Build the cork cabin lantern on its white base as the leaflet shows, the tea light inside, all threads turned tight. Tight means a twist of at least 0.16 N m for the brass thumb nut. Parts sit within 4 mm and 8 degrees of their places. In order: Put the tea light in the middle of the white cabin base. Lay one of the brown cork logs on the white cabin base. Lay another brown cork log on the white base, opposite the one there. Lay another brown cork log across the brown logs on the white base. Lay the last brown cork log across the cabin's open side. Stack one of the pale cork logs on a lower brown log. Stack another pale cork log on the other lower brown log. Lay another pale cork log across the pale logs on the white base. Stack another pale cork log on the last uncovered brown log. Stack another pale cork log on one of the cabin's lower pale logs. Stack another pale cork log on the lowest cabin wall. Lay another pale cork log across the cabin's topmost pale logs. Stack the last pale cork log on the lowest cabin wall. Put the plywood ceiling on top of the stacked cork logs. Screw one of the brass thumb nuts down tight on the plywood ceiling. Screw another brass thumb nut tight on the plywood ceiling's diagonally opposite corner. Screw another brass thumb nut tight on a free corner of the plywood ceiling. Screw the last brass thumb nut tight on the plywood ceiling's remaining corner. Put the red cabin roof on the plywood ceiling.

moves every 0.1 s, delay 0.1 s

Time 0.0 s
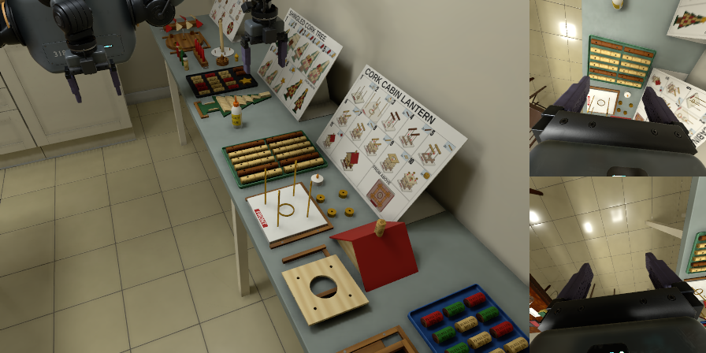C542 R382637478500600500593500537094e312530478 L497624493500600500593500538094e469542564

hold
R500499500 L500499500
R500496500e500496500 L500496500e500496500
R500491500e500491500 L500491500e500491500
R500487499e500486500 L500487500e500486500
R500484500e501483500 L500484500e501483500
R500480500e500480500 L500480500e500480500
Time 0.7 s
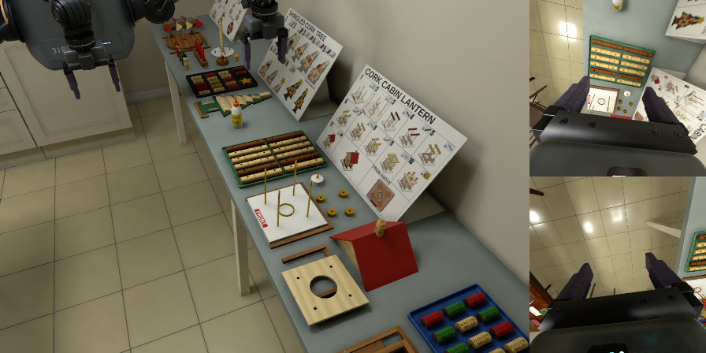C542 R382633477500600500593500537094e312526478 L497620493500600500593500538094e469538564

R500476500e499479501 L500476500e499478500
R500474500e498478501 L500474500e498478500
R500476500e499479501 L500476500e499478499
R500480500e500480500 L500479500e500479499
R500481500e501480500 L500481500e500480500
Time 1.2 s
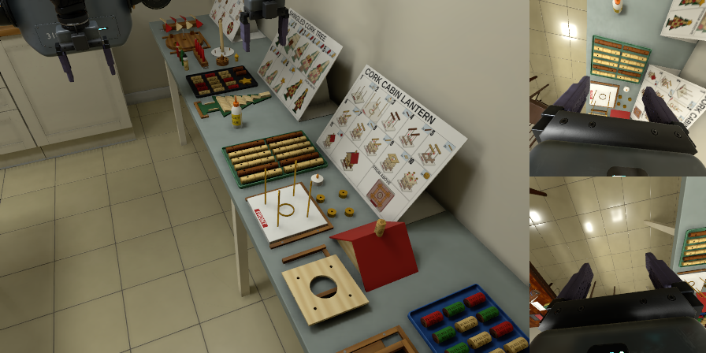C542 R382620478500600500593500537094e311514478 L497607493500600500593500538094e468526564

R500480500e500480500 L500481500e500480500
R500479500e500480500 L500479500e500480500
R500480500e500480500 L500480500e500480500
R500480500e500480500 L500480500e500480500
R500481500e501480500 L500481500e500480500
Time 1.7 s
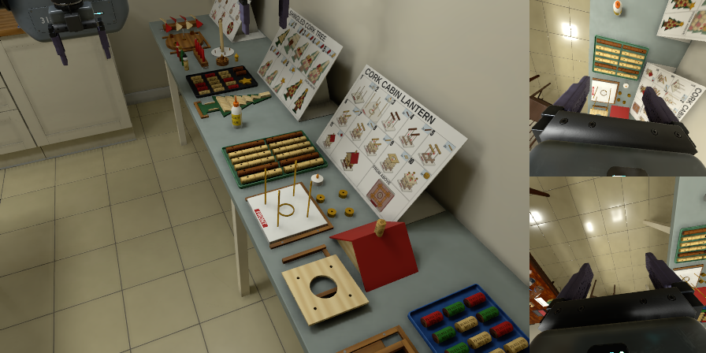C542 R382609477500600500593500537094e311503478 L497595493500600500593500538094e468515564

R500480500e500480500 L500479499e500480500
R500480500e500480500 L500480500e500480500
R500481500e500480500 L500481500e500480500
R500480500e500480500 L500480500e500480500
R500481500e500480500 L500481500e500480500
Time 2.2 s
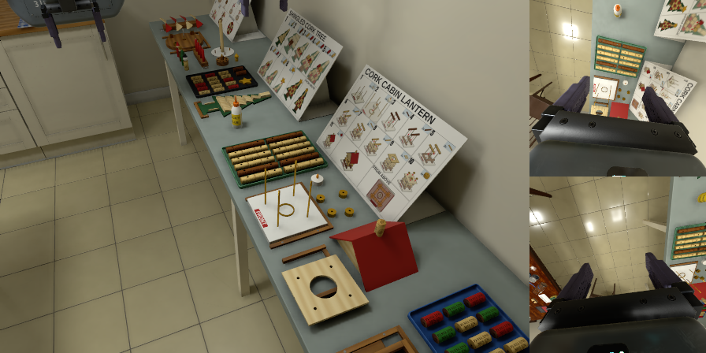C542 R382598477500600500593500537094e311492479 L497584493500600500593500538094e468504564

R500480500e500480500 L500481500e500480500
R500480500e500480500 L500480500e500480500
R500480500e500480500 L500479500e500480500
R500480500e500480500 L500480500e500480500
R500481500e500480499 L500481500e501481500
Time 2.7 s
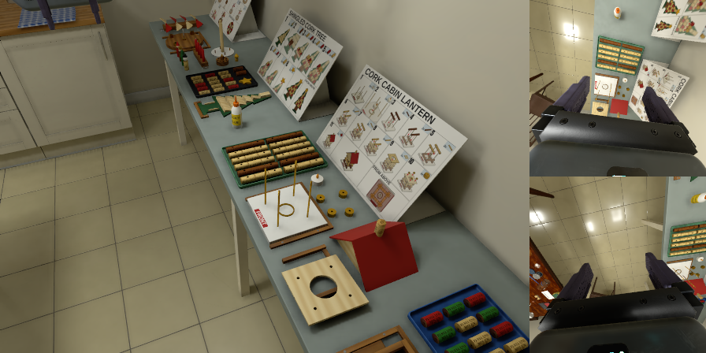C542 R382586477500600500593500537094e311481479 L497573493500600500593500538094e468492564

R500481500e500480499 L500481500e501480500
R500479500e500479500 L500479500e500479500
R500479500e500479500 L500479500e500479500
R500479500e500479500 L500479500e500479500
R500481500e501480500 L500481500e501480500
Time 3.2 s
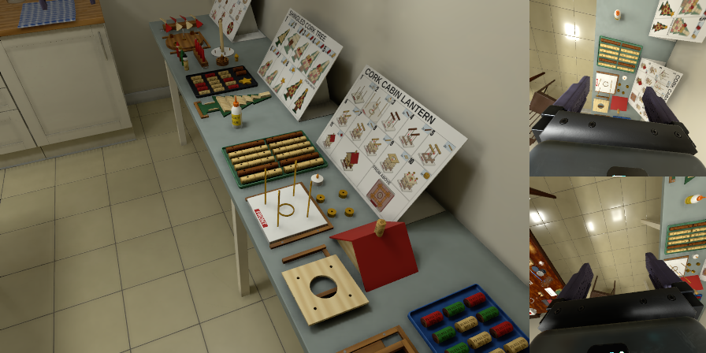C542 R382575477500600500593500537094e311469478 L497561493500600500593500538094e468481564

R500484500e502481499 L500484500e502482500
R500488500e503484498 L500488500e502485500
R500492500e501490499 L500492500e501490500
hold
hold
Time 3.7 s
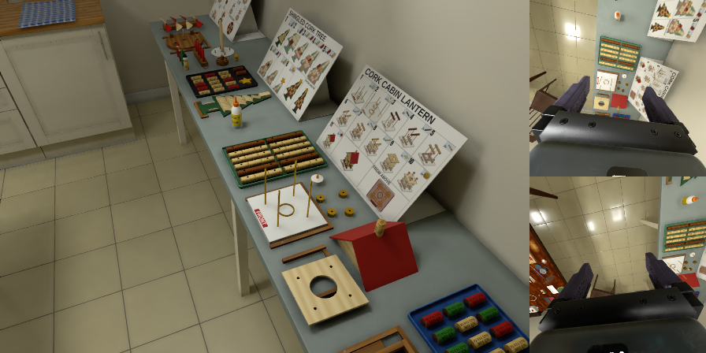C542 R382567477500600500593500537094e312460478 L497554493500600500593500538094e469472564

hold
B504501500
B511504500
B521507500
B530509500
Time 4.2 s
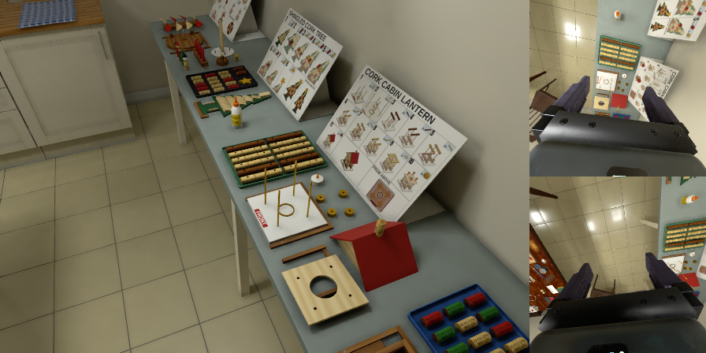C542 R384567476500600500593500537094e313460476 L499554492500600500593500538094e470472562

B539512500
B546514500
B551516500
B556518500
B560519500
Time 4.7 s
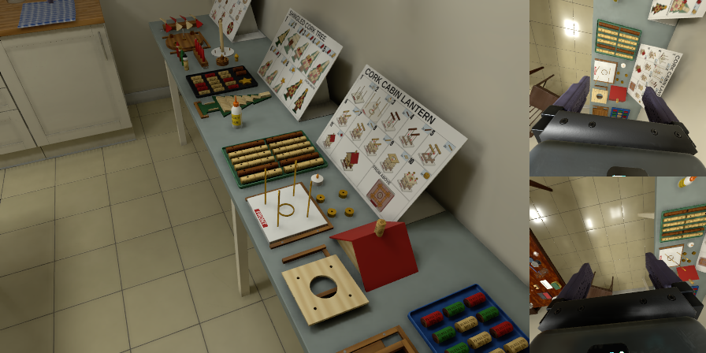C542 R399567458500600500593500537094e328460458 L514553473500600500593500538094e485472544

B562520500
B563520500
B563520500
B560519500
B556518500
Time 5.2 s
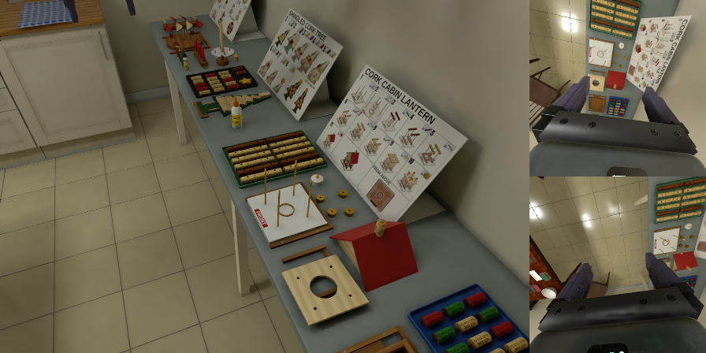C542 R422567429500600500593500537094e351460430 L537553445500600500593500538094e509472516

B552517500
B547515500
B540512501
B531510501
B522507500
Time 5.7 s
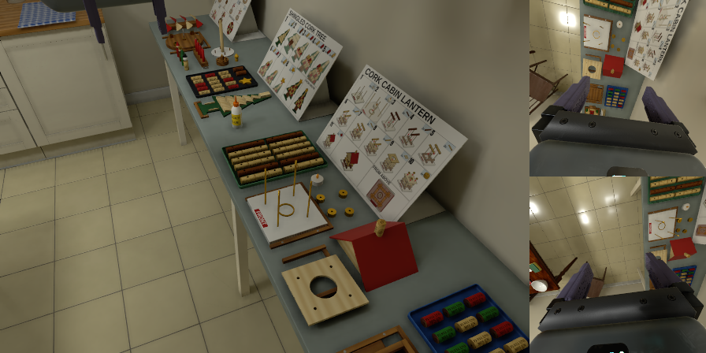C542 R441567407500600500593500537094e370460407 L556553423500600500593500538094e527472493

B514504499
hold
hold
hold
hold
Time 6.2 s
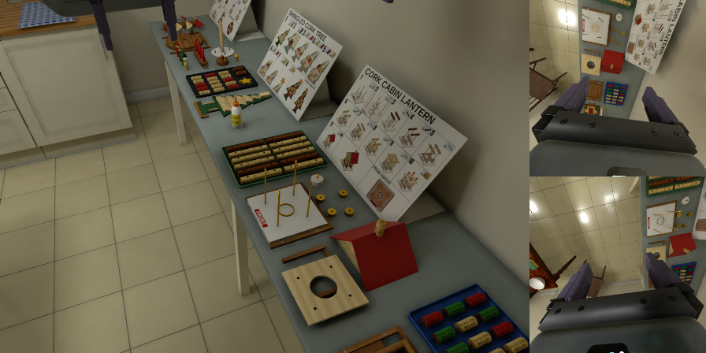C542 R445567401500600500593500537094e375460402 L560553417500600500593500538094e532472487

hold
hold
L501500501
L504502504
L508504510500500499500
L513507517499501498500
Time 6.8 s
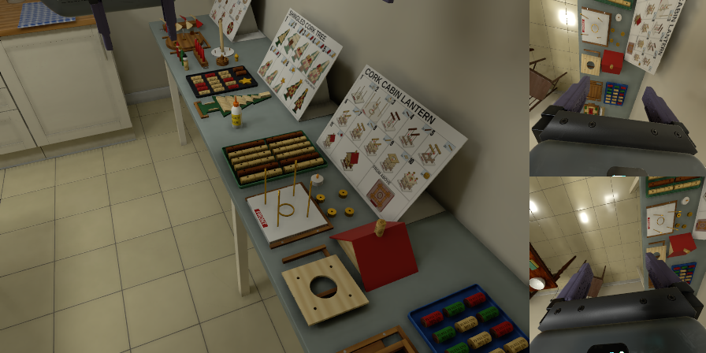C542 R445567401500600500593500537094e375460402 L560553418500600500593500538094e532472488

L518510523
L521515528500502498500
L521520533500503498500
L520526538500503499500
L517533540500505499500
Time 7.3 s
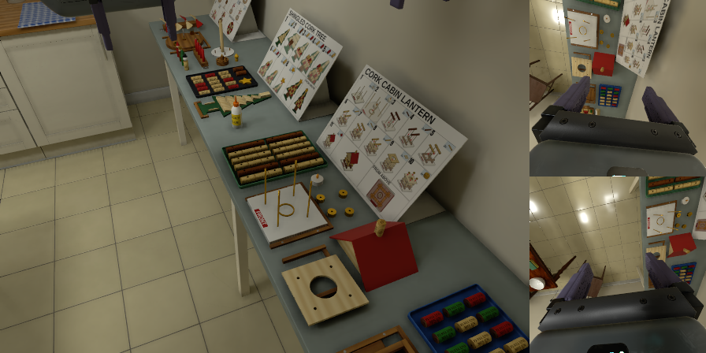C542 R445567401500600500593500537094e375460402 L571561432503600499594498535094e536477499

L513540540501507500500e511525531
L506546538502509501500e512530529
L499551533502511501500e512535527
L491556527501514502500e512539524
L482558521501517503500e512542519
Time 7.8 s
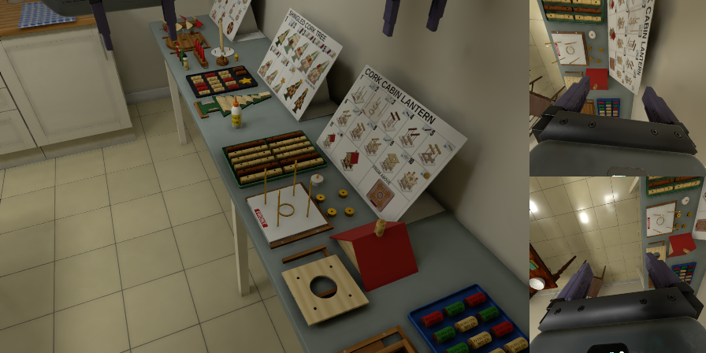C542 R445567401500600500593500537094e375460402 L576584453502600500598498520094e542493516

L475558513501519503500e512543513
L468557505501522503500e512544506
L463553498501524503500e512543500
L460548492500526503500e511542495
L459542487499527502500e510539491
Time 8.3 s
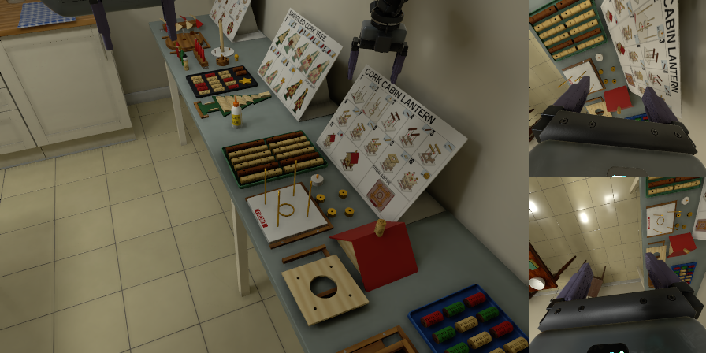C542 R445567401500600500593500537094e375460402 L561617459496600502598505480094e549517522

L458536485499527501500e509534485
L460530484499528501500e509529482
L462524484498527500500
L466518484498525499500
L470514486498523499500e505520480
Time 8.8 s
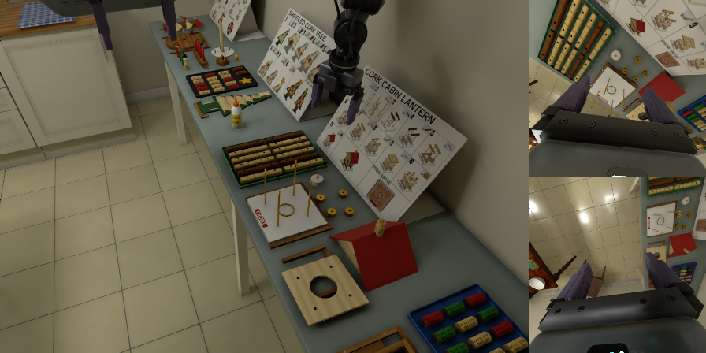C542 R445567401500600500593500537094e375460402 L538636450495600502574505433094e554536514

L475511488498521498500e504512479
L480507489498518498500e503508480
L484505492499514498500e503506486
L489504495499511498500e501506489
L492502497499507499500e500503492
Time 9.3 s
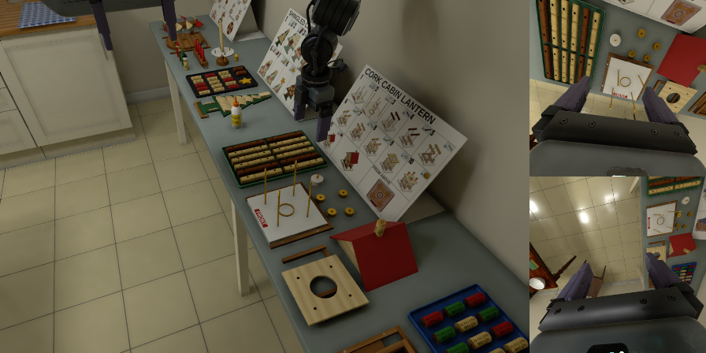C542 R445567401500600500593500537094e375460402 L525641444499600501544501410094e556543504

L496501499500503500500
L499500499500501500500
L500500500
hold
hold
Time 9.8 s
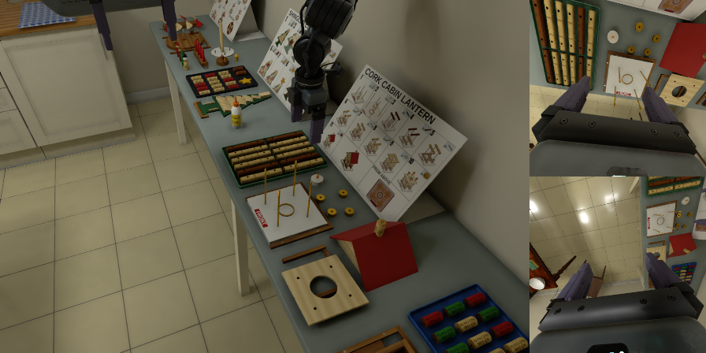C542 R445567401500600500593500537094e375460402 L523642443500600500537500407094e556544502

L506507505500500500460
L512516510500500500460
L514529513500500500460
L515541514
L516550514
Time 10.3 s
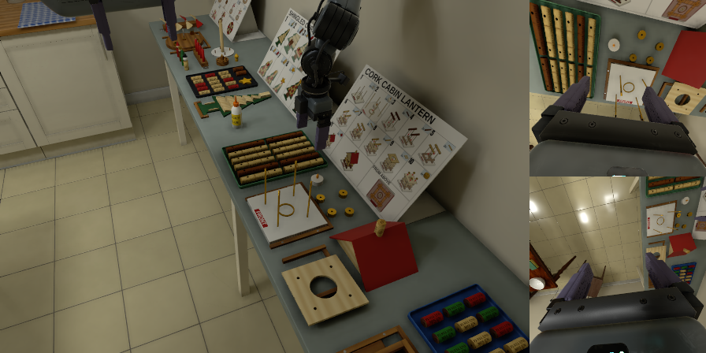C542 R445567401500600500593500537094e375460402 L528652448500600500537500407093e555544505

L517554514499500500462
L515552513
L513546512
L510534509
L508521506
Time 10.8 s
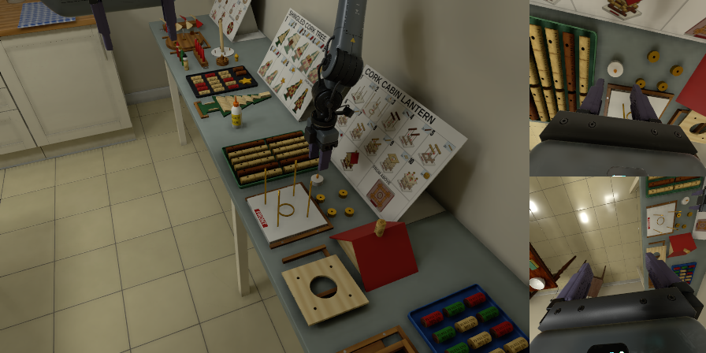C542 R445567401500600500593500537094e375460402 L536679455500600500537500407048e554553502

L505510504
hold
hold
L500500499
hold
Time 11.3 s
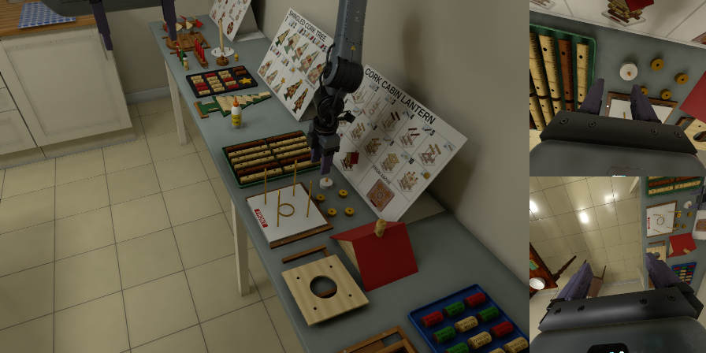C542 R445567401500600500593500537094e375460402 L538683456500600500537500407048e554555502

hold
hold
L508504495
L515510491
L513519491
L508527495e497517482
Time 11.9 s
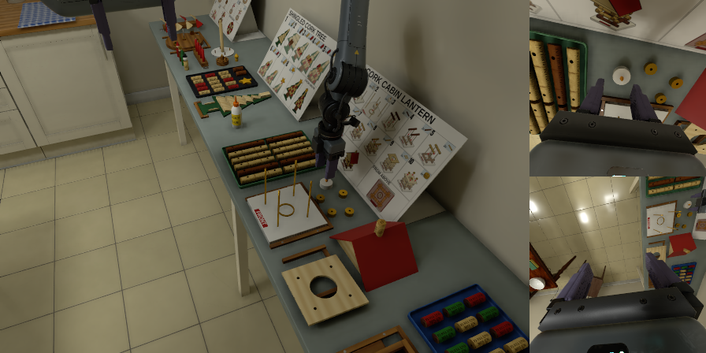C542 R445567401500600500593500537094e375460402 L542687453500600499537500407048e554557500

L503527498
L502521499500500500460
L500512501501500500460
L500503500500500499460
hold
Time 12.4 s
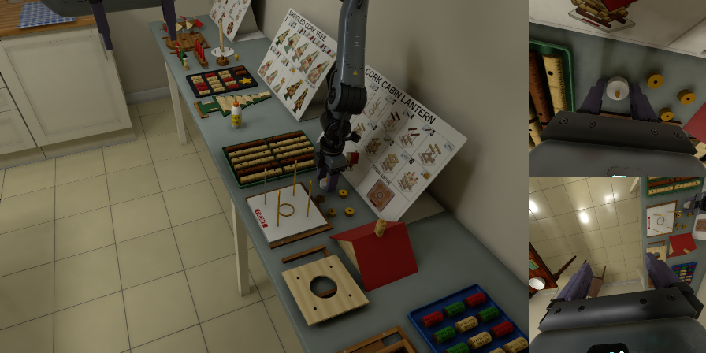C542 R445567401500600500593500537094e375460402 L544698452500600500537500407039e552565493

L500500501500500500490
L500500500500500500490
L500500500500500500490
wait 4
L500490500
L499477499
L498464497
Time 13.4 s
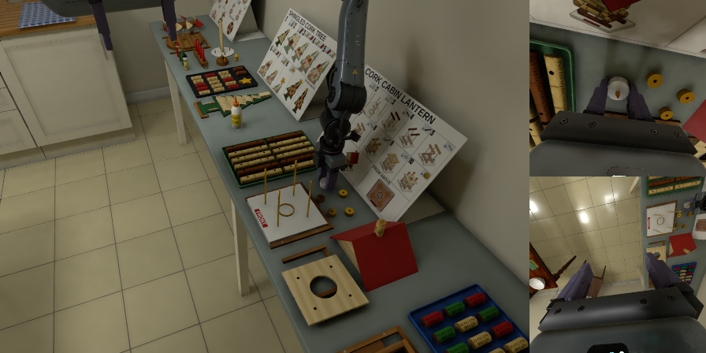C542 R445567401500600500593500537094e374460402 L543696453500600500537500407036e552563494

L494455495
L489449489
L483447483
L477450477
L472455474
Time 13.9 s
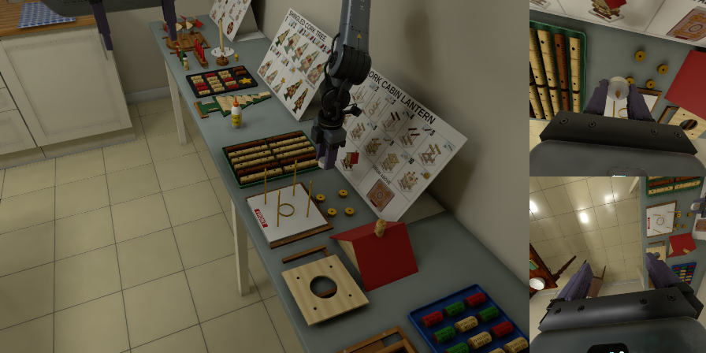C542 R445567401500600500593500537094e374460402 L539670448500600499537499407036e555551501

L467463468
L463474464e501509463
L462489464
L466503467
L475511476
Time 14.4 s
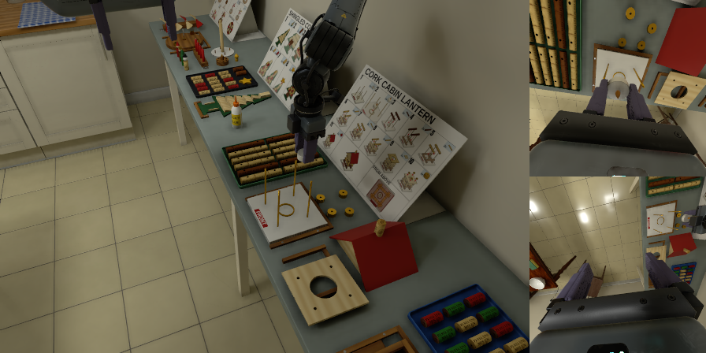C542 R445567401500600500593500537094e375460402 L520653430500600500537500407036e555553487

L484511485
L492507494
hold
hold
hold
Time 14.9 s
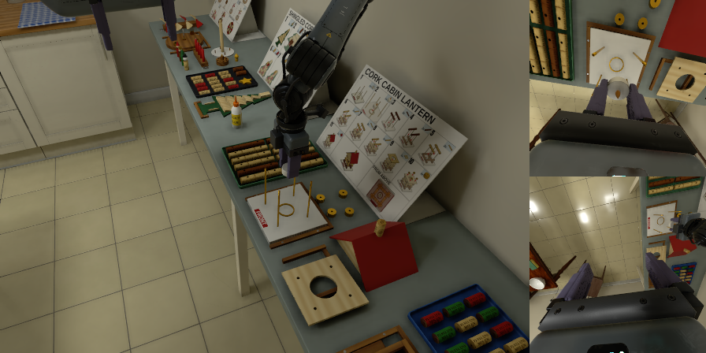C542 R445567401500600500593500537094e375460402 L512657423500600500537500407036e553559477

L500500499
hold
hold
hold
L500511501
L499524502
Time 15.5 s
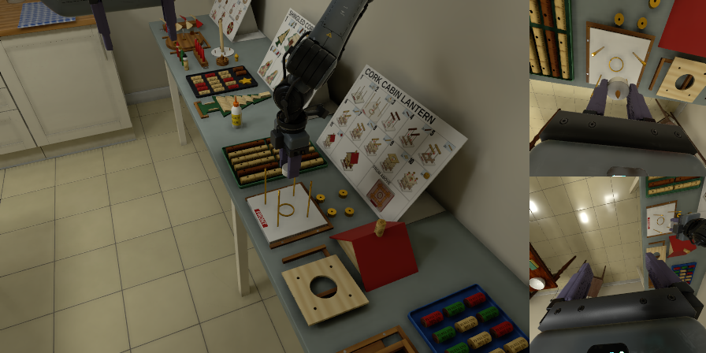C542 R445567401500600500593500537094e375460402 L512657423500600500537500407036e553559477

L498537503
L498547502
L499551502e490521492
L500548501e489519491
L501537500
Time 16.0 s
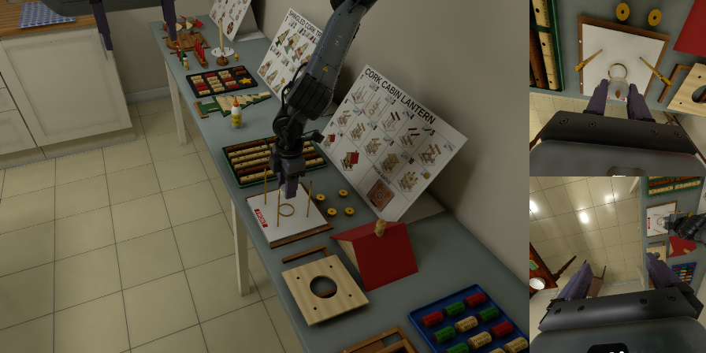C542 R445567401500600500593500537094e375460402 L512679424500600501537501407036e549569474

L500526500
L500517500
L500511500500500500510
L500505500
hold
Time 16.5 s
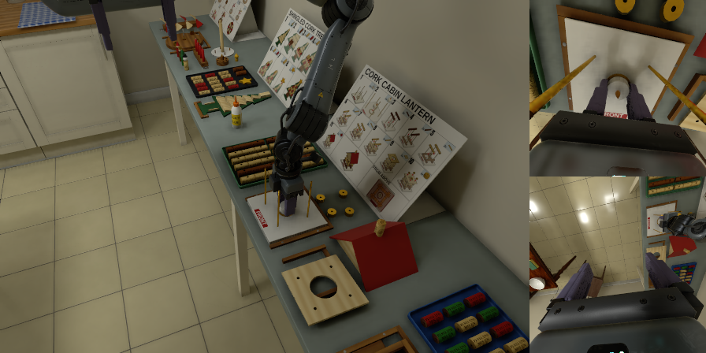C542 R445567401500600500593500537094e375460402 L512693424500600500537500407036e545575471

L500500500
hold
hold
hold
hold
L500490500
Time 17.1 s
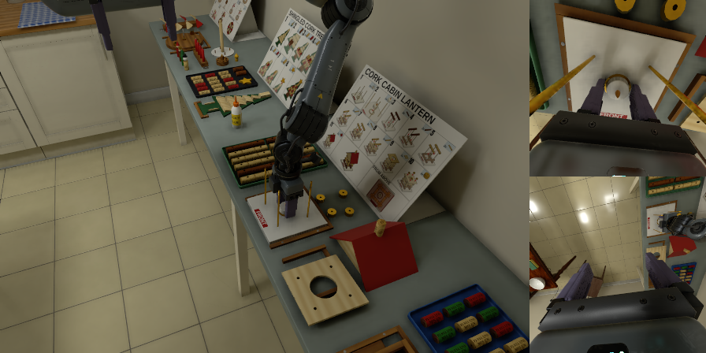C542 R445567401500600500593500537094e375460402 L512693424500600500537500407046e544575471

L500478500
L501467500
L499462503500500500475
L494471515
L489485528
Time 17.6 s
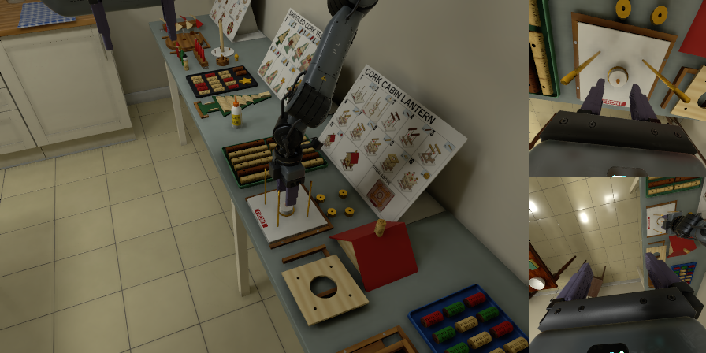C542 R445567401500600500593500537094e375460402 L512680424500600500537500407046e548569475

L483499542500501500500
L479508551e504496525
L477512556500501501500e502498526
L478512554500501501500
L480511552500501500500
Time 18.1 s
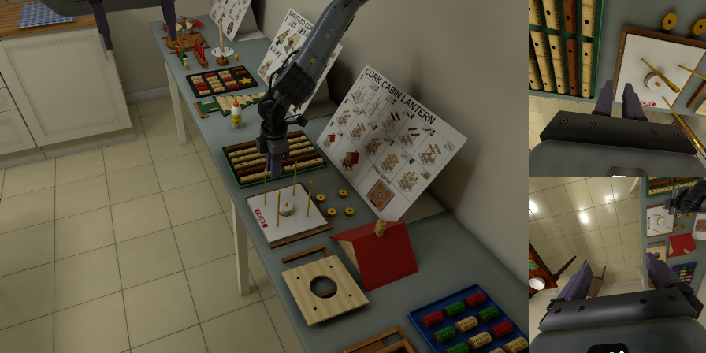C542 R445567401500600500593500537094e374460402 L502679448500600500536500407021e551566488

L482510546500501500500
L486508535
L490505523
L496502511
hold
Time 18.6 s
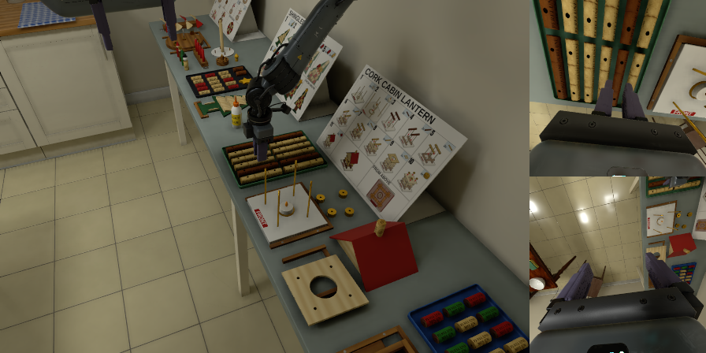C542 R445567401500600500593500537094e374460402 L494684470500600500535500406021e550567499

L500500500
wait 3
L500500500
hold
hold
L501509496
L502518493
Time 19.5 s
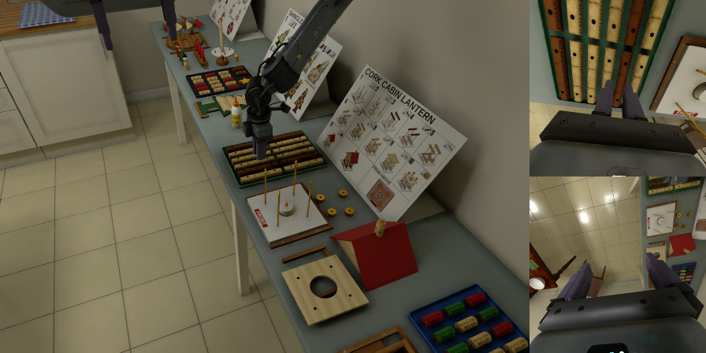C542 R445567401500600500593500537094e374460402 L493685471500600500535500406021e550567499

L501520494
L500518498
L500516500
L500514500500500500479e497507493
L500508500
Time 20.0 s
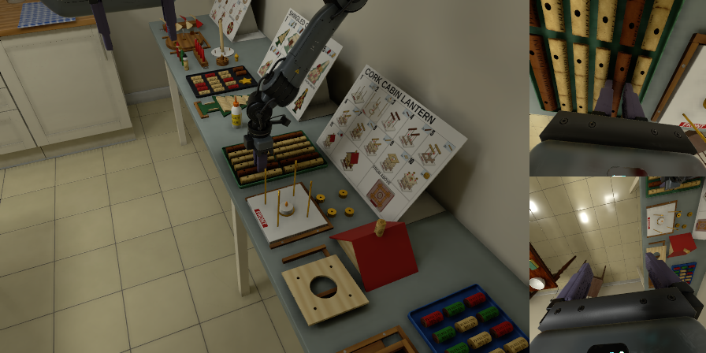C542 R445567401500600500593500537094e374460402 L494695469500600500535500406021e548573496

hold
L500501501
hold
hold
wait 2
L500490500
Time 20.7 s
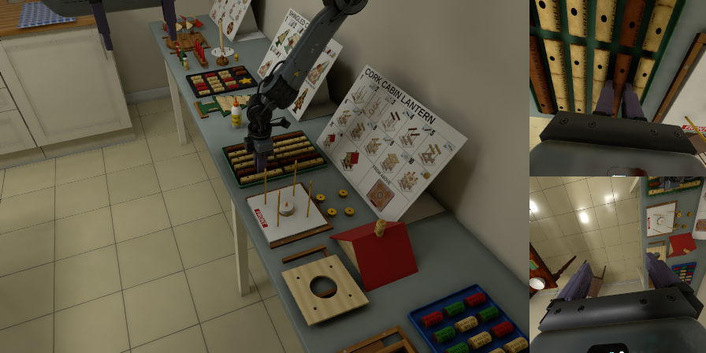C542 R445567401500600500593500537094e374460402 L494696468500600500534500406019e547574494

L501477499500502500500
L504462494500514500500
L507452488500527500500
L511448480500535500500
L515448474501539500500
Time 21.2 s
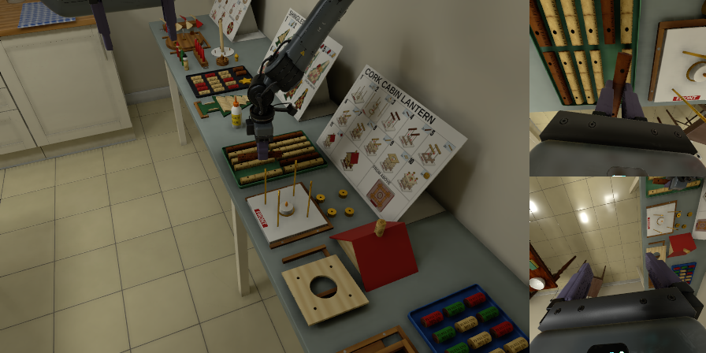C542 R445567401500600500593500537094e374460402 L496677465500600499507499400019e551565497

L519452467501540499500
L523458461500539499500
L526470454500539500500e505485479
L529482450501539500500e503491473
L528495449501537500500
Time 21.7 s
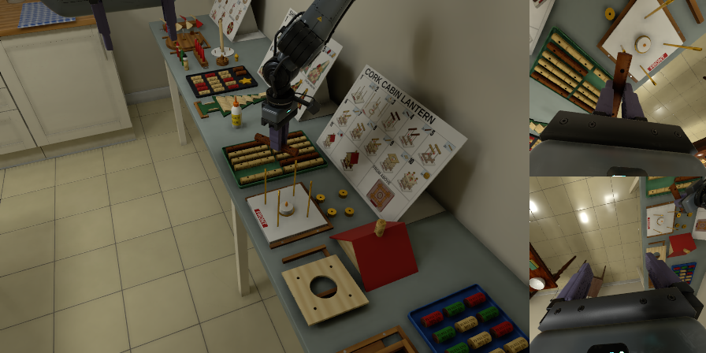C542 R445567401500600500593500537094e375460402 L508655443500600500436500423019e555553492

L525505455500533500500
L519509466499525500500
L513508478499517499500
L506505489
L502501497500502500500
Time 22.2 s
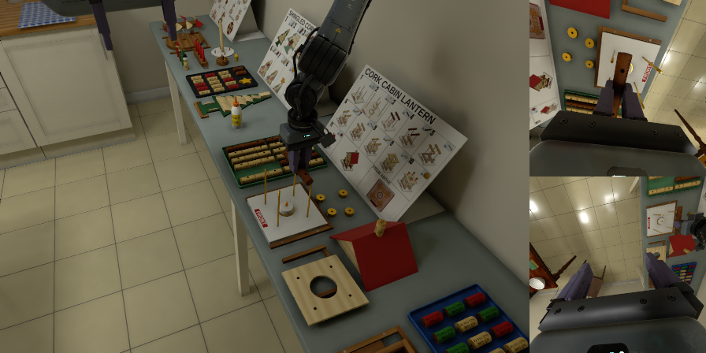C542 R445567401500600500593500537094e375460402 L519658424500600500408500462019e555554479

hold
L500500500
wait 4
L503500502
L507500504
L508501504
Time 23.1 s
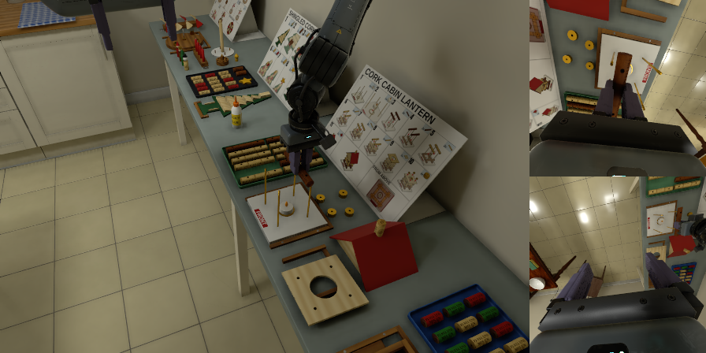C542 R445567401500600500593500537094e375460402 L520658424500600500407500462019e555554479

L507502504
L505502503
hold
L501503500
L501505500
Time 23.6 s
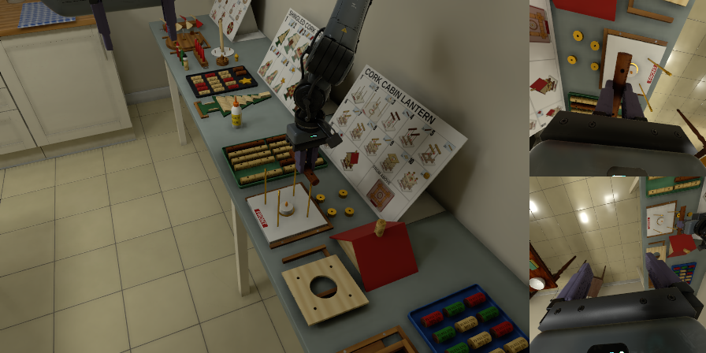C542 R445567401500600500593500537094e375460402 L523659426500600500407500462019e555554482

L500505500
L500504500
hold
hold
hold
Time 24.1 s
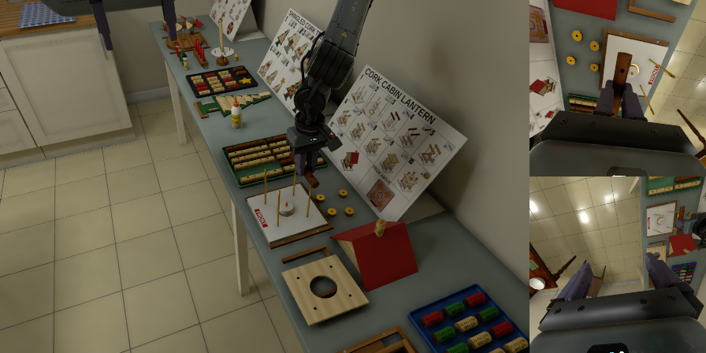C542 R445567401500600500593500537094e375460402 L523661426500600500407500462019e555555482

L500508500
L500518500
L499529500
L500538500
L500543500
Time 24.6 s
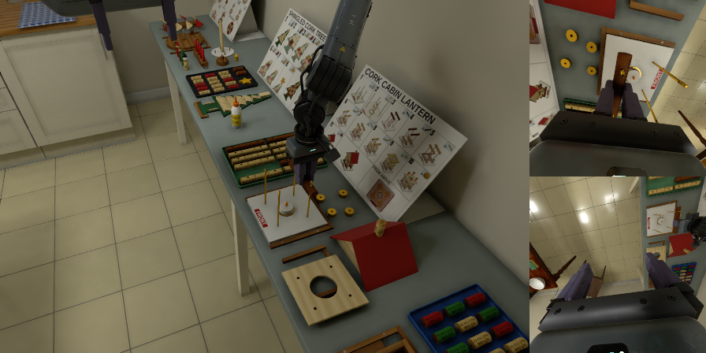C542 R445567401500600500593500537094e375460402 L523671426500600501407500462019e554558480

L500542500e492518488
L500536500
L500528500
L500519501
L500512500499500500510
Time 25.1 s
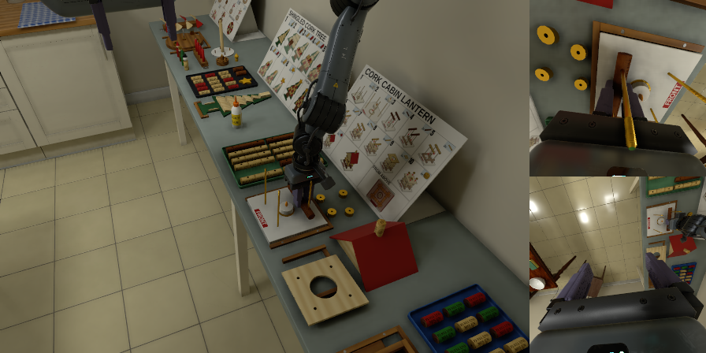C542 R445567401500600500593500537094e375460402 L523691426500600500407500463019e549568474

L501506500500500500505
L500501500500500500500
hold
hold
hold
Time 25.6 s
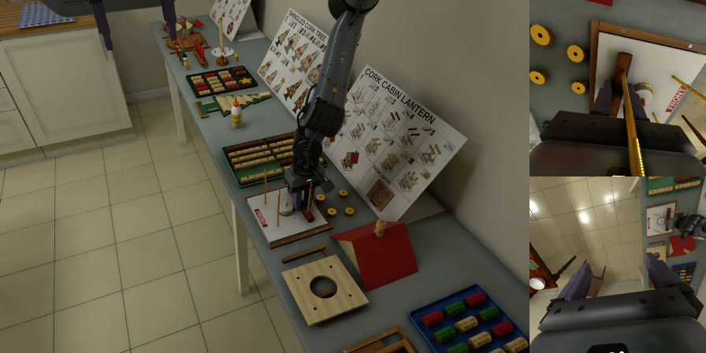C542 R445567401500600500593500537094e375460402 L523693426500600500407500462024e548570473

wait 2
L500491500
L500480500500500500497
L500467501
L500456503
L501449507501498500500
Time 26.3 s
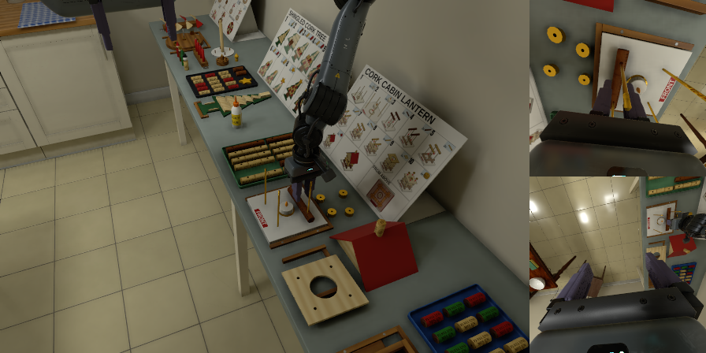C542 R445567401500600500593500537094e374460402 L523682427500600500407500462021e551565476

L501447513501493500500
L502453525500481500500
L502464537500469500500
L503484548501464501500
L503504553501462501500
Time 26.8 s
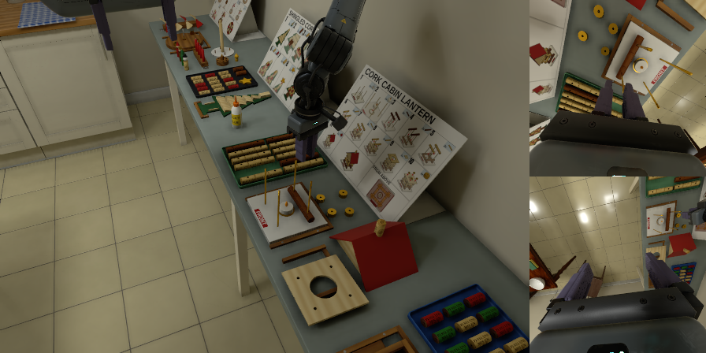C542 R445567401500600500593500537094e374460402 L524657440501600499426500433021e556551493

L502519554500462500500
L502528551500462500500
L503533548500462501500
L504535544500463500500
L502533540500466500500
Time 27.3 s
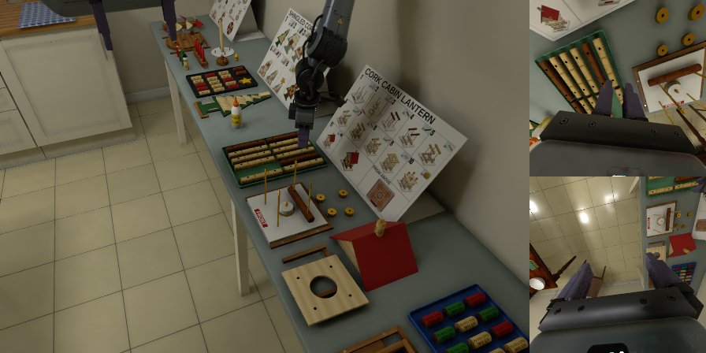C542 R445567401500600500593500537094e374460402 L526671468500600500490500400021e554545511

L501530534500471500500
L502523525500478500500
L501516516500485500500
L500508508500493500500
L500502503
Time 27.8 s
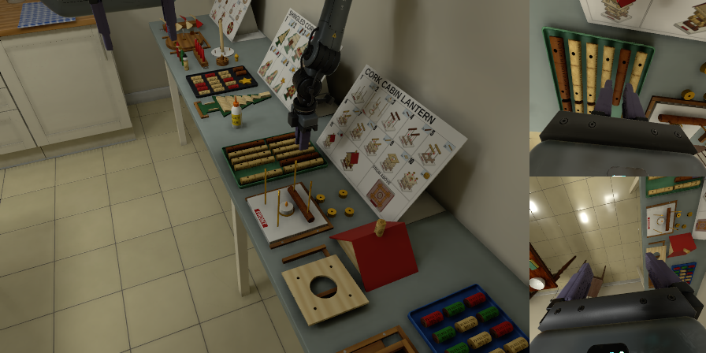C542 R445567401500600500593500537094e374460402 L526684483500600500534501406021e553548512

hold
hold
hold
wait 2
L501509496e501507492
L502518493500499500500e501514485
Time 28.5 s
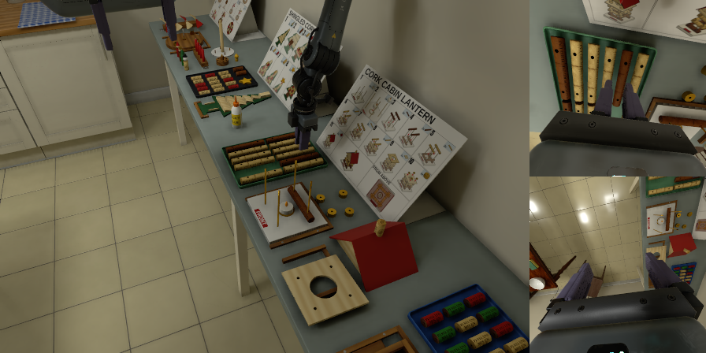C542 R445567401500600500593500537094e375460402 L527685483500600500534500406021e553549513

L501520493
L501518499
L500516500
L500514500500500500479
L500508500
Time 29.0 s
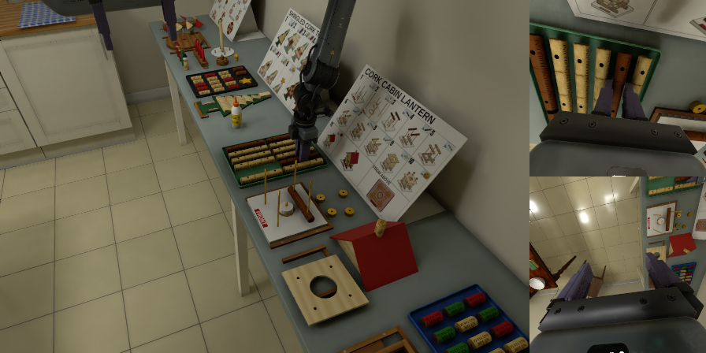C542 R445567401500600500593500537094e375460402 L527695481500600500535500406021e552556506

hold
L500502500
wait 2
L500492500
L500481499
L499467493
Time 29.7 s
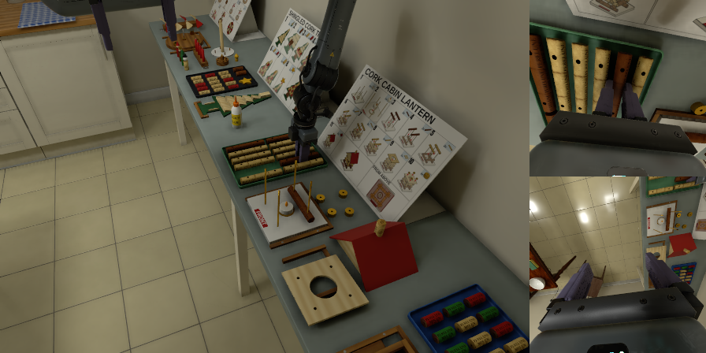C542 R445567401500600500593500537094e375460402 L527694481500600500535500406019e552557506

L495457485500501500500
L492453475500506500500
L490455467500513500500
L488459460500527500500
L485464455500539500500
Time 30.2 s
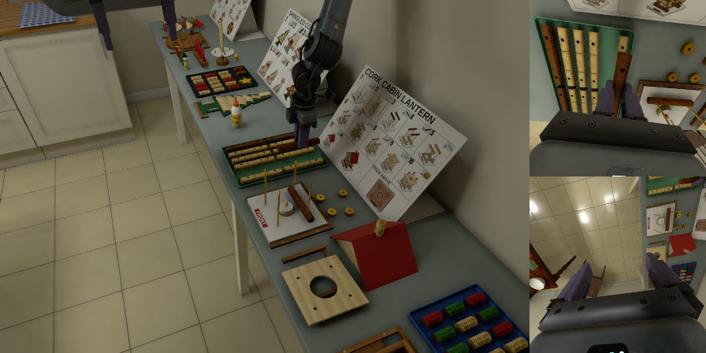C542 R445567401500600500593500537094e375460402 L524672470500600500525500403019e554545512

L484470450500544500500
L484477447501545500500e506516458
L483485445501545500500e503519447
L483491444500543500500e499517443
L483498448500540500500
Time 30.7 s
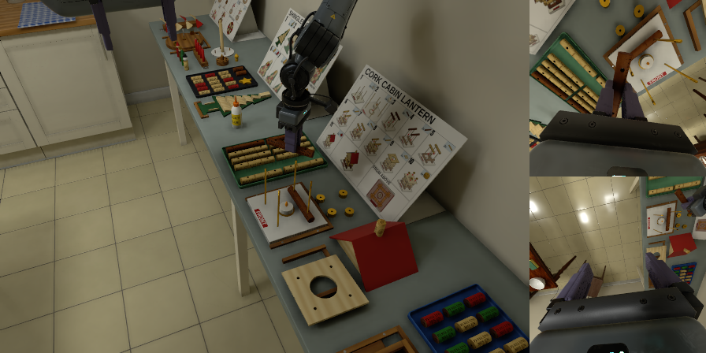C542 R445567401500600500593500537094e375460402 L515657443500600500447500415019e556551494

L486502454500536500500
L489504465500527500500
L492504477500518500500
L496502489499509500500
hold
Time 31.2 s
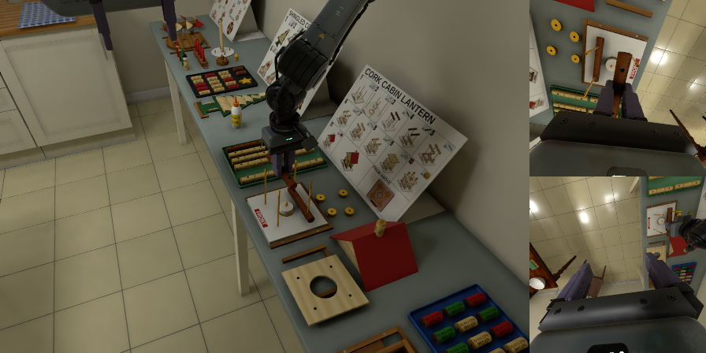C542 R445567401500600500593500537094e375460402 L508657421500600501408500460019e552558470

hold
hold
hold
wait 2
L496500498
L491501497
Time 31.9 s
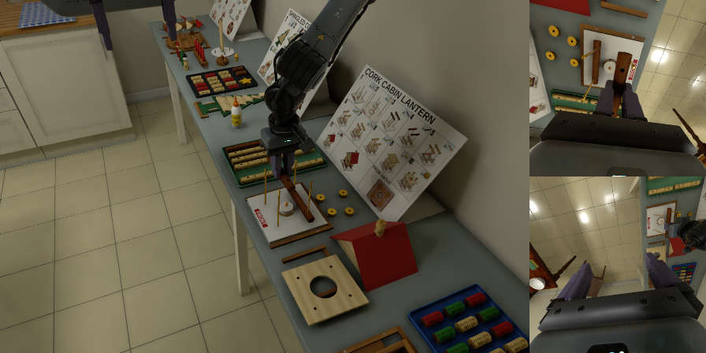C542 R445567401500600500593500537094e375460402 L508657420500600500407500462019e552558470

L489502496
L490502497
L493501498
L496501498
L499503499
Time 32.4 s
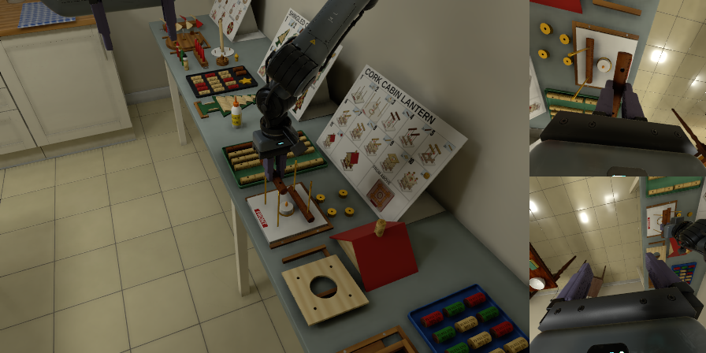C542 R445567401500600500593500537094e375460402 L503658418500600500407500462019e551560466

L500504500
L500505500
L500504500
L500503500
hold
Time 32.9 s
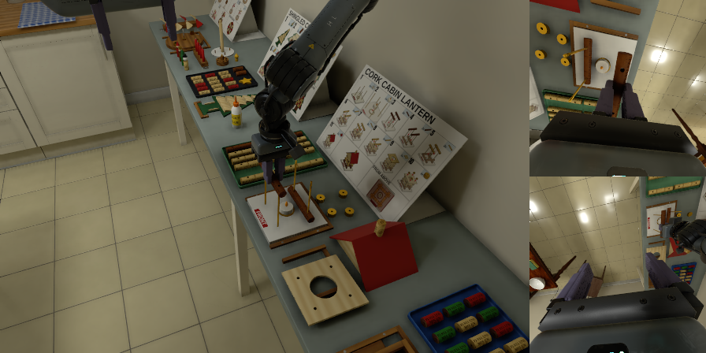C542 R445567401500600500593500537094e375460402 L502660418500600500407500462019e550561466

L500500500
hold
L500501500
L500508500
L500518500
L500529501
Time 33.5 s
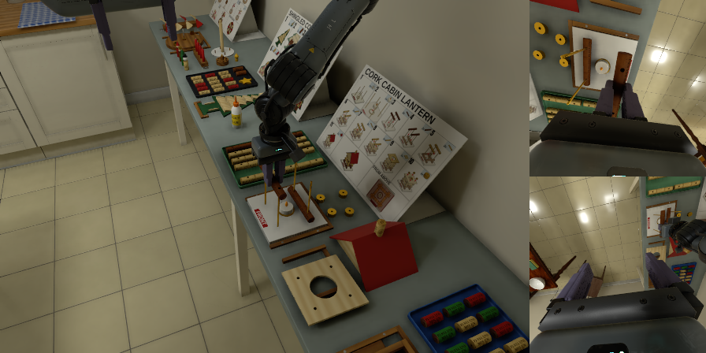C542 R445567401500600500593500537094e375460402 L503663418500600500407500462019e550562466

L500537500
L500542500e490517493
L500542500
L500536500
L500529500
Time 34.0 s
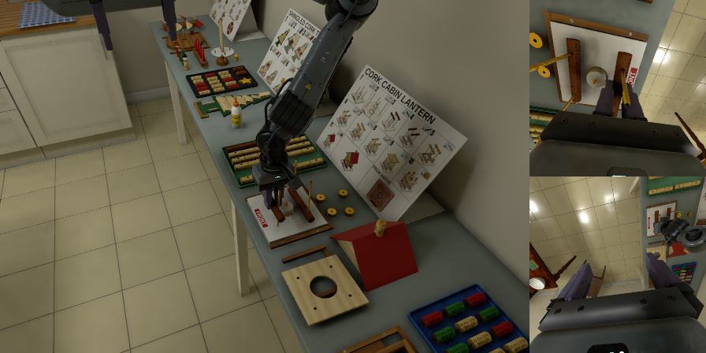C542 R445567401500600500593500537094e375460402 L503685418500600500407500462019e545571463

L500519500
L500512500500500500510
L500506500500500500505
L500501500
hold
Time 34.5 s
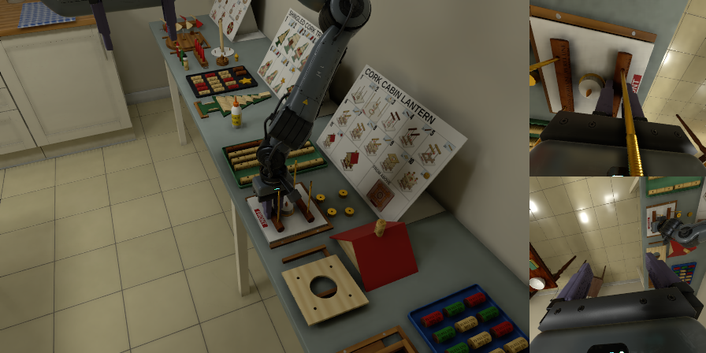C542 R445567401500600500593500537094e375460402 L502693418500600500407500462019e542576462

hold
hold
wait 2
L500489500
L500475500
L501460499
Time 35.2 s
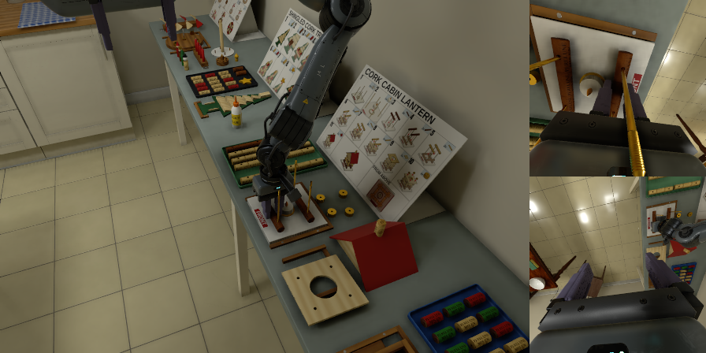C542 R445567401500600500593500537094e375460402 L502691418500600500407500462024e542575462

L500449501500498500497
L498443505500489500500
L496444513501479500500e513476511
L492458531501474500500e512481519
L489477547501473500500
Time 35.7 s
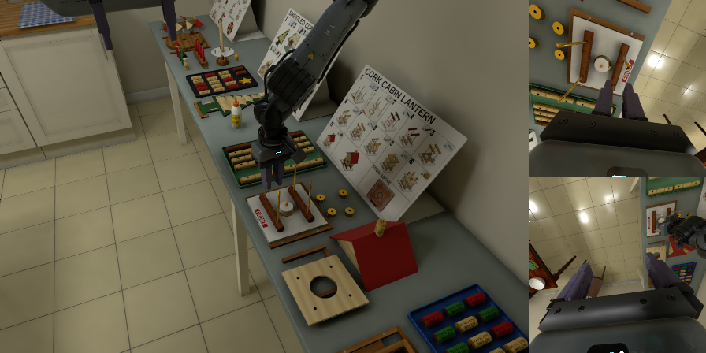C542 R445567401500600500593500537094e375460402 L502663421500600499415499447021e550562468

L485497558501473500500
L484510560501472500500
L484518560501472501500
L485522559500473501500
L486524558500473500500
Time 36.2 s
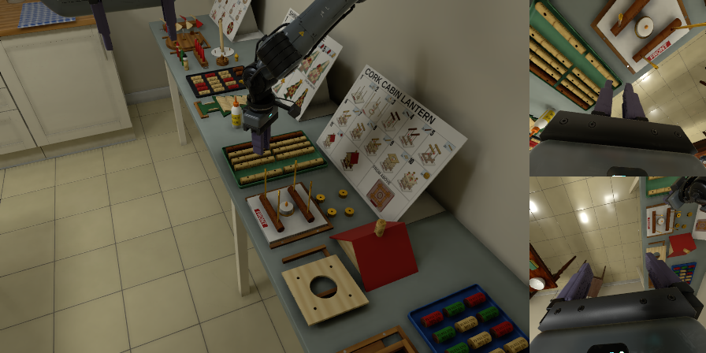C542 R445567401500600500593500537094e374460402 L494662451500600500454500411021e553561487

L485526557500472500500
L485526556500472500500e496499531
L486526556500473500500e495501526
L488525552499475500500e493506522
L489522548499477500500
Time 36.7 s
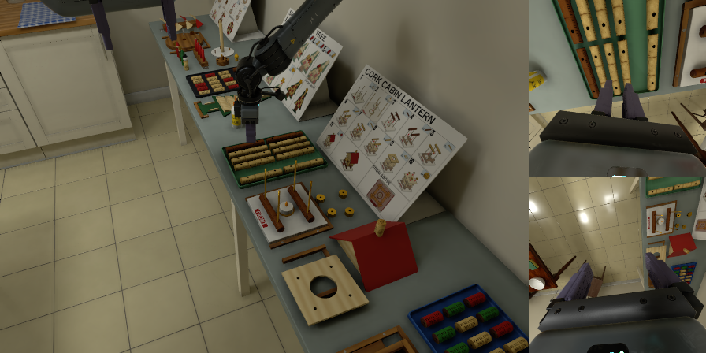C542 R445567401500600500593500537094e375460402 L486676483500600501506501400021e551563505

L492517536499482500500
L494511523499489500500
L497505510500495500500
L499502503500498500500
hold
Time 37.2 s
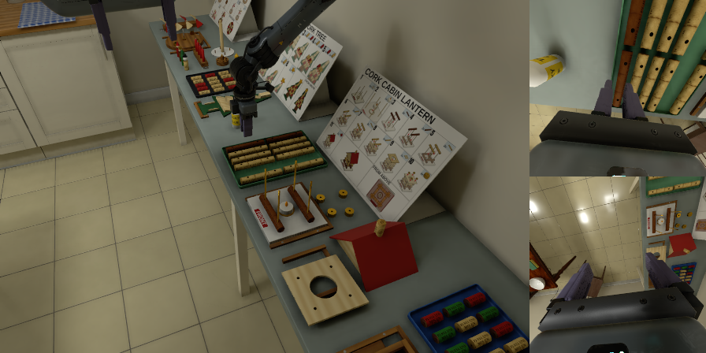C542 R445567401500600500593500537094e375460402 L482684501500600500534500406021e547567511

hold
hold
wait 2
L501509495
L503518492
L502520493
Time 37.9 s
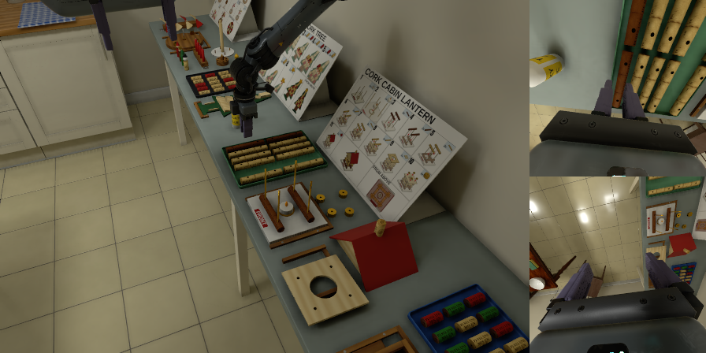C542 R445567402500600500593500537094e375460402 L482686500500600500534500406021e547569510

L501518498
L500516500
L500514500500500500479
L500508500
hold
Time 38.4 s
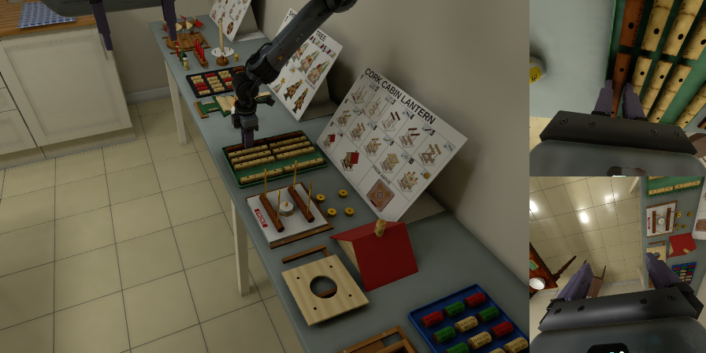C542 R445567401500600500593500537094e375460402 L483695498500600500535500406021e544575507

hold
hold
hold
hold
hold
L500492499
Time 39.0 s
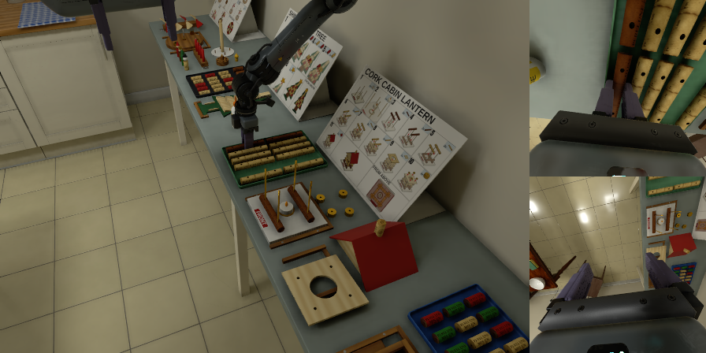C542 R445567401500600500593500537094e375460402 L483696498500600500535500406019e544575507

L501481498
L505470490
L510464478500499500500
L515464466
L518466457e512475491
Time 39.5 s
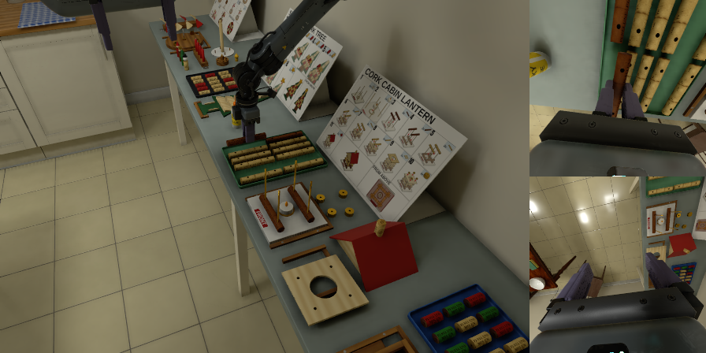C542 R445567401500600500593500537094e375460402 L485683493500600500535500406019e548566509

L520469451
L522472450501499500500
L522475450
L523477448
L523479447500499500500
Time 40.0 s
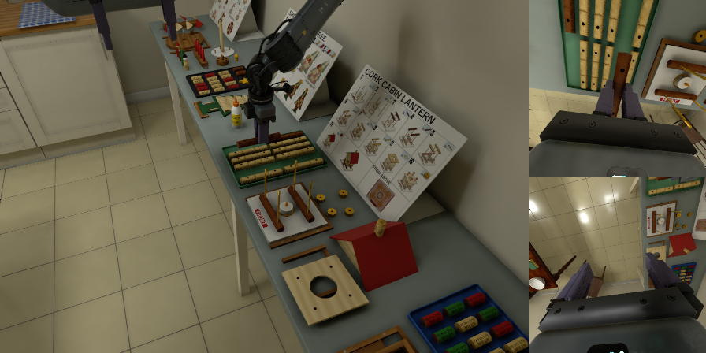C542 R445567401500600500593500537094e375460402 L496666467500600500536500407019e553557502

L523481446
L523484445e502500468
L523487445
L522493448500499500500
L520498454
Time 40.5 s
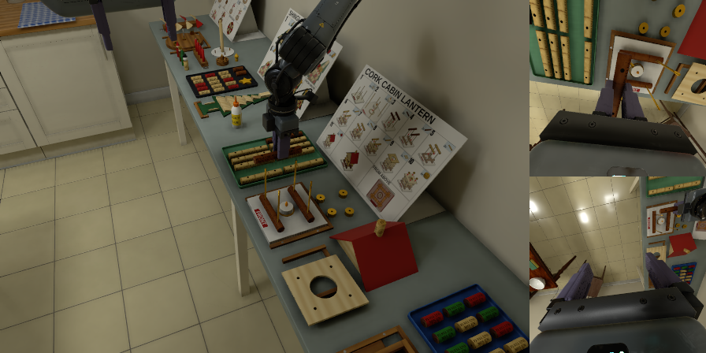C542 R445567401500600500593500537094e375460402 L509656436500600500537500407019e554557486

L515503465
L509505477
L504504489
hold
hold
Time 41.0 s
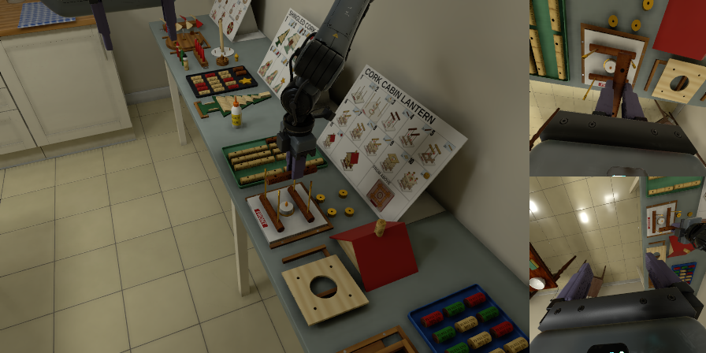C542 R445567401500600500593500537094e375460402 L516657420500600500538500407019e553560476

hold
hold
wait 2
L502501496
L504501491
L504501489
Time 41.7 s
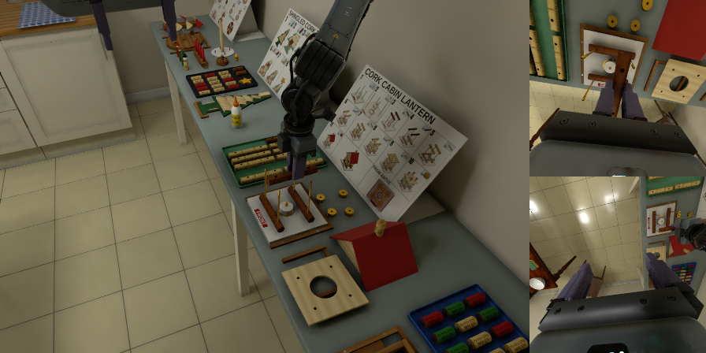C542 R445567401500600500593500537094e375460402 L516658419500600500538500407019e553560476

L503501490
L502501493
L502502496
L501503499
L500505500
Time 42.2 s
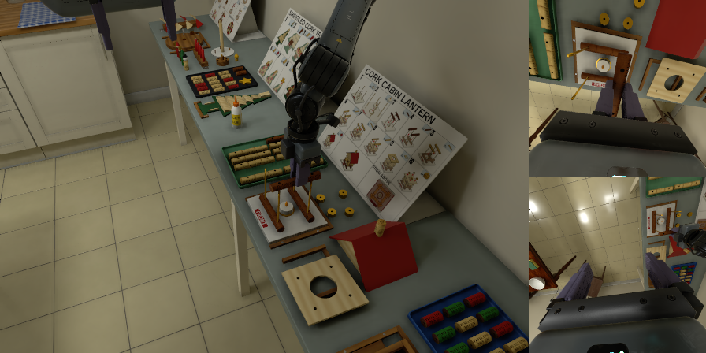C542 R445567401500600500593500537094e375460402 L518658414500600500538500407019e552561473

L500505500
L500504500
L500502500
hold
hold
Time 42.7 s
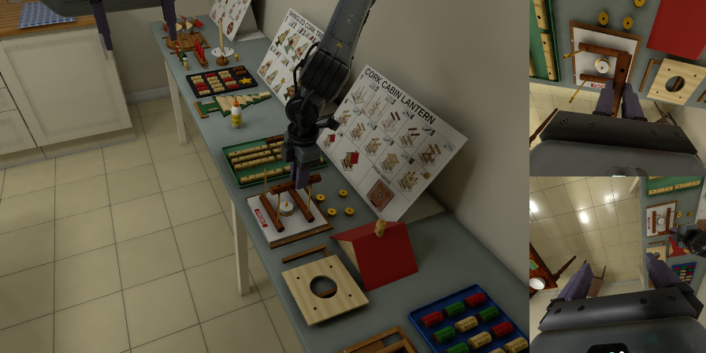C542 R445567401500600500593500537094e375460402 L518660414500600500538500407019e551562473

L500511500
L500523500
L499535501e493513493
L500543500e491516491
L500543500
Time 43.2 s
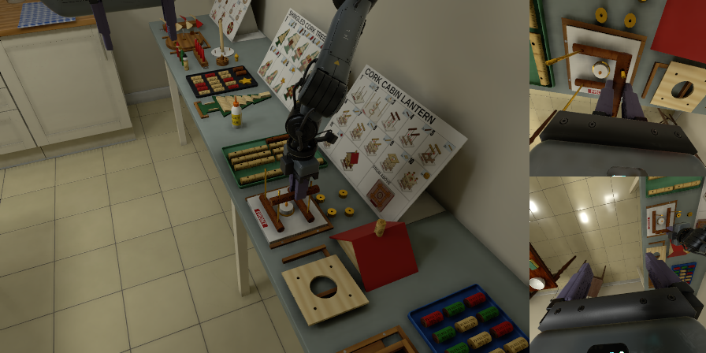C542 R445567401500600500593500537094e375460402 L518673414500600500538500407019e550565471

L500537500
L500525500
L500515500500500499510
L501507500500500499505
hold
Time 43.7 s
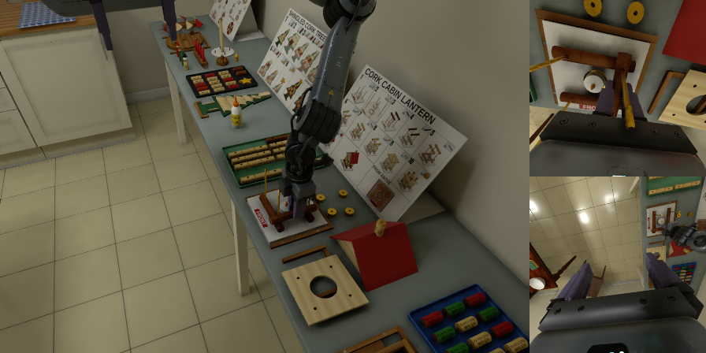C542 R445567401500600500593500537094e375460402 L518688414500600500538500407019e545573468

hold
hold
hold
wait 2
L500490500
L500478500
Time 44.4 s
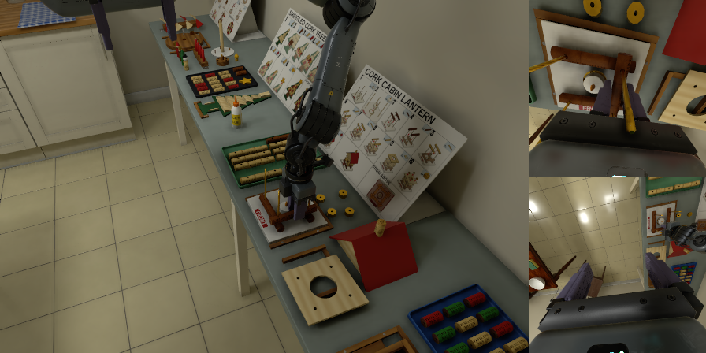C542 R445567401500600500593500537094e375460402 L518688415500600500537500407024e545574468

L501465501
L499455504500500501497
L499452517
L499456532501501500500
L499468545
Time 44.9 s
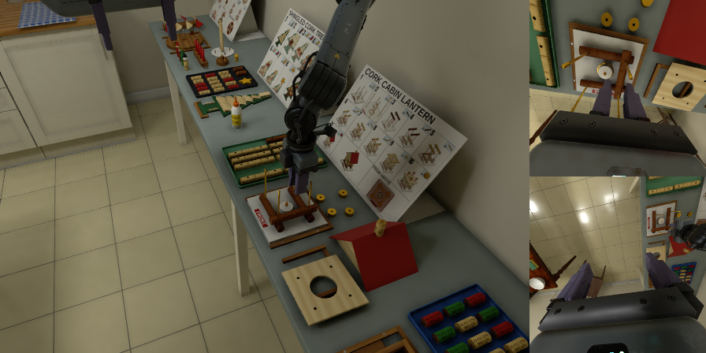C542 R445567401500600500593500537094e374460402 L518665420500600499537499407022e551564475

L498481553
L498493559
L498501560
L498507559500501501500
L498512558
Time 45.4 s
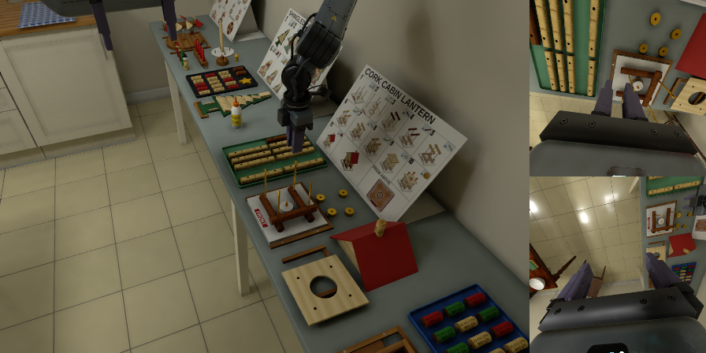C542 R445567401500600500593500537094e374460402 L517659450500600500537500407021e555552499

L498516558500501500500
L498518556
L498520555
L499522555
L499524554
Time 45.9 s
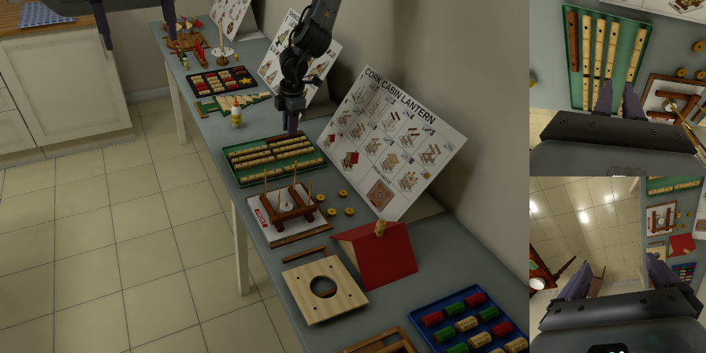C542 R445567401500600500593500537094e374460402 L516669482500600500535500406021e553541517

L499525552
L499524548500501500500
L498522542
L499517531
L499512521
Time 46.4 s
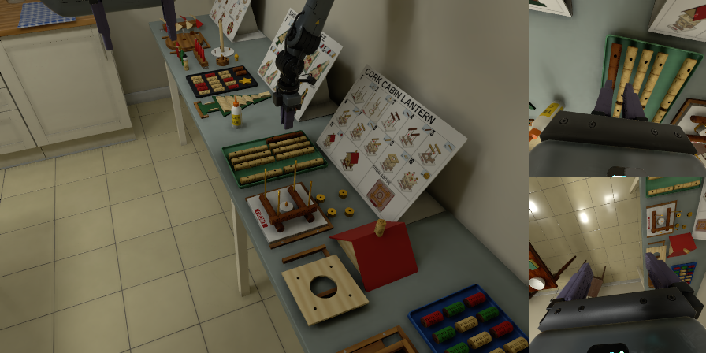C542 R445567401500600500593500537094e375460402 L516682509500600501534501406021e551544519

L500506510
hold
hold
hold
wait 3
L501509496
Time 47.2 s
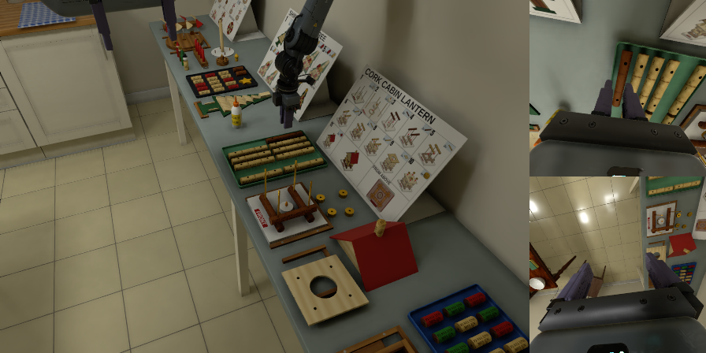C542 R445567401500600500593500537094e375460402 L516684512500600500535500406021e551546519

L503518492e501516490
L502520493
L501518497
L499516501
L500514500500500500479
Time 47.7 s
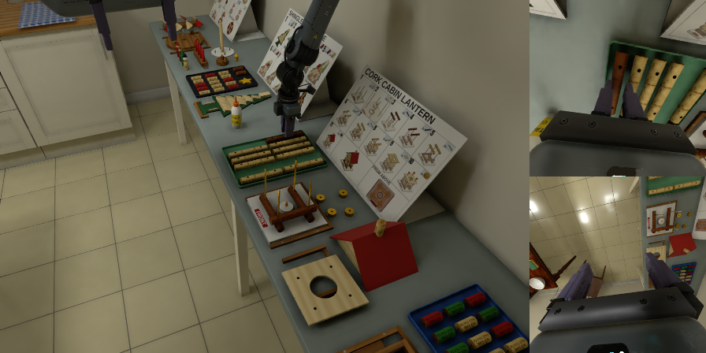C542 R445567401500600500593500537094e375460402 L516692510500600500535500406021e551554515

L501508500
hold
hold
hold
hold
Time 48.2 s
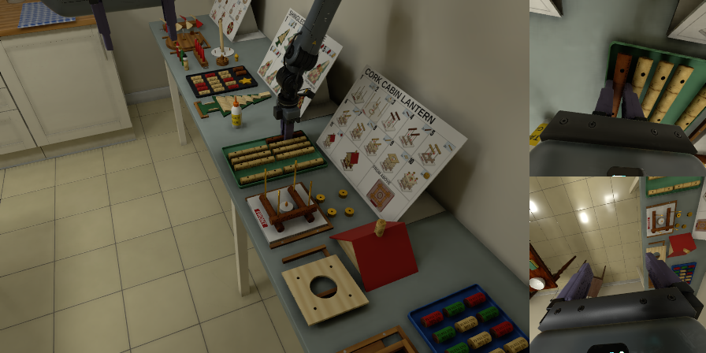C542 R445567401500600500593500537094e375460402 L516696510500600501535501406019e550557514

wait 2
L500492499
L500481497
L499470489
L498465477499499500500
L496465463
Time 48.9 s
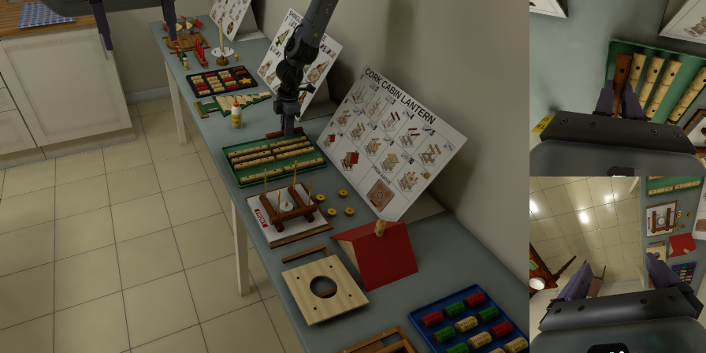C542 R445567401500600500593500537094e375460402 L516688508500600500535500406019e551550517

L494468453500499500500
L493471448
L493474446
L494477445
L493479444
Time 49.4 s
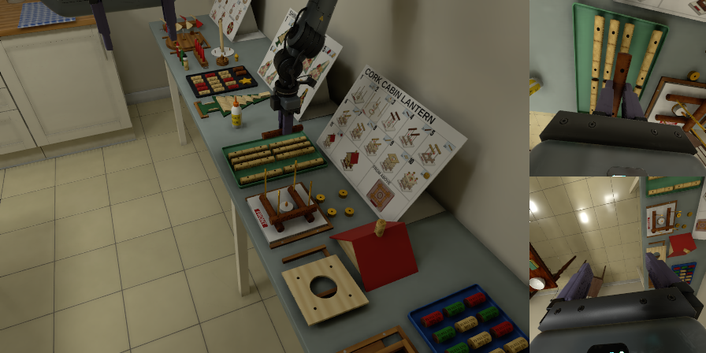C542 R445567401500600500593500537094e375460402 L513670483500600500536499407019e552543517

L493480443501499500500
L494482444e506521460
L494485447e505518457
L495489452500499500500
L495494464
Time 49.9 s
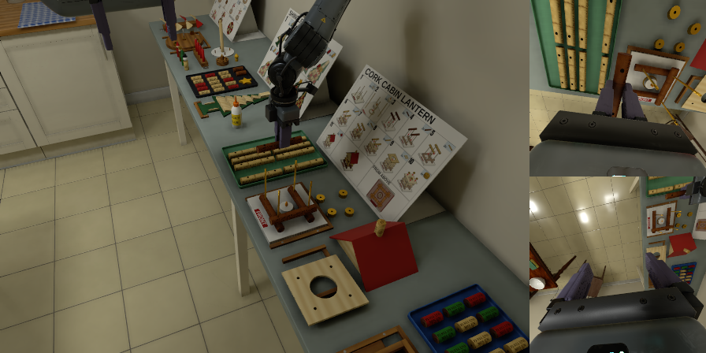C542 R445567401500600500593500537094e375460402 L509659452500600500537500407019e555553498

L497497476
L499499488
L500500497
hold
hold
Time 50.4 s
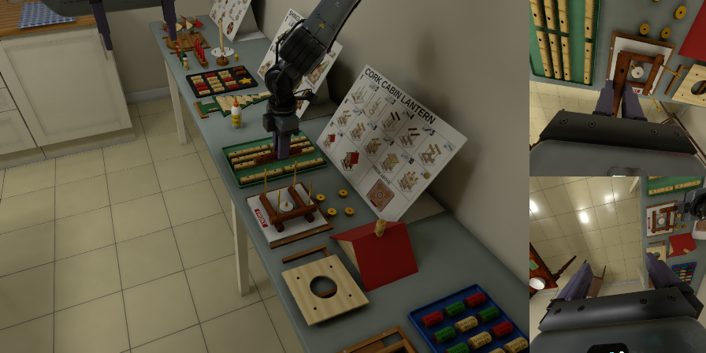C542 R445567401500600500593500537094e375460402 L508658440500600500538500407019e554557488

hold
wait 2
L502500496
L503500491
L504501489
L504502490
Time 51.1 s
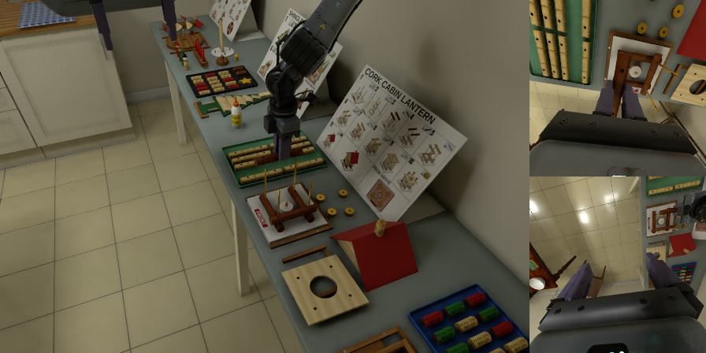C542 R445567401500600500593500537094e375460402 L509658438500600500537500407019e554557487

L503501493
L502501496
L501503498
L500505499
L500505500
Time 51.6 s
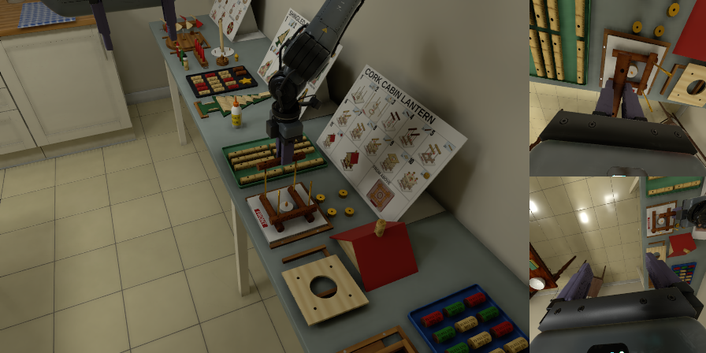C542 R445567401500600500593500537094e375460402 L510659435500600500537500407019e554558485

L500504501
hold
L500501500
hold
hold
L500510500
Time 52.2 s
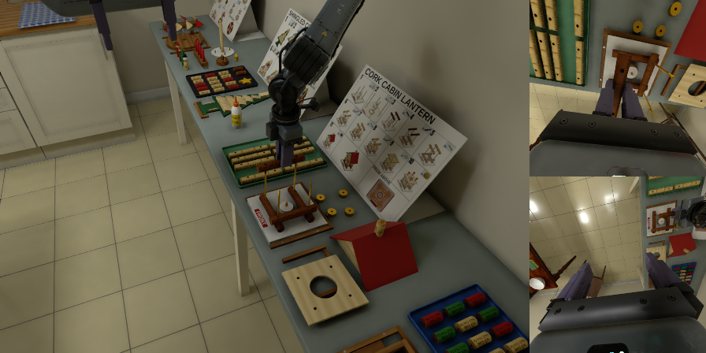C542 R445567401500600500593500537094e375460402 L510661435500600500538500407019e554559485

L500522500
L499535500
L500544500
L500543500
L500536500e493515492
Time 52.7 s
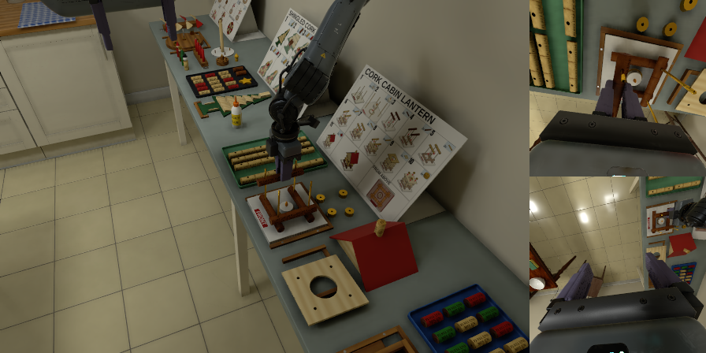C542 R445567401500600500593500537094e375460402 L510675435500600500538500407019e551566483

L500525500
L500515500500500500510
L500507501500500500505
hold
hold
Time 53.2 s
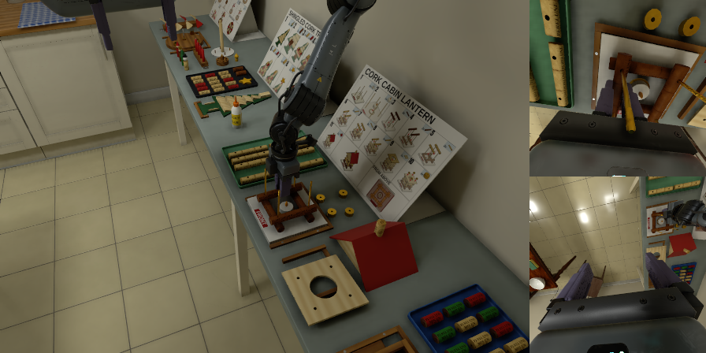C542 R445567401500600500593500537094e375460402 L510688435500600500538500407019e548571480

hold
hold
hold
hold
L501489500
L500477501500500500497
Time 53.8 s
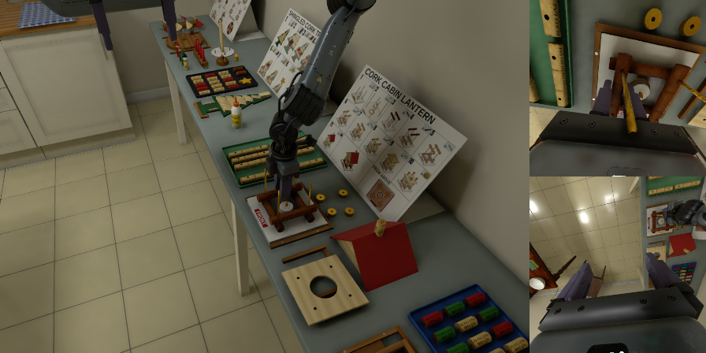C542 R445567401500600500593500537094e374460402 L510687435500600500538500407024e548571480

L496468508
L490467519500501500500
L483481533
L478501544501501500500
L476517547501502500500
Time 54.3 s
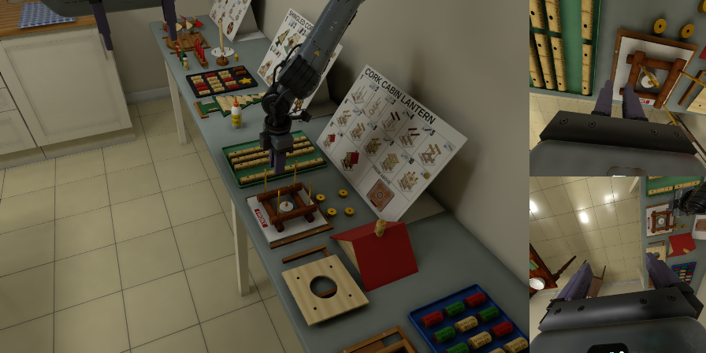C542 R445567401500600500593500537094e374460402 L504674446500600500537500407021e552564488

L479523541
L485520530500501500500e497506509
L491515519e498504504
L496508509
hold
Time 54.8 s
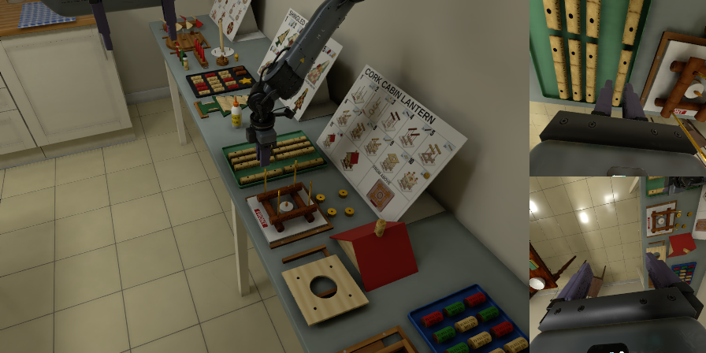C542 R445567401500600500593500537094e375460402 L496684463500600500535500406021e550568495

hold
hold
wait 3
L501509496
L503518493
L501519494
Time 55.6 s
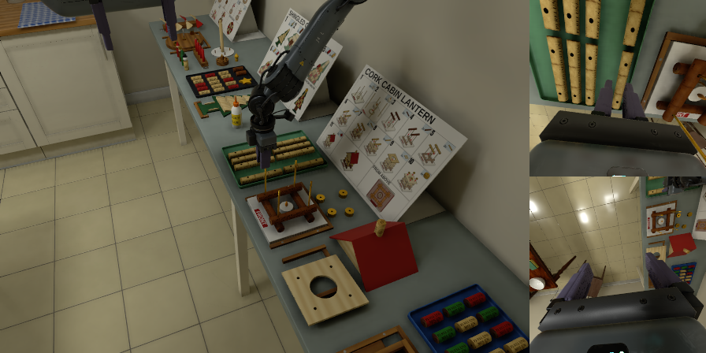C542 R445567401500600500593500537094e375460402 L496687462500600500534500406021e550569494

L501517498
L500516501
L500514501500500500479
L499508500
hold
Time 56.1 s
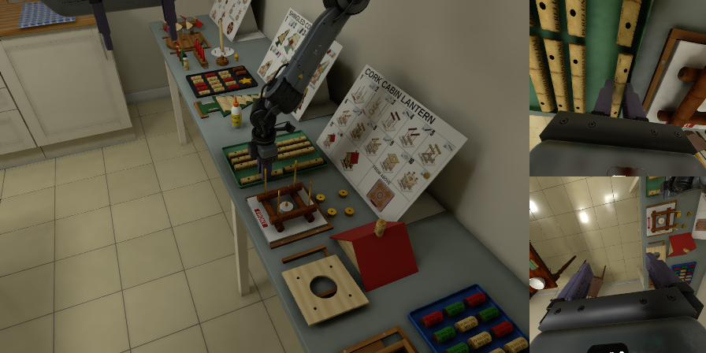C542 R445567401500600500593500537094e375460402 L497695460501600499535499406022e547574492

hold
L499503504501500501500
hold
hold
hold
L499492504
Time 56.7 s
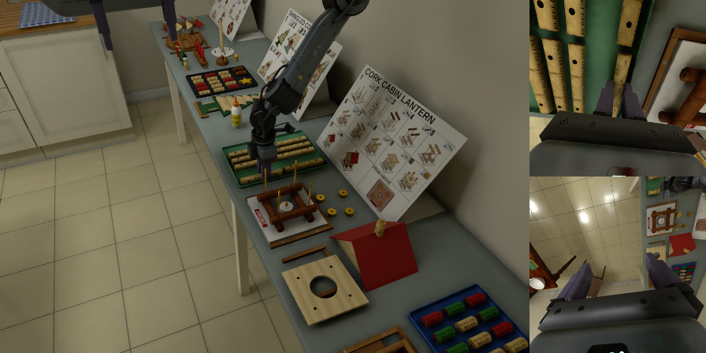C542 R445567401500600500593500537094e375460402 L497695460501600499535499406019e547574492

L499480504501502501500
L501464499500514500500
L503452495500527500500
L506446490500535500500
L509445484500538500500e510471497
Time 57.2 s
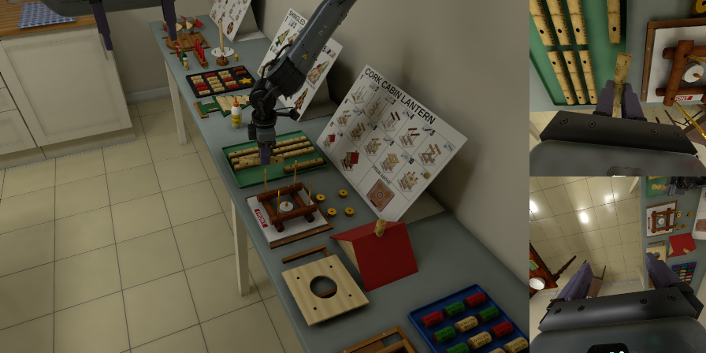C542 R445567401500600500593500537094e375460402 L497678460500600500507500400019e551566495

L515449476501539500500
L521456467501540500500
L526470459501540499500
L529483453500540499500
L529496452500537500500
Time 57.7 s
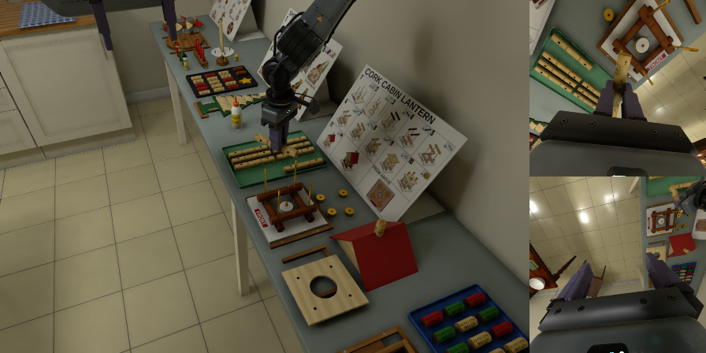C542 R445567401500600500593500537094e375460402 L508655443500600500436500423019e555554491

L526505458500532500500
L519508468500525500500
L512507479499517500500
L506504490499508500500
hold
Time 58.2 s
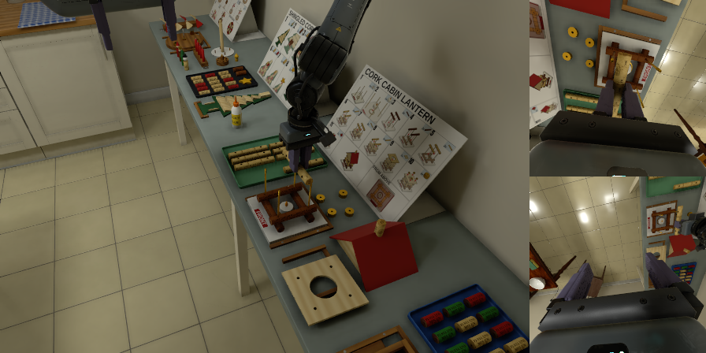C542 R445567401500600500593500537094e375460402 L519657425500600500408500462019e555555480

hold
hold
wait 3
L496497507500494500500
L490493517500487500500
L483492528500479500500e502494515
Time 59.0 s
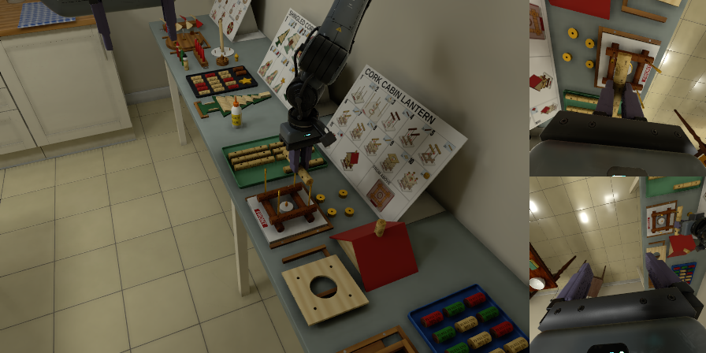C542 R445567401500600500593500537094e375460402 L519657425500600500408500461019e555555481

L477493537500471500500e502493518
L473500544500467500500
L472510547501464500500
L473522544500462501500
L476533539500462501500
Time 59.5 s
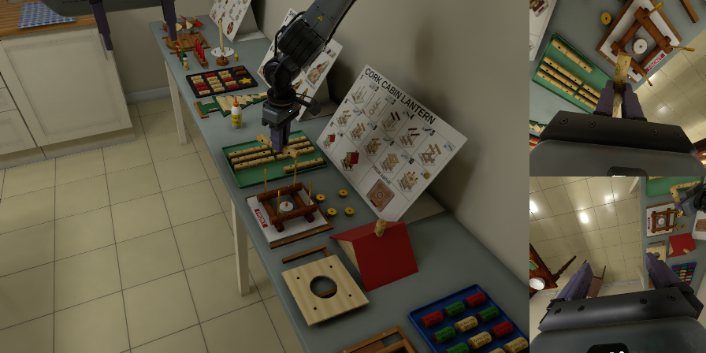C542 R445567401500600500593500537094e375460402 L506656447500600500445500417019e555554491

L481542532500463500500
L485548523500464500500
L491548516500466500500
L495543509499471500500
L498533504499479500500
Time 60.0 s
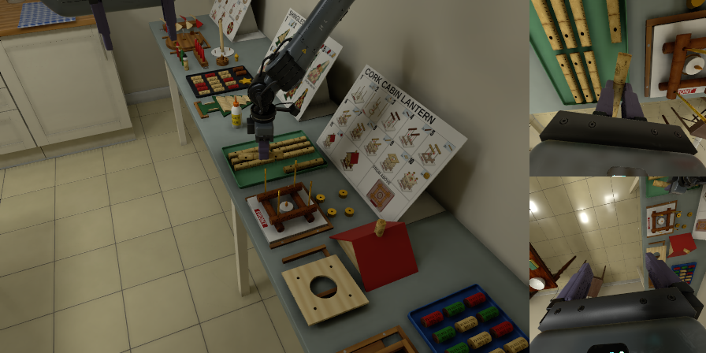C542 R445567401500600500593500537094e375460402 L496680463500600501513501401019e551565495

L499523501500487500500e495512494
L500516500e497508493
L500512499500499500500
L500511500
L500511500500500500510
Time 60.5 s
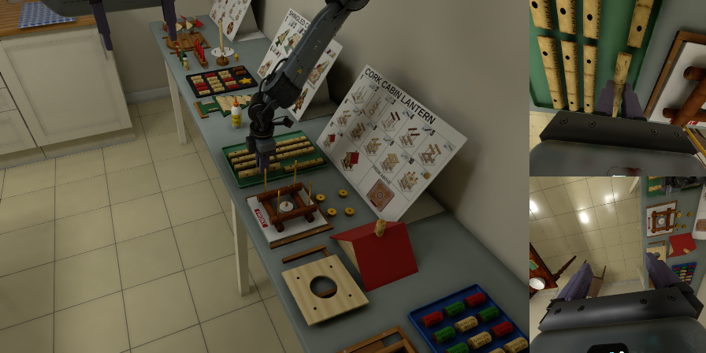C542 R445567401500600500593500537094e375460402 L496693464500600500535500406019e548572493

L500507500500500500506
hold
hold
hold
hold
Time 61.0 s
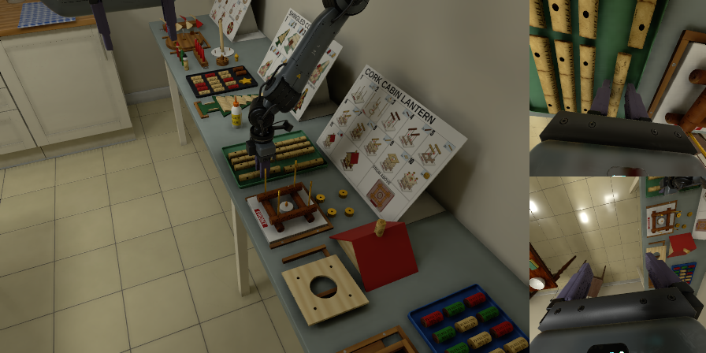C542 R445567401500600500593500537094e375460402 L496696464500600500535500406026e547574492

hold
hold
L500492500
L500486500500500500475
L499489498
L497496496
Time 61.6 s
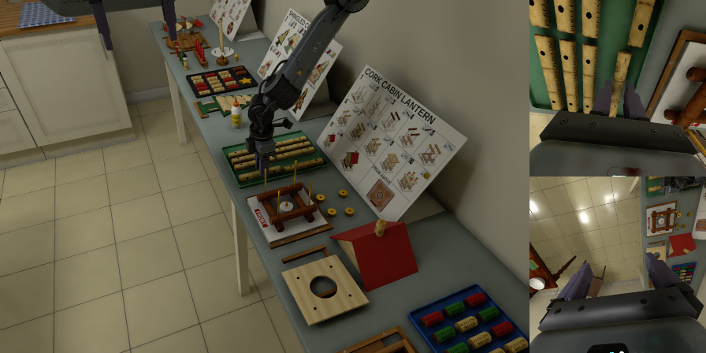C542 R445567401500600500593500537094e375460402 L495693464500600500535500406025e548572493

L496500495
L497501495
L499502497
L499502499
L499503500
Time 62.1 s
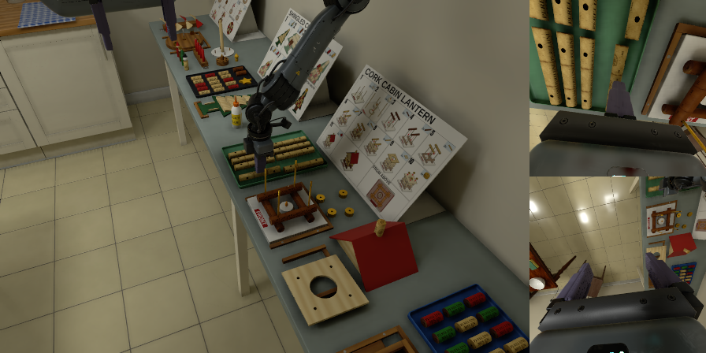C542 R445567401500600500593500537094e375460402 L494692462500600500535500406000e548573492

L499503501
L499502504
L498501508
L497501511
L497501511
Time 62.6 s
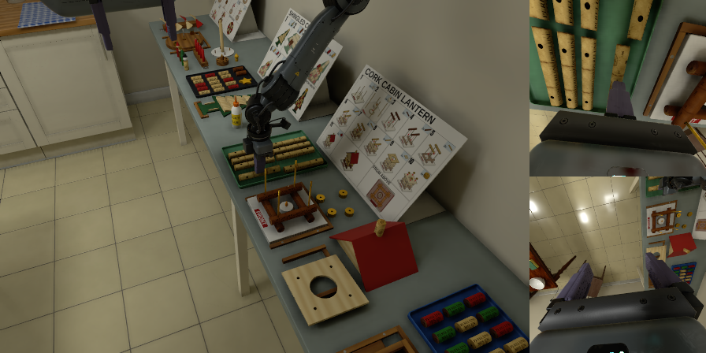C542 R445567401500600500593500537094e375460402 L493693463500600500535500406000e547574492

L497501509
L497501509
hold
hold
L500500500
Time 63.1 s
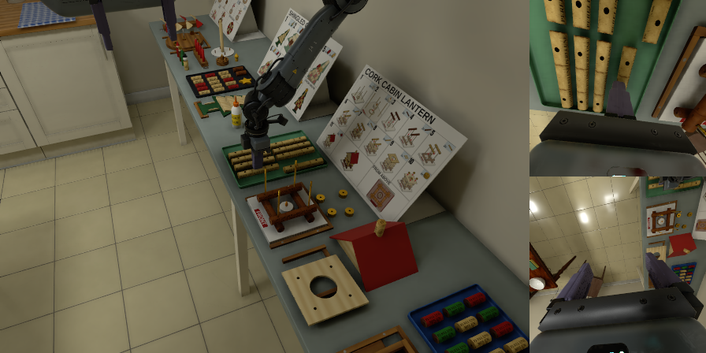C542 R445567401500600500593500537094e375460402 L492693468500600500535500406000e547574495

hold
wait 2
L499489500
L495478499500500500521
L481477494
L466482490e494514482
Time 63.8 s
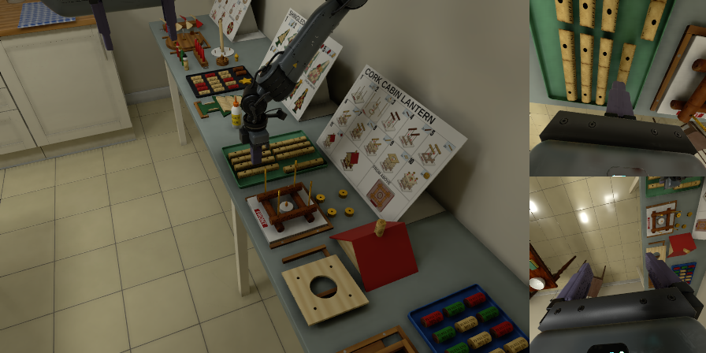C542 R445567401500600500593500537094e375460402 L490687468500600500535500406000e548572496

L465492489
L475500492
L486502497
hold
L500500500
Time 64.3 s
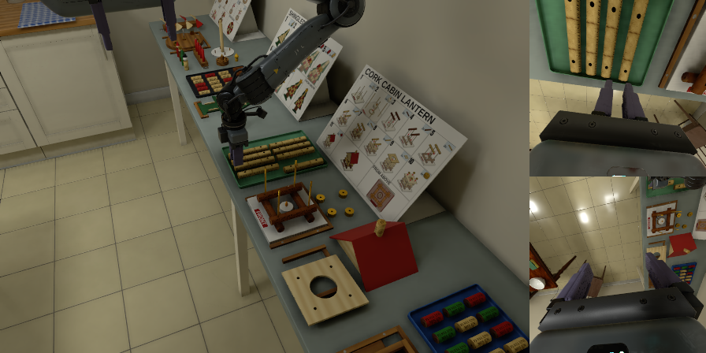C542 R445567401500600500593500537094e375460402 L476684464500600500535500406021e544580488

hold
hold
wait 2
L509500503
L519500506
L529500510
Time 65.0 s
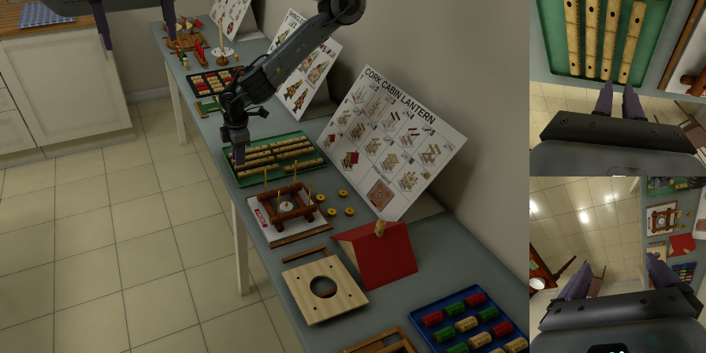C542 R445567401500600500593500537094e374460402 L479684464500600500535500406021e545579488

L533501511
L529501510
L521500506
L510500503
L503500501
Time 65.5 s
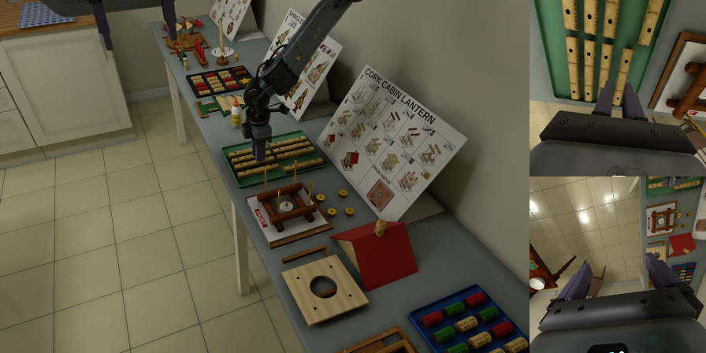C542 R445567401500600500593500537094e374460402 L493684469500600500535500406021e550568498

hold
hold
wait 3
L502509497
L503518494
L502520494
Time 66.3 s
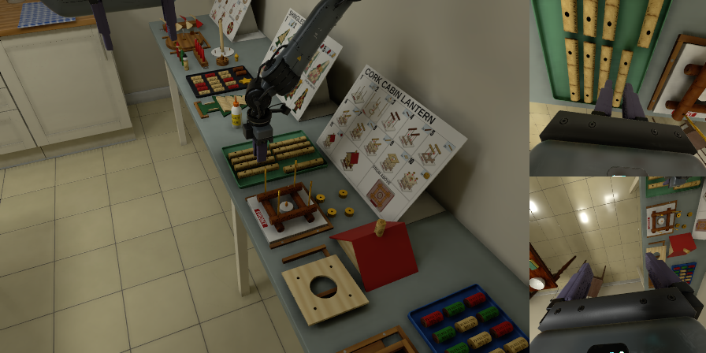C542 R445567401500600500593500537094e375460402 L494686469500600500535500406021e550568498

L501518497e496509491
L500516499
L500514500500500500479
L500508501
hold
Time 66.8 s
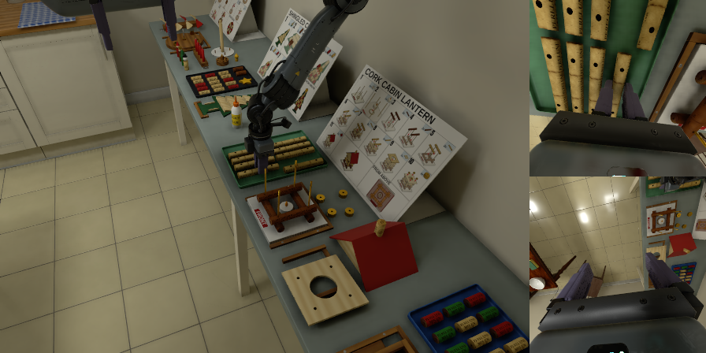C542 R445567401500600500593500537094e375460402 L494696467500600500535500406021e547574494

hold
hold
hold
L500490500
L500477499500502500500
L504464495500514500500
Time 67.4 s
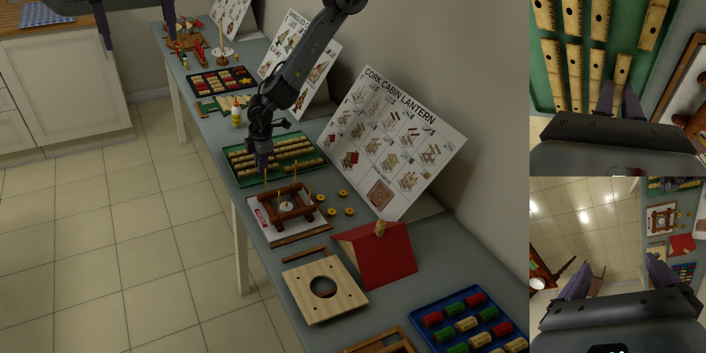C542 R445567401500600500593500537094e375460402 L494694467500600500535500406019e548573494

L506454489500527500500
L511448482500535500500
L515448476500539500500
L519452469501540500500
L522458462501540500500
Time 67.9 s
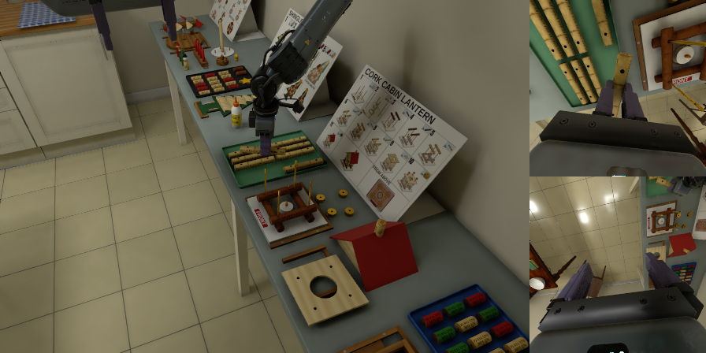C542 R445567401500600500593500537094e375460402 L499669459500600499484499401019e553559497

L526469455500539499500e505486479
L529481452500539499500
L528495452501537500500
L525505457501532500500
L519509467500525500500
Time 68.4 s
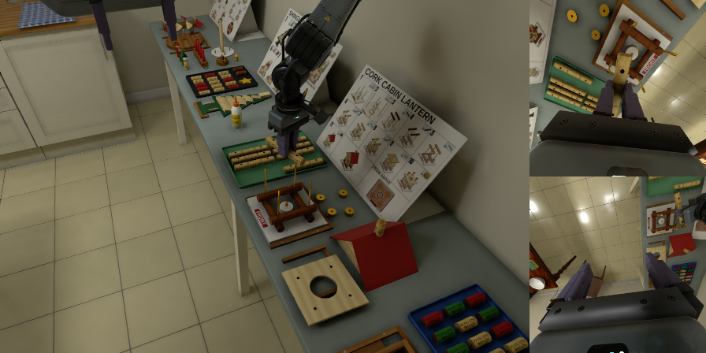C542 R445567401500600500593500537094e375460402 L513655435500600500421500439019e555553486

L512508479499517500500
L506505490499508500500
hold
hold
hold
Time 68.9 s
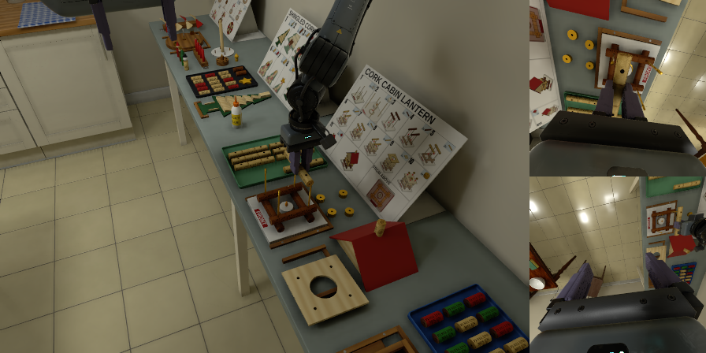C542 R445567401500600500593500537094e375460402 L519658425500600500407500462019e555555479

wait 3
L503500501
L507501503
L508501504
L507501503
L504502502
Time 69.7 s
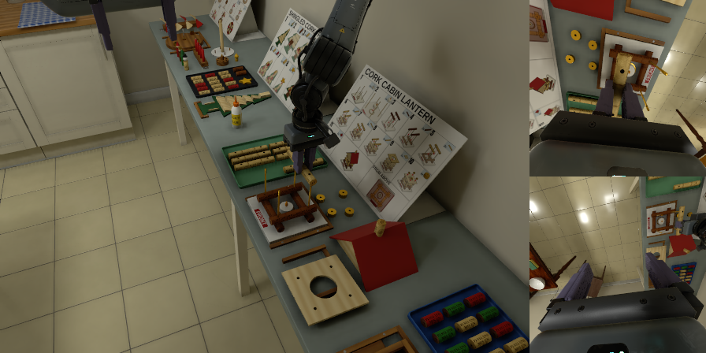C542 R445567401500600500593500537094e375460402 L522658426500600500408500462019e555554481

L502502501
L501503501
L501504500
L500505500
L500504500
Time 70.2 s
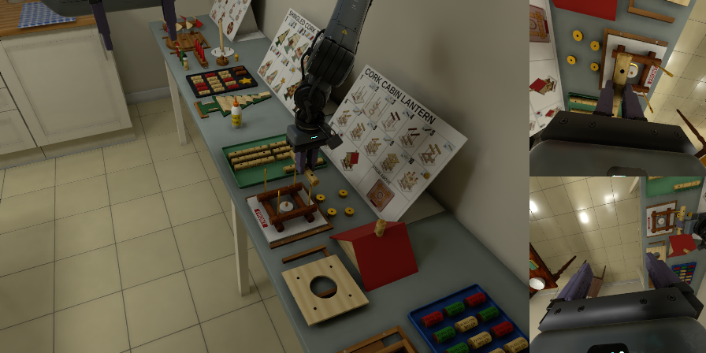C542 R445567401500600500593500537094e375460402 L523660426500600500407500462019e555554482

L500502500
hold
hold
L500509500
L500519500
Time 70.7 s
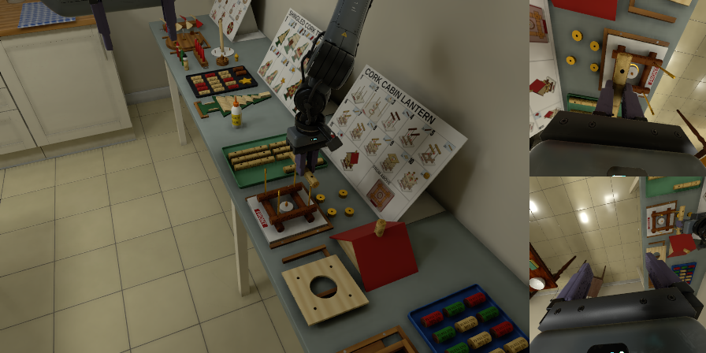C542 R445567401500600500593500537094e375460402 L523662426500600500408500462019e555555482

L499530500
L500537500
L500535500e494514489
L500529500
L500520500
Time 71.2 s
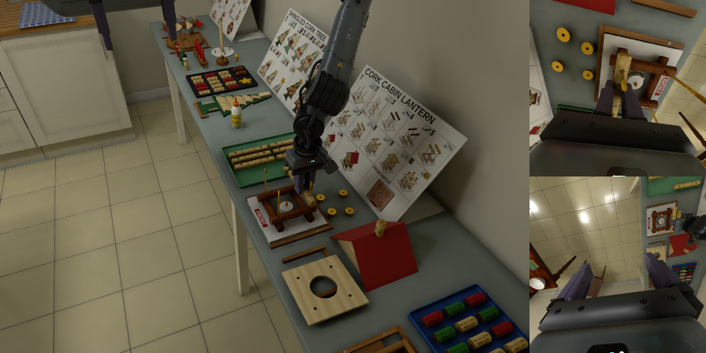C542 R445567401500600500593500537094e375460402 L523679426500600500407500462019e552562477

L500512501500500500510
L501505500500500500505
L500502500
hold
hold
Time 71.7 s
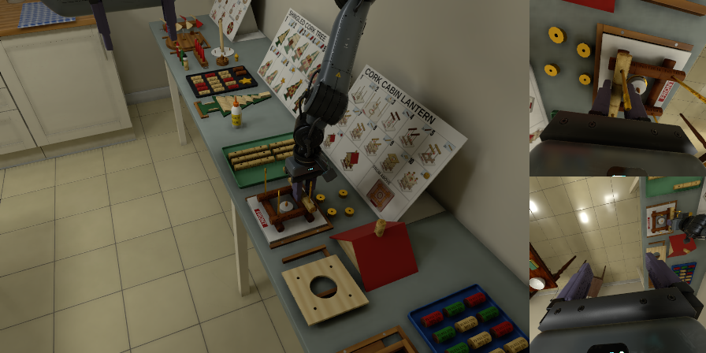C542 R445567401500600500593500537094e375460402 L523684426500600500408500462029e551565476

hold
hold
hold
L500490500
L500479500500500500497
L501467502
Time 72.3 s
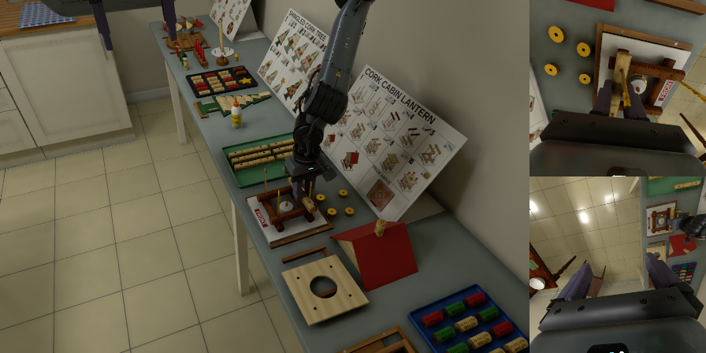C542 R445567401500600500593500537094e375460402 L523682426500600500407500462024e551564476

L501457508500499500500
L503453518500493500500
L504457530500485500500
L505472543501473500500
L506489551501461500500
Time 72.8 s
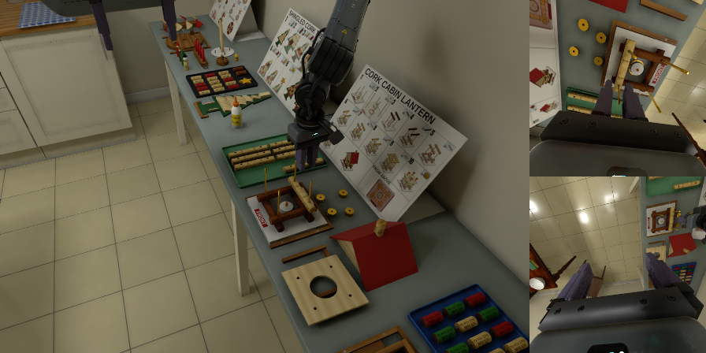C542 R445567401500600500593500537094e374460402 L524660434500600499412500452021e556552490

L506508553500456501500
L506523551500456501500
L505534546500456500500
L505539540500457500500
L504539534500461500500
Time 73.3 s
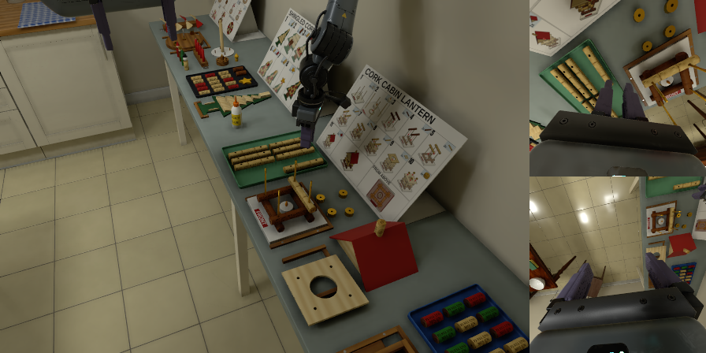C542 R445567401500600500593500537094e374460402 L527666462500600500475500403021e554545510

L503537527500466500500
L502529519500474500500
L502519512500482500500
L501509506500491500500
hold
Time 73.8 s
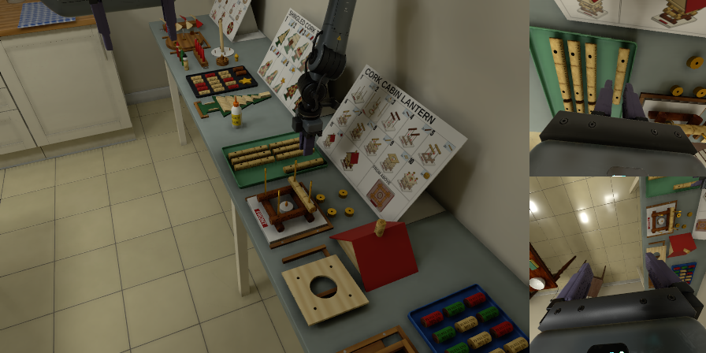C542 R445567401500600500593500537094e375460402 L529684475500600500533500405021e553550510

hold
hold
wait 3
L501509497e501506491
L502518494
L502520494
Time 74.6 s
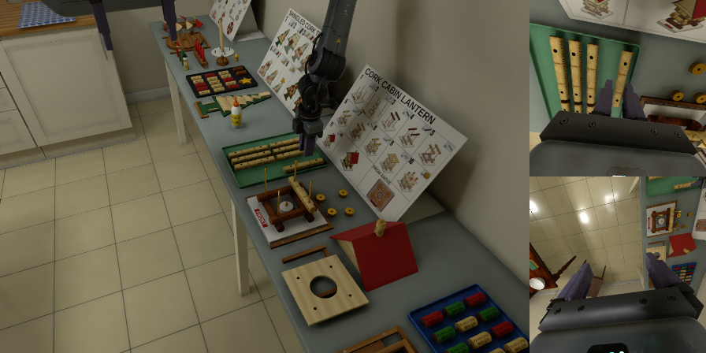C542 R445567402500600500593500537094e375460402 L529686475500600501534501406021e553552508

L501518500
L500516500
L500513499500500500479
L500508500
hold
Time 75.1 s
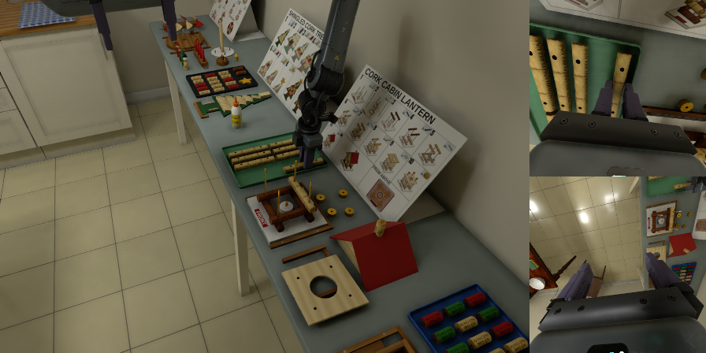C542 R445567401500600500593500537094e375460402 L530695473500600500534501406021e553559503

hold
L500499500
hold
hold
hold
L500491500
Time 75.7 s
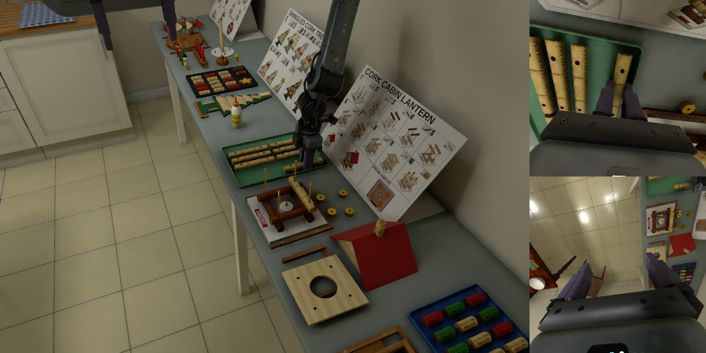C542 R445567401500600500593500537094e375460402 L530696474500600500534501406019e552559502

L500480499499501500500
L499468497500510500500
L496459492500521500500
L493455481500528500500
L489455473500532500500
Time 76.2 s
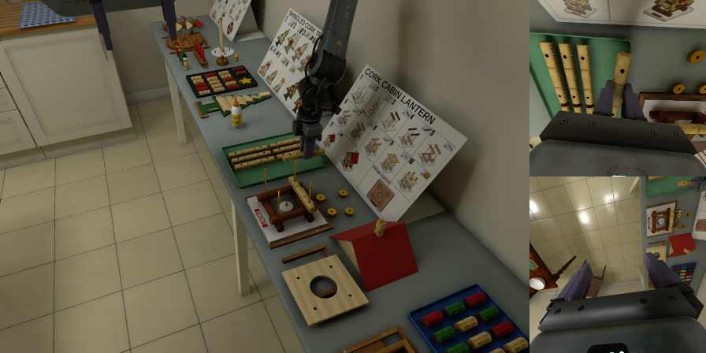C542 R445567401500600500593500537094e375460402 L529682472500600500519500402019e554550508

L485459464500534500500
L483464459501534500500
L482470454501534500500
L481476452500534500500e504511459
L479483450500534500500
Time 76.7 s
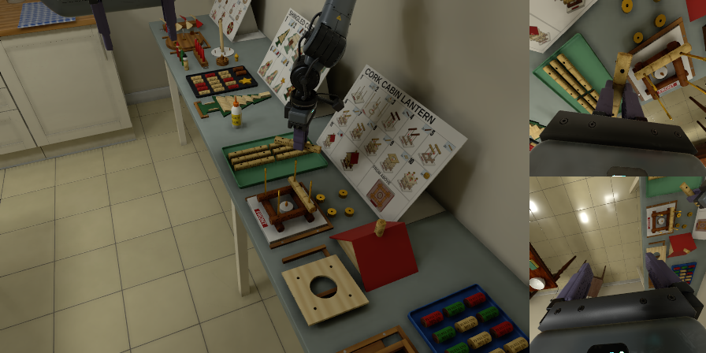C542 R445567401500600500593500537094e375460402 L521661452500600500456500410019e555548503

L480490449500533500500
L480498452500531500500
L483503457500527500500
L487505469500520500500
L491505480500513500500
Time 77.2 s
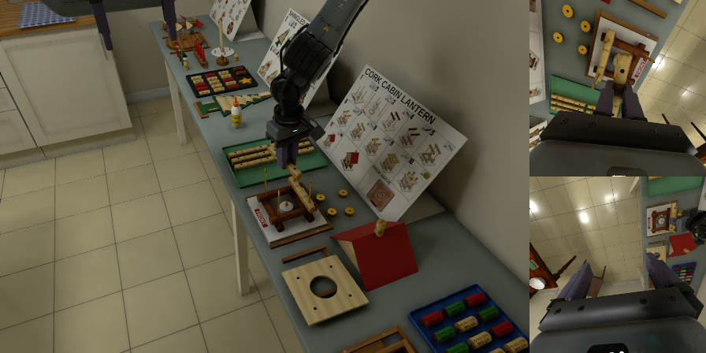C542 R445567401500600500593500537094e375460402 L510657425500600500413500451019e554556476

L496503491500506500500
L499501497
hold
hold
hold
hold
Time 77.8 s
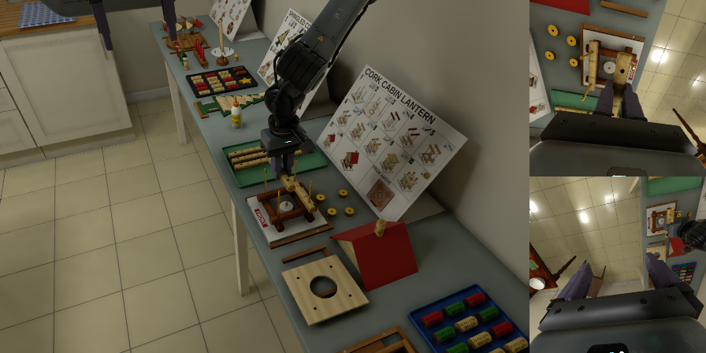C542 R445567401500600500593500537094e375460402 L508658420500600500408500462019e552558470

hold
L496500499
L491500497
L489501496
L490502496
L494502497
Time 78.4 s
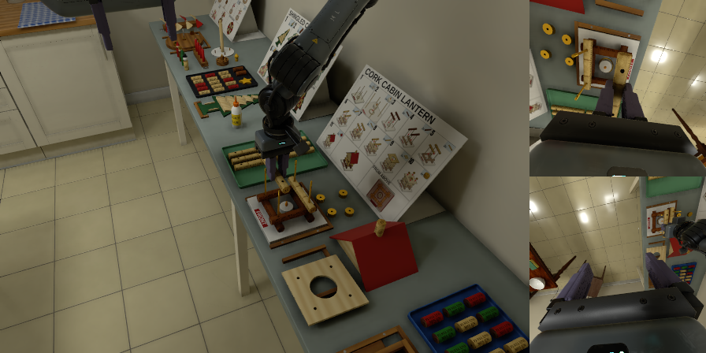C542 R445567401500600500593500537094e375460402 L504658419500600500408500462019e551559467

L497502498
L499503500
L499504500
L500505500
L500504500
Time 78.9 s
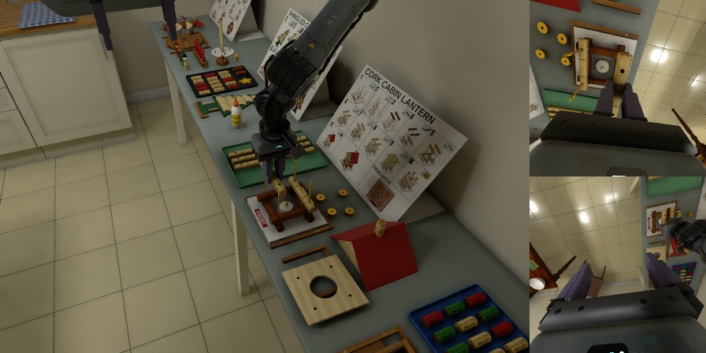C542 R445567401500600500593500537094e375460402 L502660418500600500408500462019e550560465

L500502500
hold
hold
L500509500
L500519500
L500530500
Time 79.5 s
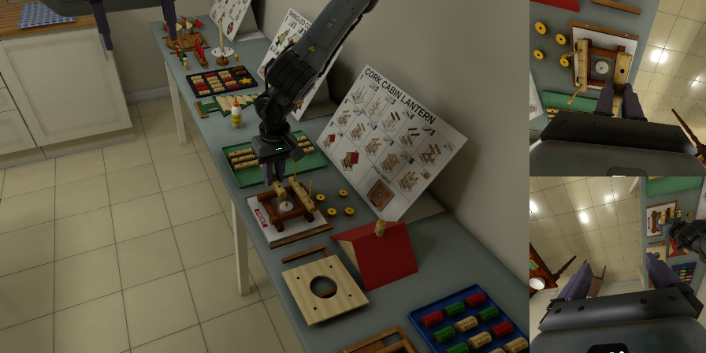C542 R445567401500600500593500537094e375460402 L503663418500600500408500462019e550561465

L500536500
L500535501
L500529500e493511495
L500520500
L500512500499500500510
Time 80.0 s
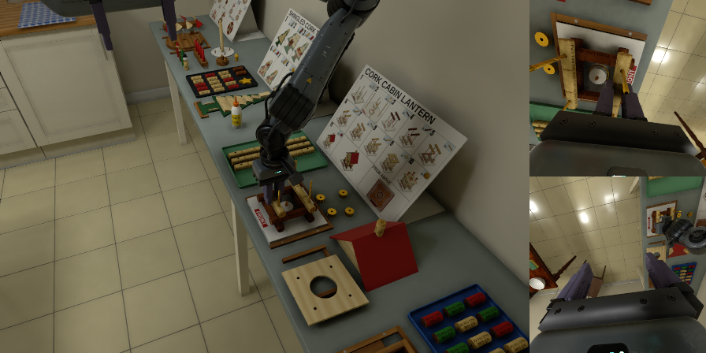C542 R445567401500600500593500537094e375460402 L503680418500600500408500462019e546569463

L500506500500500500505
hold
hold
L500500500
hold
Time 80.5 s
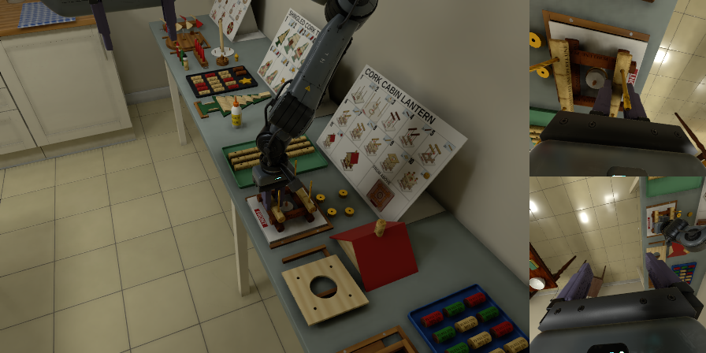C542 R445567401500600500593500537094e375460402 L503684418500600500408500462024e545571462

hold
hold
L500489500500499500500
L500476501500496500497
L501462503500486499500
L498453509500476500500
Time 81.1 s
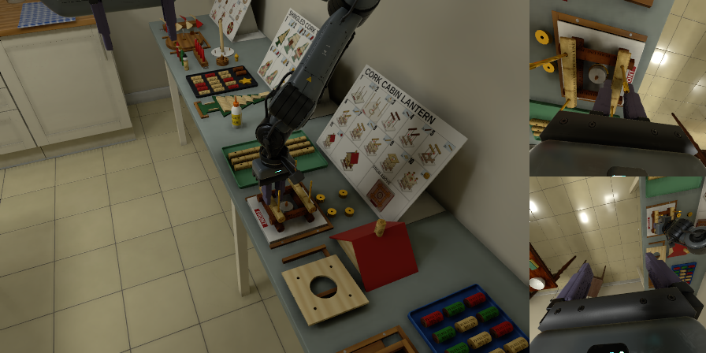C542 R445567401500600500593500537094e375460402 L503676418500600500410500456024e546568464

L495452522500471500500
L493459537501469500500
L490479550501468500500
L488500557501468500500e506496534
L487517559501468500500e504500535
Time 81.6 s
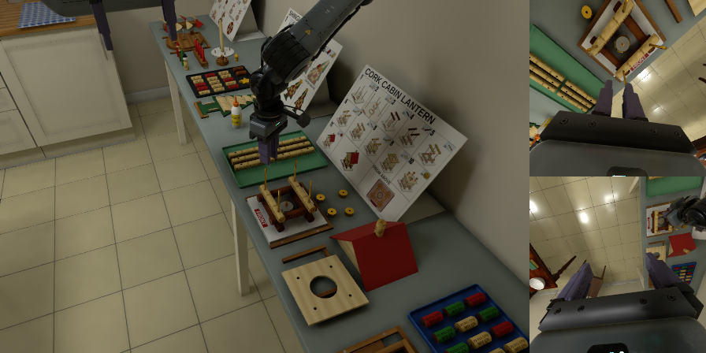C542 R445567401500600500593500537094e374460402 L499657437500600499448500414021e553560477

L488526556500468500500
L488532554500468501500
L490535550500469501500
L492536545500471500500
L492534539500474500500
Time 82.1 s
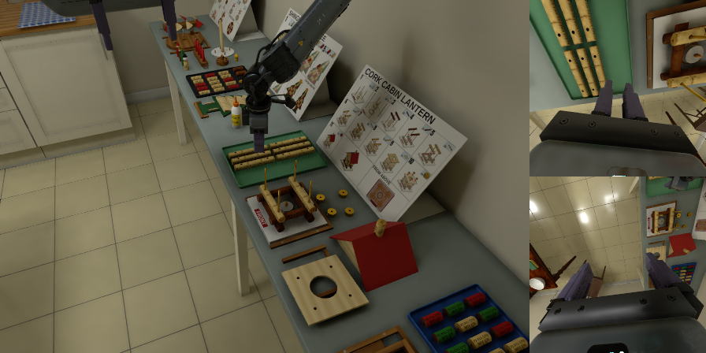C542 R445567401500600500593500537094e375460402 L493674467500600500507500400021e552562496

L495526529500480500500
L497518519499487500500
L498509508499493500500
L499502503
hold
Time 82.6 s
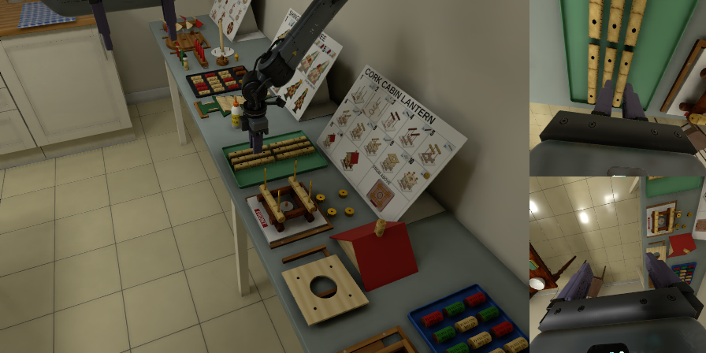C542 R445567401500600500593500537094e375460402 L490684478500600500535500406021e550566503

L500500500
hold
hold
hold
L501509496
L501518493
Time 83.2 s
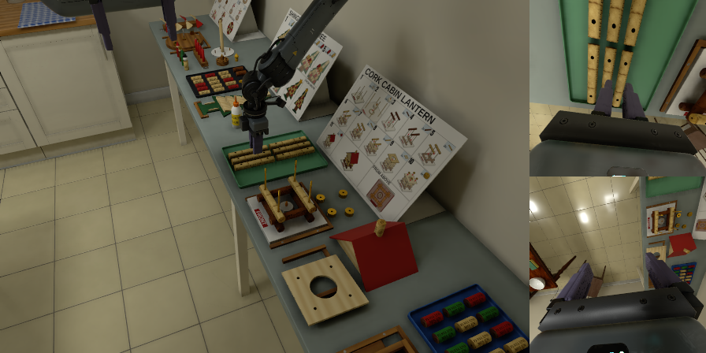C542 R445567401500600500593500537094e375460402 L491684478500600500535500406021e550566503

L500520495e496513488
L501518498
L501516499
L499514501500500500479
L499508500
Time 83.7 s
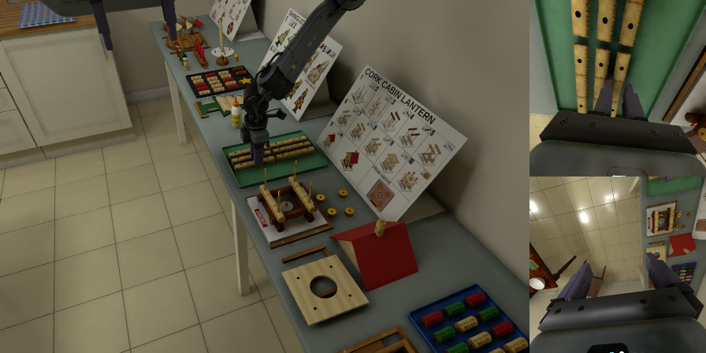C542 R445567401500600500593500537094e375460402 L491694476500600500535500406021e547573498

hold
hold
hold
hold
L499492502
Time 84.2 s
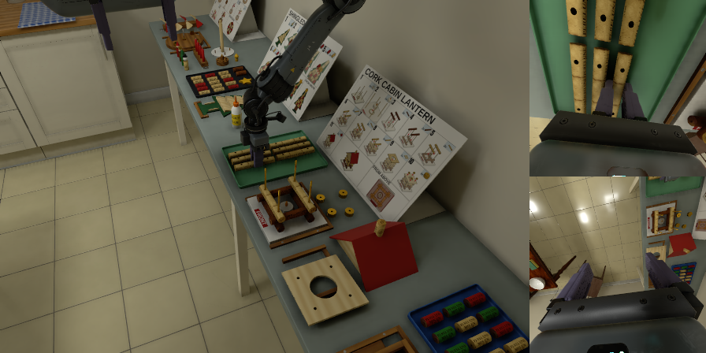C542 R445567401500600500593500537094e375460402 L491696476500600499534499406019e547574498

L500481501
L504469493500499500500
L506460486
L511457476
L515457467
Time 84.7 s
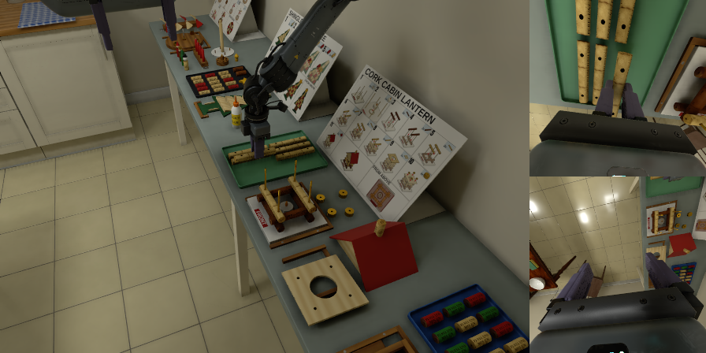C542 R445567401500600500593500537094e374460402 L492685474500600500535500406019e550566501

L518461461501499500500
L519465459
L520470455e506491477
L522475452500499500500
L523481450
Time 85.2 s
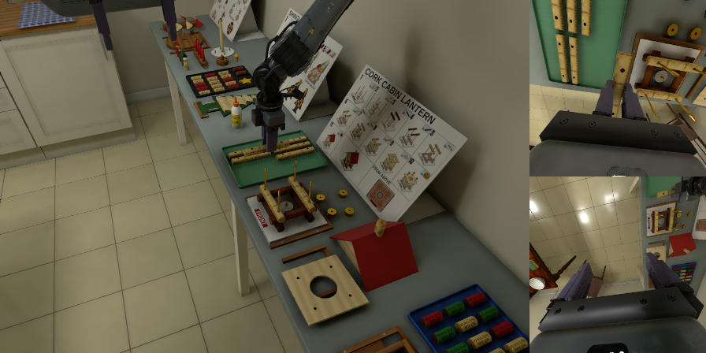C542 R445567401500600500593500537094e375460402 L502662452500600500536500407019e554558494

L522487450
L521494452500499500500
L519500458500499499500
L514504470
L509505480
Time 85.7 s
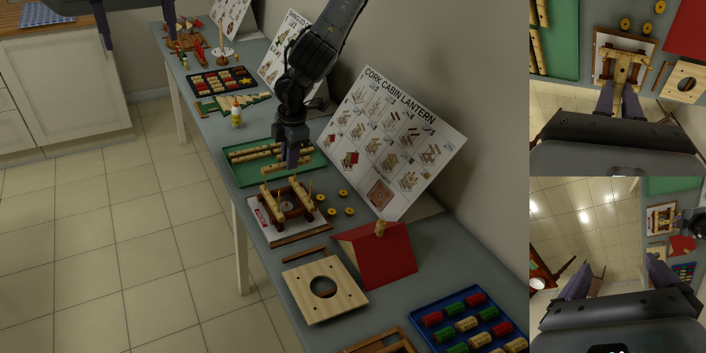C542 R445567401500600500593500537094e375460402 L514656425500600500538500407019e553559480

L505503490
hold
hold
hold
hold
hold
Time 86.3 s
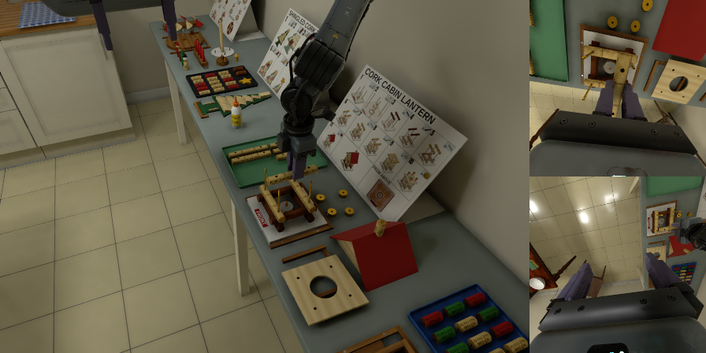C542 R445567401500600500593500537094e375460402 L516658420500600500538500407019e553560477

hold
L501500496
L503501491
L504501489
L503501490
L502502493
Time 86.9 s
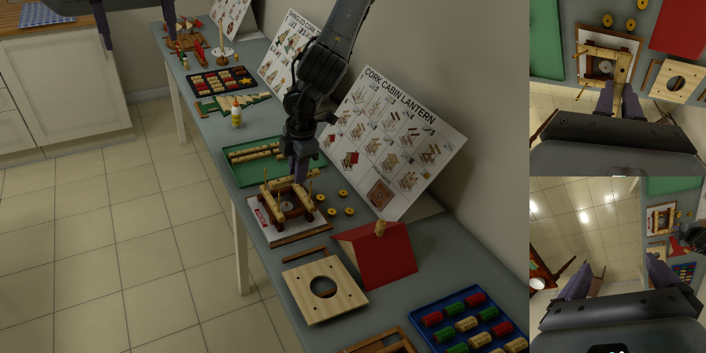C542 R445567401500600500593500537094e375460402 L517658416500600500538500407019e552560475

L501502496e500498495
L500503499
L500504499
L500505500
L500504500
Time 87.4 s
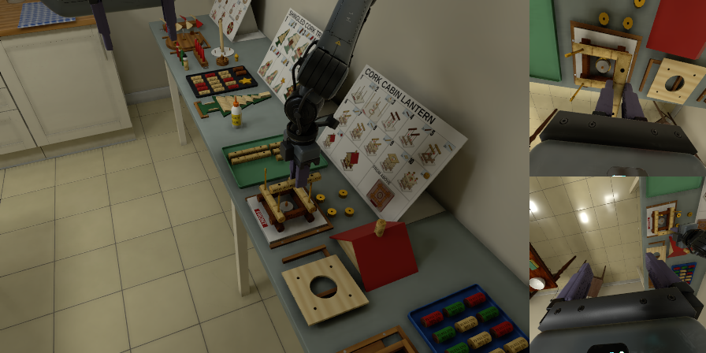C542 R445567401500600500593500537094e375460402 L518660415500600500538500407019e552560472

hold
L500501500
hold
hold
L500511501
L500524501
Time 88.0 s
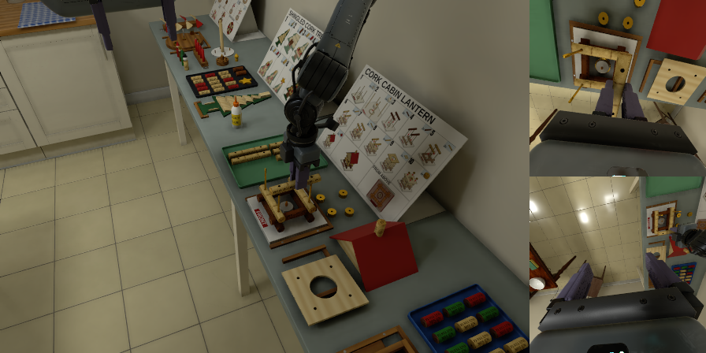C542 R445567401500600500593500537094e374460402 L518661414500600500538500407019e552561472

L499533500
L500535499
L501527500
L500517501500500500510
L500507500500500500505
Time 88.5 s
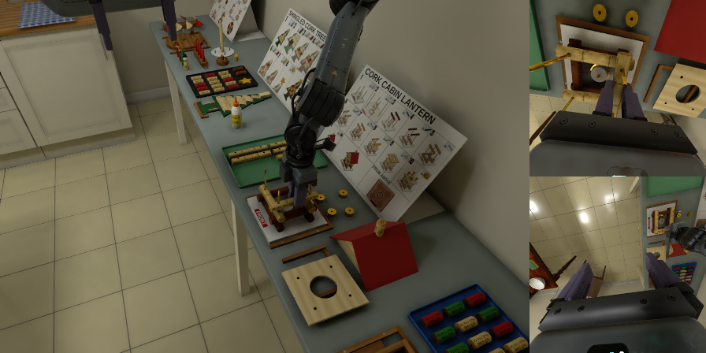C542 R445567401500600500593500537094e375460402 L518677415500600500538500407019e548568470

L500502499
hold
hold
hold
hold
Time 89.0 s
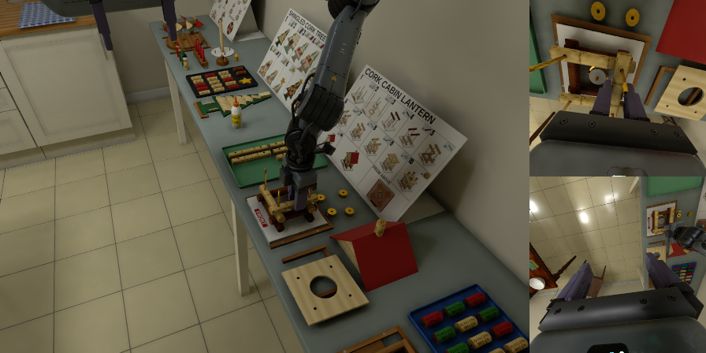C542 R445567401500600500593500537094e375460402 L518679415500600500538500407025e548569470

hold
L500490500
L500478501500500500497
L501466506
L501459515
L503463530
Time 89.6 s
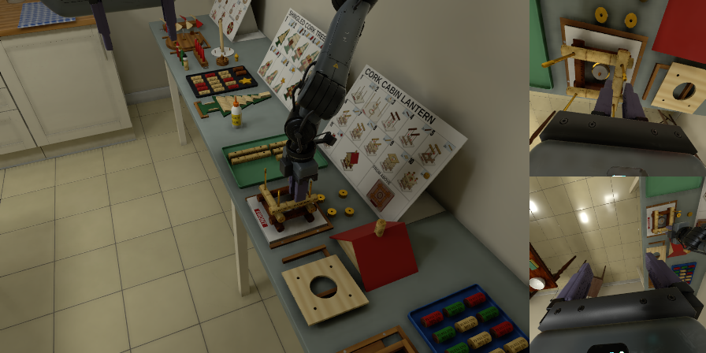C542 R445567401500600500593500537094e374460402 L518670416500600500538500407021e550565472

L504473545501501500500
L504488555e509476545
L503502558500501501500
L503512558
L504517557
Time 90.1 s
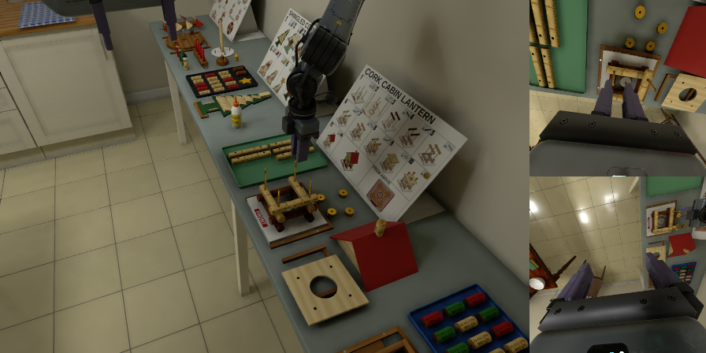C542 R445567401500600500593500537094e375460402 L520658440500600500536500407021e555553494

L504521554500501500500
L504525554
L503528552
L504529550
L504528545500501500500
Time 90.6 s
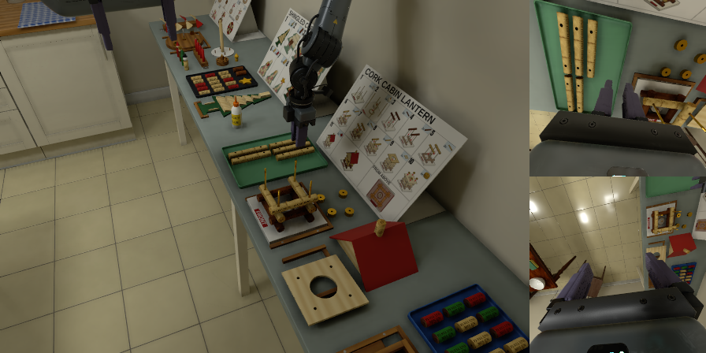C542 R445567401500600500593500537094e375460402 L522671471500600500535500406021e553545512

L503526540
L502521529
L501514519
L501507509
hold
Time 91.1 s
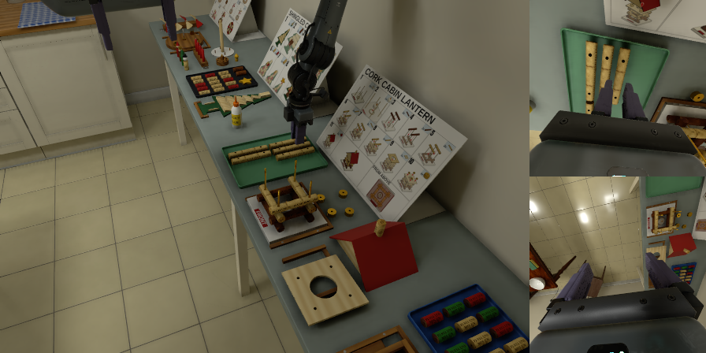C542 R445567401500600500593500537094e375460402 L524684490500600500535500406021e552547515

hold
hold
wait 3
L501509496
L502518493
L501520494
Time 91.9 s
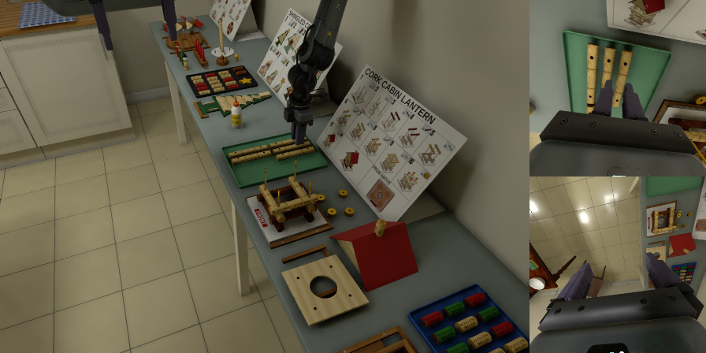C542 R445567401500600500593500537094e375460402 L524686490500600500535500406021e552549514

L501518499
L500516500
L500514500500500500479e500510491
L500508500
hold
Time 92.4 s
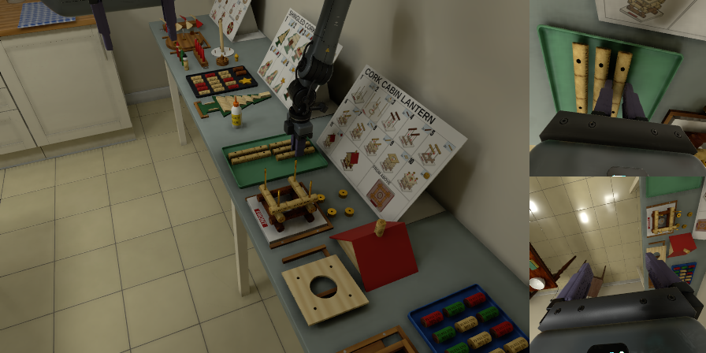C542 R445567401500600500593500537094e375460402 L524696488500600500535500406021e552557509

hold
hold
hold
hold
hold
L500491500
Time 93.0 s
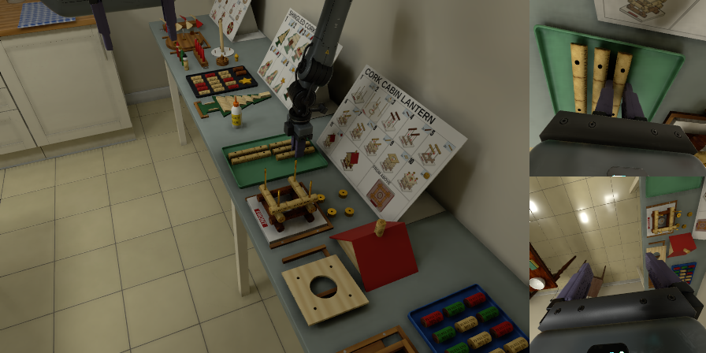C542 R445567401500600500593500537094e375460402 L524696488500600500535500406019e552557509

L500480499
L498469492500499500500
L495463482
L490462470
L487464461500499500500
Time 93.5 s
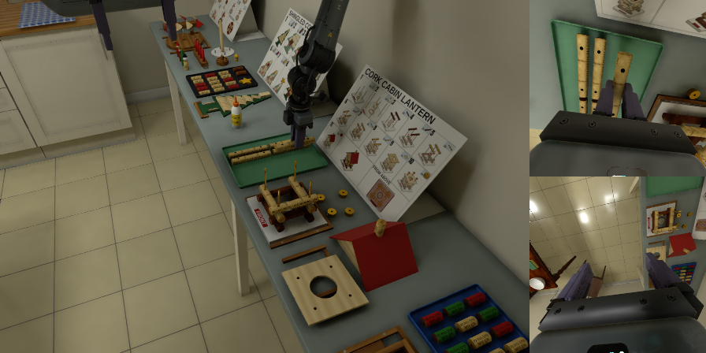C542 R445567401500600500593500537094e375460402 L523681483500600500535500406019e553548513

L485468455
L484471453
L483473451500499500500
L484476451
L485481454
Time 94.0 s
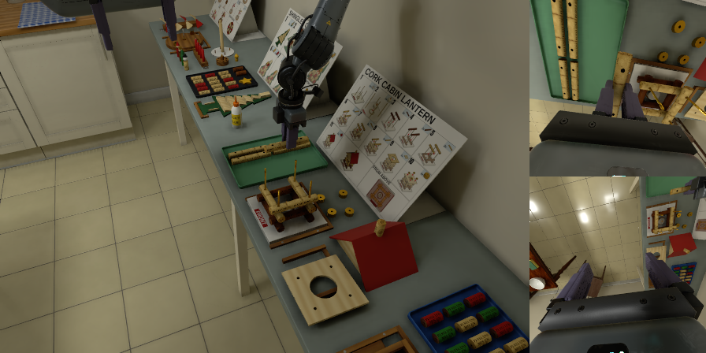C542 R445567401500600500593500537094e375460402 L514664458500600499537500407019e554549506

L486485459
L489490469500499500500e500509468
L493495479e499506477
L497499490
L498500498
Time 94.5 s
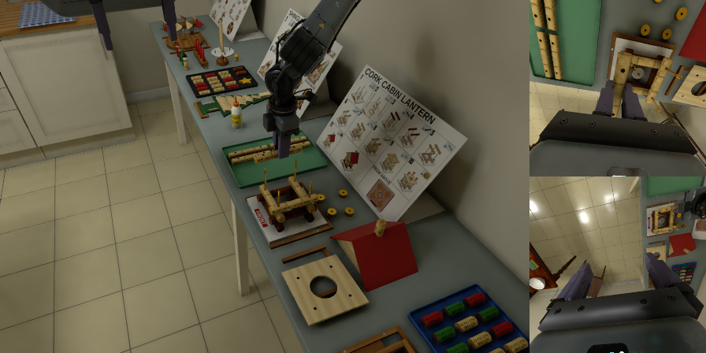C542 R445567401500600500593500537094e375460402 L508658440500600500538500407019e555557489

hold
hold
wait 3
L502501496
L503501491
L503501489
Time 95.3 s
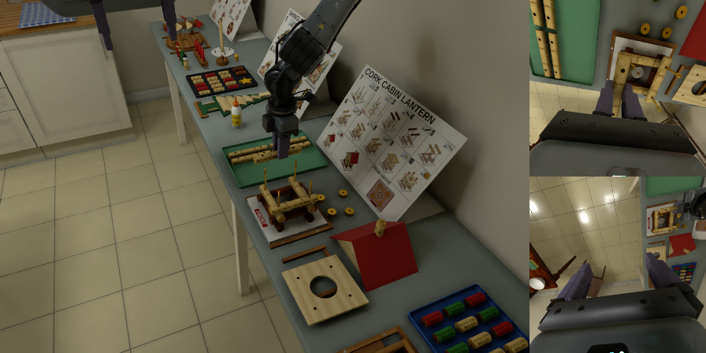C542 R445567401500600500593500537094e374460402 L508658440500600500538500407019e554557488

L504502490
L503502493
L501501496
L500502499
L500504500
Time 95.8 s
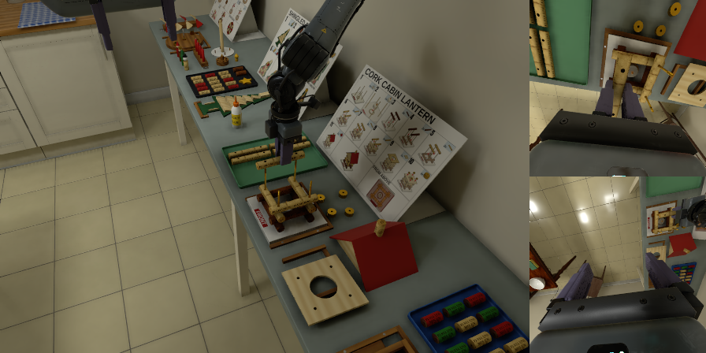C542 R445567401500600500593500537094e374460402 L509659435500600500538500407019e554558485

L500505500
L500505500
hold
hold
hold
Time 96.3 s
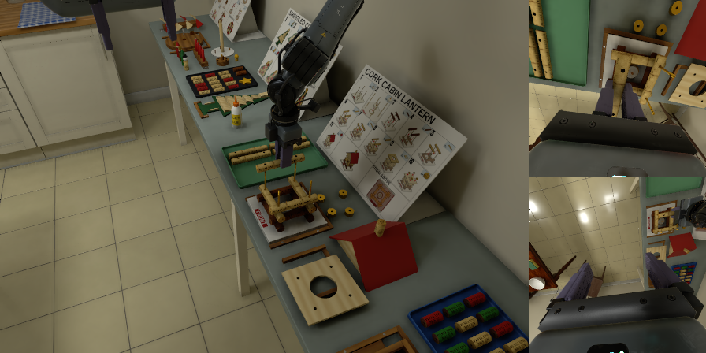C542 R445567401500600500593500537094e374460402 L509661435500600500538500407019e554559485

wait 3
L499500501
hold
hold
L500500501
L500502501
L500512501
L500523501
L499532501
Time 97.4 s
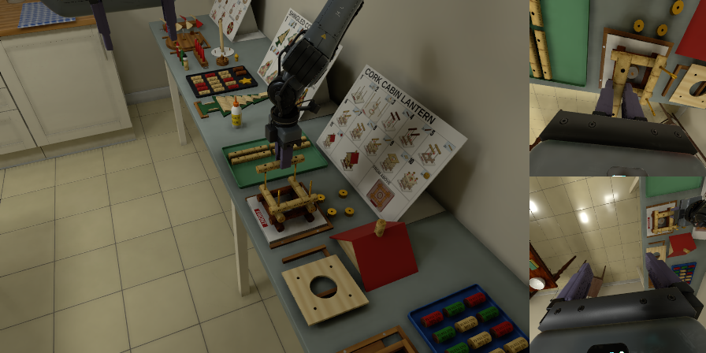C542 R445567401500600500593500537094e374460402 L509663435500600499538499407019e553560485

L499535501
L499528501
L500518501501500500510
L500509501501500500505
hold
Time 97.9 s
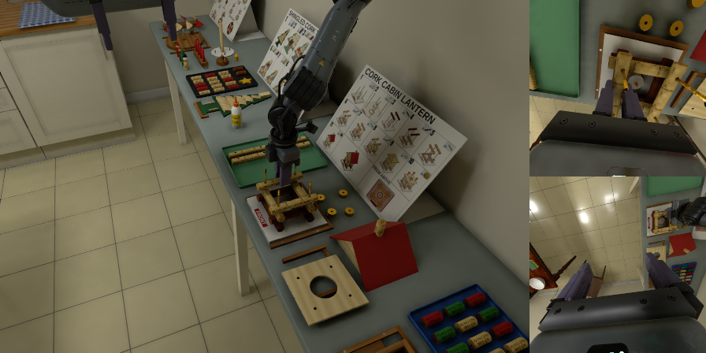C542 R445567401500600500593500537094e375460402 L509678435500600500538500407019e550567483

hold
hold
hold
hold
hold
hold
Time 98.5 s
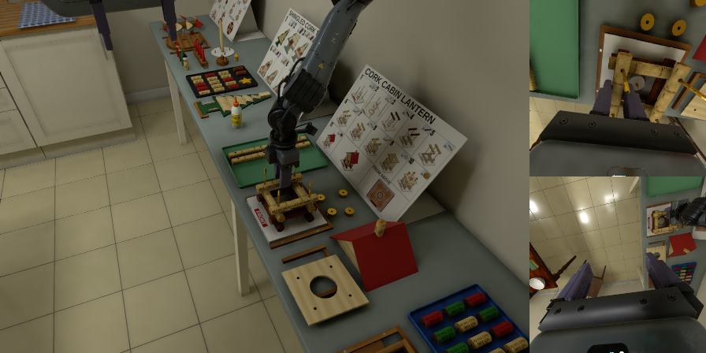C542 R445567401500600500593500537094e374460402 L509679435500600500538500407024e550568482

hold
hold
L500500499
hold
L500500499
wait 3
L500490500
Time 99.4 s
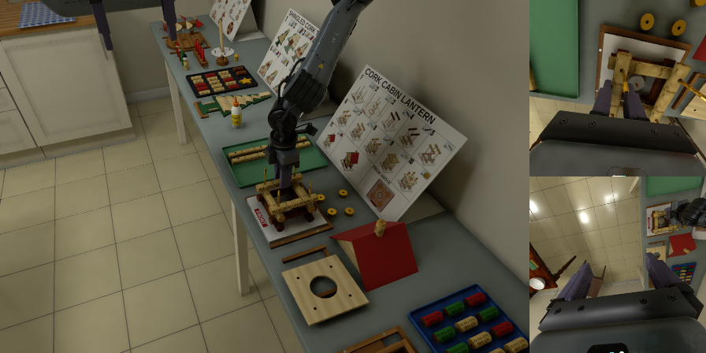C542 R445567401500600500593500537094e374460402 L509679435500600500538500407024e550568482

L499481501500500500497
L497476509e506485507
L491476520
L486487534500501500500
L480501546
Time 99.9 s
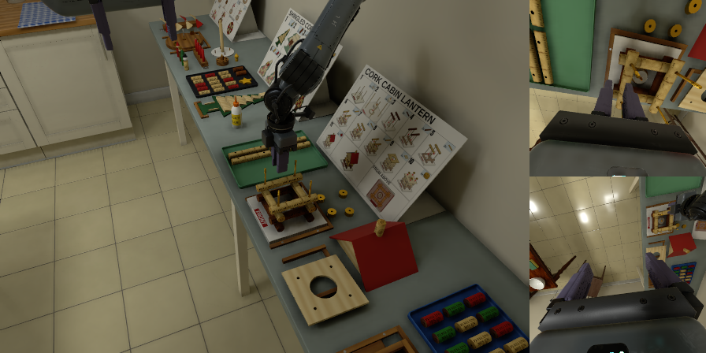C542 R445567401500600500593500537094e375460402 L507669439500600500538500407021e553562486

L477510551500501500500
L478516550500501500500
L479519549
L479521549500501501500
L481521544
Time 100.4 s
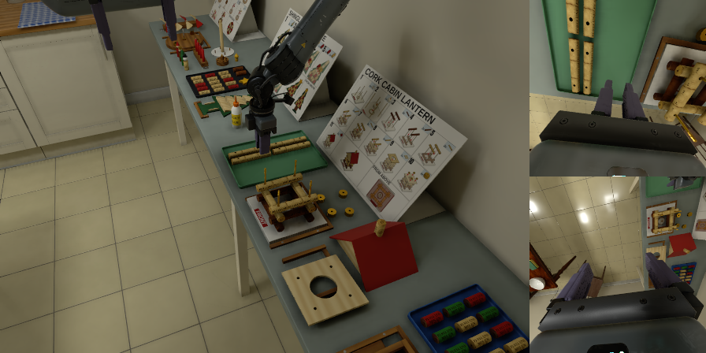C542 R445567401500600500593500537094e375460402 L494676469500600500536500407021e552562500

L484519538500501500500e496507509
L488514528
L493509518
L496505509
L498501502
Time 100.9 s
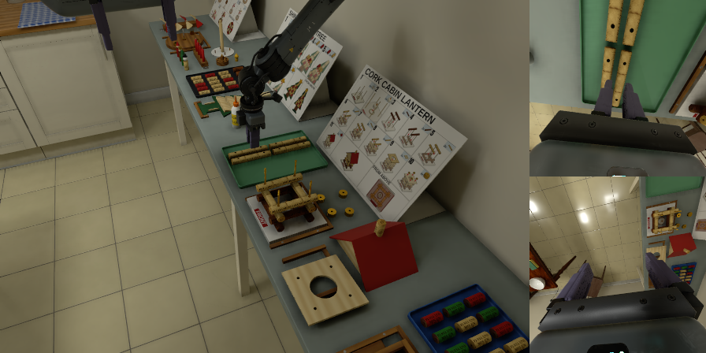C542 R445567401500600500593500537094e375460402 L488684486500600501535501406021e549566505

hold
hold
hold
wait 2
L501509496
L503518493
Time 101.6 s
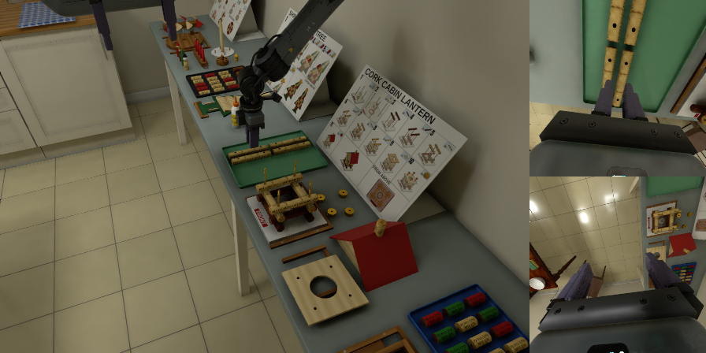C542 R445567401500600500593500537094e375460402 L488685485500600500535500406021e549566505

L502520494
L501518498
L500516500
L500514500500500500479
L500508500
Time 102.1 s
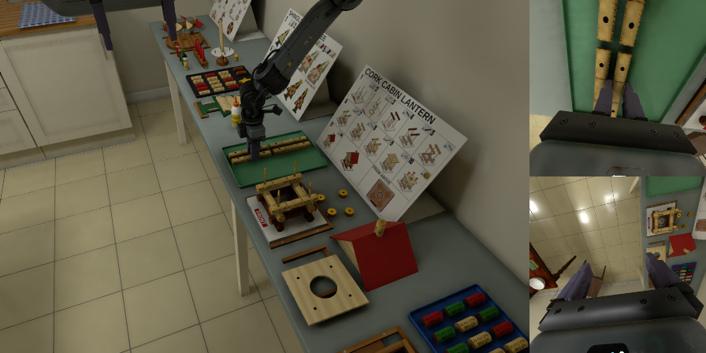C542 R445567401500600500593500537094e375460402 L488695483500600500535500406021e547573502

hold
hold
hold
hold
hold
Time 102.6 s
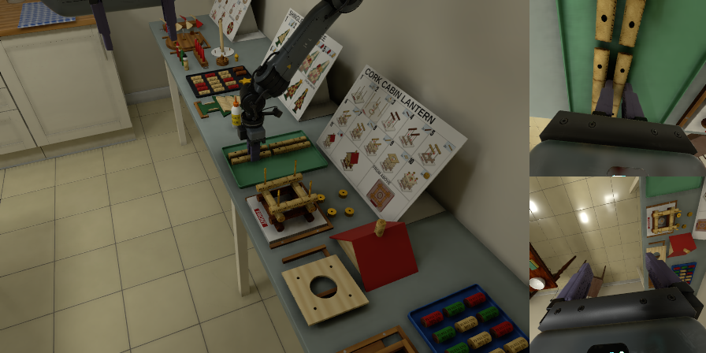C542 R445567401500600500593500537094e375460402 L488696483500600500535500406019e546574501

hold
L500491500
L501479499500502500500
L504466493500511500500
L508457485500522500500
L513454475500529500500
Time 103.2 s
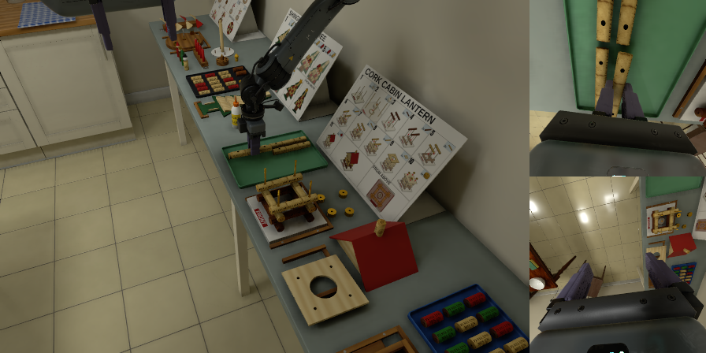C542 R445567401500600500593500537094e375460402 L489687482500600500527500404019e549568503

L517455467500532500500
L521459461500533500500
L523465457500533500500
L525472453500533499500e506491477
L526479450501534499500
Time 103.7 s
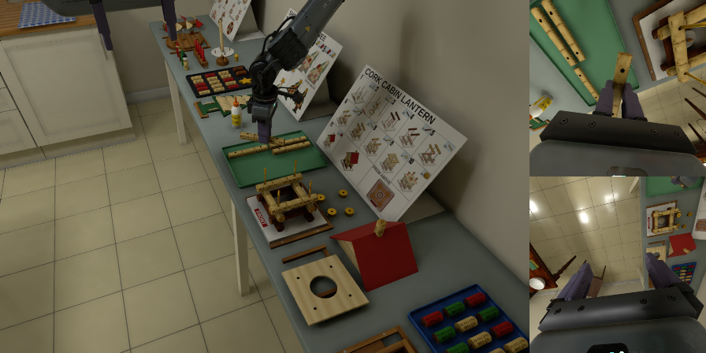C542 R445567401500600500593500537094e375460402 L499664464499600499468499405019e554555501

L528486447501533500500
L528492447500532500500
L526498450500530500500
L523502456500527500500
L517503467499521500500
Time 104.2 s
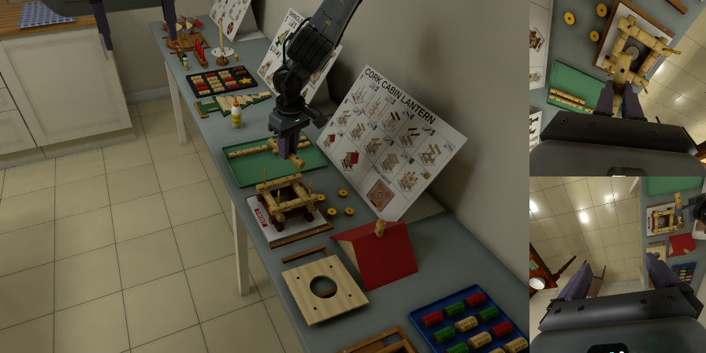C542 R445567401500600500593500537094e375460402 L513657435500600501418500442019e555554486

L512503478499514499500
L506503489
L501501497500502500500
hold
hold
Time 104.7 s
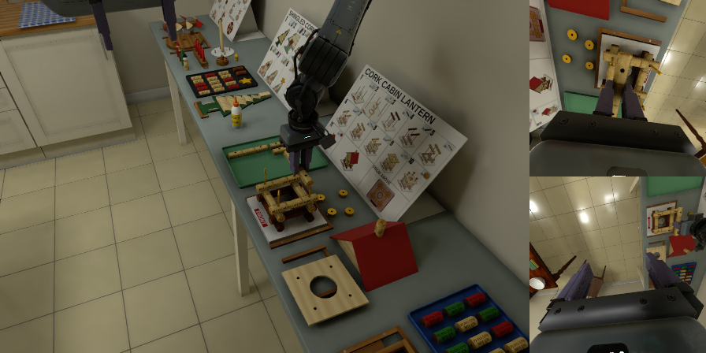C542 R445567401500600500593500537094e375460402 L519658425500600500407500463019e554556480

hold
L500500500
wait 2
L503500502
L507501503
L508501504
L507501504e502494505
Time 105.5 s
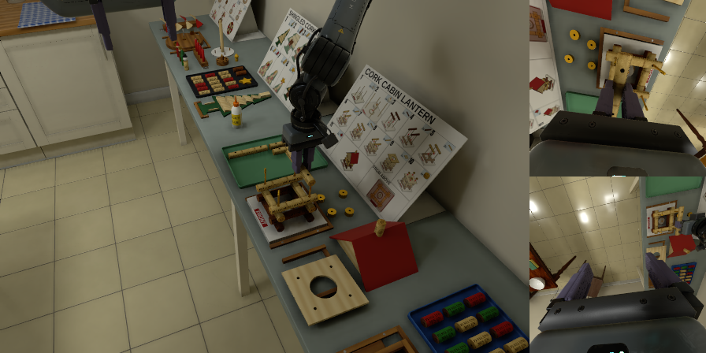C542 R445567401500600500593500537094e374460402 L521658426500600500407500463019e555555481

L505501503
L503502501
L501504501
L500504501
L500504500
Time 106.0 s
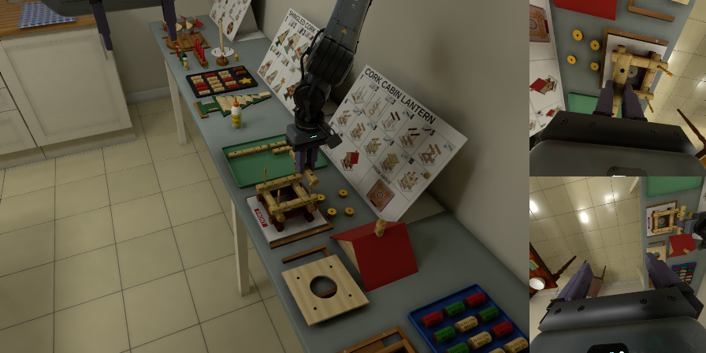C542 R445567401500600500593500537094e375460402 L523660427500600500407500463019e555554482

L500504500
L500503499
hold
hold
hold
L500508500
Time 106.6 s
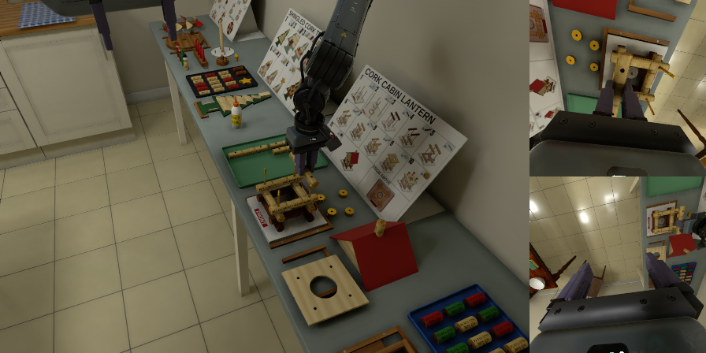C542 R445567401500600500593500537094e375460402 L523661427500600500407500463019e555555482

L500518500
L499524501
L500525500
L500520500
L500512500499500500510
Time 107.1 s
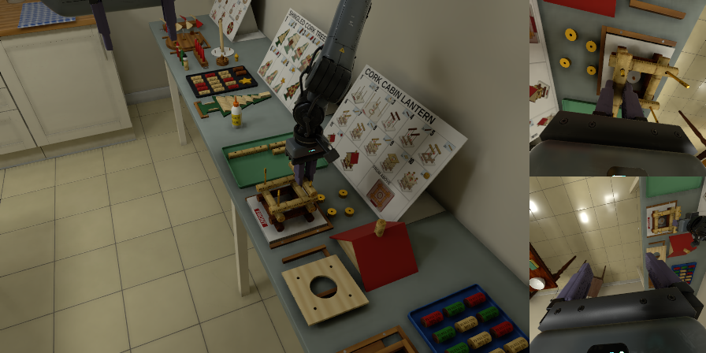C542 R445567401500600500593500537094e375460402 L523671427500600500407500463019e553559480

L501505501500500500505
L500501500
hold
hold
hold
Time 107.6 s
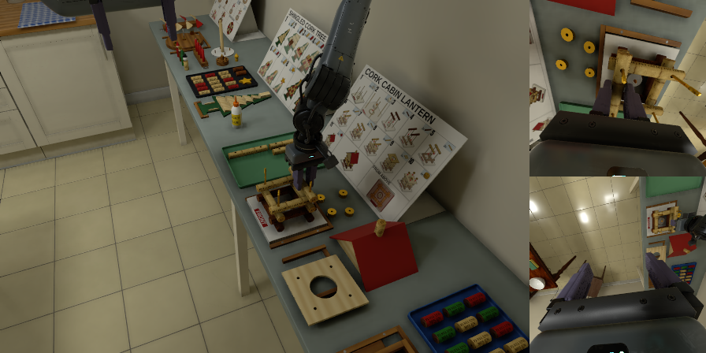C542 R445567401500600500593500537094e375460402 L523674427500600500407500463024e553561479

L500500500
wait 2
L500489500500498500500
L500477502500495500497
L501466511500487500500
L500462523500477500500
L499472541500471500500
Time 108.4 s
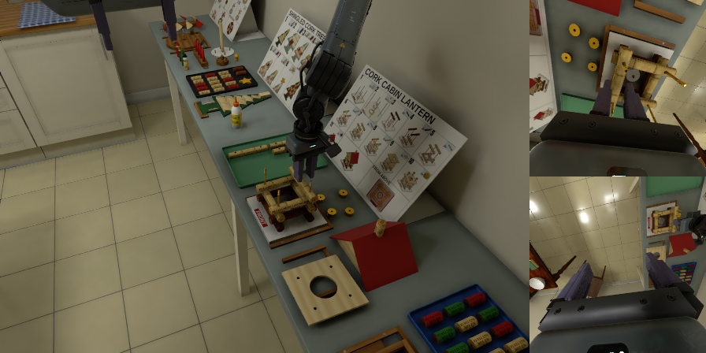C542 R445567401500600500593500537094e375460402 L523665429500600500412500453024e554556483

L498488555500469500500
L498503562501468500500
L498513561500468501500
L498519560500468501500
L498524559500468500500
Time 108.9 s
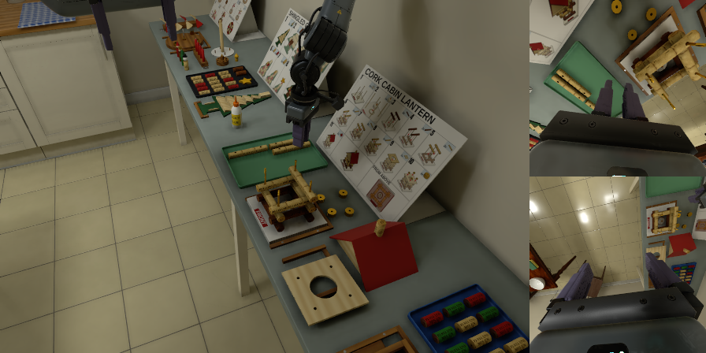C542 R445567401500600500593500537094e375460402 L522660457500600500453500412021e555545508

L498528555500469500500
L499530554500469500500
L499531549500470500500
L499531543500473500500
L499526530499480500500
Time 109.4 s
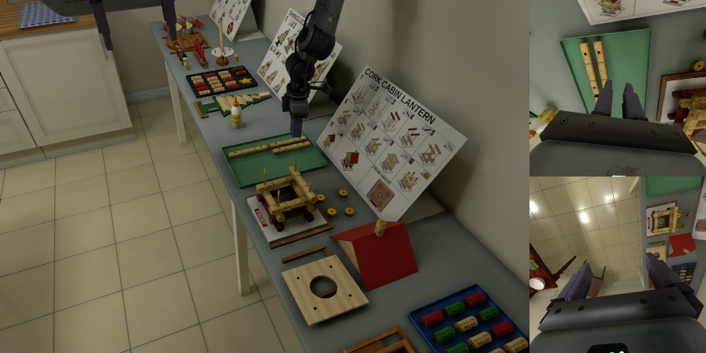C542 R445567401500600500593500537094e375460402 L521676488500600500513500401021e552542517

L499518519500487500500
L500509509500494500500
hold
L500500500500500500500
hold
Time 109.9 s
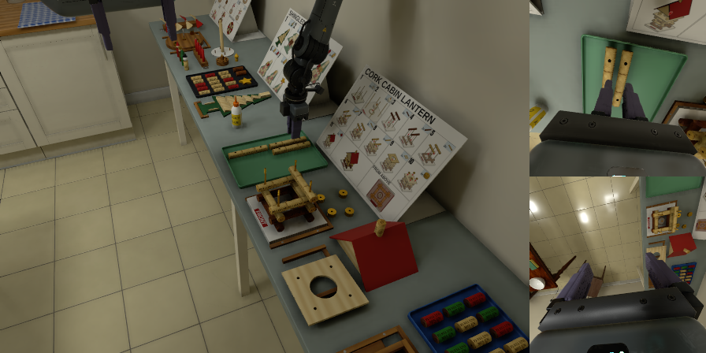C542 R445567401500600500593500537094e375460402 L521684498500600500534500406021e552546517

hold
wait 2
L501509496
L502518493e501517487
L501520494500499500500
L501518497
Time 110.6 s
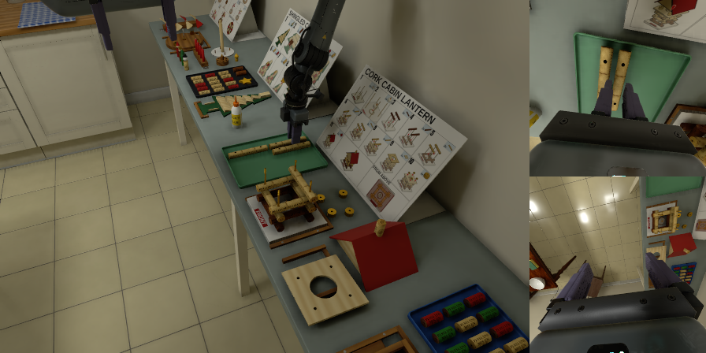C542 R445567401500600500593500537094e375460402 L521689496500600500534500406021e552550514

L500516501
L500513500500500500479
L500507500
hold
hold
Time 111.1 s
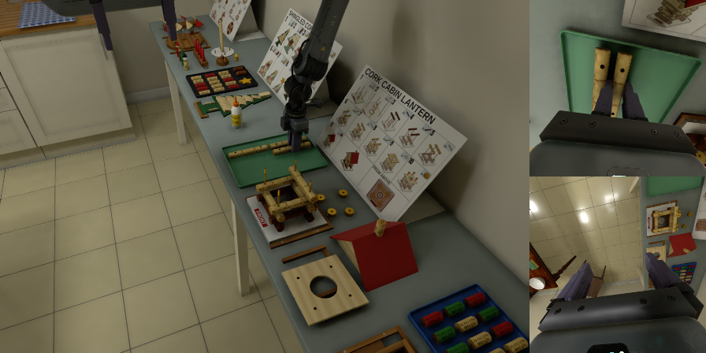C542 R445567401500600500593500537094e375460402 L522696495500600500535500406021e552556510

hold
hold
hold
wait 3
L500491500
L500480499500502500500
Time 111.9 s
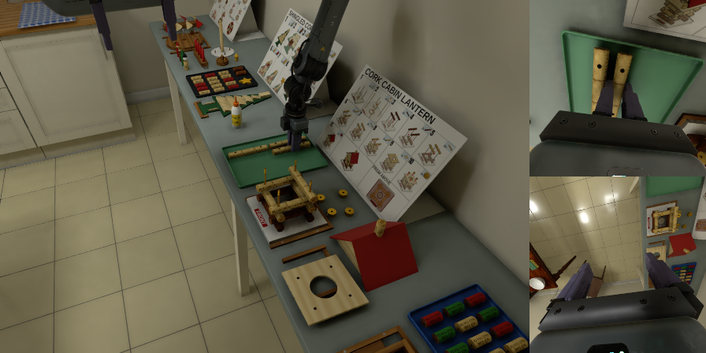C542 R445567401500600500593500537094e375460402 L522696496500600500535500406019e552557510

L500469492500510500500
L497462482500518500500
L495460471500524500500
L493461462500527500500
L492465455500529500500
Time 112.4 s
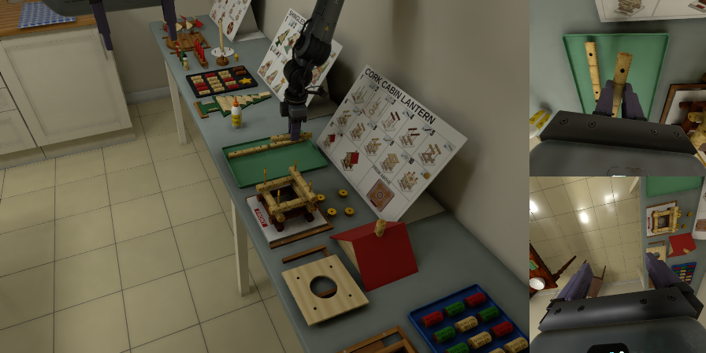C542 R445567401500600500593500537094e375460402 L520679488500600500511500401019e552544516

L491469452501529500500
L490473449501529500500
L491476448500529500500
L491480446500528500500
L490484445500528500500e504518452
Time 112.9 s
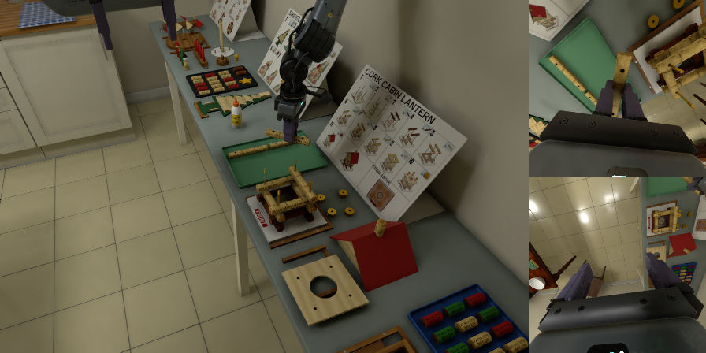C542 R445567401500600500593500537094e375460402 L515662461500600500456500410019e554546508

L490489444500529500500
L491494444500528499500
L490499448500525500500
L491503455500522500500
L494504467500517500500
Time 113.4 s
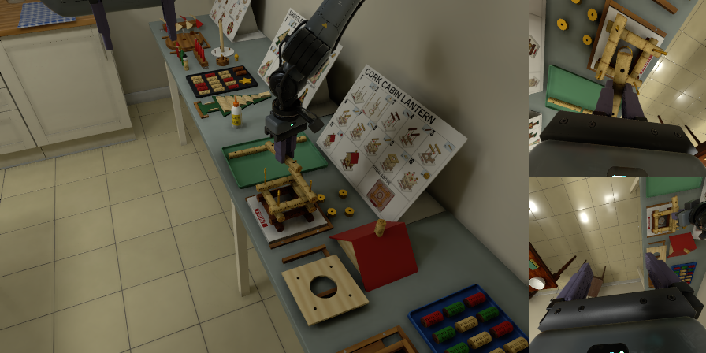C542 R445567401500600500593500537094e375460402 L510656434500600500419500441019e554556481

L496504478500512500500
L498503489500506500500
hold
hold
hold
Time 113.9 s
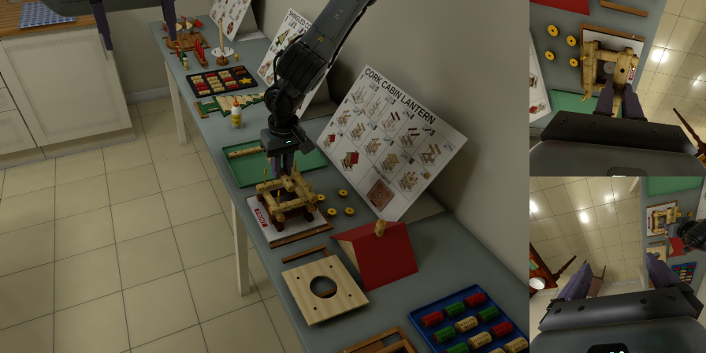C542 R445567401500600500593500537094e375460402 L508658420500600500407500462019e552559470

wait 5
L500500501
hold
hold
hold
L496500498
L491501497
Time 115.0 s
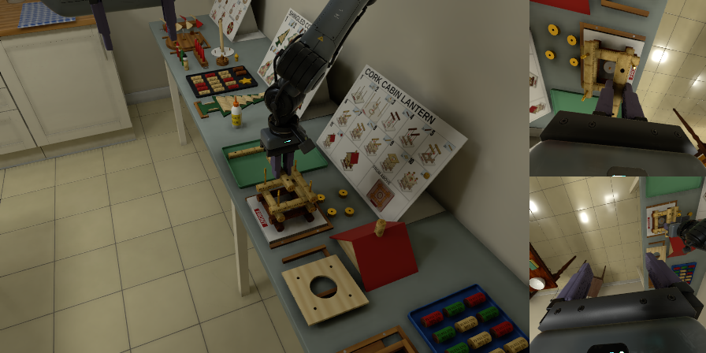C542 R445567401500600500593500537094e375460402 L508658420500600500407500462019e552559471

L489501496
L490501497
L493501498
L496502499
L499503499
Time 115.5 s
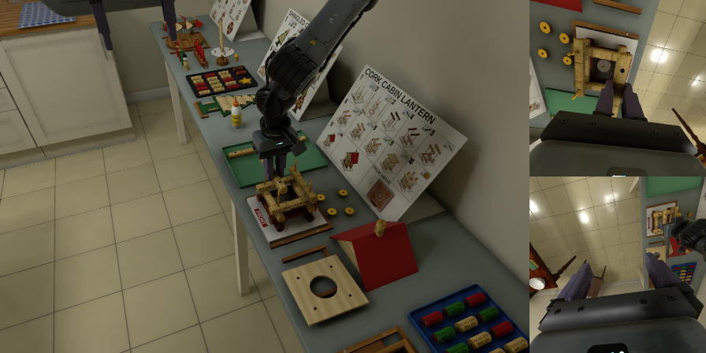C542 R445567401500600500593500537094e375460402 L503659419500600500407500462019e550560467

L500504500
L500505500e500499498
L500505500
hold
hold
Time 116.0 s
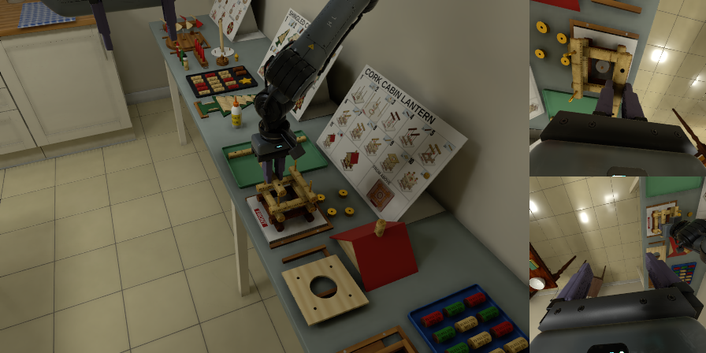C542 R445567401500600500593500537094e375460402 L502661419500600500407500462019e550561466

hold
L500509501
L500518501
L500524500
L500525500
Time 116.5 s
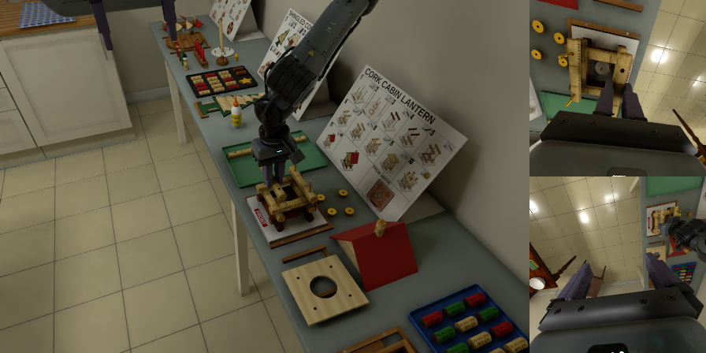C542 R445567401500600500593500537094e375460402 L502665419500600500407500462019e549563465

L500520500
L500513500499500500510
L500506500499500500505
L500501500500500500500
hold
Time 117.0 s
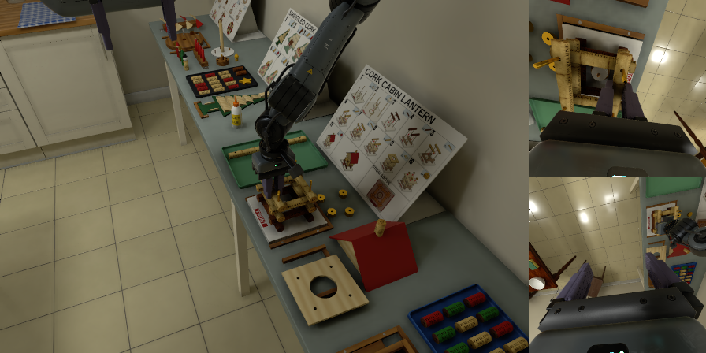C542 R445567401500600500593500537094e375460402 L503674419500600500407500462019e547567465

hold
hold
hold
hold
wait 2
L500490500
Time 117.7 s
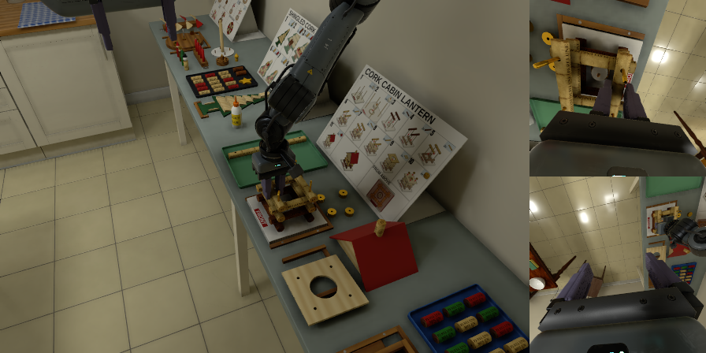C542 R445567401500600500593500537094e375460402 L503674419500600500407500462024e547567465

L499479501500500500497
L498469507
L496464518
L493471534500498500500
L489483548501494500500
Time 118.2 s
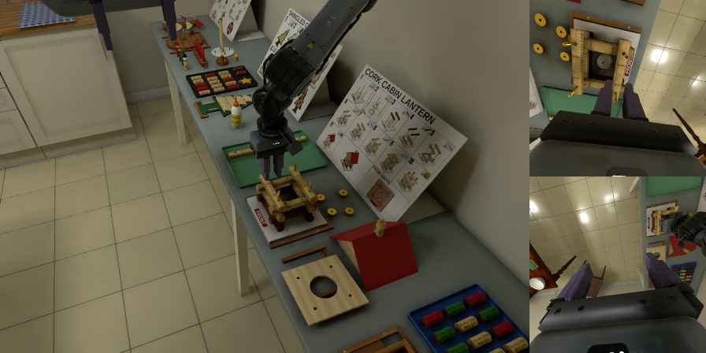C542 R445567401500600500593500537094e375460402 L501660424500600499408500462021e551561469

L486496555501482500500e506495529
L486506555500469500500
L487513555500463500500
L487517555500462500500
L487521553500463501500
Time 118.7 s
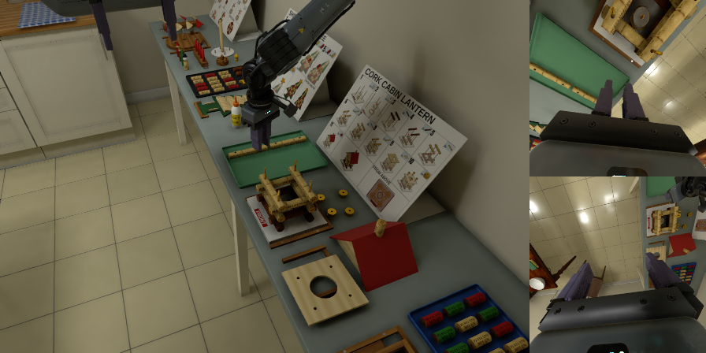C542 R445567401500600500593500537094e374460402 L494661454500600500437500422021e554560487

L487524552500463501500
L488527550500463500500
L489529548500464500500
L490528543500466500500
L492527537500470500500e494511509
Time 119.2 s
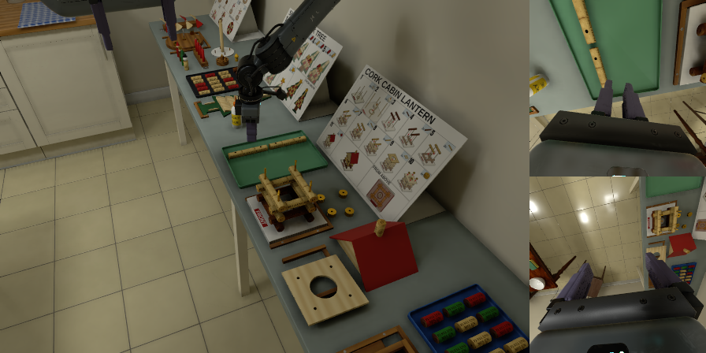C542 R445567401500600500593500537094e375460402 L488674480500600500497500400021e551561505

L494522526499478500500
L497516516499485500500
L498508507
L499502501500498500500
hold
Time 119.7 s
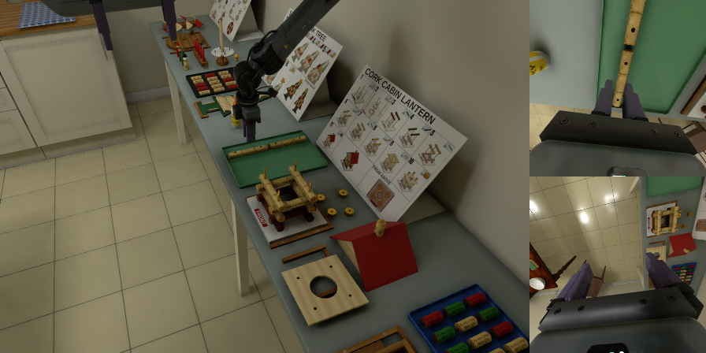C542 R445567401500600500593500537094e375460402 L485684493500600500534500406021e548566508

hold
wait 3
L502509496
L503518493
L501520494
L500518498
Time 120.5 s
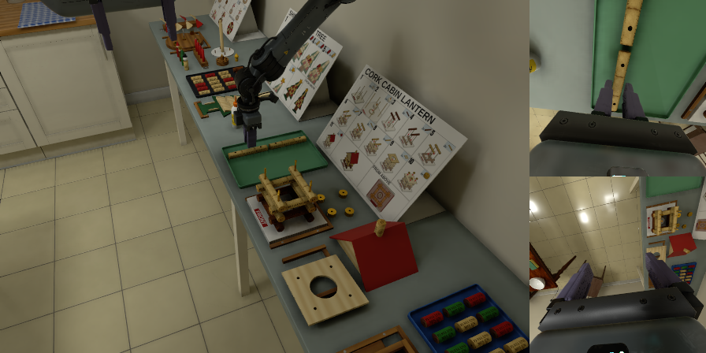C542 R445567401500600500593500537094e375460402 L486689491500600500534500406021e548569506

L500516500
L500514500500500500479
L500508500
hold
hold
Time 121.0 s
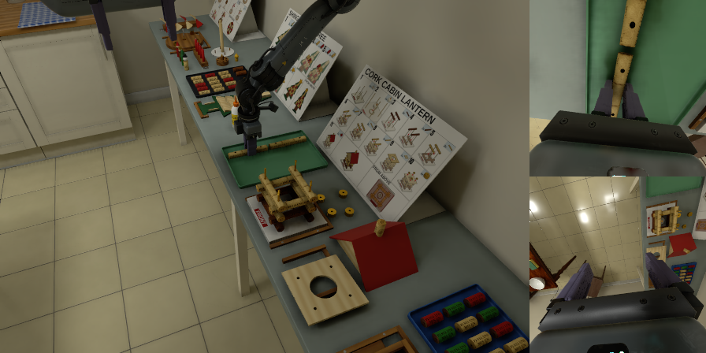C542 R445567401500600500593500537094e375460402 L485696491500600500535500406020e545574504

L501500500
hold
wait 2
L500489500
L501476498
L506467488
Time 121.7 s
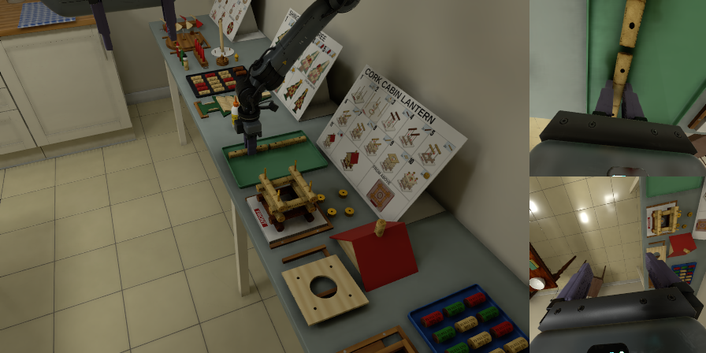C542 R445567401500600500593500537094e375460402 L485694491500600500535500406019e546573505

L510462475500499500500
L516461462500499501500
L520464454e509480488
L522467449e509487481
L523470447501499500500e506494476
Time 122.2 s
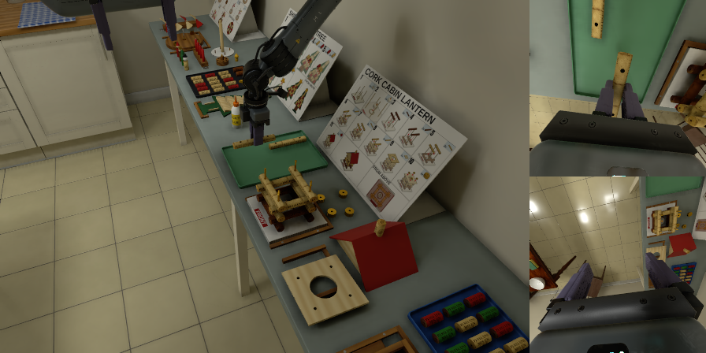C542 R445567401500600500593500537094e375460402 L492674475500600499535500406019e552560505

L524473447e505496472
L524476445501499499500e505498471
L525480443500499499500
L525484443
L524489445500499500500
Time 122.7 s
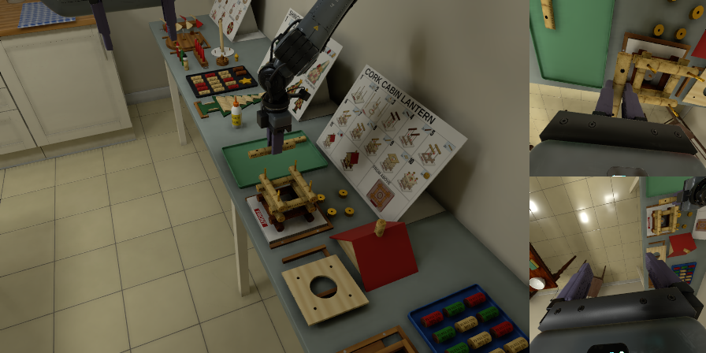C542 R445567401500600500593500537094e375460402 L505660445500600500537500407019e554557491

L521495450
L516502462
L511506476
L505504488
hold
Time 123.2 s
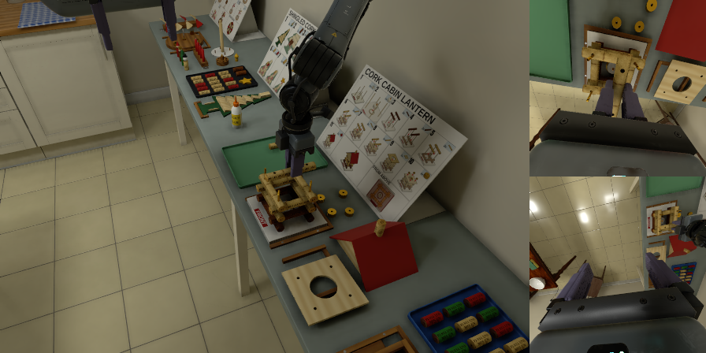C542 R445567401500600500593500537094e375460402 L516658421500600500537500407019e553560477

hold
hold
hold
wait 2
L502501496
L503501491
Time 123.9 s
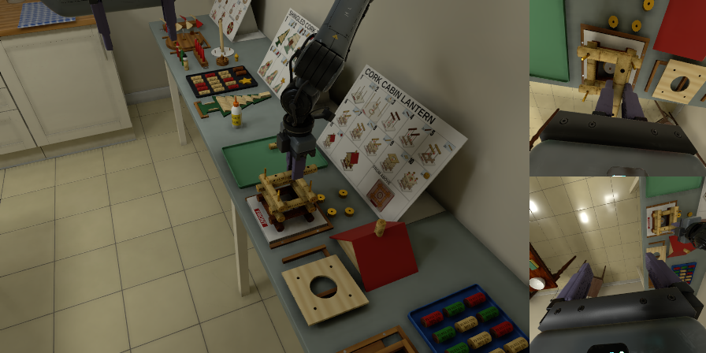C542 R445567401500600500593500537094e375460402 L516658420500600500537500407019e553560477

L503501488
L503502489
L503502493
L502501496
L500502498
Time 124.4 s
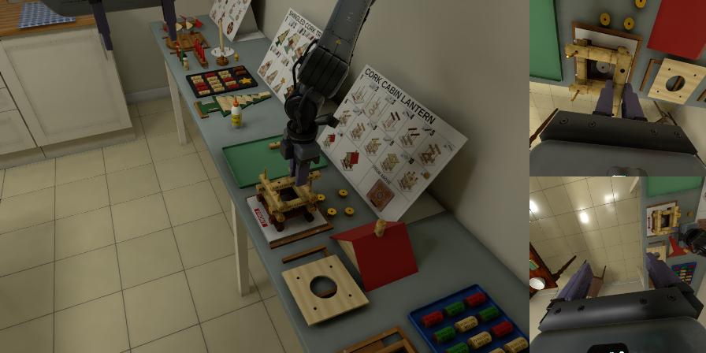C542 R445567401500600500593500537094e375460402 L518659415500600500538500407019e552561474

L500504499
L500505501e500498497
L500505501e500498497
Le499501499
hold
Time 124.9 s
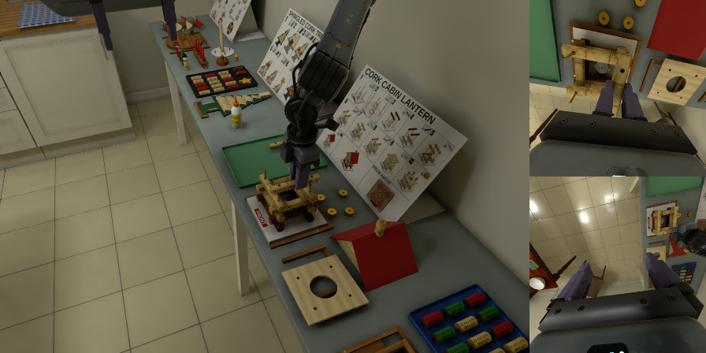C542 R445567401500600500593500537094e375460402 L518661415500600500537500407019e552561472

hold
hold
L500510500
L500520500
L499520500
L500514500500500500510
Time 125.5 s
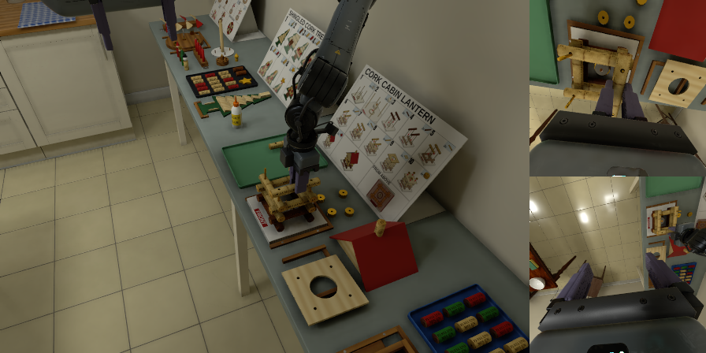C542 R445567401500600500593500537094e375460402 L518664415500600500537500407019e551563472

L500507500500500500505
hold
hold
hold
hold
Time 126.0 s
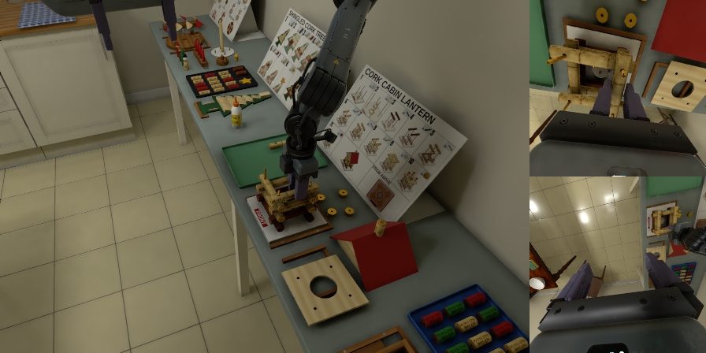C542 R445567401500600500593500537094e375460402 L518670415500600500537500407024e550565471

hold
hold
L500491500
L500480502500500500497
L501469508
L500465519
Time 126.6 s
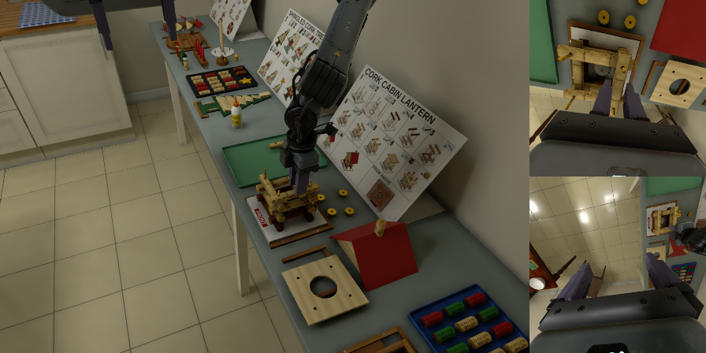C542 R445567401500600500593500537094e375460402 L518663416500600500538500407024e551563472

L500473537
L500485551500501500500
L500497557
L500506558
L499512557
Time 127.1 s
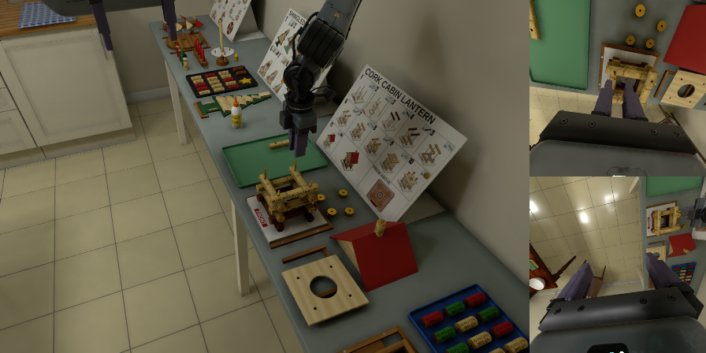C542 R445567401500600500593500537094e375460402 L518654440500600499537499407021e555553492

L499516556501501500500
L500518555
L500520555
L500522554
L500524553499501501500
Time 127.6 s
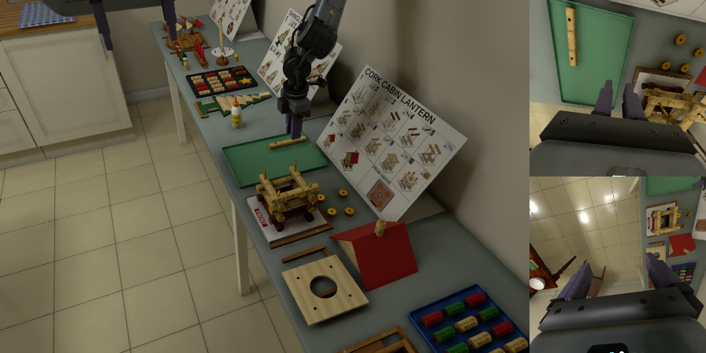C542 R445567401500600500593500537094e375460402 L518664471500600501536500407021e554543513

L501526552
L501527550
L500528544
L500526539
L500520528500501500500
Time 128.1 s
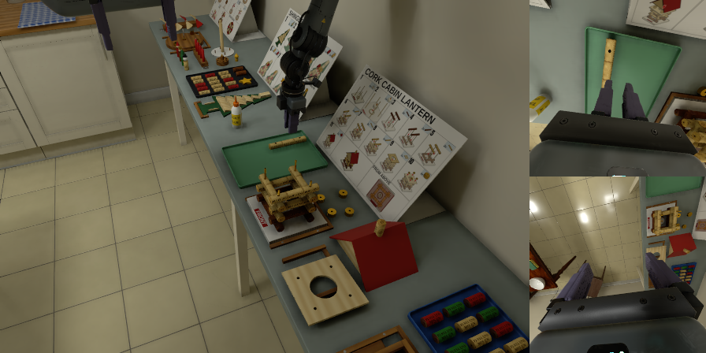C542 R445567401500600500593500537094e375460402 L518679498499600500535500406021e552541519

L500514518
L500508508
hold
hold
hold
hold
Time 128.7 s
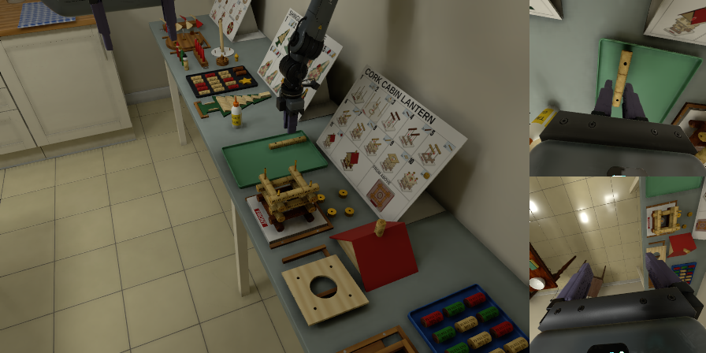C542 R445567401500600500593500537094e375460402 L518684505500600500534500406021e551546518

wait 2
L501509496500499500500
L502518494
L501519495e500519488
L500517498
L501516498
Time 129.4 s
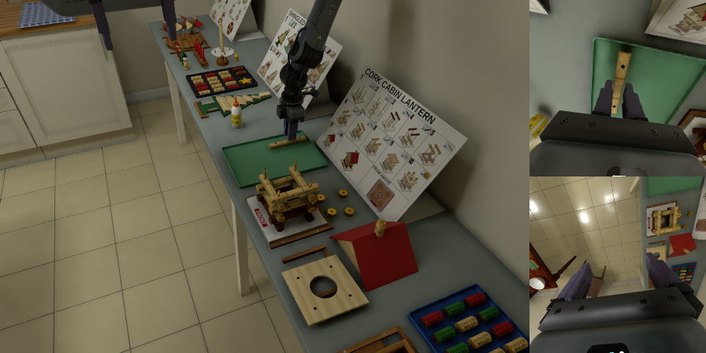C542 R445567401500600500593500537094e375460402 L519691504500600500535500406021e551551515

L499514501500499500479
L500508500
hold
hold
hold
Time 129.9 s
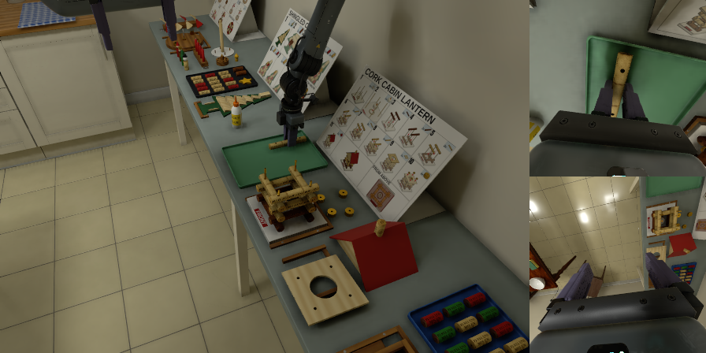C542 R445567401500600500593500537094e375460402 L519696503500600500536500407021e551557512

hold
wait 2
L500488500
L500476498
L499467487
L495462472500500500500
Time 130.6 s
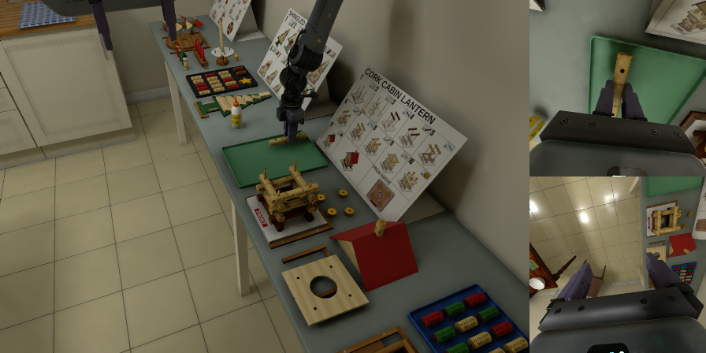C542 R445567401500600500593500537094e375460402 L519691503500600500536500407019e551552514

L492462458
L491465448
L490469443500499500500
L490473442
L490476441
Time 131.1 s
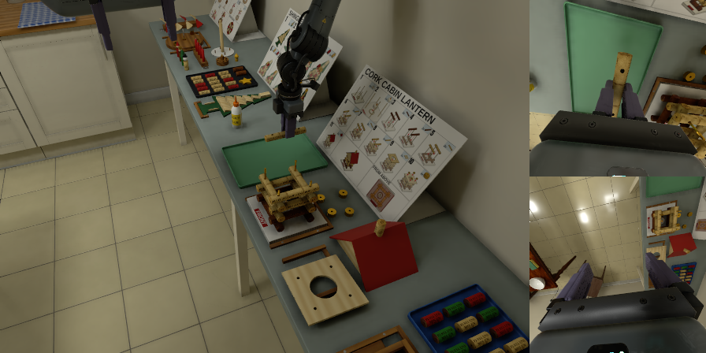C542 R445567401500600500593500537094e375460402 L514671479500600499536500407019e553544515

L490478440
L490481442
L491485447501499500500e502519453
L493491459
L496496472
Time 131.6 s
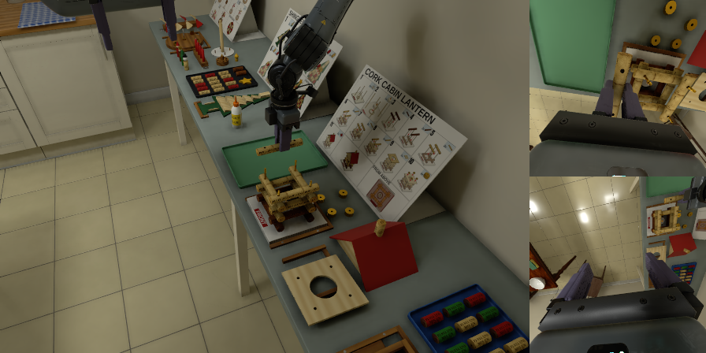C542 R445567401500600500593500537094e375460402 L509659448500600500537500407019e555554495

L497499488
hold
L500500500
hold
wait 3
L501500496
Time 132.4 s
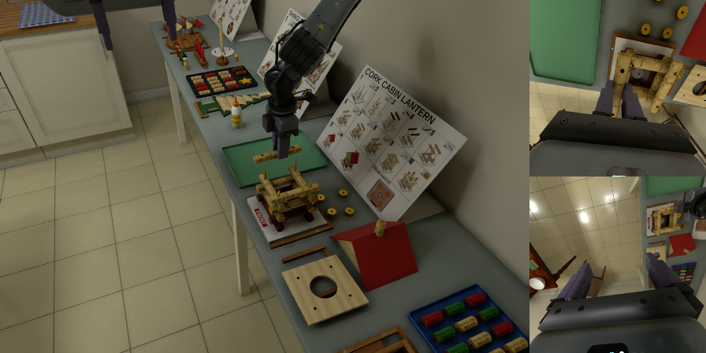C542 R445567401500600500593500537094e375460402 L508658440500600500538500407019e554557488

L503501491
L504501489
L504501490
L503501493
L502502496
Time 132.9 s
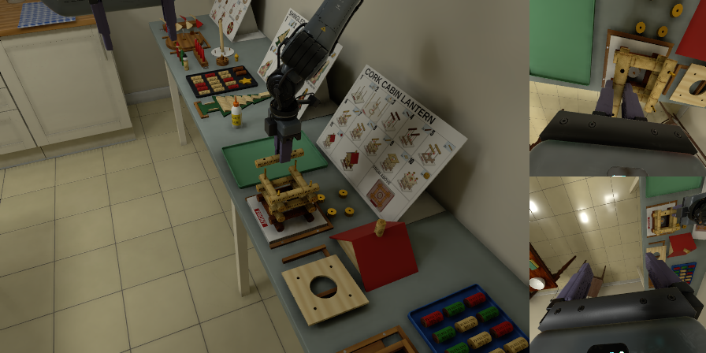C542 R445567401500600500593500537094e375460402 L509659436500600500538500407019e554558486

L501503498
L500504499
L500505500
L500505500
hold
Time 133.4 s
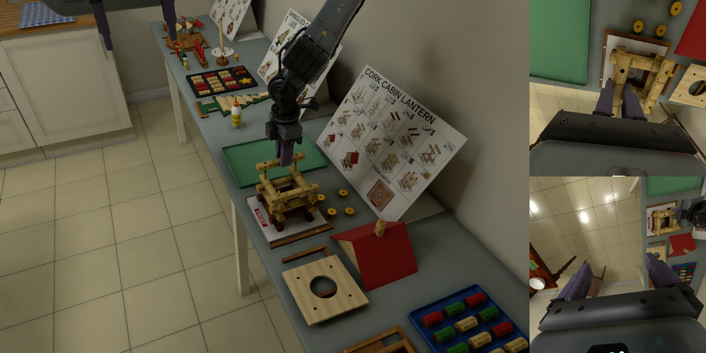C542 R445567401500600500593500537094e375460402 L510661435500600500537500407019e554559485

hold
hold
L500510501
L500520501
L499520500
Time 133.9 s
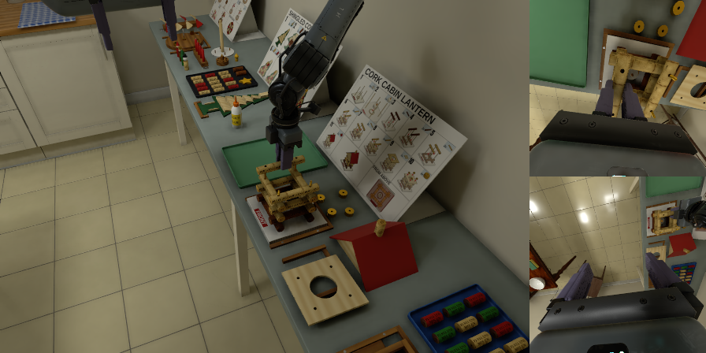C542 R445567401500600500593500537094e375460402 L510664435500600500537500407019e553560484

L500514500500500500510
L500507500499500500505
hold
hold
hold
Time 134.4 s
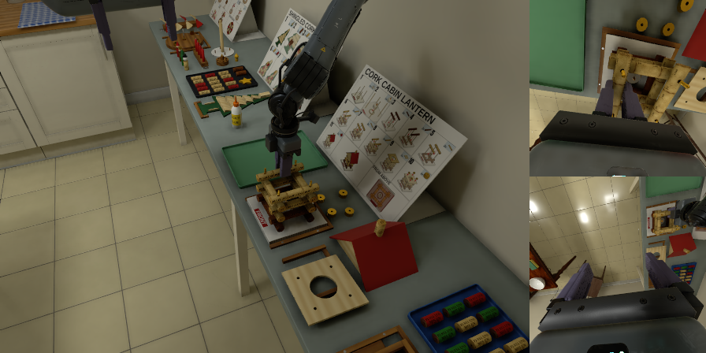C542 R445567401500600500593500537094e375460402 L509670435500600500537500407022e552563484

hold
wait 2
L500491500
L501481499500500500532
L503471491
L505468482
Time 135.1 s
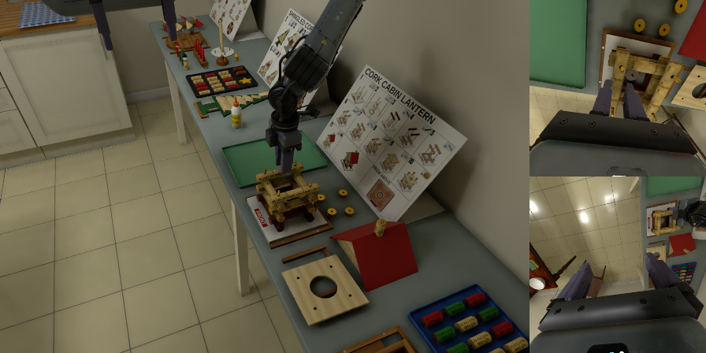C542 R445567401500600500593500537094e375460402 L510664435500600500538500407024e553561485

L509477467e500493477
L512491454501501500500
L514505447
L514515448
L514522451
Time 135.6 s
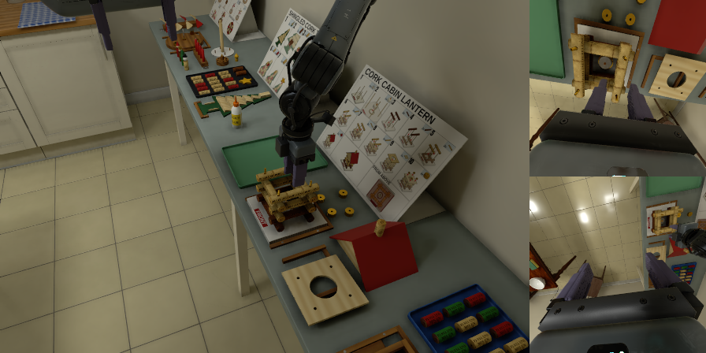C542 R445567401500600500593500537094e375460402 L516658412500600500537500407046e552559472

L514526452
L513530454
L512532456
L511532461
L510530467499501499500
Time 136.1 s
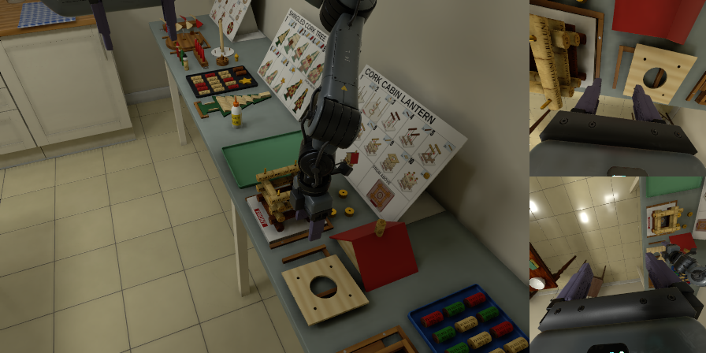C542 R445567401500600500593500537094e375460402 L523673386499600501537501407056e540568450

L507523476
L504516485
L503509493
hold
hold
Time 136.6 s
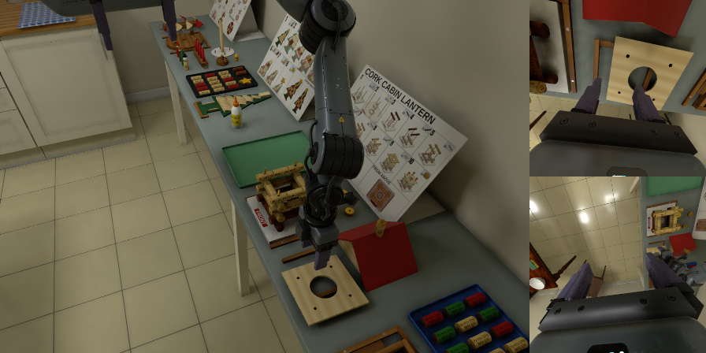C542 R445567401500600500593500537094e375460402 L525683377500600500536500407056e529573438

hold
hold
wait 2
L502508500
L503516500
L501521501
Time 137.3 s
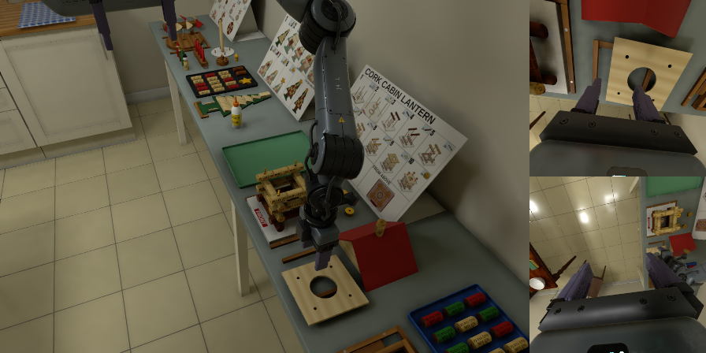C542 R445567401500600500593500537094e375460402 L526684376500600500536500407056e528574438

L500523500
L500521500500501500500
L500516500500501500460
L500509500500500500460
L500503500500500500460
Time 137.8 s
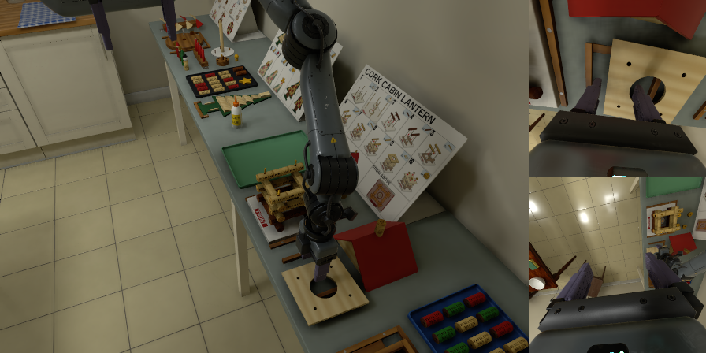C542 R445567401500600500593500537094e375460402 L526695377500600500535500406056e519580434

hold
L500499500500500500460
L500500500500500500466
hold
hold
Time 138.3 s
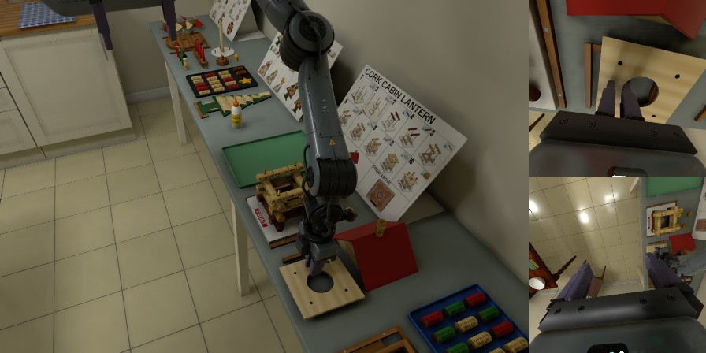C542 R445567401500600500593500537094e375460402 L526696376500600500535500406008e518580434

hold
hold
L499493501500498500500
L499485501500494500540
L501480499500482500540e517490508
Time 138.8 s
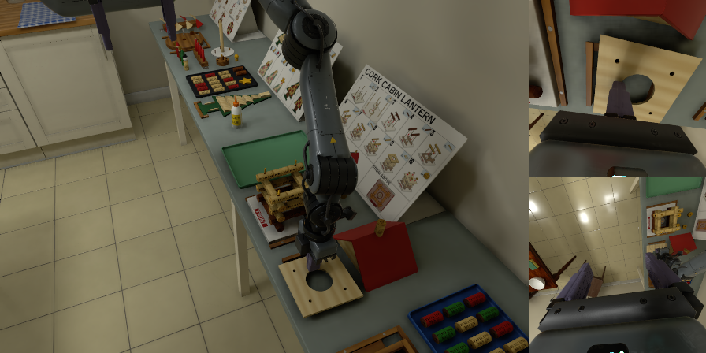C542 R445567401500600500593500537094e375460402 L526693377500600500537500407000e520579435

L499479498500469500540e514493507
L496477495500459500540e509496507
L494477491500452501540e503499503
L490484484500450501531e492503494
L485494480500450500500e481506485
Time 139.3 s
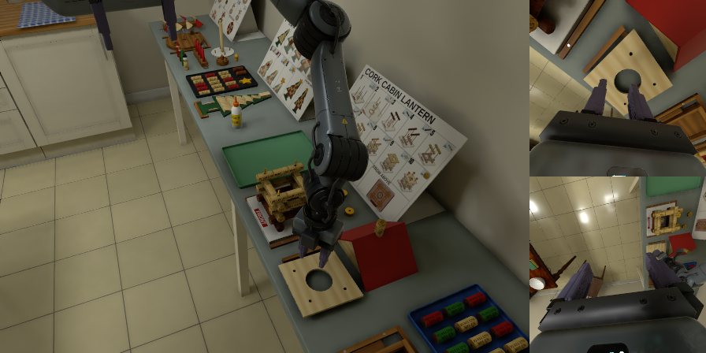C542 R445567401500600500593500537094e375460402 L525681373500600500589500455046e526576438

L484502479500453500500
L487506481500458500500
L491506486497469499500
L494504490493480498500
L499502495495489498500
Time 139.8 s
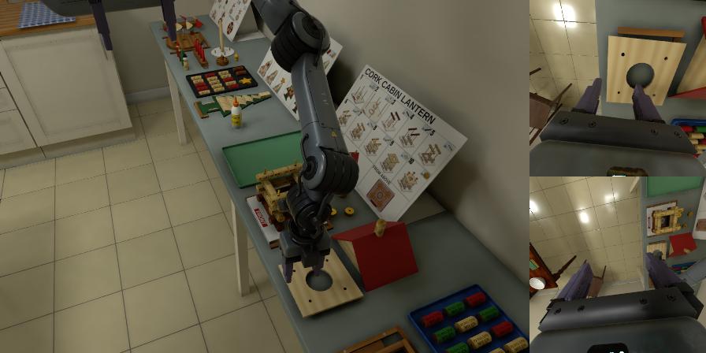C542 R445567401500600500593500537094e375460402 L517683363501600497596500529056e515580431

hold
hold
hold
hold
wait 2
L499509503
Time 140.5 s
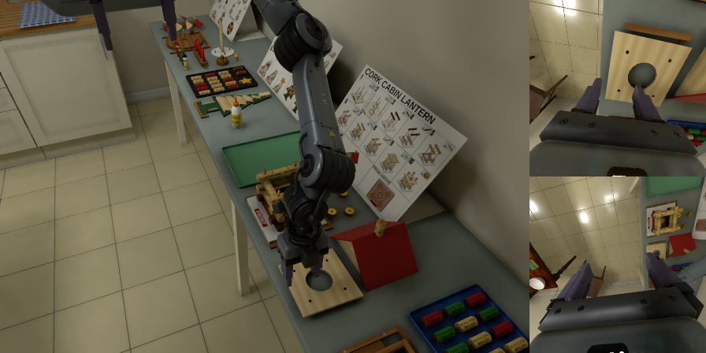C542 R445567401500600500593500537094e375460402 L517683362503600494594499534056e517581434

L499518505
L498524504
L499525500
L500523500
L500518500500500500460
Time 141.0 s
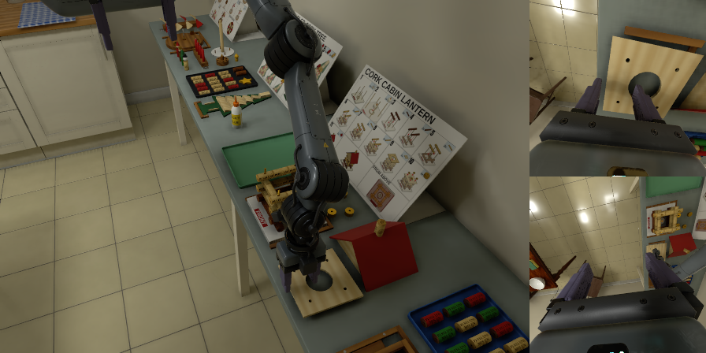C542 R445567401500600500593500537094e375460402 L517693364503600494594500534056e510584431

L500510500500500499460
L500503499499500499460
hold
L501500500500500500460
L499500500500500500490
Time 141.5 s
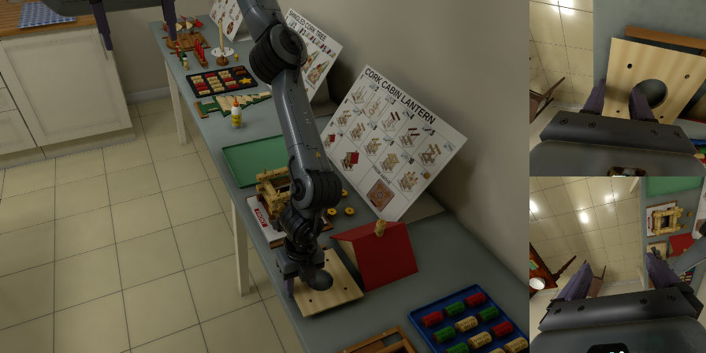C542 R445567401500600500593500537094e375460402 L517698364503600493594499534041e504585428

L499499500500500500490
L500500501500500500490
hold
hold
hold
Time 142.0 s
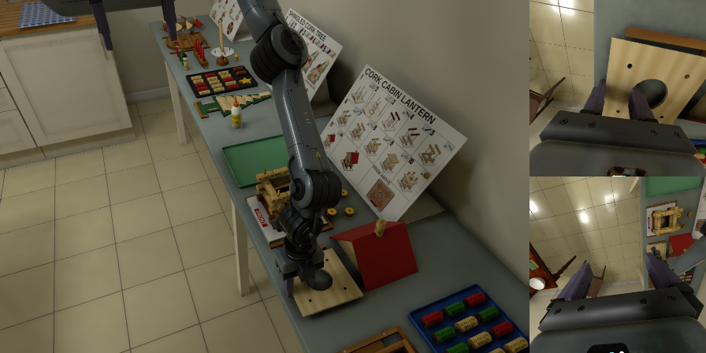C542 R445567401500600500593500537094e375460402 L517698364503600493594499534041e505585429

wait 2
L500489499
L500478500500502500500
L500470507500509500500
L496467514501517501500
L494465520501522501500e538487524
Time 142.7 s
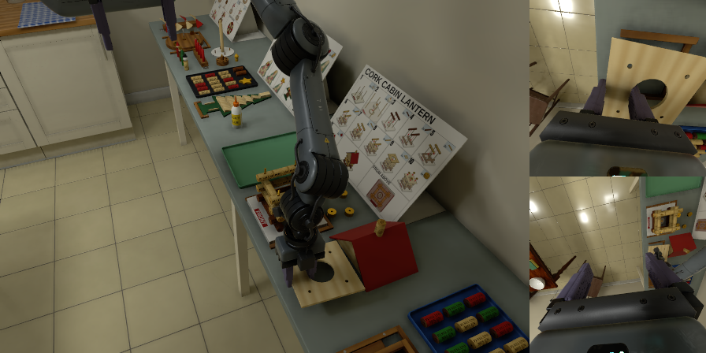C542 R445567401500600500593500537094e375460402 L516687366503600493597499525041e516584435

L491460530502527500500
L489459542503531500500
L487463548504532500500
L486468551504532500500e530477526
L485475554504533500500e529469522
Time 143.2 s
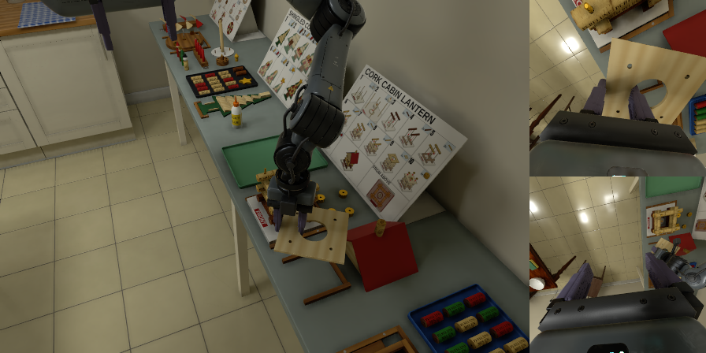C542 R445567401500600500593500537094e375460402 L510666387500600496596498471041e536576452

L485482558504533499500e525469521
L484489560502532499500e520477525
L484495560501532500500e516487531
L485500556501530501500e511494531
L486503547501526501500e507497526
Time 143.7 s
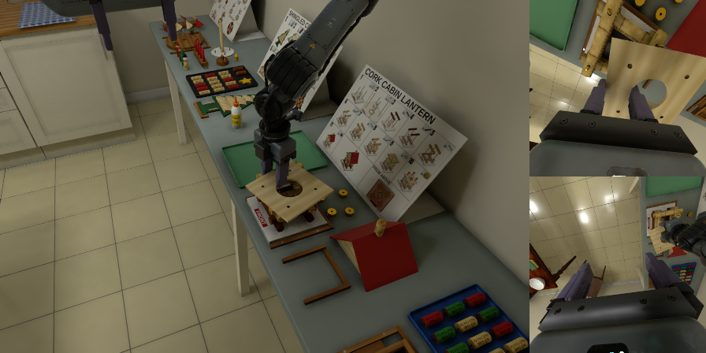C542 R445567401500600500593500537094e375460402 L502659419501600499560499420041e549563466

L490504535501519500500
L494503522500512500500
L497502510
L499500502500501500500
hold
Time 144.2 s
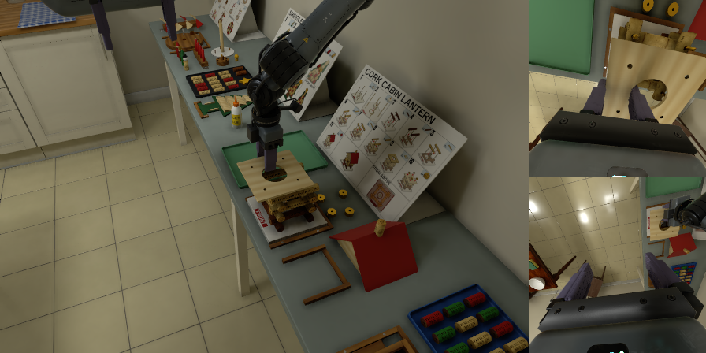C542 R445567401500600500593500537094e375460402 L498660433500600500538500407041e552562476

hold
hold
L500500500
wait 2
L501500496500493500500
L502500492500484500500
L503500486500474500500
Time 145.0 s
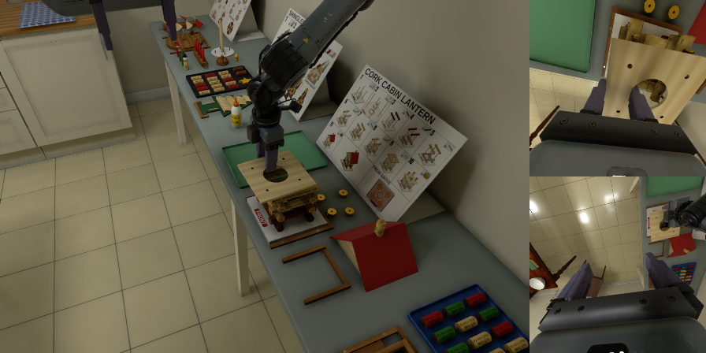C542 R445567401500600500593500537094e375460402 L499660432500600500545500411041e551563475

L504500483500465500500
L504500480500459500500
L505500478500455500500e496503487
L505500477500454500500
L505499477499454499500
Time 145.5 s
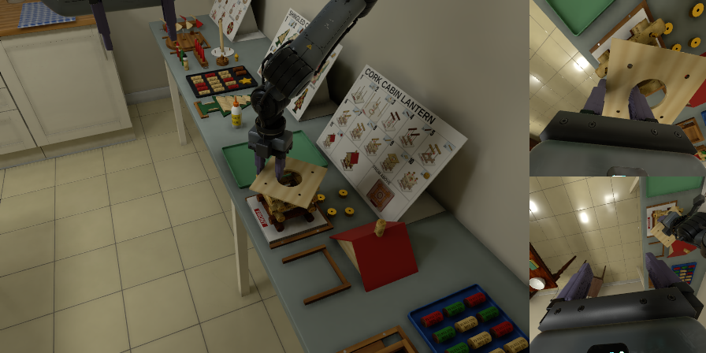C542 R445567401500600500593500537094e375460402 L501661421500600500594500465041e549565470

L504499479499457500500
L504500482500463500500
L503500486500472500500
L501500491500482500500
L502500496500491500500
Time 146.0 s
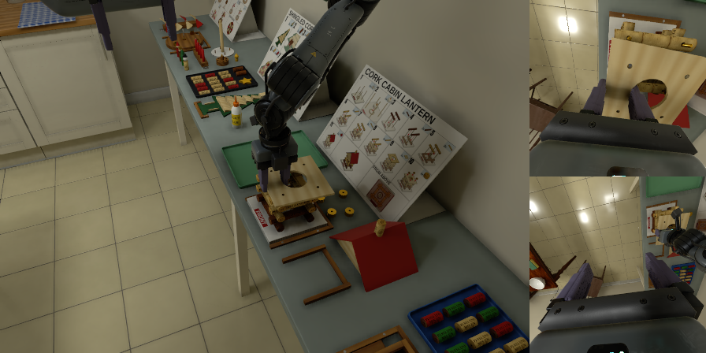C542 R445567401500600500593500537094e375460402 L503660411500600500594500533041e547568465

hold
hold
hold
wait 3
L498500504
L496500509
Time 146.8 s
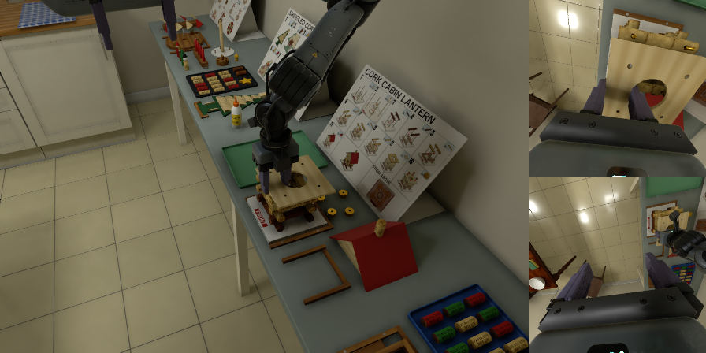C542 R445567401500600500593500537094e375460402 L503660411500600500593500537041e546568465

L495501512
L495501513
L494501513
L495502511e502498503
L497502507
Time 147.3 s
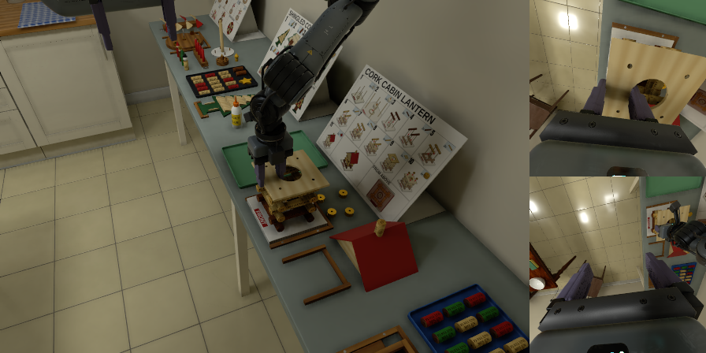C542 R445567401500600500593500537094e375460402 L500661418500600500593500537041e547569468

L499502504
L499503502
L500504501
L500504500
L500504500
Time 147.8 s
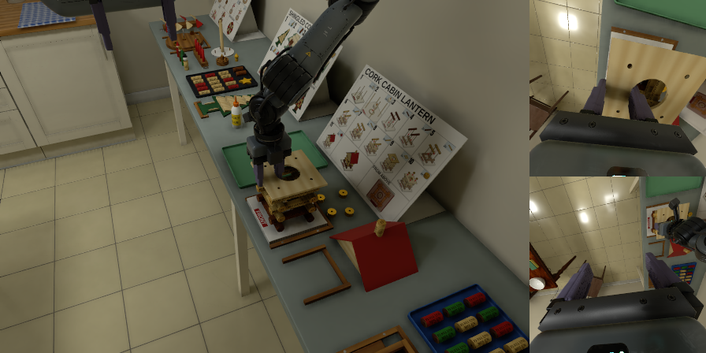C542 R445567401500600500593500537094e375460402 L500663419500600500593500537041e548569469

hold
L500501500
hold
hold
L500507500
L500513500500500500511
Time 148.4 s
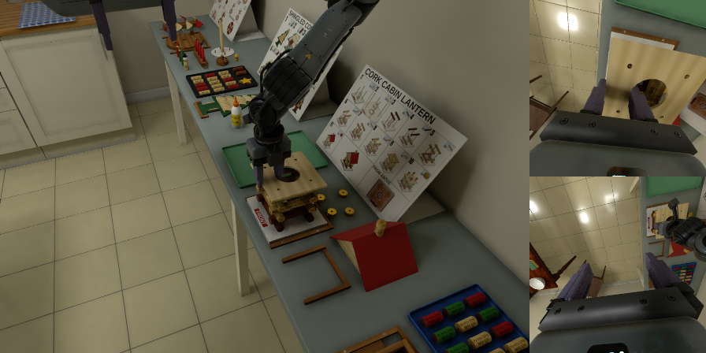C542 R445567401500600500593500537094e375460402 L500664419500600500593500537041e547569469

L500509500
hold
hold
hold
hold
L500490500
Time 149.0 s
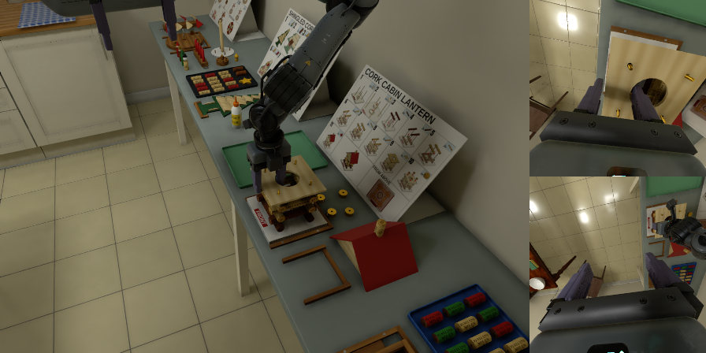C542 R445567401500600500593500537094e375460402 L500667419500600500593500537052e547571469

L500478500500501500500
L501465500500506499500e508480495
L502455501500514500483e511465490
L508449503501527500500e515453494
L517450508501537500500e515449505
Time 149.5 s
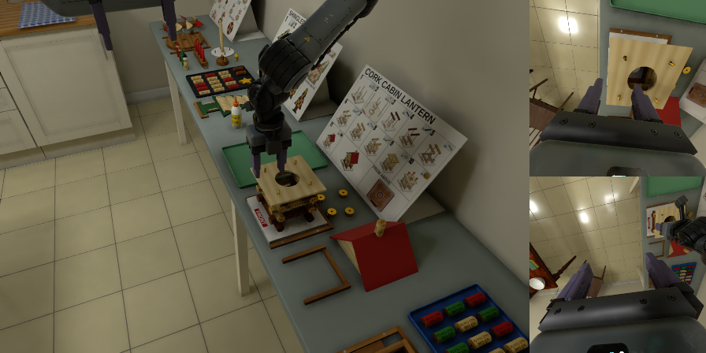C542 R445567401500600500593500537094e375460402 L500653419500600499596500527052e550561467

L528466514501539500500e515460525
L538487519501538500500e512478541
L541511521500538500500e506492542
L541528520500539500500
L537539518500541500500
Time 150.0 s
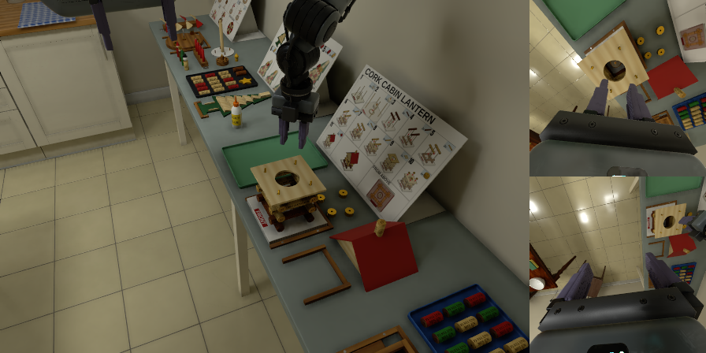C542 R445567401500600500593500537094e374460402 L517640427500600500590500456035e557544482

L534545516500541500500
L529549514500535499500
L525551512499527499500
L520550509499516500500
L516546508e497514490
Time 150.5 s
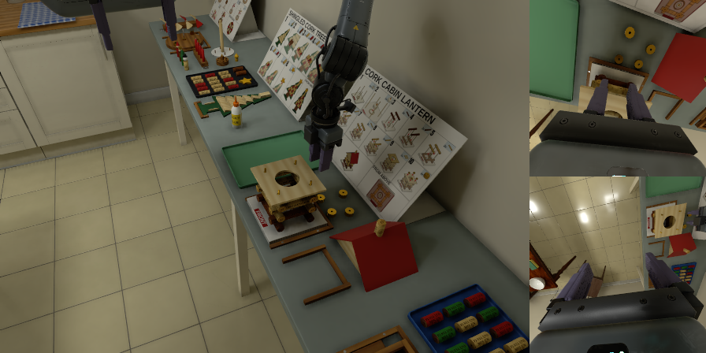C542 R445567401500600500593500537094e374460402 L534666436500600500542500409035e556549489

L510535504
L506524502
L503512502
L500504501
hold
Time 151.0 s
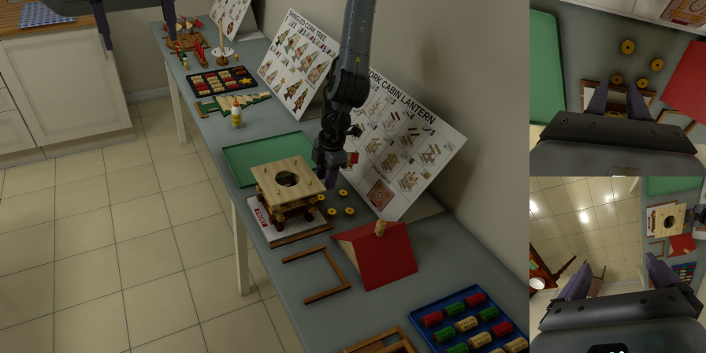C542 R445567401500600500593500537094e375460402 L540683438500600500538500407035e555556485

hold
L500499500
hold
L500500500500501500500
hold
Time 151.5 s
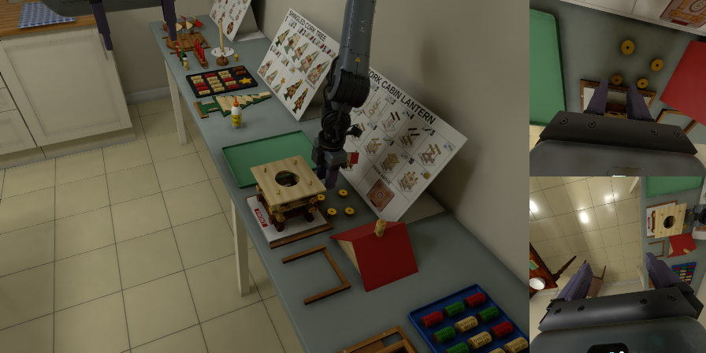C542 R445567401500600500593500537094e375460402 L540683438500600499538499407035e555556485

hold
L500507500
L500516500
L499524500
L499528500
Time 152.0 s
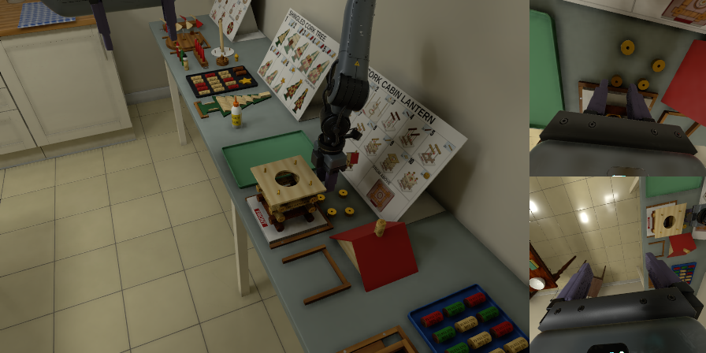C542 R445567401500600500593500537094e375460402 L540686438500600500537500407035e554558483

L499526500
L500519500500500500465
L501509500
hold
hold
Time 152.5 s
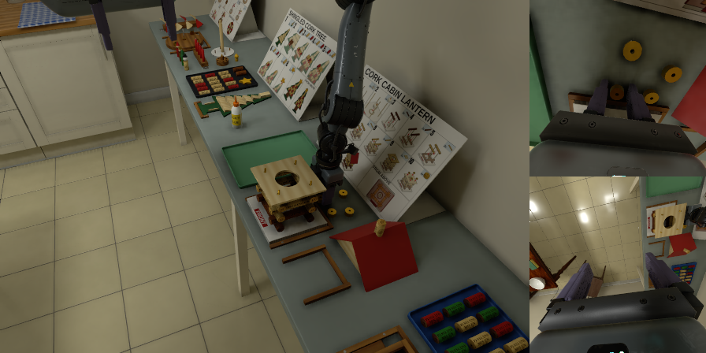C542 R445567401500600500593500537094e375460402 L539698438500600500537500407035e551565478

hold
hold
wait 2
L500489500
L500476500
L501463500
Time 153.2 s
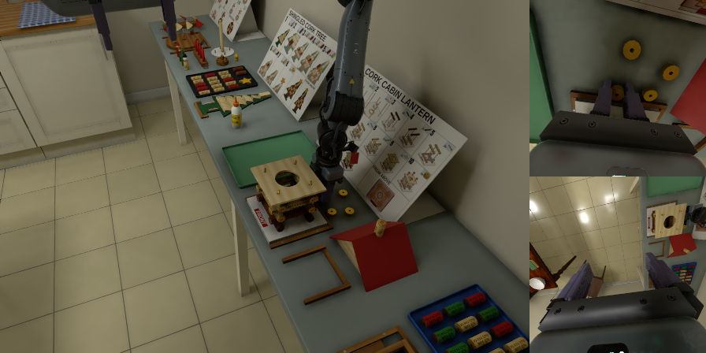C542 R445567401500600500593500537094e375460402 L539694438500600499537499407024e552564480

L500455500500497500500e510471517
L500457500500482500500e507476517
L499463500501466500500
L497466501501455501500
L497465500500450501500
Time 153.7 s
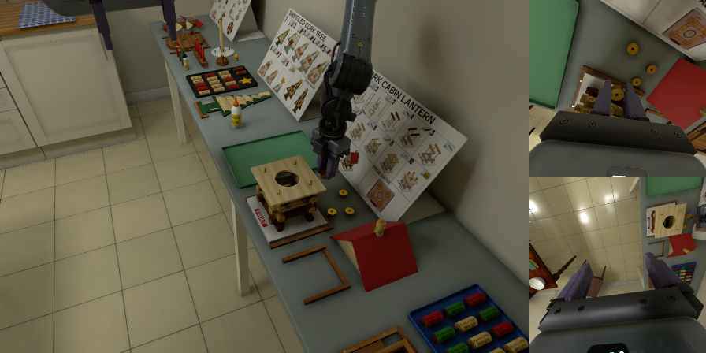C542 R445567401500600500593500537094e375460402 L539672438501600500568499427024e556552489

L494465500500448500500
L488468499500447500500
L478478499501447500500
L470488499501448501500e501500492
L467496499500451501500
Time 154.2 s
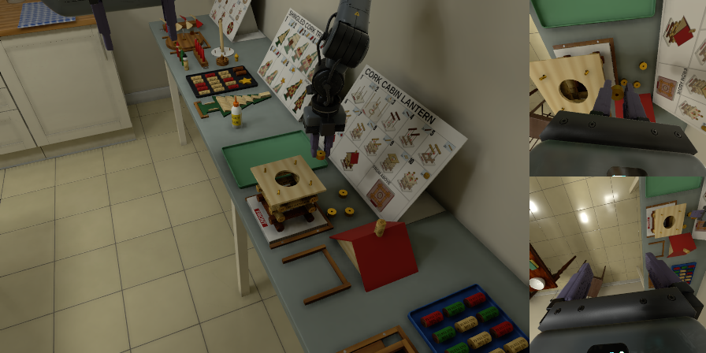C542 R445567401500600500593500537094e375460402 L531656438501600500598499518024e556547496

L470501499500456500500
L476503500500466500500
L484502500500477500500
L493501500500488500500
hold
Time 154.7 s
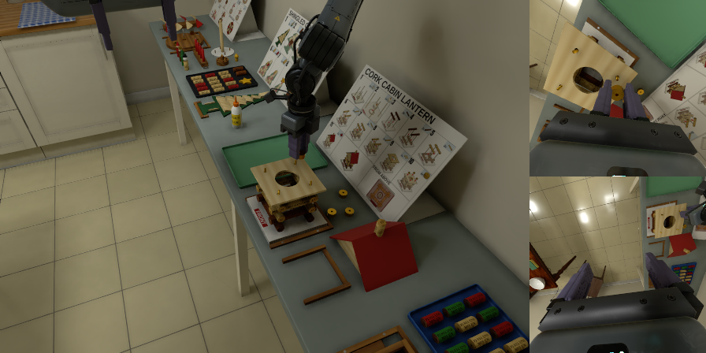C542 R445567401500600500593500537094e375460402 L519656438501600500569499573024e556550490

hold
hold
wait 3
L498500502
L497502503
L496505504
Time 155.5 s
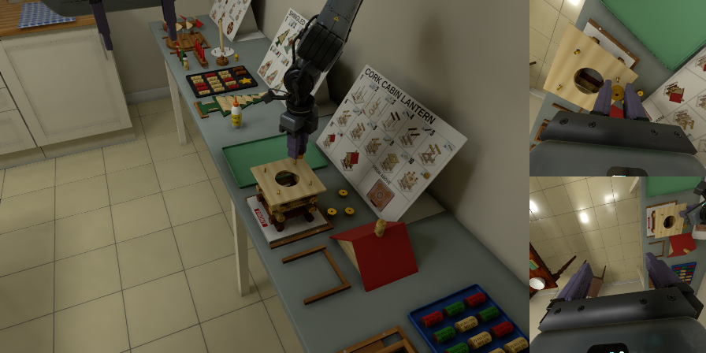C542 R445567401500600500593500537094e375460402 L518656438500600500566499575024e556551490

L496506504
L497506503
L499506502
L500505500
L500505500
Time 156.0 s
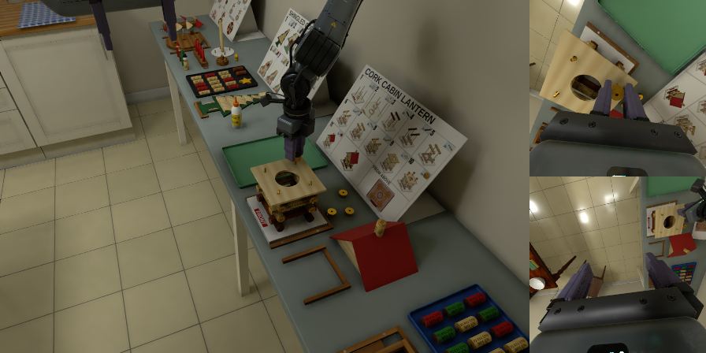C542 R445567401500600500593500537094e375460402 L517660440500600501567499575024e556552490

L500505500
L500504500
hold
hold
L500500500
hold
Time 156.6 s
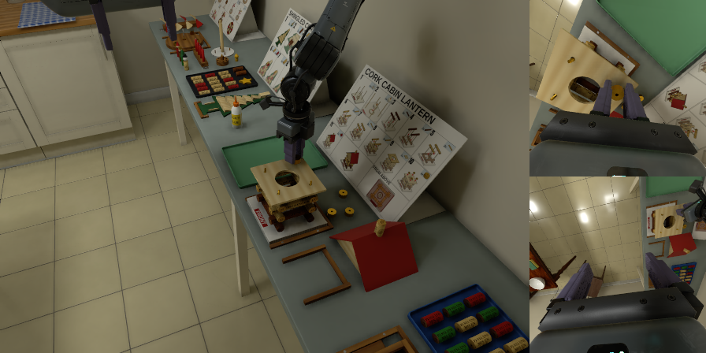C542 R445567401500600500593500537094e375460402 L517662440500600501566499575024e555553490

hold
L500503500
L500505500500504500500
L501503501500524500500
L503501502500546500500e502494500
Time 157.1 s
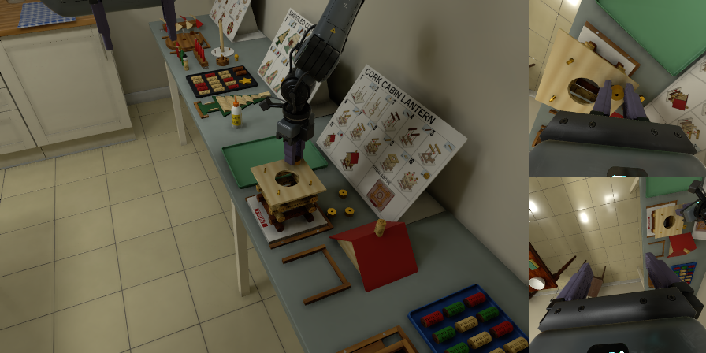C542 R445567401500600500593500537094e375460402 L517663440500600500568499573024e555554489

L504500502500555500500
L504500501500557500500
L505500500500557500500
L505500499500558500500
L504500498500557500500e501496497
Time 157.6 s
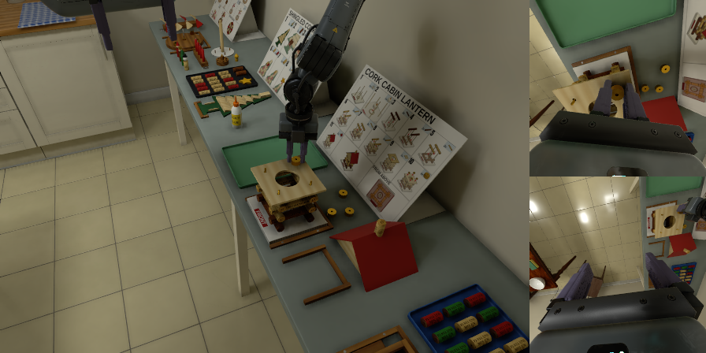C542 R445567401500600500593500537094e375460402 L518663440500600500598500481024e556552490

L504500498500557500500e501495496
L503500497500557500500e501496496
L503500496500557500500
L502500496500558500500
L501500496499558500500
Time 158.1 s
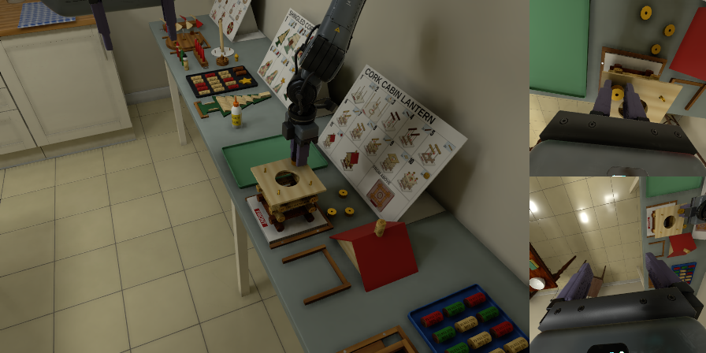C542 R445567401500600500593500537094e375460402 L520663439500600500527500404024e556550488

L500500496499557500500e500497493
L499500496500557500500
L498500496499557500500
L498500497499557500500
L497500497500557500500
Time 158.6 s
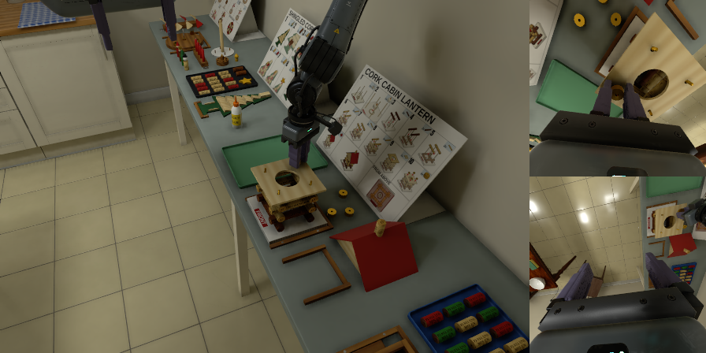C542 R445567401500600500593500537094e374460402 L519663437499600500426500433024e556549484

L497500498499557500500e499496491
L496500499499557500500
L496500500500557500500
L496500501500558500500
L497500502500558500500
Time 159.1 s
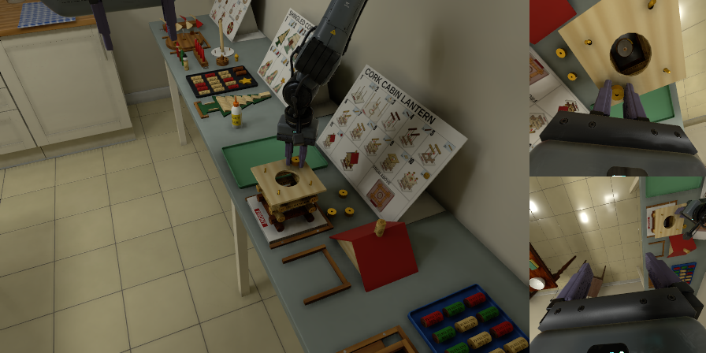C542 R445567401500600500593500537094e375460402 L517663437500600500407500536024e556547481

L497500503500557500500e500496496
L498500503500557500500
L499500504500557500500
L499500503500553500510e501495497
L500500502500533500507
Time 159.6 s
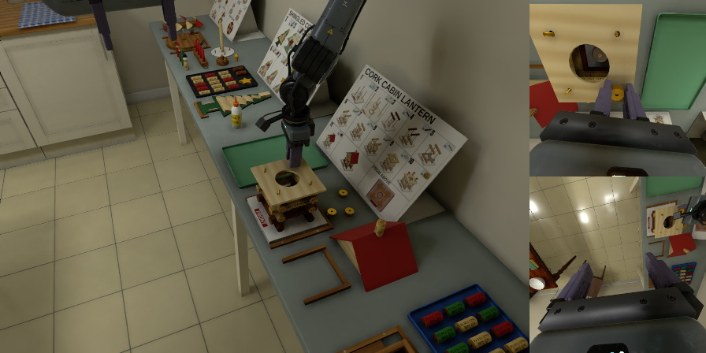C542 R445567401500600500593500537094e375460402 L516663438500600500491500600024e556546479

L500500501500511500500
hold
hold
hold
L500500500500496500500
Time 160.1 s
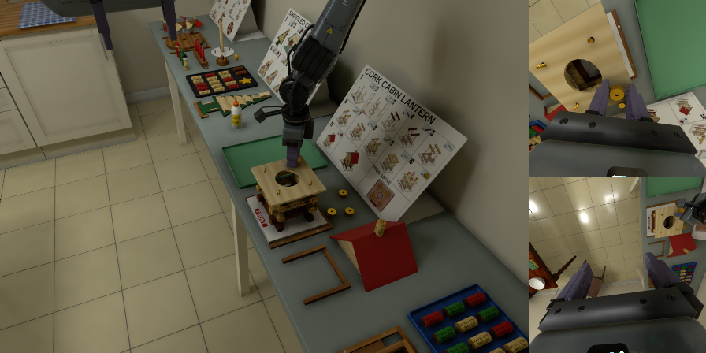C542 R445567401500600500593500537094e374460402 L516663439500600500521500598032e556545479

L500500498500476500500
L500500496500454500500
L501500496500444500500
L502500497500443500500e500502502
L503500497500443500500
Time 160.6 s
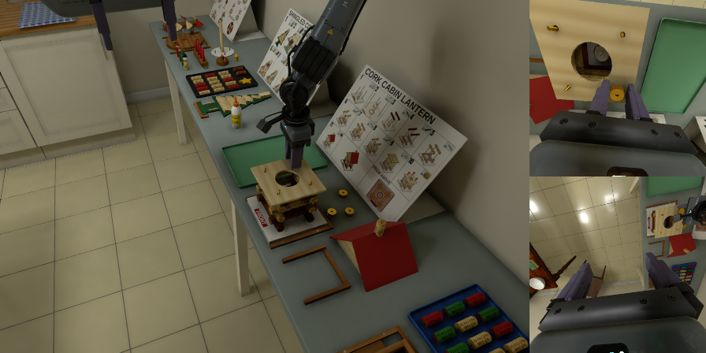C542 R445567401500600500593500537094e374460402 L516663438500600500473500596031e556546480

L503500497500442500500
L503500499500442500500
L504500499500443500500e501501506
L504500500500443500500e500501504
L504500500500443500500e501501507
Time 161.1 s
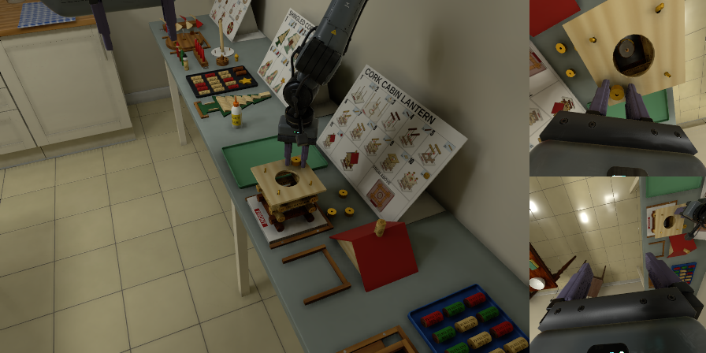C542 R445567401500600500593500537094e375460402 L518663437500600500400499507031e556548482

L503500503500443500500e500501506
L502500504500443500500
L501500503500443500500
L500500503500443500500
L499500502500443500500
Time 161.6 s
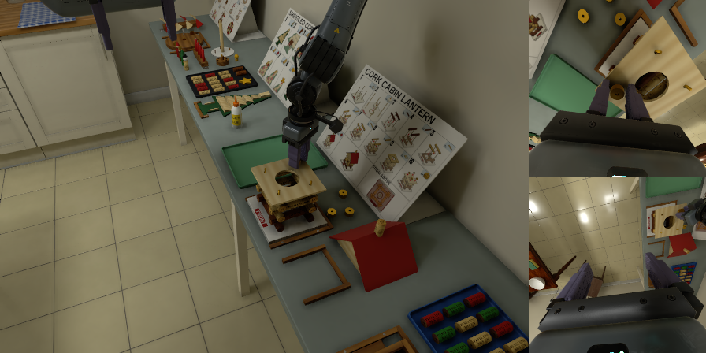C542 R445567401500600500593500537094e374460402 L520663438499600500449499414031e556549486

L499500502500443500500
L498500502500443500500e500501502
L498500501500443500500
L498500500500443500500
L498500500501443500500
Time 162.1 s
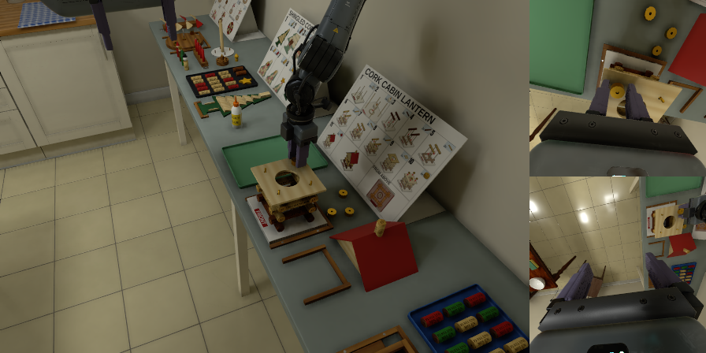C542 R445567401500600500593500537094e375460402 L519663439500600499554499416031e556551488

L499500499500443500500e499502497
L500500499500443500500
L500500499500443500500
L500500500500442500469
L499500500500442500500
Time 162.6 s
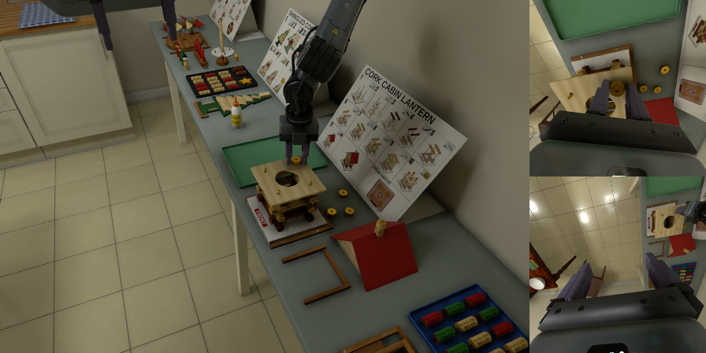C542 R445567401500600500593500537094e375460402 L518663438501600500599499510031e556553488

L500500500500447500500e500501501
L500500500500468500500
L500500500500489500500
hold
hold
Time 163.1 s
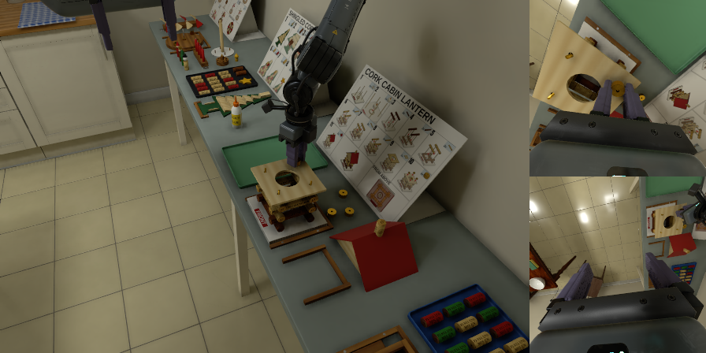C542 R445567401500600500593500537094e375460402 L518663438501600501566499575024e555553488

hold
hold
L500500500500525500500
L500500500500549500500
L500500500500556500500
L500500500500557500500e501495496
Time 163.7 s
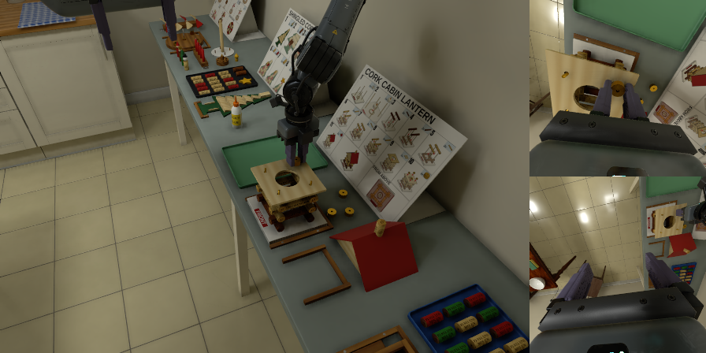C542 R445567401500600500593500537094e375460402 L518663438501600500593499536024e555553488

L500500500500557500500
L500500500500558500500
L500500500500558500500
L500500500500557500500
L500500500500557500500e501496498
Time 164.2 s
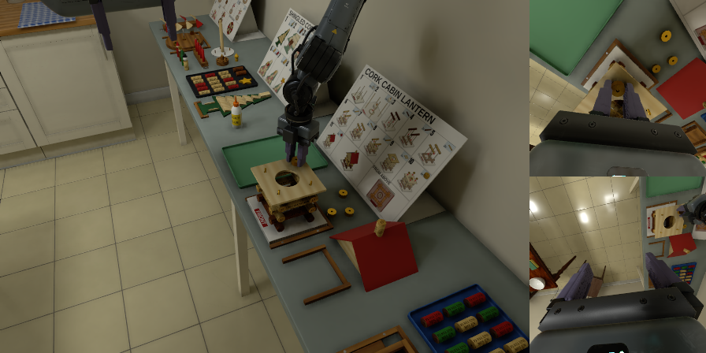C542 R445567401500600500593500537094e375460402 L518663438500600499573499432024e556552487

L500500500500557500500
L500500500500557500500
L500500500500557500500
L500500500500557500500e501495496
L500500500500557500500
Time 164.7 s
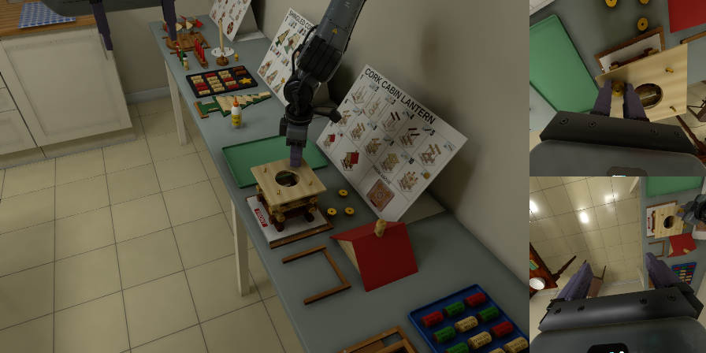C542 R445567401500600500593500537094e375460402 L518663438500600499472499404024e556550487

L500500500500557500500
L500500500500558500500
L500500500500558500500e501495495
L500500500500557500500
L500500500500557500500
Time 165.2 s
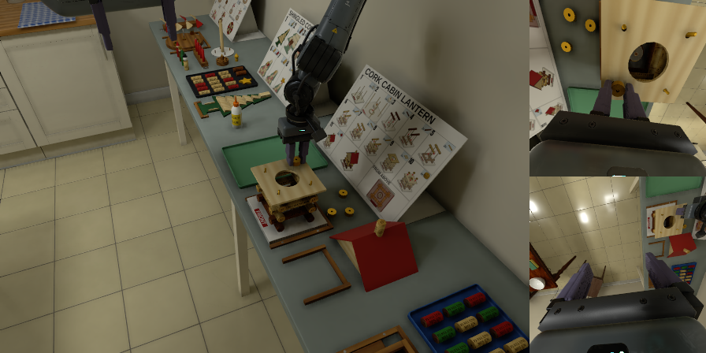C542 R445567401500600500593500537094e375460402 L518663439499600500402499483024e556548484

L500500500500557500500
L500500500500557500500
L500500500500557500500e501495495
L500500500500557500500
L500500500500557500500
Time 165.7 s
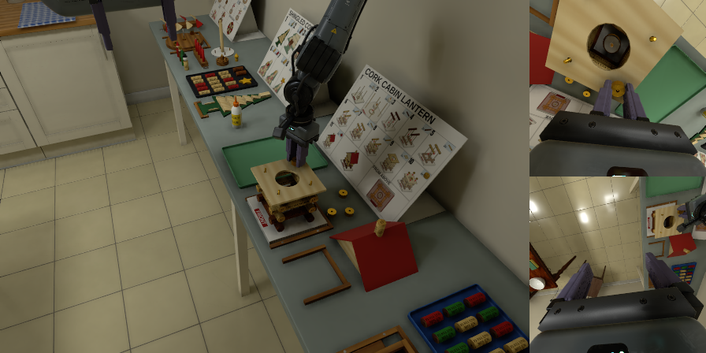C542 R445567401500600500593500537094e375460402 L518663439500600501440499580024e556547482

L500500500500558500500e500496494
L500500500500554500510
L500500500500533500507
hold
hold
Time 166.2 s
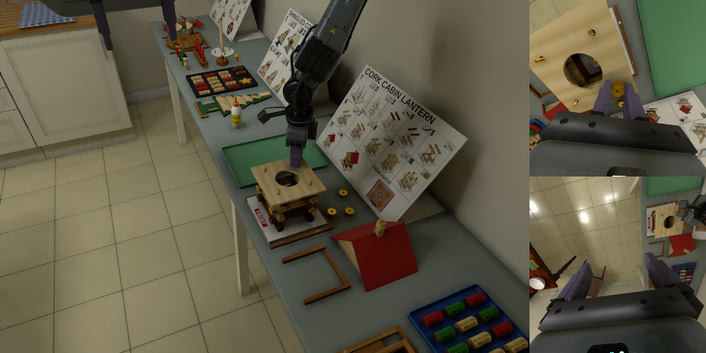C542 R445567401500600500593500537094e375460402 L518663438500600501520499598024e557545480

hold
hold
L500500500500496500500
L500500500500476500500
L500500500500454500500e500503504
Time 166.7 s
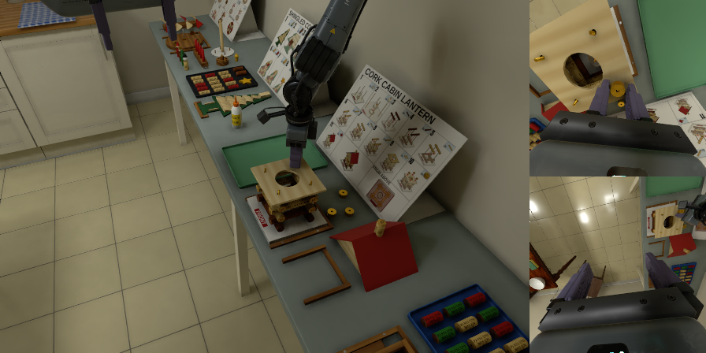C542 R445567401500600500593500537094e375460402 L518663438500600501513499599031e557545480

L500500500500444500500
L500500499499443500500
L500500501500443500500e500502504
L500500501500443500500
L500500499500443500500
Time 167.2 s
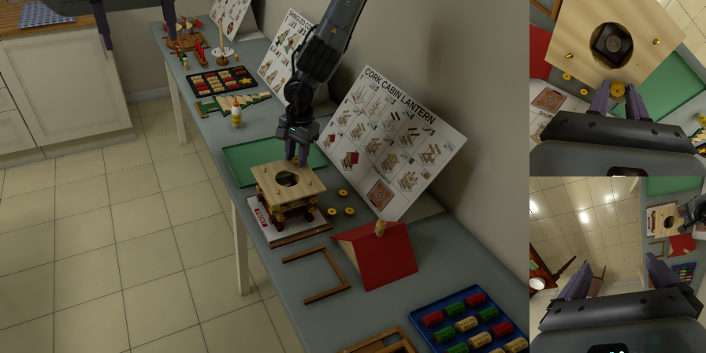C542 R445567401500600500593500537094e375460402 L518663439500600500419499559031e557547482

L500500500500443500500
L500500500500443500500e500502504
L500500500500442500500
L500500500500443500500
L500500500500443500500
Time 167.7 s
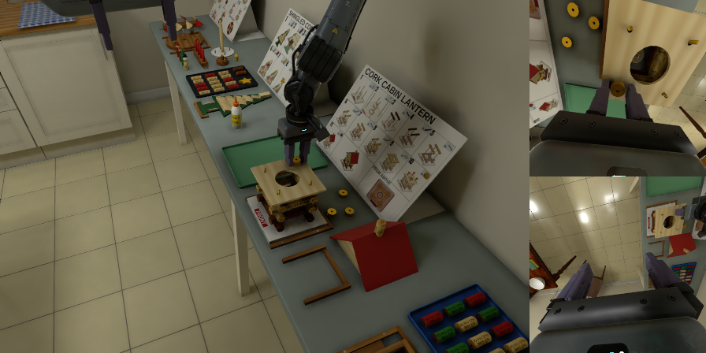C542 R445567401500600500593500537094e375460402 L518663438499600500411499454031e556549485

L500500500500443500500e500501501
L500500500500443500500
L500500499500443500500
L500500501501443500500
L500500500500443500500
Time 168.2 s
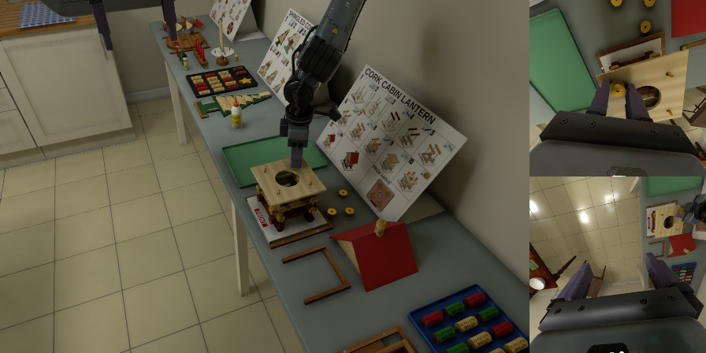C542 R445567401500600500593500537094e375460402 L518663438500600499502499400031e556550486

L500500500500443500500e499502500
L500500500500443500500
L501500499500443500500
L500500501500442500500
L500500500500442500500e500501500
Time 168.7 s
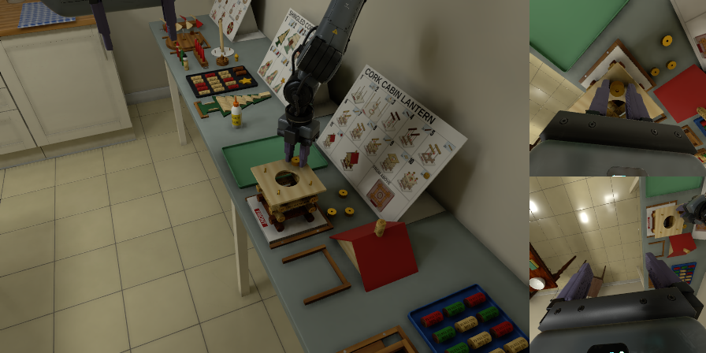C542 R445567401500600500593500537094e375460402 L518663439500600500590499457031e556552488

L500500500500443500500
L500500500500443500469
L499500501500443501500
L500500500500447500500
L500500500500467500500
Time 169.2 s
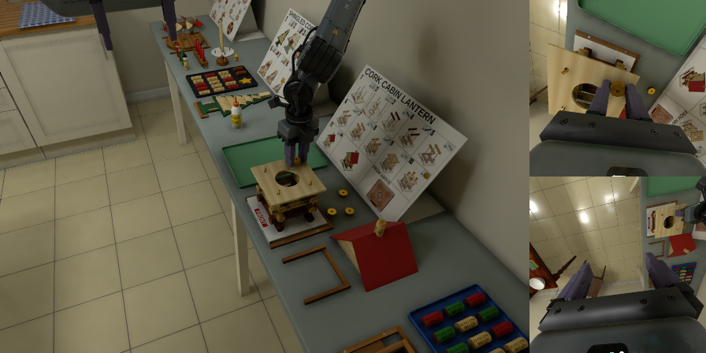C542 R445567401500600500593500537094e375460402 L518663439500600500579500561031e555553489

L500500500500489500500
L500500500
hold
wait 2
L500500500500525500500e501496497
L500500500500550500500
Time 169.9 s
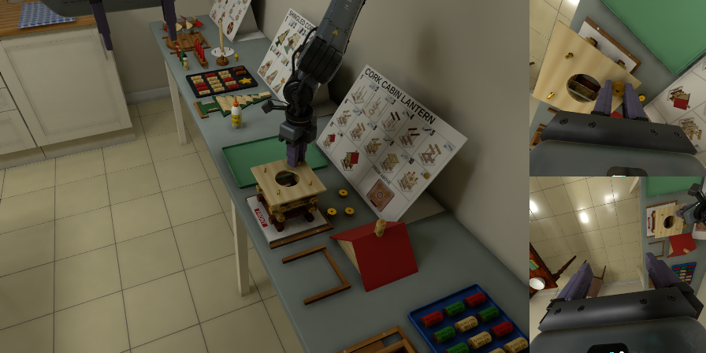C542 R445567401500600500593500537094e375460402 L518663438500600500566500575022e555554489

L500500500500557500500
L500500500500557500500
L500500500500558500500e501496497
L500500500500558500500
L500500500500558500500
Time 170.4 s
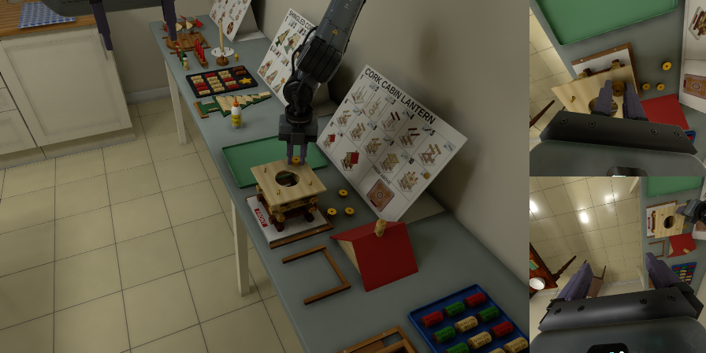C542 R445567401500600500593500537094e375460402 L518663438500600500600500491022e556552488

L500500500500558500500
L500500500500557500500e501496497
L500500500500557500500
L500500500500558500500
L500500500500558500500
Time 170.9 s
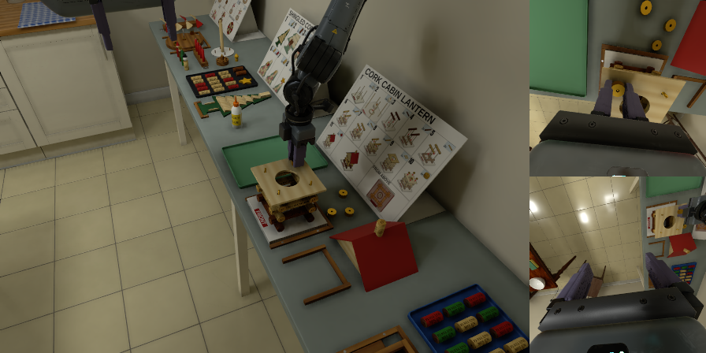C542 R445567401500600500593500537094e375460402 L518663438500600500525500403022e556551487

L500500500500558500500e501495496
L500500500500558500500
L500500500500558500500
L500500500500558500500
L500500500500558500500e501496496
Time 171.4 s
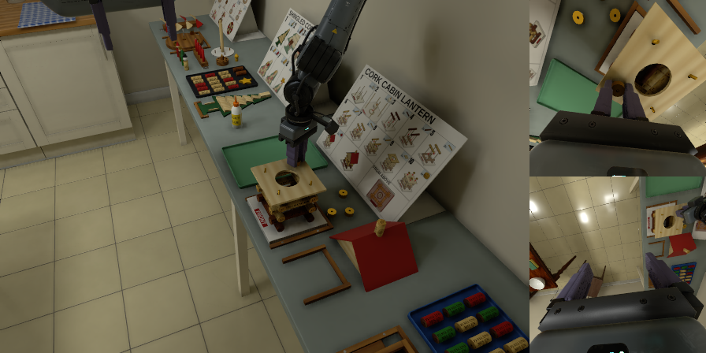C542 R445567401500600500593500537094e375460402 L518663438500600500424500435022e556549485

L500500500500558500500
L500500500500558500500
L500500500500558500500
L500500500500558500500e500496495
L500500500500557500500
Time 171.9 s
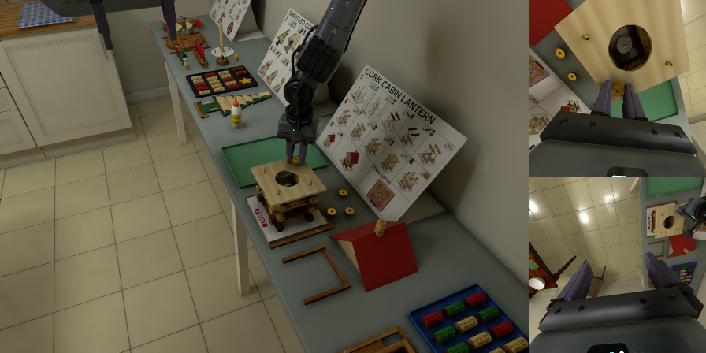C542 R445567401500600500593500537094e374460402 L518663439500600500409500541022e556548483

L500500500500558500500e500495493
L500500500500554500510
L500500500500533500509
L500500500500511500500
hold
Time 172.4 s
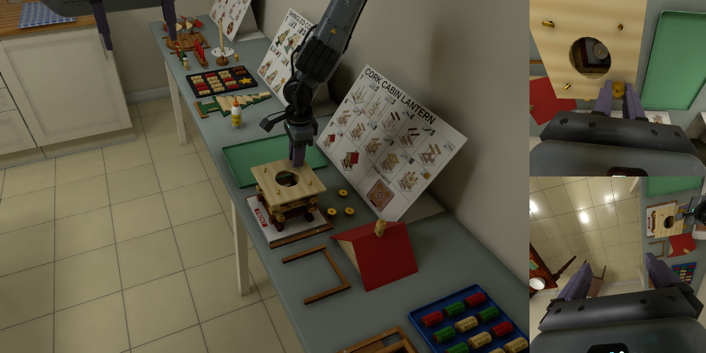C542 R445567401500600500593500537094e375460402 L518663438500600500480500598022e557545481

hold
hold
L500500500500496500500
L500500500500475500500
L500500500500453500500
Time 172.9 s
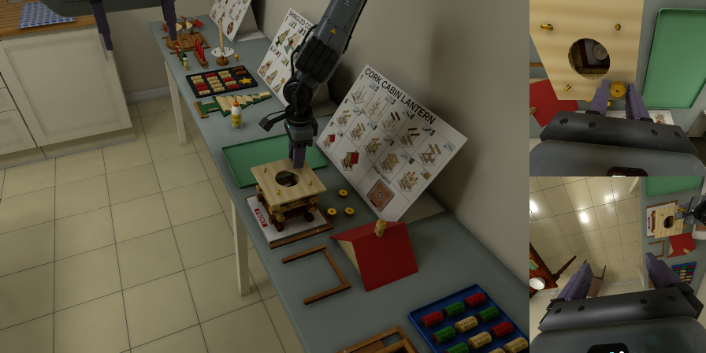C542 R445567401500600500593500537094e375460402 L518663438500600500479500598031e557546481

L500500500500444500500e500502503
L500500500500442500500
L500500500500442500500
L500500501500442500500
L500500499500442500500
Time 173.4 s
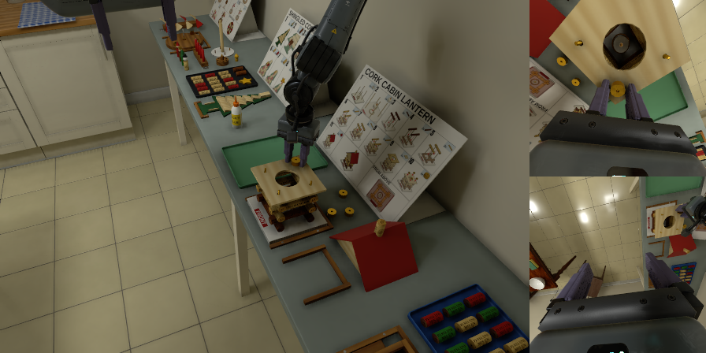C542 R445567401500600500593500537094e375460402 L518663439499600500406499533031e556547483

L500500499500442500500e500501501
L500500500500443500500
L500500500500443500500
L500500501500442500500
L500500500500442500500
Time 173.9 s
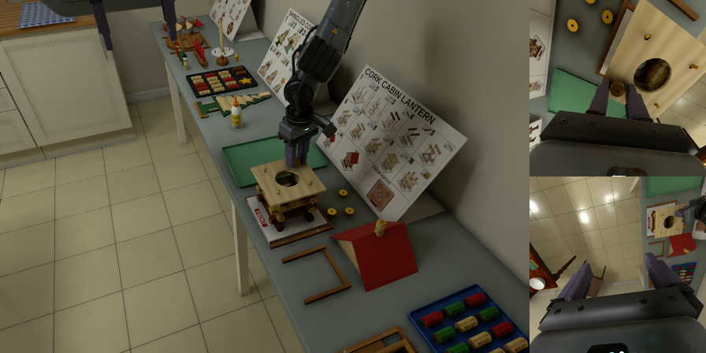C542 R445567401500600500593500537094e375460402 L518663438499600500429499429031e556549485

L500500500500442500500e499502500
L500500500500443500500
L500500499500443500500
L500501500500442500500
L500500500500442500500
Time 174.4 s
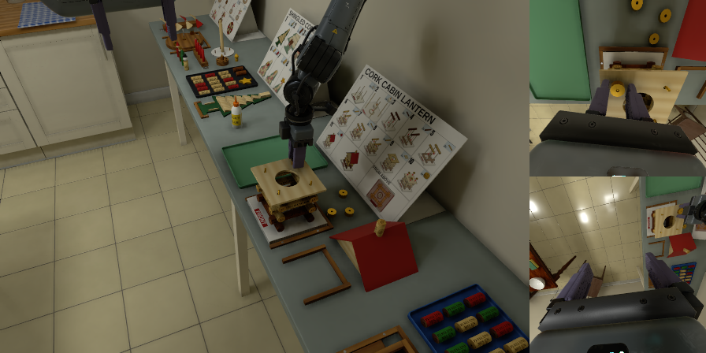C542 R445567401500600500593500537094e375460402 L518663438500600499532499405031e556551487

L501500501500442500500e500500500
L500500500500442500500
L500499499500442500500
L499500501500443501500
L500500500500442500469
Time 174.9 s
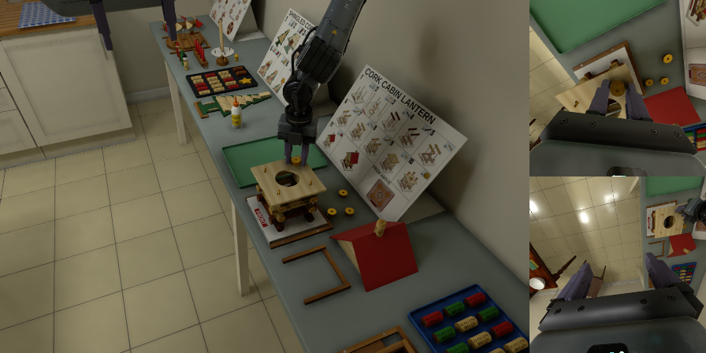C542 R445567401500600500593500537094e375460402 L518663438501600500599499488031e556552488

L500500500500442500500e500501500
L500500500500447500500
L501500500500467500500
hold
L500500500500498500500
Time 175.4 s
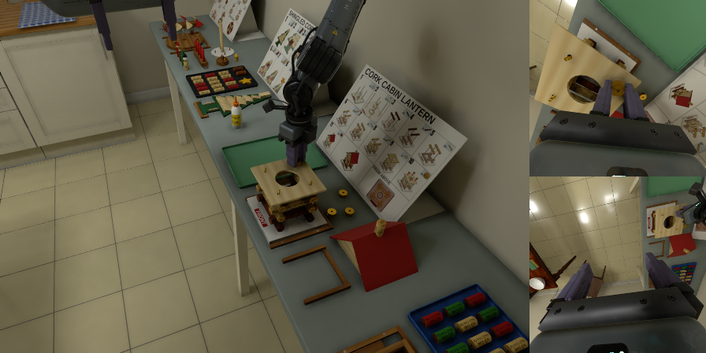C542 R445567401500600500593500537094e375460402 L518663438501600500567499574024e555554488

hold
hold
hold
L500500500500525500500
L500501500500550500500
L500501500500557500500
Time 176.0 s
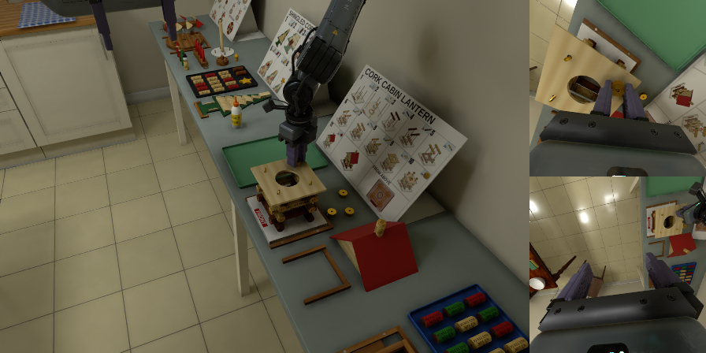C542 R445567401500600500593500537094e375460402 L518663438501600500577499564023e555554488

L500500500500558500500e501496498
L500501500500558500500
L500501500500558500500
L500500500500558500500e501496498
L501500500500558500500
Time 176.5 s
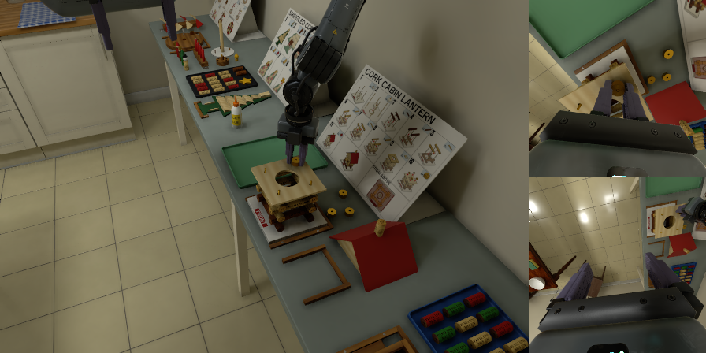C542 R445567401500600500593500537094e375460402 L518663438500600499591499459023e556552488

L501500500500558500500
L501501500500557500500
L501501500500557499500e501496495
L501501500500558499500
L501501500500558500500
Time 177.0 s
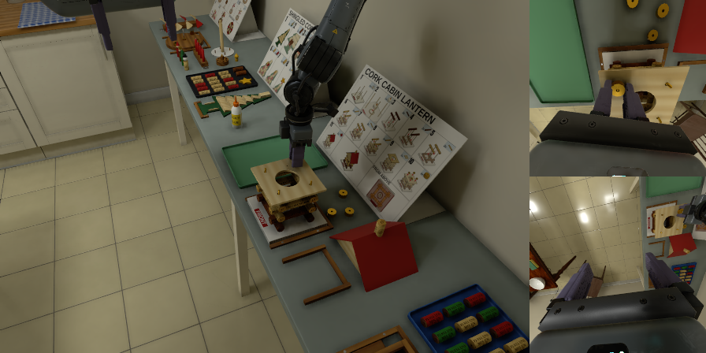C542 R445567401500600500593500537094e375460402 L518663438499600499514499401023e556550486

L501501500500558500500
L501501499500558499500e501496495
L501501499500558499500
L500501499500558500500
L500500499500558500500
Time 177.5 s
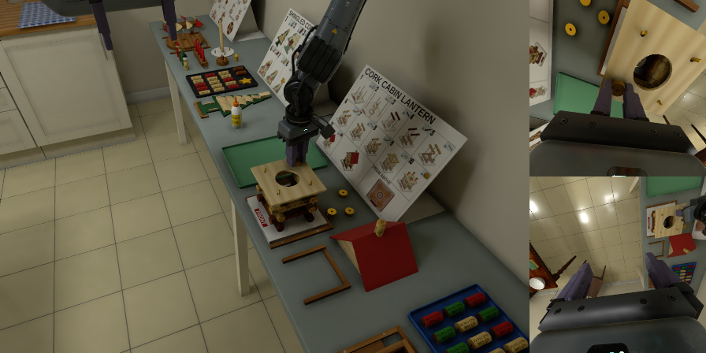C542 R445567401500600500593500537094e375460402 L518663439500600500411500454023e556549484

L500500499499558500500e501495497
L500501499499558500500
L500501499500558500500
L500501499500558500500
L500501500500558500500e501495495
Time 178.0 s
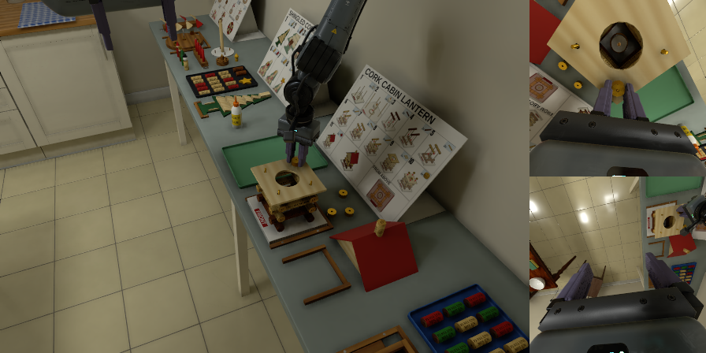C542 R445567401500600500593500537094e375460402 L518664439500600500420500560023e556547483

L500500500500553500510
L500500500500532500508
L500500500500511500500
hold
L500500500500496500500
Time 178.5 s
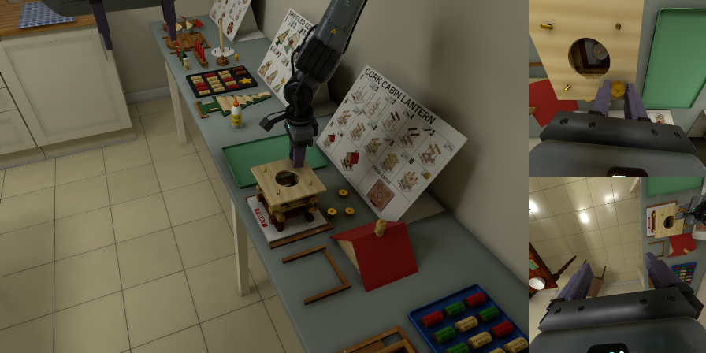C542 R445567401500600500593500537094e375460402 L518664439500600500481500598033e557546481

L500500500500475500500
L500500500500453500500
L499501500500444500500e501502504
L500500500500442500500
L500500500500442500500
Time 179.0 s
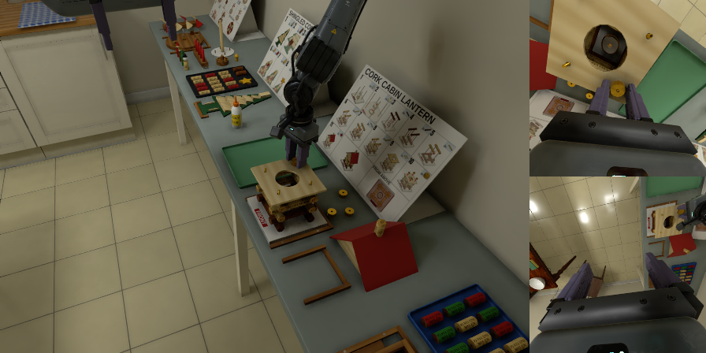C542 R445567401500600500593500537094e375460402 L518664439500600500429500571031e556547482

L500500500500443500500
L500500500500443500500e500502503
L500500500500442500500
L500500500500442500500
L500500500500442500500
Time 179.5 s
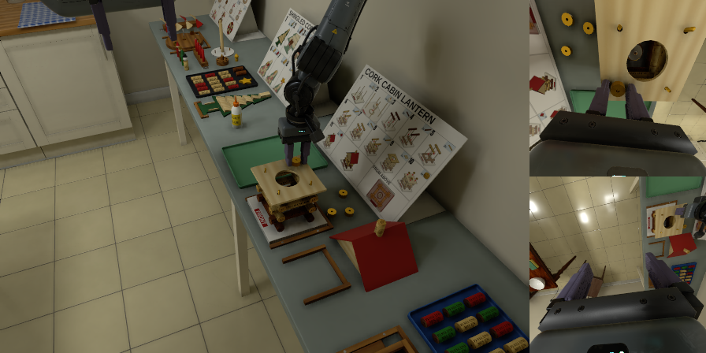C542 R445567401500600500593500537094e375460402 L518664438500600500406499467031e556549484

L500500500500442500500e500501501
L500500500500442500500
L500500499500443500500
L500501501500443500500
L500500500500442500500
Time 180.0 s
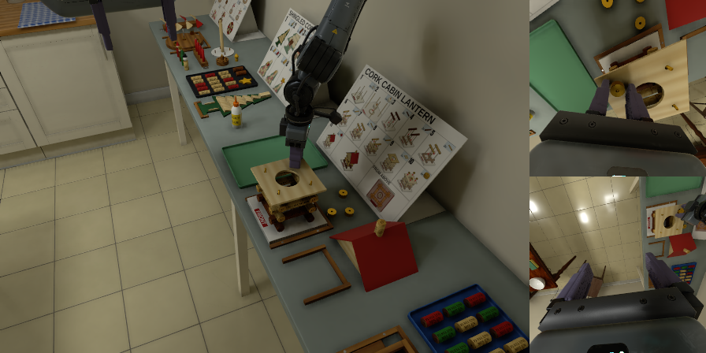C542 R445567401500600500593500537094e374460402 L518664438500600499488499401031e556550486

L500500500500442500500e500501501
L500500500500442500500
L500500500500442500500
L500500501500443500500
L500500500500443500500e500501500
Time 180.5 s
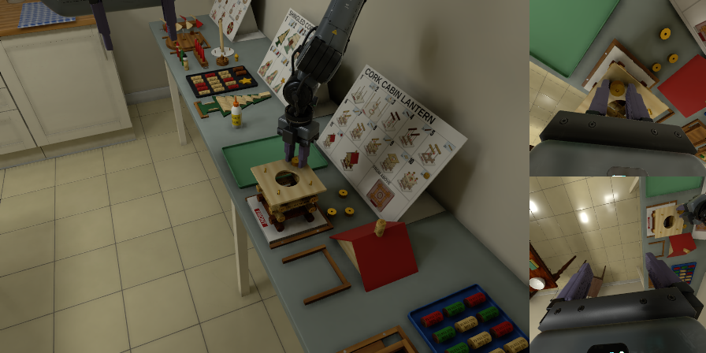C542 R445567401500600500593500537094e375460402 L518664438501600500584499446031e556552488

L500500500500442501500
L500500499500442501469
L500500501500442500500
L500500500500446500500
L500500500500467500500
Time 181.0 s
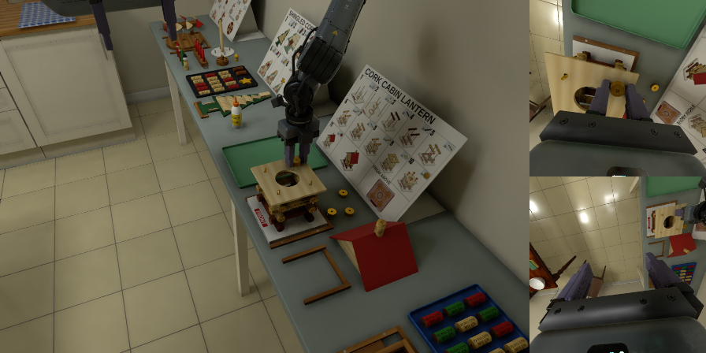C542 R445567401500600500593500537094e375460402 L518664439500600500585500553031e555554489

hold
L500500500500499500500
hold
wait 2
L500500500500524500500e501496496
L500500500500549500500
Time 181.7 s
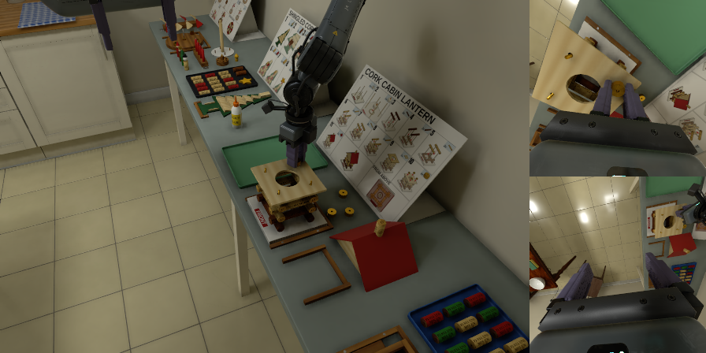C542 R445567401500600500593500537094e375460402 L518664438500600500566500575024e555554489

L500500500500556500500
L500500500500556500500
L500500500500556500500
L500500500500556500500e501495496
L500500500500557500500
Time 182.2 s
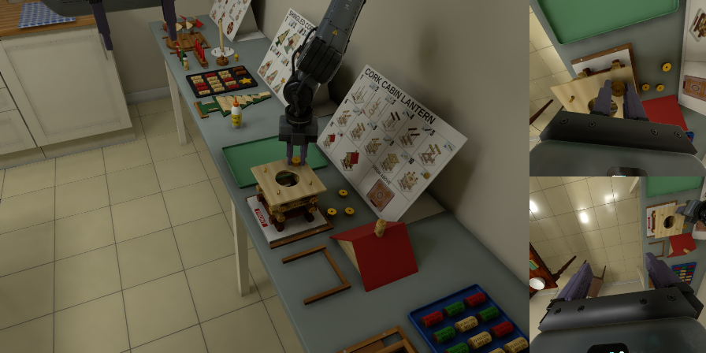C542 R445567401500600500593500537094e375460402 L518664438500600500598500482024e555553488

L500500500500557500500
L500500500500556500500
L500500500500556500500
L500500500500557500500e501496496
L500500500500557500500
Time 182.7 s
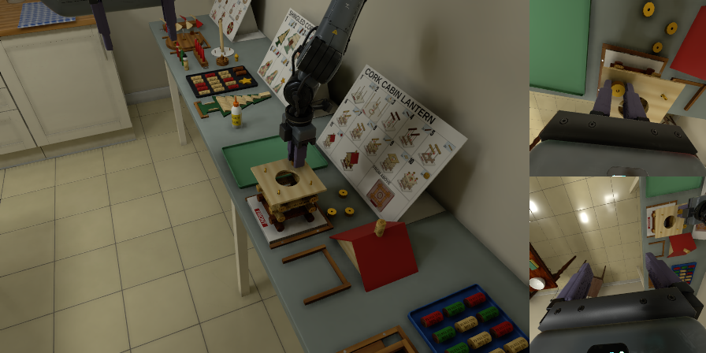C542 R445567401500600500593500537094e375460402 L518664438500600500530500405024e556551487

L500500500500556500500
L500500500500556500500
L500500500500557500500e501495496
L500500500500557500500
L500500500500556500500
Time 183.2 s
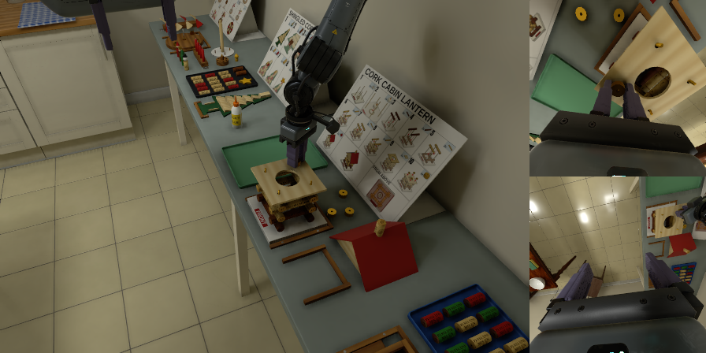C542 R445567401500600500593500537094e375460402 L518664439500600500429500430024e556549485

L500500500500556500500
L500500500500557500500
L500500500500557500500e501495495
L500500500500557500500
L500500500500557500500
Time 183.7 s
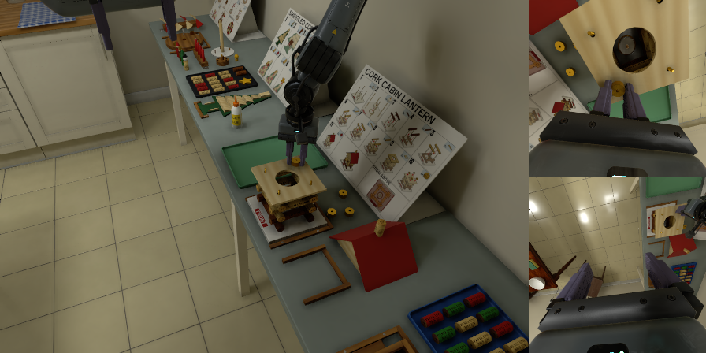C542 R445567401500600500593500537094e375460402 L518664439500600500405500530024e556548483

L500500500500557500500
L500500500500553500500e500496495
L500500500500533500500
L500500500500512500500
hold
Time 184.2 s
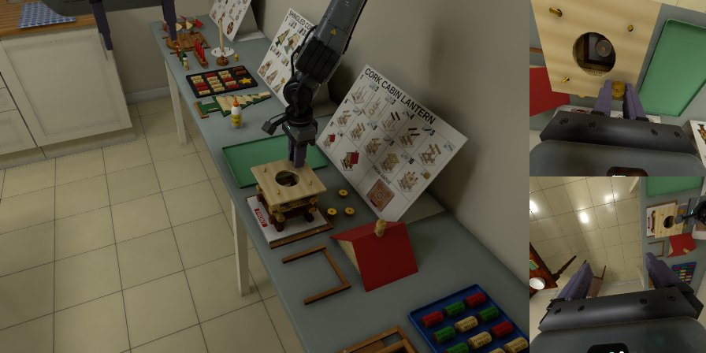C542 R445567401500600500593500537094e375460402 L518664438500600500467500594023e556546481

hold
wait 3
L499500502501516500500
L499500502501528500500
L499500502500520501500
L499500502500508501500
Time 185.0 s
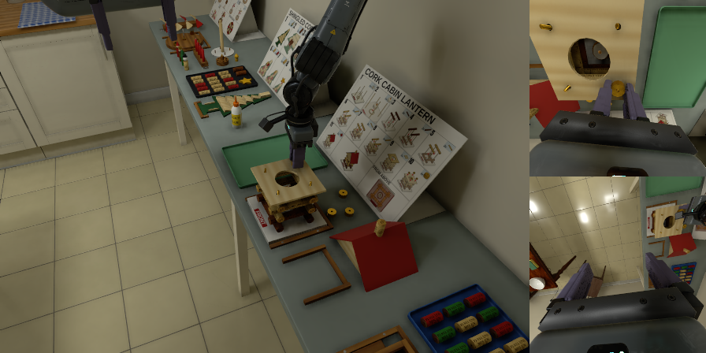C542 R445567401500600500593500537094e375460402 L518664438501600500488500599024e556546480

hold
L500500502501501500500
hold
hold
hold
L500500502501500500511
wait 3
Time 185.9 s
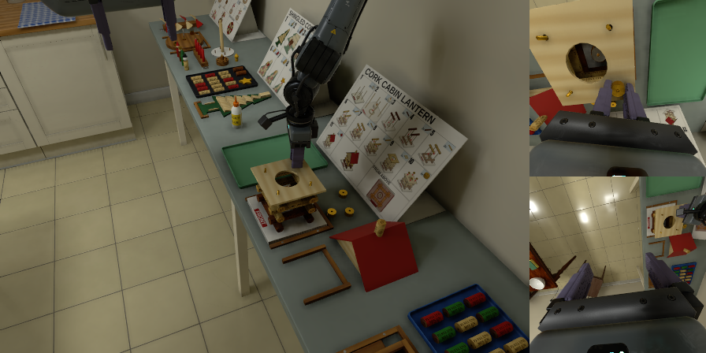C542 R445567401500600500593500537094e375460402 L518664438500600500495500600024e557546481

hold
hold
L500494499
L500484500
L500471500
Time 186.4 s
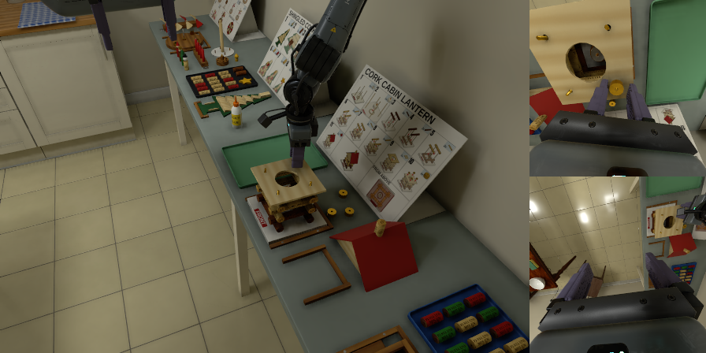C542 R445567401500600500593500537094e375460402 L518662438500600501495499600035e557545481

L500460500e502482513
L500457499500493500500
L501462500500480500500
L502465499500467500500
L505462497501456500500
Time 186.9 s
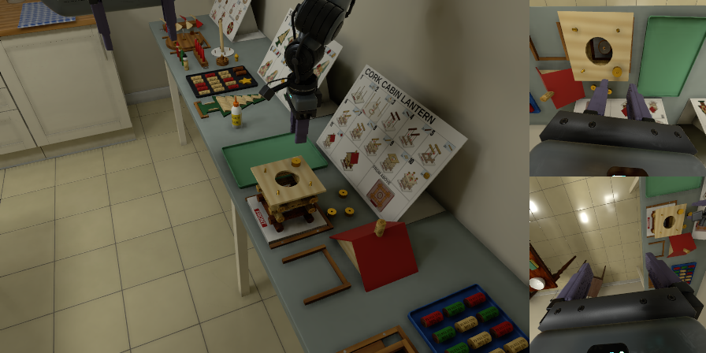C542 R445567401500600500593500537094e375460402 L518643438500600500481500598035e558537489

L512468494501452500500
L521483490500453500500
L525502487500453500500
L525519487501451500500e501502491
L523530488500449500500e500505487
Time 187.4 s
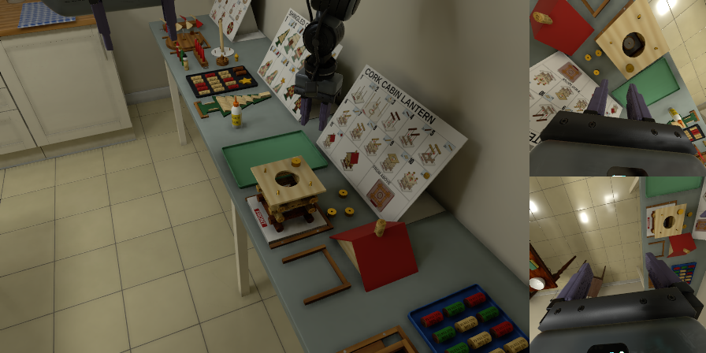C542 R445567401500600500593500537094e375460402 L527631434499600500412500547035e558535494

L521534489500448500500e501506488
L518537492500448500500
L516538492499449499500
L515539493500449499500
L514538493500448500500
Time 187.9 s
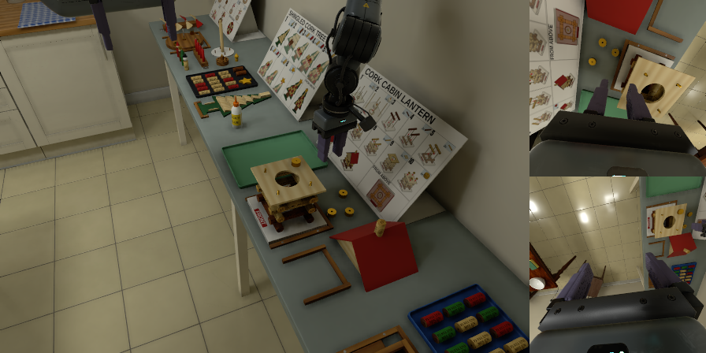C542 R445567401500600500593500537094e375460402 L539653428499600500418500443035e558540486

L512539493499448500500
L510540495499449499500e496518485
L509538495500451499500
L508536496500454500500
L505530498500461500500
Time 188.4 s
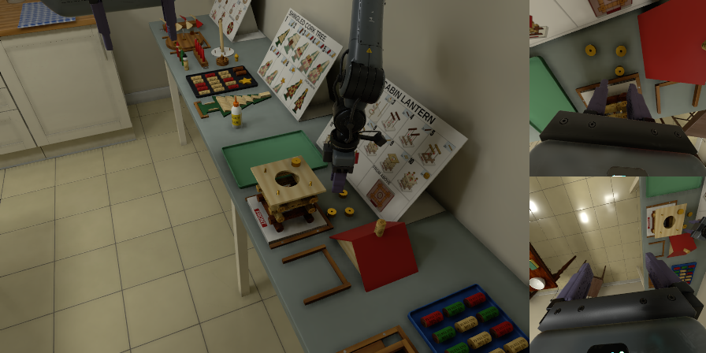C542 R445567401500600500593500537094e375460402 L545674425500600500501500400035e555550477

L504521499500472499500
L502512498499484499500
hold
L500500500500499500500
hold
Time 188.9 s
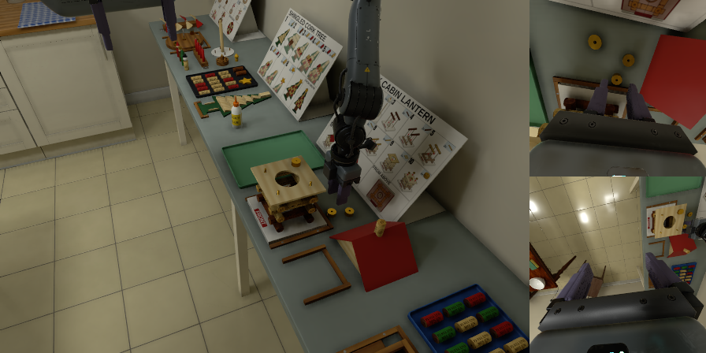C542 R445567401500600500593500537094e375460402 L546683424500600500537499407035e553558474

L500500500
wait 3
L500507500
L500516500
L499524501
L499528501
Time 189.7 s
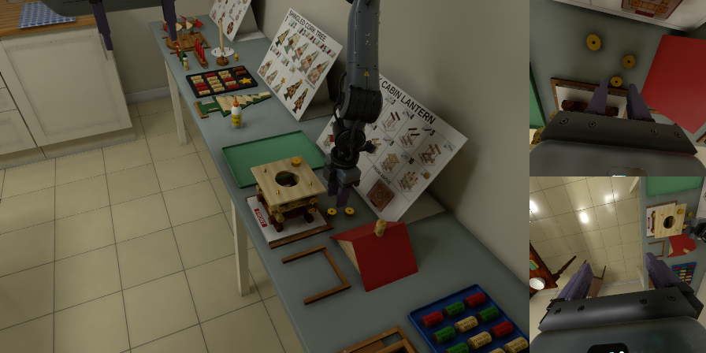C542 R445567401500600500593500537094e375460402 L546686424500600500537500407035e552560473

L499526501e492514488
L500519500500500500465
L501509499
hold
hold
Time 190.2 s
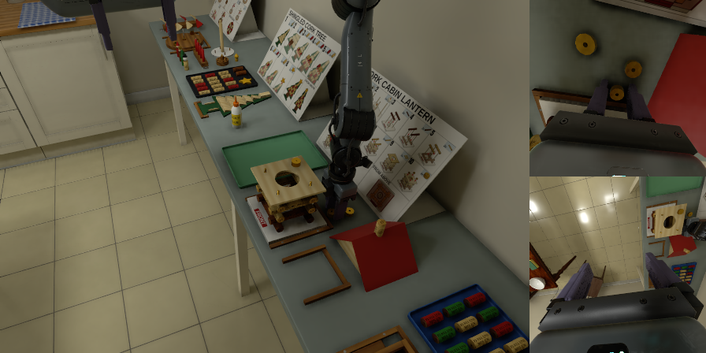C542 R445567401500600500593500537094e374460402 L546698424500600500537500407035e548567468

hold
hold
hold
hold
L500490500
L500479500
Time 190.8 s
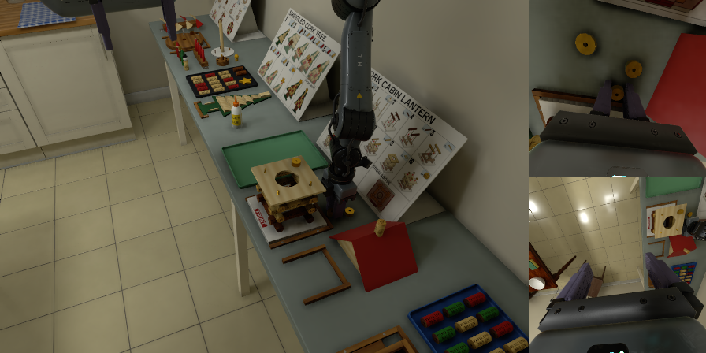C542 R445567401500600500593500537094e374460402 L546698424500600500537500407024e548567468

L501465500
L500454499500498500500
L500448499500485500500
L497446499500470501500e509475520
L490447496500460501500e507477517
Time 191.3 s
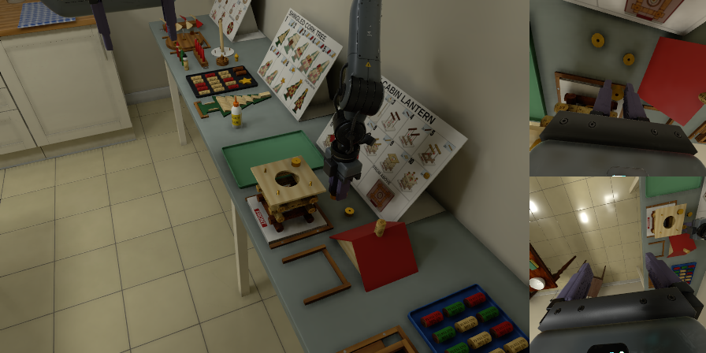C542 R445567401500600500593500537094e374460402 L546677424501600499546499411024e554555477

L482451492500454500500
L470462489501452500500
L461473485501452501500
L454487482501452501500
L451499481500451500500e492513466
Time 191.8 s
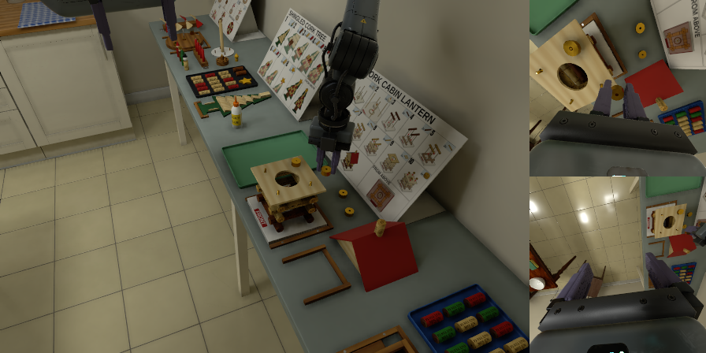C542 R445567401500600500593500537094e375460402 L533653419501600500597499477024e556549480

L452506481500454500500e489516464
L458509483500459501500e488516468
L468508488500468501500
L479504492500479500500
L490502496500489500500
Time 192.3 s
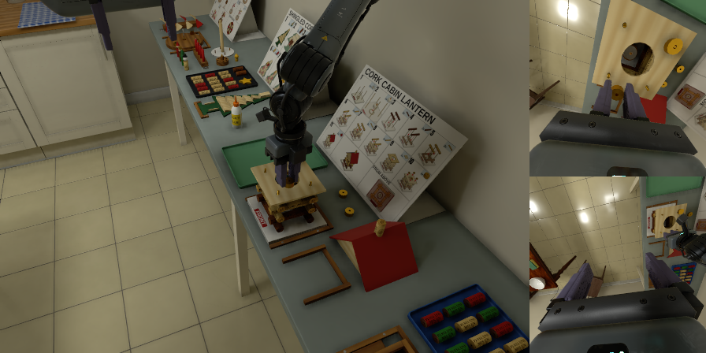C542 R445567401500600500593500537094e375460402 L511655411500600501587500550024e550557463

hold
L500500500
hold
hold
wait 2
L498501502
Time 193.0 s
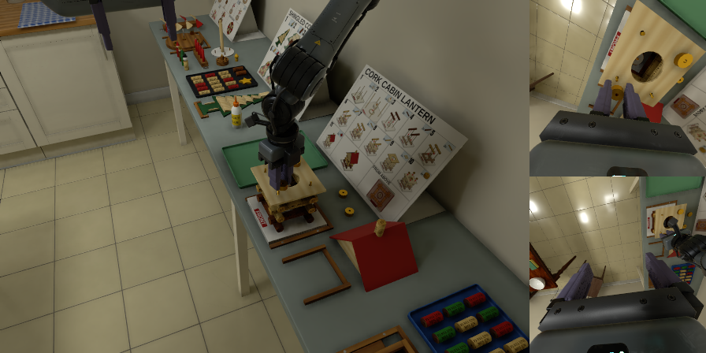C542 R445567401500600500593500537094e375460402 L507656409500600501579500562024e549558461

L496502503
L495504504
L496506504
L497507503
L498506501
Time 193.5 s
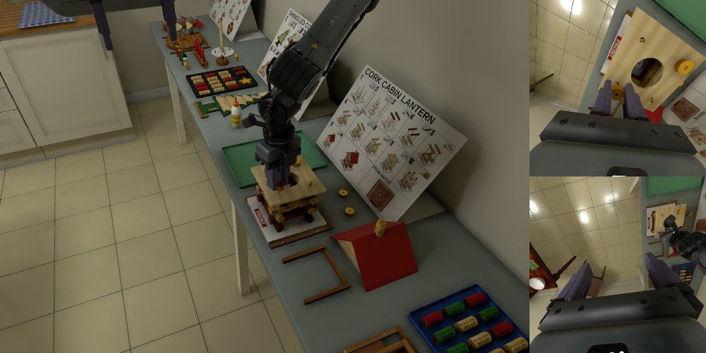C542 R445567401500600500593500537094e375460402 L505658411500600501579500562024e549559461

L499505500
L501505500
L501504500
L500504500
hold
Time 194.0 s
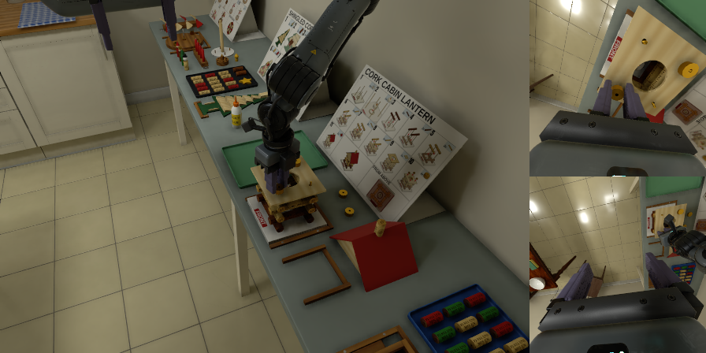C542 R445567401500600500593500537094e375460402 L504661411500600501579500561024e548561461

hold
hold
L500503500
L500505500500504500500
L502504501500524500500
L504501501500546500500e502492498
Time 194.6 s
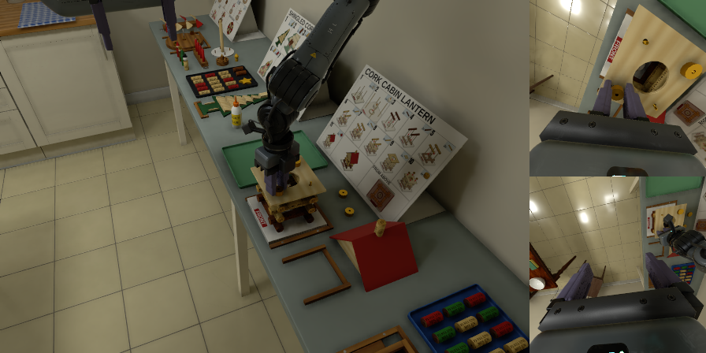C542 R445567401500600500593500537094e375460402 L504663411500600501580500559024e548562461

L504500501500555499500e503489496
L505500500499557500500e502490497
L505500499500557500500e502491497
L504500498500557499500e501492495
L504500497500557499500e501492495
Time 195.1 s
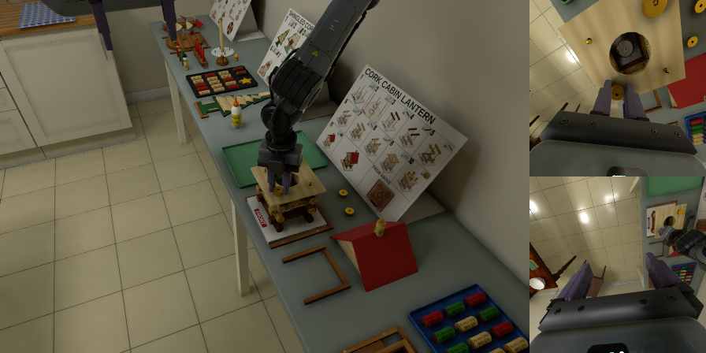C542 R445567401500600500593500537094e375460402 L506663411500600500593500464024e549557459

L503500497500558500500e500491494
L503500496500558500500
L502500496499557499500
L501500496499557500500e499489491
L500500496500557500500
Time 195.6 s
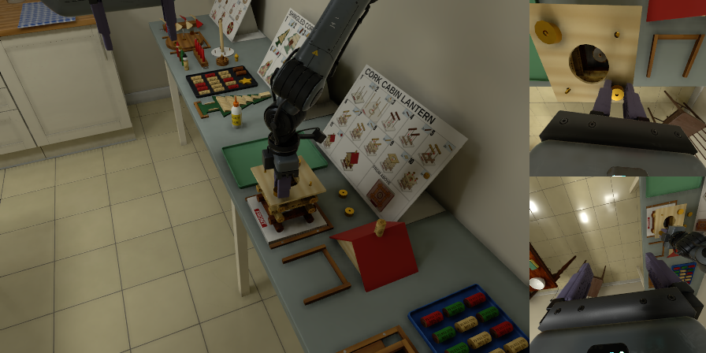C542 R445567401500600500593500537094e375460402 L508663410500600500509500400024e549553456

L499500496499557500500
L498500496499557500500
L497500497499557500500e496489488
L497500497499558500500
L496500498499558500500e497495493
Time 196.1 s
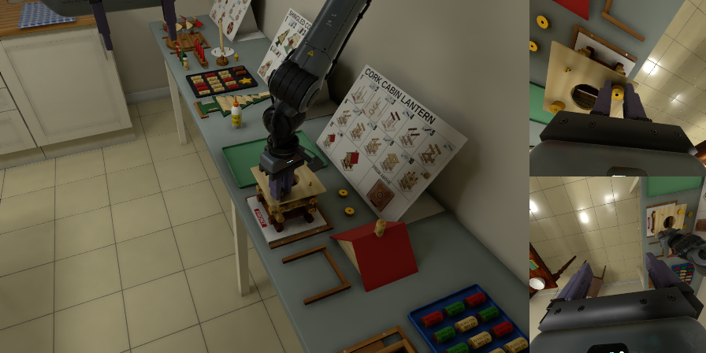C542 R445567401500600500593500537094e375460402 L507663408499600500415500447024e547547449

L496500499499557500500e498500497
L496500500500557500500e500502500
L496500501500557500500e499500498
L497500502500557500500e500501500
L497500503500557500500
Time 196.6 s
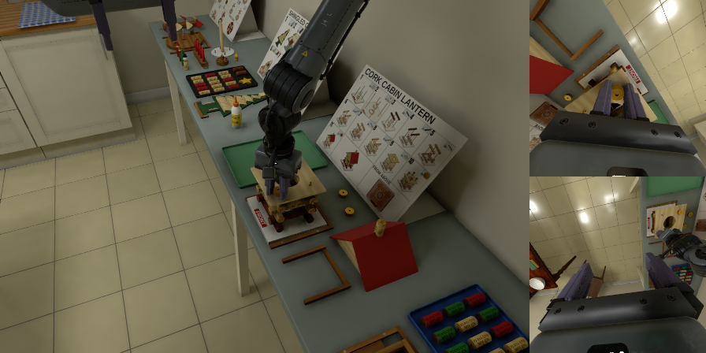C542 R445567401500600500593500537094e375460402 L504663408500600500415500553024e546546447

L498500503500557500500e501501502
L499500504500557500500
L500500504500557500500
L500500504500554500510
L500500502500533500507
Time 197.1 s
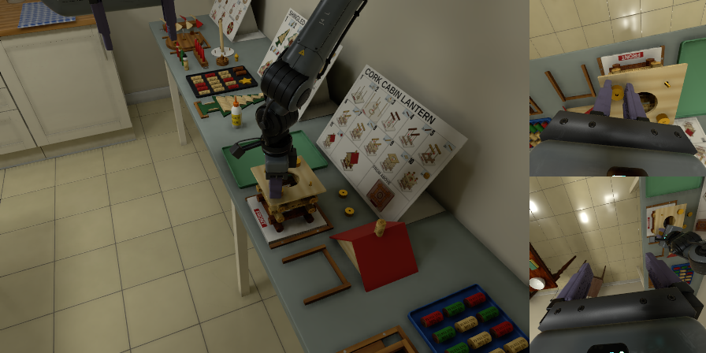C542 R445567401500600500593500537094e375460402 L504663410500600500509500600024e546544446

L500500501500511500500
L500500500
hold
hold
L500500500500495500500
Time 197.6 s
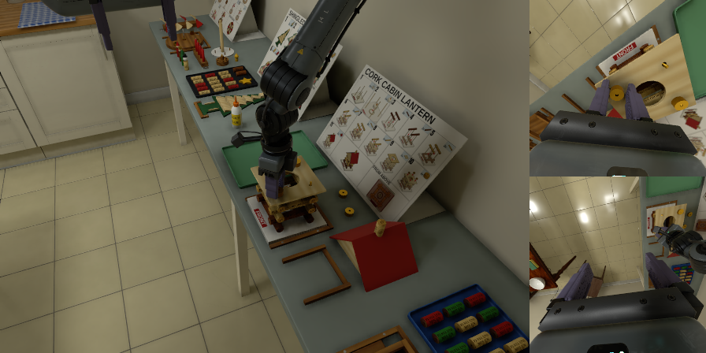C542 R445567401500600500593500537094e375460402 L504663410500600500538500593031e545543445

L500500498500475500500
L500500497500454500500
L500500496500445500500
L501500496500443500500
L502500496500442500500
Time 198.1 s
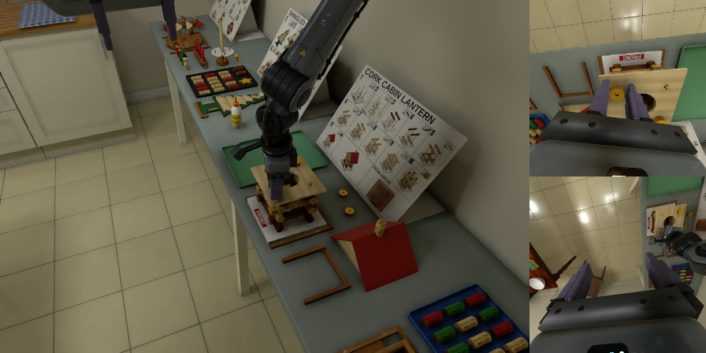C542 R445567401500600500593500537094e375460402 L504663409500600500480500598031e546547448

L502500497500443500500
L503500498500443500500e502508507
L504500498500443500500
L504500499500443500500
L504501501500443500500
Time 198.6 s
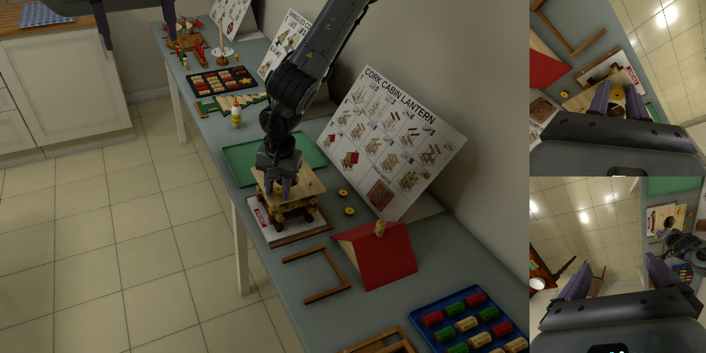C542 R445567401500600500593500537094e375460402 L505663407499600500403499525031e547552452

L503500502500442500500e502507509
L502500502500443500500
L502500502500443499500
L501500504500443499500
L499500503500443500500e501506507
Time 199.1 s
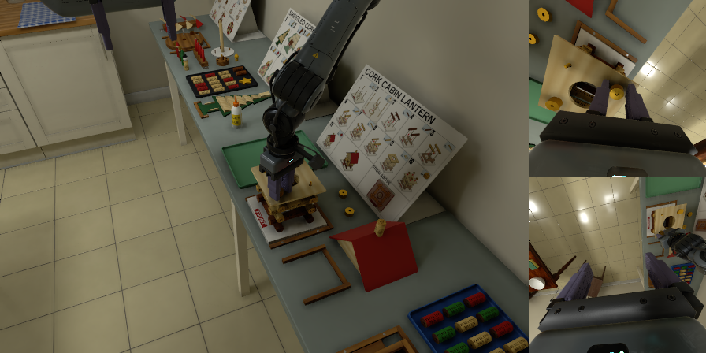C542 R445567401500600500593500537094e374460402 L507663408500600500434500424031e548557457

L499500503500443500500
L499500501500443500500
L498501501500443500500
L499500501500443500500e499506503
L499500500500442500500
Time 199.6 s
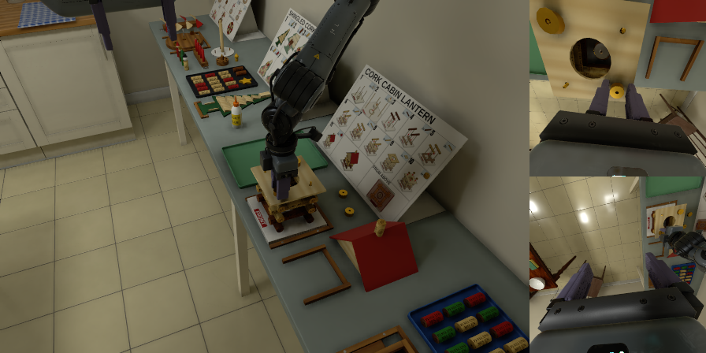C542 R445567401500600500593500537094e375460402 L506663410500600500538500407031e548562461

L499500499500443500500
L498500500500443500500
L499500500500443500500
L500500499500443500469e498505502
L500500500500443500500
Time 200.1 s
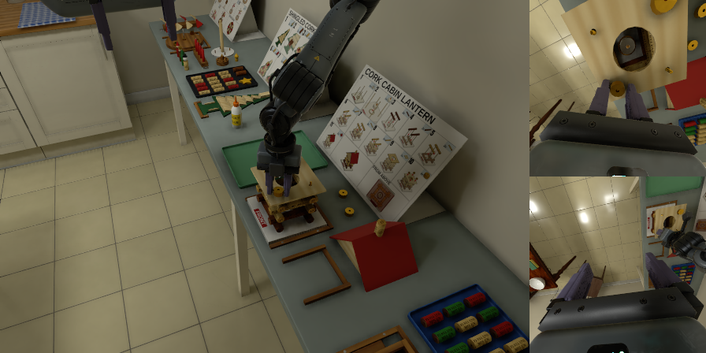C542 R445567401500600500593500537094e374460402 L506663410501600500600499493031e547566463

L500500500500446500500
L500501501500467500500
hold
L500500500500499500500
hold
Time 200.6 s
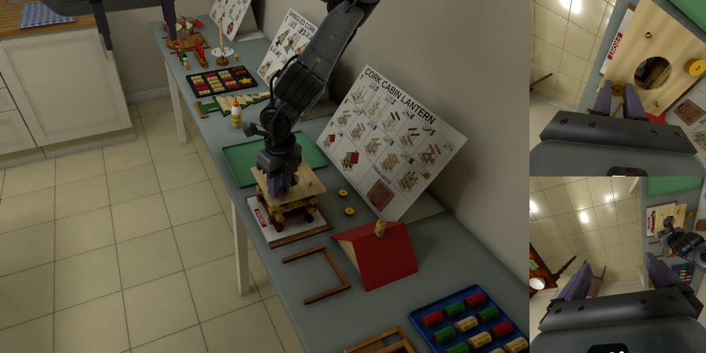C542 R445567401500600500593500537094e375460402 L506663409500600500579499562024e546569464

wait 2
L500500500500525500500
L500500500500549500500e502493496
L500500500500556500500
L500500500500557500500
L500500500500558500500e502491495
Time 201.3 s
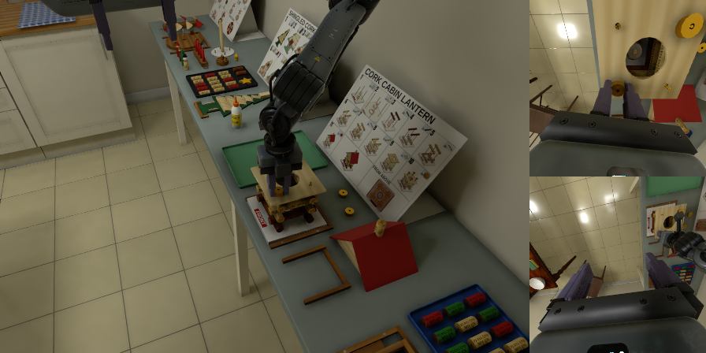C542 R445567401500600500593500537094e375460402 L506663409500600500600500508024e547566463

L501500500500557500500
L501500500500557500500
L501500500500557500500
L500500500500557500500e501491494
L501500500500557500500
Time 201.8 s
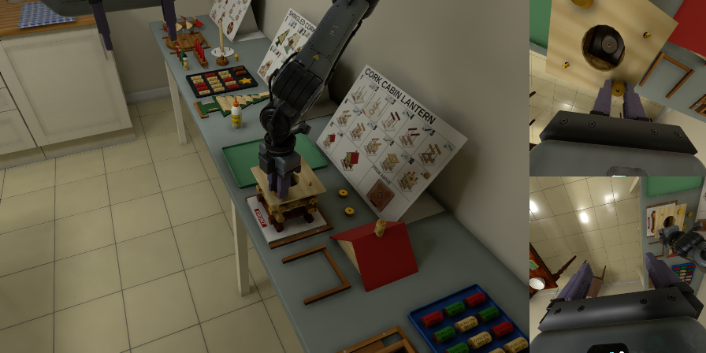C542 R445567401500600500593500537094e375460402 L505663409500600500551500414024e548562461

L501500500500557500500
L501500500500558500500
L500500500500557499500e500491492
L500500500500557499500
L500500500500558500500
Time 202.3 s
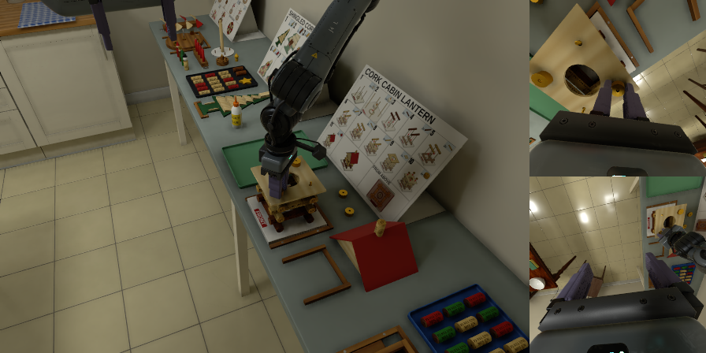C542 R445567401500600500593500537094e375460402 L505663410500600500446500416024e548558458

L500500500500557500500
L500500500500557500500e500489492
L500500500500557500500
L500500500500557500500
L500500500500558500500
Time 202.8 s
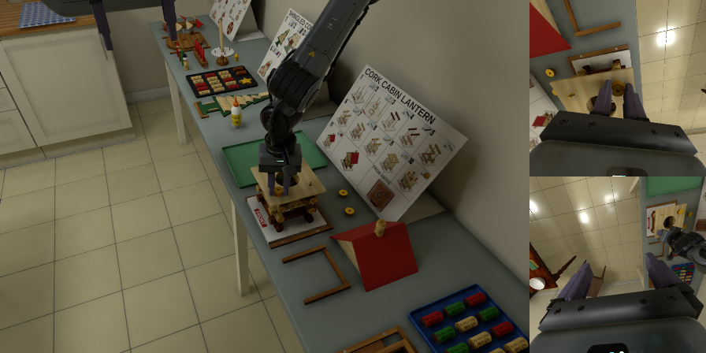C542 R445567401500600500593500537094e375460402 L506663410500600500401500511024e548553454

L500500500500558500500
L500500500500557500500e498489491
L500500500500557500500
L500500500500557500500
L500501500500557500500
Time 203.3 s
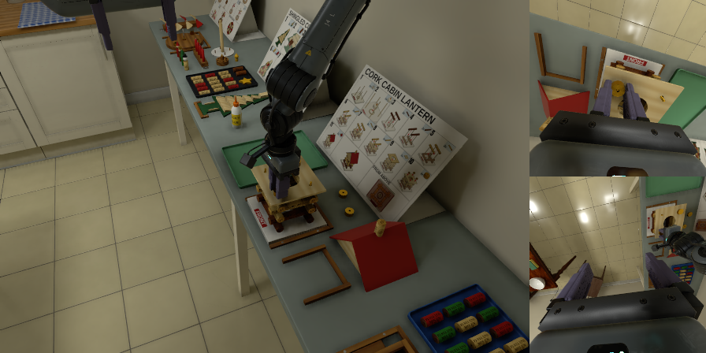C542 R445567401500600500593500537094e375460402 L506663410500600500466500594024e547547450

L500501500500553500510e496490490
L500500500500533500507
L500500500500511500500
hold
L500500500500496500500
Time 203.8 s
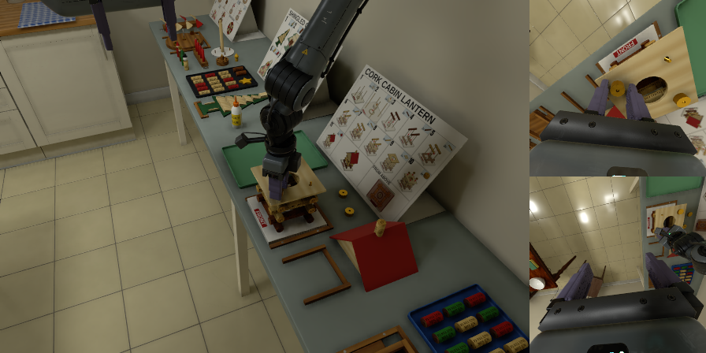C542 R445567401500600500593500537094e375460402 L506663410500600501538499593034e546543446

L500500500500475500500
L500500500500453500500
L500501500500444500500
L500500500500443500500e502509507
L500500500500443500500
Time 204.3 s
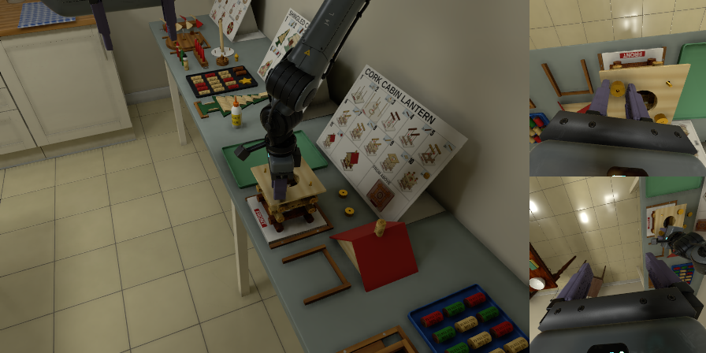C542 R445567401500600500593500537094e375460402 L506663409500600501490499599031e547547450

L500500500500443500500
L500500500500443500500
L500500500500443500500
L500500500500443500500e500508506
L500500500500443500500
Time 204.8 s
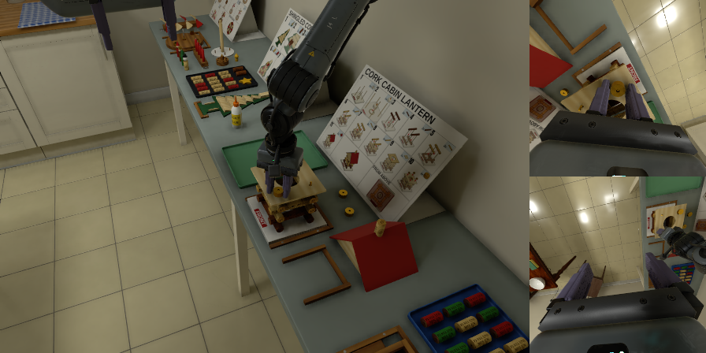C542 R445567401500600500593500537094e374460402 L506663409499600500403499525031e548553454

L500500499500443500500
L500501500500443500500
L500500500500443500500e500507505
L500500500500443500500
L500500500500443500500
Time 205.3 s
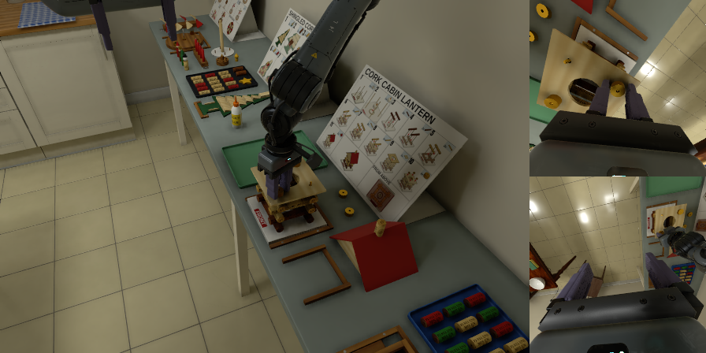C542 R445567401500600500593500537094e375460402 L506663410499600499434499425031e548557458

L500500500501443500500
L500500500501442500500e499506502
L500500500500442500500
L500500500500443500500
L500500500500443500500
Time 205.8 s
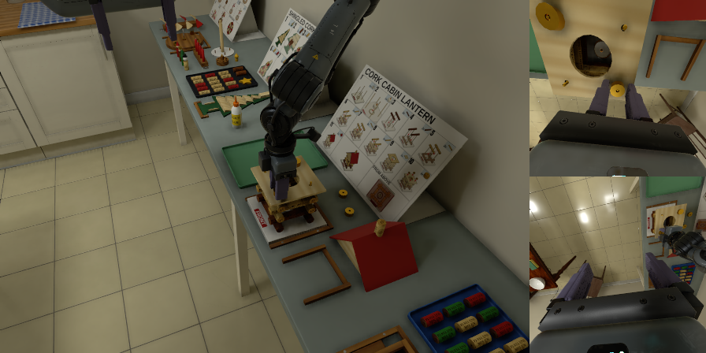C542 R445567401500600500593500537094e374460402 L506663409500600500539500408031e548562461

L500500500500443500500
L500500500500443500500e498505502
L500500500500443500500
L500500499500443500469
L500501501501443500500
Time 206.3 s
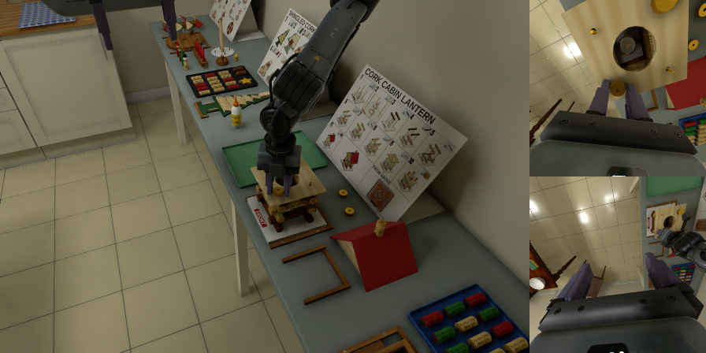C542 R445567401500600500593500537094e375460402 L506663409500600500600500493031e547566463

L500500500500447500500
L500500500500467500500e500502501
L500500501500489500500
hold
hold
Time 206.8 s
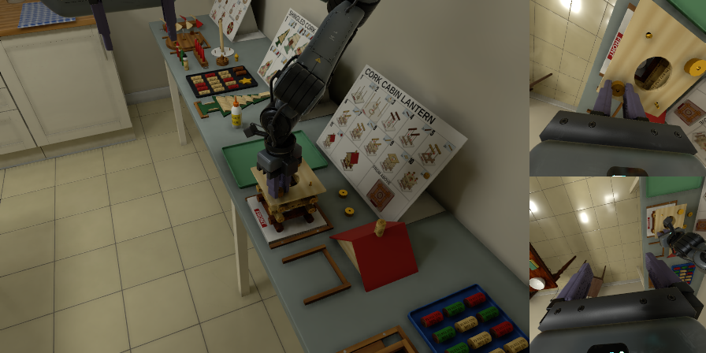C542 R445567401500600500593500537094e374460402 L506663409500600500578500562023e546568464

hold
hold
L500500500500525500500
L500500500500550500500
L500500500500557500500
L500500500500557500500e502491495
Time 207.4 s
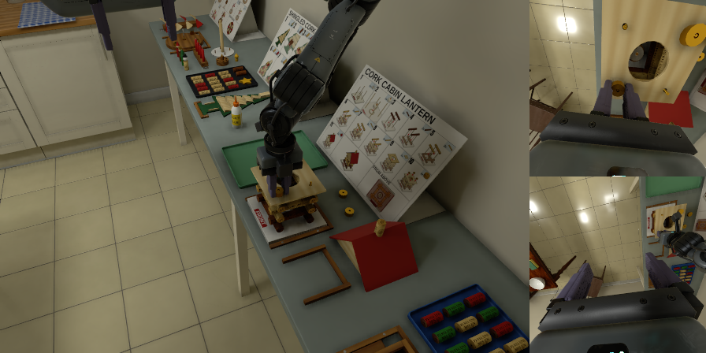C542 R445567401500600500593500537094e374460402 L506663409500600500598500518023e547567464

L500500500500558500500
L500500500500558500500
L501500500500558500500
L501500500500558500500e501491494
L501500500500558499500
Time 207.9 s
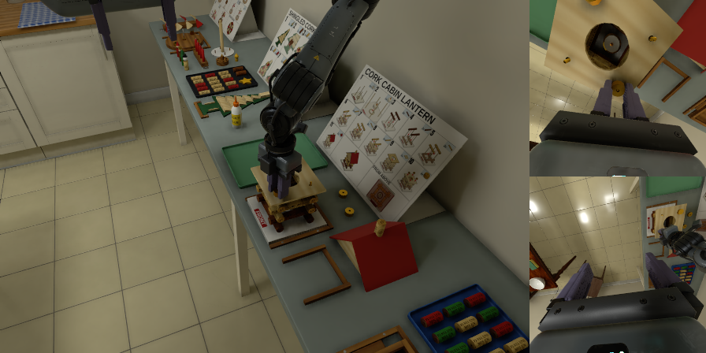C542 R445567401500600500593500537094e375460402 L505663409500600499559500419023e548564462

L501500500500557499500
L501500500500557500500
L501500500500558500500e501491494
L501500500500558499500
L500500500500558499500
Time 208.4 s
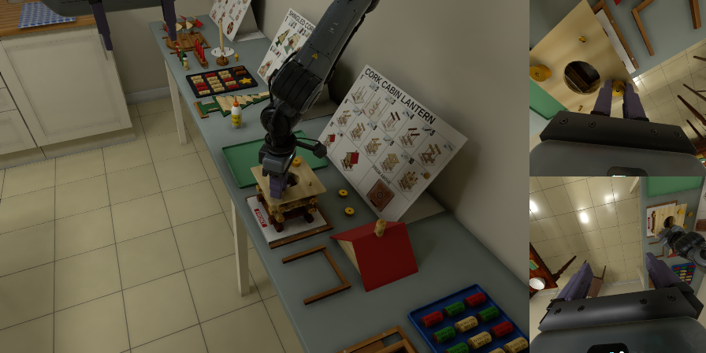C542 R445567401500600500593500537094e375460402 L505663410499600500453500412023e548559459

L500500500500558500500e500490493
L500500500500558500500
L500500500500558500500
L500500500500558500500
L500500500500558500500e499490492
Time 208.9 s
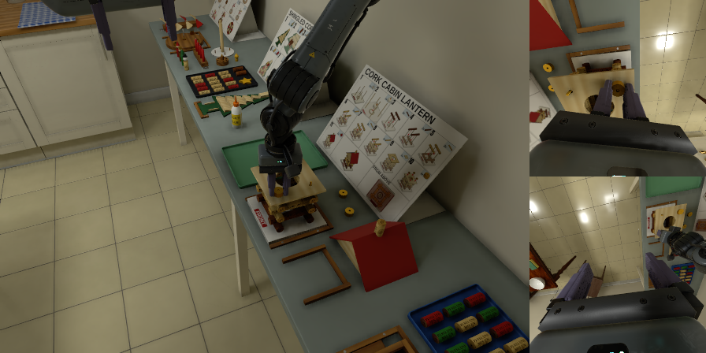C542 R445567401500600500593500537094e375460402 L506663410500600500400500504023e548554455

L500500500500557500500
L500500500500557500500
L500500500500558500500
L500500500500558500500e497488489
L500500500500554500510
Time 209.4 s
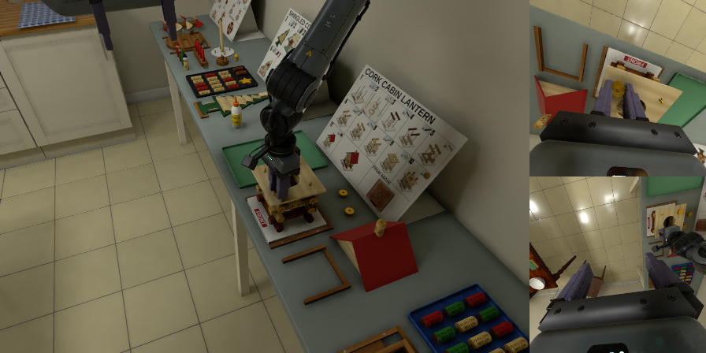C542 R445567401500600500593500537094e375460402 L506663410500600500460500591023e548549451

L500500500500533500508
L500500500500511500500
hold
L500500500500495500500
L500500500500475500500
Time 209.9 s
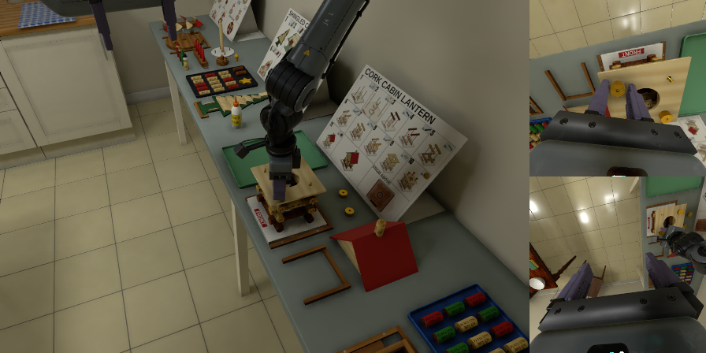C542 R445567401500600500593500537094e375460402 L506663410500600500499500600031e547546448

L500500500500453500500
L500500500500444500500
L500500500500442500500
L500500500500442500500e501508506
L500501500500442500500
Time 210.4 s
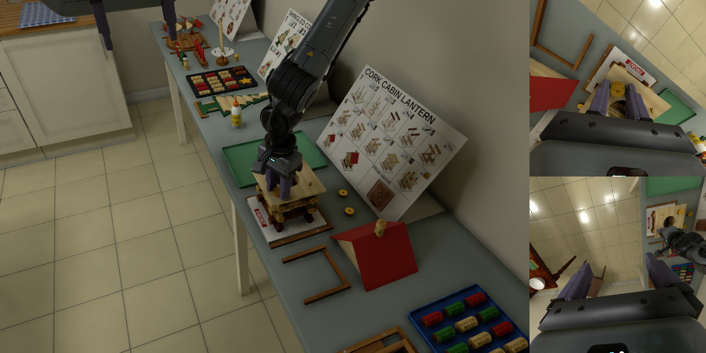C542 R445567401500600500593500537094e375460402 L506663410500600500419499558031e548551452

L500500499500443500500
L500500500500443500500
L500500500500442500500
L500500500500442500500e500507505
L500500500500442500500
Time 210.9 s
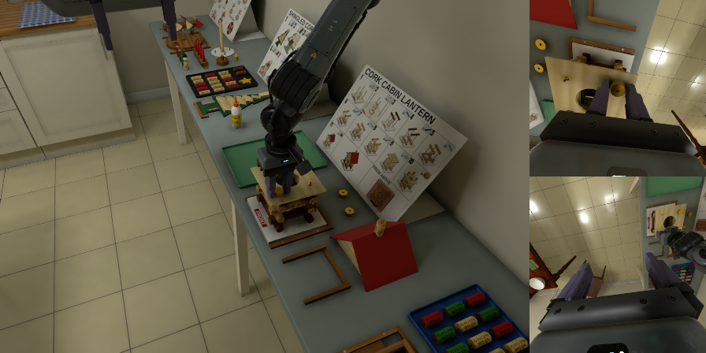C542 R445567401500600500593500537094e374460402 L506663410499600500412499453031e548556457

L500500500500442500500
L500501500500443500500
L500500500500443500500e499506503
L500500500500442500500
L500500500500442500500
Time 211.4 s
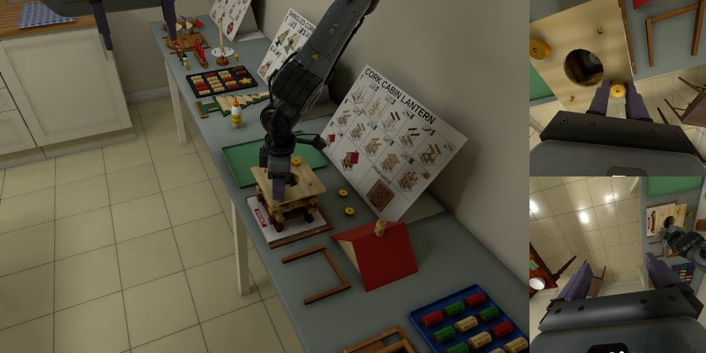C542 R445567401500600500593500537094e374460402 L506663409500600499504499400031e548560460

L500500501500442500500
L500500500500442500500
L500500500500443500500e498505502
L500500500500443500500
L500500500500442500500
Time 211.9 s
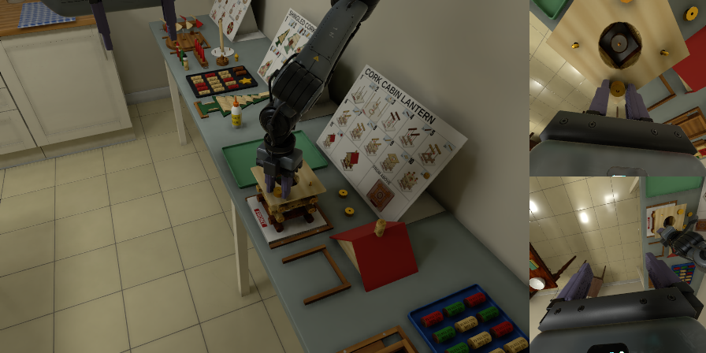C542 R445567401500600500593500537094e375460402 L506663409501600499592499460031e547564462

L500501500500442500469
L500500499500442500500e499506503
L500500500500446501500
L500500500500467501500
hold
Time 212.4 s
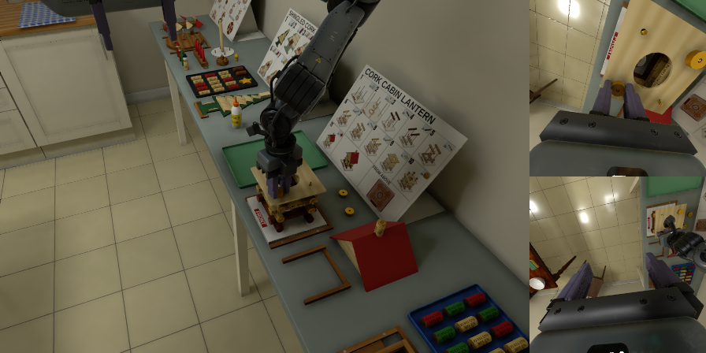C542 R445567401500600500593500537094e375460402 L506663409500600500581500559024e546568464

L500500501500499500500
hold
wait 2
L500500500500525500500
L500500500500550500500
L500500500500557500500e502491495
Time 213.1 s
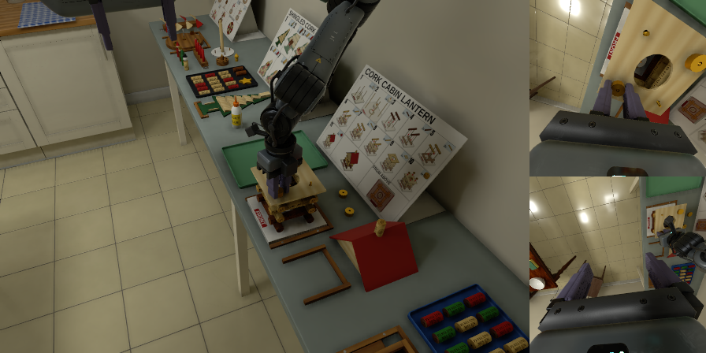C542 R445567401500600500593500537094e375460402 L506663409500600500587500549024e546568464

L500500501500557500500
L500500501500558500500
L501500500500558500500
L501500500500558500500e502491495
L501500500500558500500
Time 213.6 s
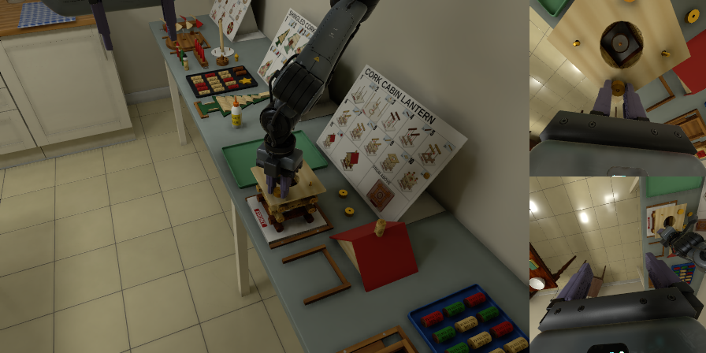C542 R445567401500600500593500537094e375460402 L505664409500600500582500443024e547565462

L501500500500558500500
L501500500500557500500
L501500500500557500500e502490494
L501500500500558500500
L501500500499558500500
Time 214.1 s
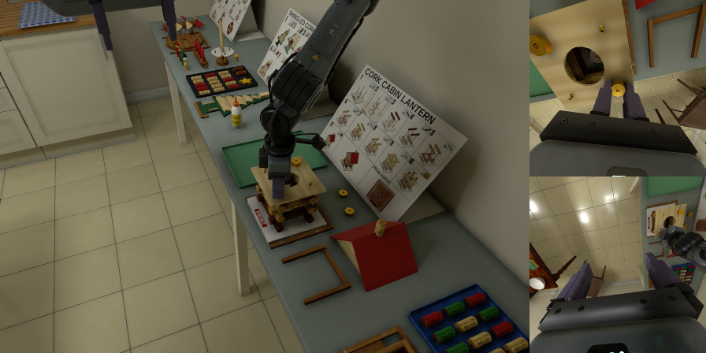C542 R445567401500600500593500537094e375460402 L505664410500600500485500401024e548560459

L501500499499558500500
L501500499500558500500e500490493
L501500499499558500500
L500500499499558500500
L500500499500557500500
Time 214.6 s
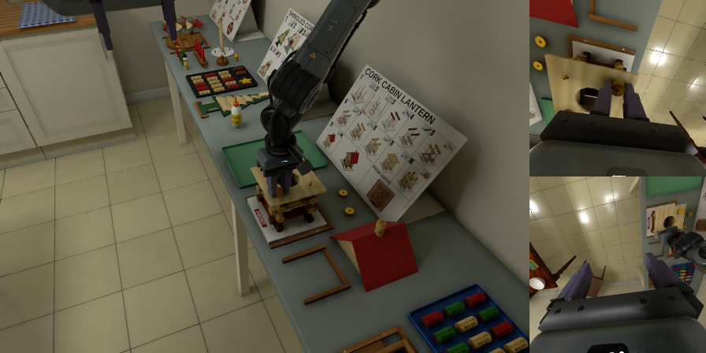C542 R445567401500600500593500537094e375460402 L506664410499600500404500471024e548555456

L500500499500557500500e500489492
L500500499500558500500
L500500500500558500500
L500500500500558500500e498489491
L499500500500558500500
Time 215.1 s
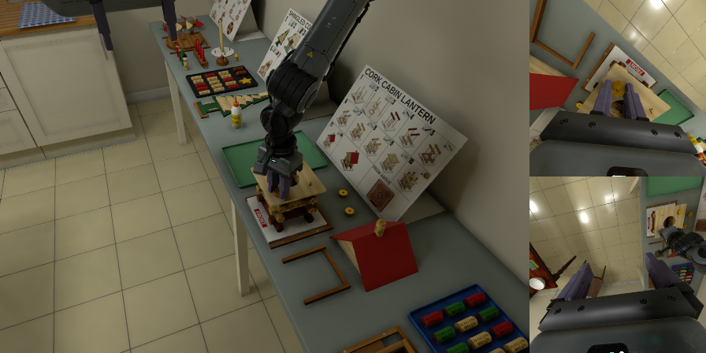C542 R445567401500600500593500537094e375460402 L506664410500600501431500573024e548550452

L499500500500554500510
L499500500500533500507
L499500500500511500500
hold
L501500500500496500500
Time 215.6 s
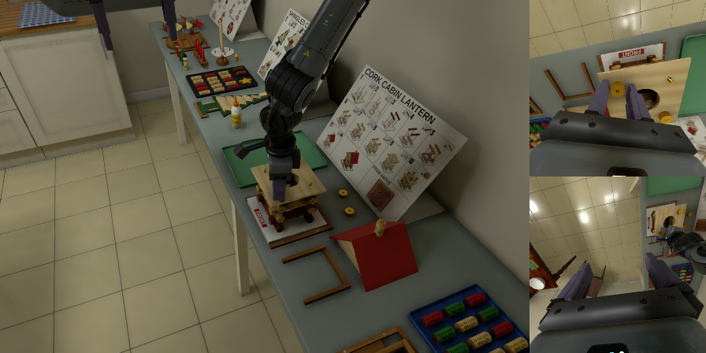C542 R445567401500600500593500537094e375460402 L505664410500600501499499600031e547546448

L501500500500475500500
L500500500500453500500
L500500500500444500500e502508507
L500500500500442500500
L500500499500442500500
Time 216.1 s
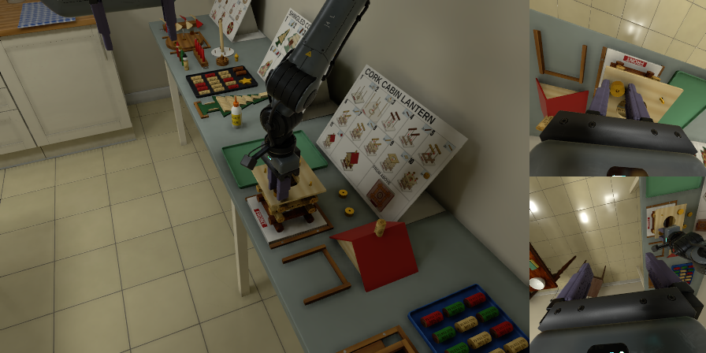C542 R445567401500600500593500537094e375460402 L506664410500600501443499582031e548549451

L500500500500442500500
L500500500500442500500
L500500501500442500500e501507507
L500500500500442500500
L500500500500443500500
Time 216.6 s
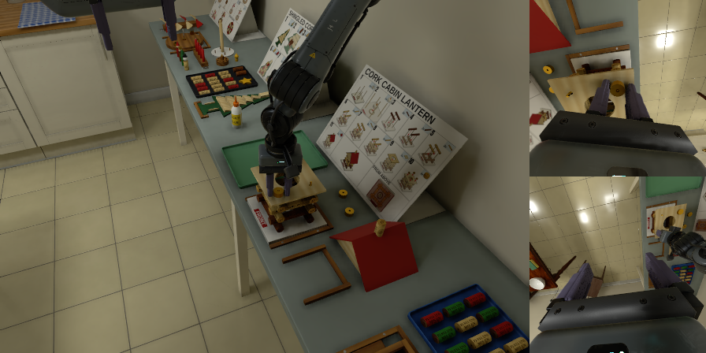C542 R445567401500600500593500537094e375460402 L506664410499600500401499484031e548555456

L500501500500443500500
L500500500500442499500e499507503
L500500500500442500500
L499500499500443500500
L500501501501443500500
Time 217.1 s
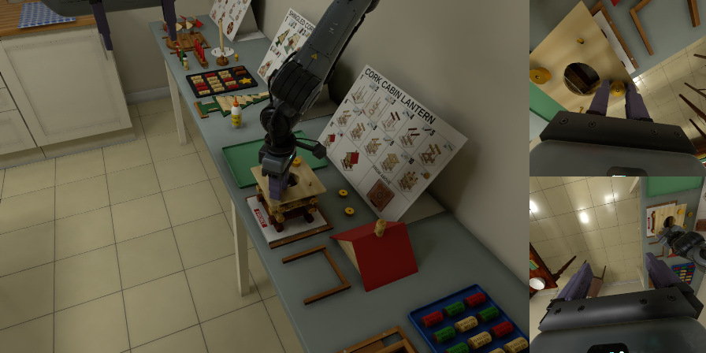C542 R445567401500600500593500537094e375460402 L506664409500600499461499408031e548559459

L500500499500442500500
L501500500500442500500e499505503
L500500500500442500500
L500500500500442500500
L500500500500442500500
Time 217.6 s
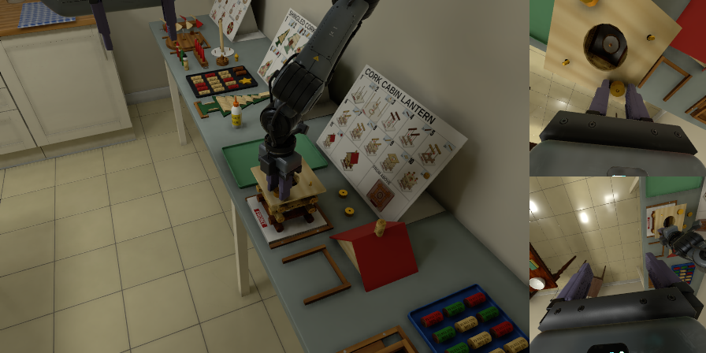C542 R445567401500600500593500537094e375460402 L506664409500600500573500432031e547564461

L500500500500443500500
L500500500500443500469e499504502
L500500500500442500500
L500500500500446500500
L500501501500467500500
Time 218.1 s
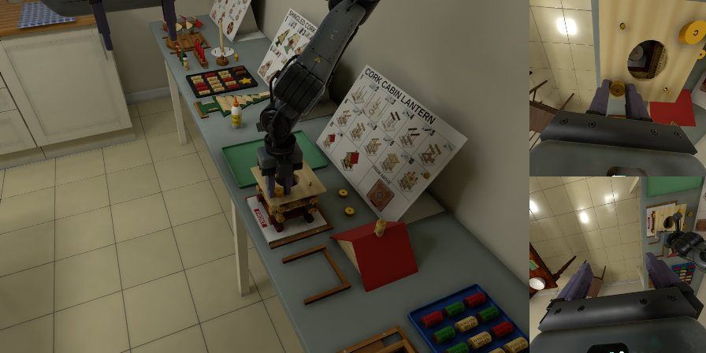C542 R445567401500600500593500537094e375460402 L506664409501600500593499537031e547568464

L500500500
L500500500500499500500
hold
hold
hold
L500500500500524500500
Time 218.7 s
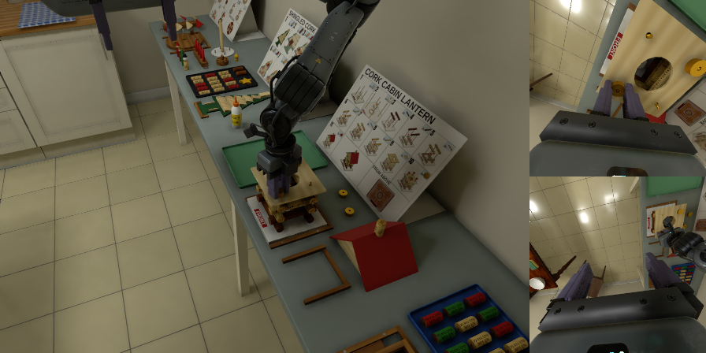C542 R445567401500600500593500537094e375460402 L506664409500600500579500562023e546569464

L500500500500548500500
L500500500500555500500e502492495
L500500500500556500500
L500500500500556500500
L500500500500556500500
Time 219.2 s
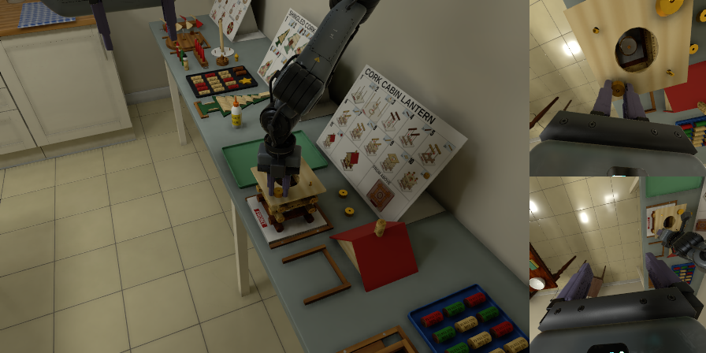C542 R445567401500600500593500537094e375460402 L506664409500600500597500476023e547566463

L500500500500556500500e502491495
L500500500500556500500
L500500500500556500500
L500500500500556500500
L500500500500556500500e501491494
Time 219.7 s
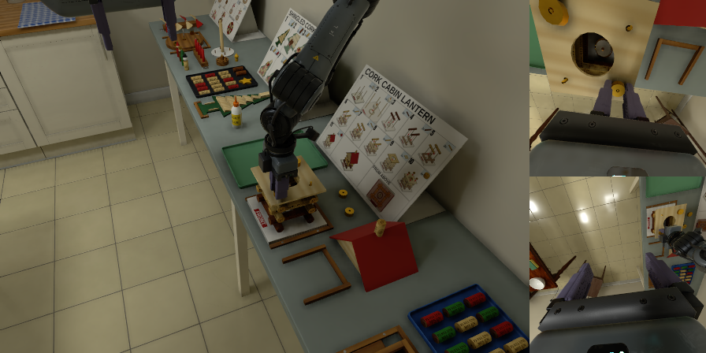C542 R445567401500600500593500537094e375460402 L506664409500600500525500403023e548562461

L500500500500556500500
L500500500500556500500
L500500500500556500500
L500500500500556500500e500490492
L500500500500556500500
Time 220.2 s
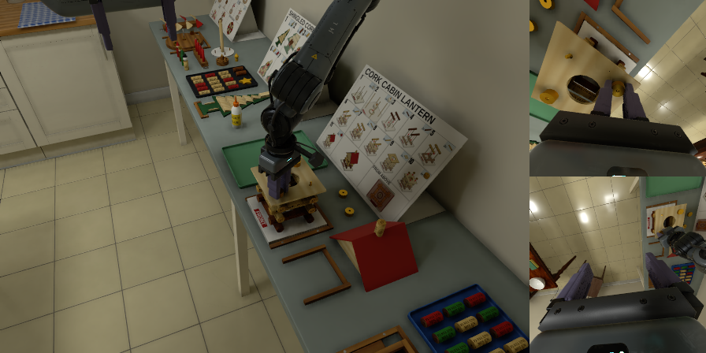C542 R445567401500600500593500537094e375460402 L506664409499600500426500433022e548558458

L500500500499556500500
L500500500499557500500
L500500500500557500500
L500500500500556500500e499488491
L500500500500556500500
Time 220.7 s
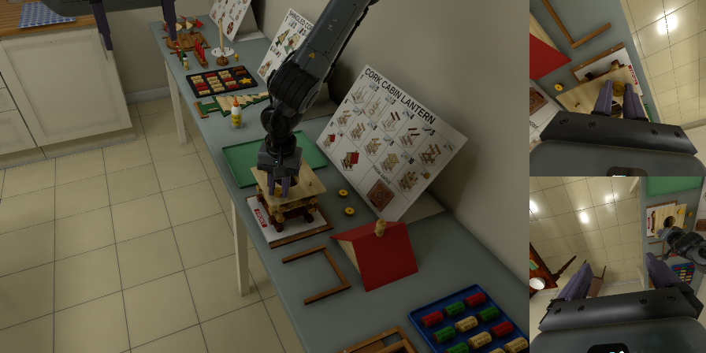C542 R445567401500600500593500537094e375460402 L506664409499600500406499534022e548553454

L500500500500557500500
L500500500500557500500
L500500500500553500500
L500500500500534500500
L500500500500513500500
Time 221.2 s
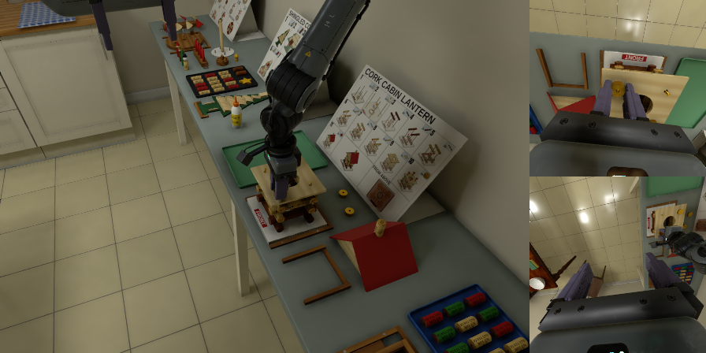C542 R445567401500600500593500537094e375460402 L506664409500600500477500597024e547548450

hold
hold
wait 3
L500500500500515500500
L500500500500528500500
L500500500500520500500e497494493
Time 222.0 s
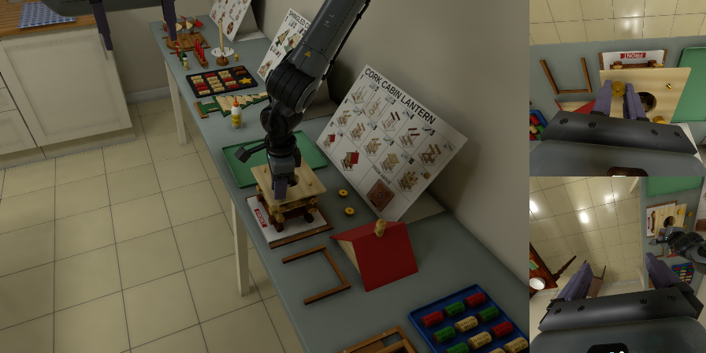C542 R445567401500600500593500537094e375460402 L506664409500600500491500600024e547547449

L500500500500507500500
hold
hold
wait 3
L500500500500515500500
L500500500500527500500
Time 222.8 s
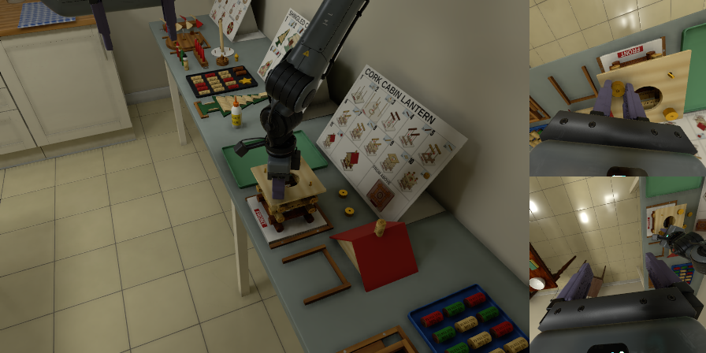C542 R445567401500600500593500537094e375460402 L506664409500600500509500600023e546545448

L500500500500519500500
hold
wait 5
L500500500500501500513
hold
hold
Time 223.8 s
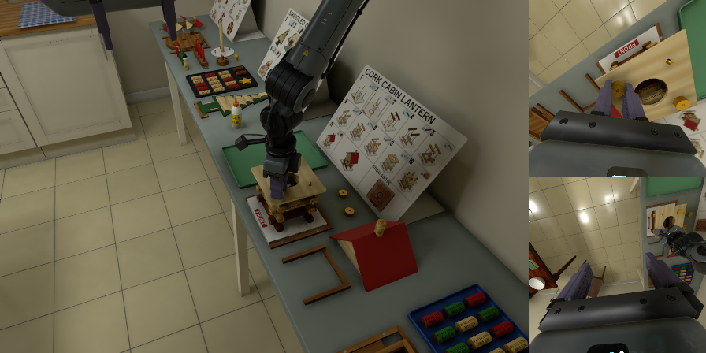C542 R445567401500600500593500537094e375460402 L506664409500600500533500594022e546544447

hold
hold
hold
L500494500
L500483500
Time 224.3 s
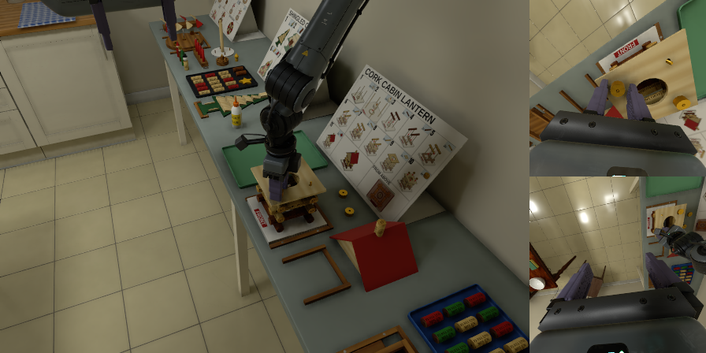C542 R445567401500600500593500537094e375460402 L506664409500600500534500594035e546544447

L500472500500495500500
L501463500500486500500
L505458502501474500500
L512456504501460500500
L523465507500451500500
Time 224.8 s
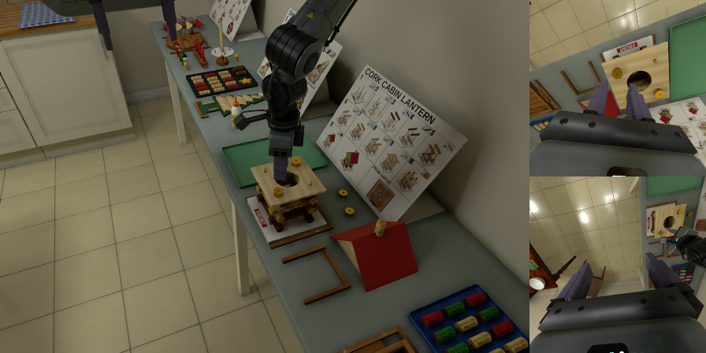C542 R445567401500600500593500537094e375460402 L507645410500600500505500600035e550536452

Re500500500 L536484510500448500500e512493536
L543504513501448500500e510501533
L543518512501448500500
L540528512500448500500
L537533511500448500500
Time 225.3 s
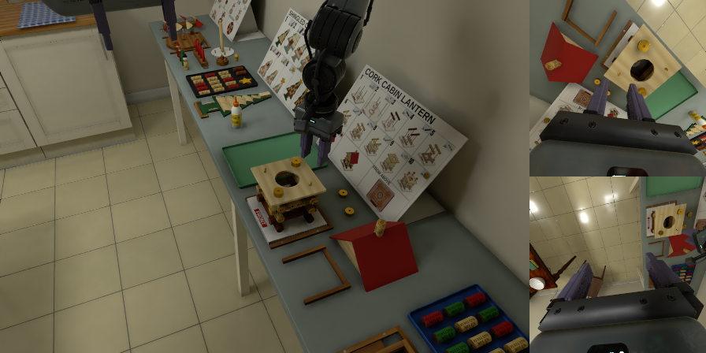C542 R445567401500600500593500537094e375460402 L528643416499600501418499557035e556534470

L535535511500448500500
L533537509500448499500e500515507
L531539509500448499500e499516503
L529540508499448499500e497521499
L526540508499450500500e496521497
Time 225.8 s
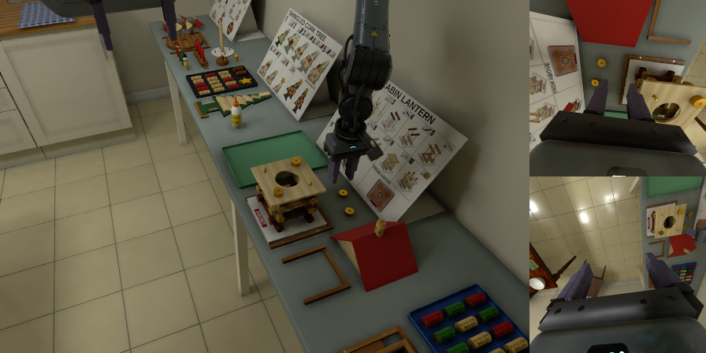C542 R445567401500600500593500537094e374460402 L547664421499600500408500460035e556544476

L522539506500453500500
L517533505500461499500
L511524503499472499500
L507514502499484500500
L502505500500494500500
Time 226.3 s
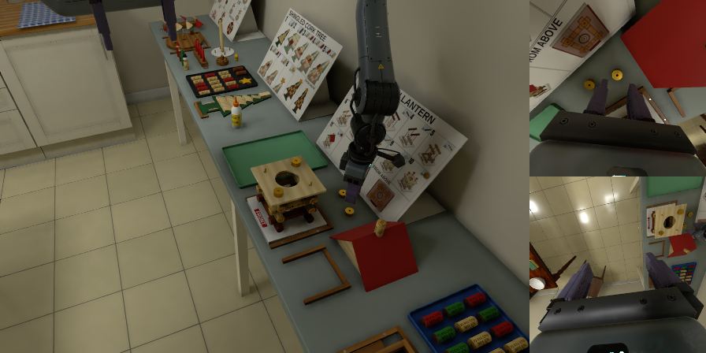C542 R445567401500600500593500537094e375460402 L557682424500600500458499409035e553555473

hold
hold
hold
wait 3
L500508501
L499516501
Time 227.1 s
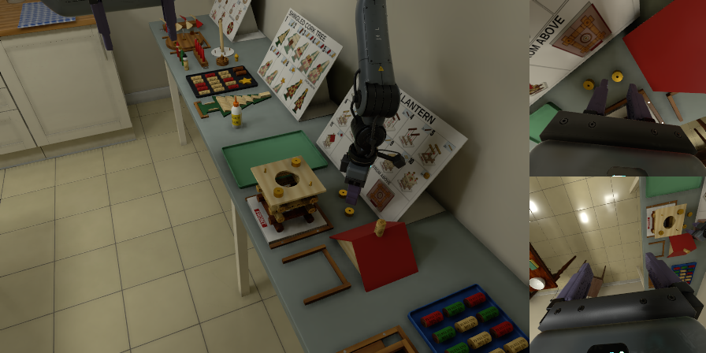C542 R445567401500600500593500537094e375460402 L557682424500600500460500408035e553556473

L498525501
L499529500
L499526501
L500518500500500500465
L501509500
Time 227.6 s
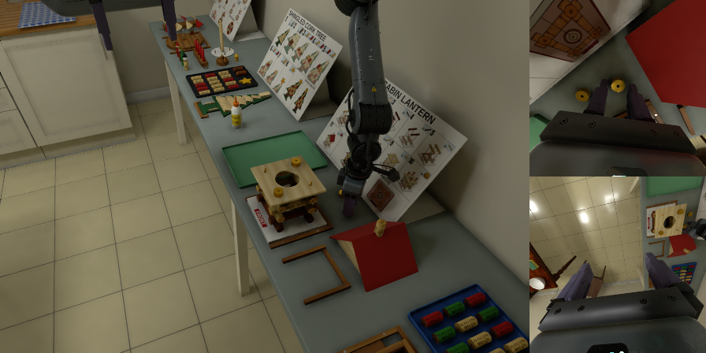C542 R445567401500600500593500537094e375460402 L556695424499600500460500408035e549565468

hold
hold
hold
hold
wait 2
L500490500500499500500
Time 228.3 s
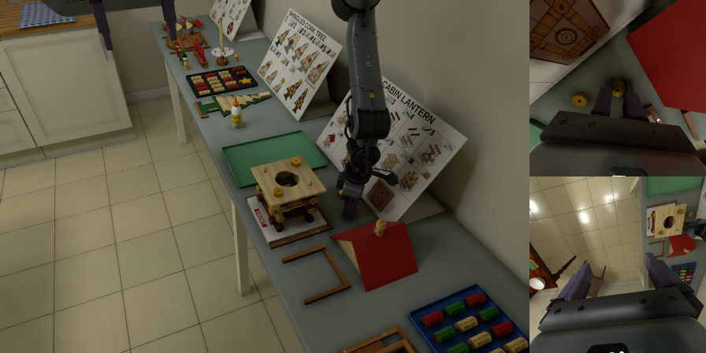C542 R445567401500600500593500537094e375460402 L556698424500600500460500408023e548567467

L500479500500495500500
L501474500500479500500
L499473500500463500500e509486516
L497470500500454500500e508486517
L496467498500449500500e507487518
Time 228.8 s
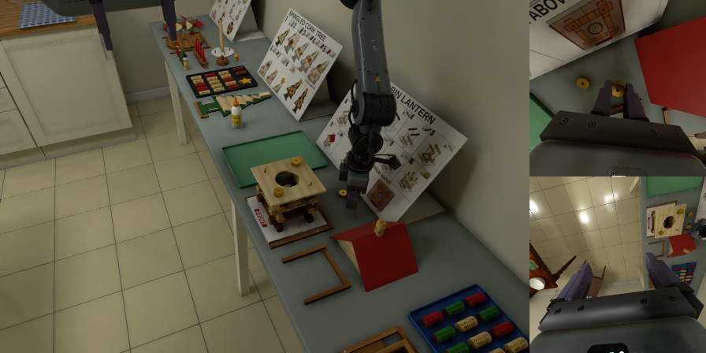C542 R445567401500600500593500537094e375460402 L556687425500600499491499400023e552561473

L494467498500447500500e506487516
L491468497500447501500
L489469496500447501500
L486470495501447500500
L480474494501447500500
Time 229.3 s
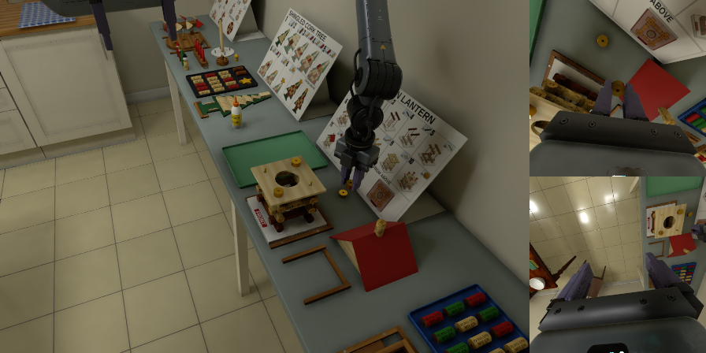C542 R445567401500600500593500537094e374460402 L552669423501600499579499439023e555554482

L477477493500447501500
L473482492500447501500
L471487490500447500500e499502490
L470493490500449500500
L473496492500454500500
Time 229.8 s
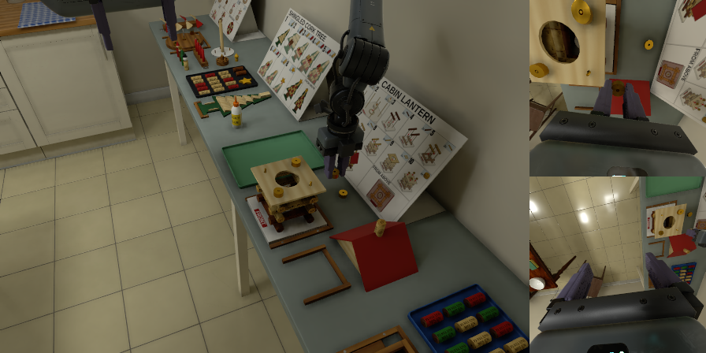C542 R445567401500600500593500537094e375460402 L539657419501600500593499536023e555554482

L479499494500465501500
L486500495500477501500
L493500498500488500500
L498500499
hold
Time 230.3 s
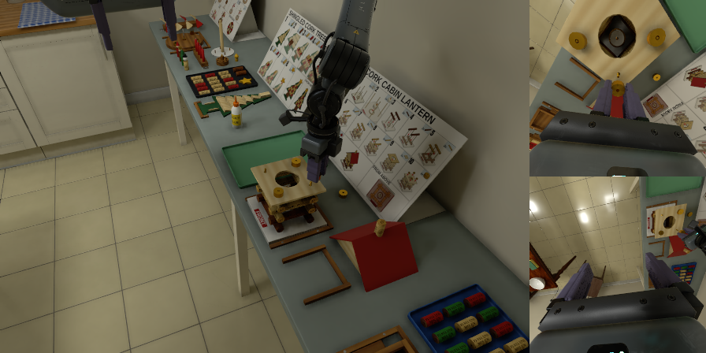C542 R445567401500600500593500537094e374460402 L529656416500600500559500581023e554557478

hold
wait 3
L498501501
L496502503
L495504503
L496506503
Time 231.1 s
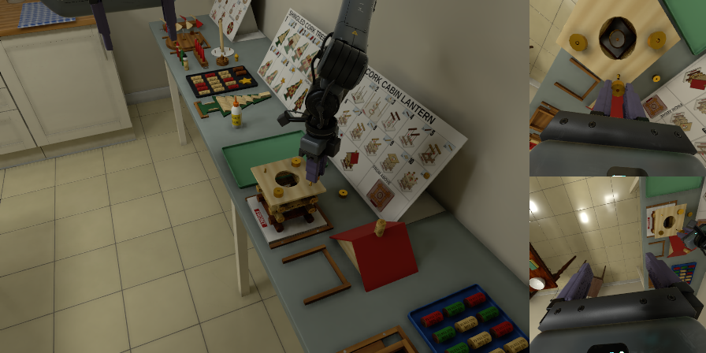C542 R445567401500600500593500537094e374460402 L528657416500600500558500581023e554558478

L497507502
L498506501
L499505500
L500505500
L500505500
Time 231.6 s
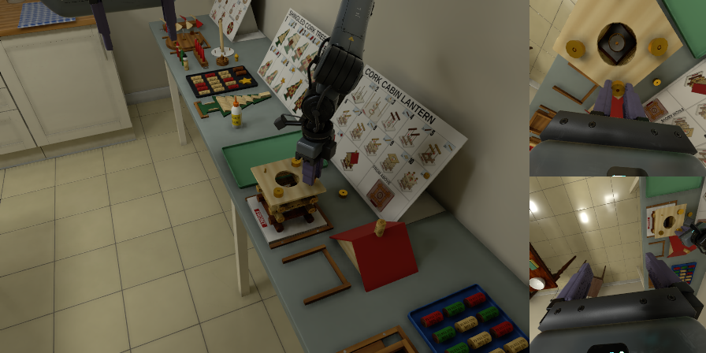C542 R445567401500600500593500537094e374460402 L526660417500600500558500581023e553559478

L500504500
hold
hold
L500500500
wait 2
L500503500
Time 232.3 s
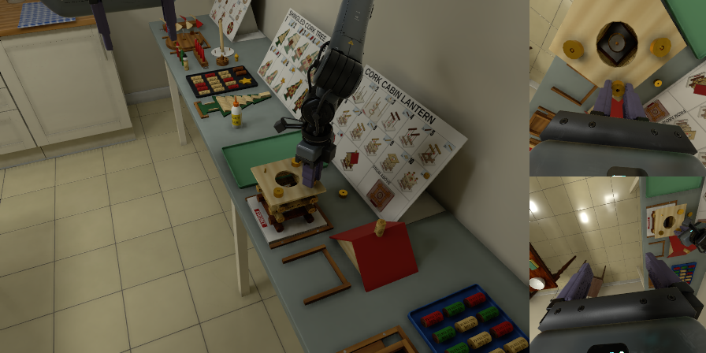C542 R445567401500600500593500537094e374460402 L526662417500600500558500581023e553560477

L500505500500504500500
L500503500500524500500e500497497
L500501500500546500500
L500500500500556500500
L500500500500557500500
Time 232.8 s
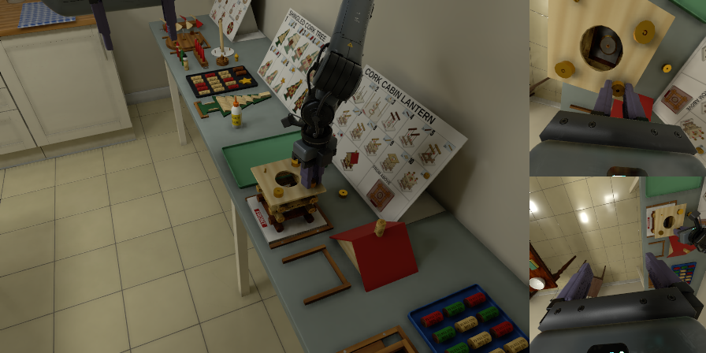C542 R445567401500600500593500537094e375460402 L526663417500600500589500545022e553559476

L500500500500557500500e502492495
L500500500500557500500
L500500500500557500500
L500500500500557500500
L500500500500557500500
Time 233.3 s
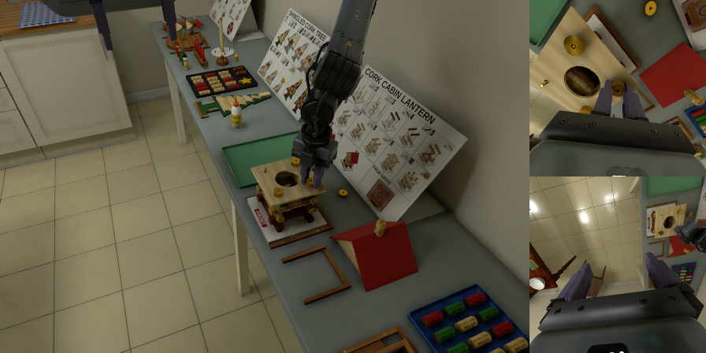C542 R445567401500600500593500537094e375460402 L526663417500600500580500440022e554556475

L500500500500557500500e501493496
L500500500500557500500
L500500500500558500500
L500500500500557500500
L500500500500557500500e501493495
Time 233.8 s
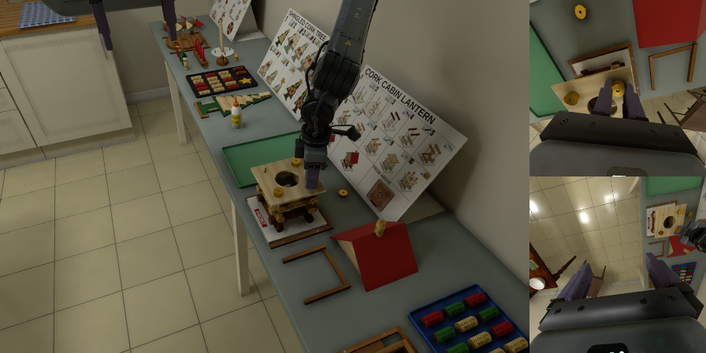C542 R445567401500600500593500537094e375460402 L526663417500600500482500402022e554553473

L500500500500558500500
L500500500500557500500
L500500500500557500500
L500500500500557500500e500492493
L500500500500557500500
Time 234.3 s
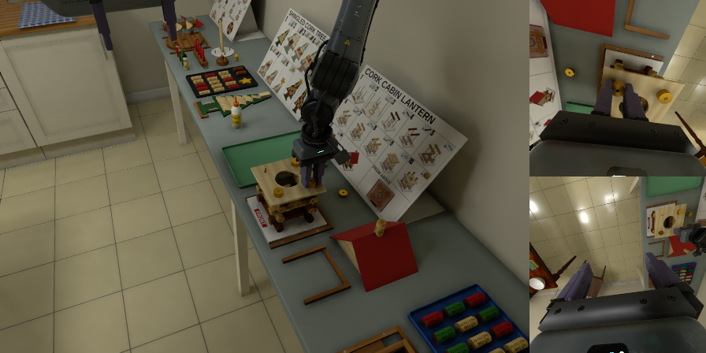C542 R445567401500600500593500537094e375460402 L526663417500600500404500472022e554550471

L500500500500558500500
L500500500500558500500
L500500500500557500500
L500500500500557500500e500490493
L500500500500557500500
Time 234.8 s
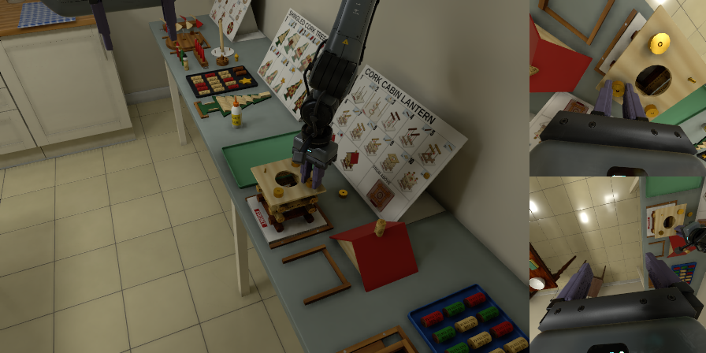C542 R445567401500600500593500537094e375460402 L526663417500600500432500573022e554547468

L500500500500557500500
L500500500500553500510
L500500500500533500509
L500500500500511500500
hold
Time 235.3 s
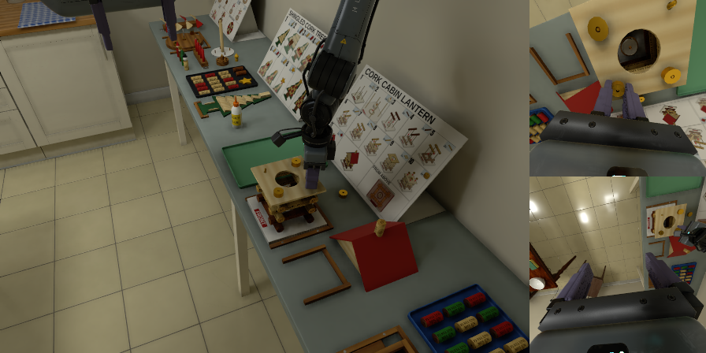C542 R445567401500600500593500537094e375460402 L526663417500600500510500599026e554543464

L500500500500496500500
L500500500500475500500
L500500500500453500500
L500500500500444500500e500506504
L500500500500443500500
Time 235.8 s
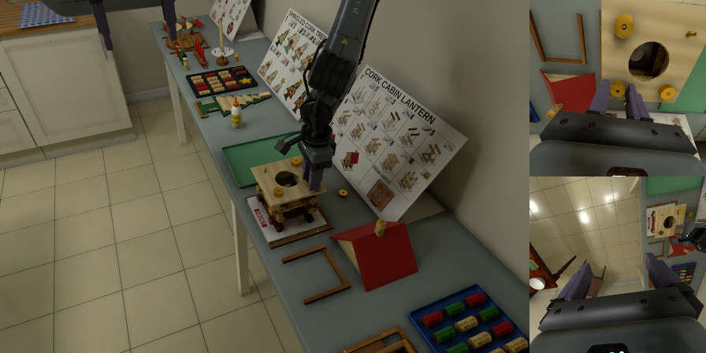C542 R445567401500600500593500537094e375460402 L526663418500600500462500593031e554545466

L501500500500443500500
L501501501500443500500
L500500500500443500500
L499500500500443500500e500505504
L500500500500443500500
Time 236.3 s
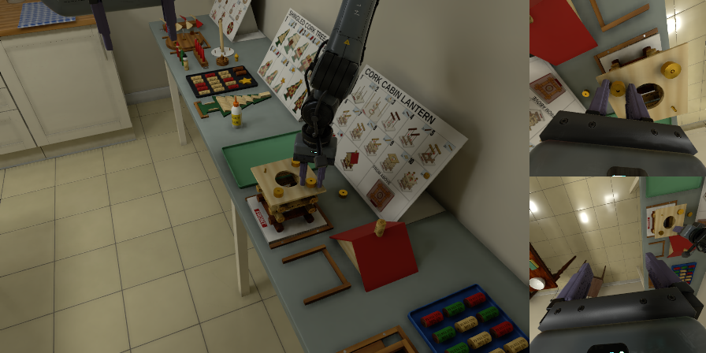C542 R445567401500600500593500537094e375460402 L526663418500600500400500508031e554549469

L500500500500443500500
L500500500500443500500
L499500499500443500500e500504503
L500500499500443500500
L500500500500443500500
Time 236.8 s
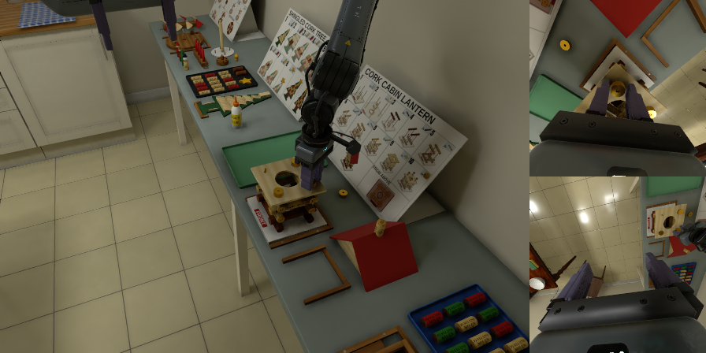C542 R445567401500600500593500537094e375460402 L526663417500600500448499414031e554552472

L500500501500443500500
L500500500500443500500e499504501
L500500500500443500500
L500500499500443500500
L500500501500442500500
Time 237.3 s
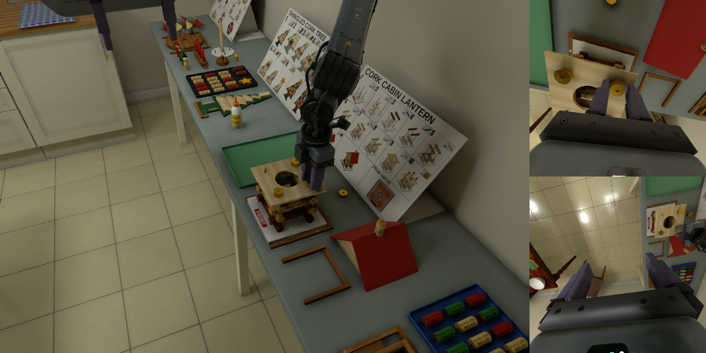C542 R445567401500600500593500537094e375460402 L526663417500600499553499415031e554555474

L500500500500442500500
L500500500500443500500e499504501
L500500500500443500500
L501500500500443500500
L500501501500443500469
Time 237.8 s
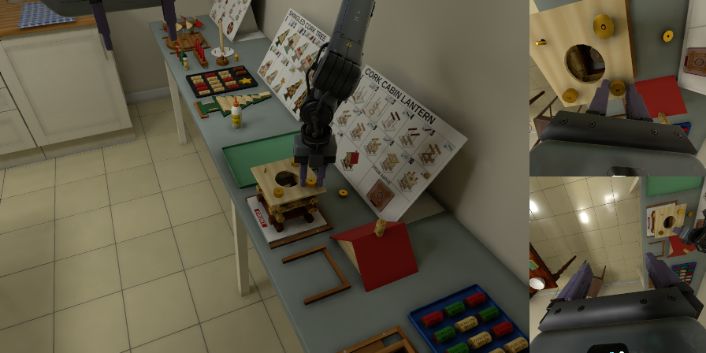C542 R445567401500600500593500537094e375460402 L526663417501600500599499510031e553558476

L500500500500443500500e499504502
L500500500500447501500
L500500500500467500500
L500500500500489500500
hold
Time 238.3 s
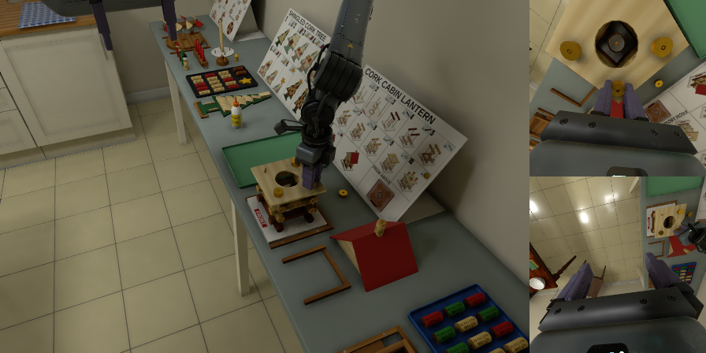C542 R445567401500600500593500537094e375460402 L526663417501600501558499581023e552561477

hold
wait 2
L500500500500525500500
L500500500500549500500e502493497
L500500500500556500500
L500500500500557500500
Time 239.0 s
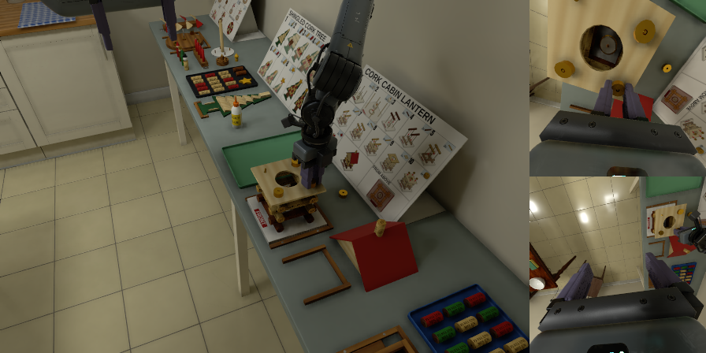C542 R445567401500600500593500537094e375460402 L526663417500600500589500545022e553559476

L500500501500558500500
L500500501500557500500
L500500501500557500500e501494496
L501500500500557500500
L501500500500557500500
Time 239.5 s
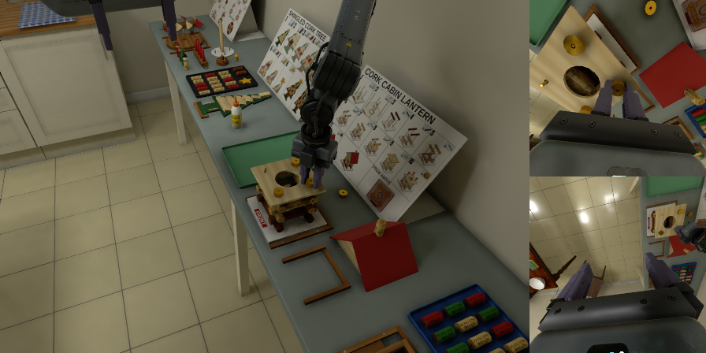C542 R445567401500600500593500537094e375460402 L526663417500600500580500440022e553557475

L501500500500557500500e501493496
L501500500500557500500
L501500500500557499500
L501500500500558499500
L501500500500558500500e501493495
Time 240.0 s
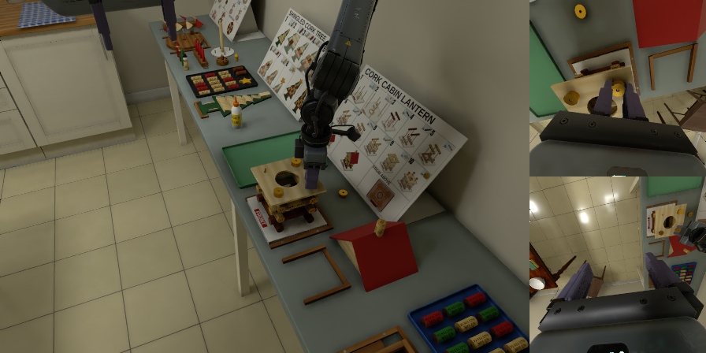C542 R445567401500600500593500537094e375460402 L526663417500600500482500402022e554553473

L501500499500557500500
L501500499500557500500
L501500499499557500500
L501500499499557500500e500493494
L500500499500557500500
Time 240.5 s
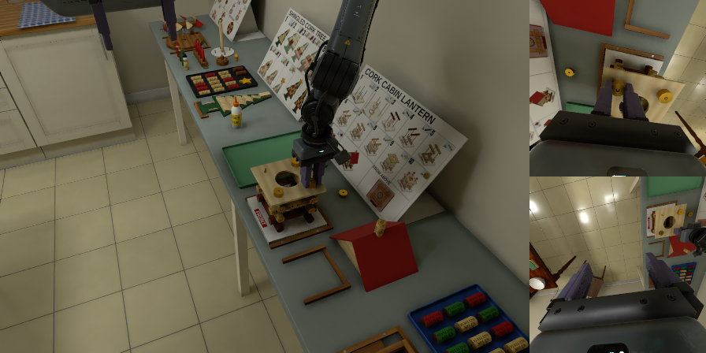C542 R445567401500600500593500537094e375460402 L526663418499600500404499472022e554550471

L500500499500557500500
L500500499499558500500
L500500499499558500500e499492492
L500500499500557500500
L500500499500557500500
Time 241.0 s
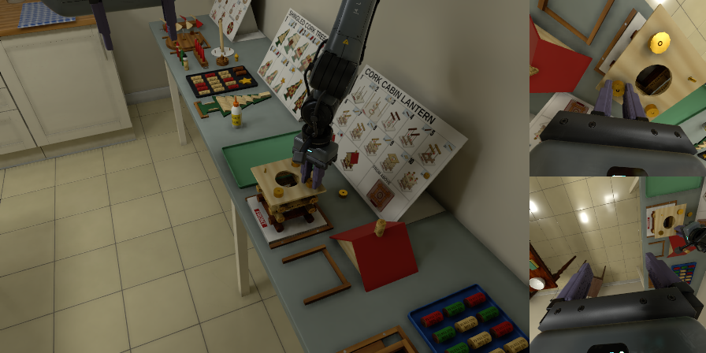C542 R445567401500600500593500537094e375460402 L526663418500600500433500574022e554546467

L500500499500557500500
L499500500500553500510
L499500500500533500509
L499500500500511500500
hold
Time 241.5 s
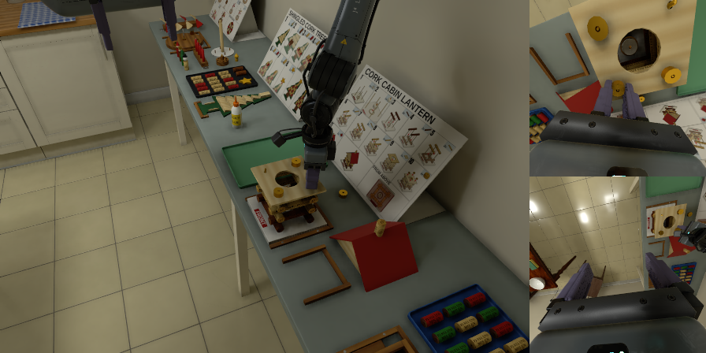C542 R445567401500600500593500537094e375460402 L526663417500600500510500599028e554543464

L501500500500496500500e500498499
L501500500500475500500e500500500
L500500500500453500500
L500501500500444500500
L500501500500443500500
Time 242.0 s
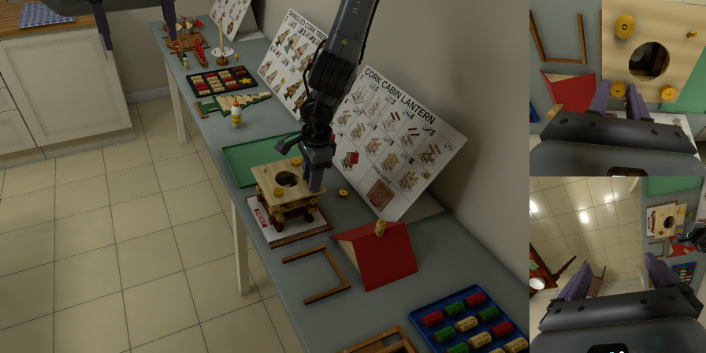C542 R445567401500600500593500537094e375460402 L526663417500600500463500593031e554544465

L500500500500443500500
L500500501500443500500
L500500500500443500500e500505504
L500500500500443500500
L500500499500443500500
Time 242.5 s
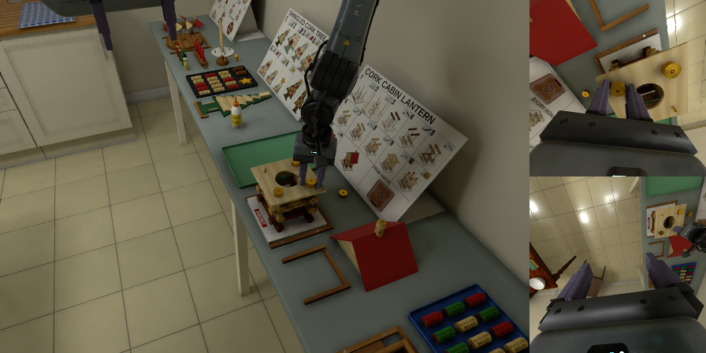C542 R445567401500600500593500537094e375460402 L526663417499600500400499508031e554548469

L500500500500443500500
L500500500500443500500
L500500500500443500500e500504504
L500500500500443500500
L500500500500443500500
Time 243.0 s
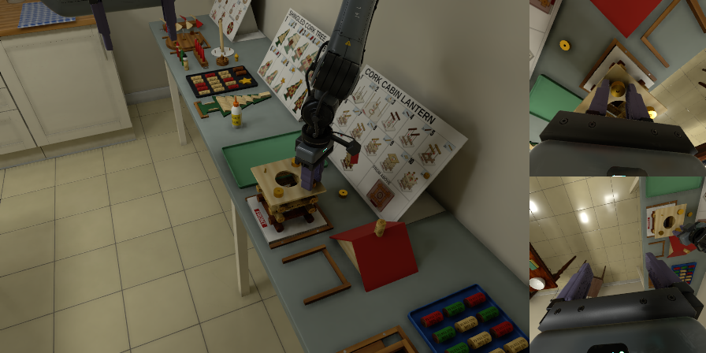C542 R445567401500600500593500537094e375460402 L526663417500600499448499415031e554552472

L500500501500443500500
L500500500500443500500e499504501
L500500500500443500500
L500500499500442500500
L500500501500442500500
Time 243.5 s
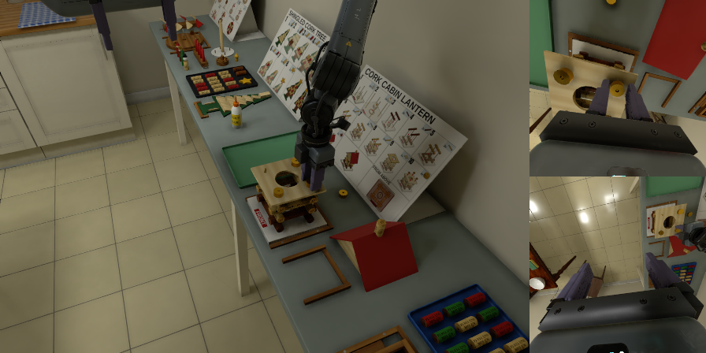C542 R445567401500600500593500537094e375460402 L526663417500600499553499415031e554555474

L500500500500443500500e499504501
L500500500500443500500
L500500500500443500500
L500500501500443501500
L500500500500443501469
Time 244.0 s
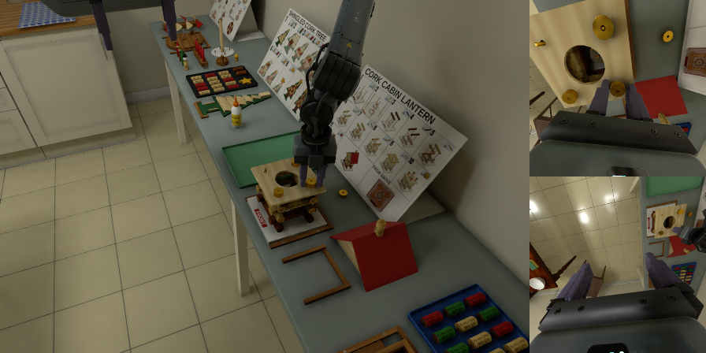C542 R445567401500600500593500537094e375460402 L526663417501600500600499510031e553558476

L500500499500443500500e499503501
L500500500500447500500
L500500500500467500500
L500500500500489500500
hold
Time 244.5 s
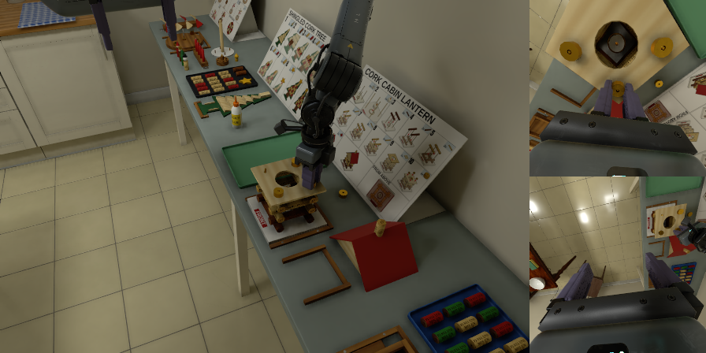C542 R445567401500600500593500537094e375460402 L526663417500600500559500581022e552560477

hold
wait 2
L500500500500525500500
L500500500500550500500
L500500500500557500500e502493496
L500500500500557500500
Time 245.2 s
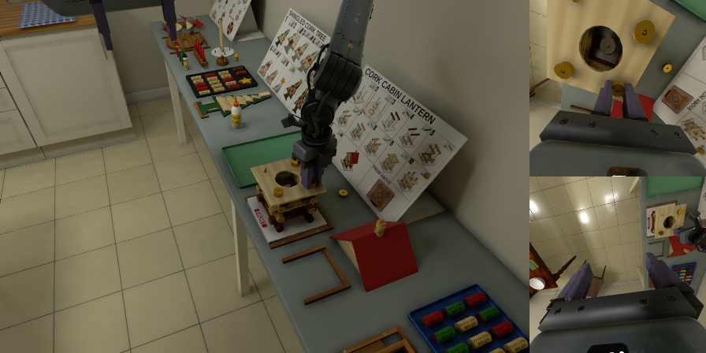C542 R445567401500600500593500537094e375460402 L526663417500600500590500544022e553560477

L500500500500557500500
L500500500500558500500
L500500500500558500500e501493496
L500500500500558500500
L500500500500558500500
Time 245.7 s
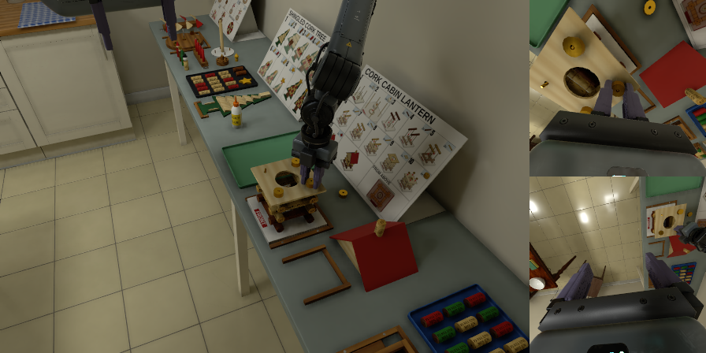C542 R445567401500600500593500537094e375460402 L526663417500600500579500439022e553556475

L500500500500558500500
L500500500500558500500
L500500500500557500500e501493495
L500500500500557500500
L500500500500558500500
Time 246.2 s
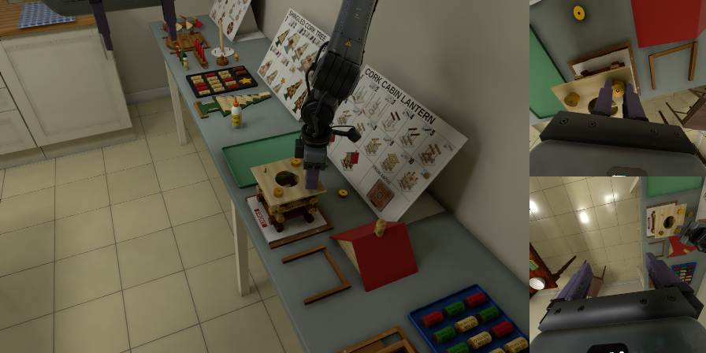C542 R445567401500600500593500537094e375460402 L526663417500600500480500402022e554554473

L500500500500558500500e501493495
L500500500500558500500
L500500500500558500500
L500500500500558500500
L500500500500558500500e500493494
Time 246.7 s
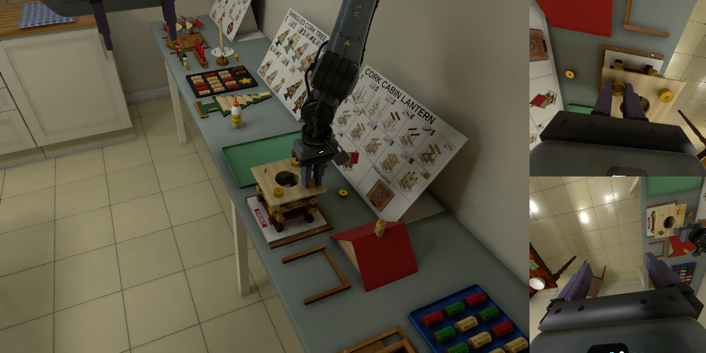C542 R445567401500600500593500537094e374460402 L526663417500600500403500476022e554550471

L500500500500558500500
L500500500500558500500
L500500500500558500500e500492494
L500500500500558500500
L500500500500553500510
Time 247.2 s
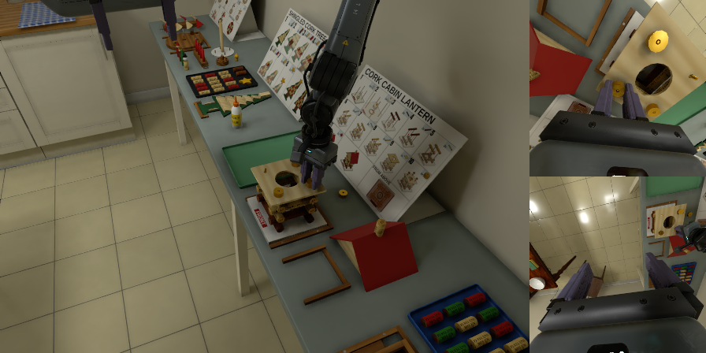C542 R445567401500600500593500537094e375460402 L526663417500600500436500577022e554547467

L500500500500533500509
hold
hold
L500500500500500500500
hold
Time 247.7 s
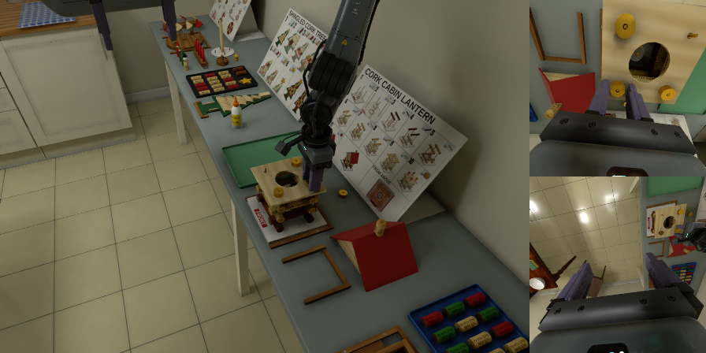C542 R445567401500600500593500537094e375460402 L526663417500600500471500596032e554545466

L500500500500496500500
L500500500500475500500e500500500
L500500500500453500500
L500500500500444500500
L500501500500442500500
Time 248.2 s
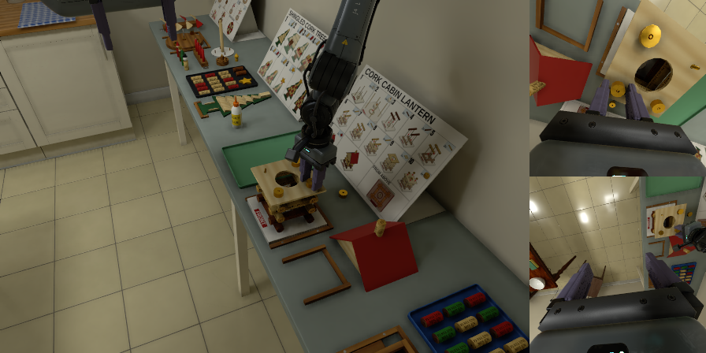C542 R445567401500600500593500537094e375460402 L526663417500600500430500571031e554546466

L500500500500442500500
L500500500500443500500
L500500500500442500500e500504504
L500500500500442500500
L500500500500443500500
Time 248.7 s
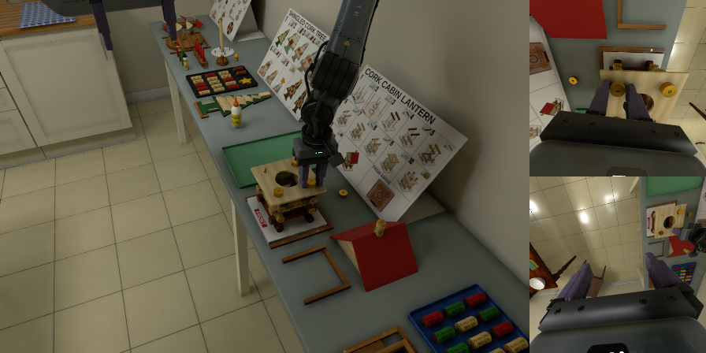C542 R445567401500600500593500537094e375460402 L526663417499600500405499468031e554550470

L500500501500442500500
L500500499500442500500
L500500499500442500500e500503502
L500500500500442500500
L500500500500443500500
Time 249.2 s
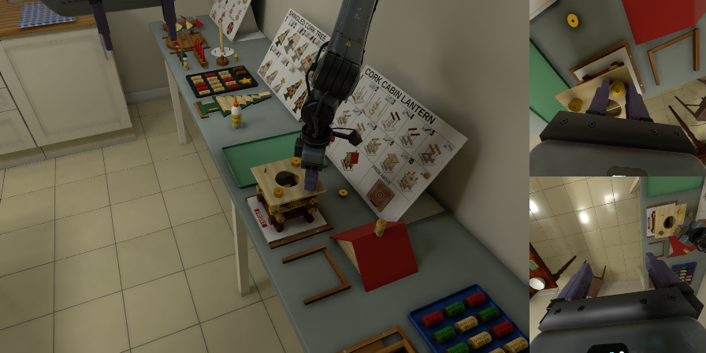C542 R445567401500600500593500537094e375460402 L526664417500600499488499401031e554553473

L500500500500443500500
L500500500500442500500
L500500500500442500500e499504501
L500500501500442500500
L500500500500442500500
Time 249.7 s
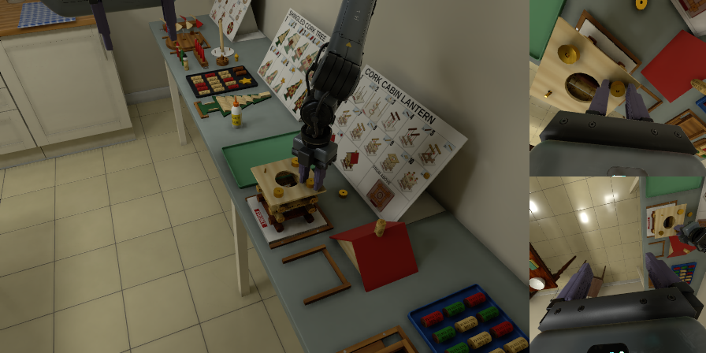C542 R445567401500600500593500537094e375460402 L526663417501600499584499445031e554556475

L500501500500442500500
L500500499500442500500
L500500500500443501469e499503501
L500500500500443501500
L501500500500446500500
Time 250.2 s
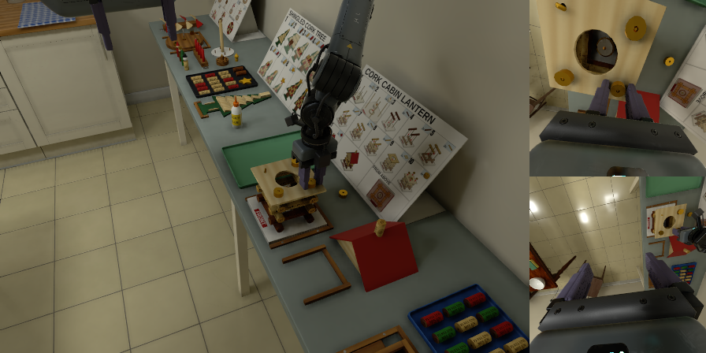C542 R445567401500600500593500537094e375460402 L526664417500600500586500551031e553559476

L500500501500467500500
L500500500500489500500
hold
hold
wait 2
L500500500500525500500
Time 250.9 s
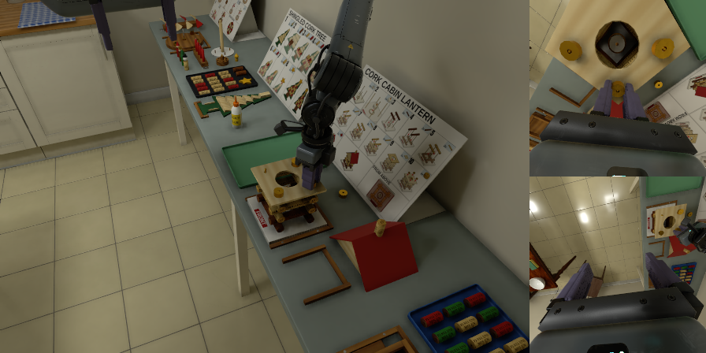C542 R445567401500600500593500537094e375460402 L526664417500600500558500581023e552561477

L500500500500550500500e501494496
L500500500500557500500
L500500500500558500500
L500500500500558500500
L500500500500557500500e502493496
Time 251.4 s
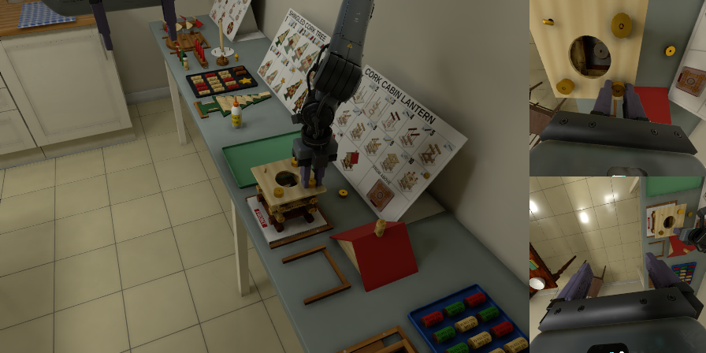C542 R445567401500600500593500537094e375460402 L526664417500600500599500512023e553559476

L500500500500558500500
L500500500500558500500
L500500500500558500500
L500500500500558500500e501493496
L500500500500558500500
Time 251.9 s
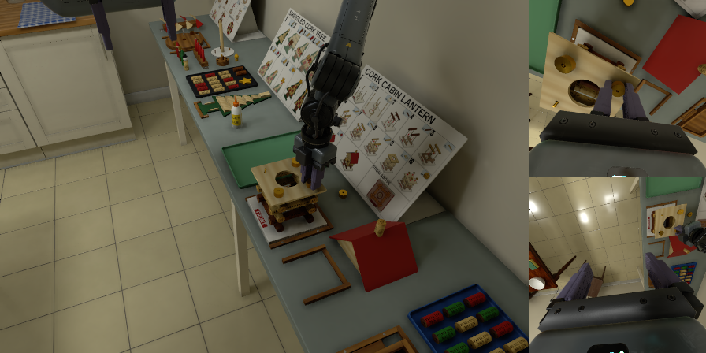C542 R445567401500600500593500537094e374460402 L526664417500600500554500416023e554556474

L500500500500558500500
L500500500500557500500
L500500500500557500500e501493495
L500500499500558500500
L500500499500558500500
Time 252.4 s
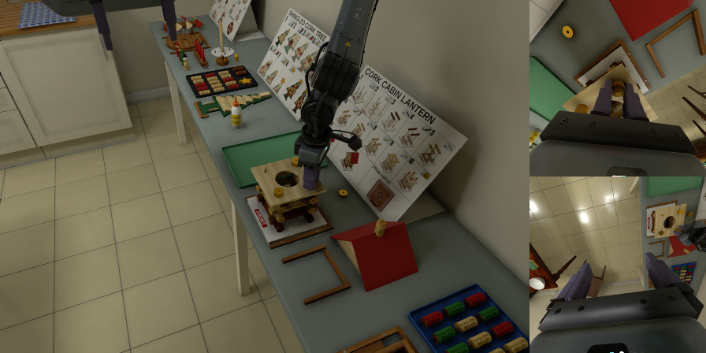C542 R445567401500600500593500537094e375460402 L526664417500600500449500414023e554552472

L500500500500558500500
L500500500500558500500e500493494
L500500500500558500500
L500500500500558500500
L500500500500558500500e500492493
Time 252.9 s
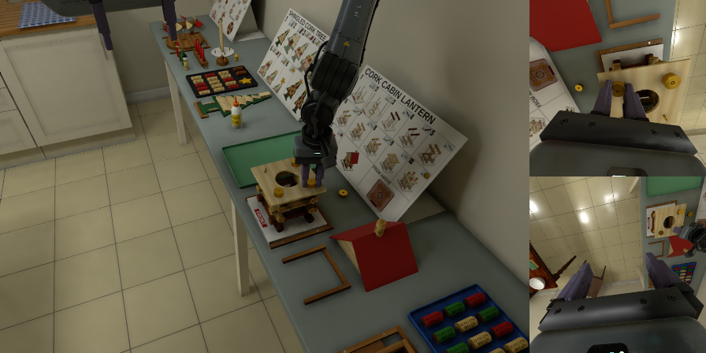C542 R445567401500600500593500537094e375460402 L526664417500600500400500509023e554549469

L500500500500558500500
L500500500500558500500
L500500500500553500510
L500500500500533500508
hold
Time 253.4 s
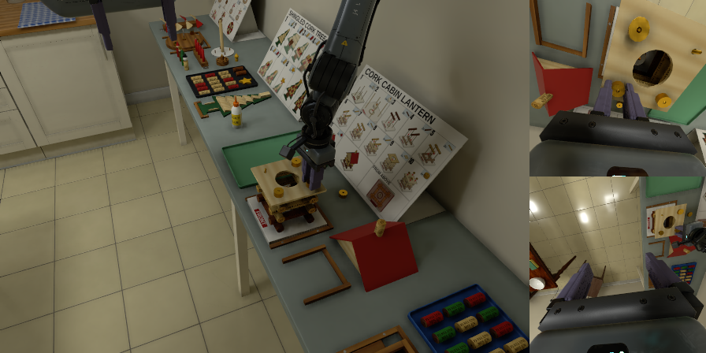C542 R445567401500600500593500537094e374460402 L526664417500600500462500593023e554545466

hold
L500500499500496500500
L500500500500475500500e500501501
L500500500500453500500
L500500500500444500500
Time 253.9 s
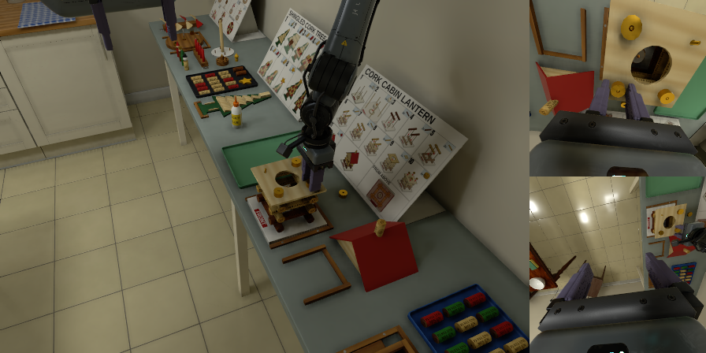C542 R445567401500600500593500537094e375460402 L526664417500600500456500590031e554545466

L500500500500442500500
L500500500500442500500
L500500500500442500500e500505504
L500500500500442500500
L500500500500443500500
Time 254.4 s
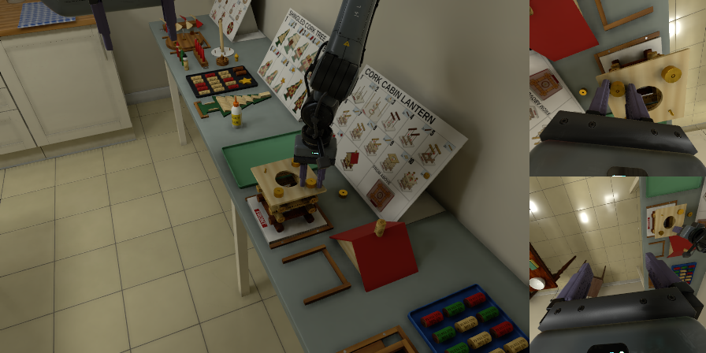C542 R445567401500600500593500537094e375460402 L526664417499600500401499512031e554549469

L500500501500443500500
L500500500500442500500e500504504
L500500499500442500500
L500500499500442500500
L500500501500442500500
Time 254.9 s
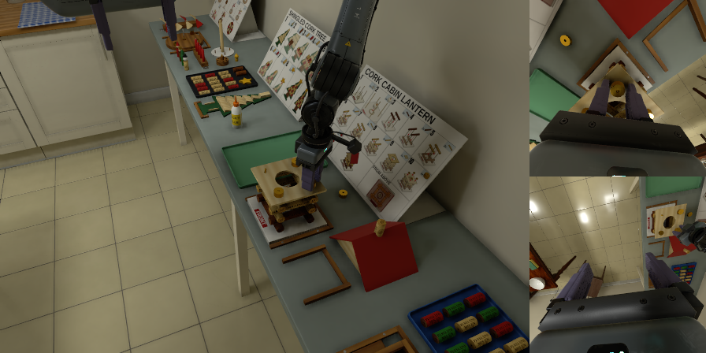C542 R445567401500600500593500537094e375460402 L526664417499600500456499410031e554553472

L500500501500443500500
L500500500500443500500e499504501
L500500500500442500500
L500500499500442500500
L500500500501442500500
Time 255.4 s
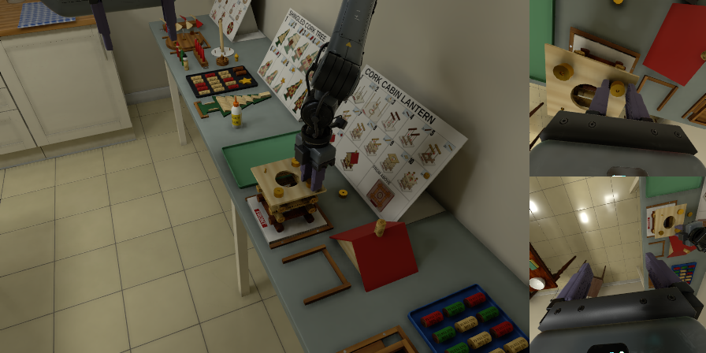C542 R445567401500600500593500537094e375460402 L526664417500600499561499421031e554556475

L500500500500442500500e499504501
L500500500500442500500
L500500501500442500500
L500500500500443500469
L500500500500443500500
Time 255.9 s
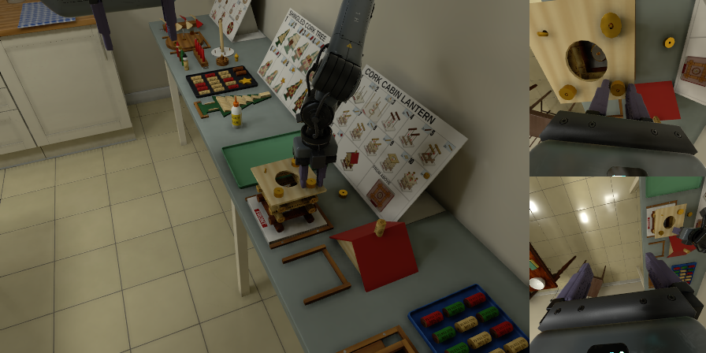C542 R445567401500600500593500537094e375460402 L526664417501600500598499521031e553559476

L500500500500446500500e499503502
L500501500500467500500
L500501500500489500500
hold
hold
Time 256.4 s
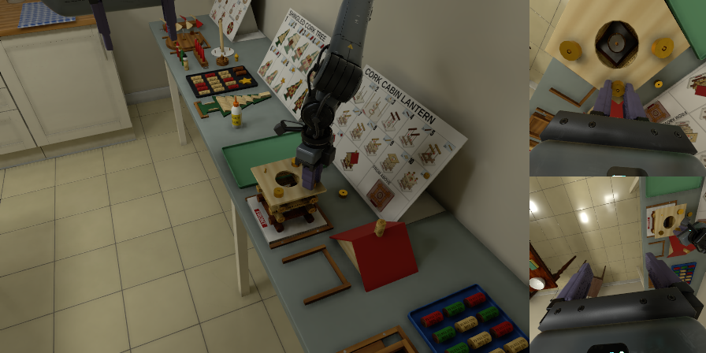C542 R445567401500600500593500537094e375460402 L526664417501600501558499581023e552561477

hold
hold
L500501500500525500500
L500501500500550500500
L500501500500557500500
L500501500500558500500e502493496
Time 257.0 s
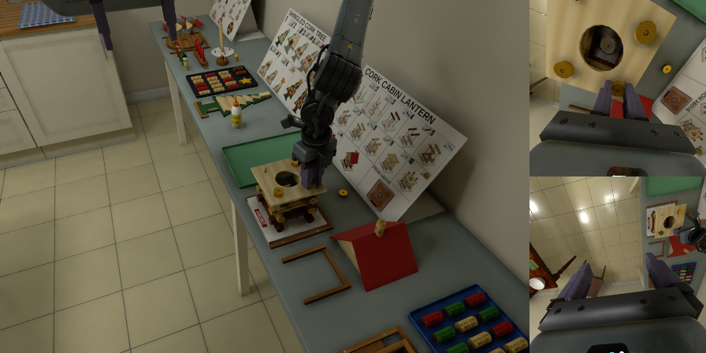C542 R445567401500600500593500537094e375460402 L526664417501600500589499546023e552560477

L500501500500558500500
L500501500500558500500
L500501500500558500500
L500501500500558500500e501493496
L500501500500558500500
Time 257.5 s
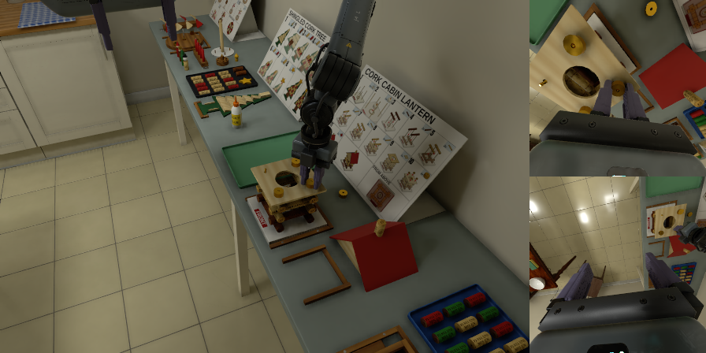C542 R445567401500600500593500537094e375460402 L526664417501600499581499442023e553557475

L500501500500558500500
L500501500500557500500
L500501500500557500500e501493495
L500501500500557500500
L500501500500558500500
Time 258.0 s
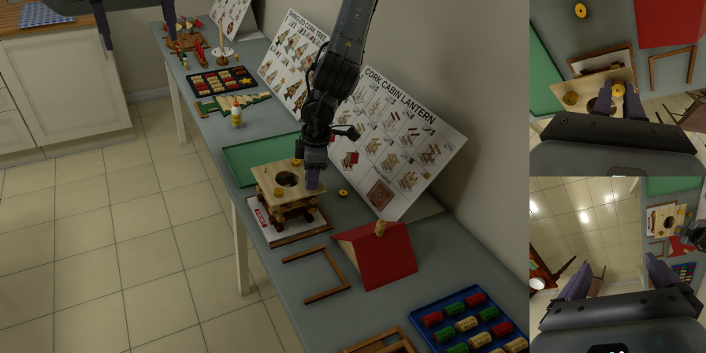C542 R445567401500600500593500537094e375460402 L526664417500600499484499401023e554554473

L500500500500558500500
L500500499500557499500
L500500499500557499500e500493492
L500500499500557500500
L500500499500557500500
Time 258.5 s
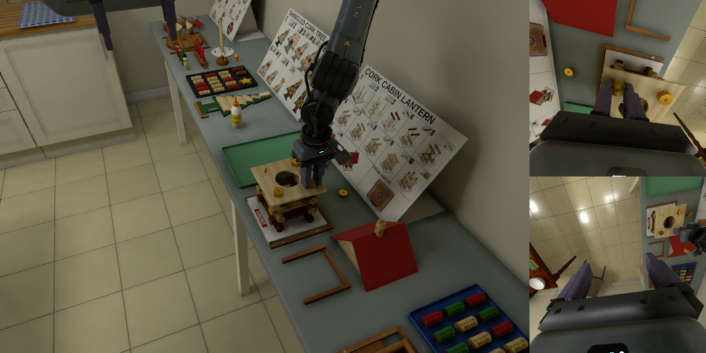C542 R445567401500600500593500537094e375460402 L526664418500600500405500470023e554551471

L500500499500557500500
L500500499500557500500e500492493
L500500499500556500500
L500500499500556500500
L500500500500553500500
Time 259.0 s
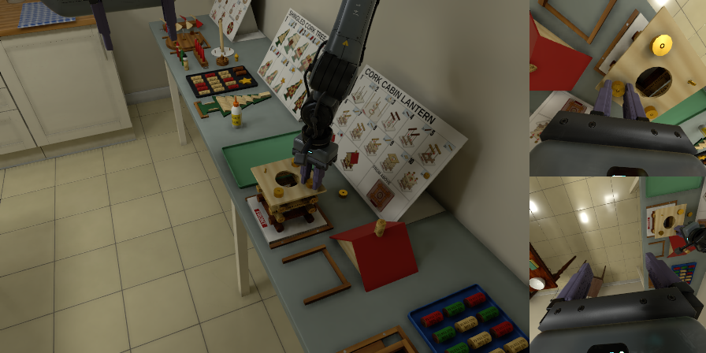C542 R445567401500600500593500537094e375460402 L526664417500600500430500571023e554547467

L501500501500533500500e499494494
L501500500
L501500500500502500500
hold
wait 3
L501500500500515500500
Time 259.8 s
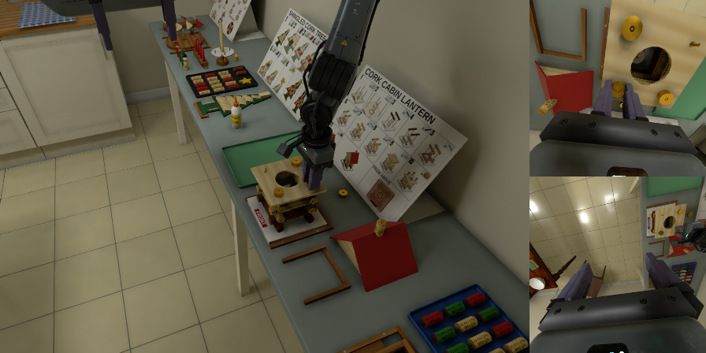C542 R445567401500600500593500537094e375460402 L526664417500600500463499593022e554545465

L501500500500527500500
L500500500500520500500
hold
L500500500500503500500
hold
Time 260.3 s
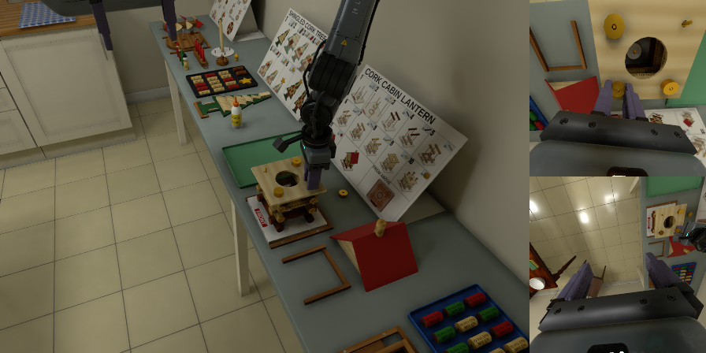C542 R445567401500600500593500537094e375460402 L526664417500600500487500599022e554544465

hold
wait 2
L500500500500516500500
L500500500500528500500
L500500500500520500500
L500500500500508500500
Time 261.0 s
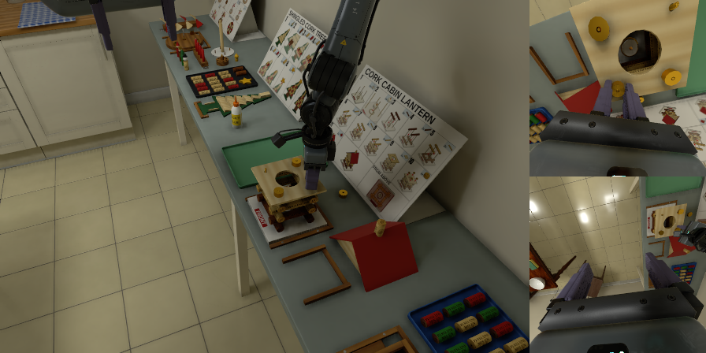C542 R445567401500600500593500537094e375460402 L526664418500600500511500599023e554543464

hold
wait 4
L500500500500501500512
hold
hold
hold
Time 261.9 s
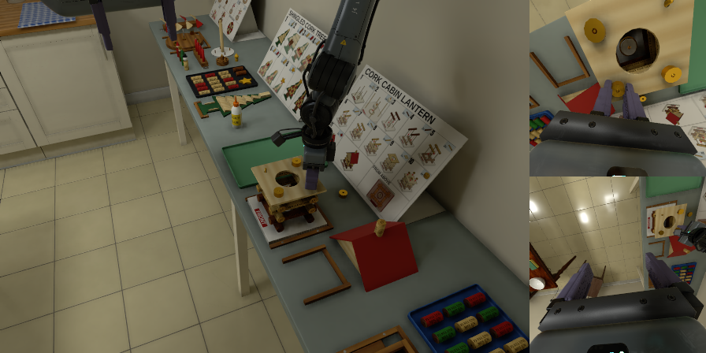C542 R445567401500600500593500537094e375460402 L526664418500600500514500599024e554543464

hold
hold
L500494499
L500484500
L500476500500498500500
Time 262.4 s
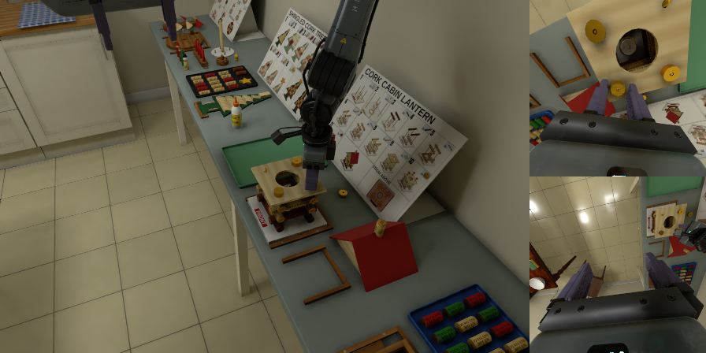C542 R445567401500600500593500537094e375460402 L526662417500600500514500599035e554543464

L500473500500495500500
L503473502500485500500
L507476507501471500500
L514486512501460500500e504495520
L521501518500453500500e504500526
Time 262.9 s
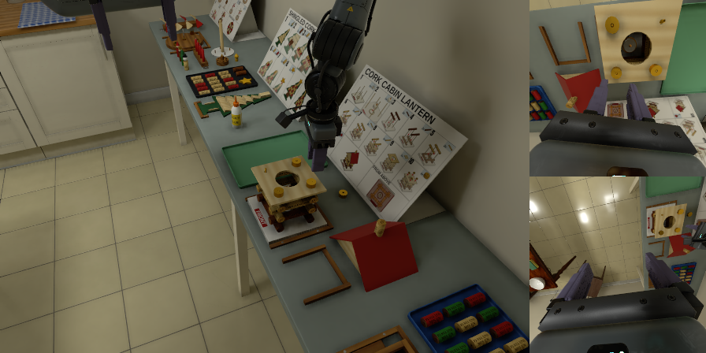C542 R445567401500600500593500537094e375460402 L529648419500600500481500598035e556537472

L523513521500450500500e503506526
L522521520500448500500e501510520
L521524518500448500500e500511516
L521525517500448500500e500509514
L520526517500449500500e499511509
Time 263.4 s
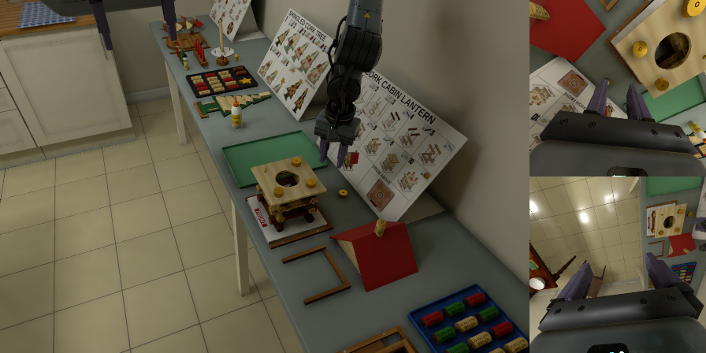C542 R445567401500600500593500537094e375460402 L541657430499600500408499538035e557540484

L518528516500449500500e499511508
L517529515500448499500e499511506
L517529514500448499500e498513503
L515528513499450500500e498513501
L513527511499454500500
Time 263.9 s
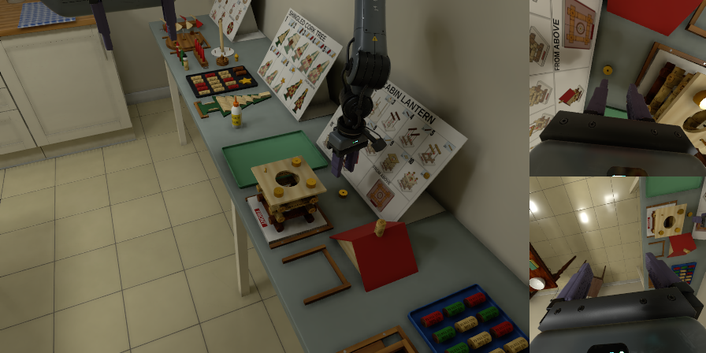C542 R445567401500600500593500537094e375460402 L551673438499600500418500443035e557547487

L510523509500462500500
L507517506500472500500
L505510503500484499500
L501503501500494499500
L500500500
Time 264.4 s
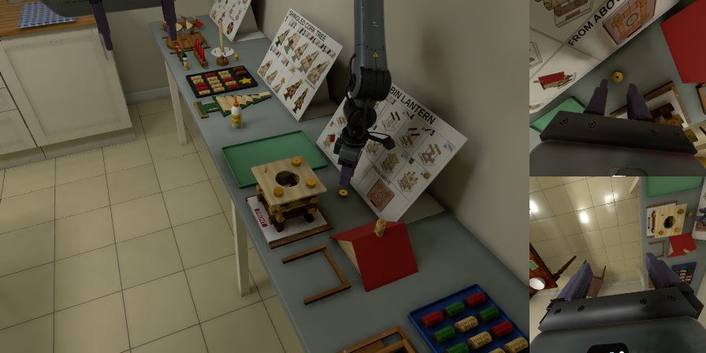C542 R445567401500600500593500537094e374460402 L555683442500600500460500408035e556553487

hold
hold
hold
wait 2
L499508501
L498516501
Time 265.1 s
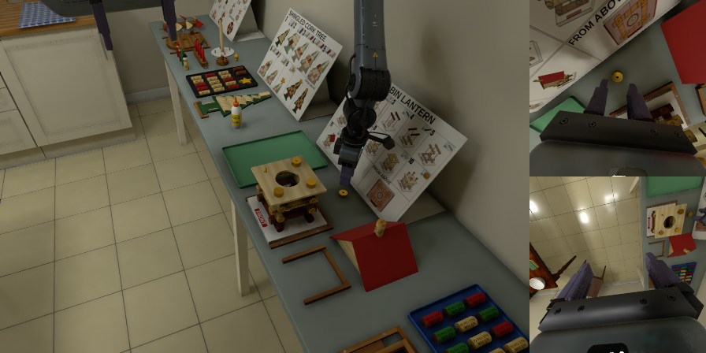C542 R445567401500600500593500537094e374460402 L555683442500600499460500408035e556553487

L498524501
L500529500
L500526500
L500518500500500500465
L501509500
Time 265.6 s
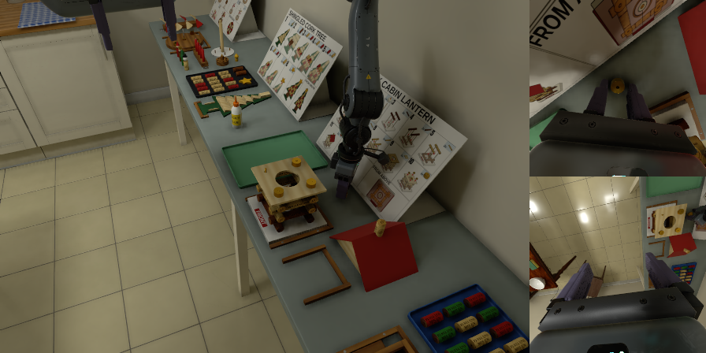C542 R445567401500600500593500537094e375460402 L555696442500600500460500408035e553561481

hold
hold
hold
hold
hold
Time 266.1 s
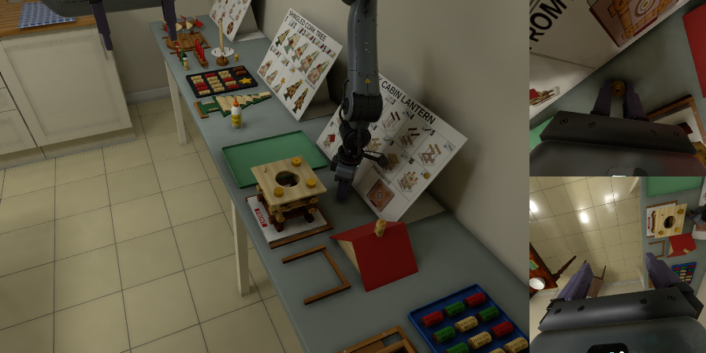C542 R445567401500600500593500537094e374460402 L555698442500600500460500408023e552563479

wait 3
L500489500500499500500
L499476500500494500500
L497464499500478500500e508477519
L491457498500461500500e507476523
L483453495500452500500e505479523
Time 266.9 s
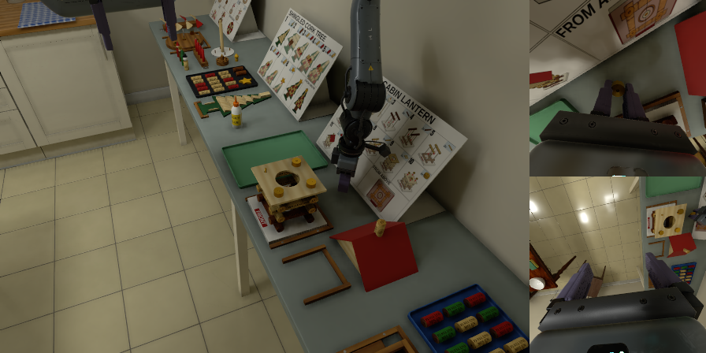C542 R445567401500600500593500537094e374460402 L554688442500600500475500403023e555556485

L475454493500448501500e503484519
L468460491500449501500
L463467490501451501500
L459474488501452500500
L457480488500453500500
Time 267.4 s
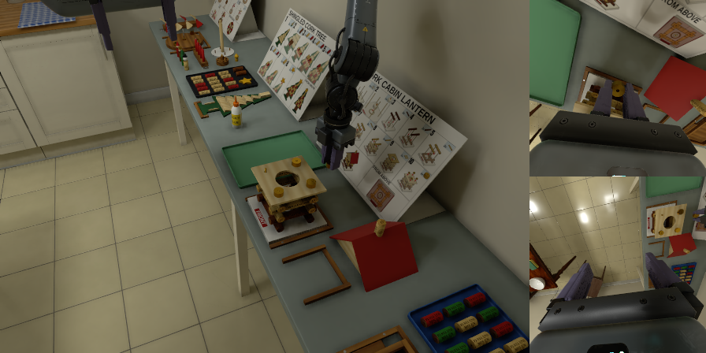C542 R445567401500600500593500537094e375460402 L539665438500600499565499424023e556548494

L455485488500453501500
L455489488500453501500
L454492487500454500500e496513469
L454496487501454500500e494515464
L458498487500457500500e491516464
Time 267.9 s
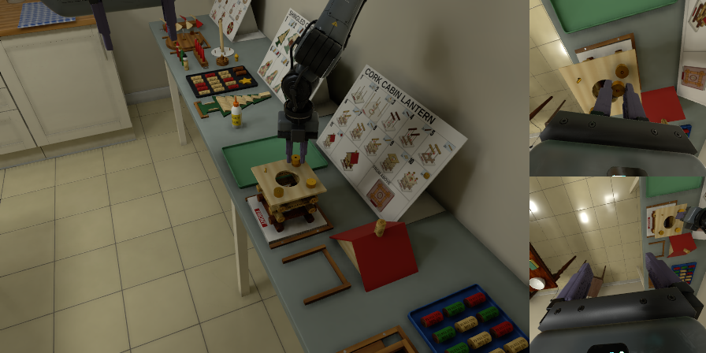C542 R445567401500600500593500537094e375460402 L514656432501600500600499503023e555553483

L467500491500467500500
L479501495500479501500
L491500498500490501500
hold
L500500500
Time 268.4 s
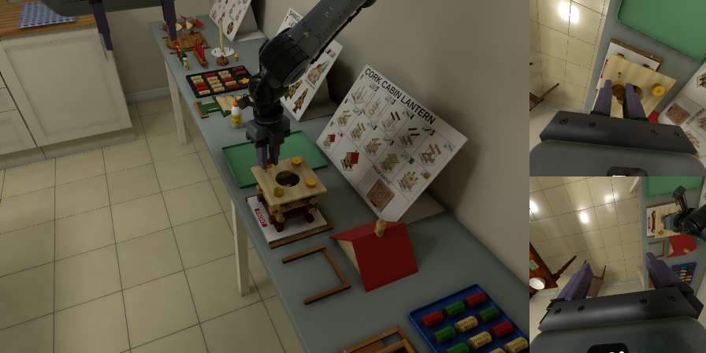C542 R445567401500600500593500537094e375460402 L499656427500600500585500553023e552559470

hold
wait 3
L499501502
L498502505
L497504506
L498506505
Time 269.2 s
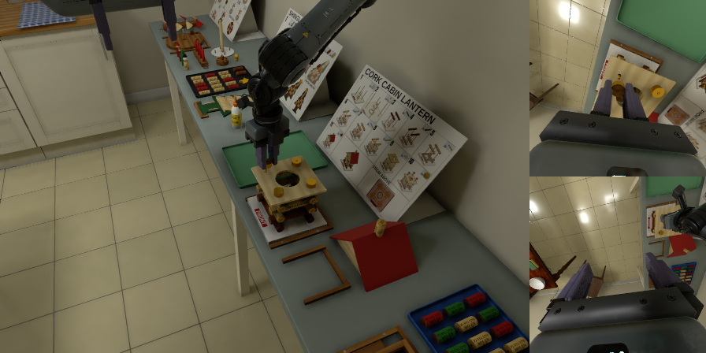C542 R445567401500600500593500537094e375460402 L499657428500600500585500553023e552560471

L499507503
L499506502
L499505501
L500505500
L500504499
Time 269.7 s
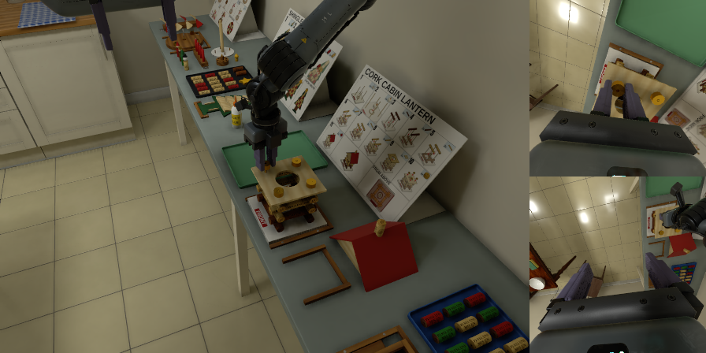C542 R445567401500600500593500537094e375460402 L498660430500600500585500553023e551561472

L500504499
hold
hold
hold
L500503500
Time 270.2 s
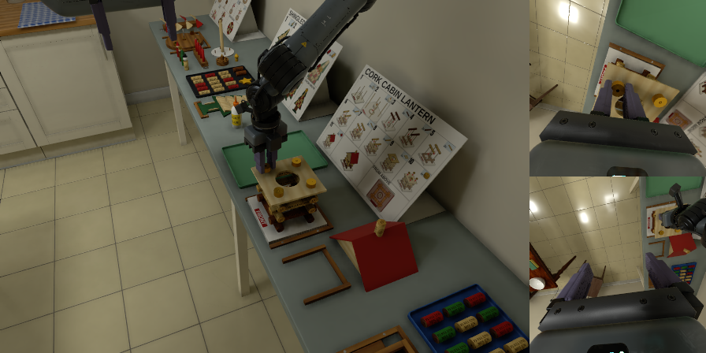C542 R445567401500600500593500537094e375460402 L498662430500600500585500553023e551562471

L500505500500504500500
L500503500500524500500
L500501500500546500500
L500500500500555500500e501494494
L500500500500557500500
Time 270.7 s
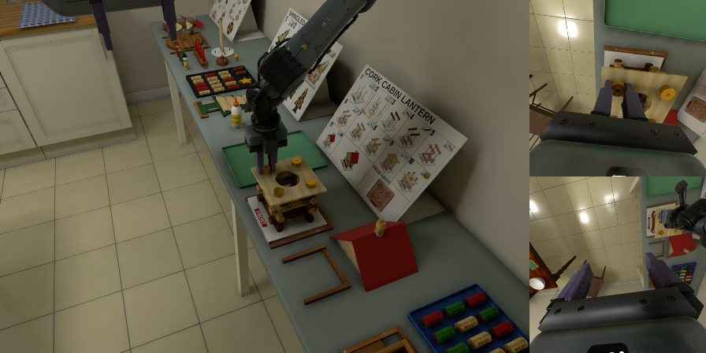C542 R445567401500600500593500537094e375460402 L498663430500600500598500519022e551562471

L500500500500557500500
L500500500500557500500e501494496
L500500500500558500500
L501500500500557500500
L501500500500557500500e501493495
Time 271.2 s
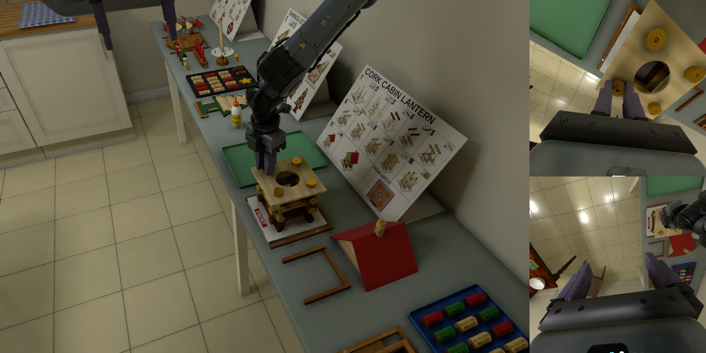C542 R445567401500600500593500537094e375460402 L498663430500600500561500421022e551559468

L501500500500557500500
L501500500500557500500
L501500500500558500500e501492494
L501500499500557500500
L501500499500557500500
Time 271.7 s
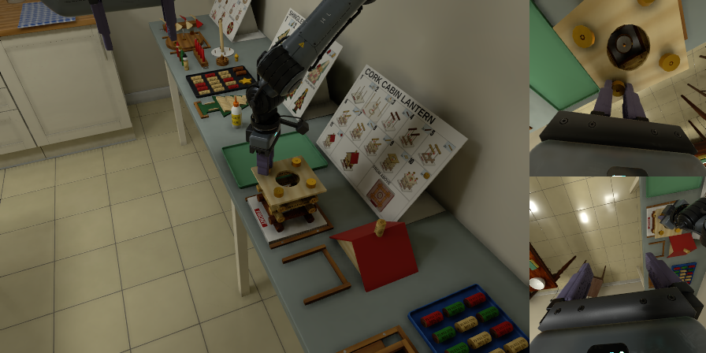C542 R445567401500600500593500537094e375460402 L498663430500600500456500410022e552555465

L500500499500557500500
L500500499500557500500e500493493
L500500499500558500500
L500500499500558500500e500492492
L500500499500557500500
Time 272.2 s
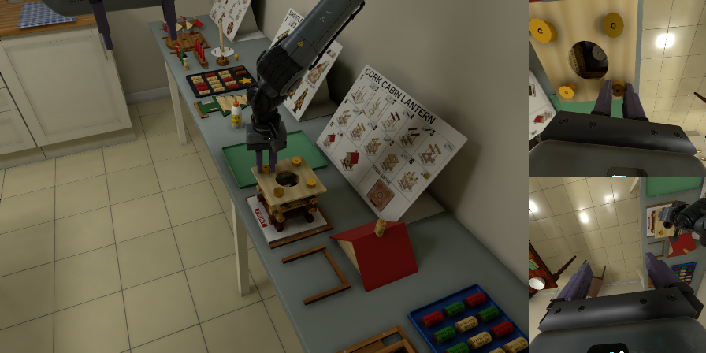C542 R445567401500600500593500537094e375460402 L498663430500600500400500499022e551552462

L500500499500557500500
L500500499500557500500e500499499
L500500499500557500500
L500500499500557500500
L500500499500557500500e500501500
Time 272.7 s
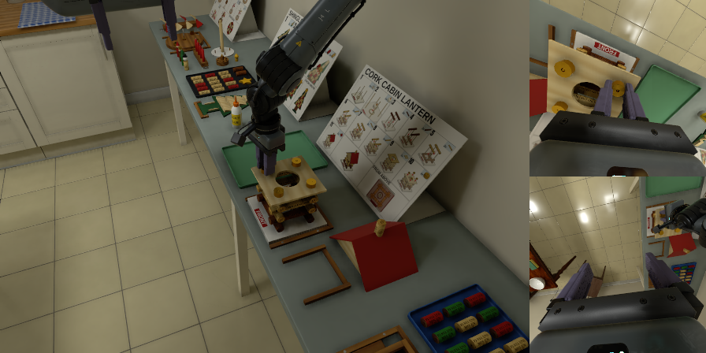C542 R445567401500600500593500537094e375460402 L498663430500600501454500589022e551550459

L500500499500557500500
L500500500500554500510
L500500500500533500509
L500500500500511500500
hold
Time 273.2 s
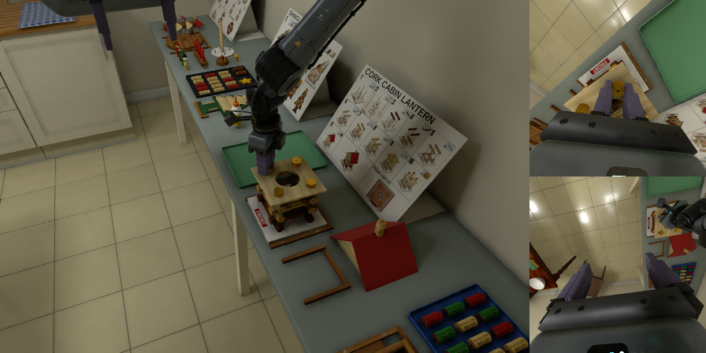C542 R445567401500600500593500537094e375460402 L498663430500600500545500589022e551549458

L500500500500496500500
L500500500500475500500
L500501501500453500500
L500501501500444500500e501507507
L500500500500443500500
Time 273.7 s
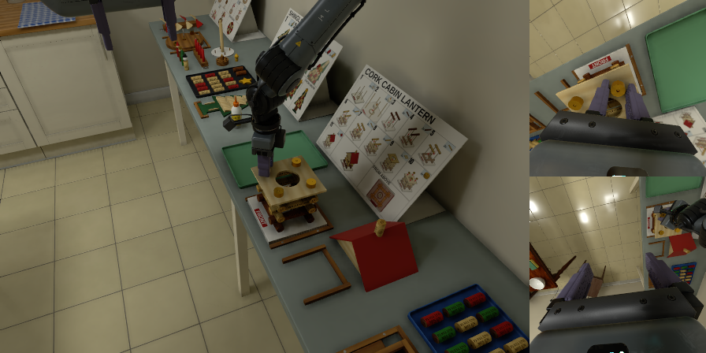C542 R445567401500600500593500537094e375460402 L498663430500600500511500599031e551550460

L500499500500443500500
L500500500500443500500
L500500500500443500500e501505506
L500500500500442500500
L499500500500443500500
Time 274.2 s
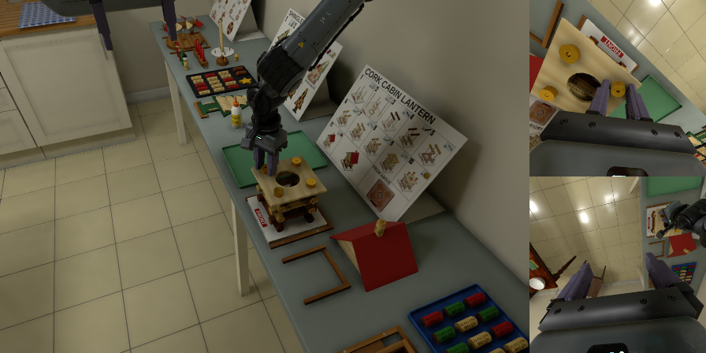C542 R445567401500600500593500537094e375460402 L498663430500600501416499554031e551554464

L499500500500443500500
L500500499500443500500e500504505
L500500500500443500500
L500500500500443500500
L500500501500443500500
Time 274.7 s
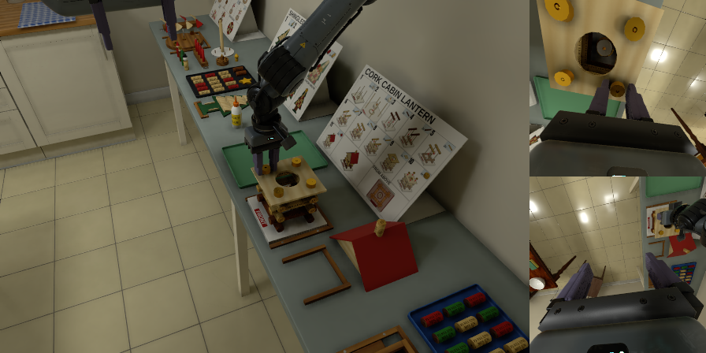C542 R445567401500600500593500537094e375460402 L498663430499600500414499449031e551557467

L500500500500443499500e500504502
L500500500500443500500
L500500499500443500500
L500500500500443500500
L499500499500443500500e499504502
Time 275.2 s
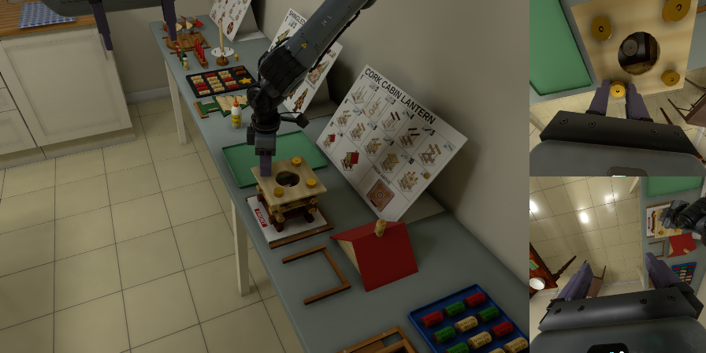C542 R445567401500600500593500537094e375460402 L498663430500600500507500400031e551561470

L500500501500443500500
L500500500500443500500
L500500500500443500500
L501500500500442500500e499503501
L500500500500442500469
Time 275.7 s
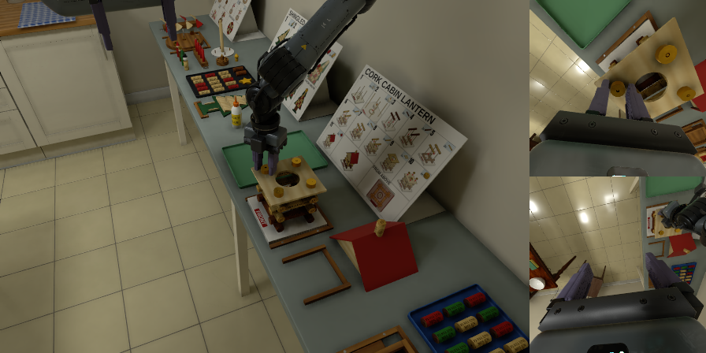C542 R445567401500600500593500537094e375460402 L498663430501600500592499461031e550564472

L500500499500443500500
L500500500500447500500
L500500500500467500500
L500500500
hold
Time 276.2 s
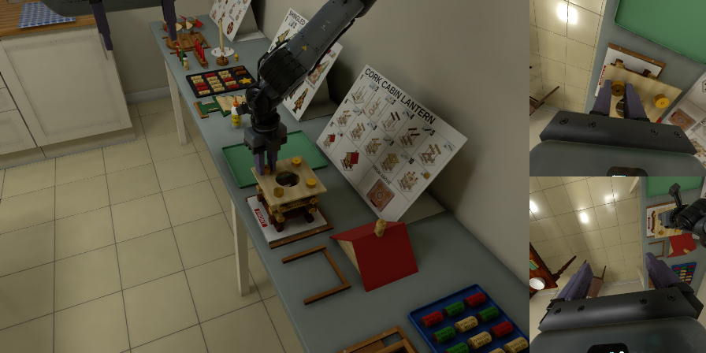C542 R445567401500600500593500537094e375460402 L498663430501600500585499553024e550566474

hold
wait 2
L500500500500524500500
L500500500500549500500e502494496
L500500500500557500500
L500500500500557500500
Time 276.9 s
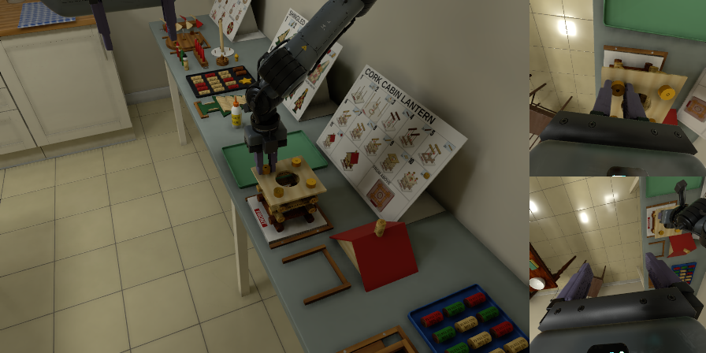C542 R445567401500600500593500537094e375460402 L498663430501600500598499519023e550565473

L500500500500557500500
L500500500500557500500e501493495
L501500500500557500500
L501500500500557500500
L501500500500557500500
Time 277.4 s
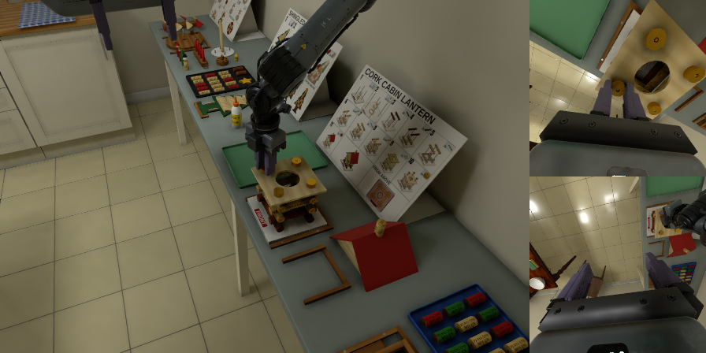C542 R445567401500600500593500537094e375460402 L498663430500600499561499421023e551562471

L501500500500558500500e500494494
L501500500500558499500
L501500500500557499500
L501500499500557500500
L501500499500557500500e500493493
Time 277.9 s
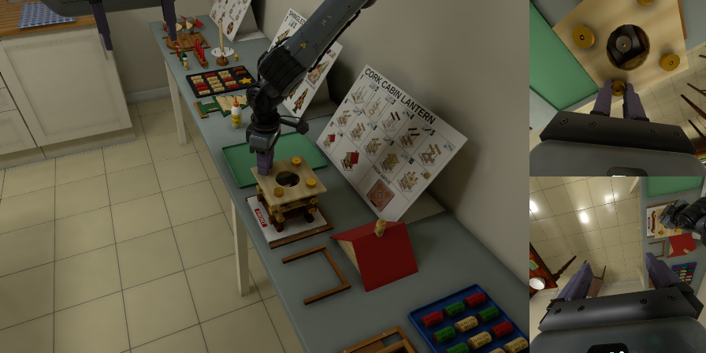C542 R445567401500600500593500537094e375460402 L498663430500600499456499410023e551559469

L501500499500557499500
L501500499500557499500
L500500499500557500500
L500500499500558500500e500494493
L500500499499558500500
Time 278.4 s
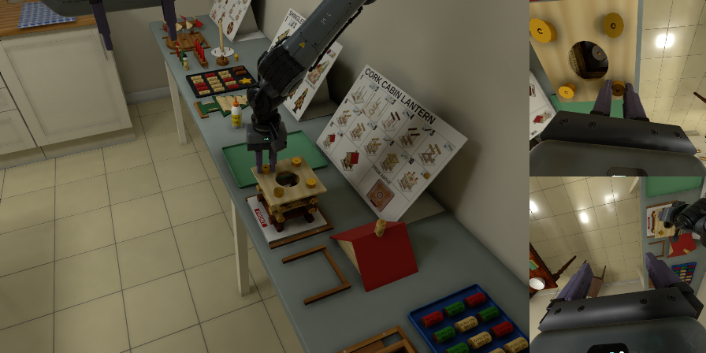C542 R445567401500600500593500537094e375460402 L498663430499600500400499499023e552556466

L500500499500557500500e501491492
L500500499500557500500
L500500499500557500500
L500500499500557500500
L500500499500557500500e499492491
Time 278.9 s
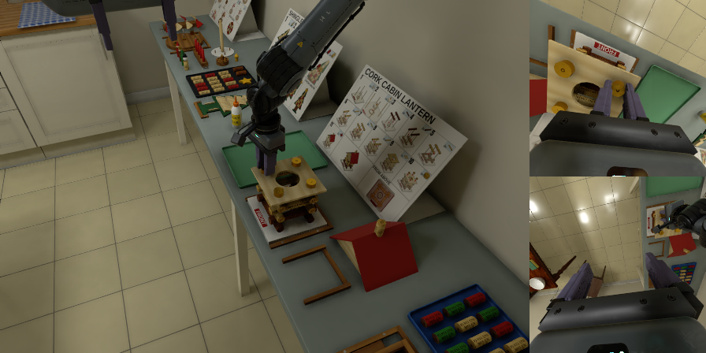C542 R445567401500600500593500537094e375460402 L498663430500600501454499589023e551552462

L499500500500557500500
L500500500500553500510
L500500500500533500508
L500500500500511500500
hold
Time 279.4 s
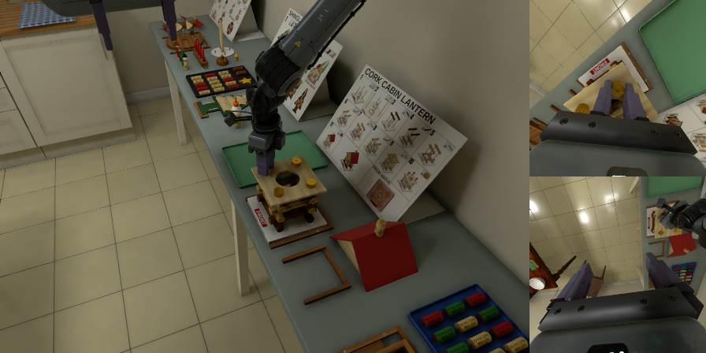C542 R445567401500600500593500537094e375460402 L498663430501600500545500589023e551549458

hold
hold
L500500500500496500500
L500500500500476500500
L500500500500454500500e501505505
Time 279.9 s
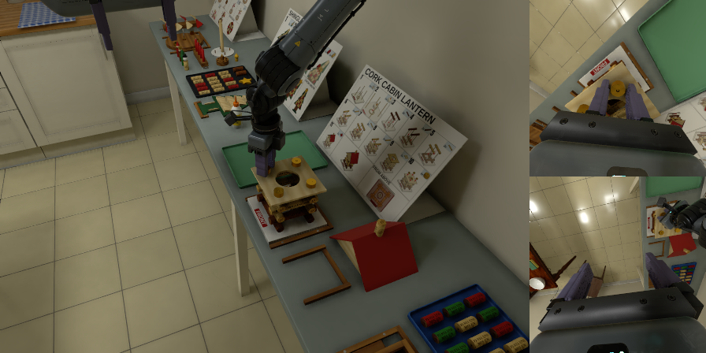C542 R445567401500600500593500537094e375460402 L498663430500600500544500590031e551549458

L500501500500444500500
L500501500500443500500
L500500501500443500500
L500499500500443500500e501505507
L500500500500443500500
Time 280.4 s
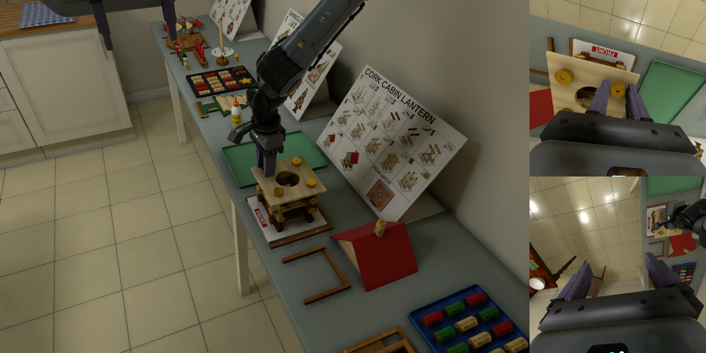C542 R445567401500600500593500537094e374460402 L498663430500600501447499585031e551553462

L500500499499443500500
L499500500500443500500e501505506
L499500500500443500500
L500500500500443500500
L500500501500442500500
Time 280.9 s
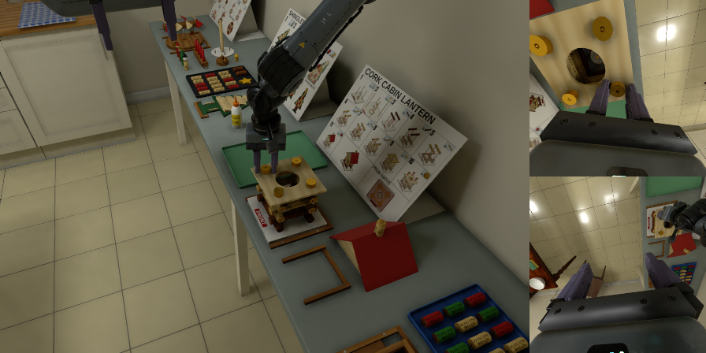C542 R445567401500600500593500537094e375460402 L498663430499600500400499502031e552556466

L500500500500443500500e499504503
L500500499500443500500
L500500500500443500500
L500501501500443500500
L500500500500443500500
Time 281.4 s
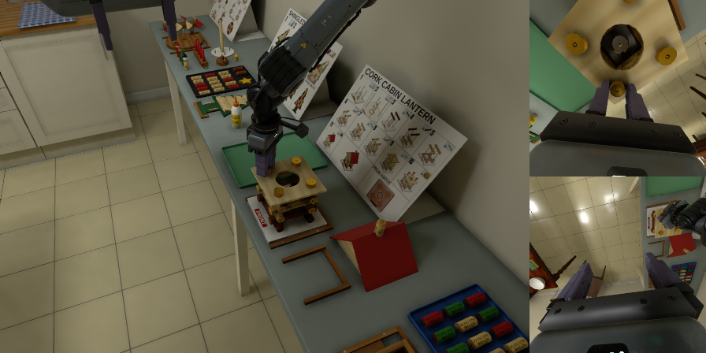C542 R445567401500600500593500537094e375460402 L498663430500600499464499407031e551559469

L500500499500443500500e499504501
L500500500500443500500
L500500500500443500500
L500500501500443500500
L500500500500443500500e499503502
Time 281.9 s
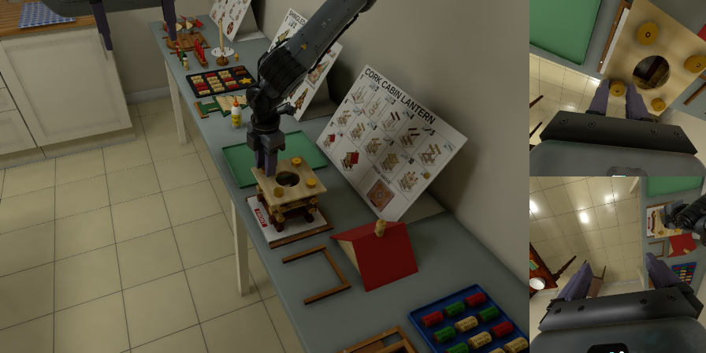C542 R445567401500600500593500537094e374460402 L498663430500600499567499426031e551563472

L500500500500443500500
L500500499500443500468
L500500500500442501500
L500500500500446500500e500503503
L500500500500468500500
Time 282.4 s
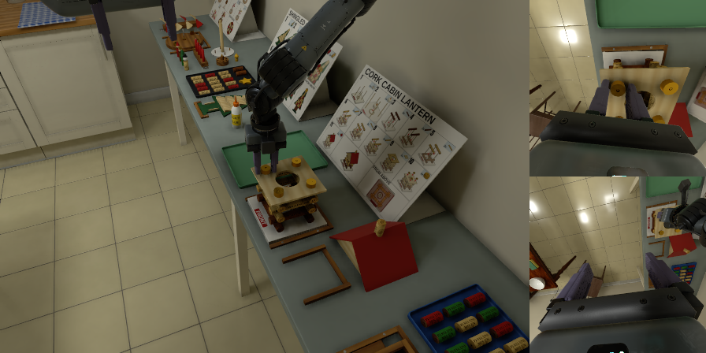C542 R445567401500600500593500537094e375460402 L498663430500600500596500527031e550565474

L500500499500490500500
L500500500500498500500
hold
hold
hold
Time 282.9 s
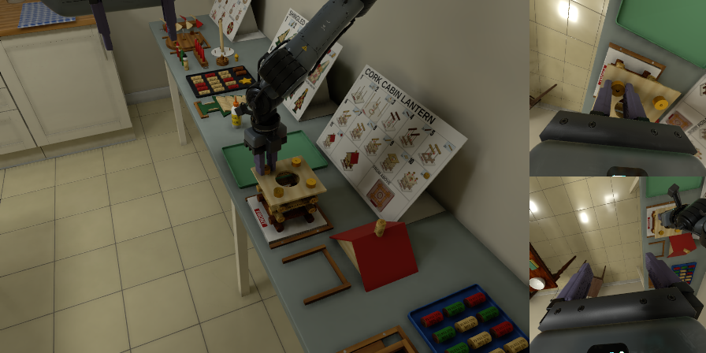C542 R445567401500600500593500537094e375460402 L498663430500600500584499554024e550566474

L500500500500525500500
L500500500500550500500
L500500500500557500500
L500500500500558500500e502493495
L500500500500558500500
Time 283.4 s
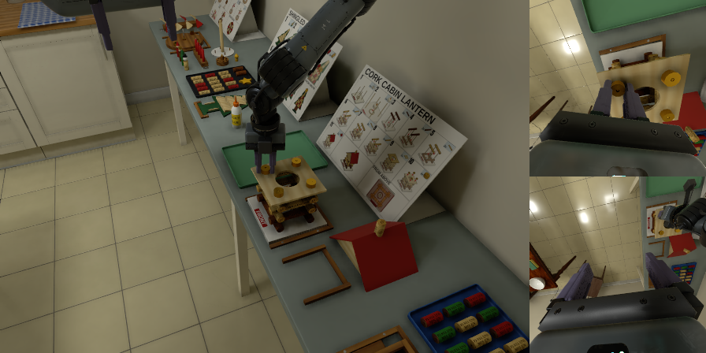C542 R445567401500600500593500537094e375460402 L498663430500600500599500486024e550565473

L501500500500558500500
L501500500500558500500
L501500500500558500500e501494495
L501500500500558500500
L501500500500557500500
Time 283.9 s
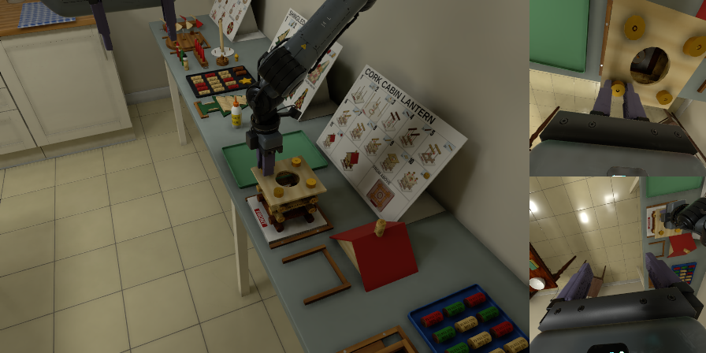C542 R445567401500600500593500537094e375460402 L498663430500600499530500405024e551562471

L501500500500557500500e500494495
L501500500500558500500
L501500500500558500500
L501500499500558500500e500494493
L500500499500558500500
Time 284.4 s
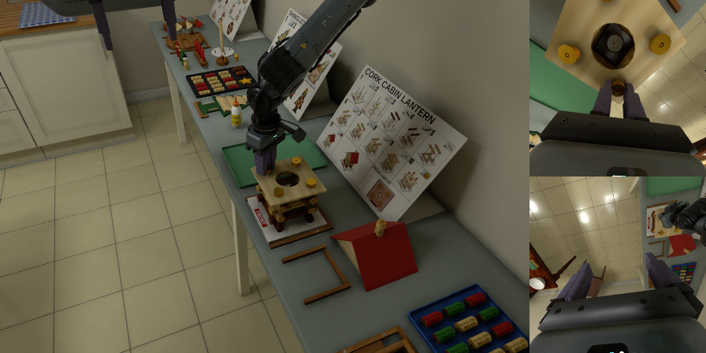C542 R445567401500600500593500537094e375460402 L498663430499600500427499431024e551559469

L500500499499558500500
L500500499499558500500e500493494
L500500499500558500500
L500500499500557500500
L500500499499558500500
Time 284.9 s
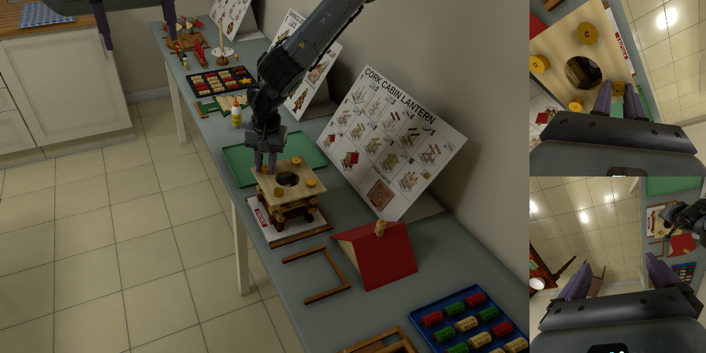C542 R445567401500600500593500537094e375460402 L498663430500600501406499535024e551555465

L500500500500558500500e500492492
L500500500500558500500
L500500500500558500500
L500500500500553500510
L500500500500533500507
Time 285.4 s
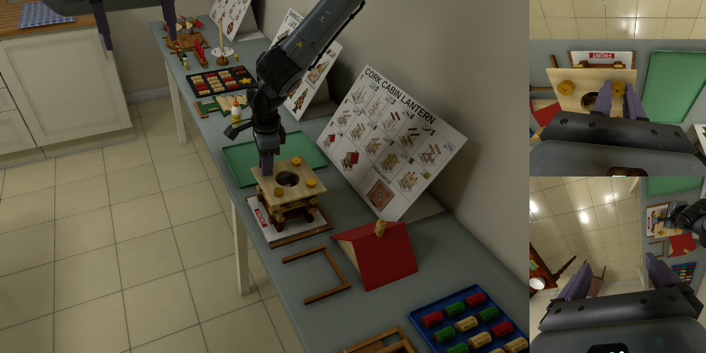C542 R445567401500600500593500537094e375460402 L498663430500600501490499600024e551552461

L500500500500511500500
hold
L500500500500496500500
L500500500500475500500e500501501
L500500500500453500500
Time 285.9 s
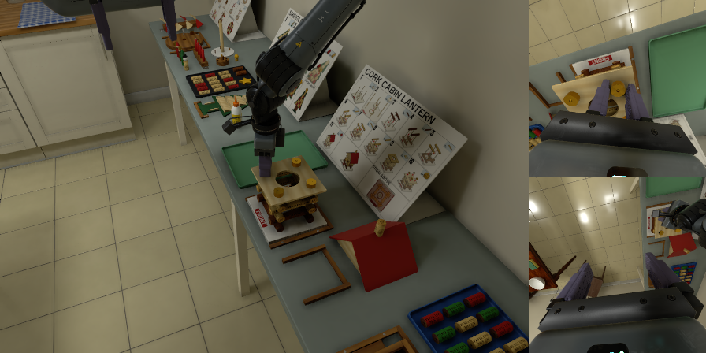C542 R445567401500600500593500537094e375460402 L498663430500600501501499600031e551551460

L500500500500444500500
L500500500500442500500
L500500500500442500500e501506507
L500501500500442500500
L500500500500442500500
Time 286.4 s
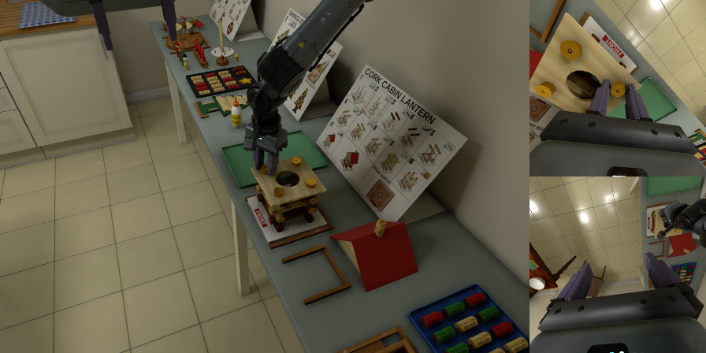C542 R445567401500600500593500537094e375460402 L498664430499600501412499548031e551554464

L500500500500442500500e500505506
L500500500500443500500
L500500499500443500500
L500500500500442499500
L500500500500442499500e499506503
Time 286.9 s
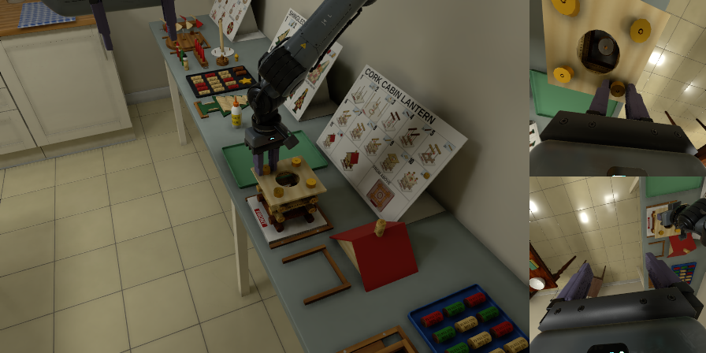C542 R445567401500600500593500537094e375460402 L498664430499600500418499442031e552558468

L500500500500442500500
L500500500500442500500
L500500500500443500500e499504502
L500500500500443500500
L500500500500442500500
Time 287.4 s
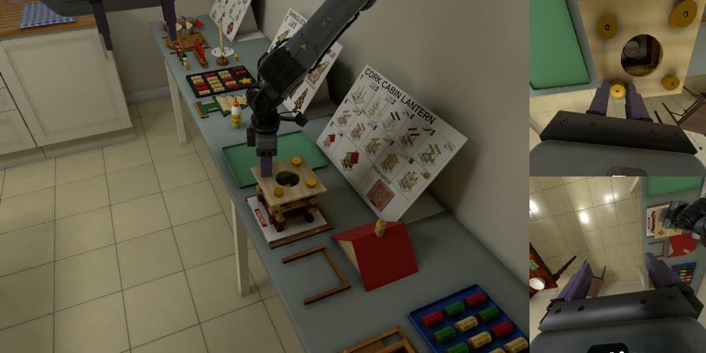C542 R445567401500600500593500537094e375460402 L498663430500600500516500401031e551561470

L500501501500442500500
L500500500500442500500e499504503
L500500500500442500500
L500500499500443500500
L500500501500442500469e499504503
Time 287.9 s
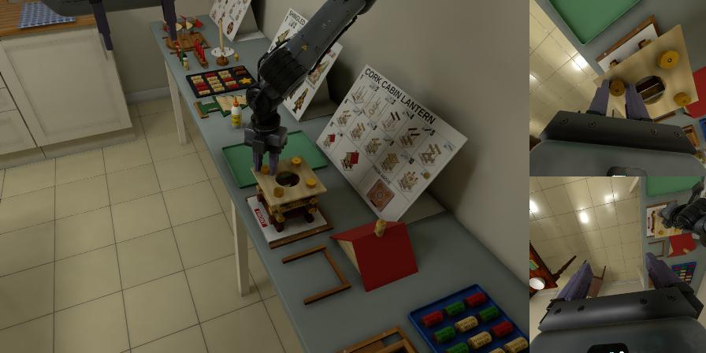C542 R445567401500600500593500537094e375460402 L498664430501600500596499472031e550564472

L500500500500442500500
L500500500500446500500
L500500500500467500500
L500500500
hold
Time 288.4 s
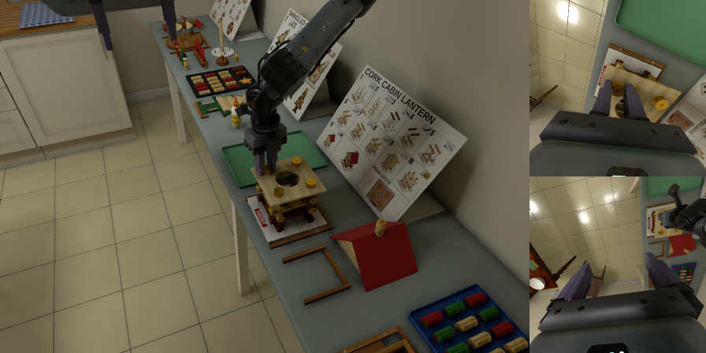C542 R445567401500600500593500537094e375460402 L498663430500600500585499553024e550566474

L500500500500500500500
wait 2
L500500500500525500500
L500500500500550500500e502494495
L500500500500557500500
L500500500500557500500
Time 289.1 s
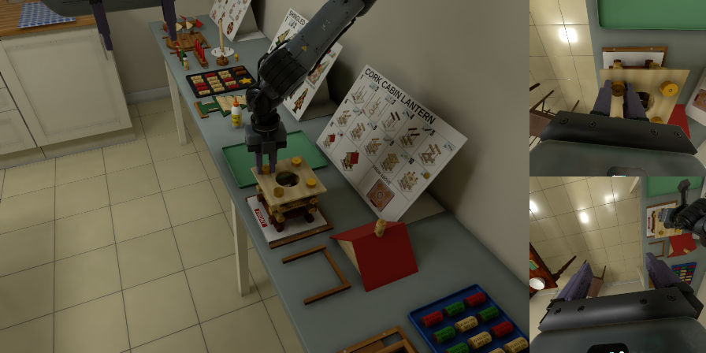C542 R445567401500600500593500537094e375460402 L498664430501600500600499508024e550565473

L500500500500558500500
L500500500500558500500e502493496
L500500500500558500500
L500500500500558500500
L500500500500558500500
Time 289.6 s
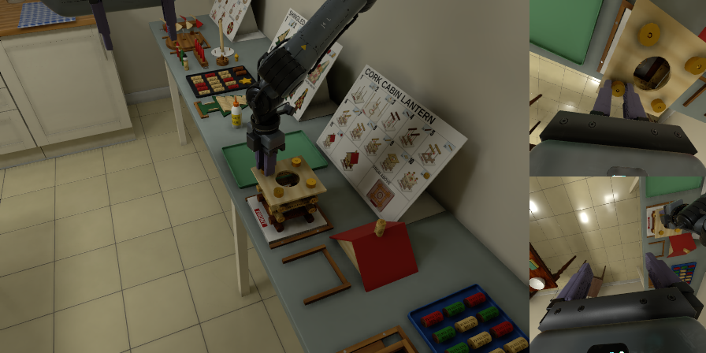C542 R445567401500600500593500537094e375460402 L498664430500600500550499414024e551562471

L500500500500558500500e501493494
L500500500500558500500
L500500500500558500500
L500500500500558500500
L500500500500557500500e500493493
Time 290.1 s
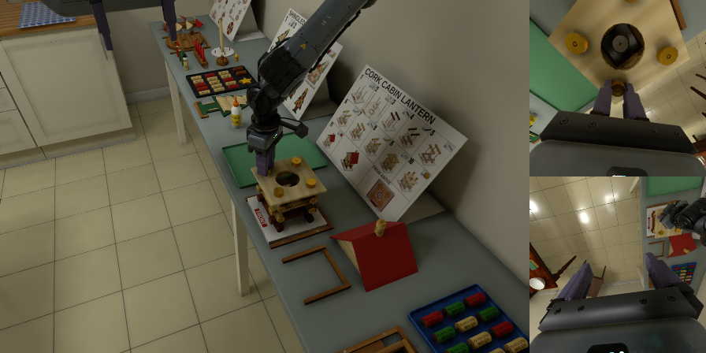C542 R445567401500600500593500537094e375460402 L498664430500600500444499417024e551559469

L500500500500557500500
L500500500500558500500
L500500500500558500500
L500500500500558500500e500493492
L500500500500558500500
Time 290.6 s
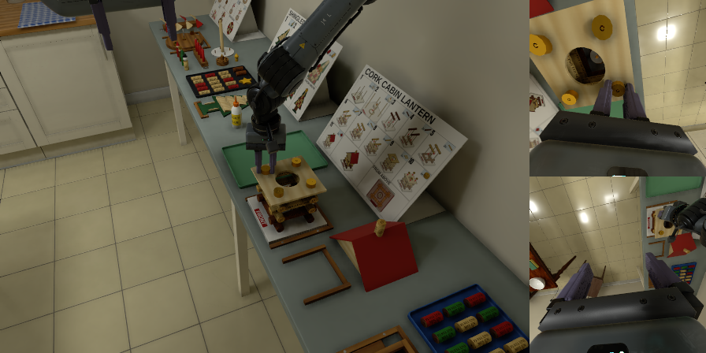C542 R445567401500600500593500537094e375460402 L498664430499600500401499514024e552556466

L500500500500558500500
L500500500500558500500
L500500500500558500500e499492491
L500500500500557500500
L500500500500553500510
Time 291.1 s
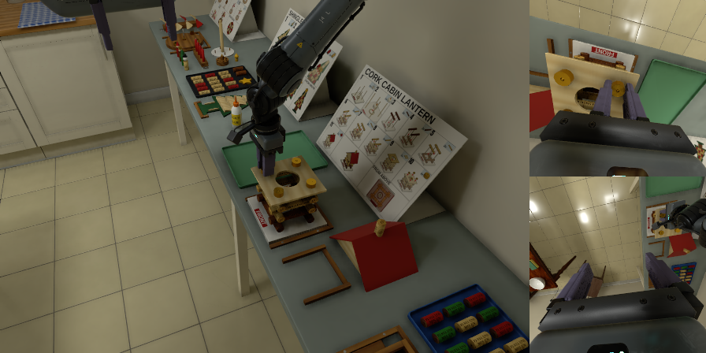C542 R445567401500600500593500537094e374460402 L498664430500600501469499595024e551552462

L500500500500533500507
L500500500500511500500
hold
L500500500500496500500
L500500500500475500500
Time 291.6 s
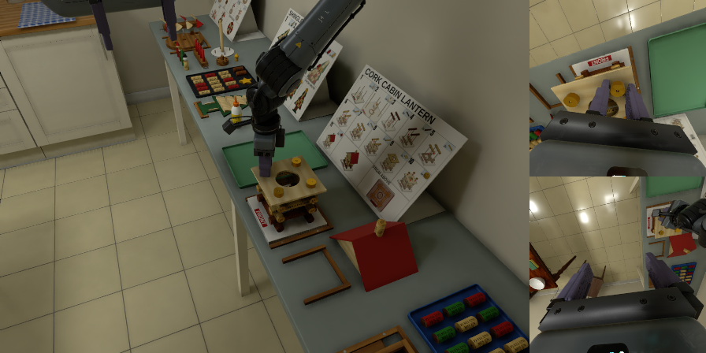C542 R445567401500600500593500537094e374460402 L498664430500600501509499600031e551551460

L500500500500453500500e501503505
L500501500500444500500
L500500499500442500500
L500500501500442500500
L500500500500443500500
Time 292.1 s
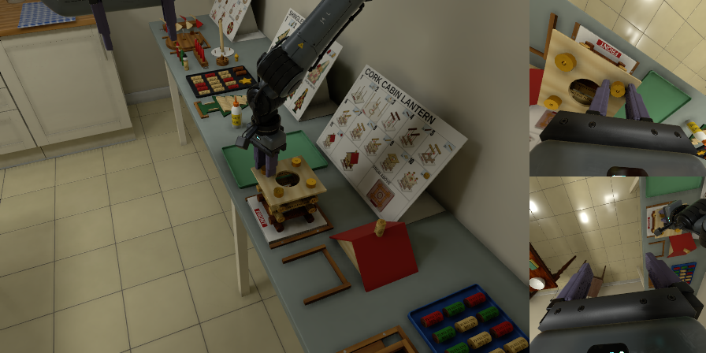C542 R445567401500600500593500537094e375460402 L498664430499600500425499566031e551554463

L500500500500443500500e500505505
L500500500500442500500
L500500500500442500500
L500500500500442500500
L500500499500442499500e499506503
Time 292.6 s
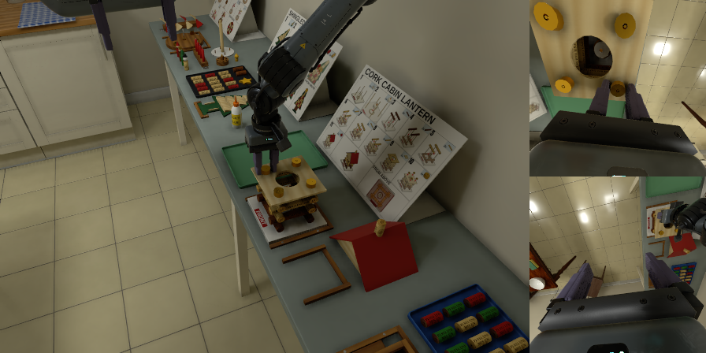C542 R445567401500600500593500537094e375460402 L498664430499600500408499462031e552557467

L500500500500442500500
L500500500500442500500
L501500500500443500500e499504502
L500500499500443500500
L500500500500442500500
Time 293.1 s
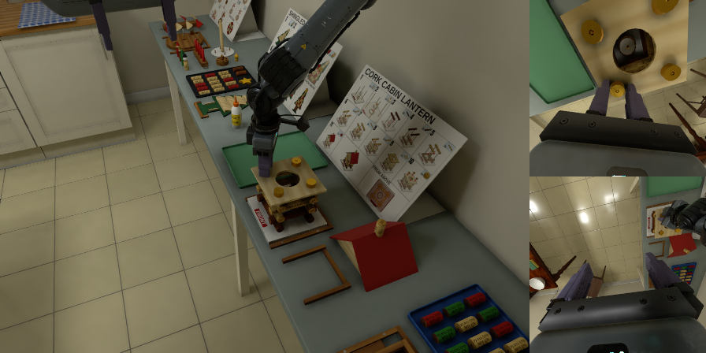C542 R445567401500600500593500537094e375460402 L498664430500600499494499400031e551560470

L499500501500442500500
L500500500500442500500e499504502
L500500500500442500500
L500500500500443500500
L500501501500443500500
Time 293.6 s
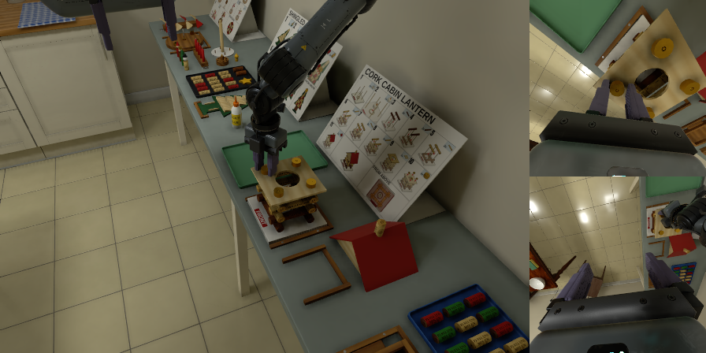C542 R445567401500600500593500537094e374460402 L498664430501600500587499451031e551563472

L500500500500442500469e499503502
L500500500500442500500
L500500499500446500500
L500500500500467500500
hold
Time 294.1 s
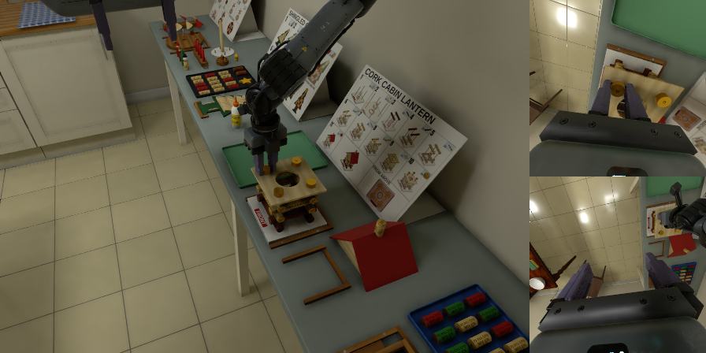C542 R445567401500600500593500537094e375460402 L498664430501600500586499550023e550566474

L500500500500499500500
hold
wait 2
L500500500500524500500
L500500500500548500500
L500500500500556500500e502493496
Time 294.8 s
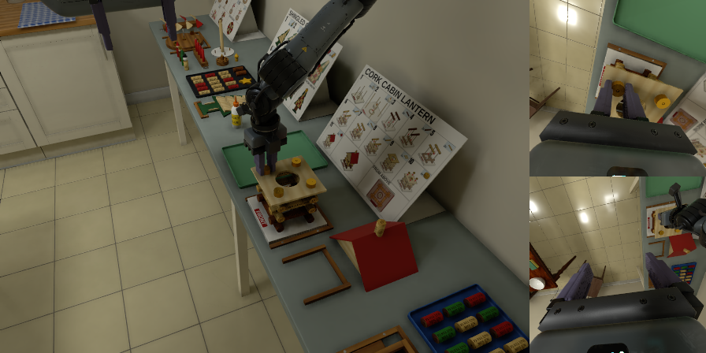C542 R445567401500600500593500537094e375460402 L498664430501600500592499540022e550566474

L500500500500556500500
L500500500500556500500
L500500500500557500500
L501500500500557500500e502493495
L501500500500556500500
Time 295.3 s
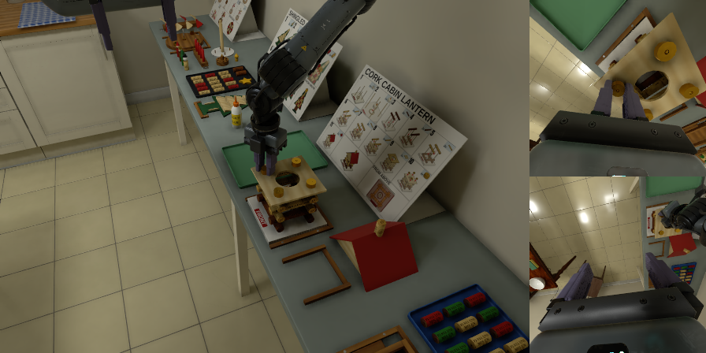C542 R445567401500600500593500537094e375460402 L498664430500600500578499438022e550563472

L501500500500556500500
L501500500500556500500
L501500500500556499500e501494494
L501500500500557499500
L501500500500557500500
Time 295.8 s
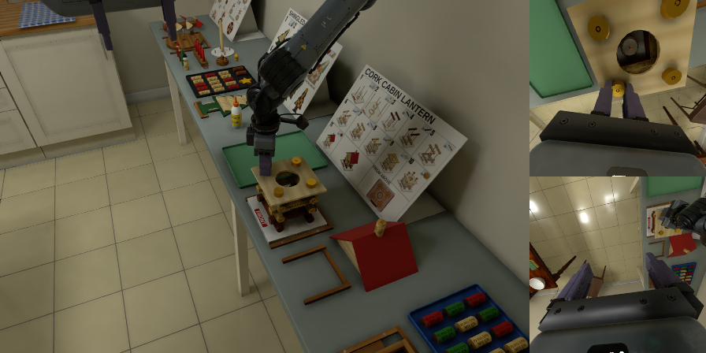C542 R445567401500600500593500537094e375460402 L498664430500600500481500402022e551560470

L500500500500556500500
L500500500500556500500e500493493
L500500499500557500500
L500500499500557500500
L500500499500556500500
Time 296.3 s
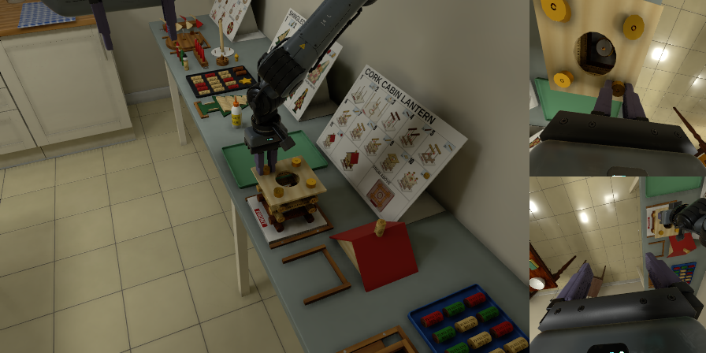C542 R445567401500600500593500537094e375460402 L498664430499600500408500461022e551557467

L500500500500556500500e501492493
L500500500500556500500
L500500500500557500500
L500500500500557500500
L500500500500557500500e500492492
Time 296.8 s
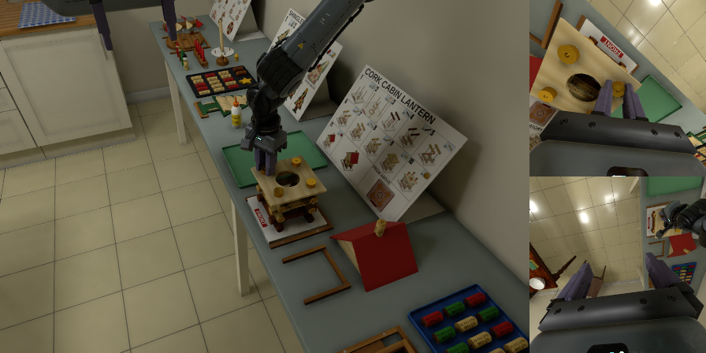C542 R445567401500600500593500537094e375460402 L498664430500600500430500572022e551554463

L500500500500554500500
L500500500500534500500
hold
L500500500500503500500
hold
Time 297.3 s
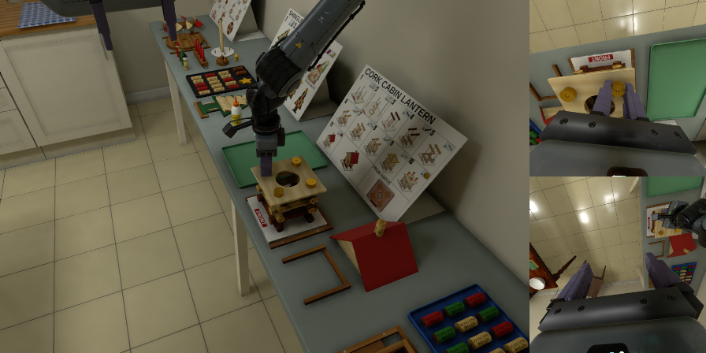C542 R445567401500600500593500537094e375460402 L498664430500600500495500600024e551551460

hold
hold
hold
L500500500500515500500
L500500500500527500500
L500500500500520500500
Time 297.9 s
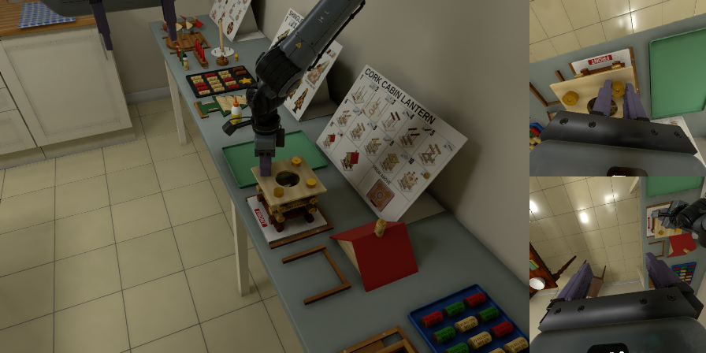C542 R445567401500600500593500537094e375460402 L498664430500600500510500599024e551551460

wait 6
L500500500500500500512
hold
hold
hold
hold
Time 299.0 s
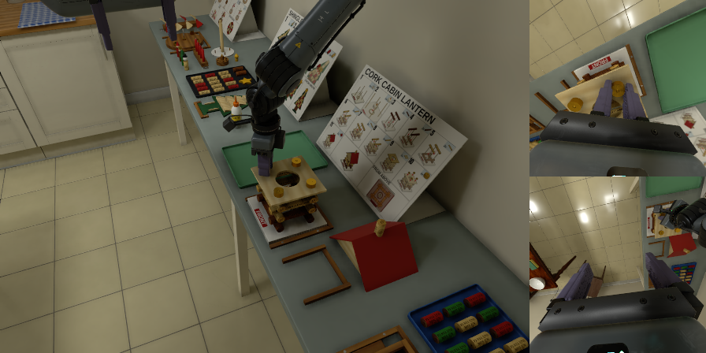C542 R445567401500600500593500537094e375460402 L498664430500600500522500597024e551551459

hold
L500494500
L501485499
L510480494500500500510
L524480486
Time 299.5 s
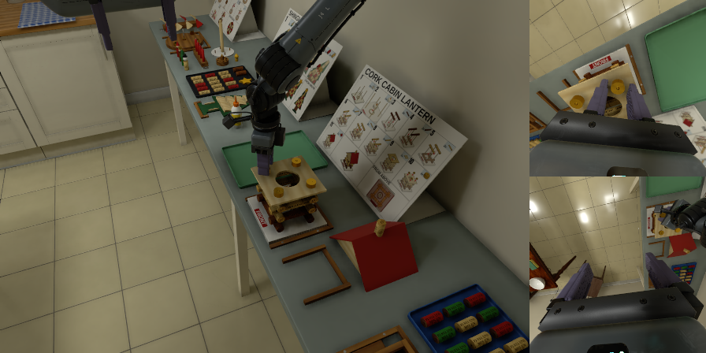C542 R445567401500600500593500537094e375460402 L498661430500600500522500597035e551549460

L537486479501495500500e506483511
L544494474501486500500e504488508
L545500473500474500500e502496506
L543502474500461500500e501501504
L542503475500453500500e500503501
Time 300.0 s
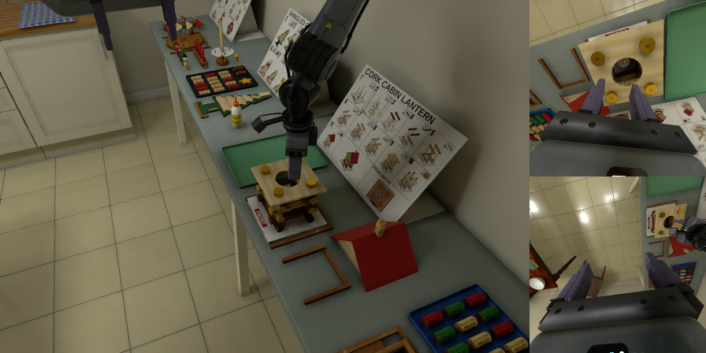C542 R445567401500600500593500537094e375460402 L518655418500600501500499600045e554542465

L543504475500450500500e499504498
L542505476500450500500e498505495
L541505475500451499500
L541504474500451499500
L542503475499451499500
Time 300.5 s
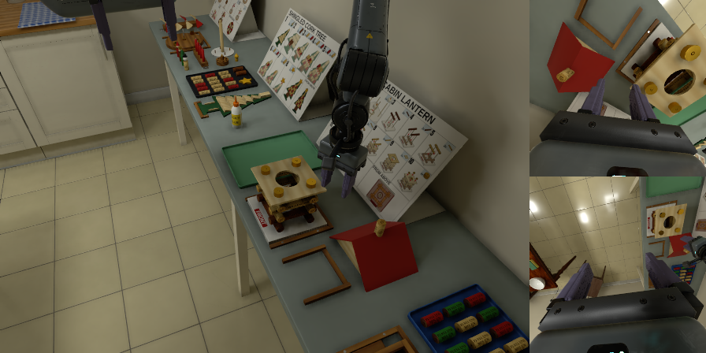C542 R445567401500600500593500537094e374460402 L541657404499600501419499558045e553545463

L540503477499453499500
L536502479500456500500
L530501482500464500500
L522500487500475499500
L513501493500485499500
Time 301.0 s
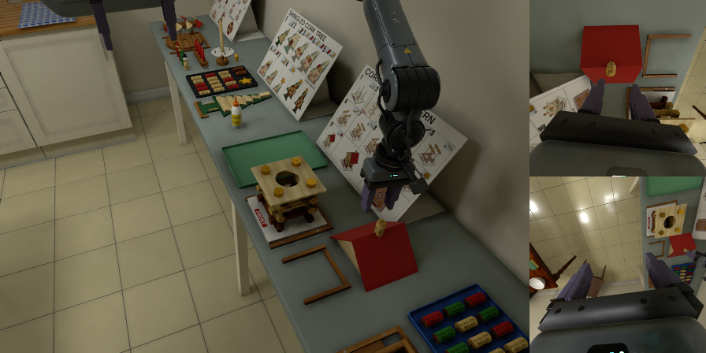C542 R445567401500600500593500537094e374460402 L562658391499600500403499477045e548551453

hold
hold
hold
L500500500500500500500
hold
hold
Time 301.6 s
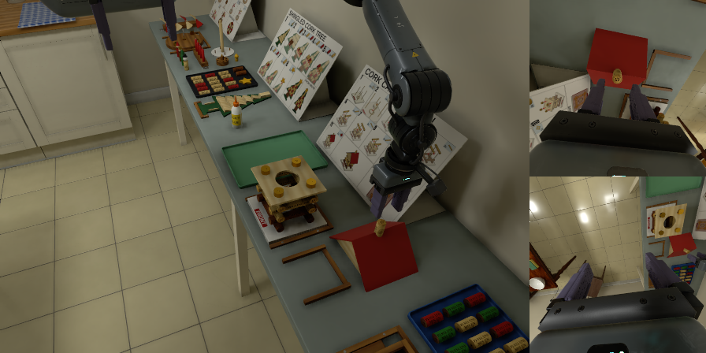C542 R445567401500600500593500537094e374460402 L565659390499600500407499464045e547552451

hold
L500509501500499500500
L500518502500498500500
L499526502
L500529501500499500500
L500528500
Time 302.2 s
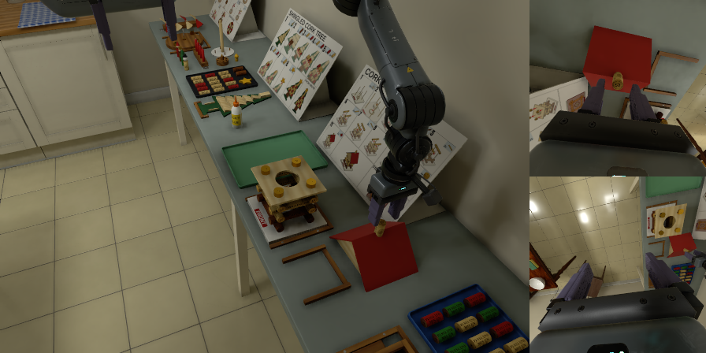C542 R445567401500600500593500537094e374460402 L565667390499600500408499462045e545557449

L500522500499500499460
L500511500499500499460
L501503500500500500460
hold
L500500500500500500462
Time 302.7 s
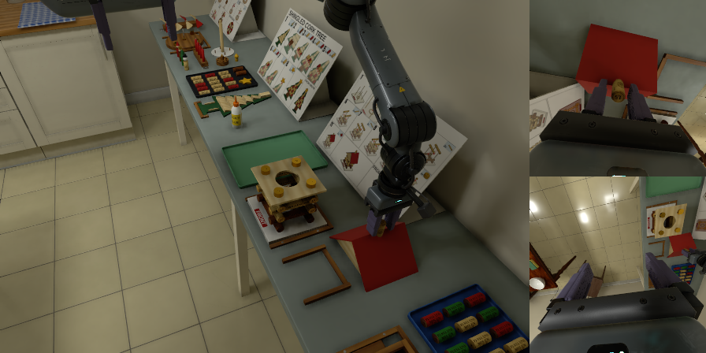C542 R445567401500600500593500537094e374460402 L565675390500600500408499462031e540563446

hold
hold
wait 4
L500490500
L500479500
L501466500
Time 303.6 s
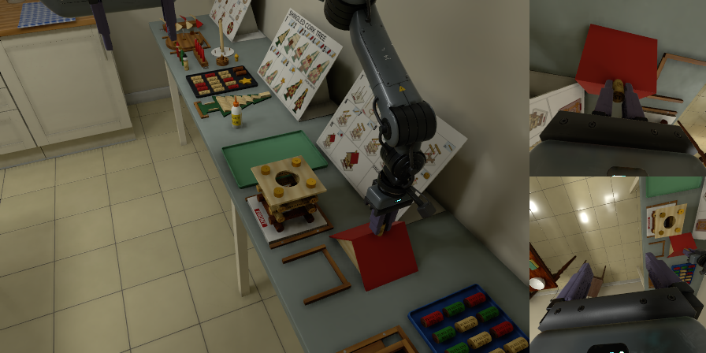C542 R445567401500600500593500537094e374460402 L565674390500600500408499462020e541562446

L499456501
L496448503e518468517
L490446506
L480450512501501500500
L471457518
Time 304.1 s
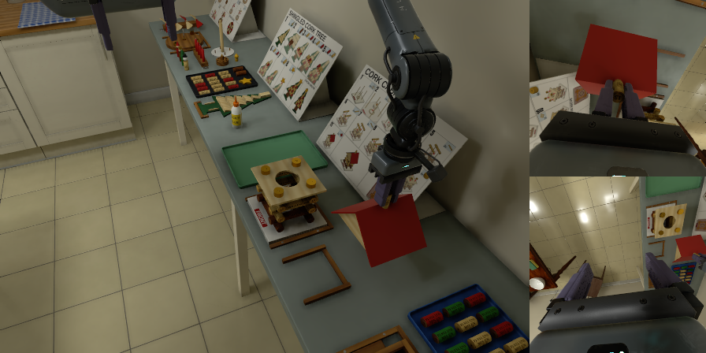C542 R445567401500600500593500537094e374460402 L563649392500600499408500462020e551547457

L463466523
L457475527
L453485529
L451492530500501501500
L450499531
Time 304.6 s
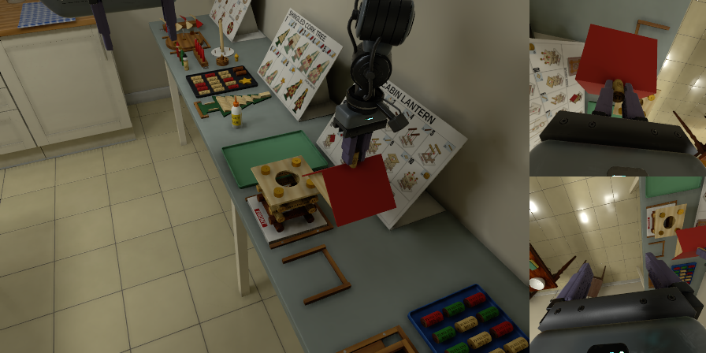C542 R445567401500600500593500537094e374460402 L542632405501600500407501462020e556540472

L451504531501501501500e501501508
L455507528
L462509523
L471509518
L481506512
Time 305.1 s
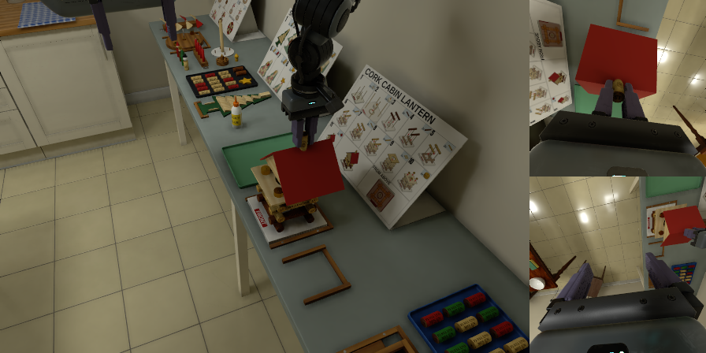C542 R445567401500600500593500537094e374460402 L517634420500600500407500464020e557541477

L491503505
L497501501
L500500500
hold
hold
hold
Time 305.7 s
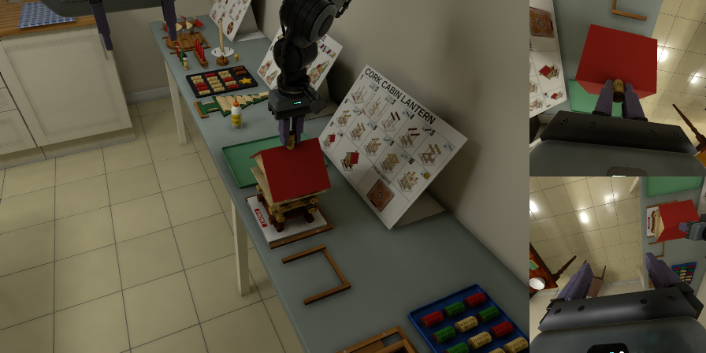C542 R445567401500600500593500537094e374460402 L512635424500600500407500464020e556543476

hold
L500506500
L500511500
L500512500
L501511500
L500511500
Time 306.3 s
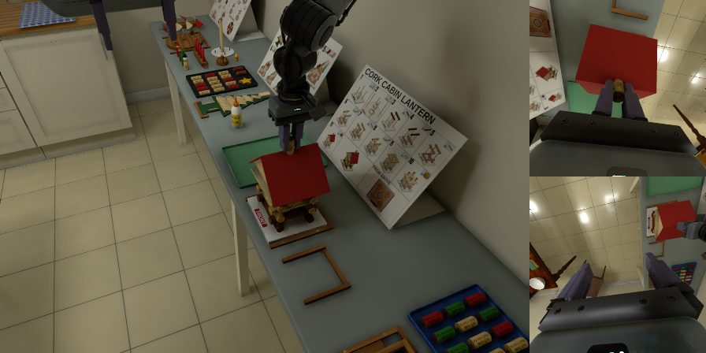C542 R445567401500600500593500537094e374460402 L512640424500600500407500464020e556544476

L500509500500501499525
L500505500
L500502500500500500500
hold
hold
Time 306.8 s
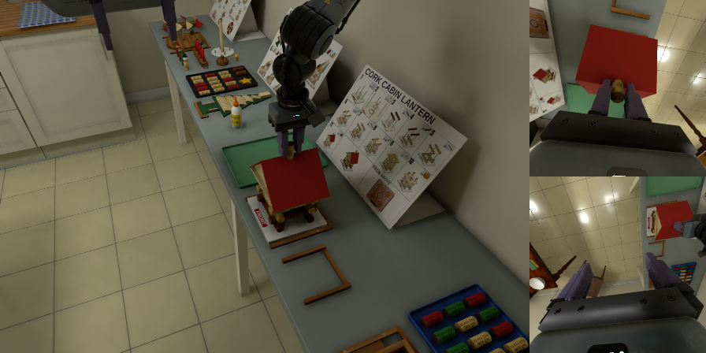C542 R445567401500600500593500537094e374460402 L512643424500600500407500464034e556546475

hold
hold
hold
L500489500500500500540
L499478500500500500540
L495467498500500500540e502480497
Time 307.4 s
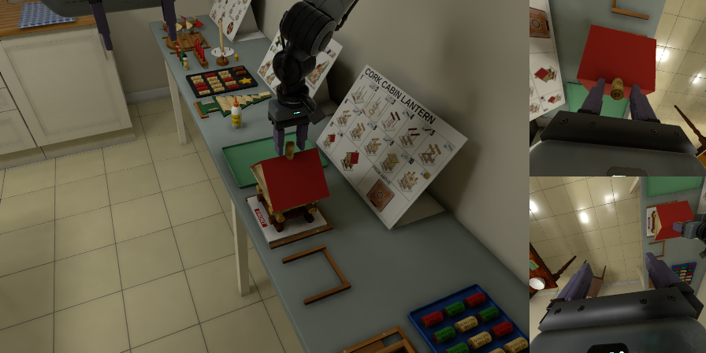C542 R445567401500600500593500537094e374460402 L512640424500600500407500464045e556545475

L489460495500500500540e501471489
L477464490500500500540e497469473
Re501501500 L464474487500500500527e490468457
L458483484e483467448
L459490484e479474449
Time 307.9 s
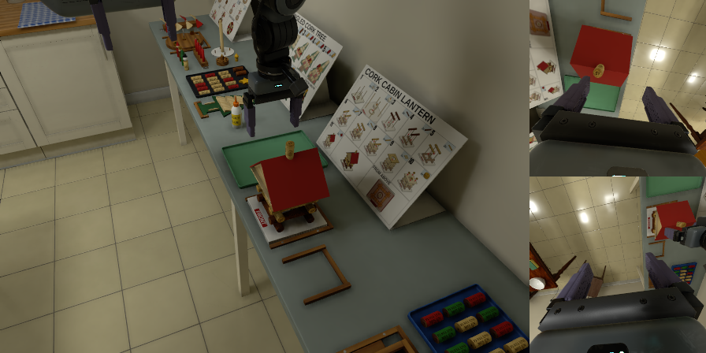C542 R445567401500600500593500537094e375460402 L499623419500600499407500464094e554531464

L467496487e480487460
L478499492
L489500496
hold
hold
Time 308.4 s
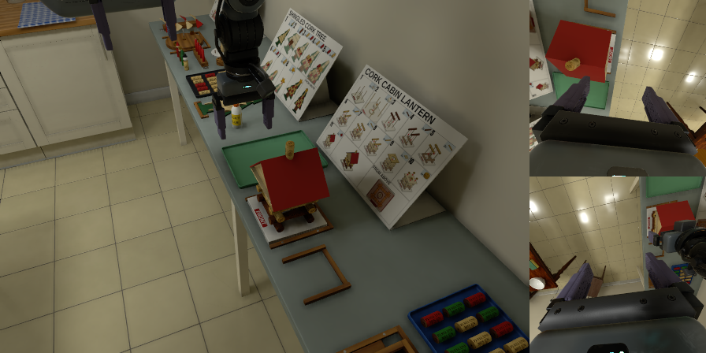C542 R445567401500600500593500537094e374460402 L486621414501600500407500464094e546524446

hold
hold
hold
hold
hold
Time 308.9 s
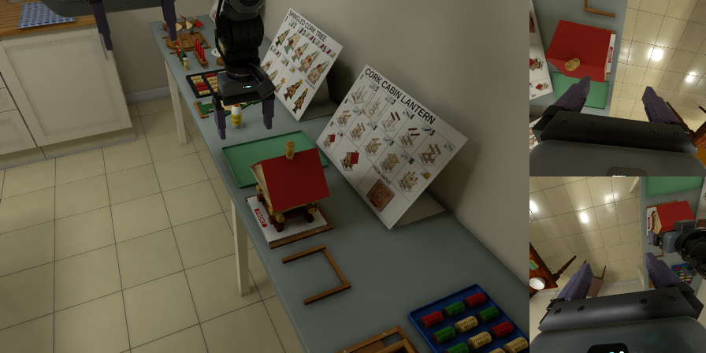C542 R445567401500600500593500537094e374460402 L487621414500600500407500464094e546524446

hold
hold
hold
hold
hold
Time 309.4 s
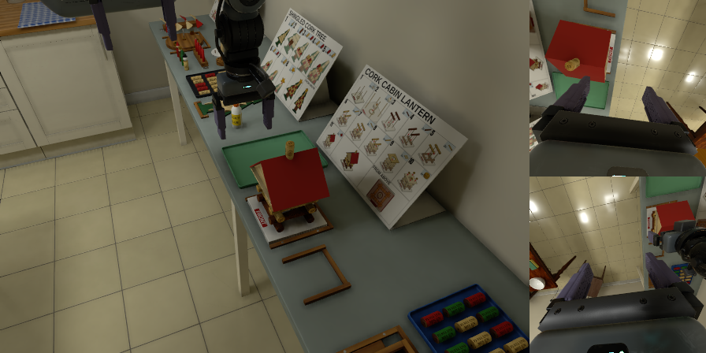C542 R445567401500600500593500537094e374460402 L487621414500600500407500464094e546524446

done
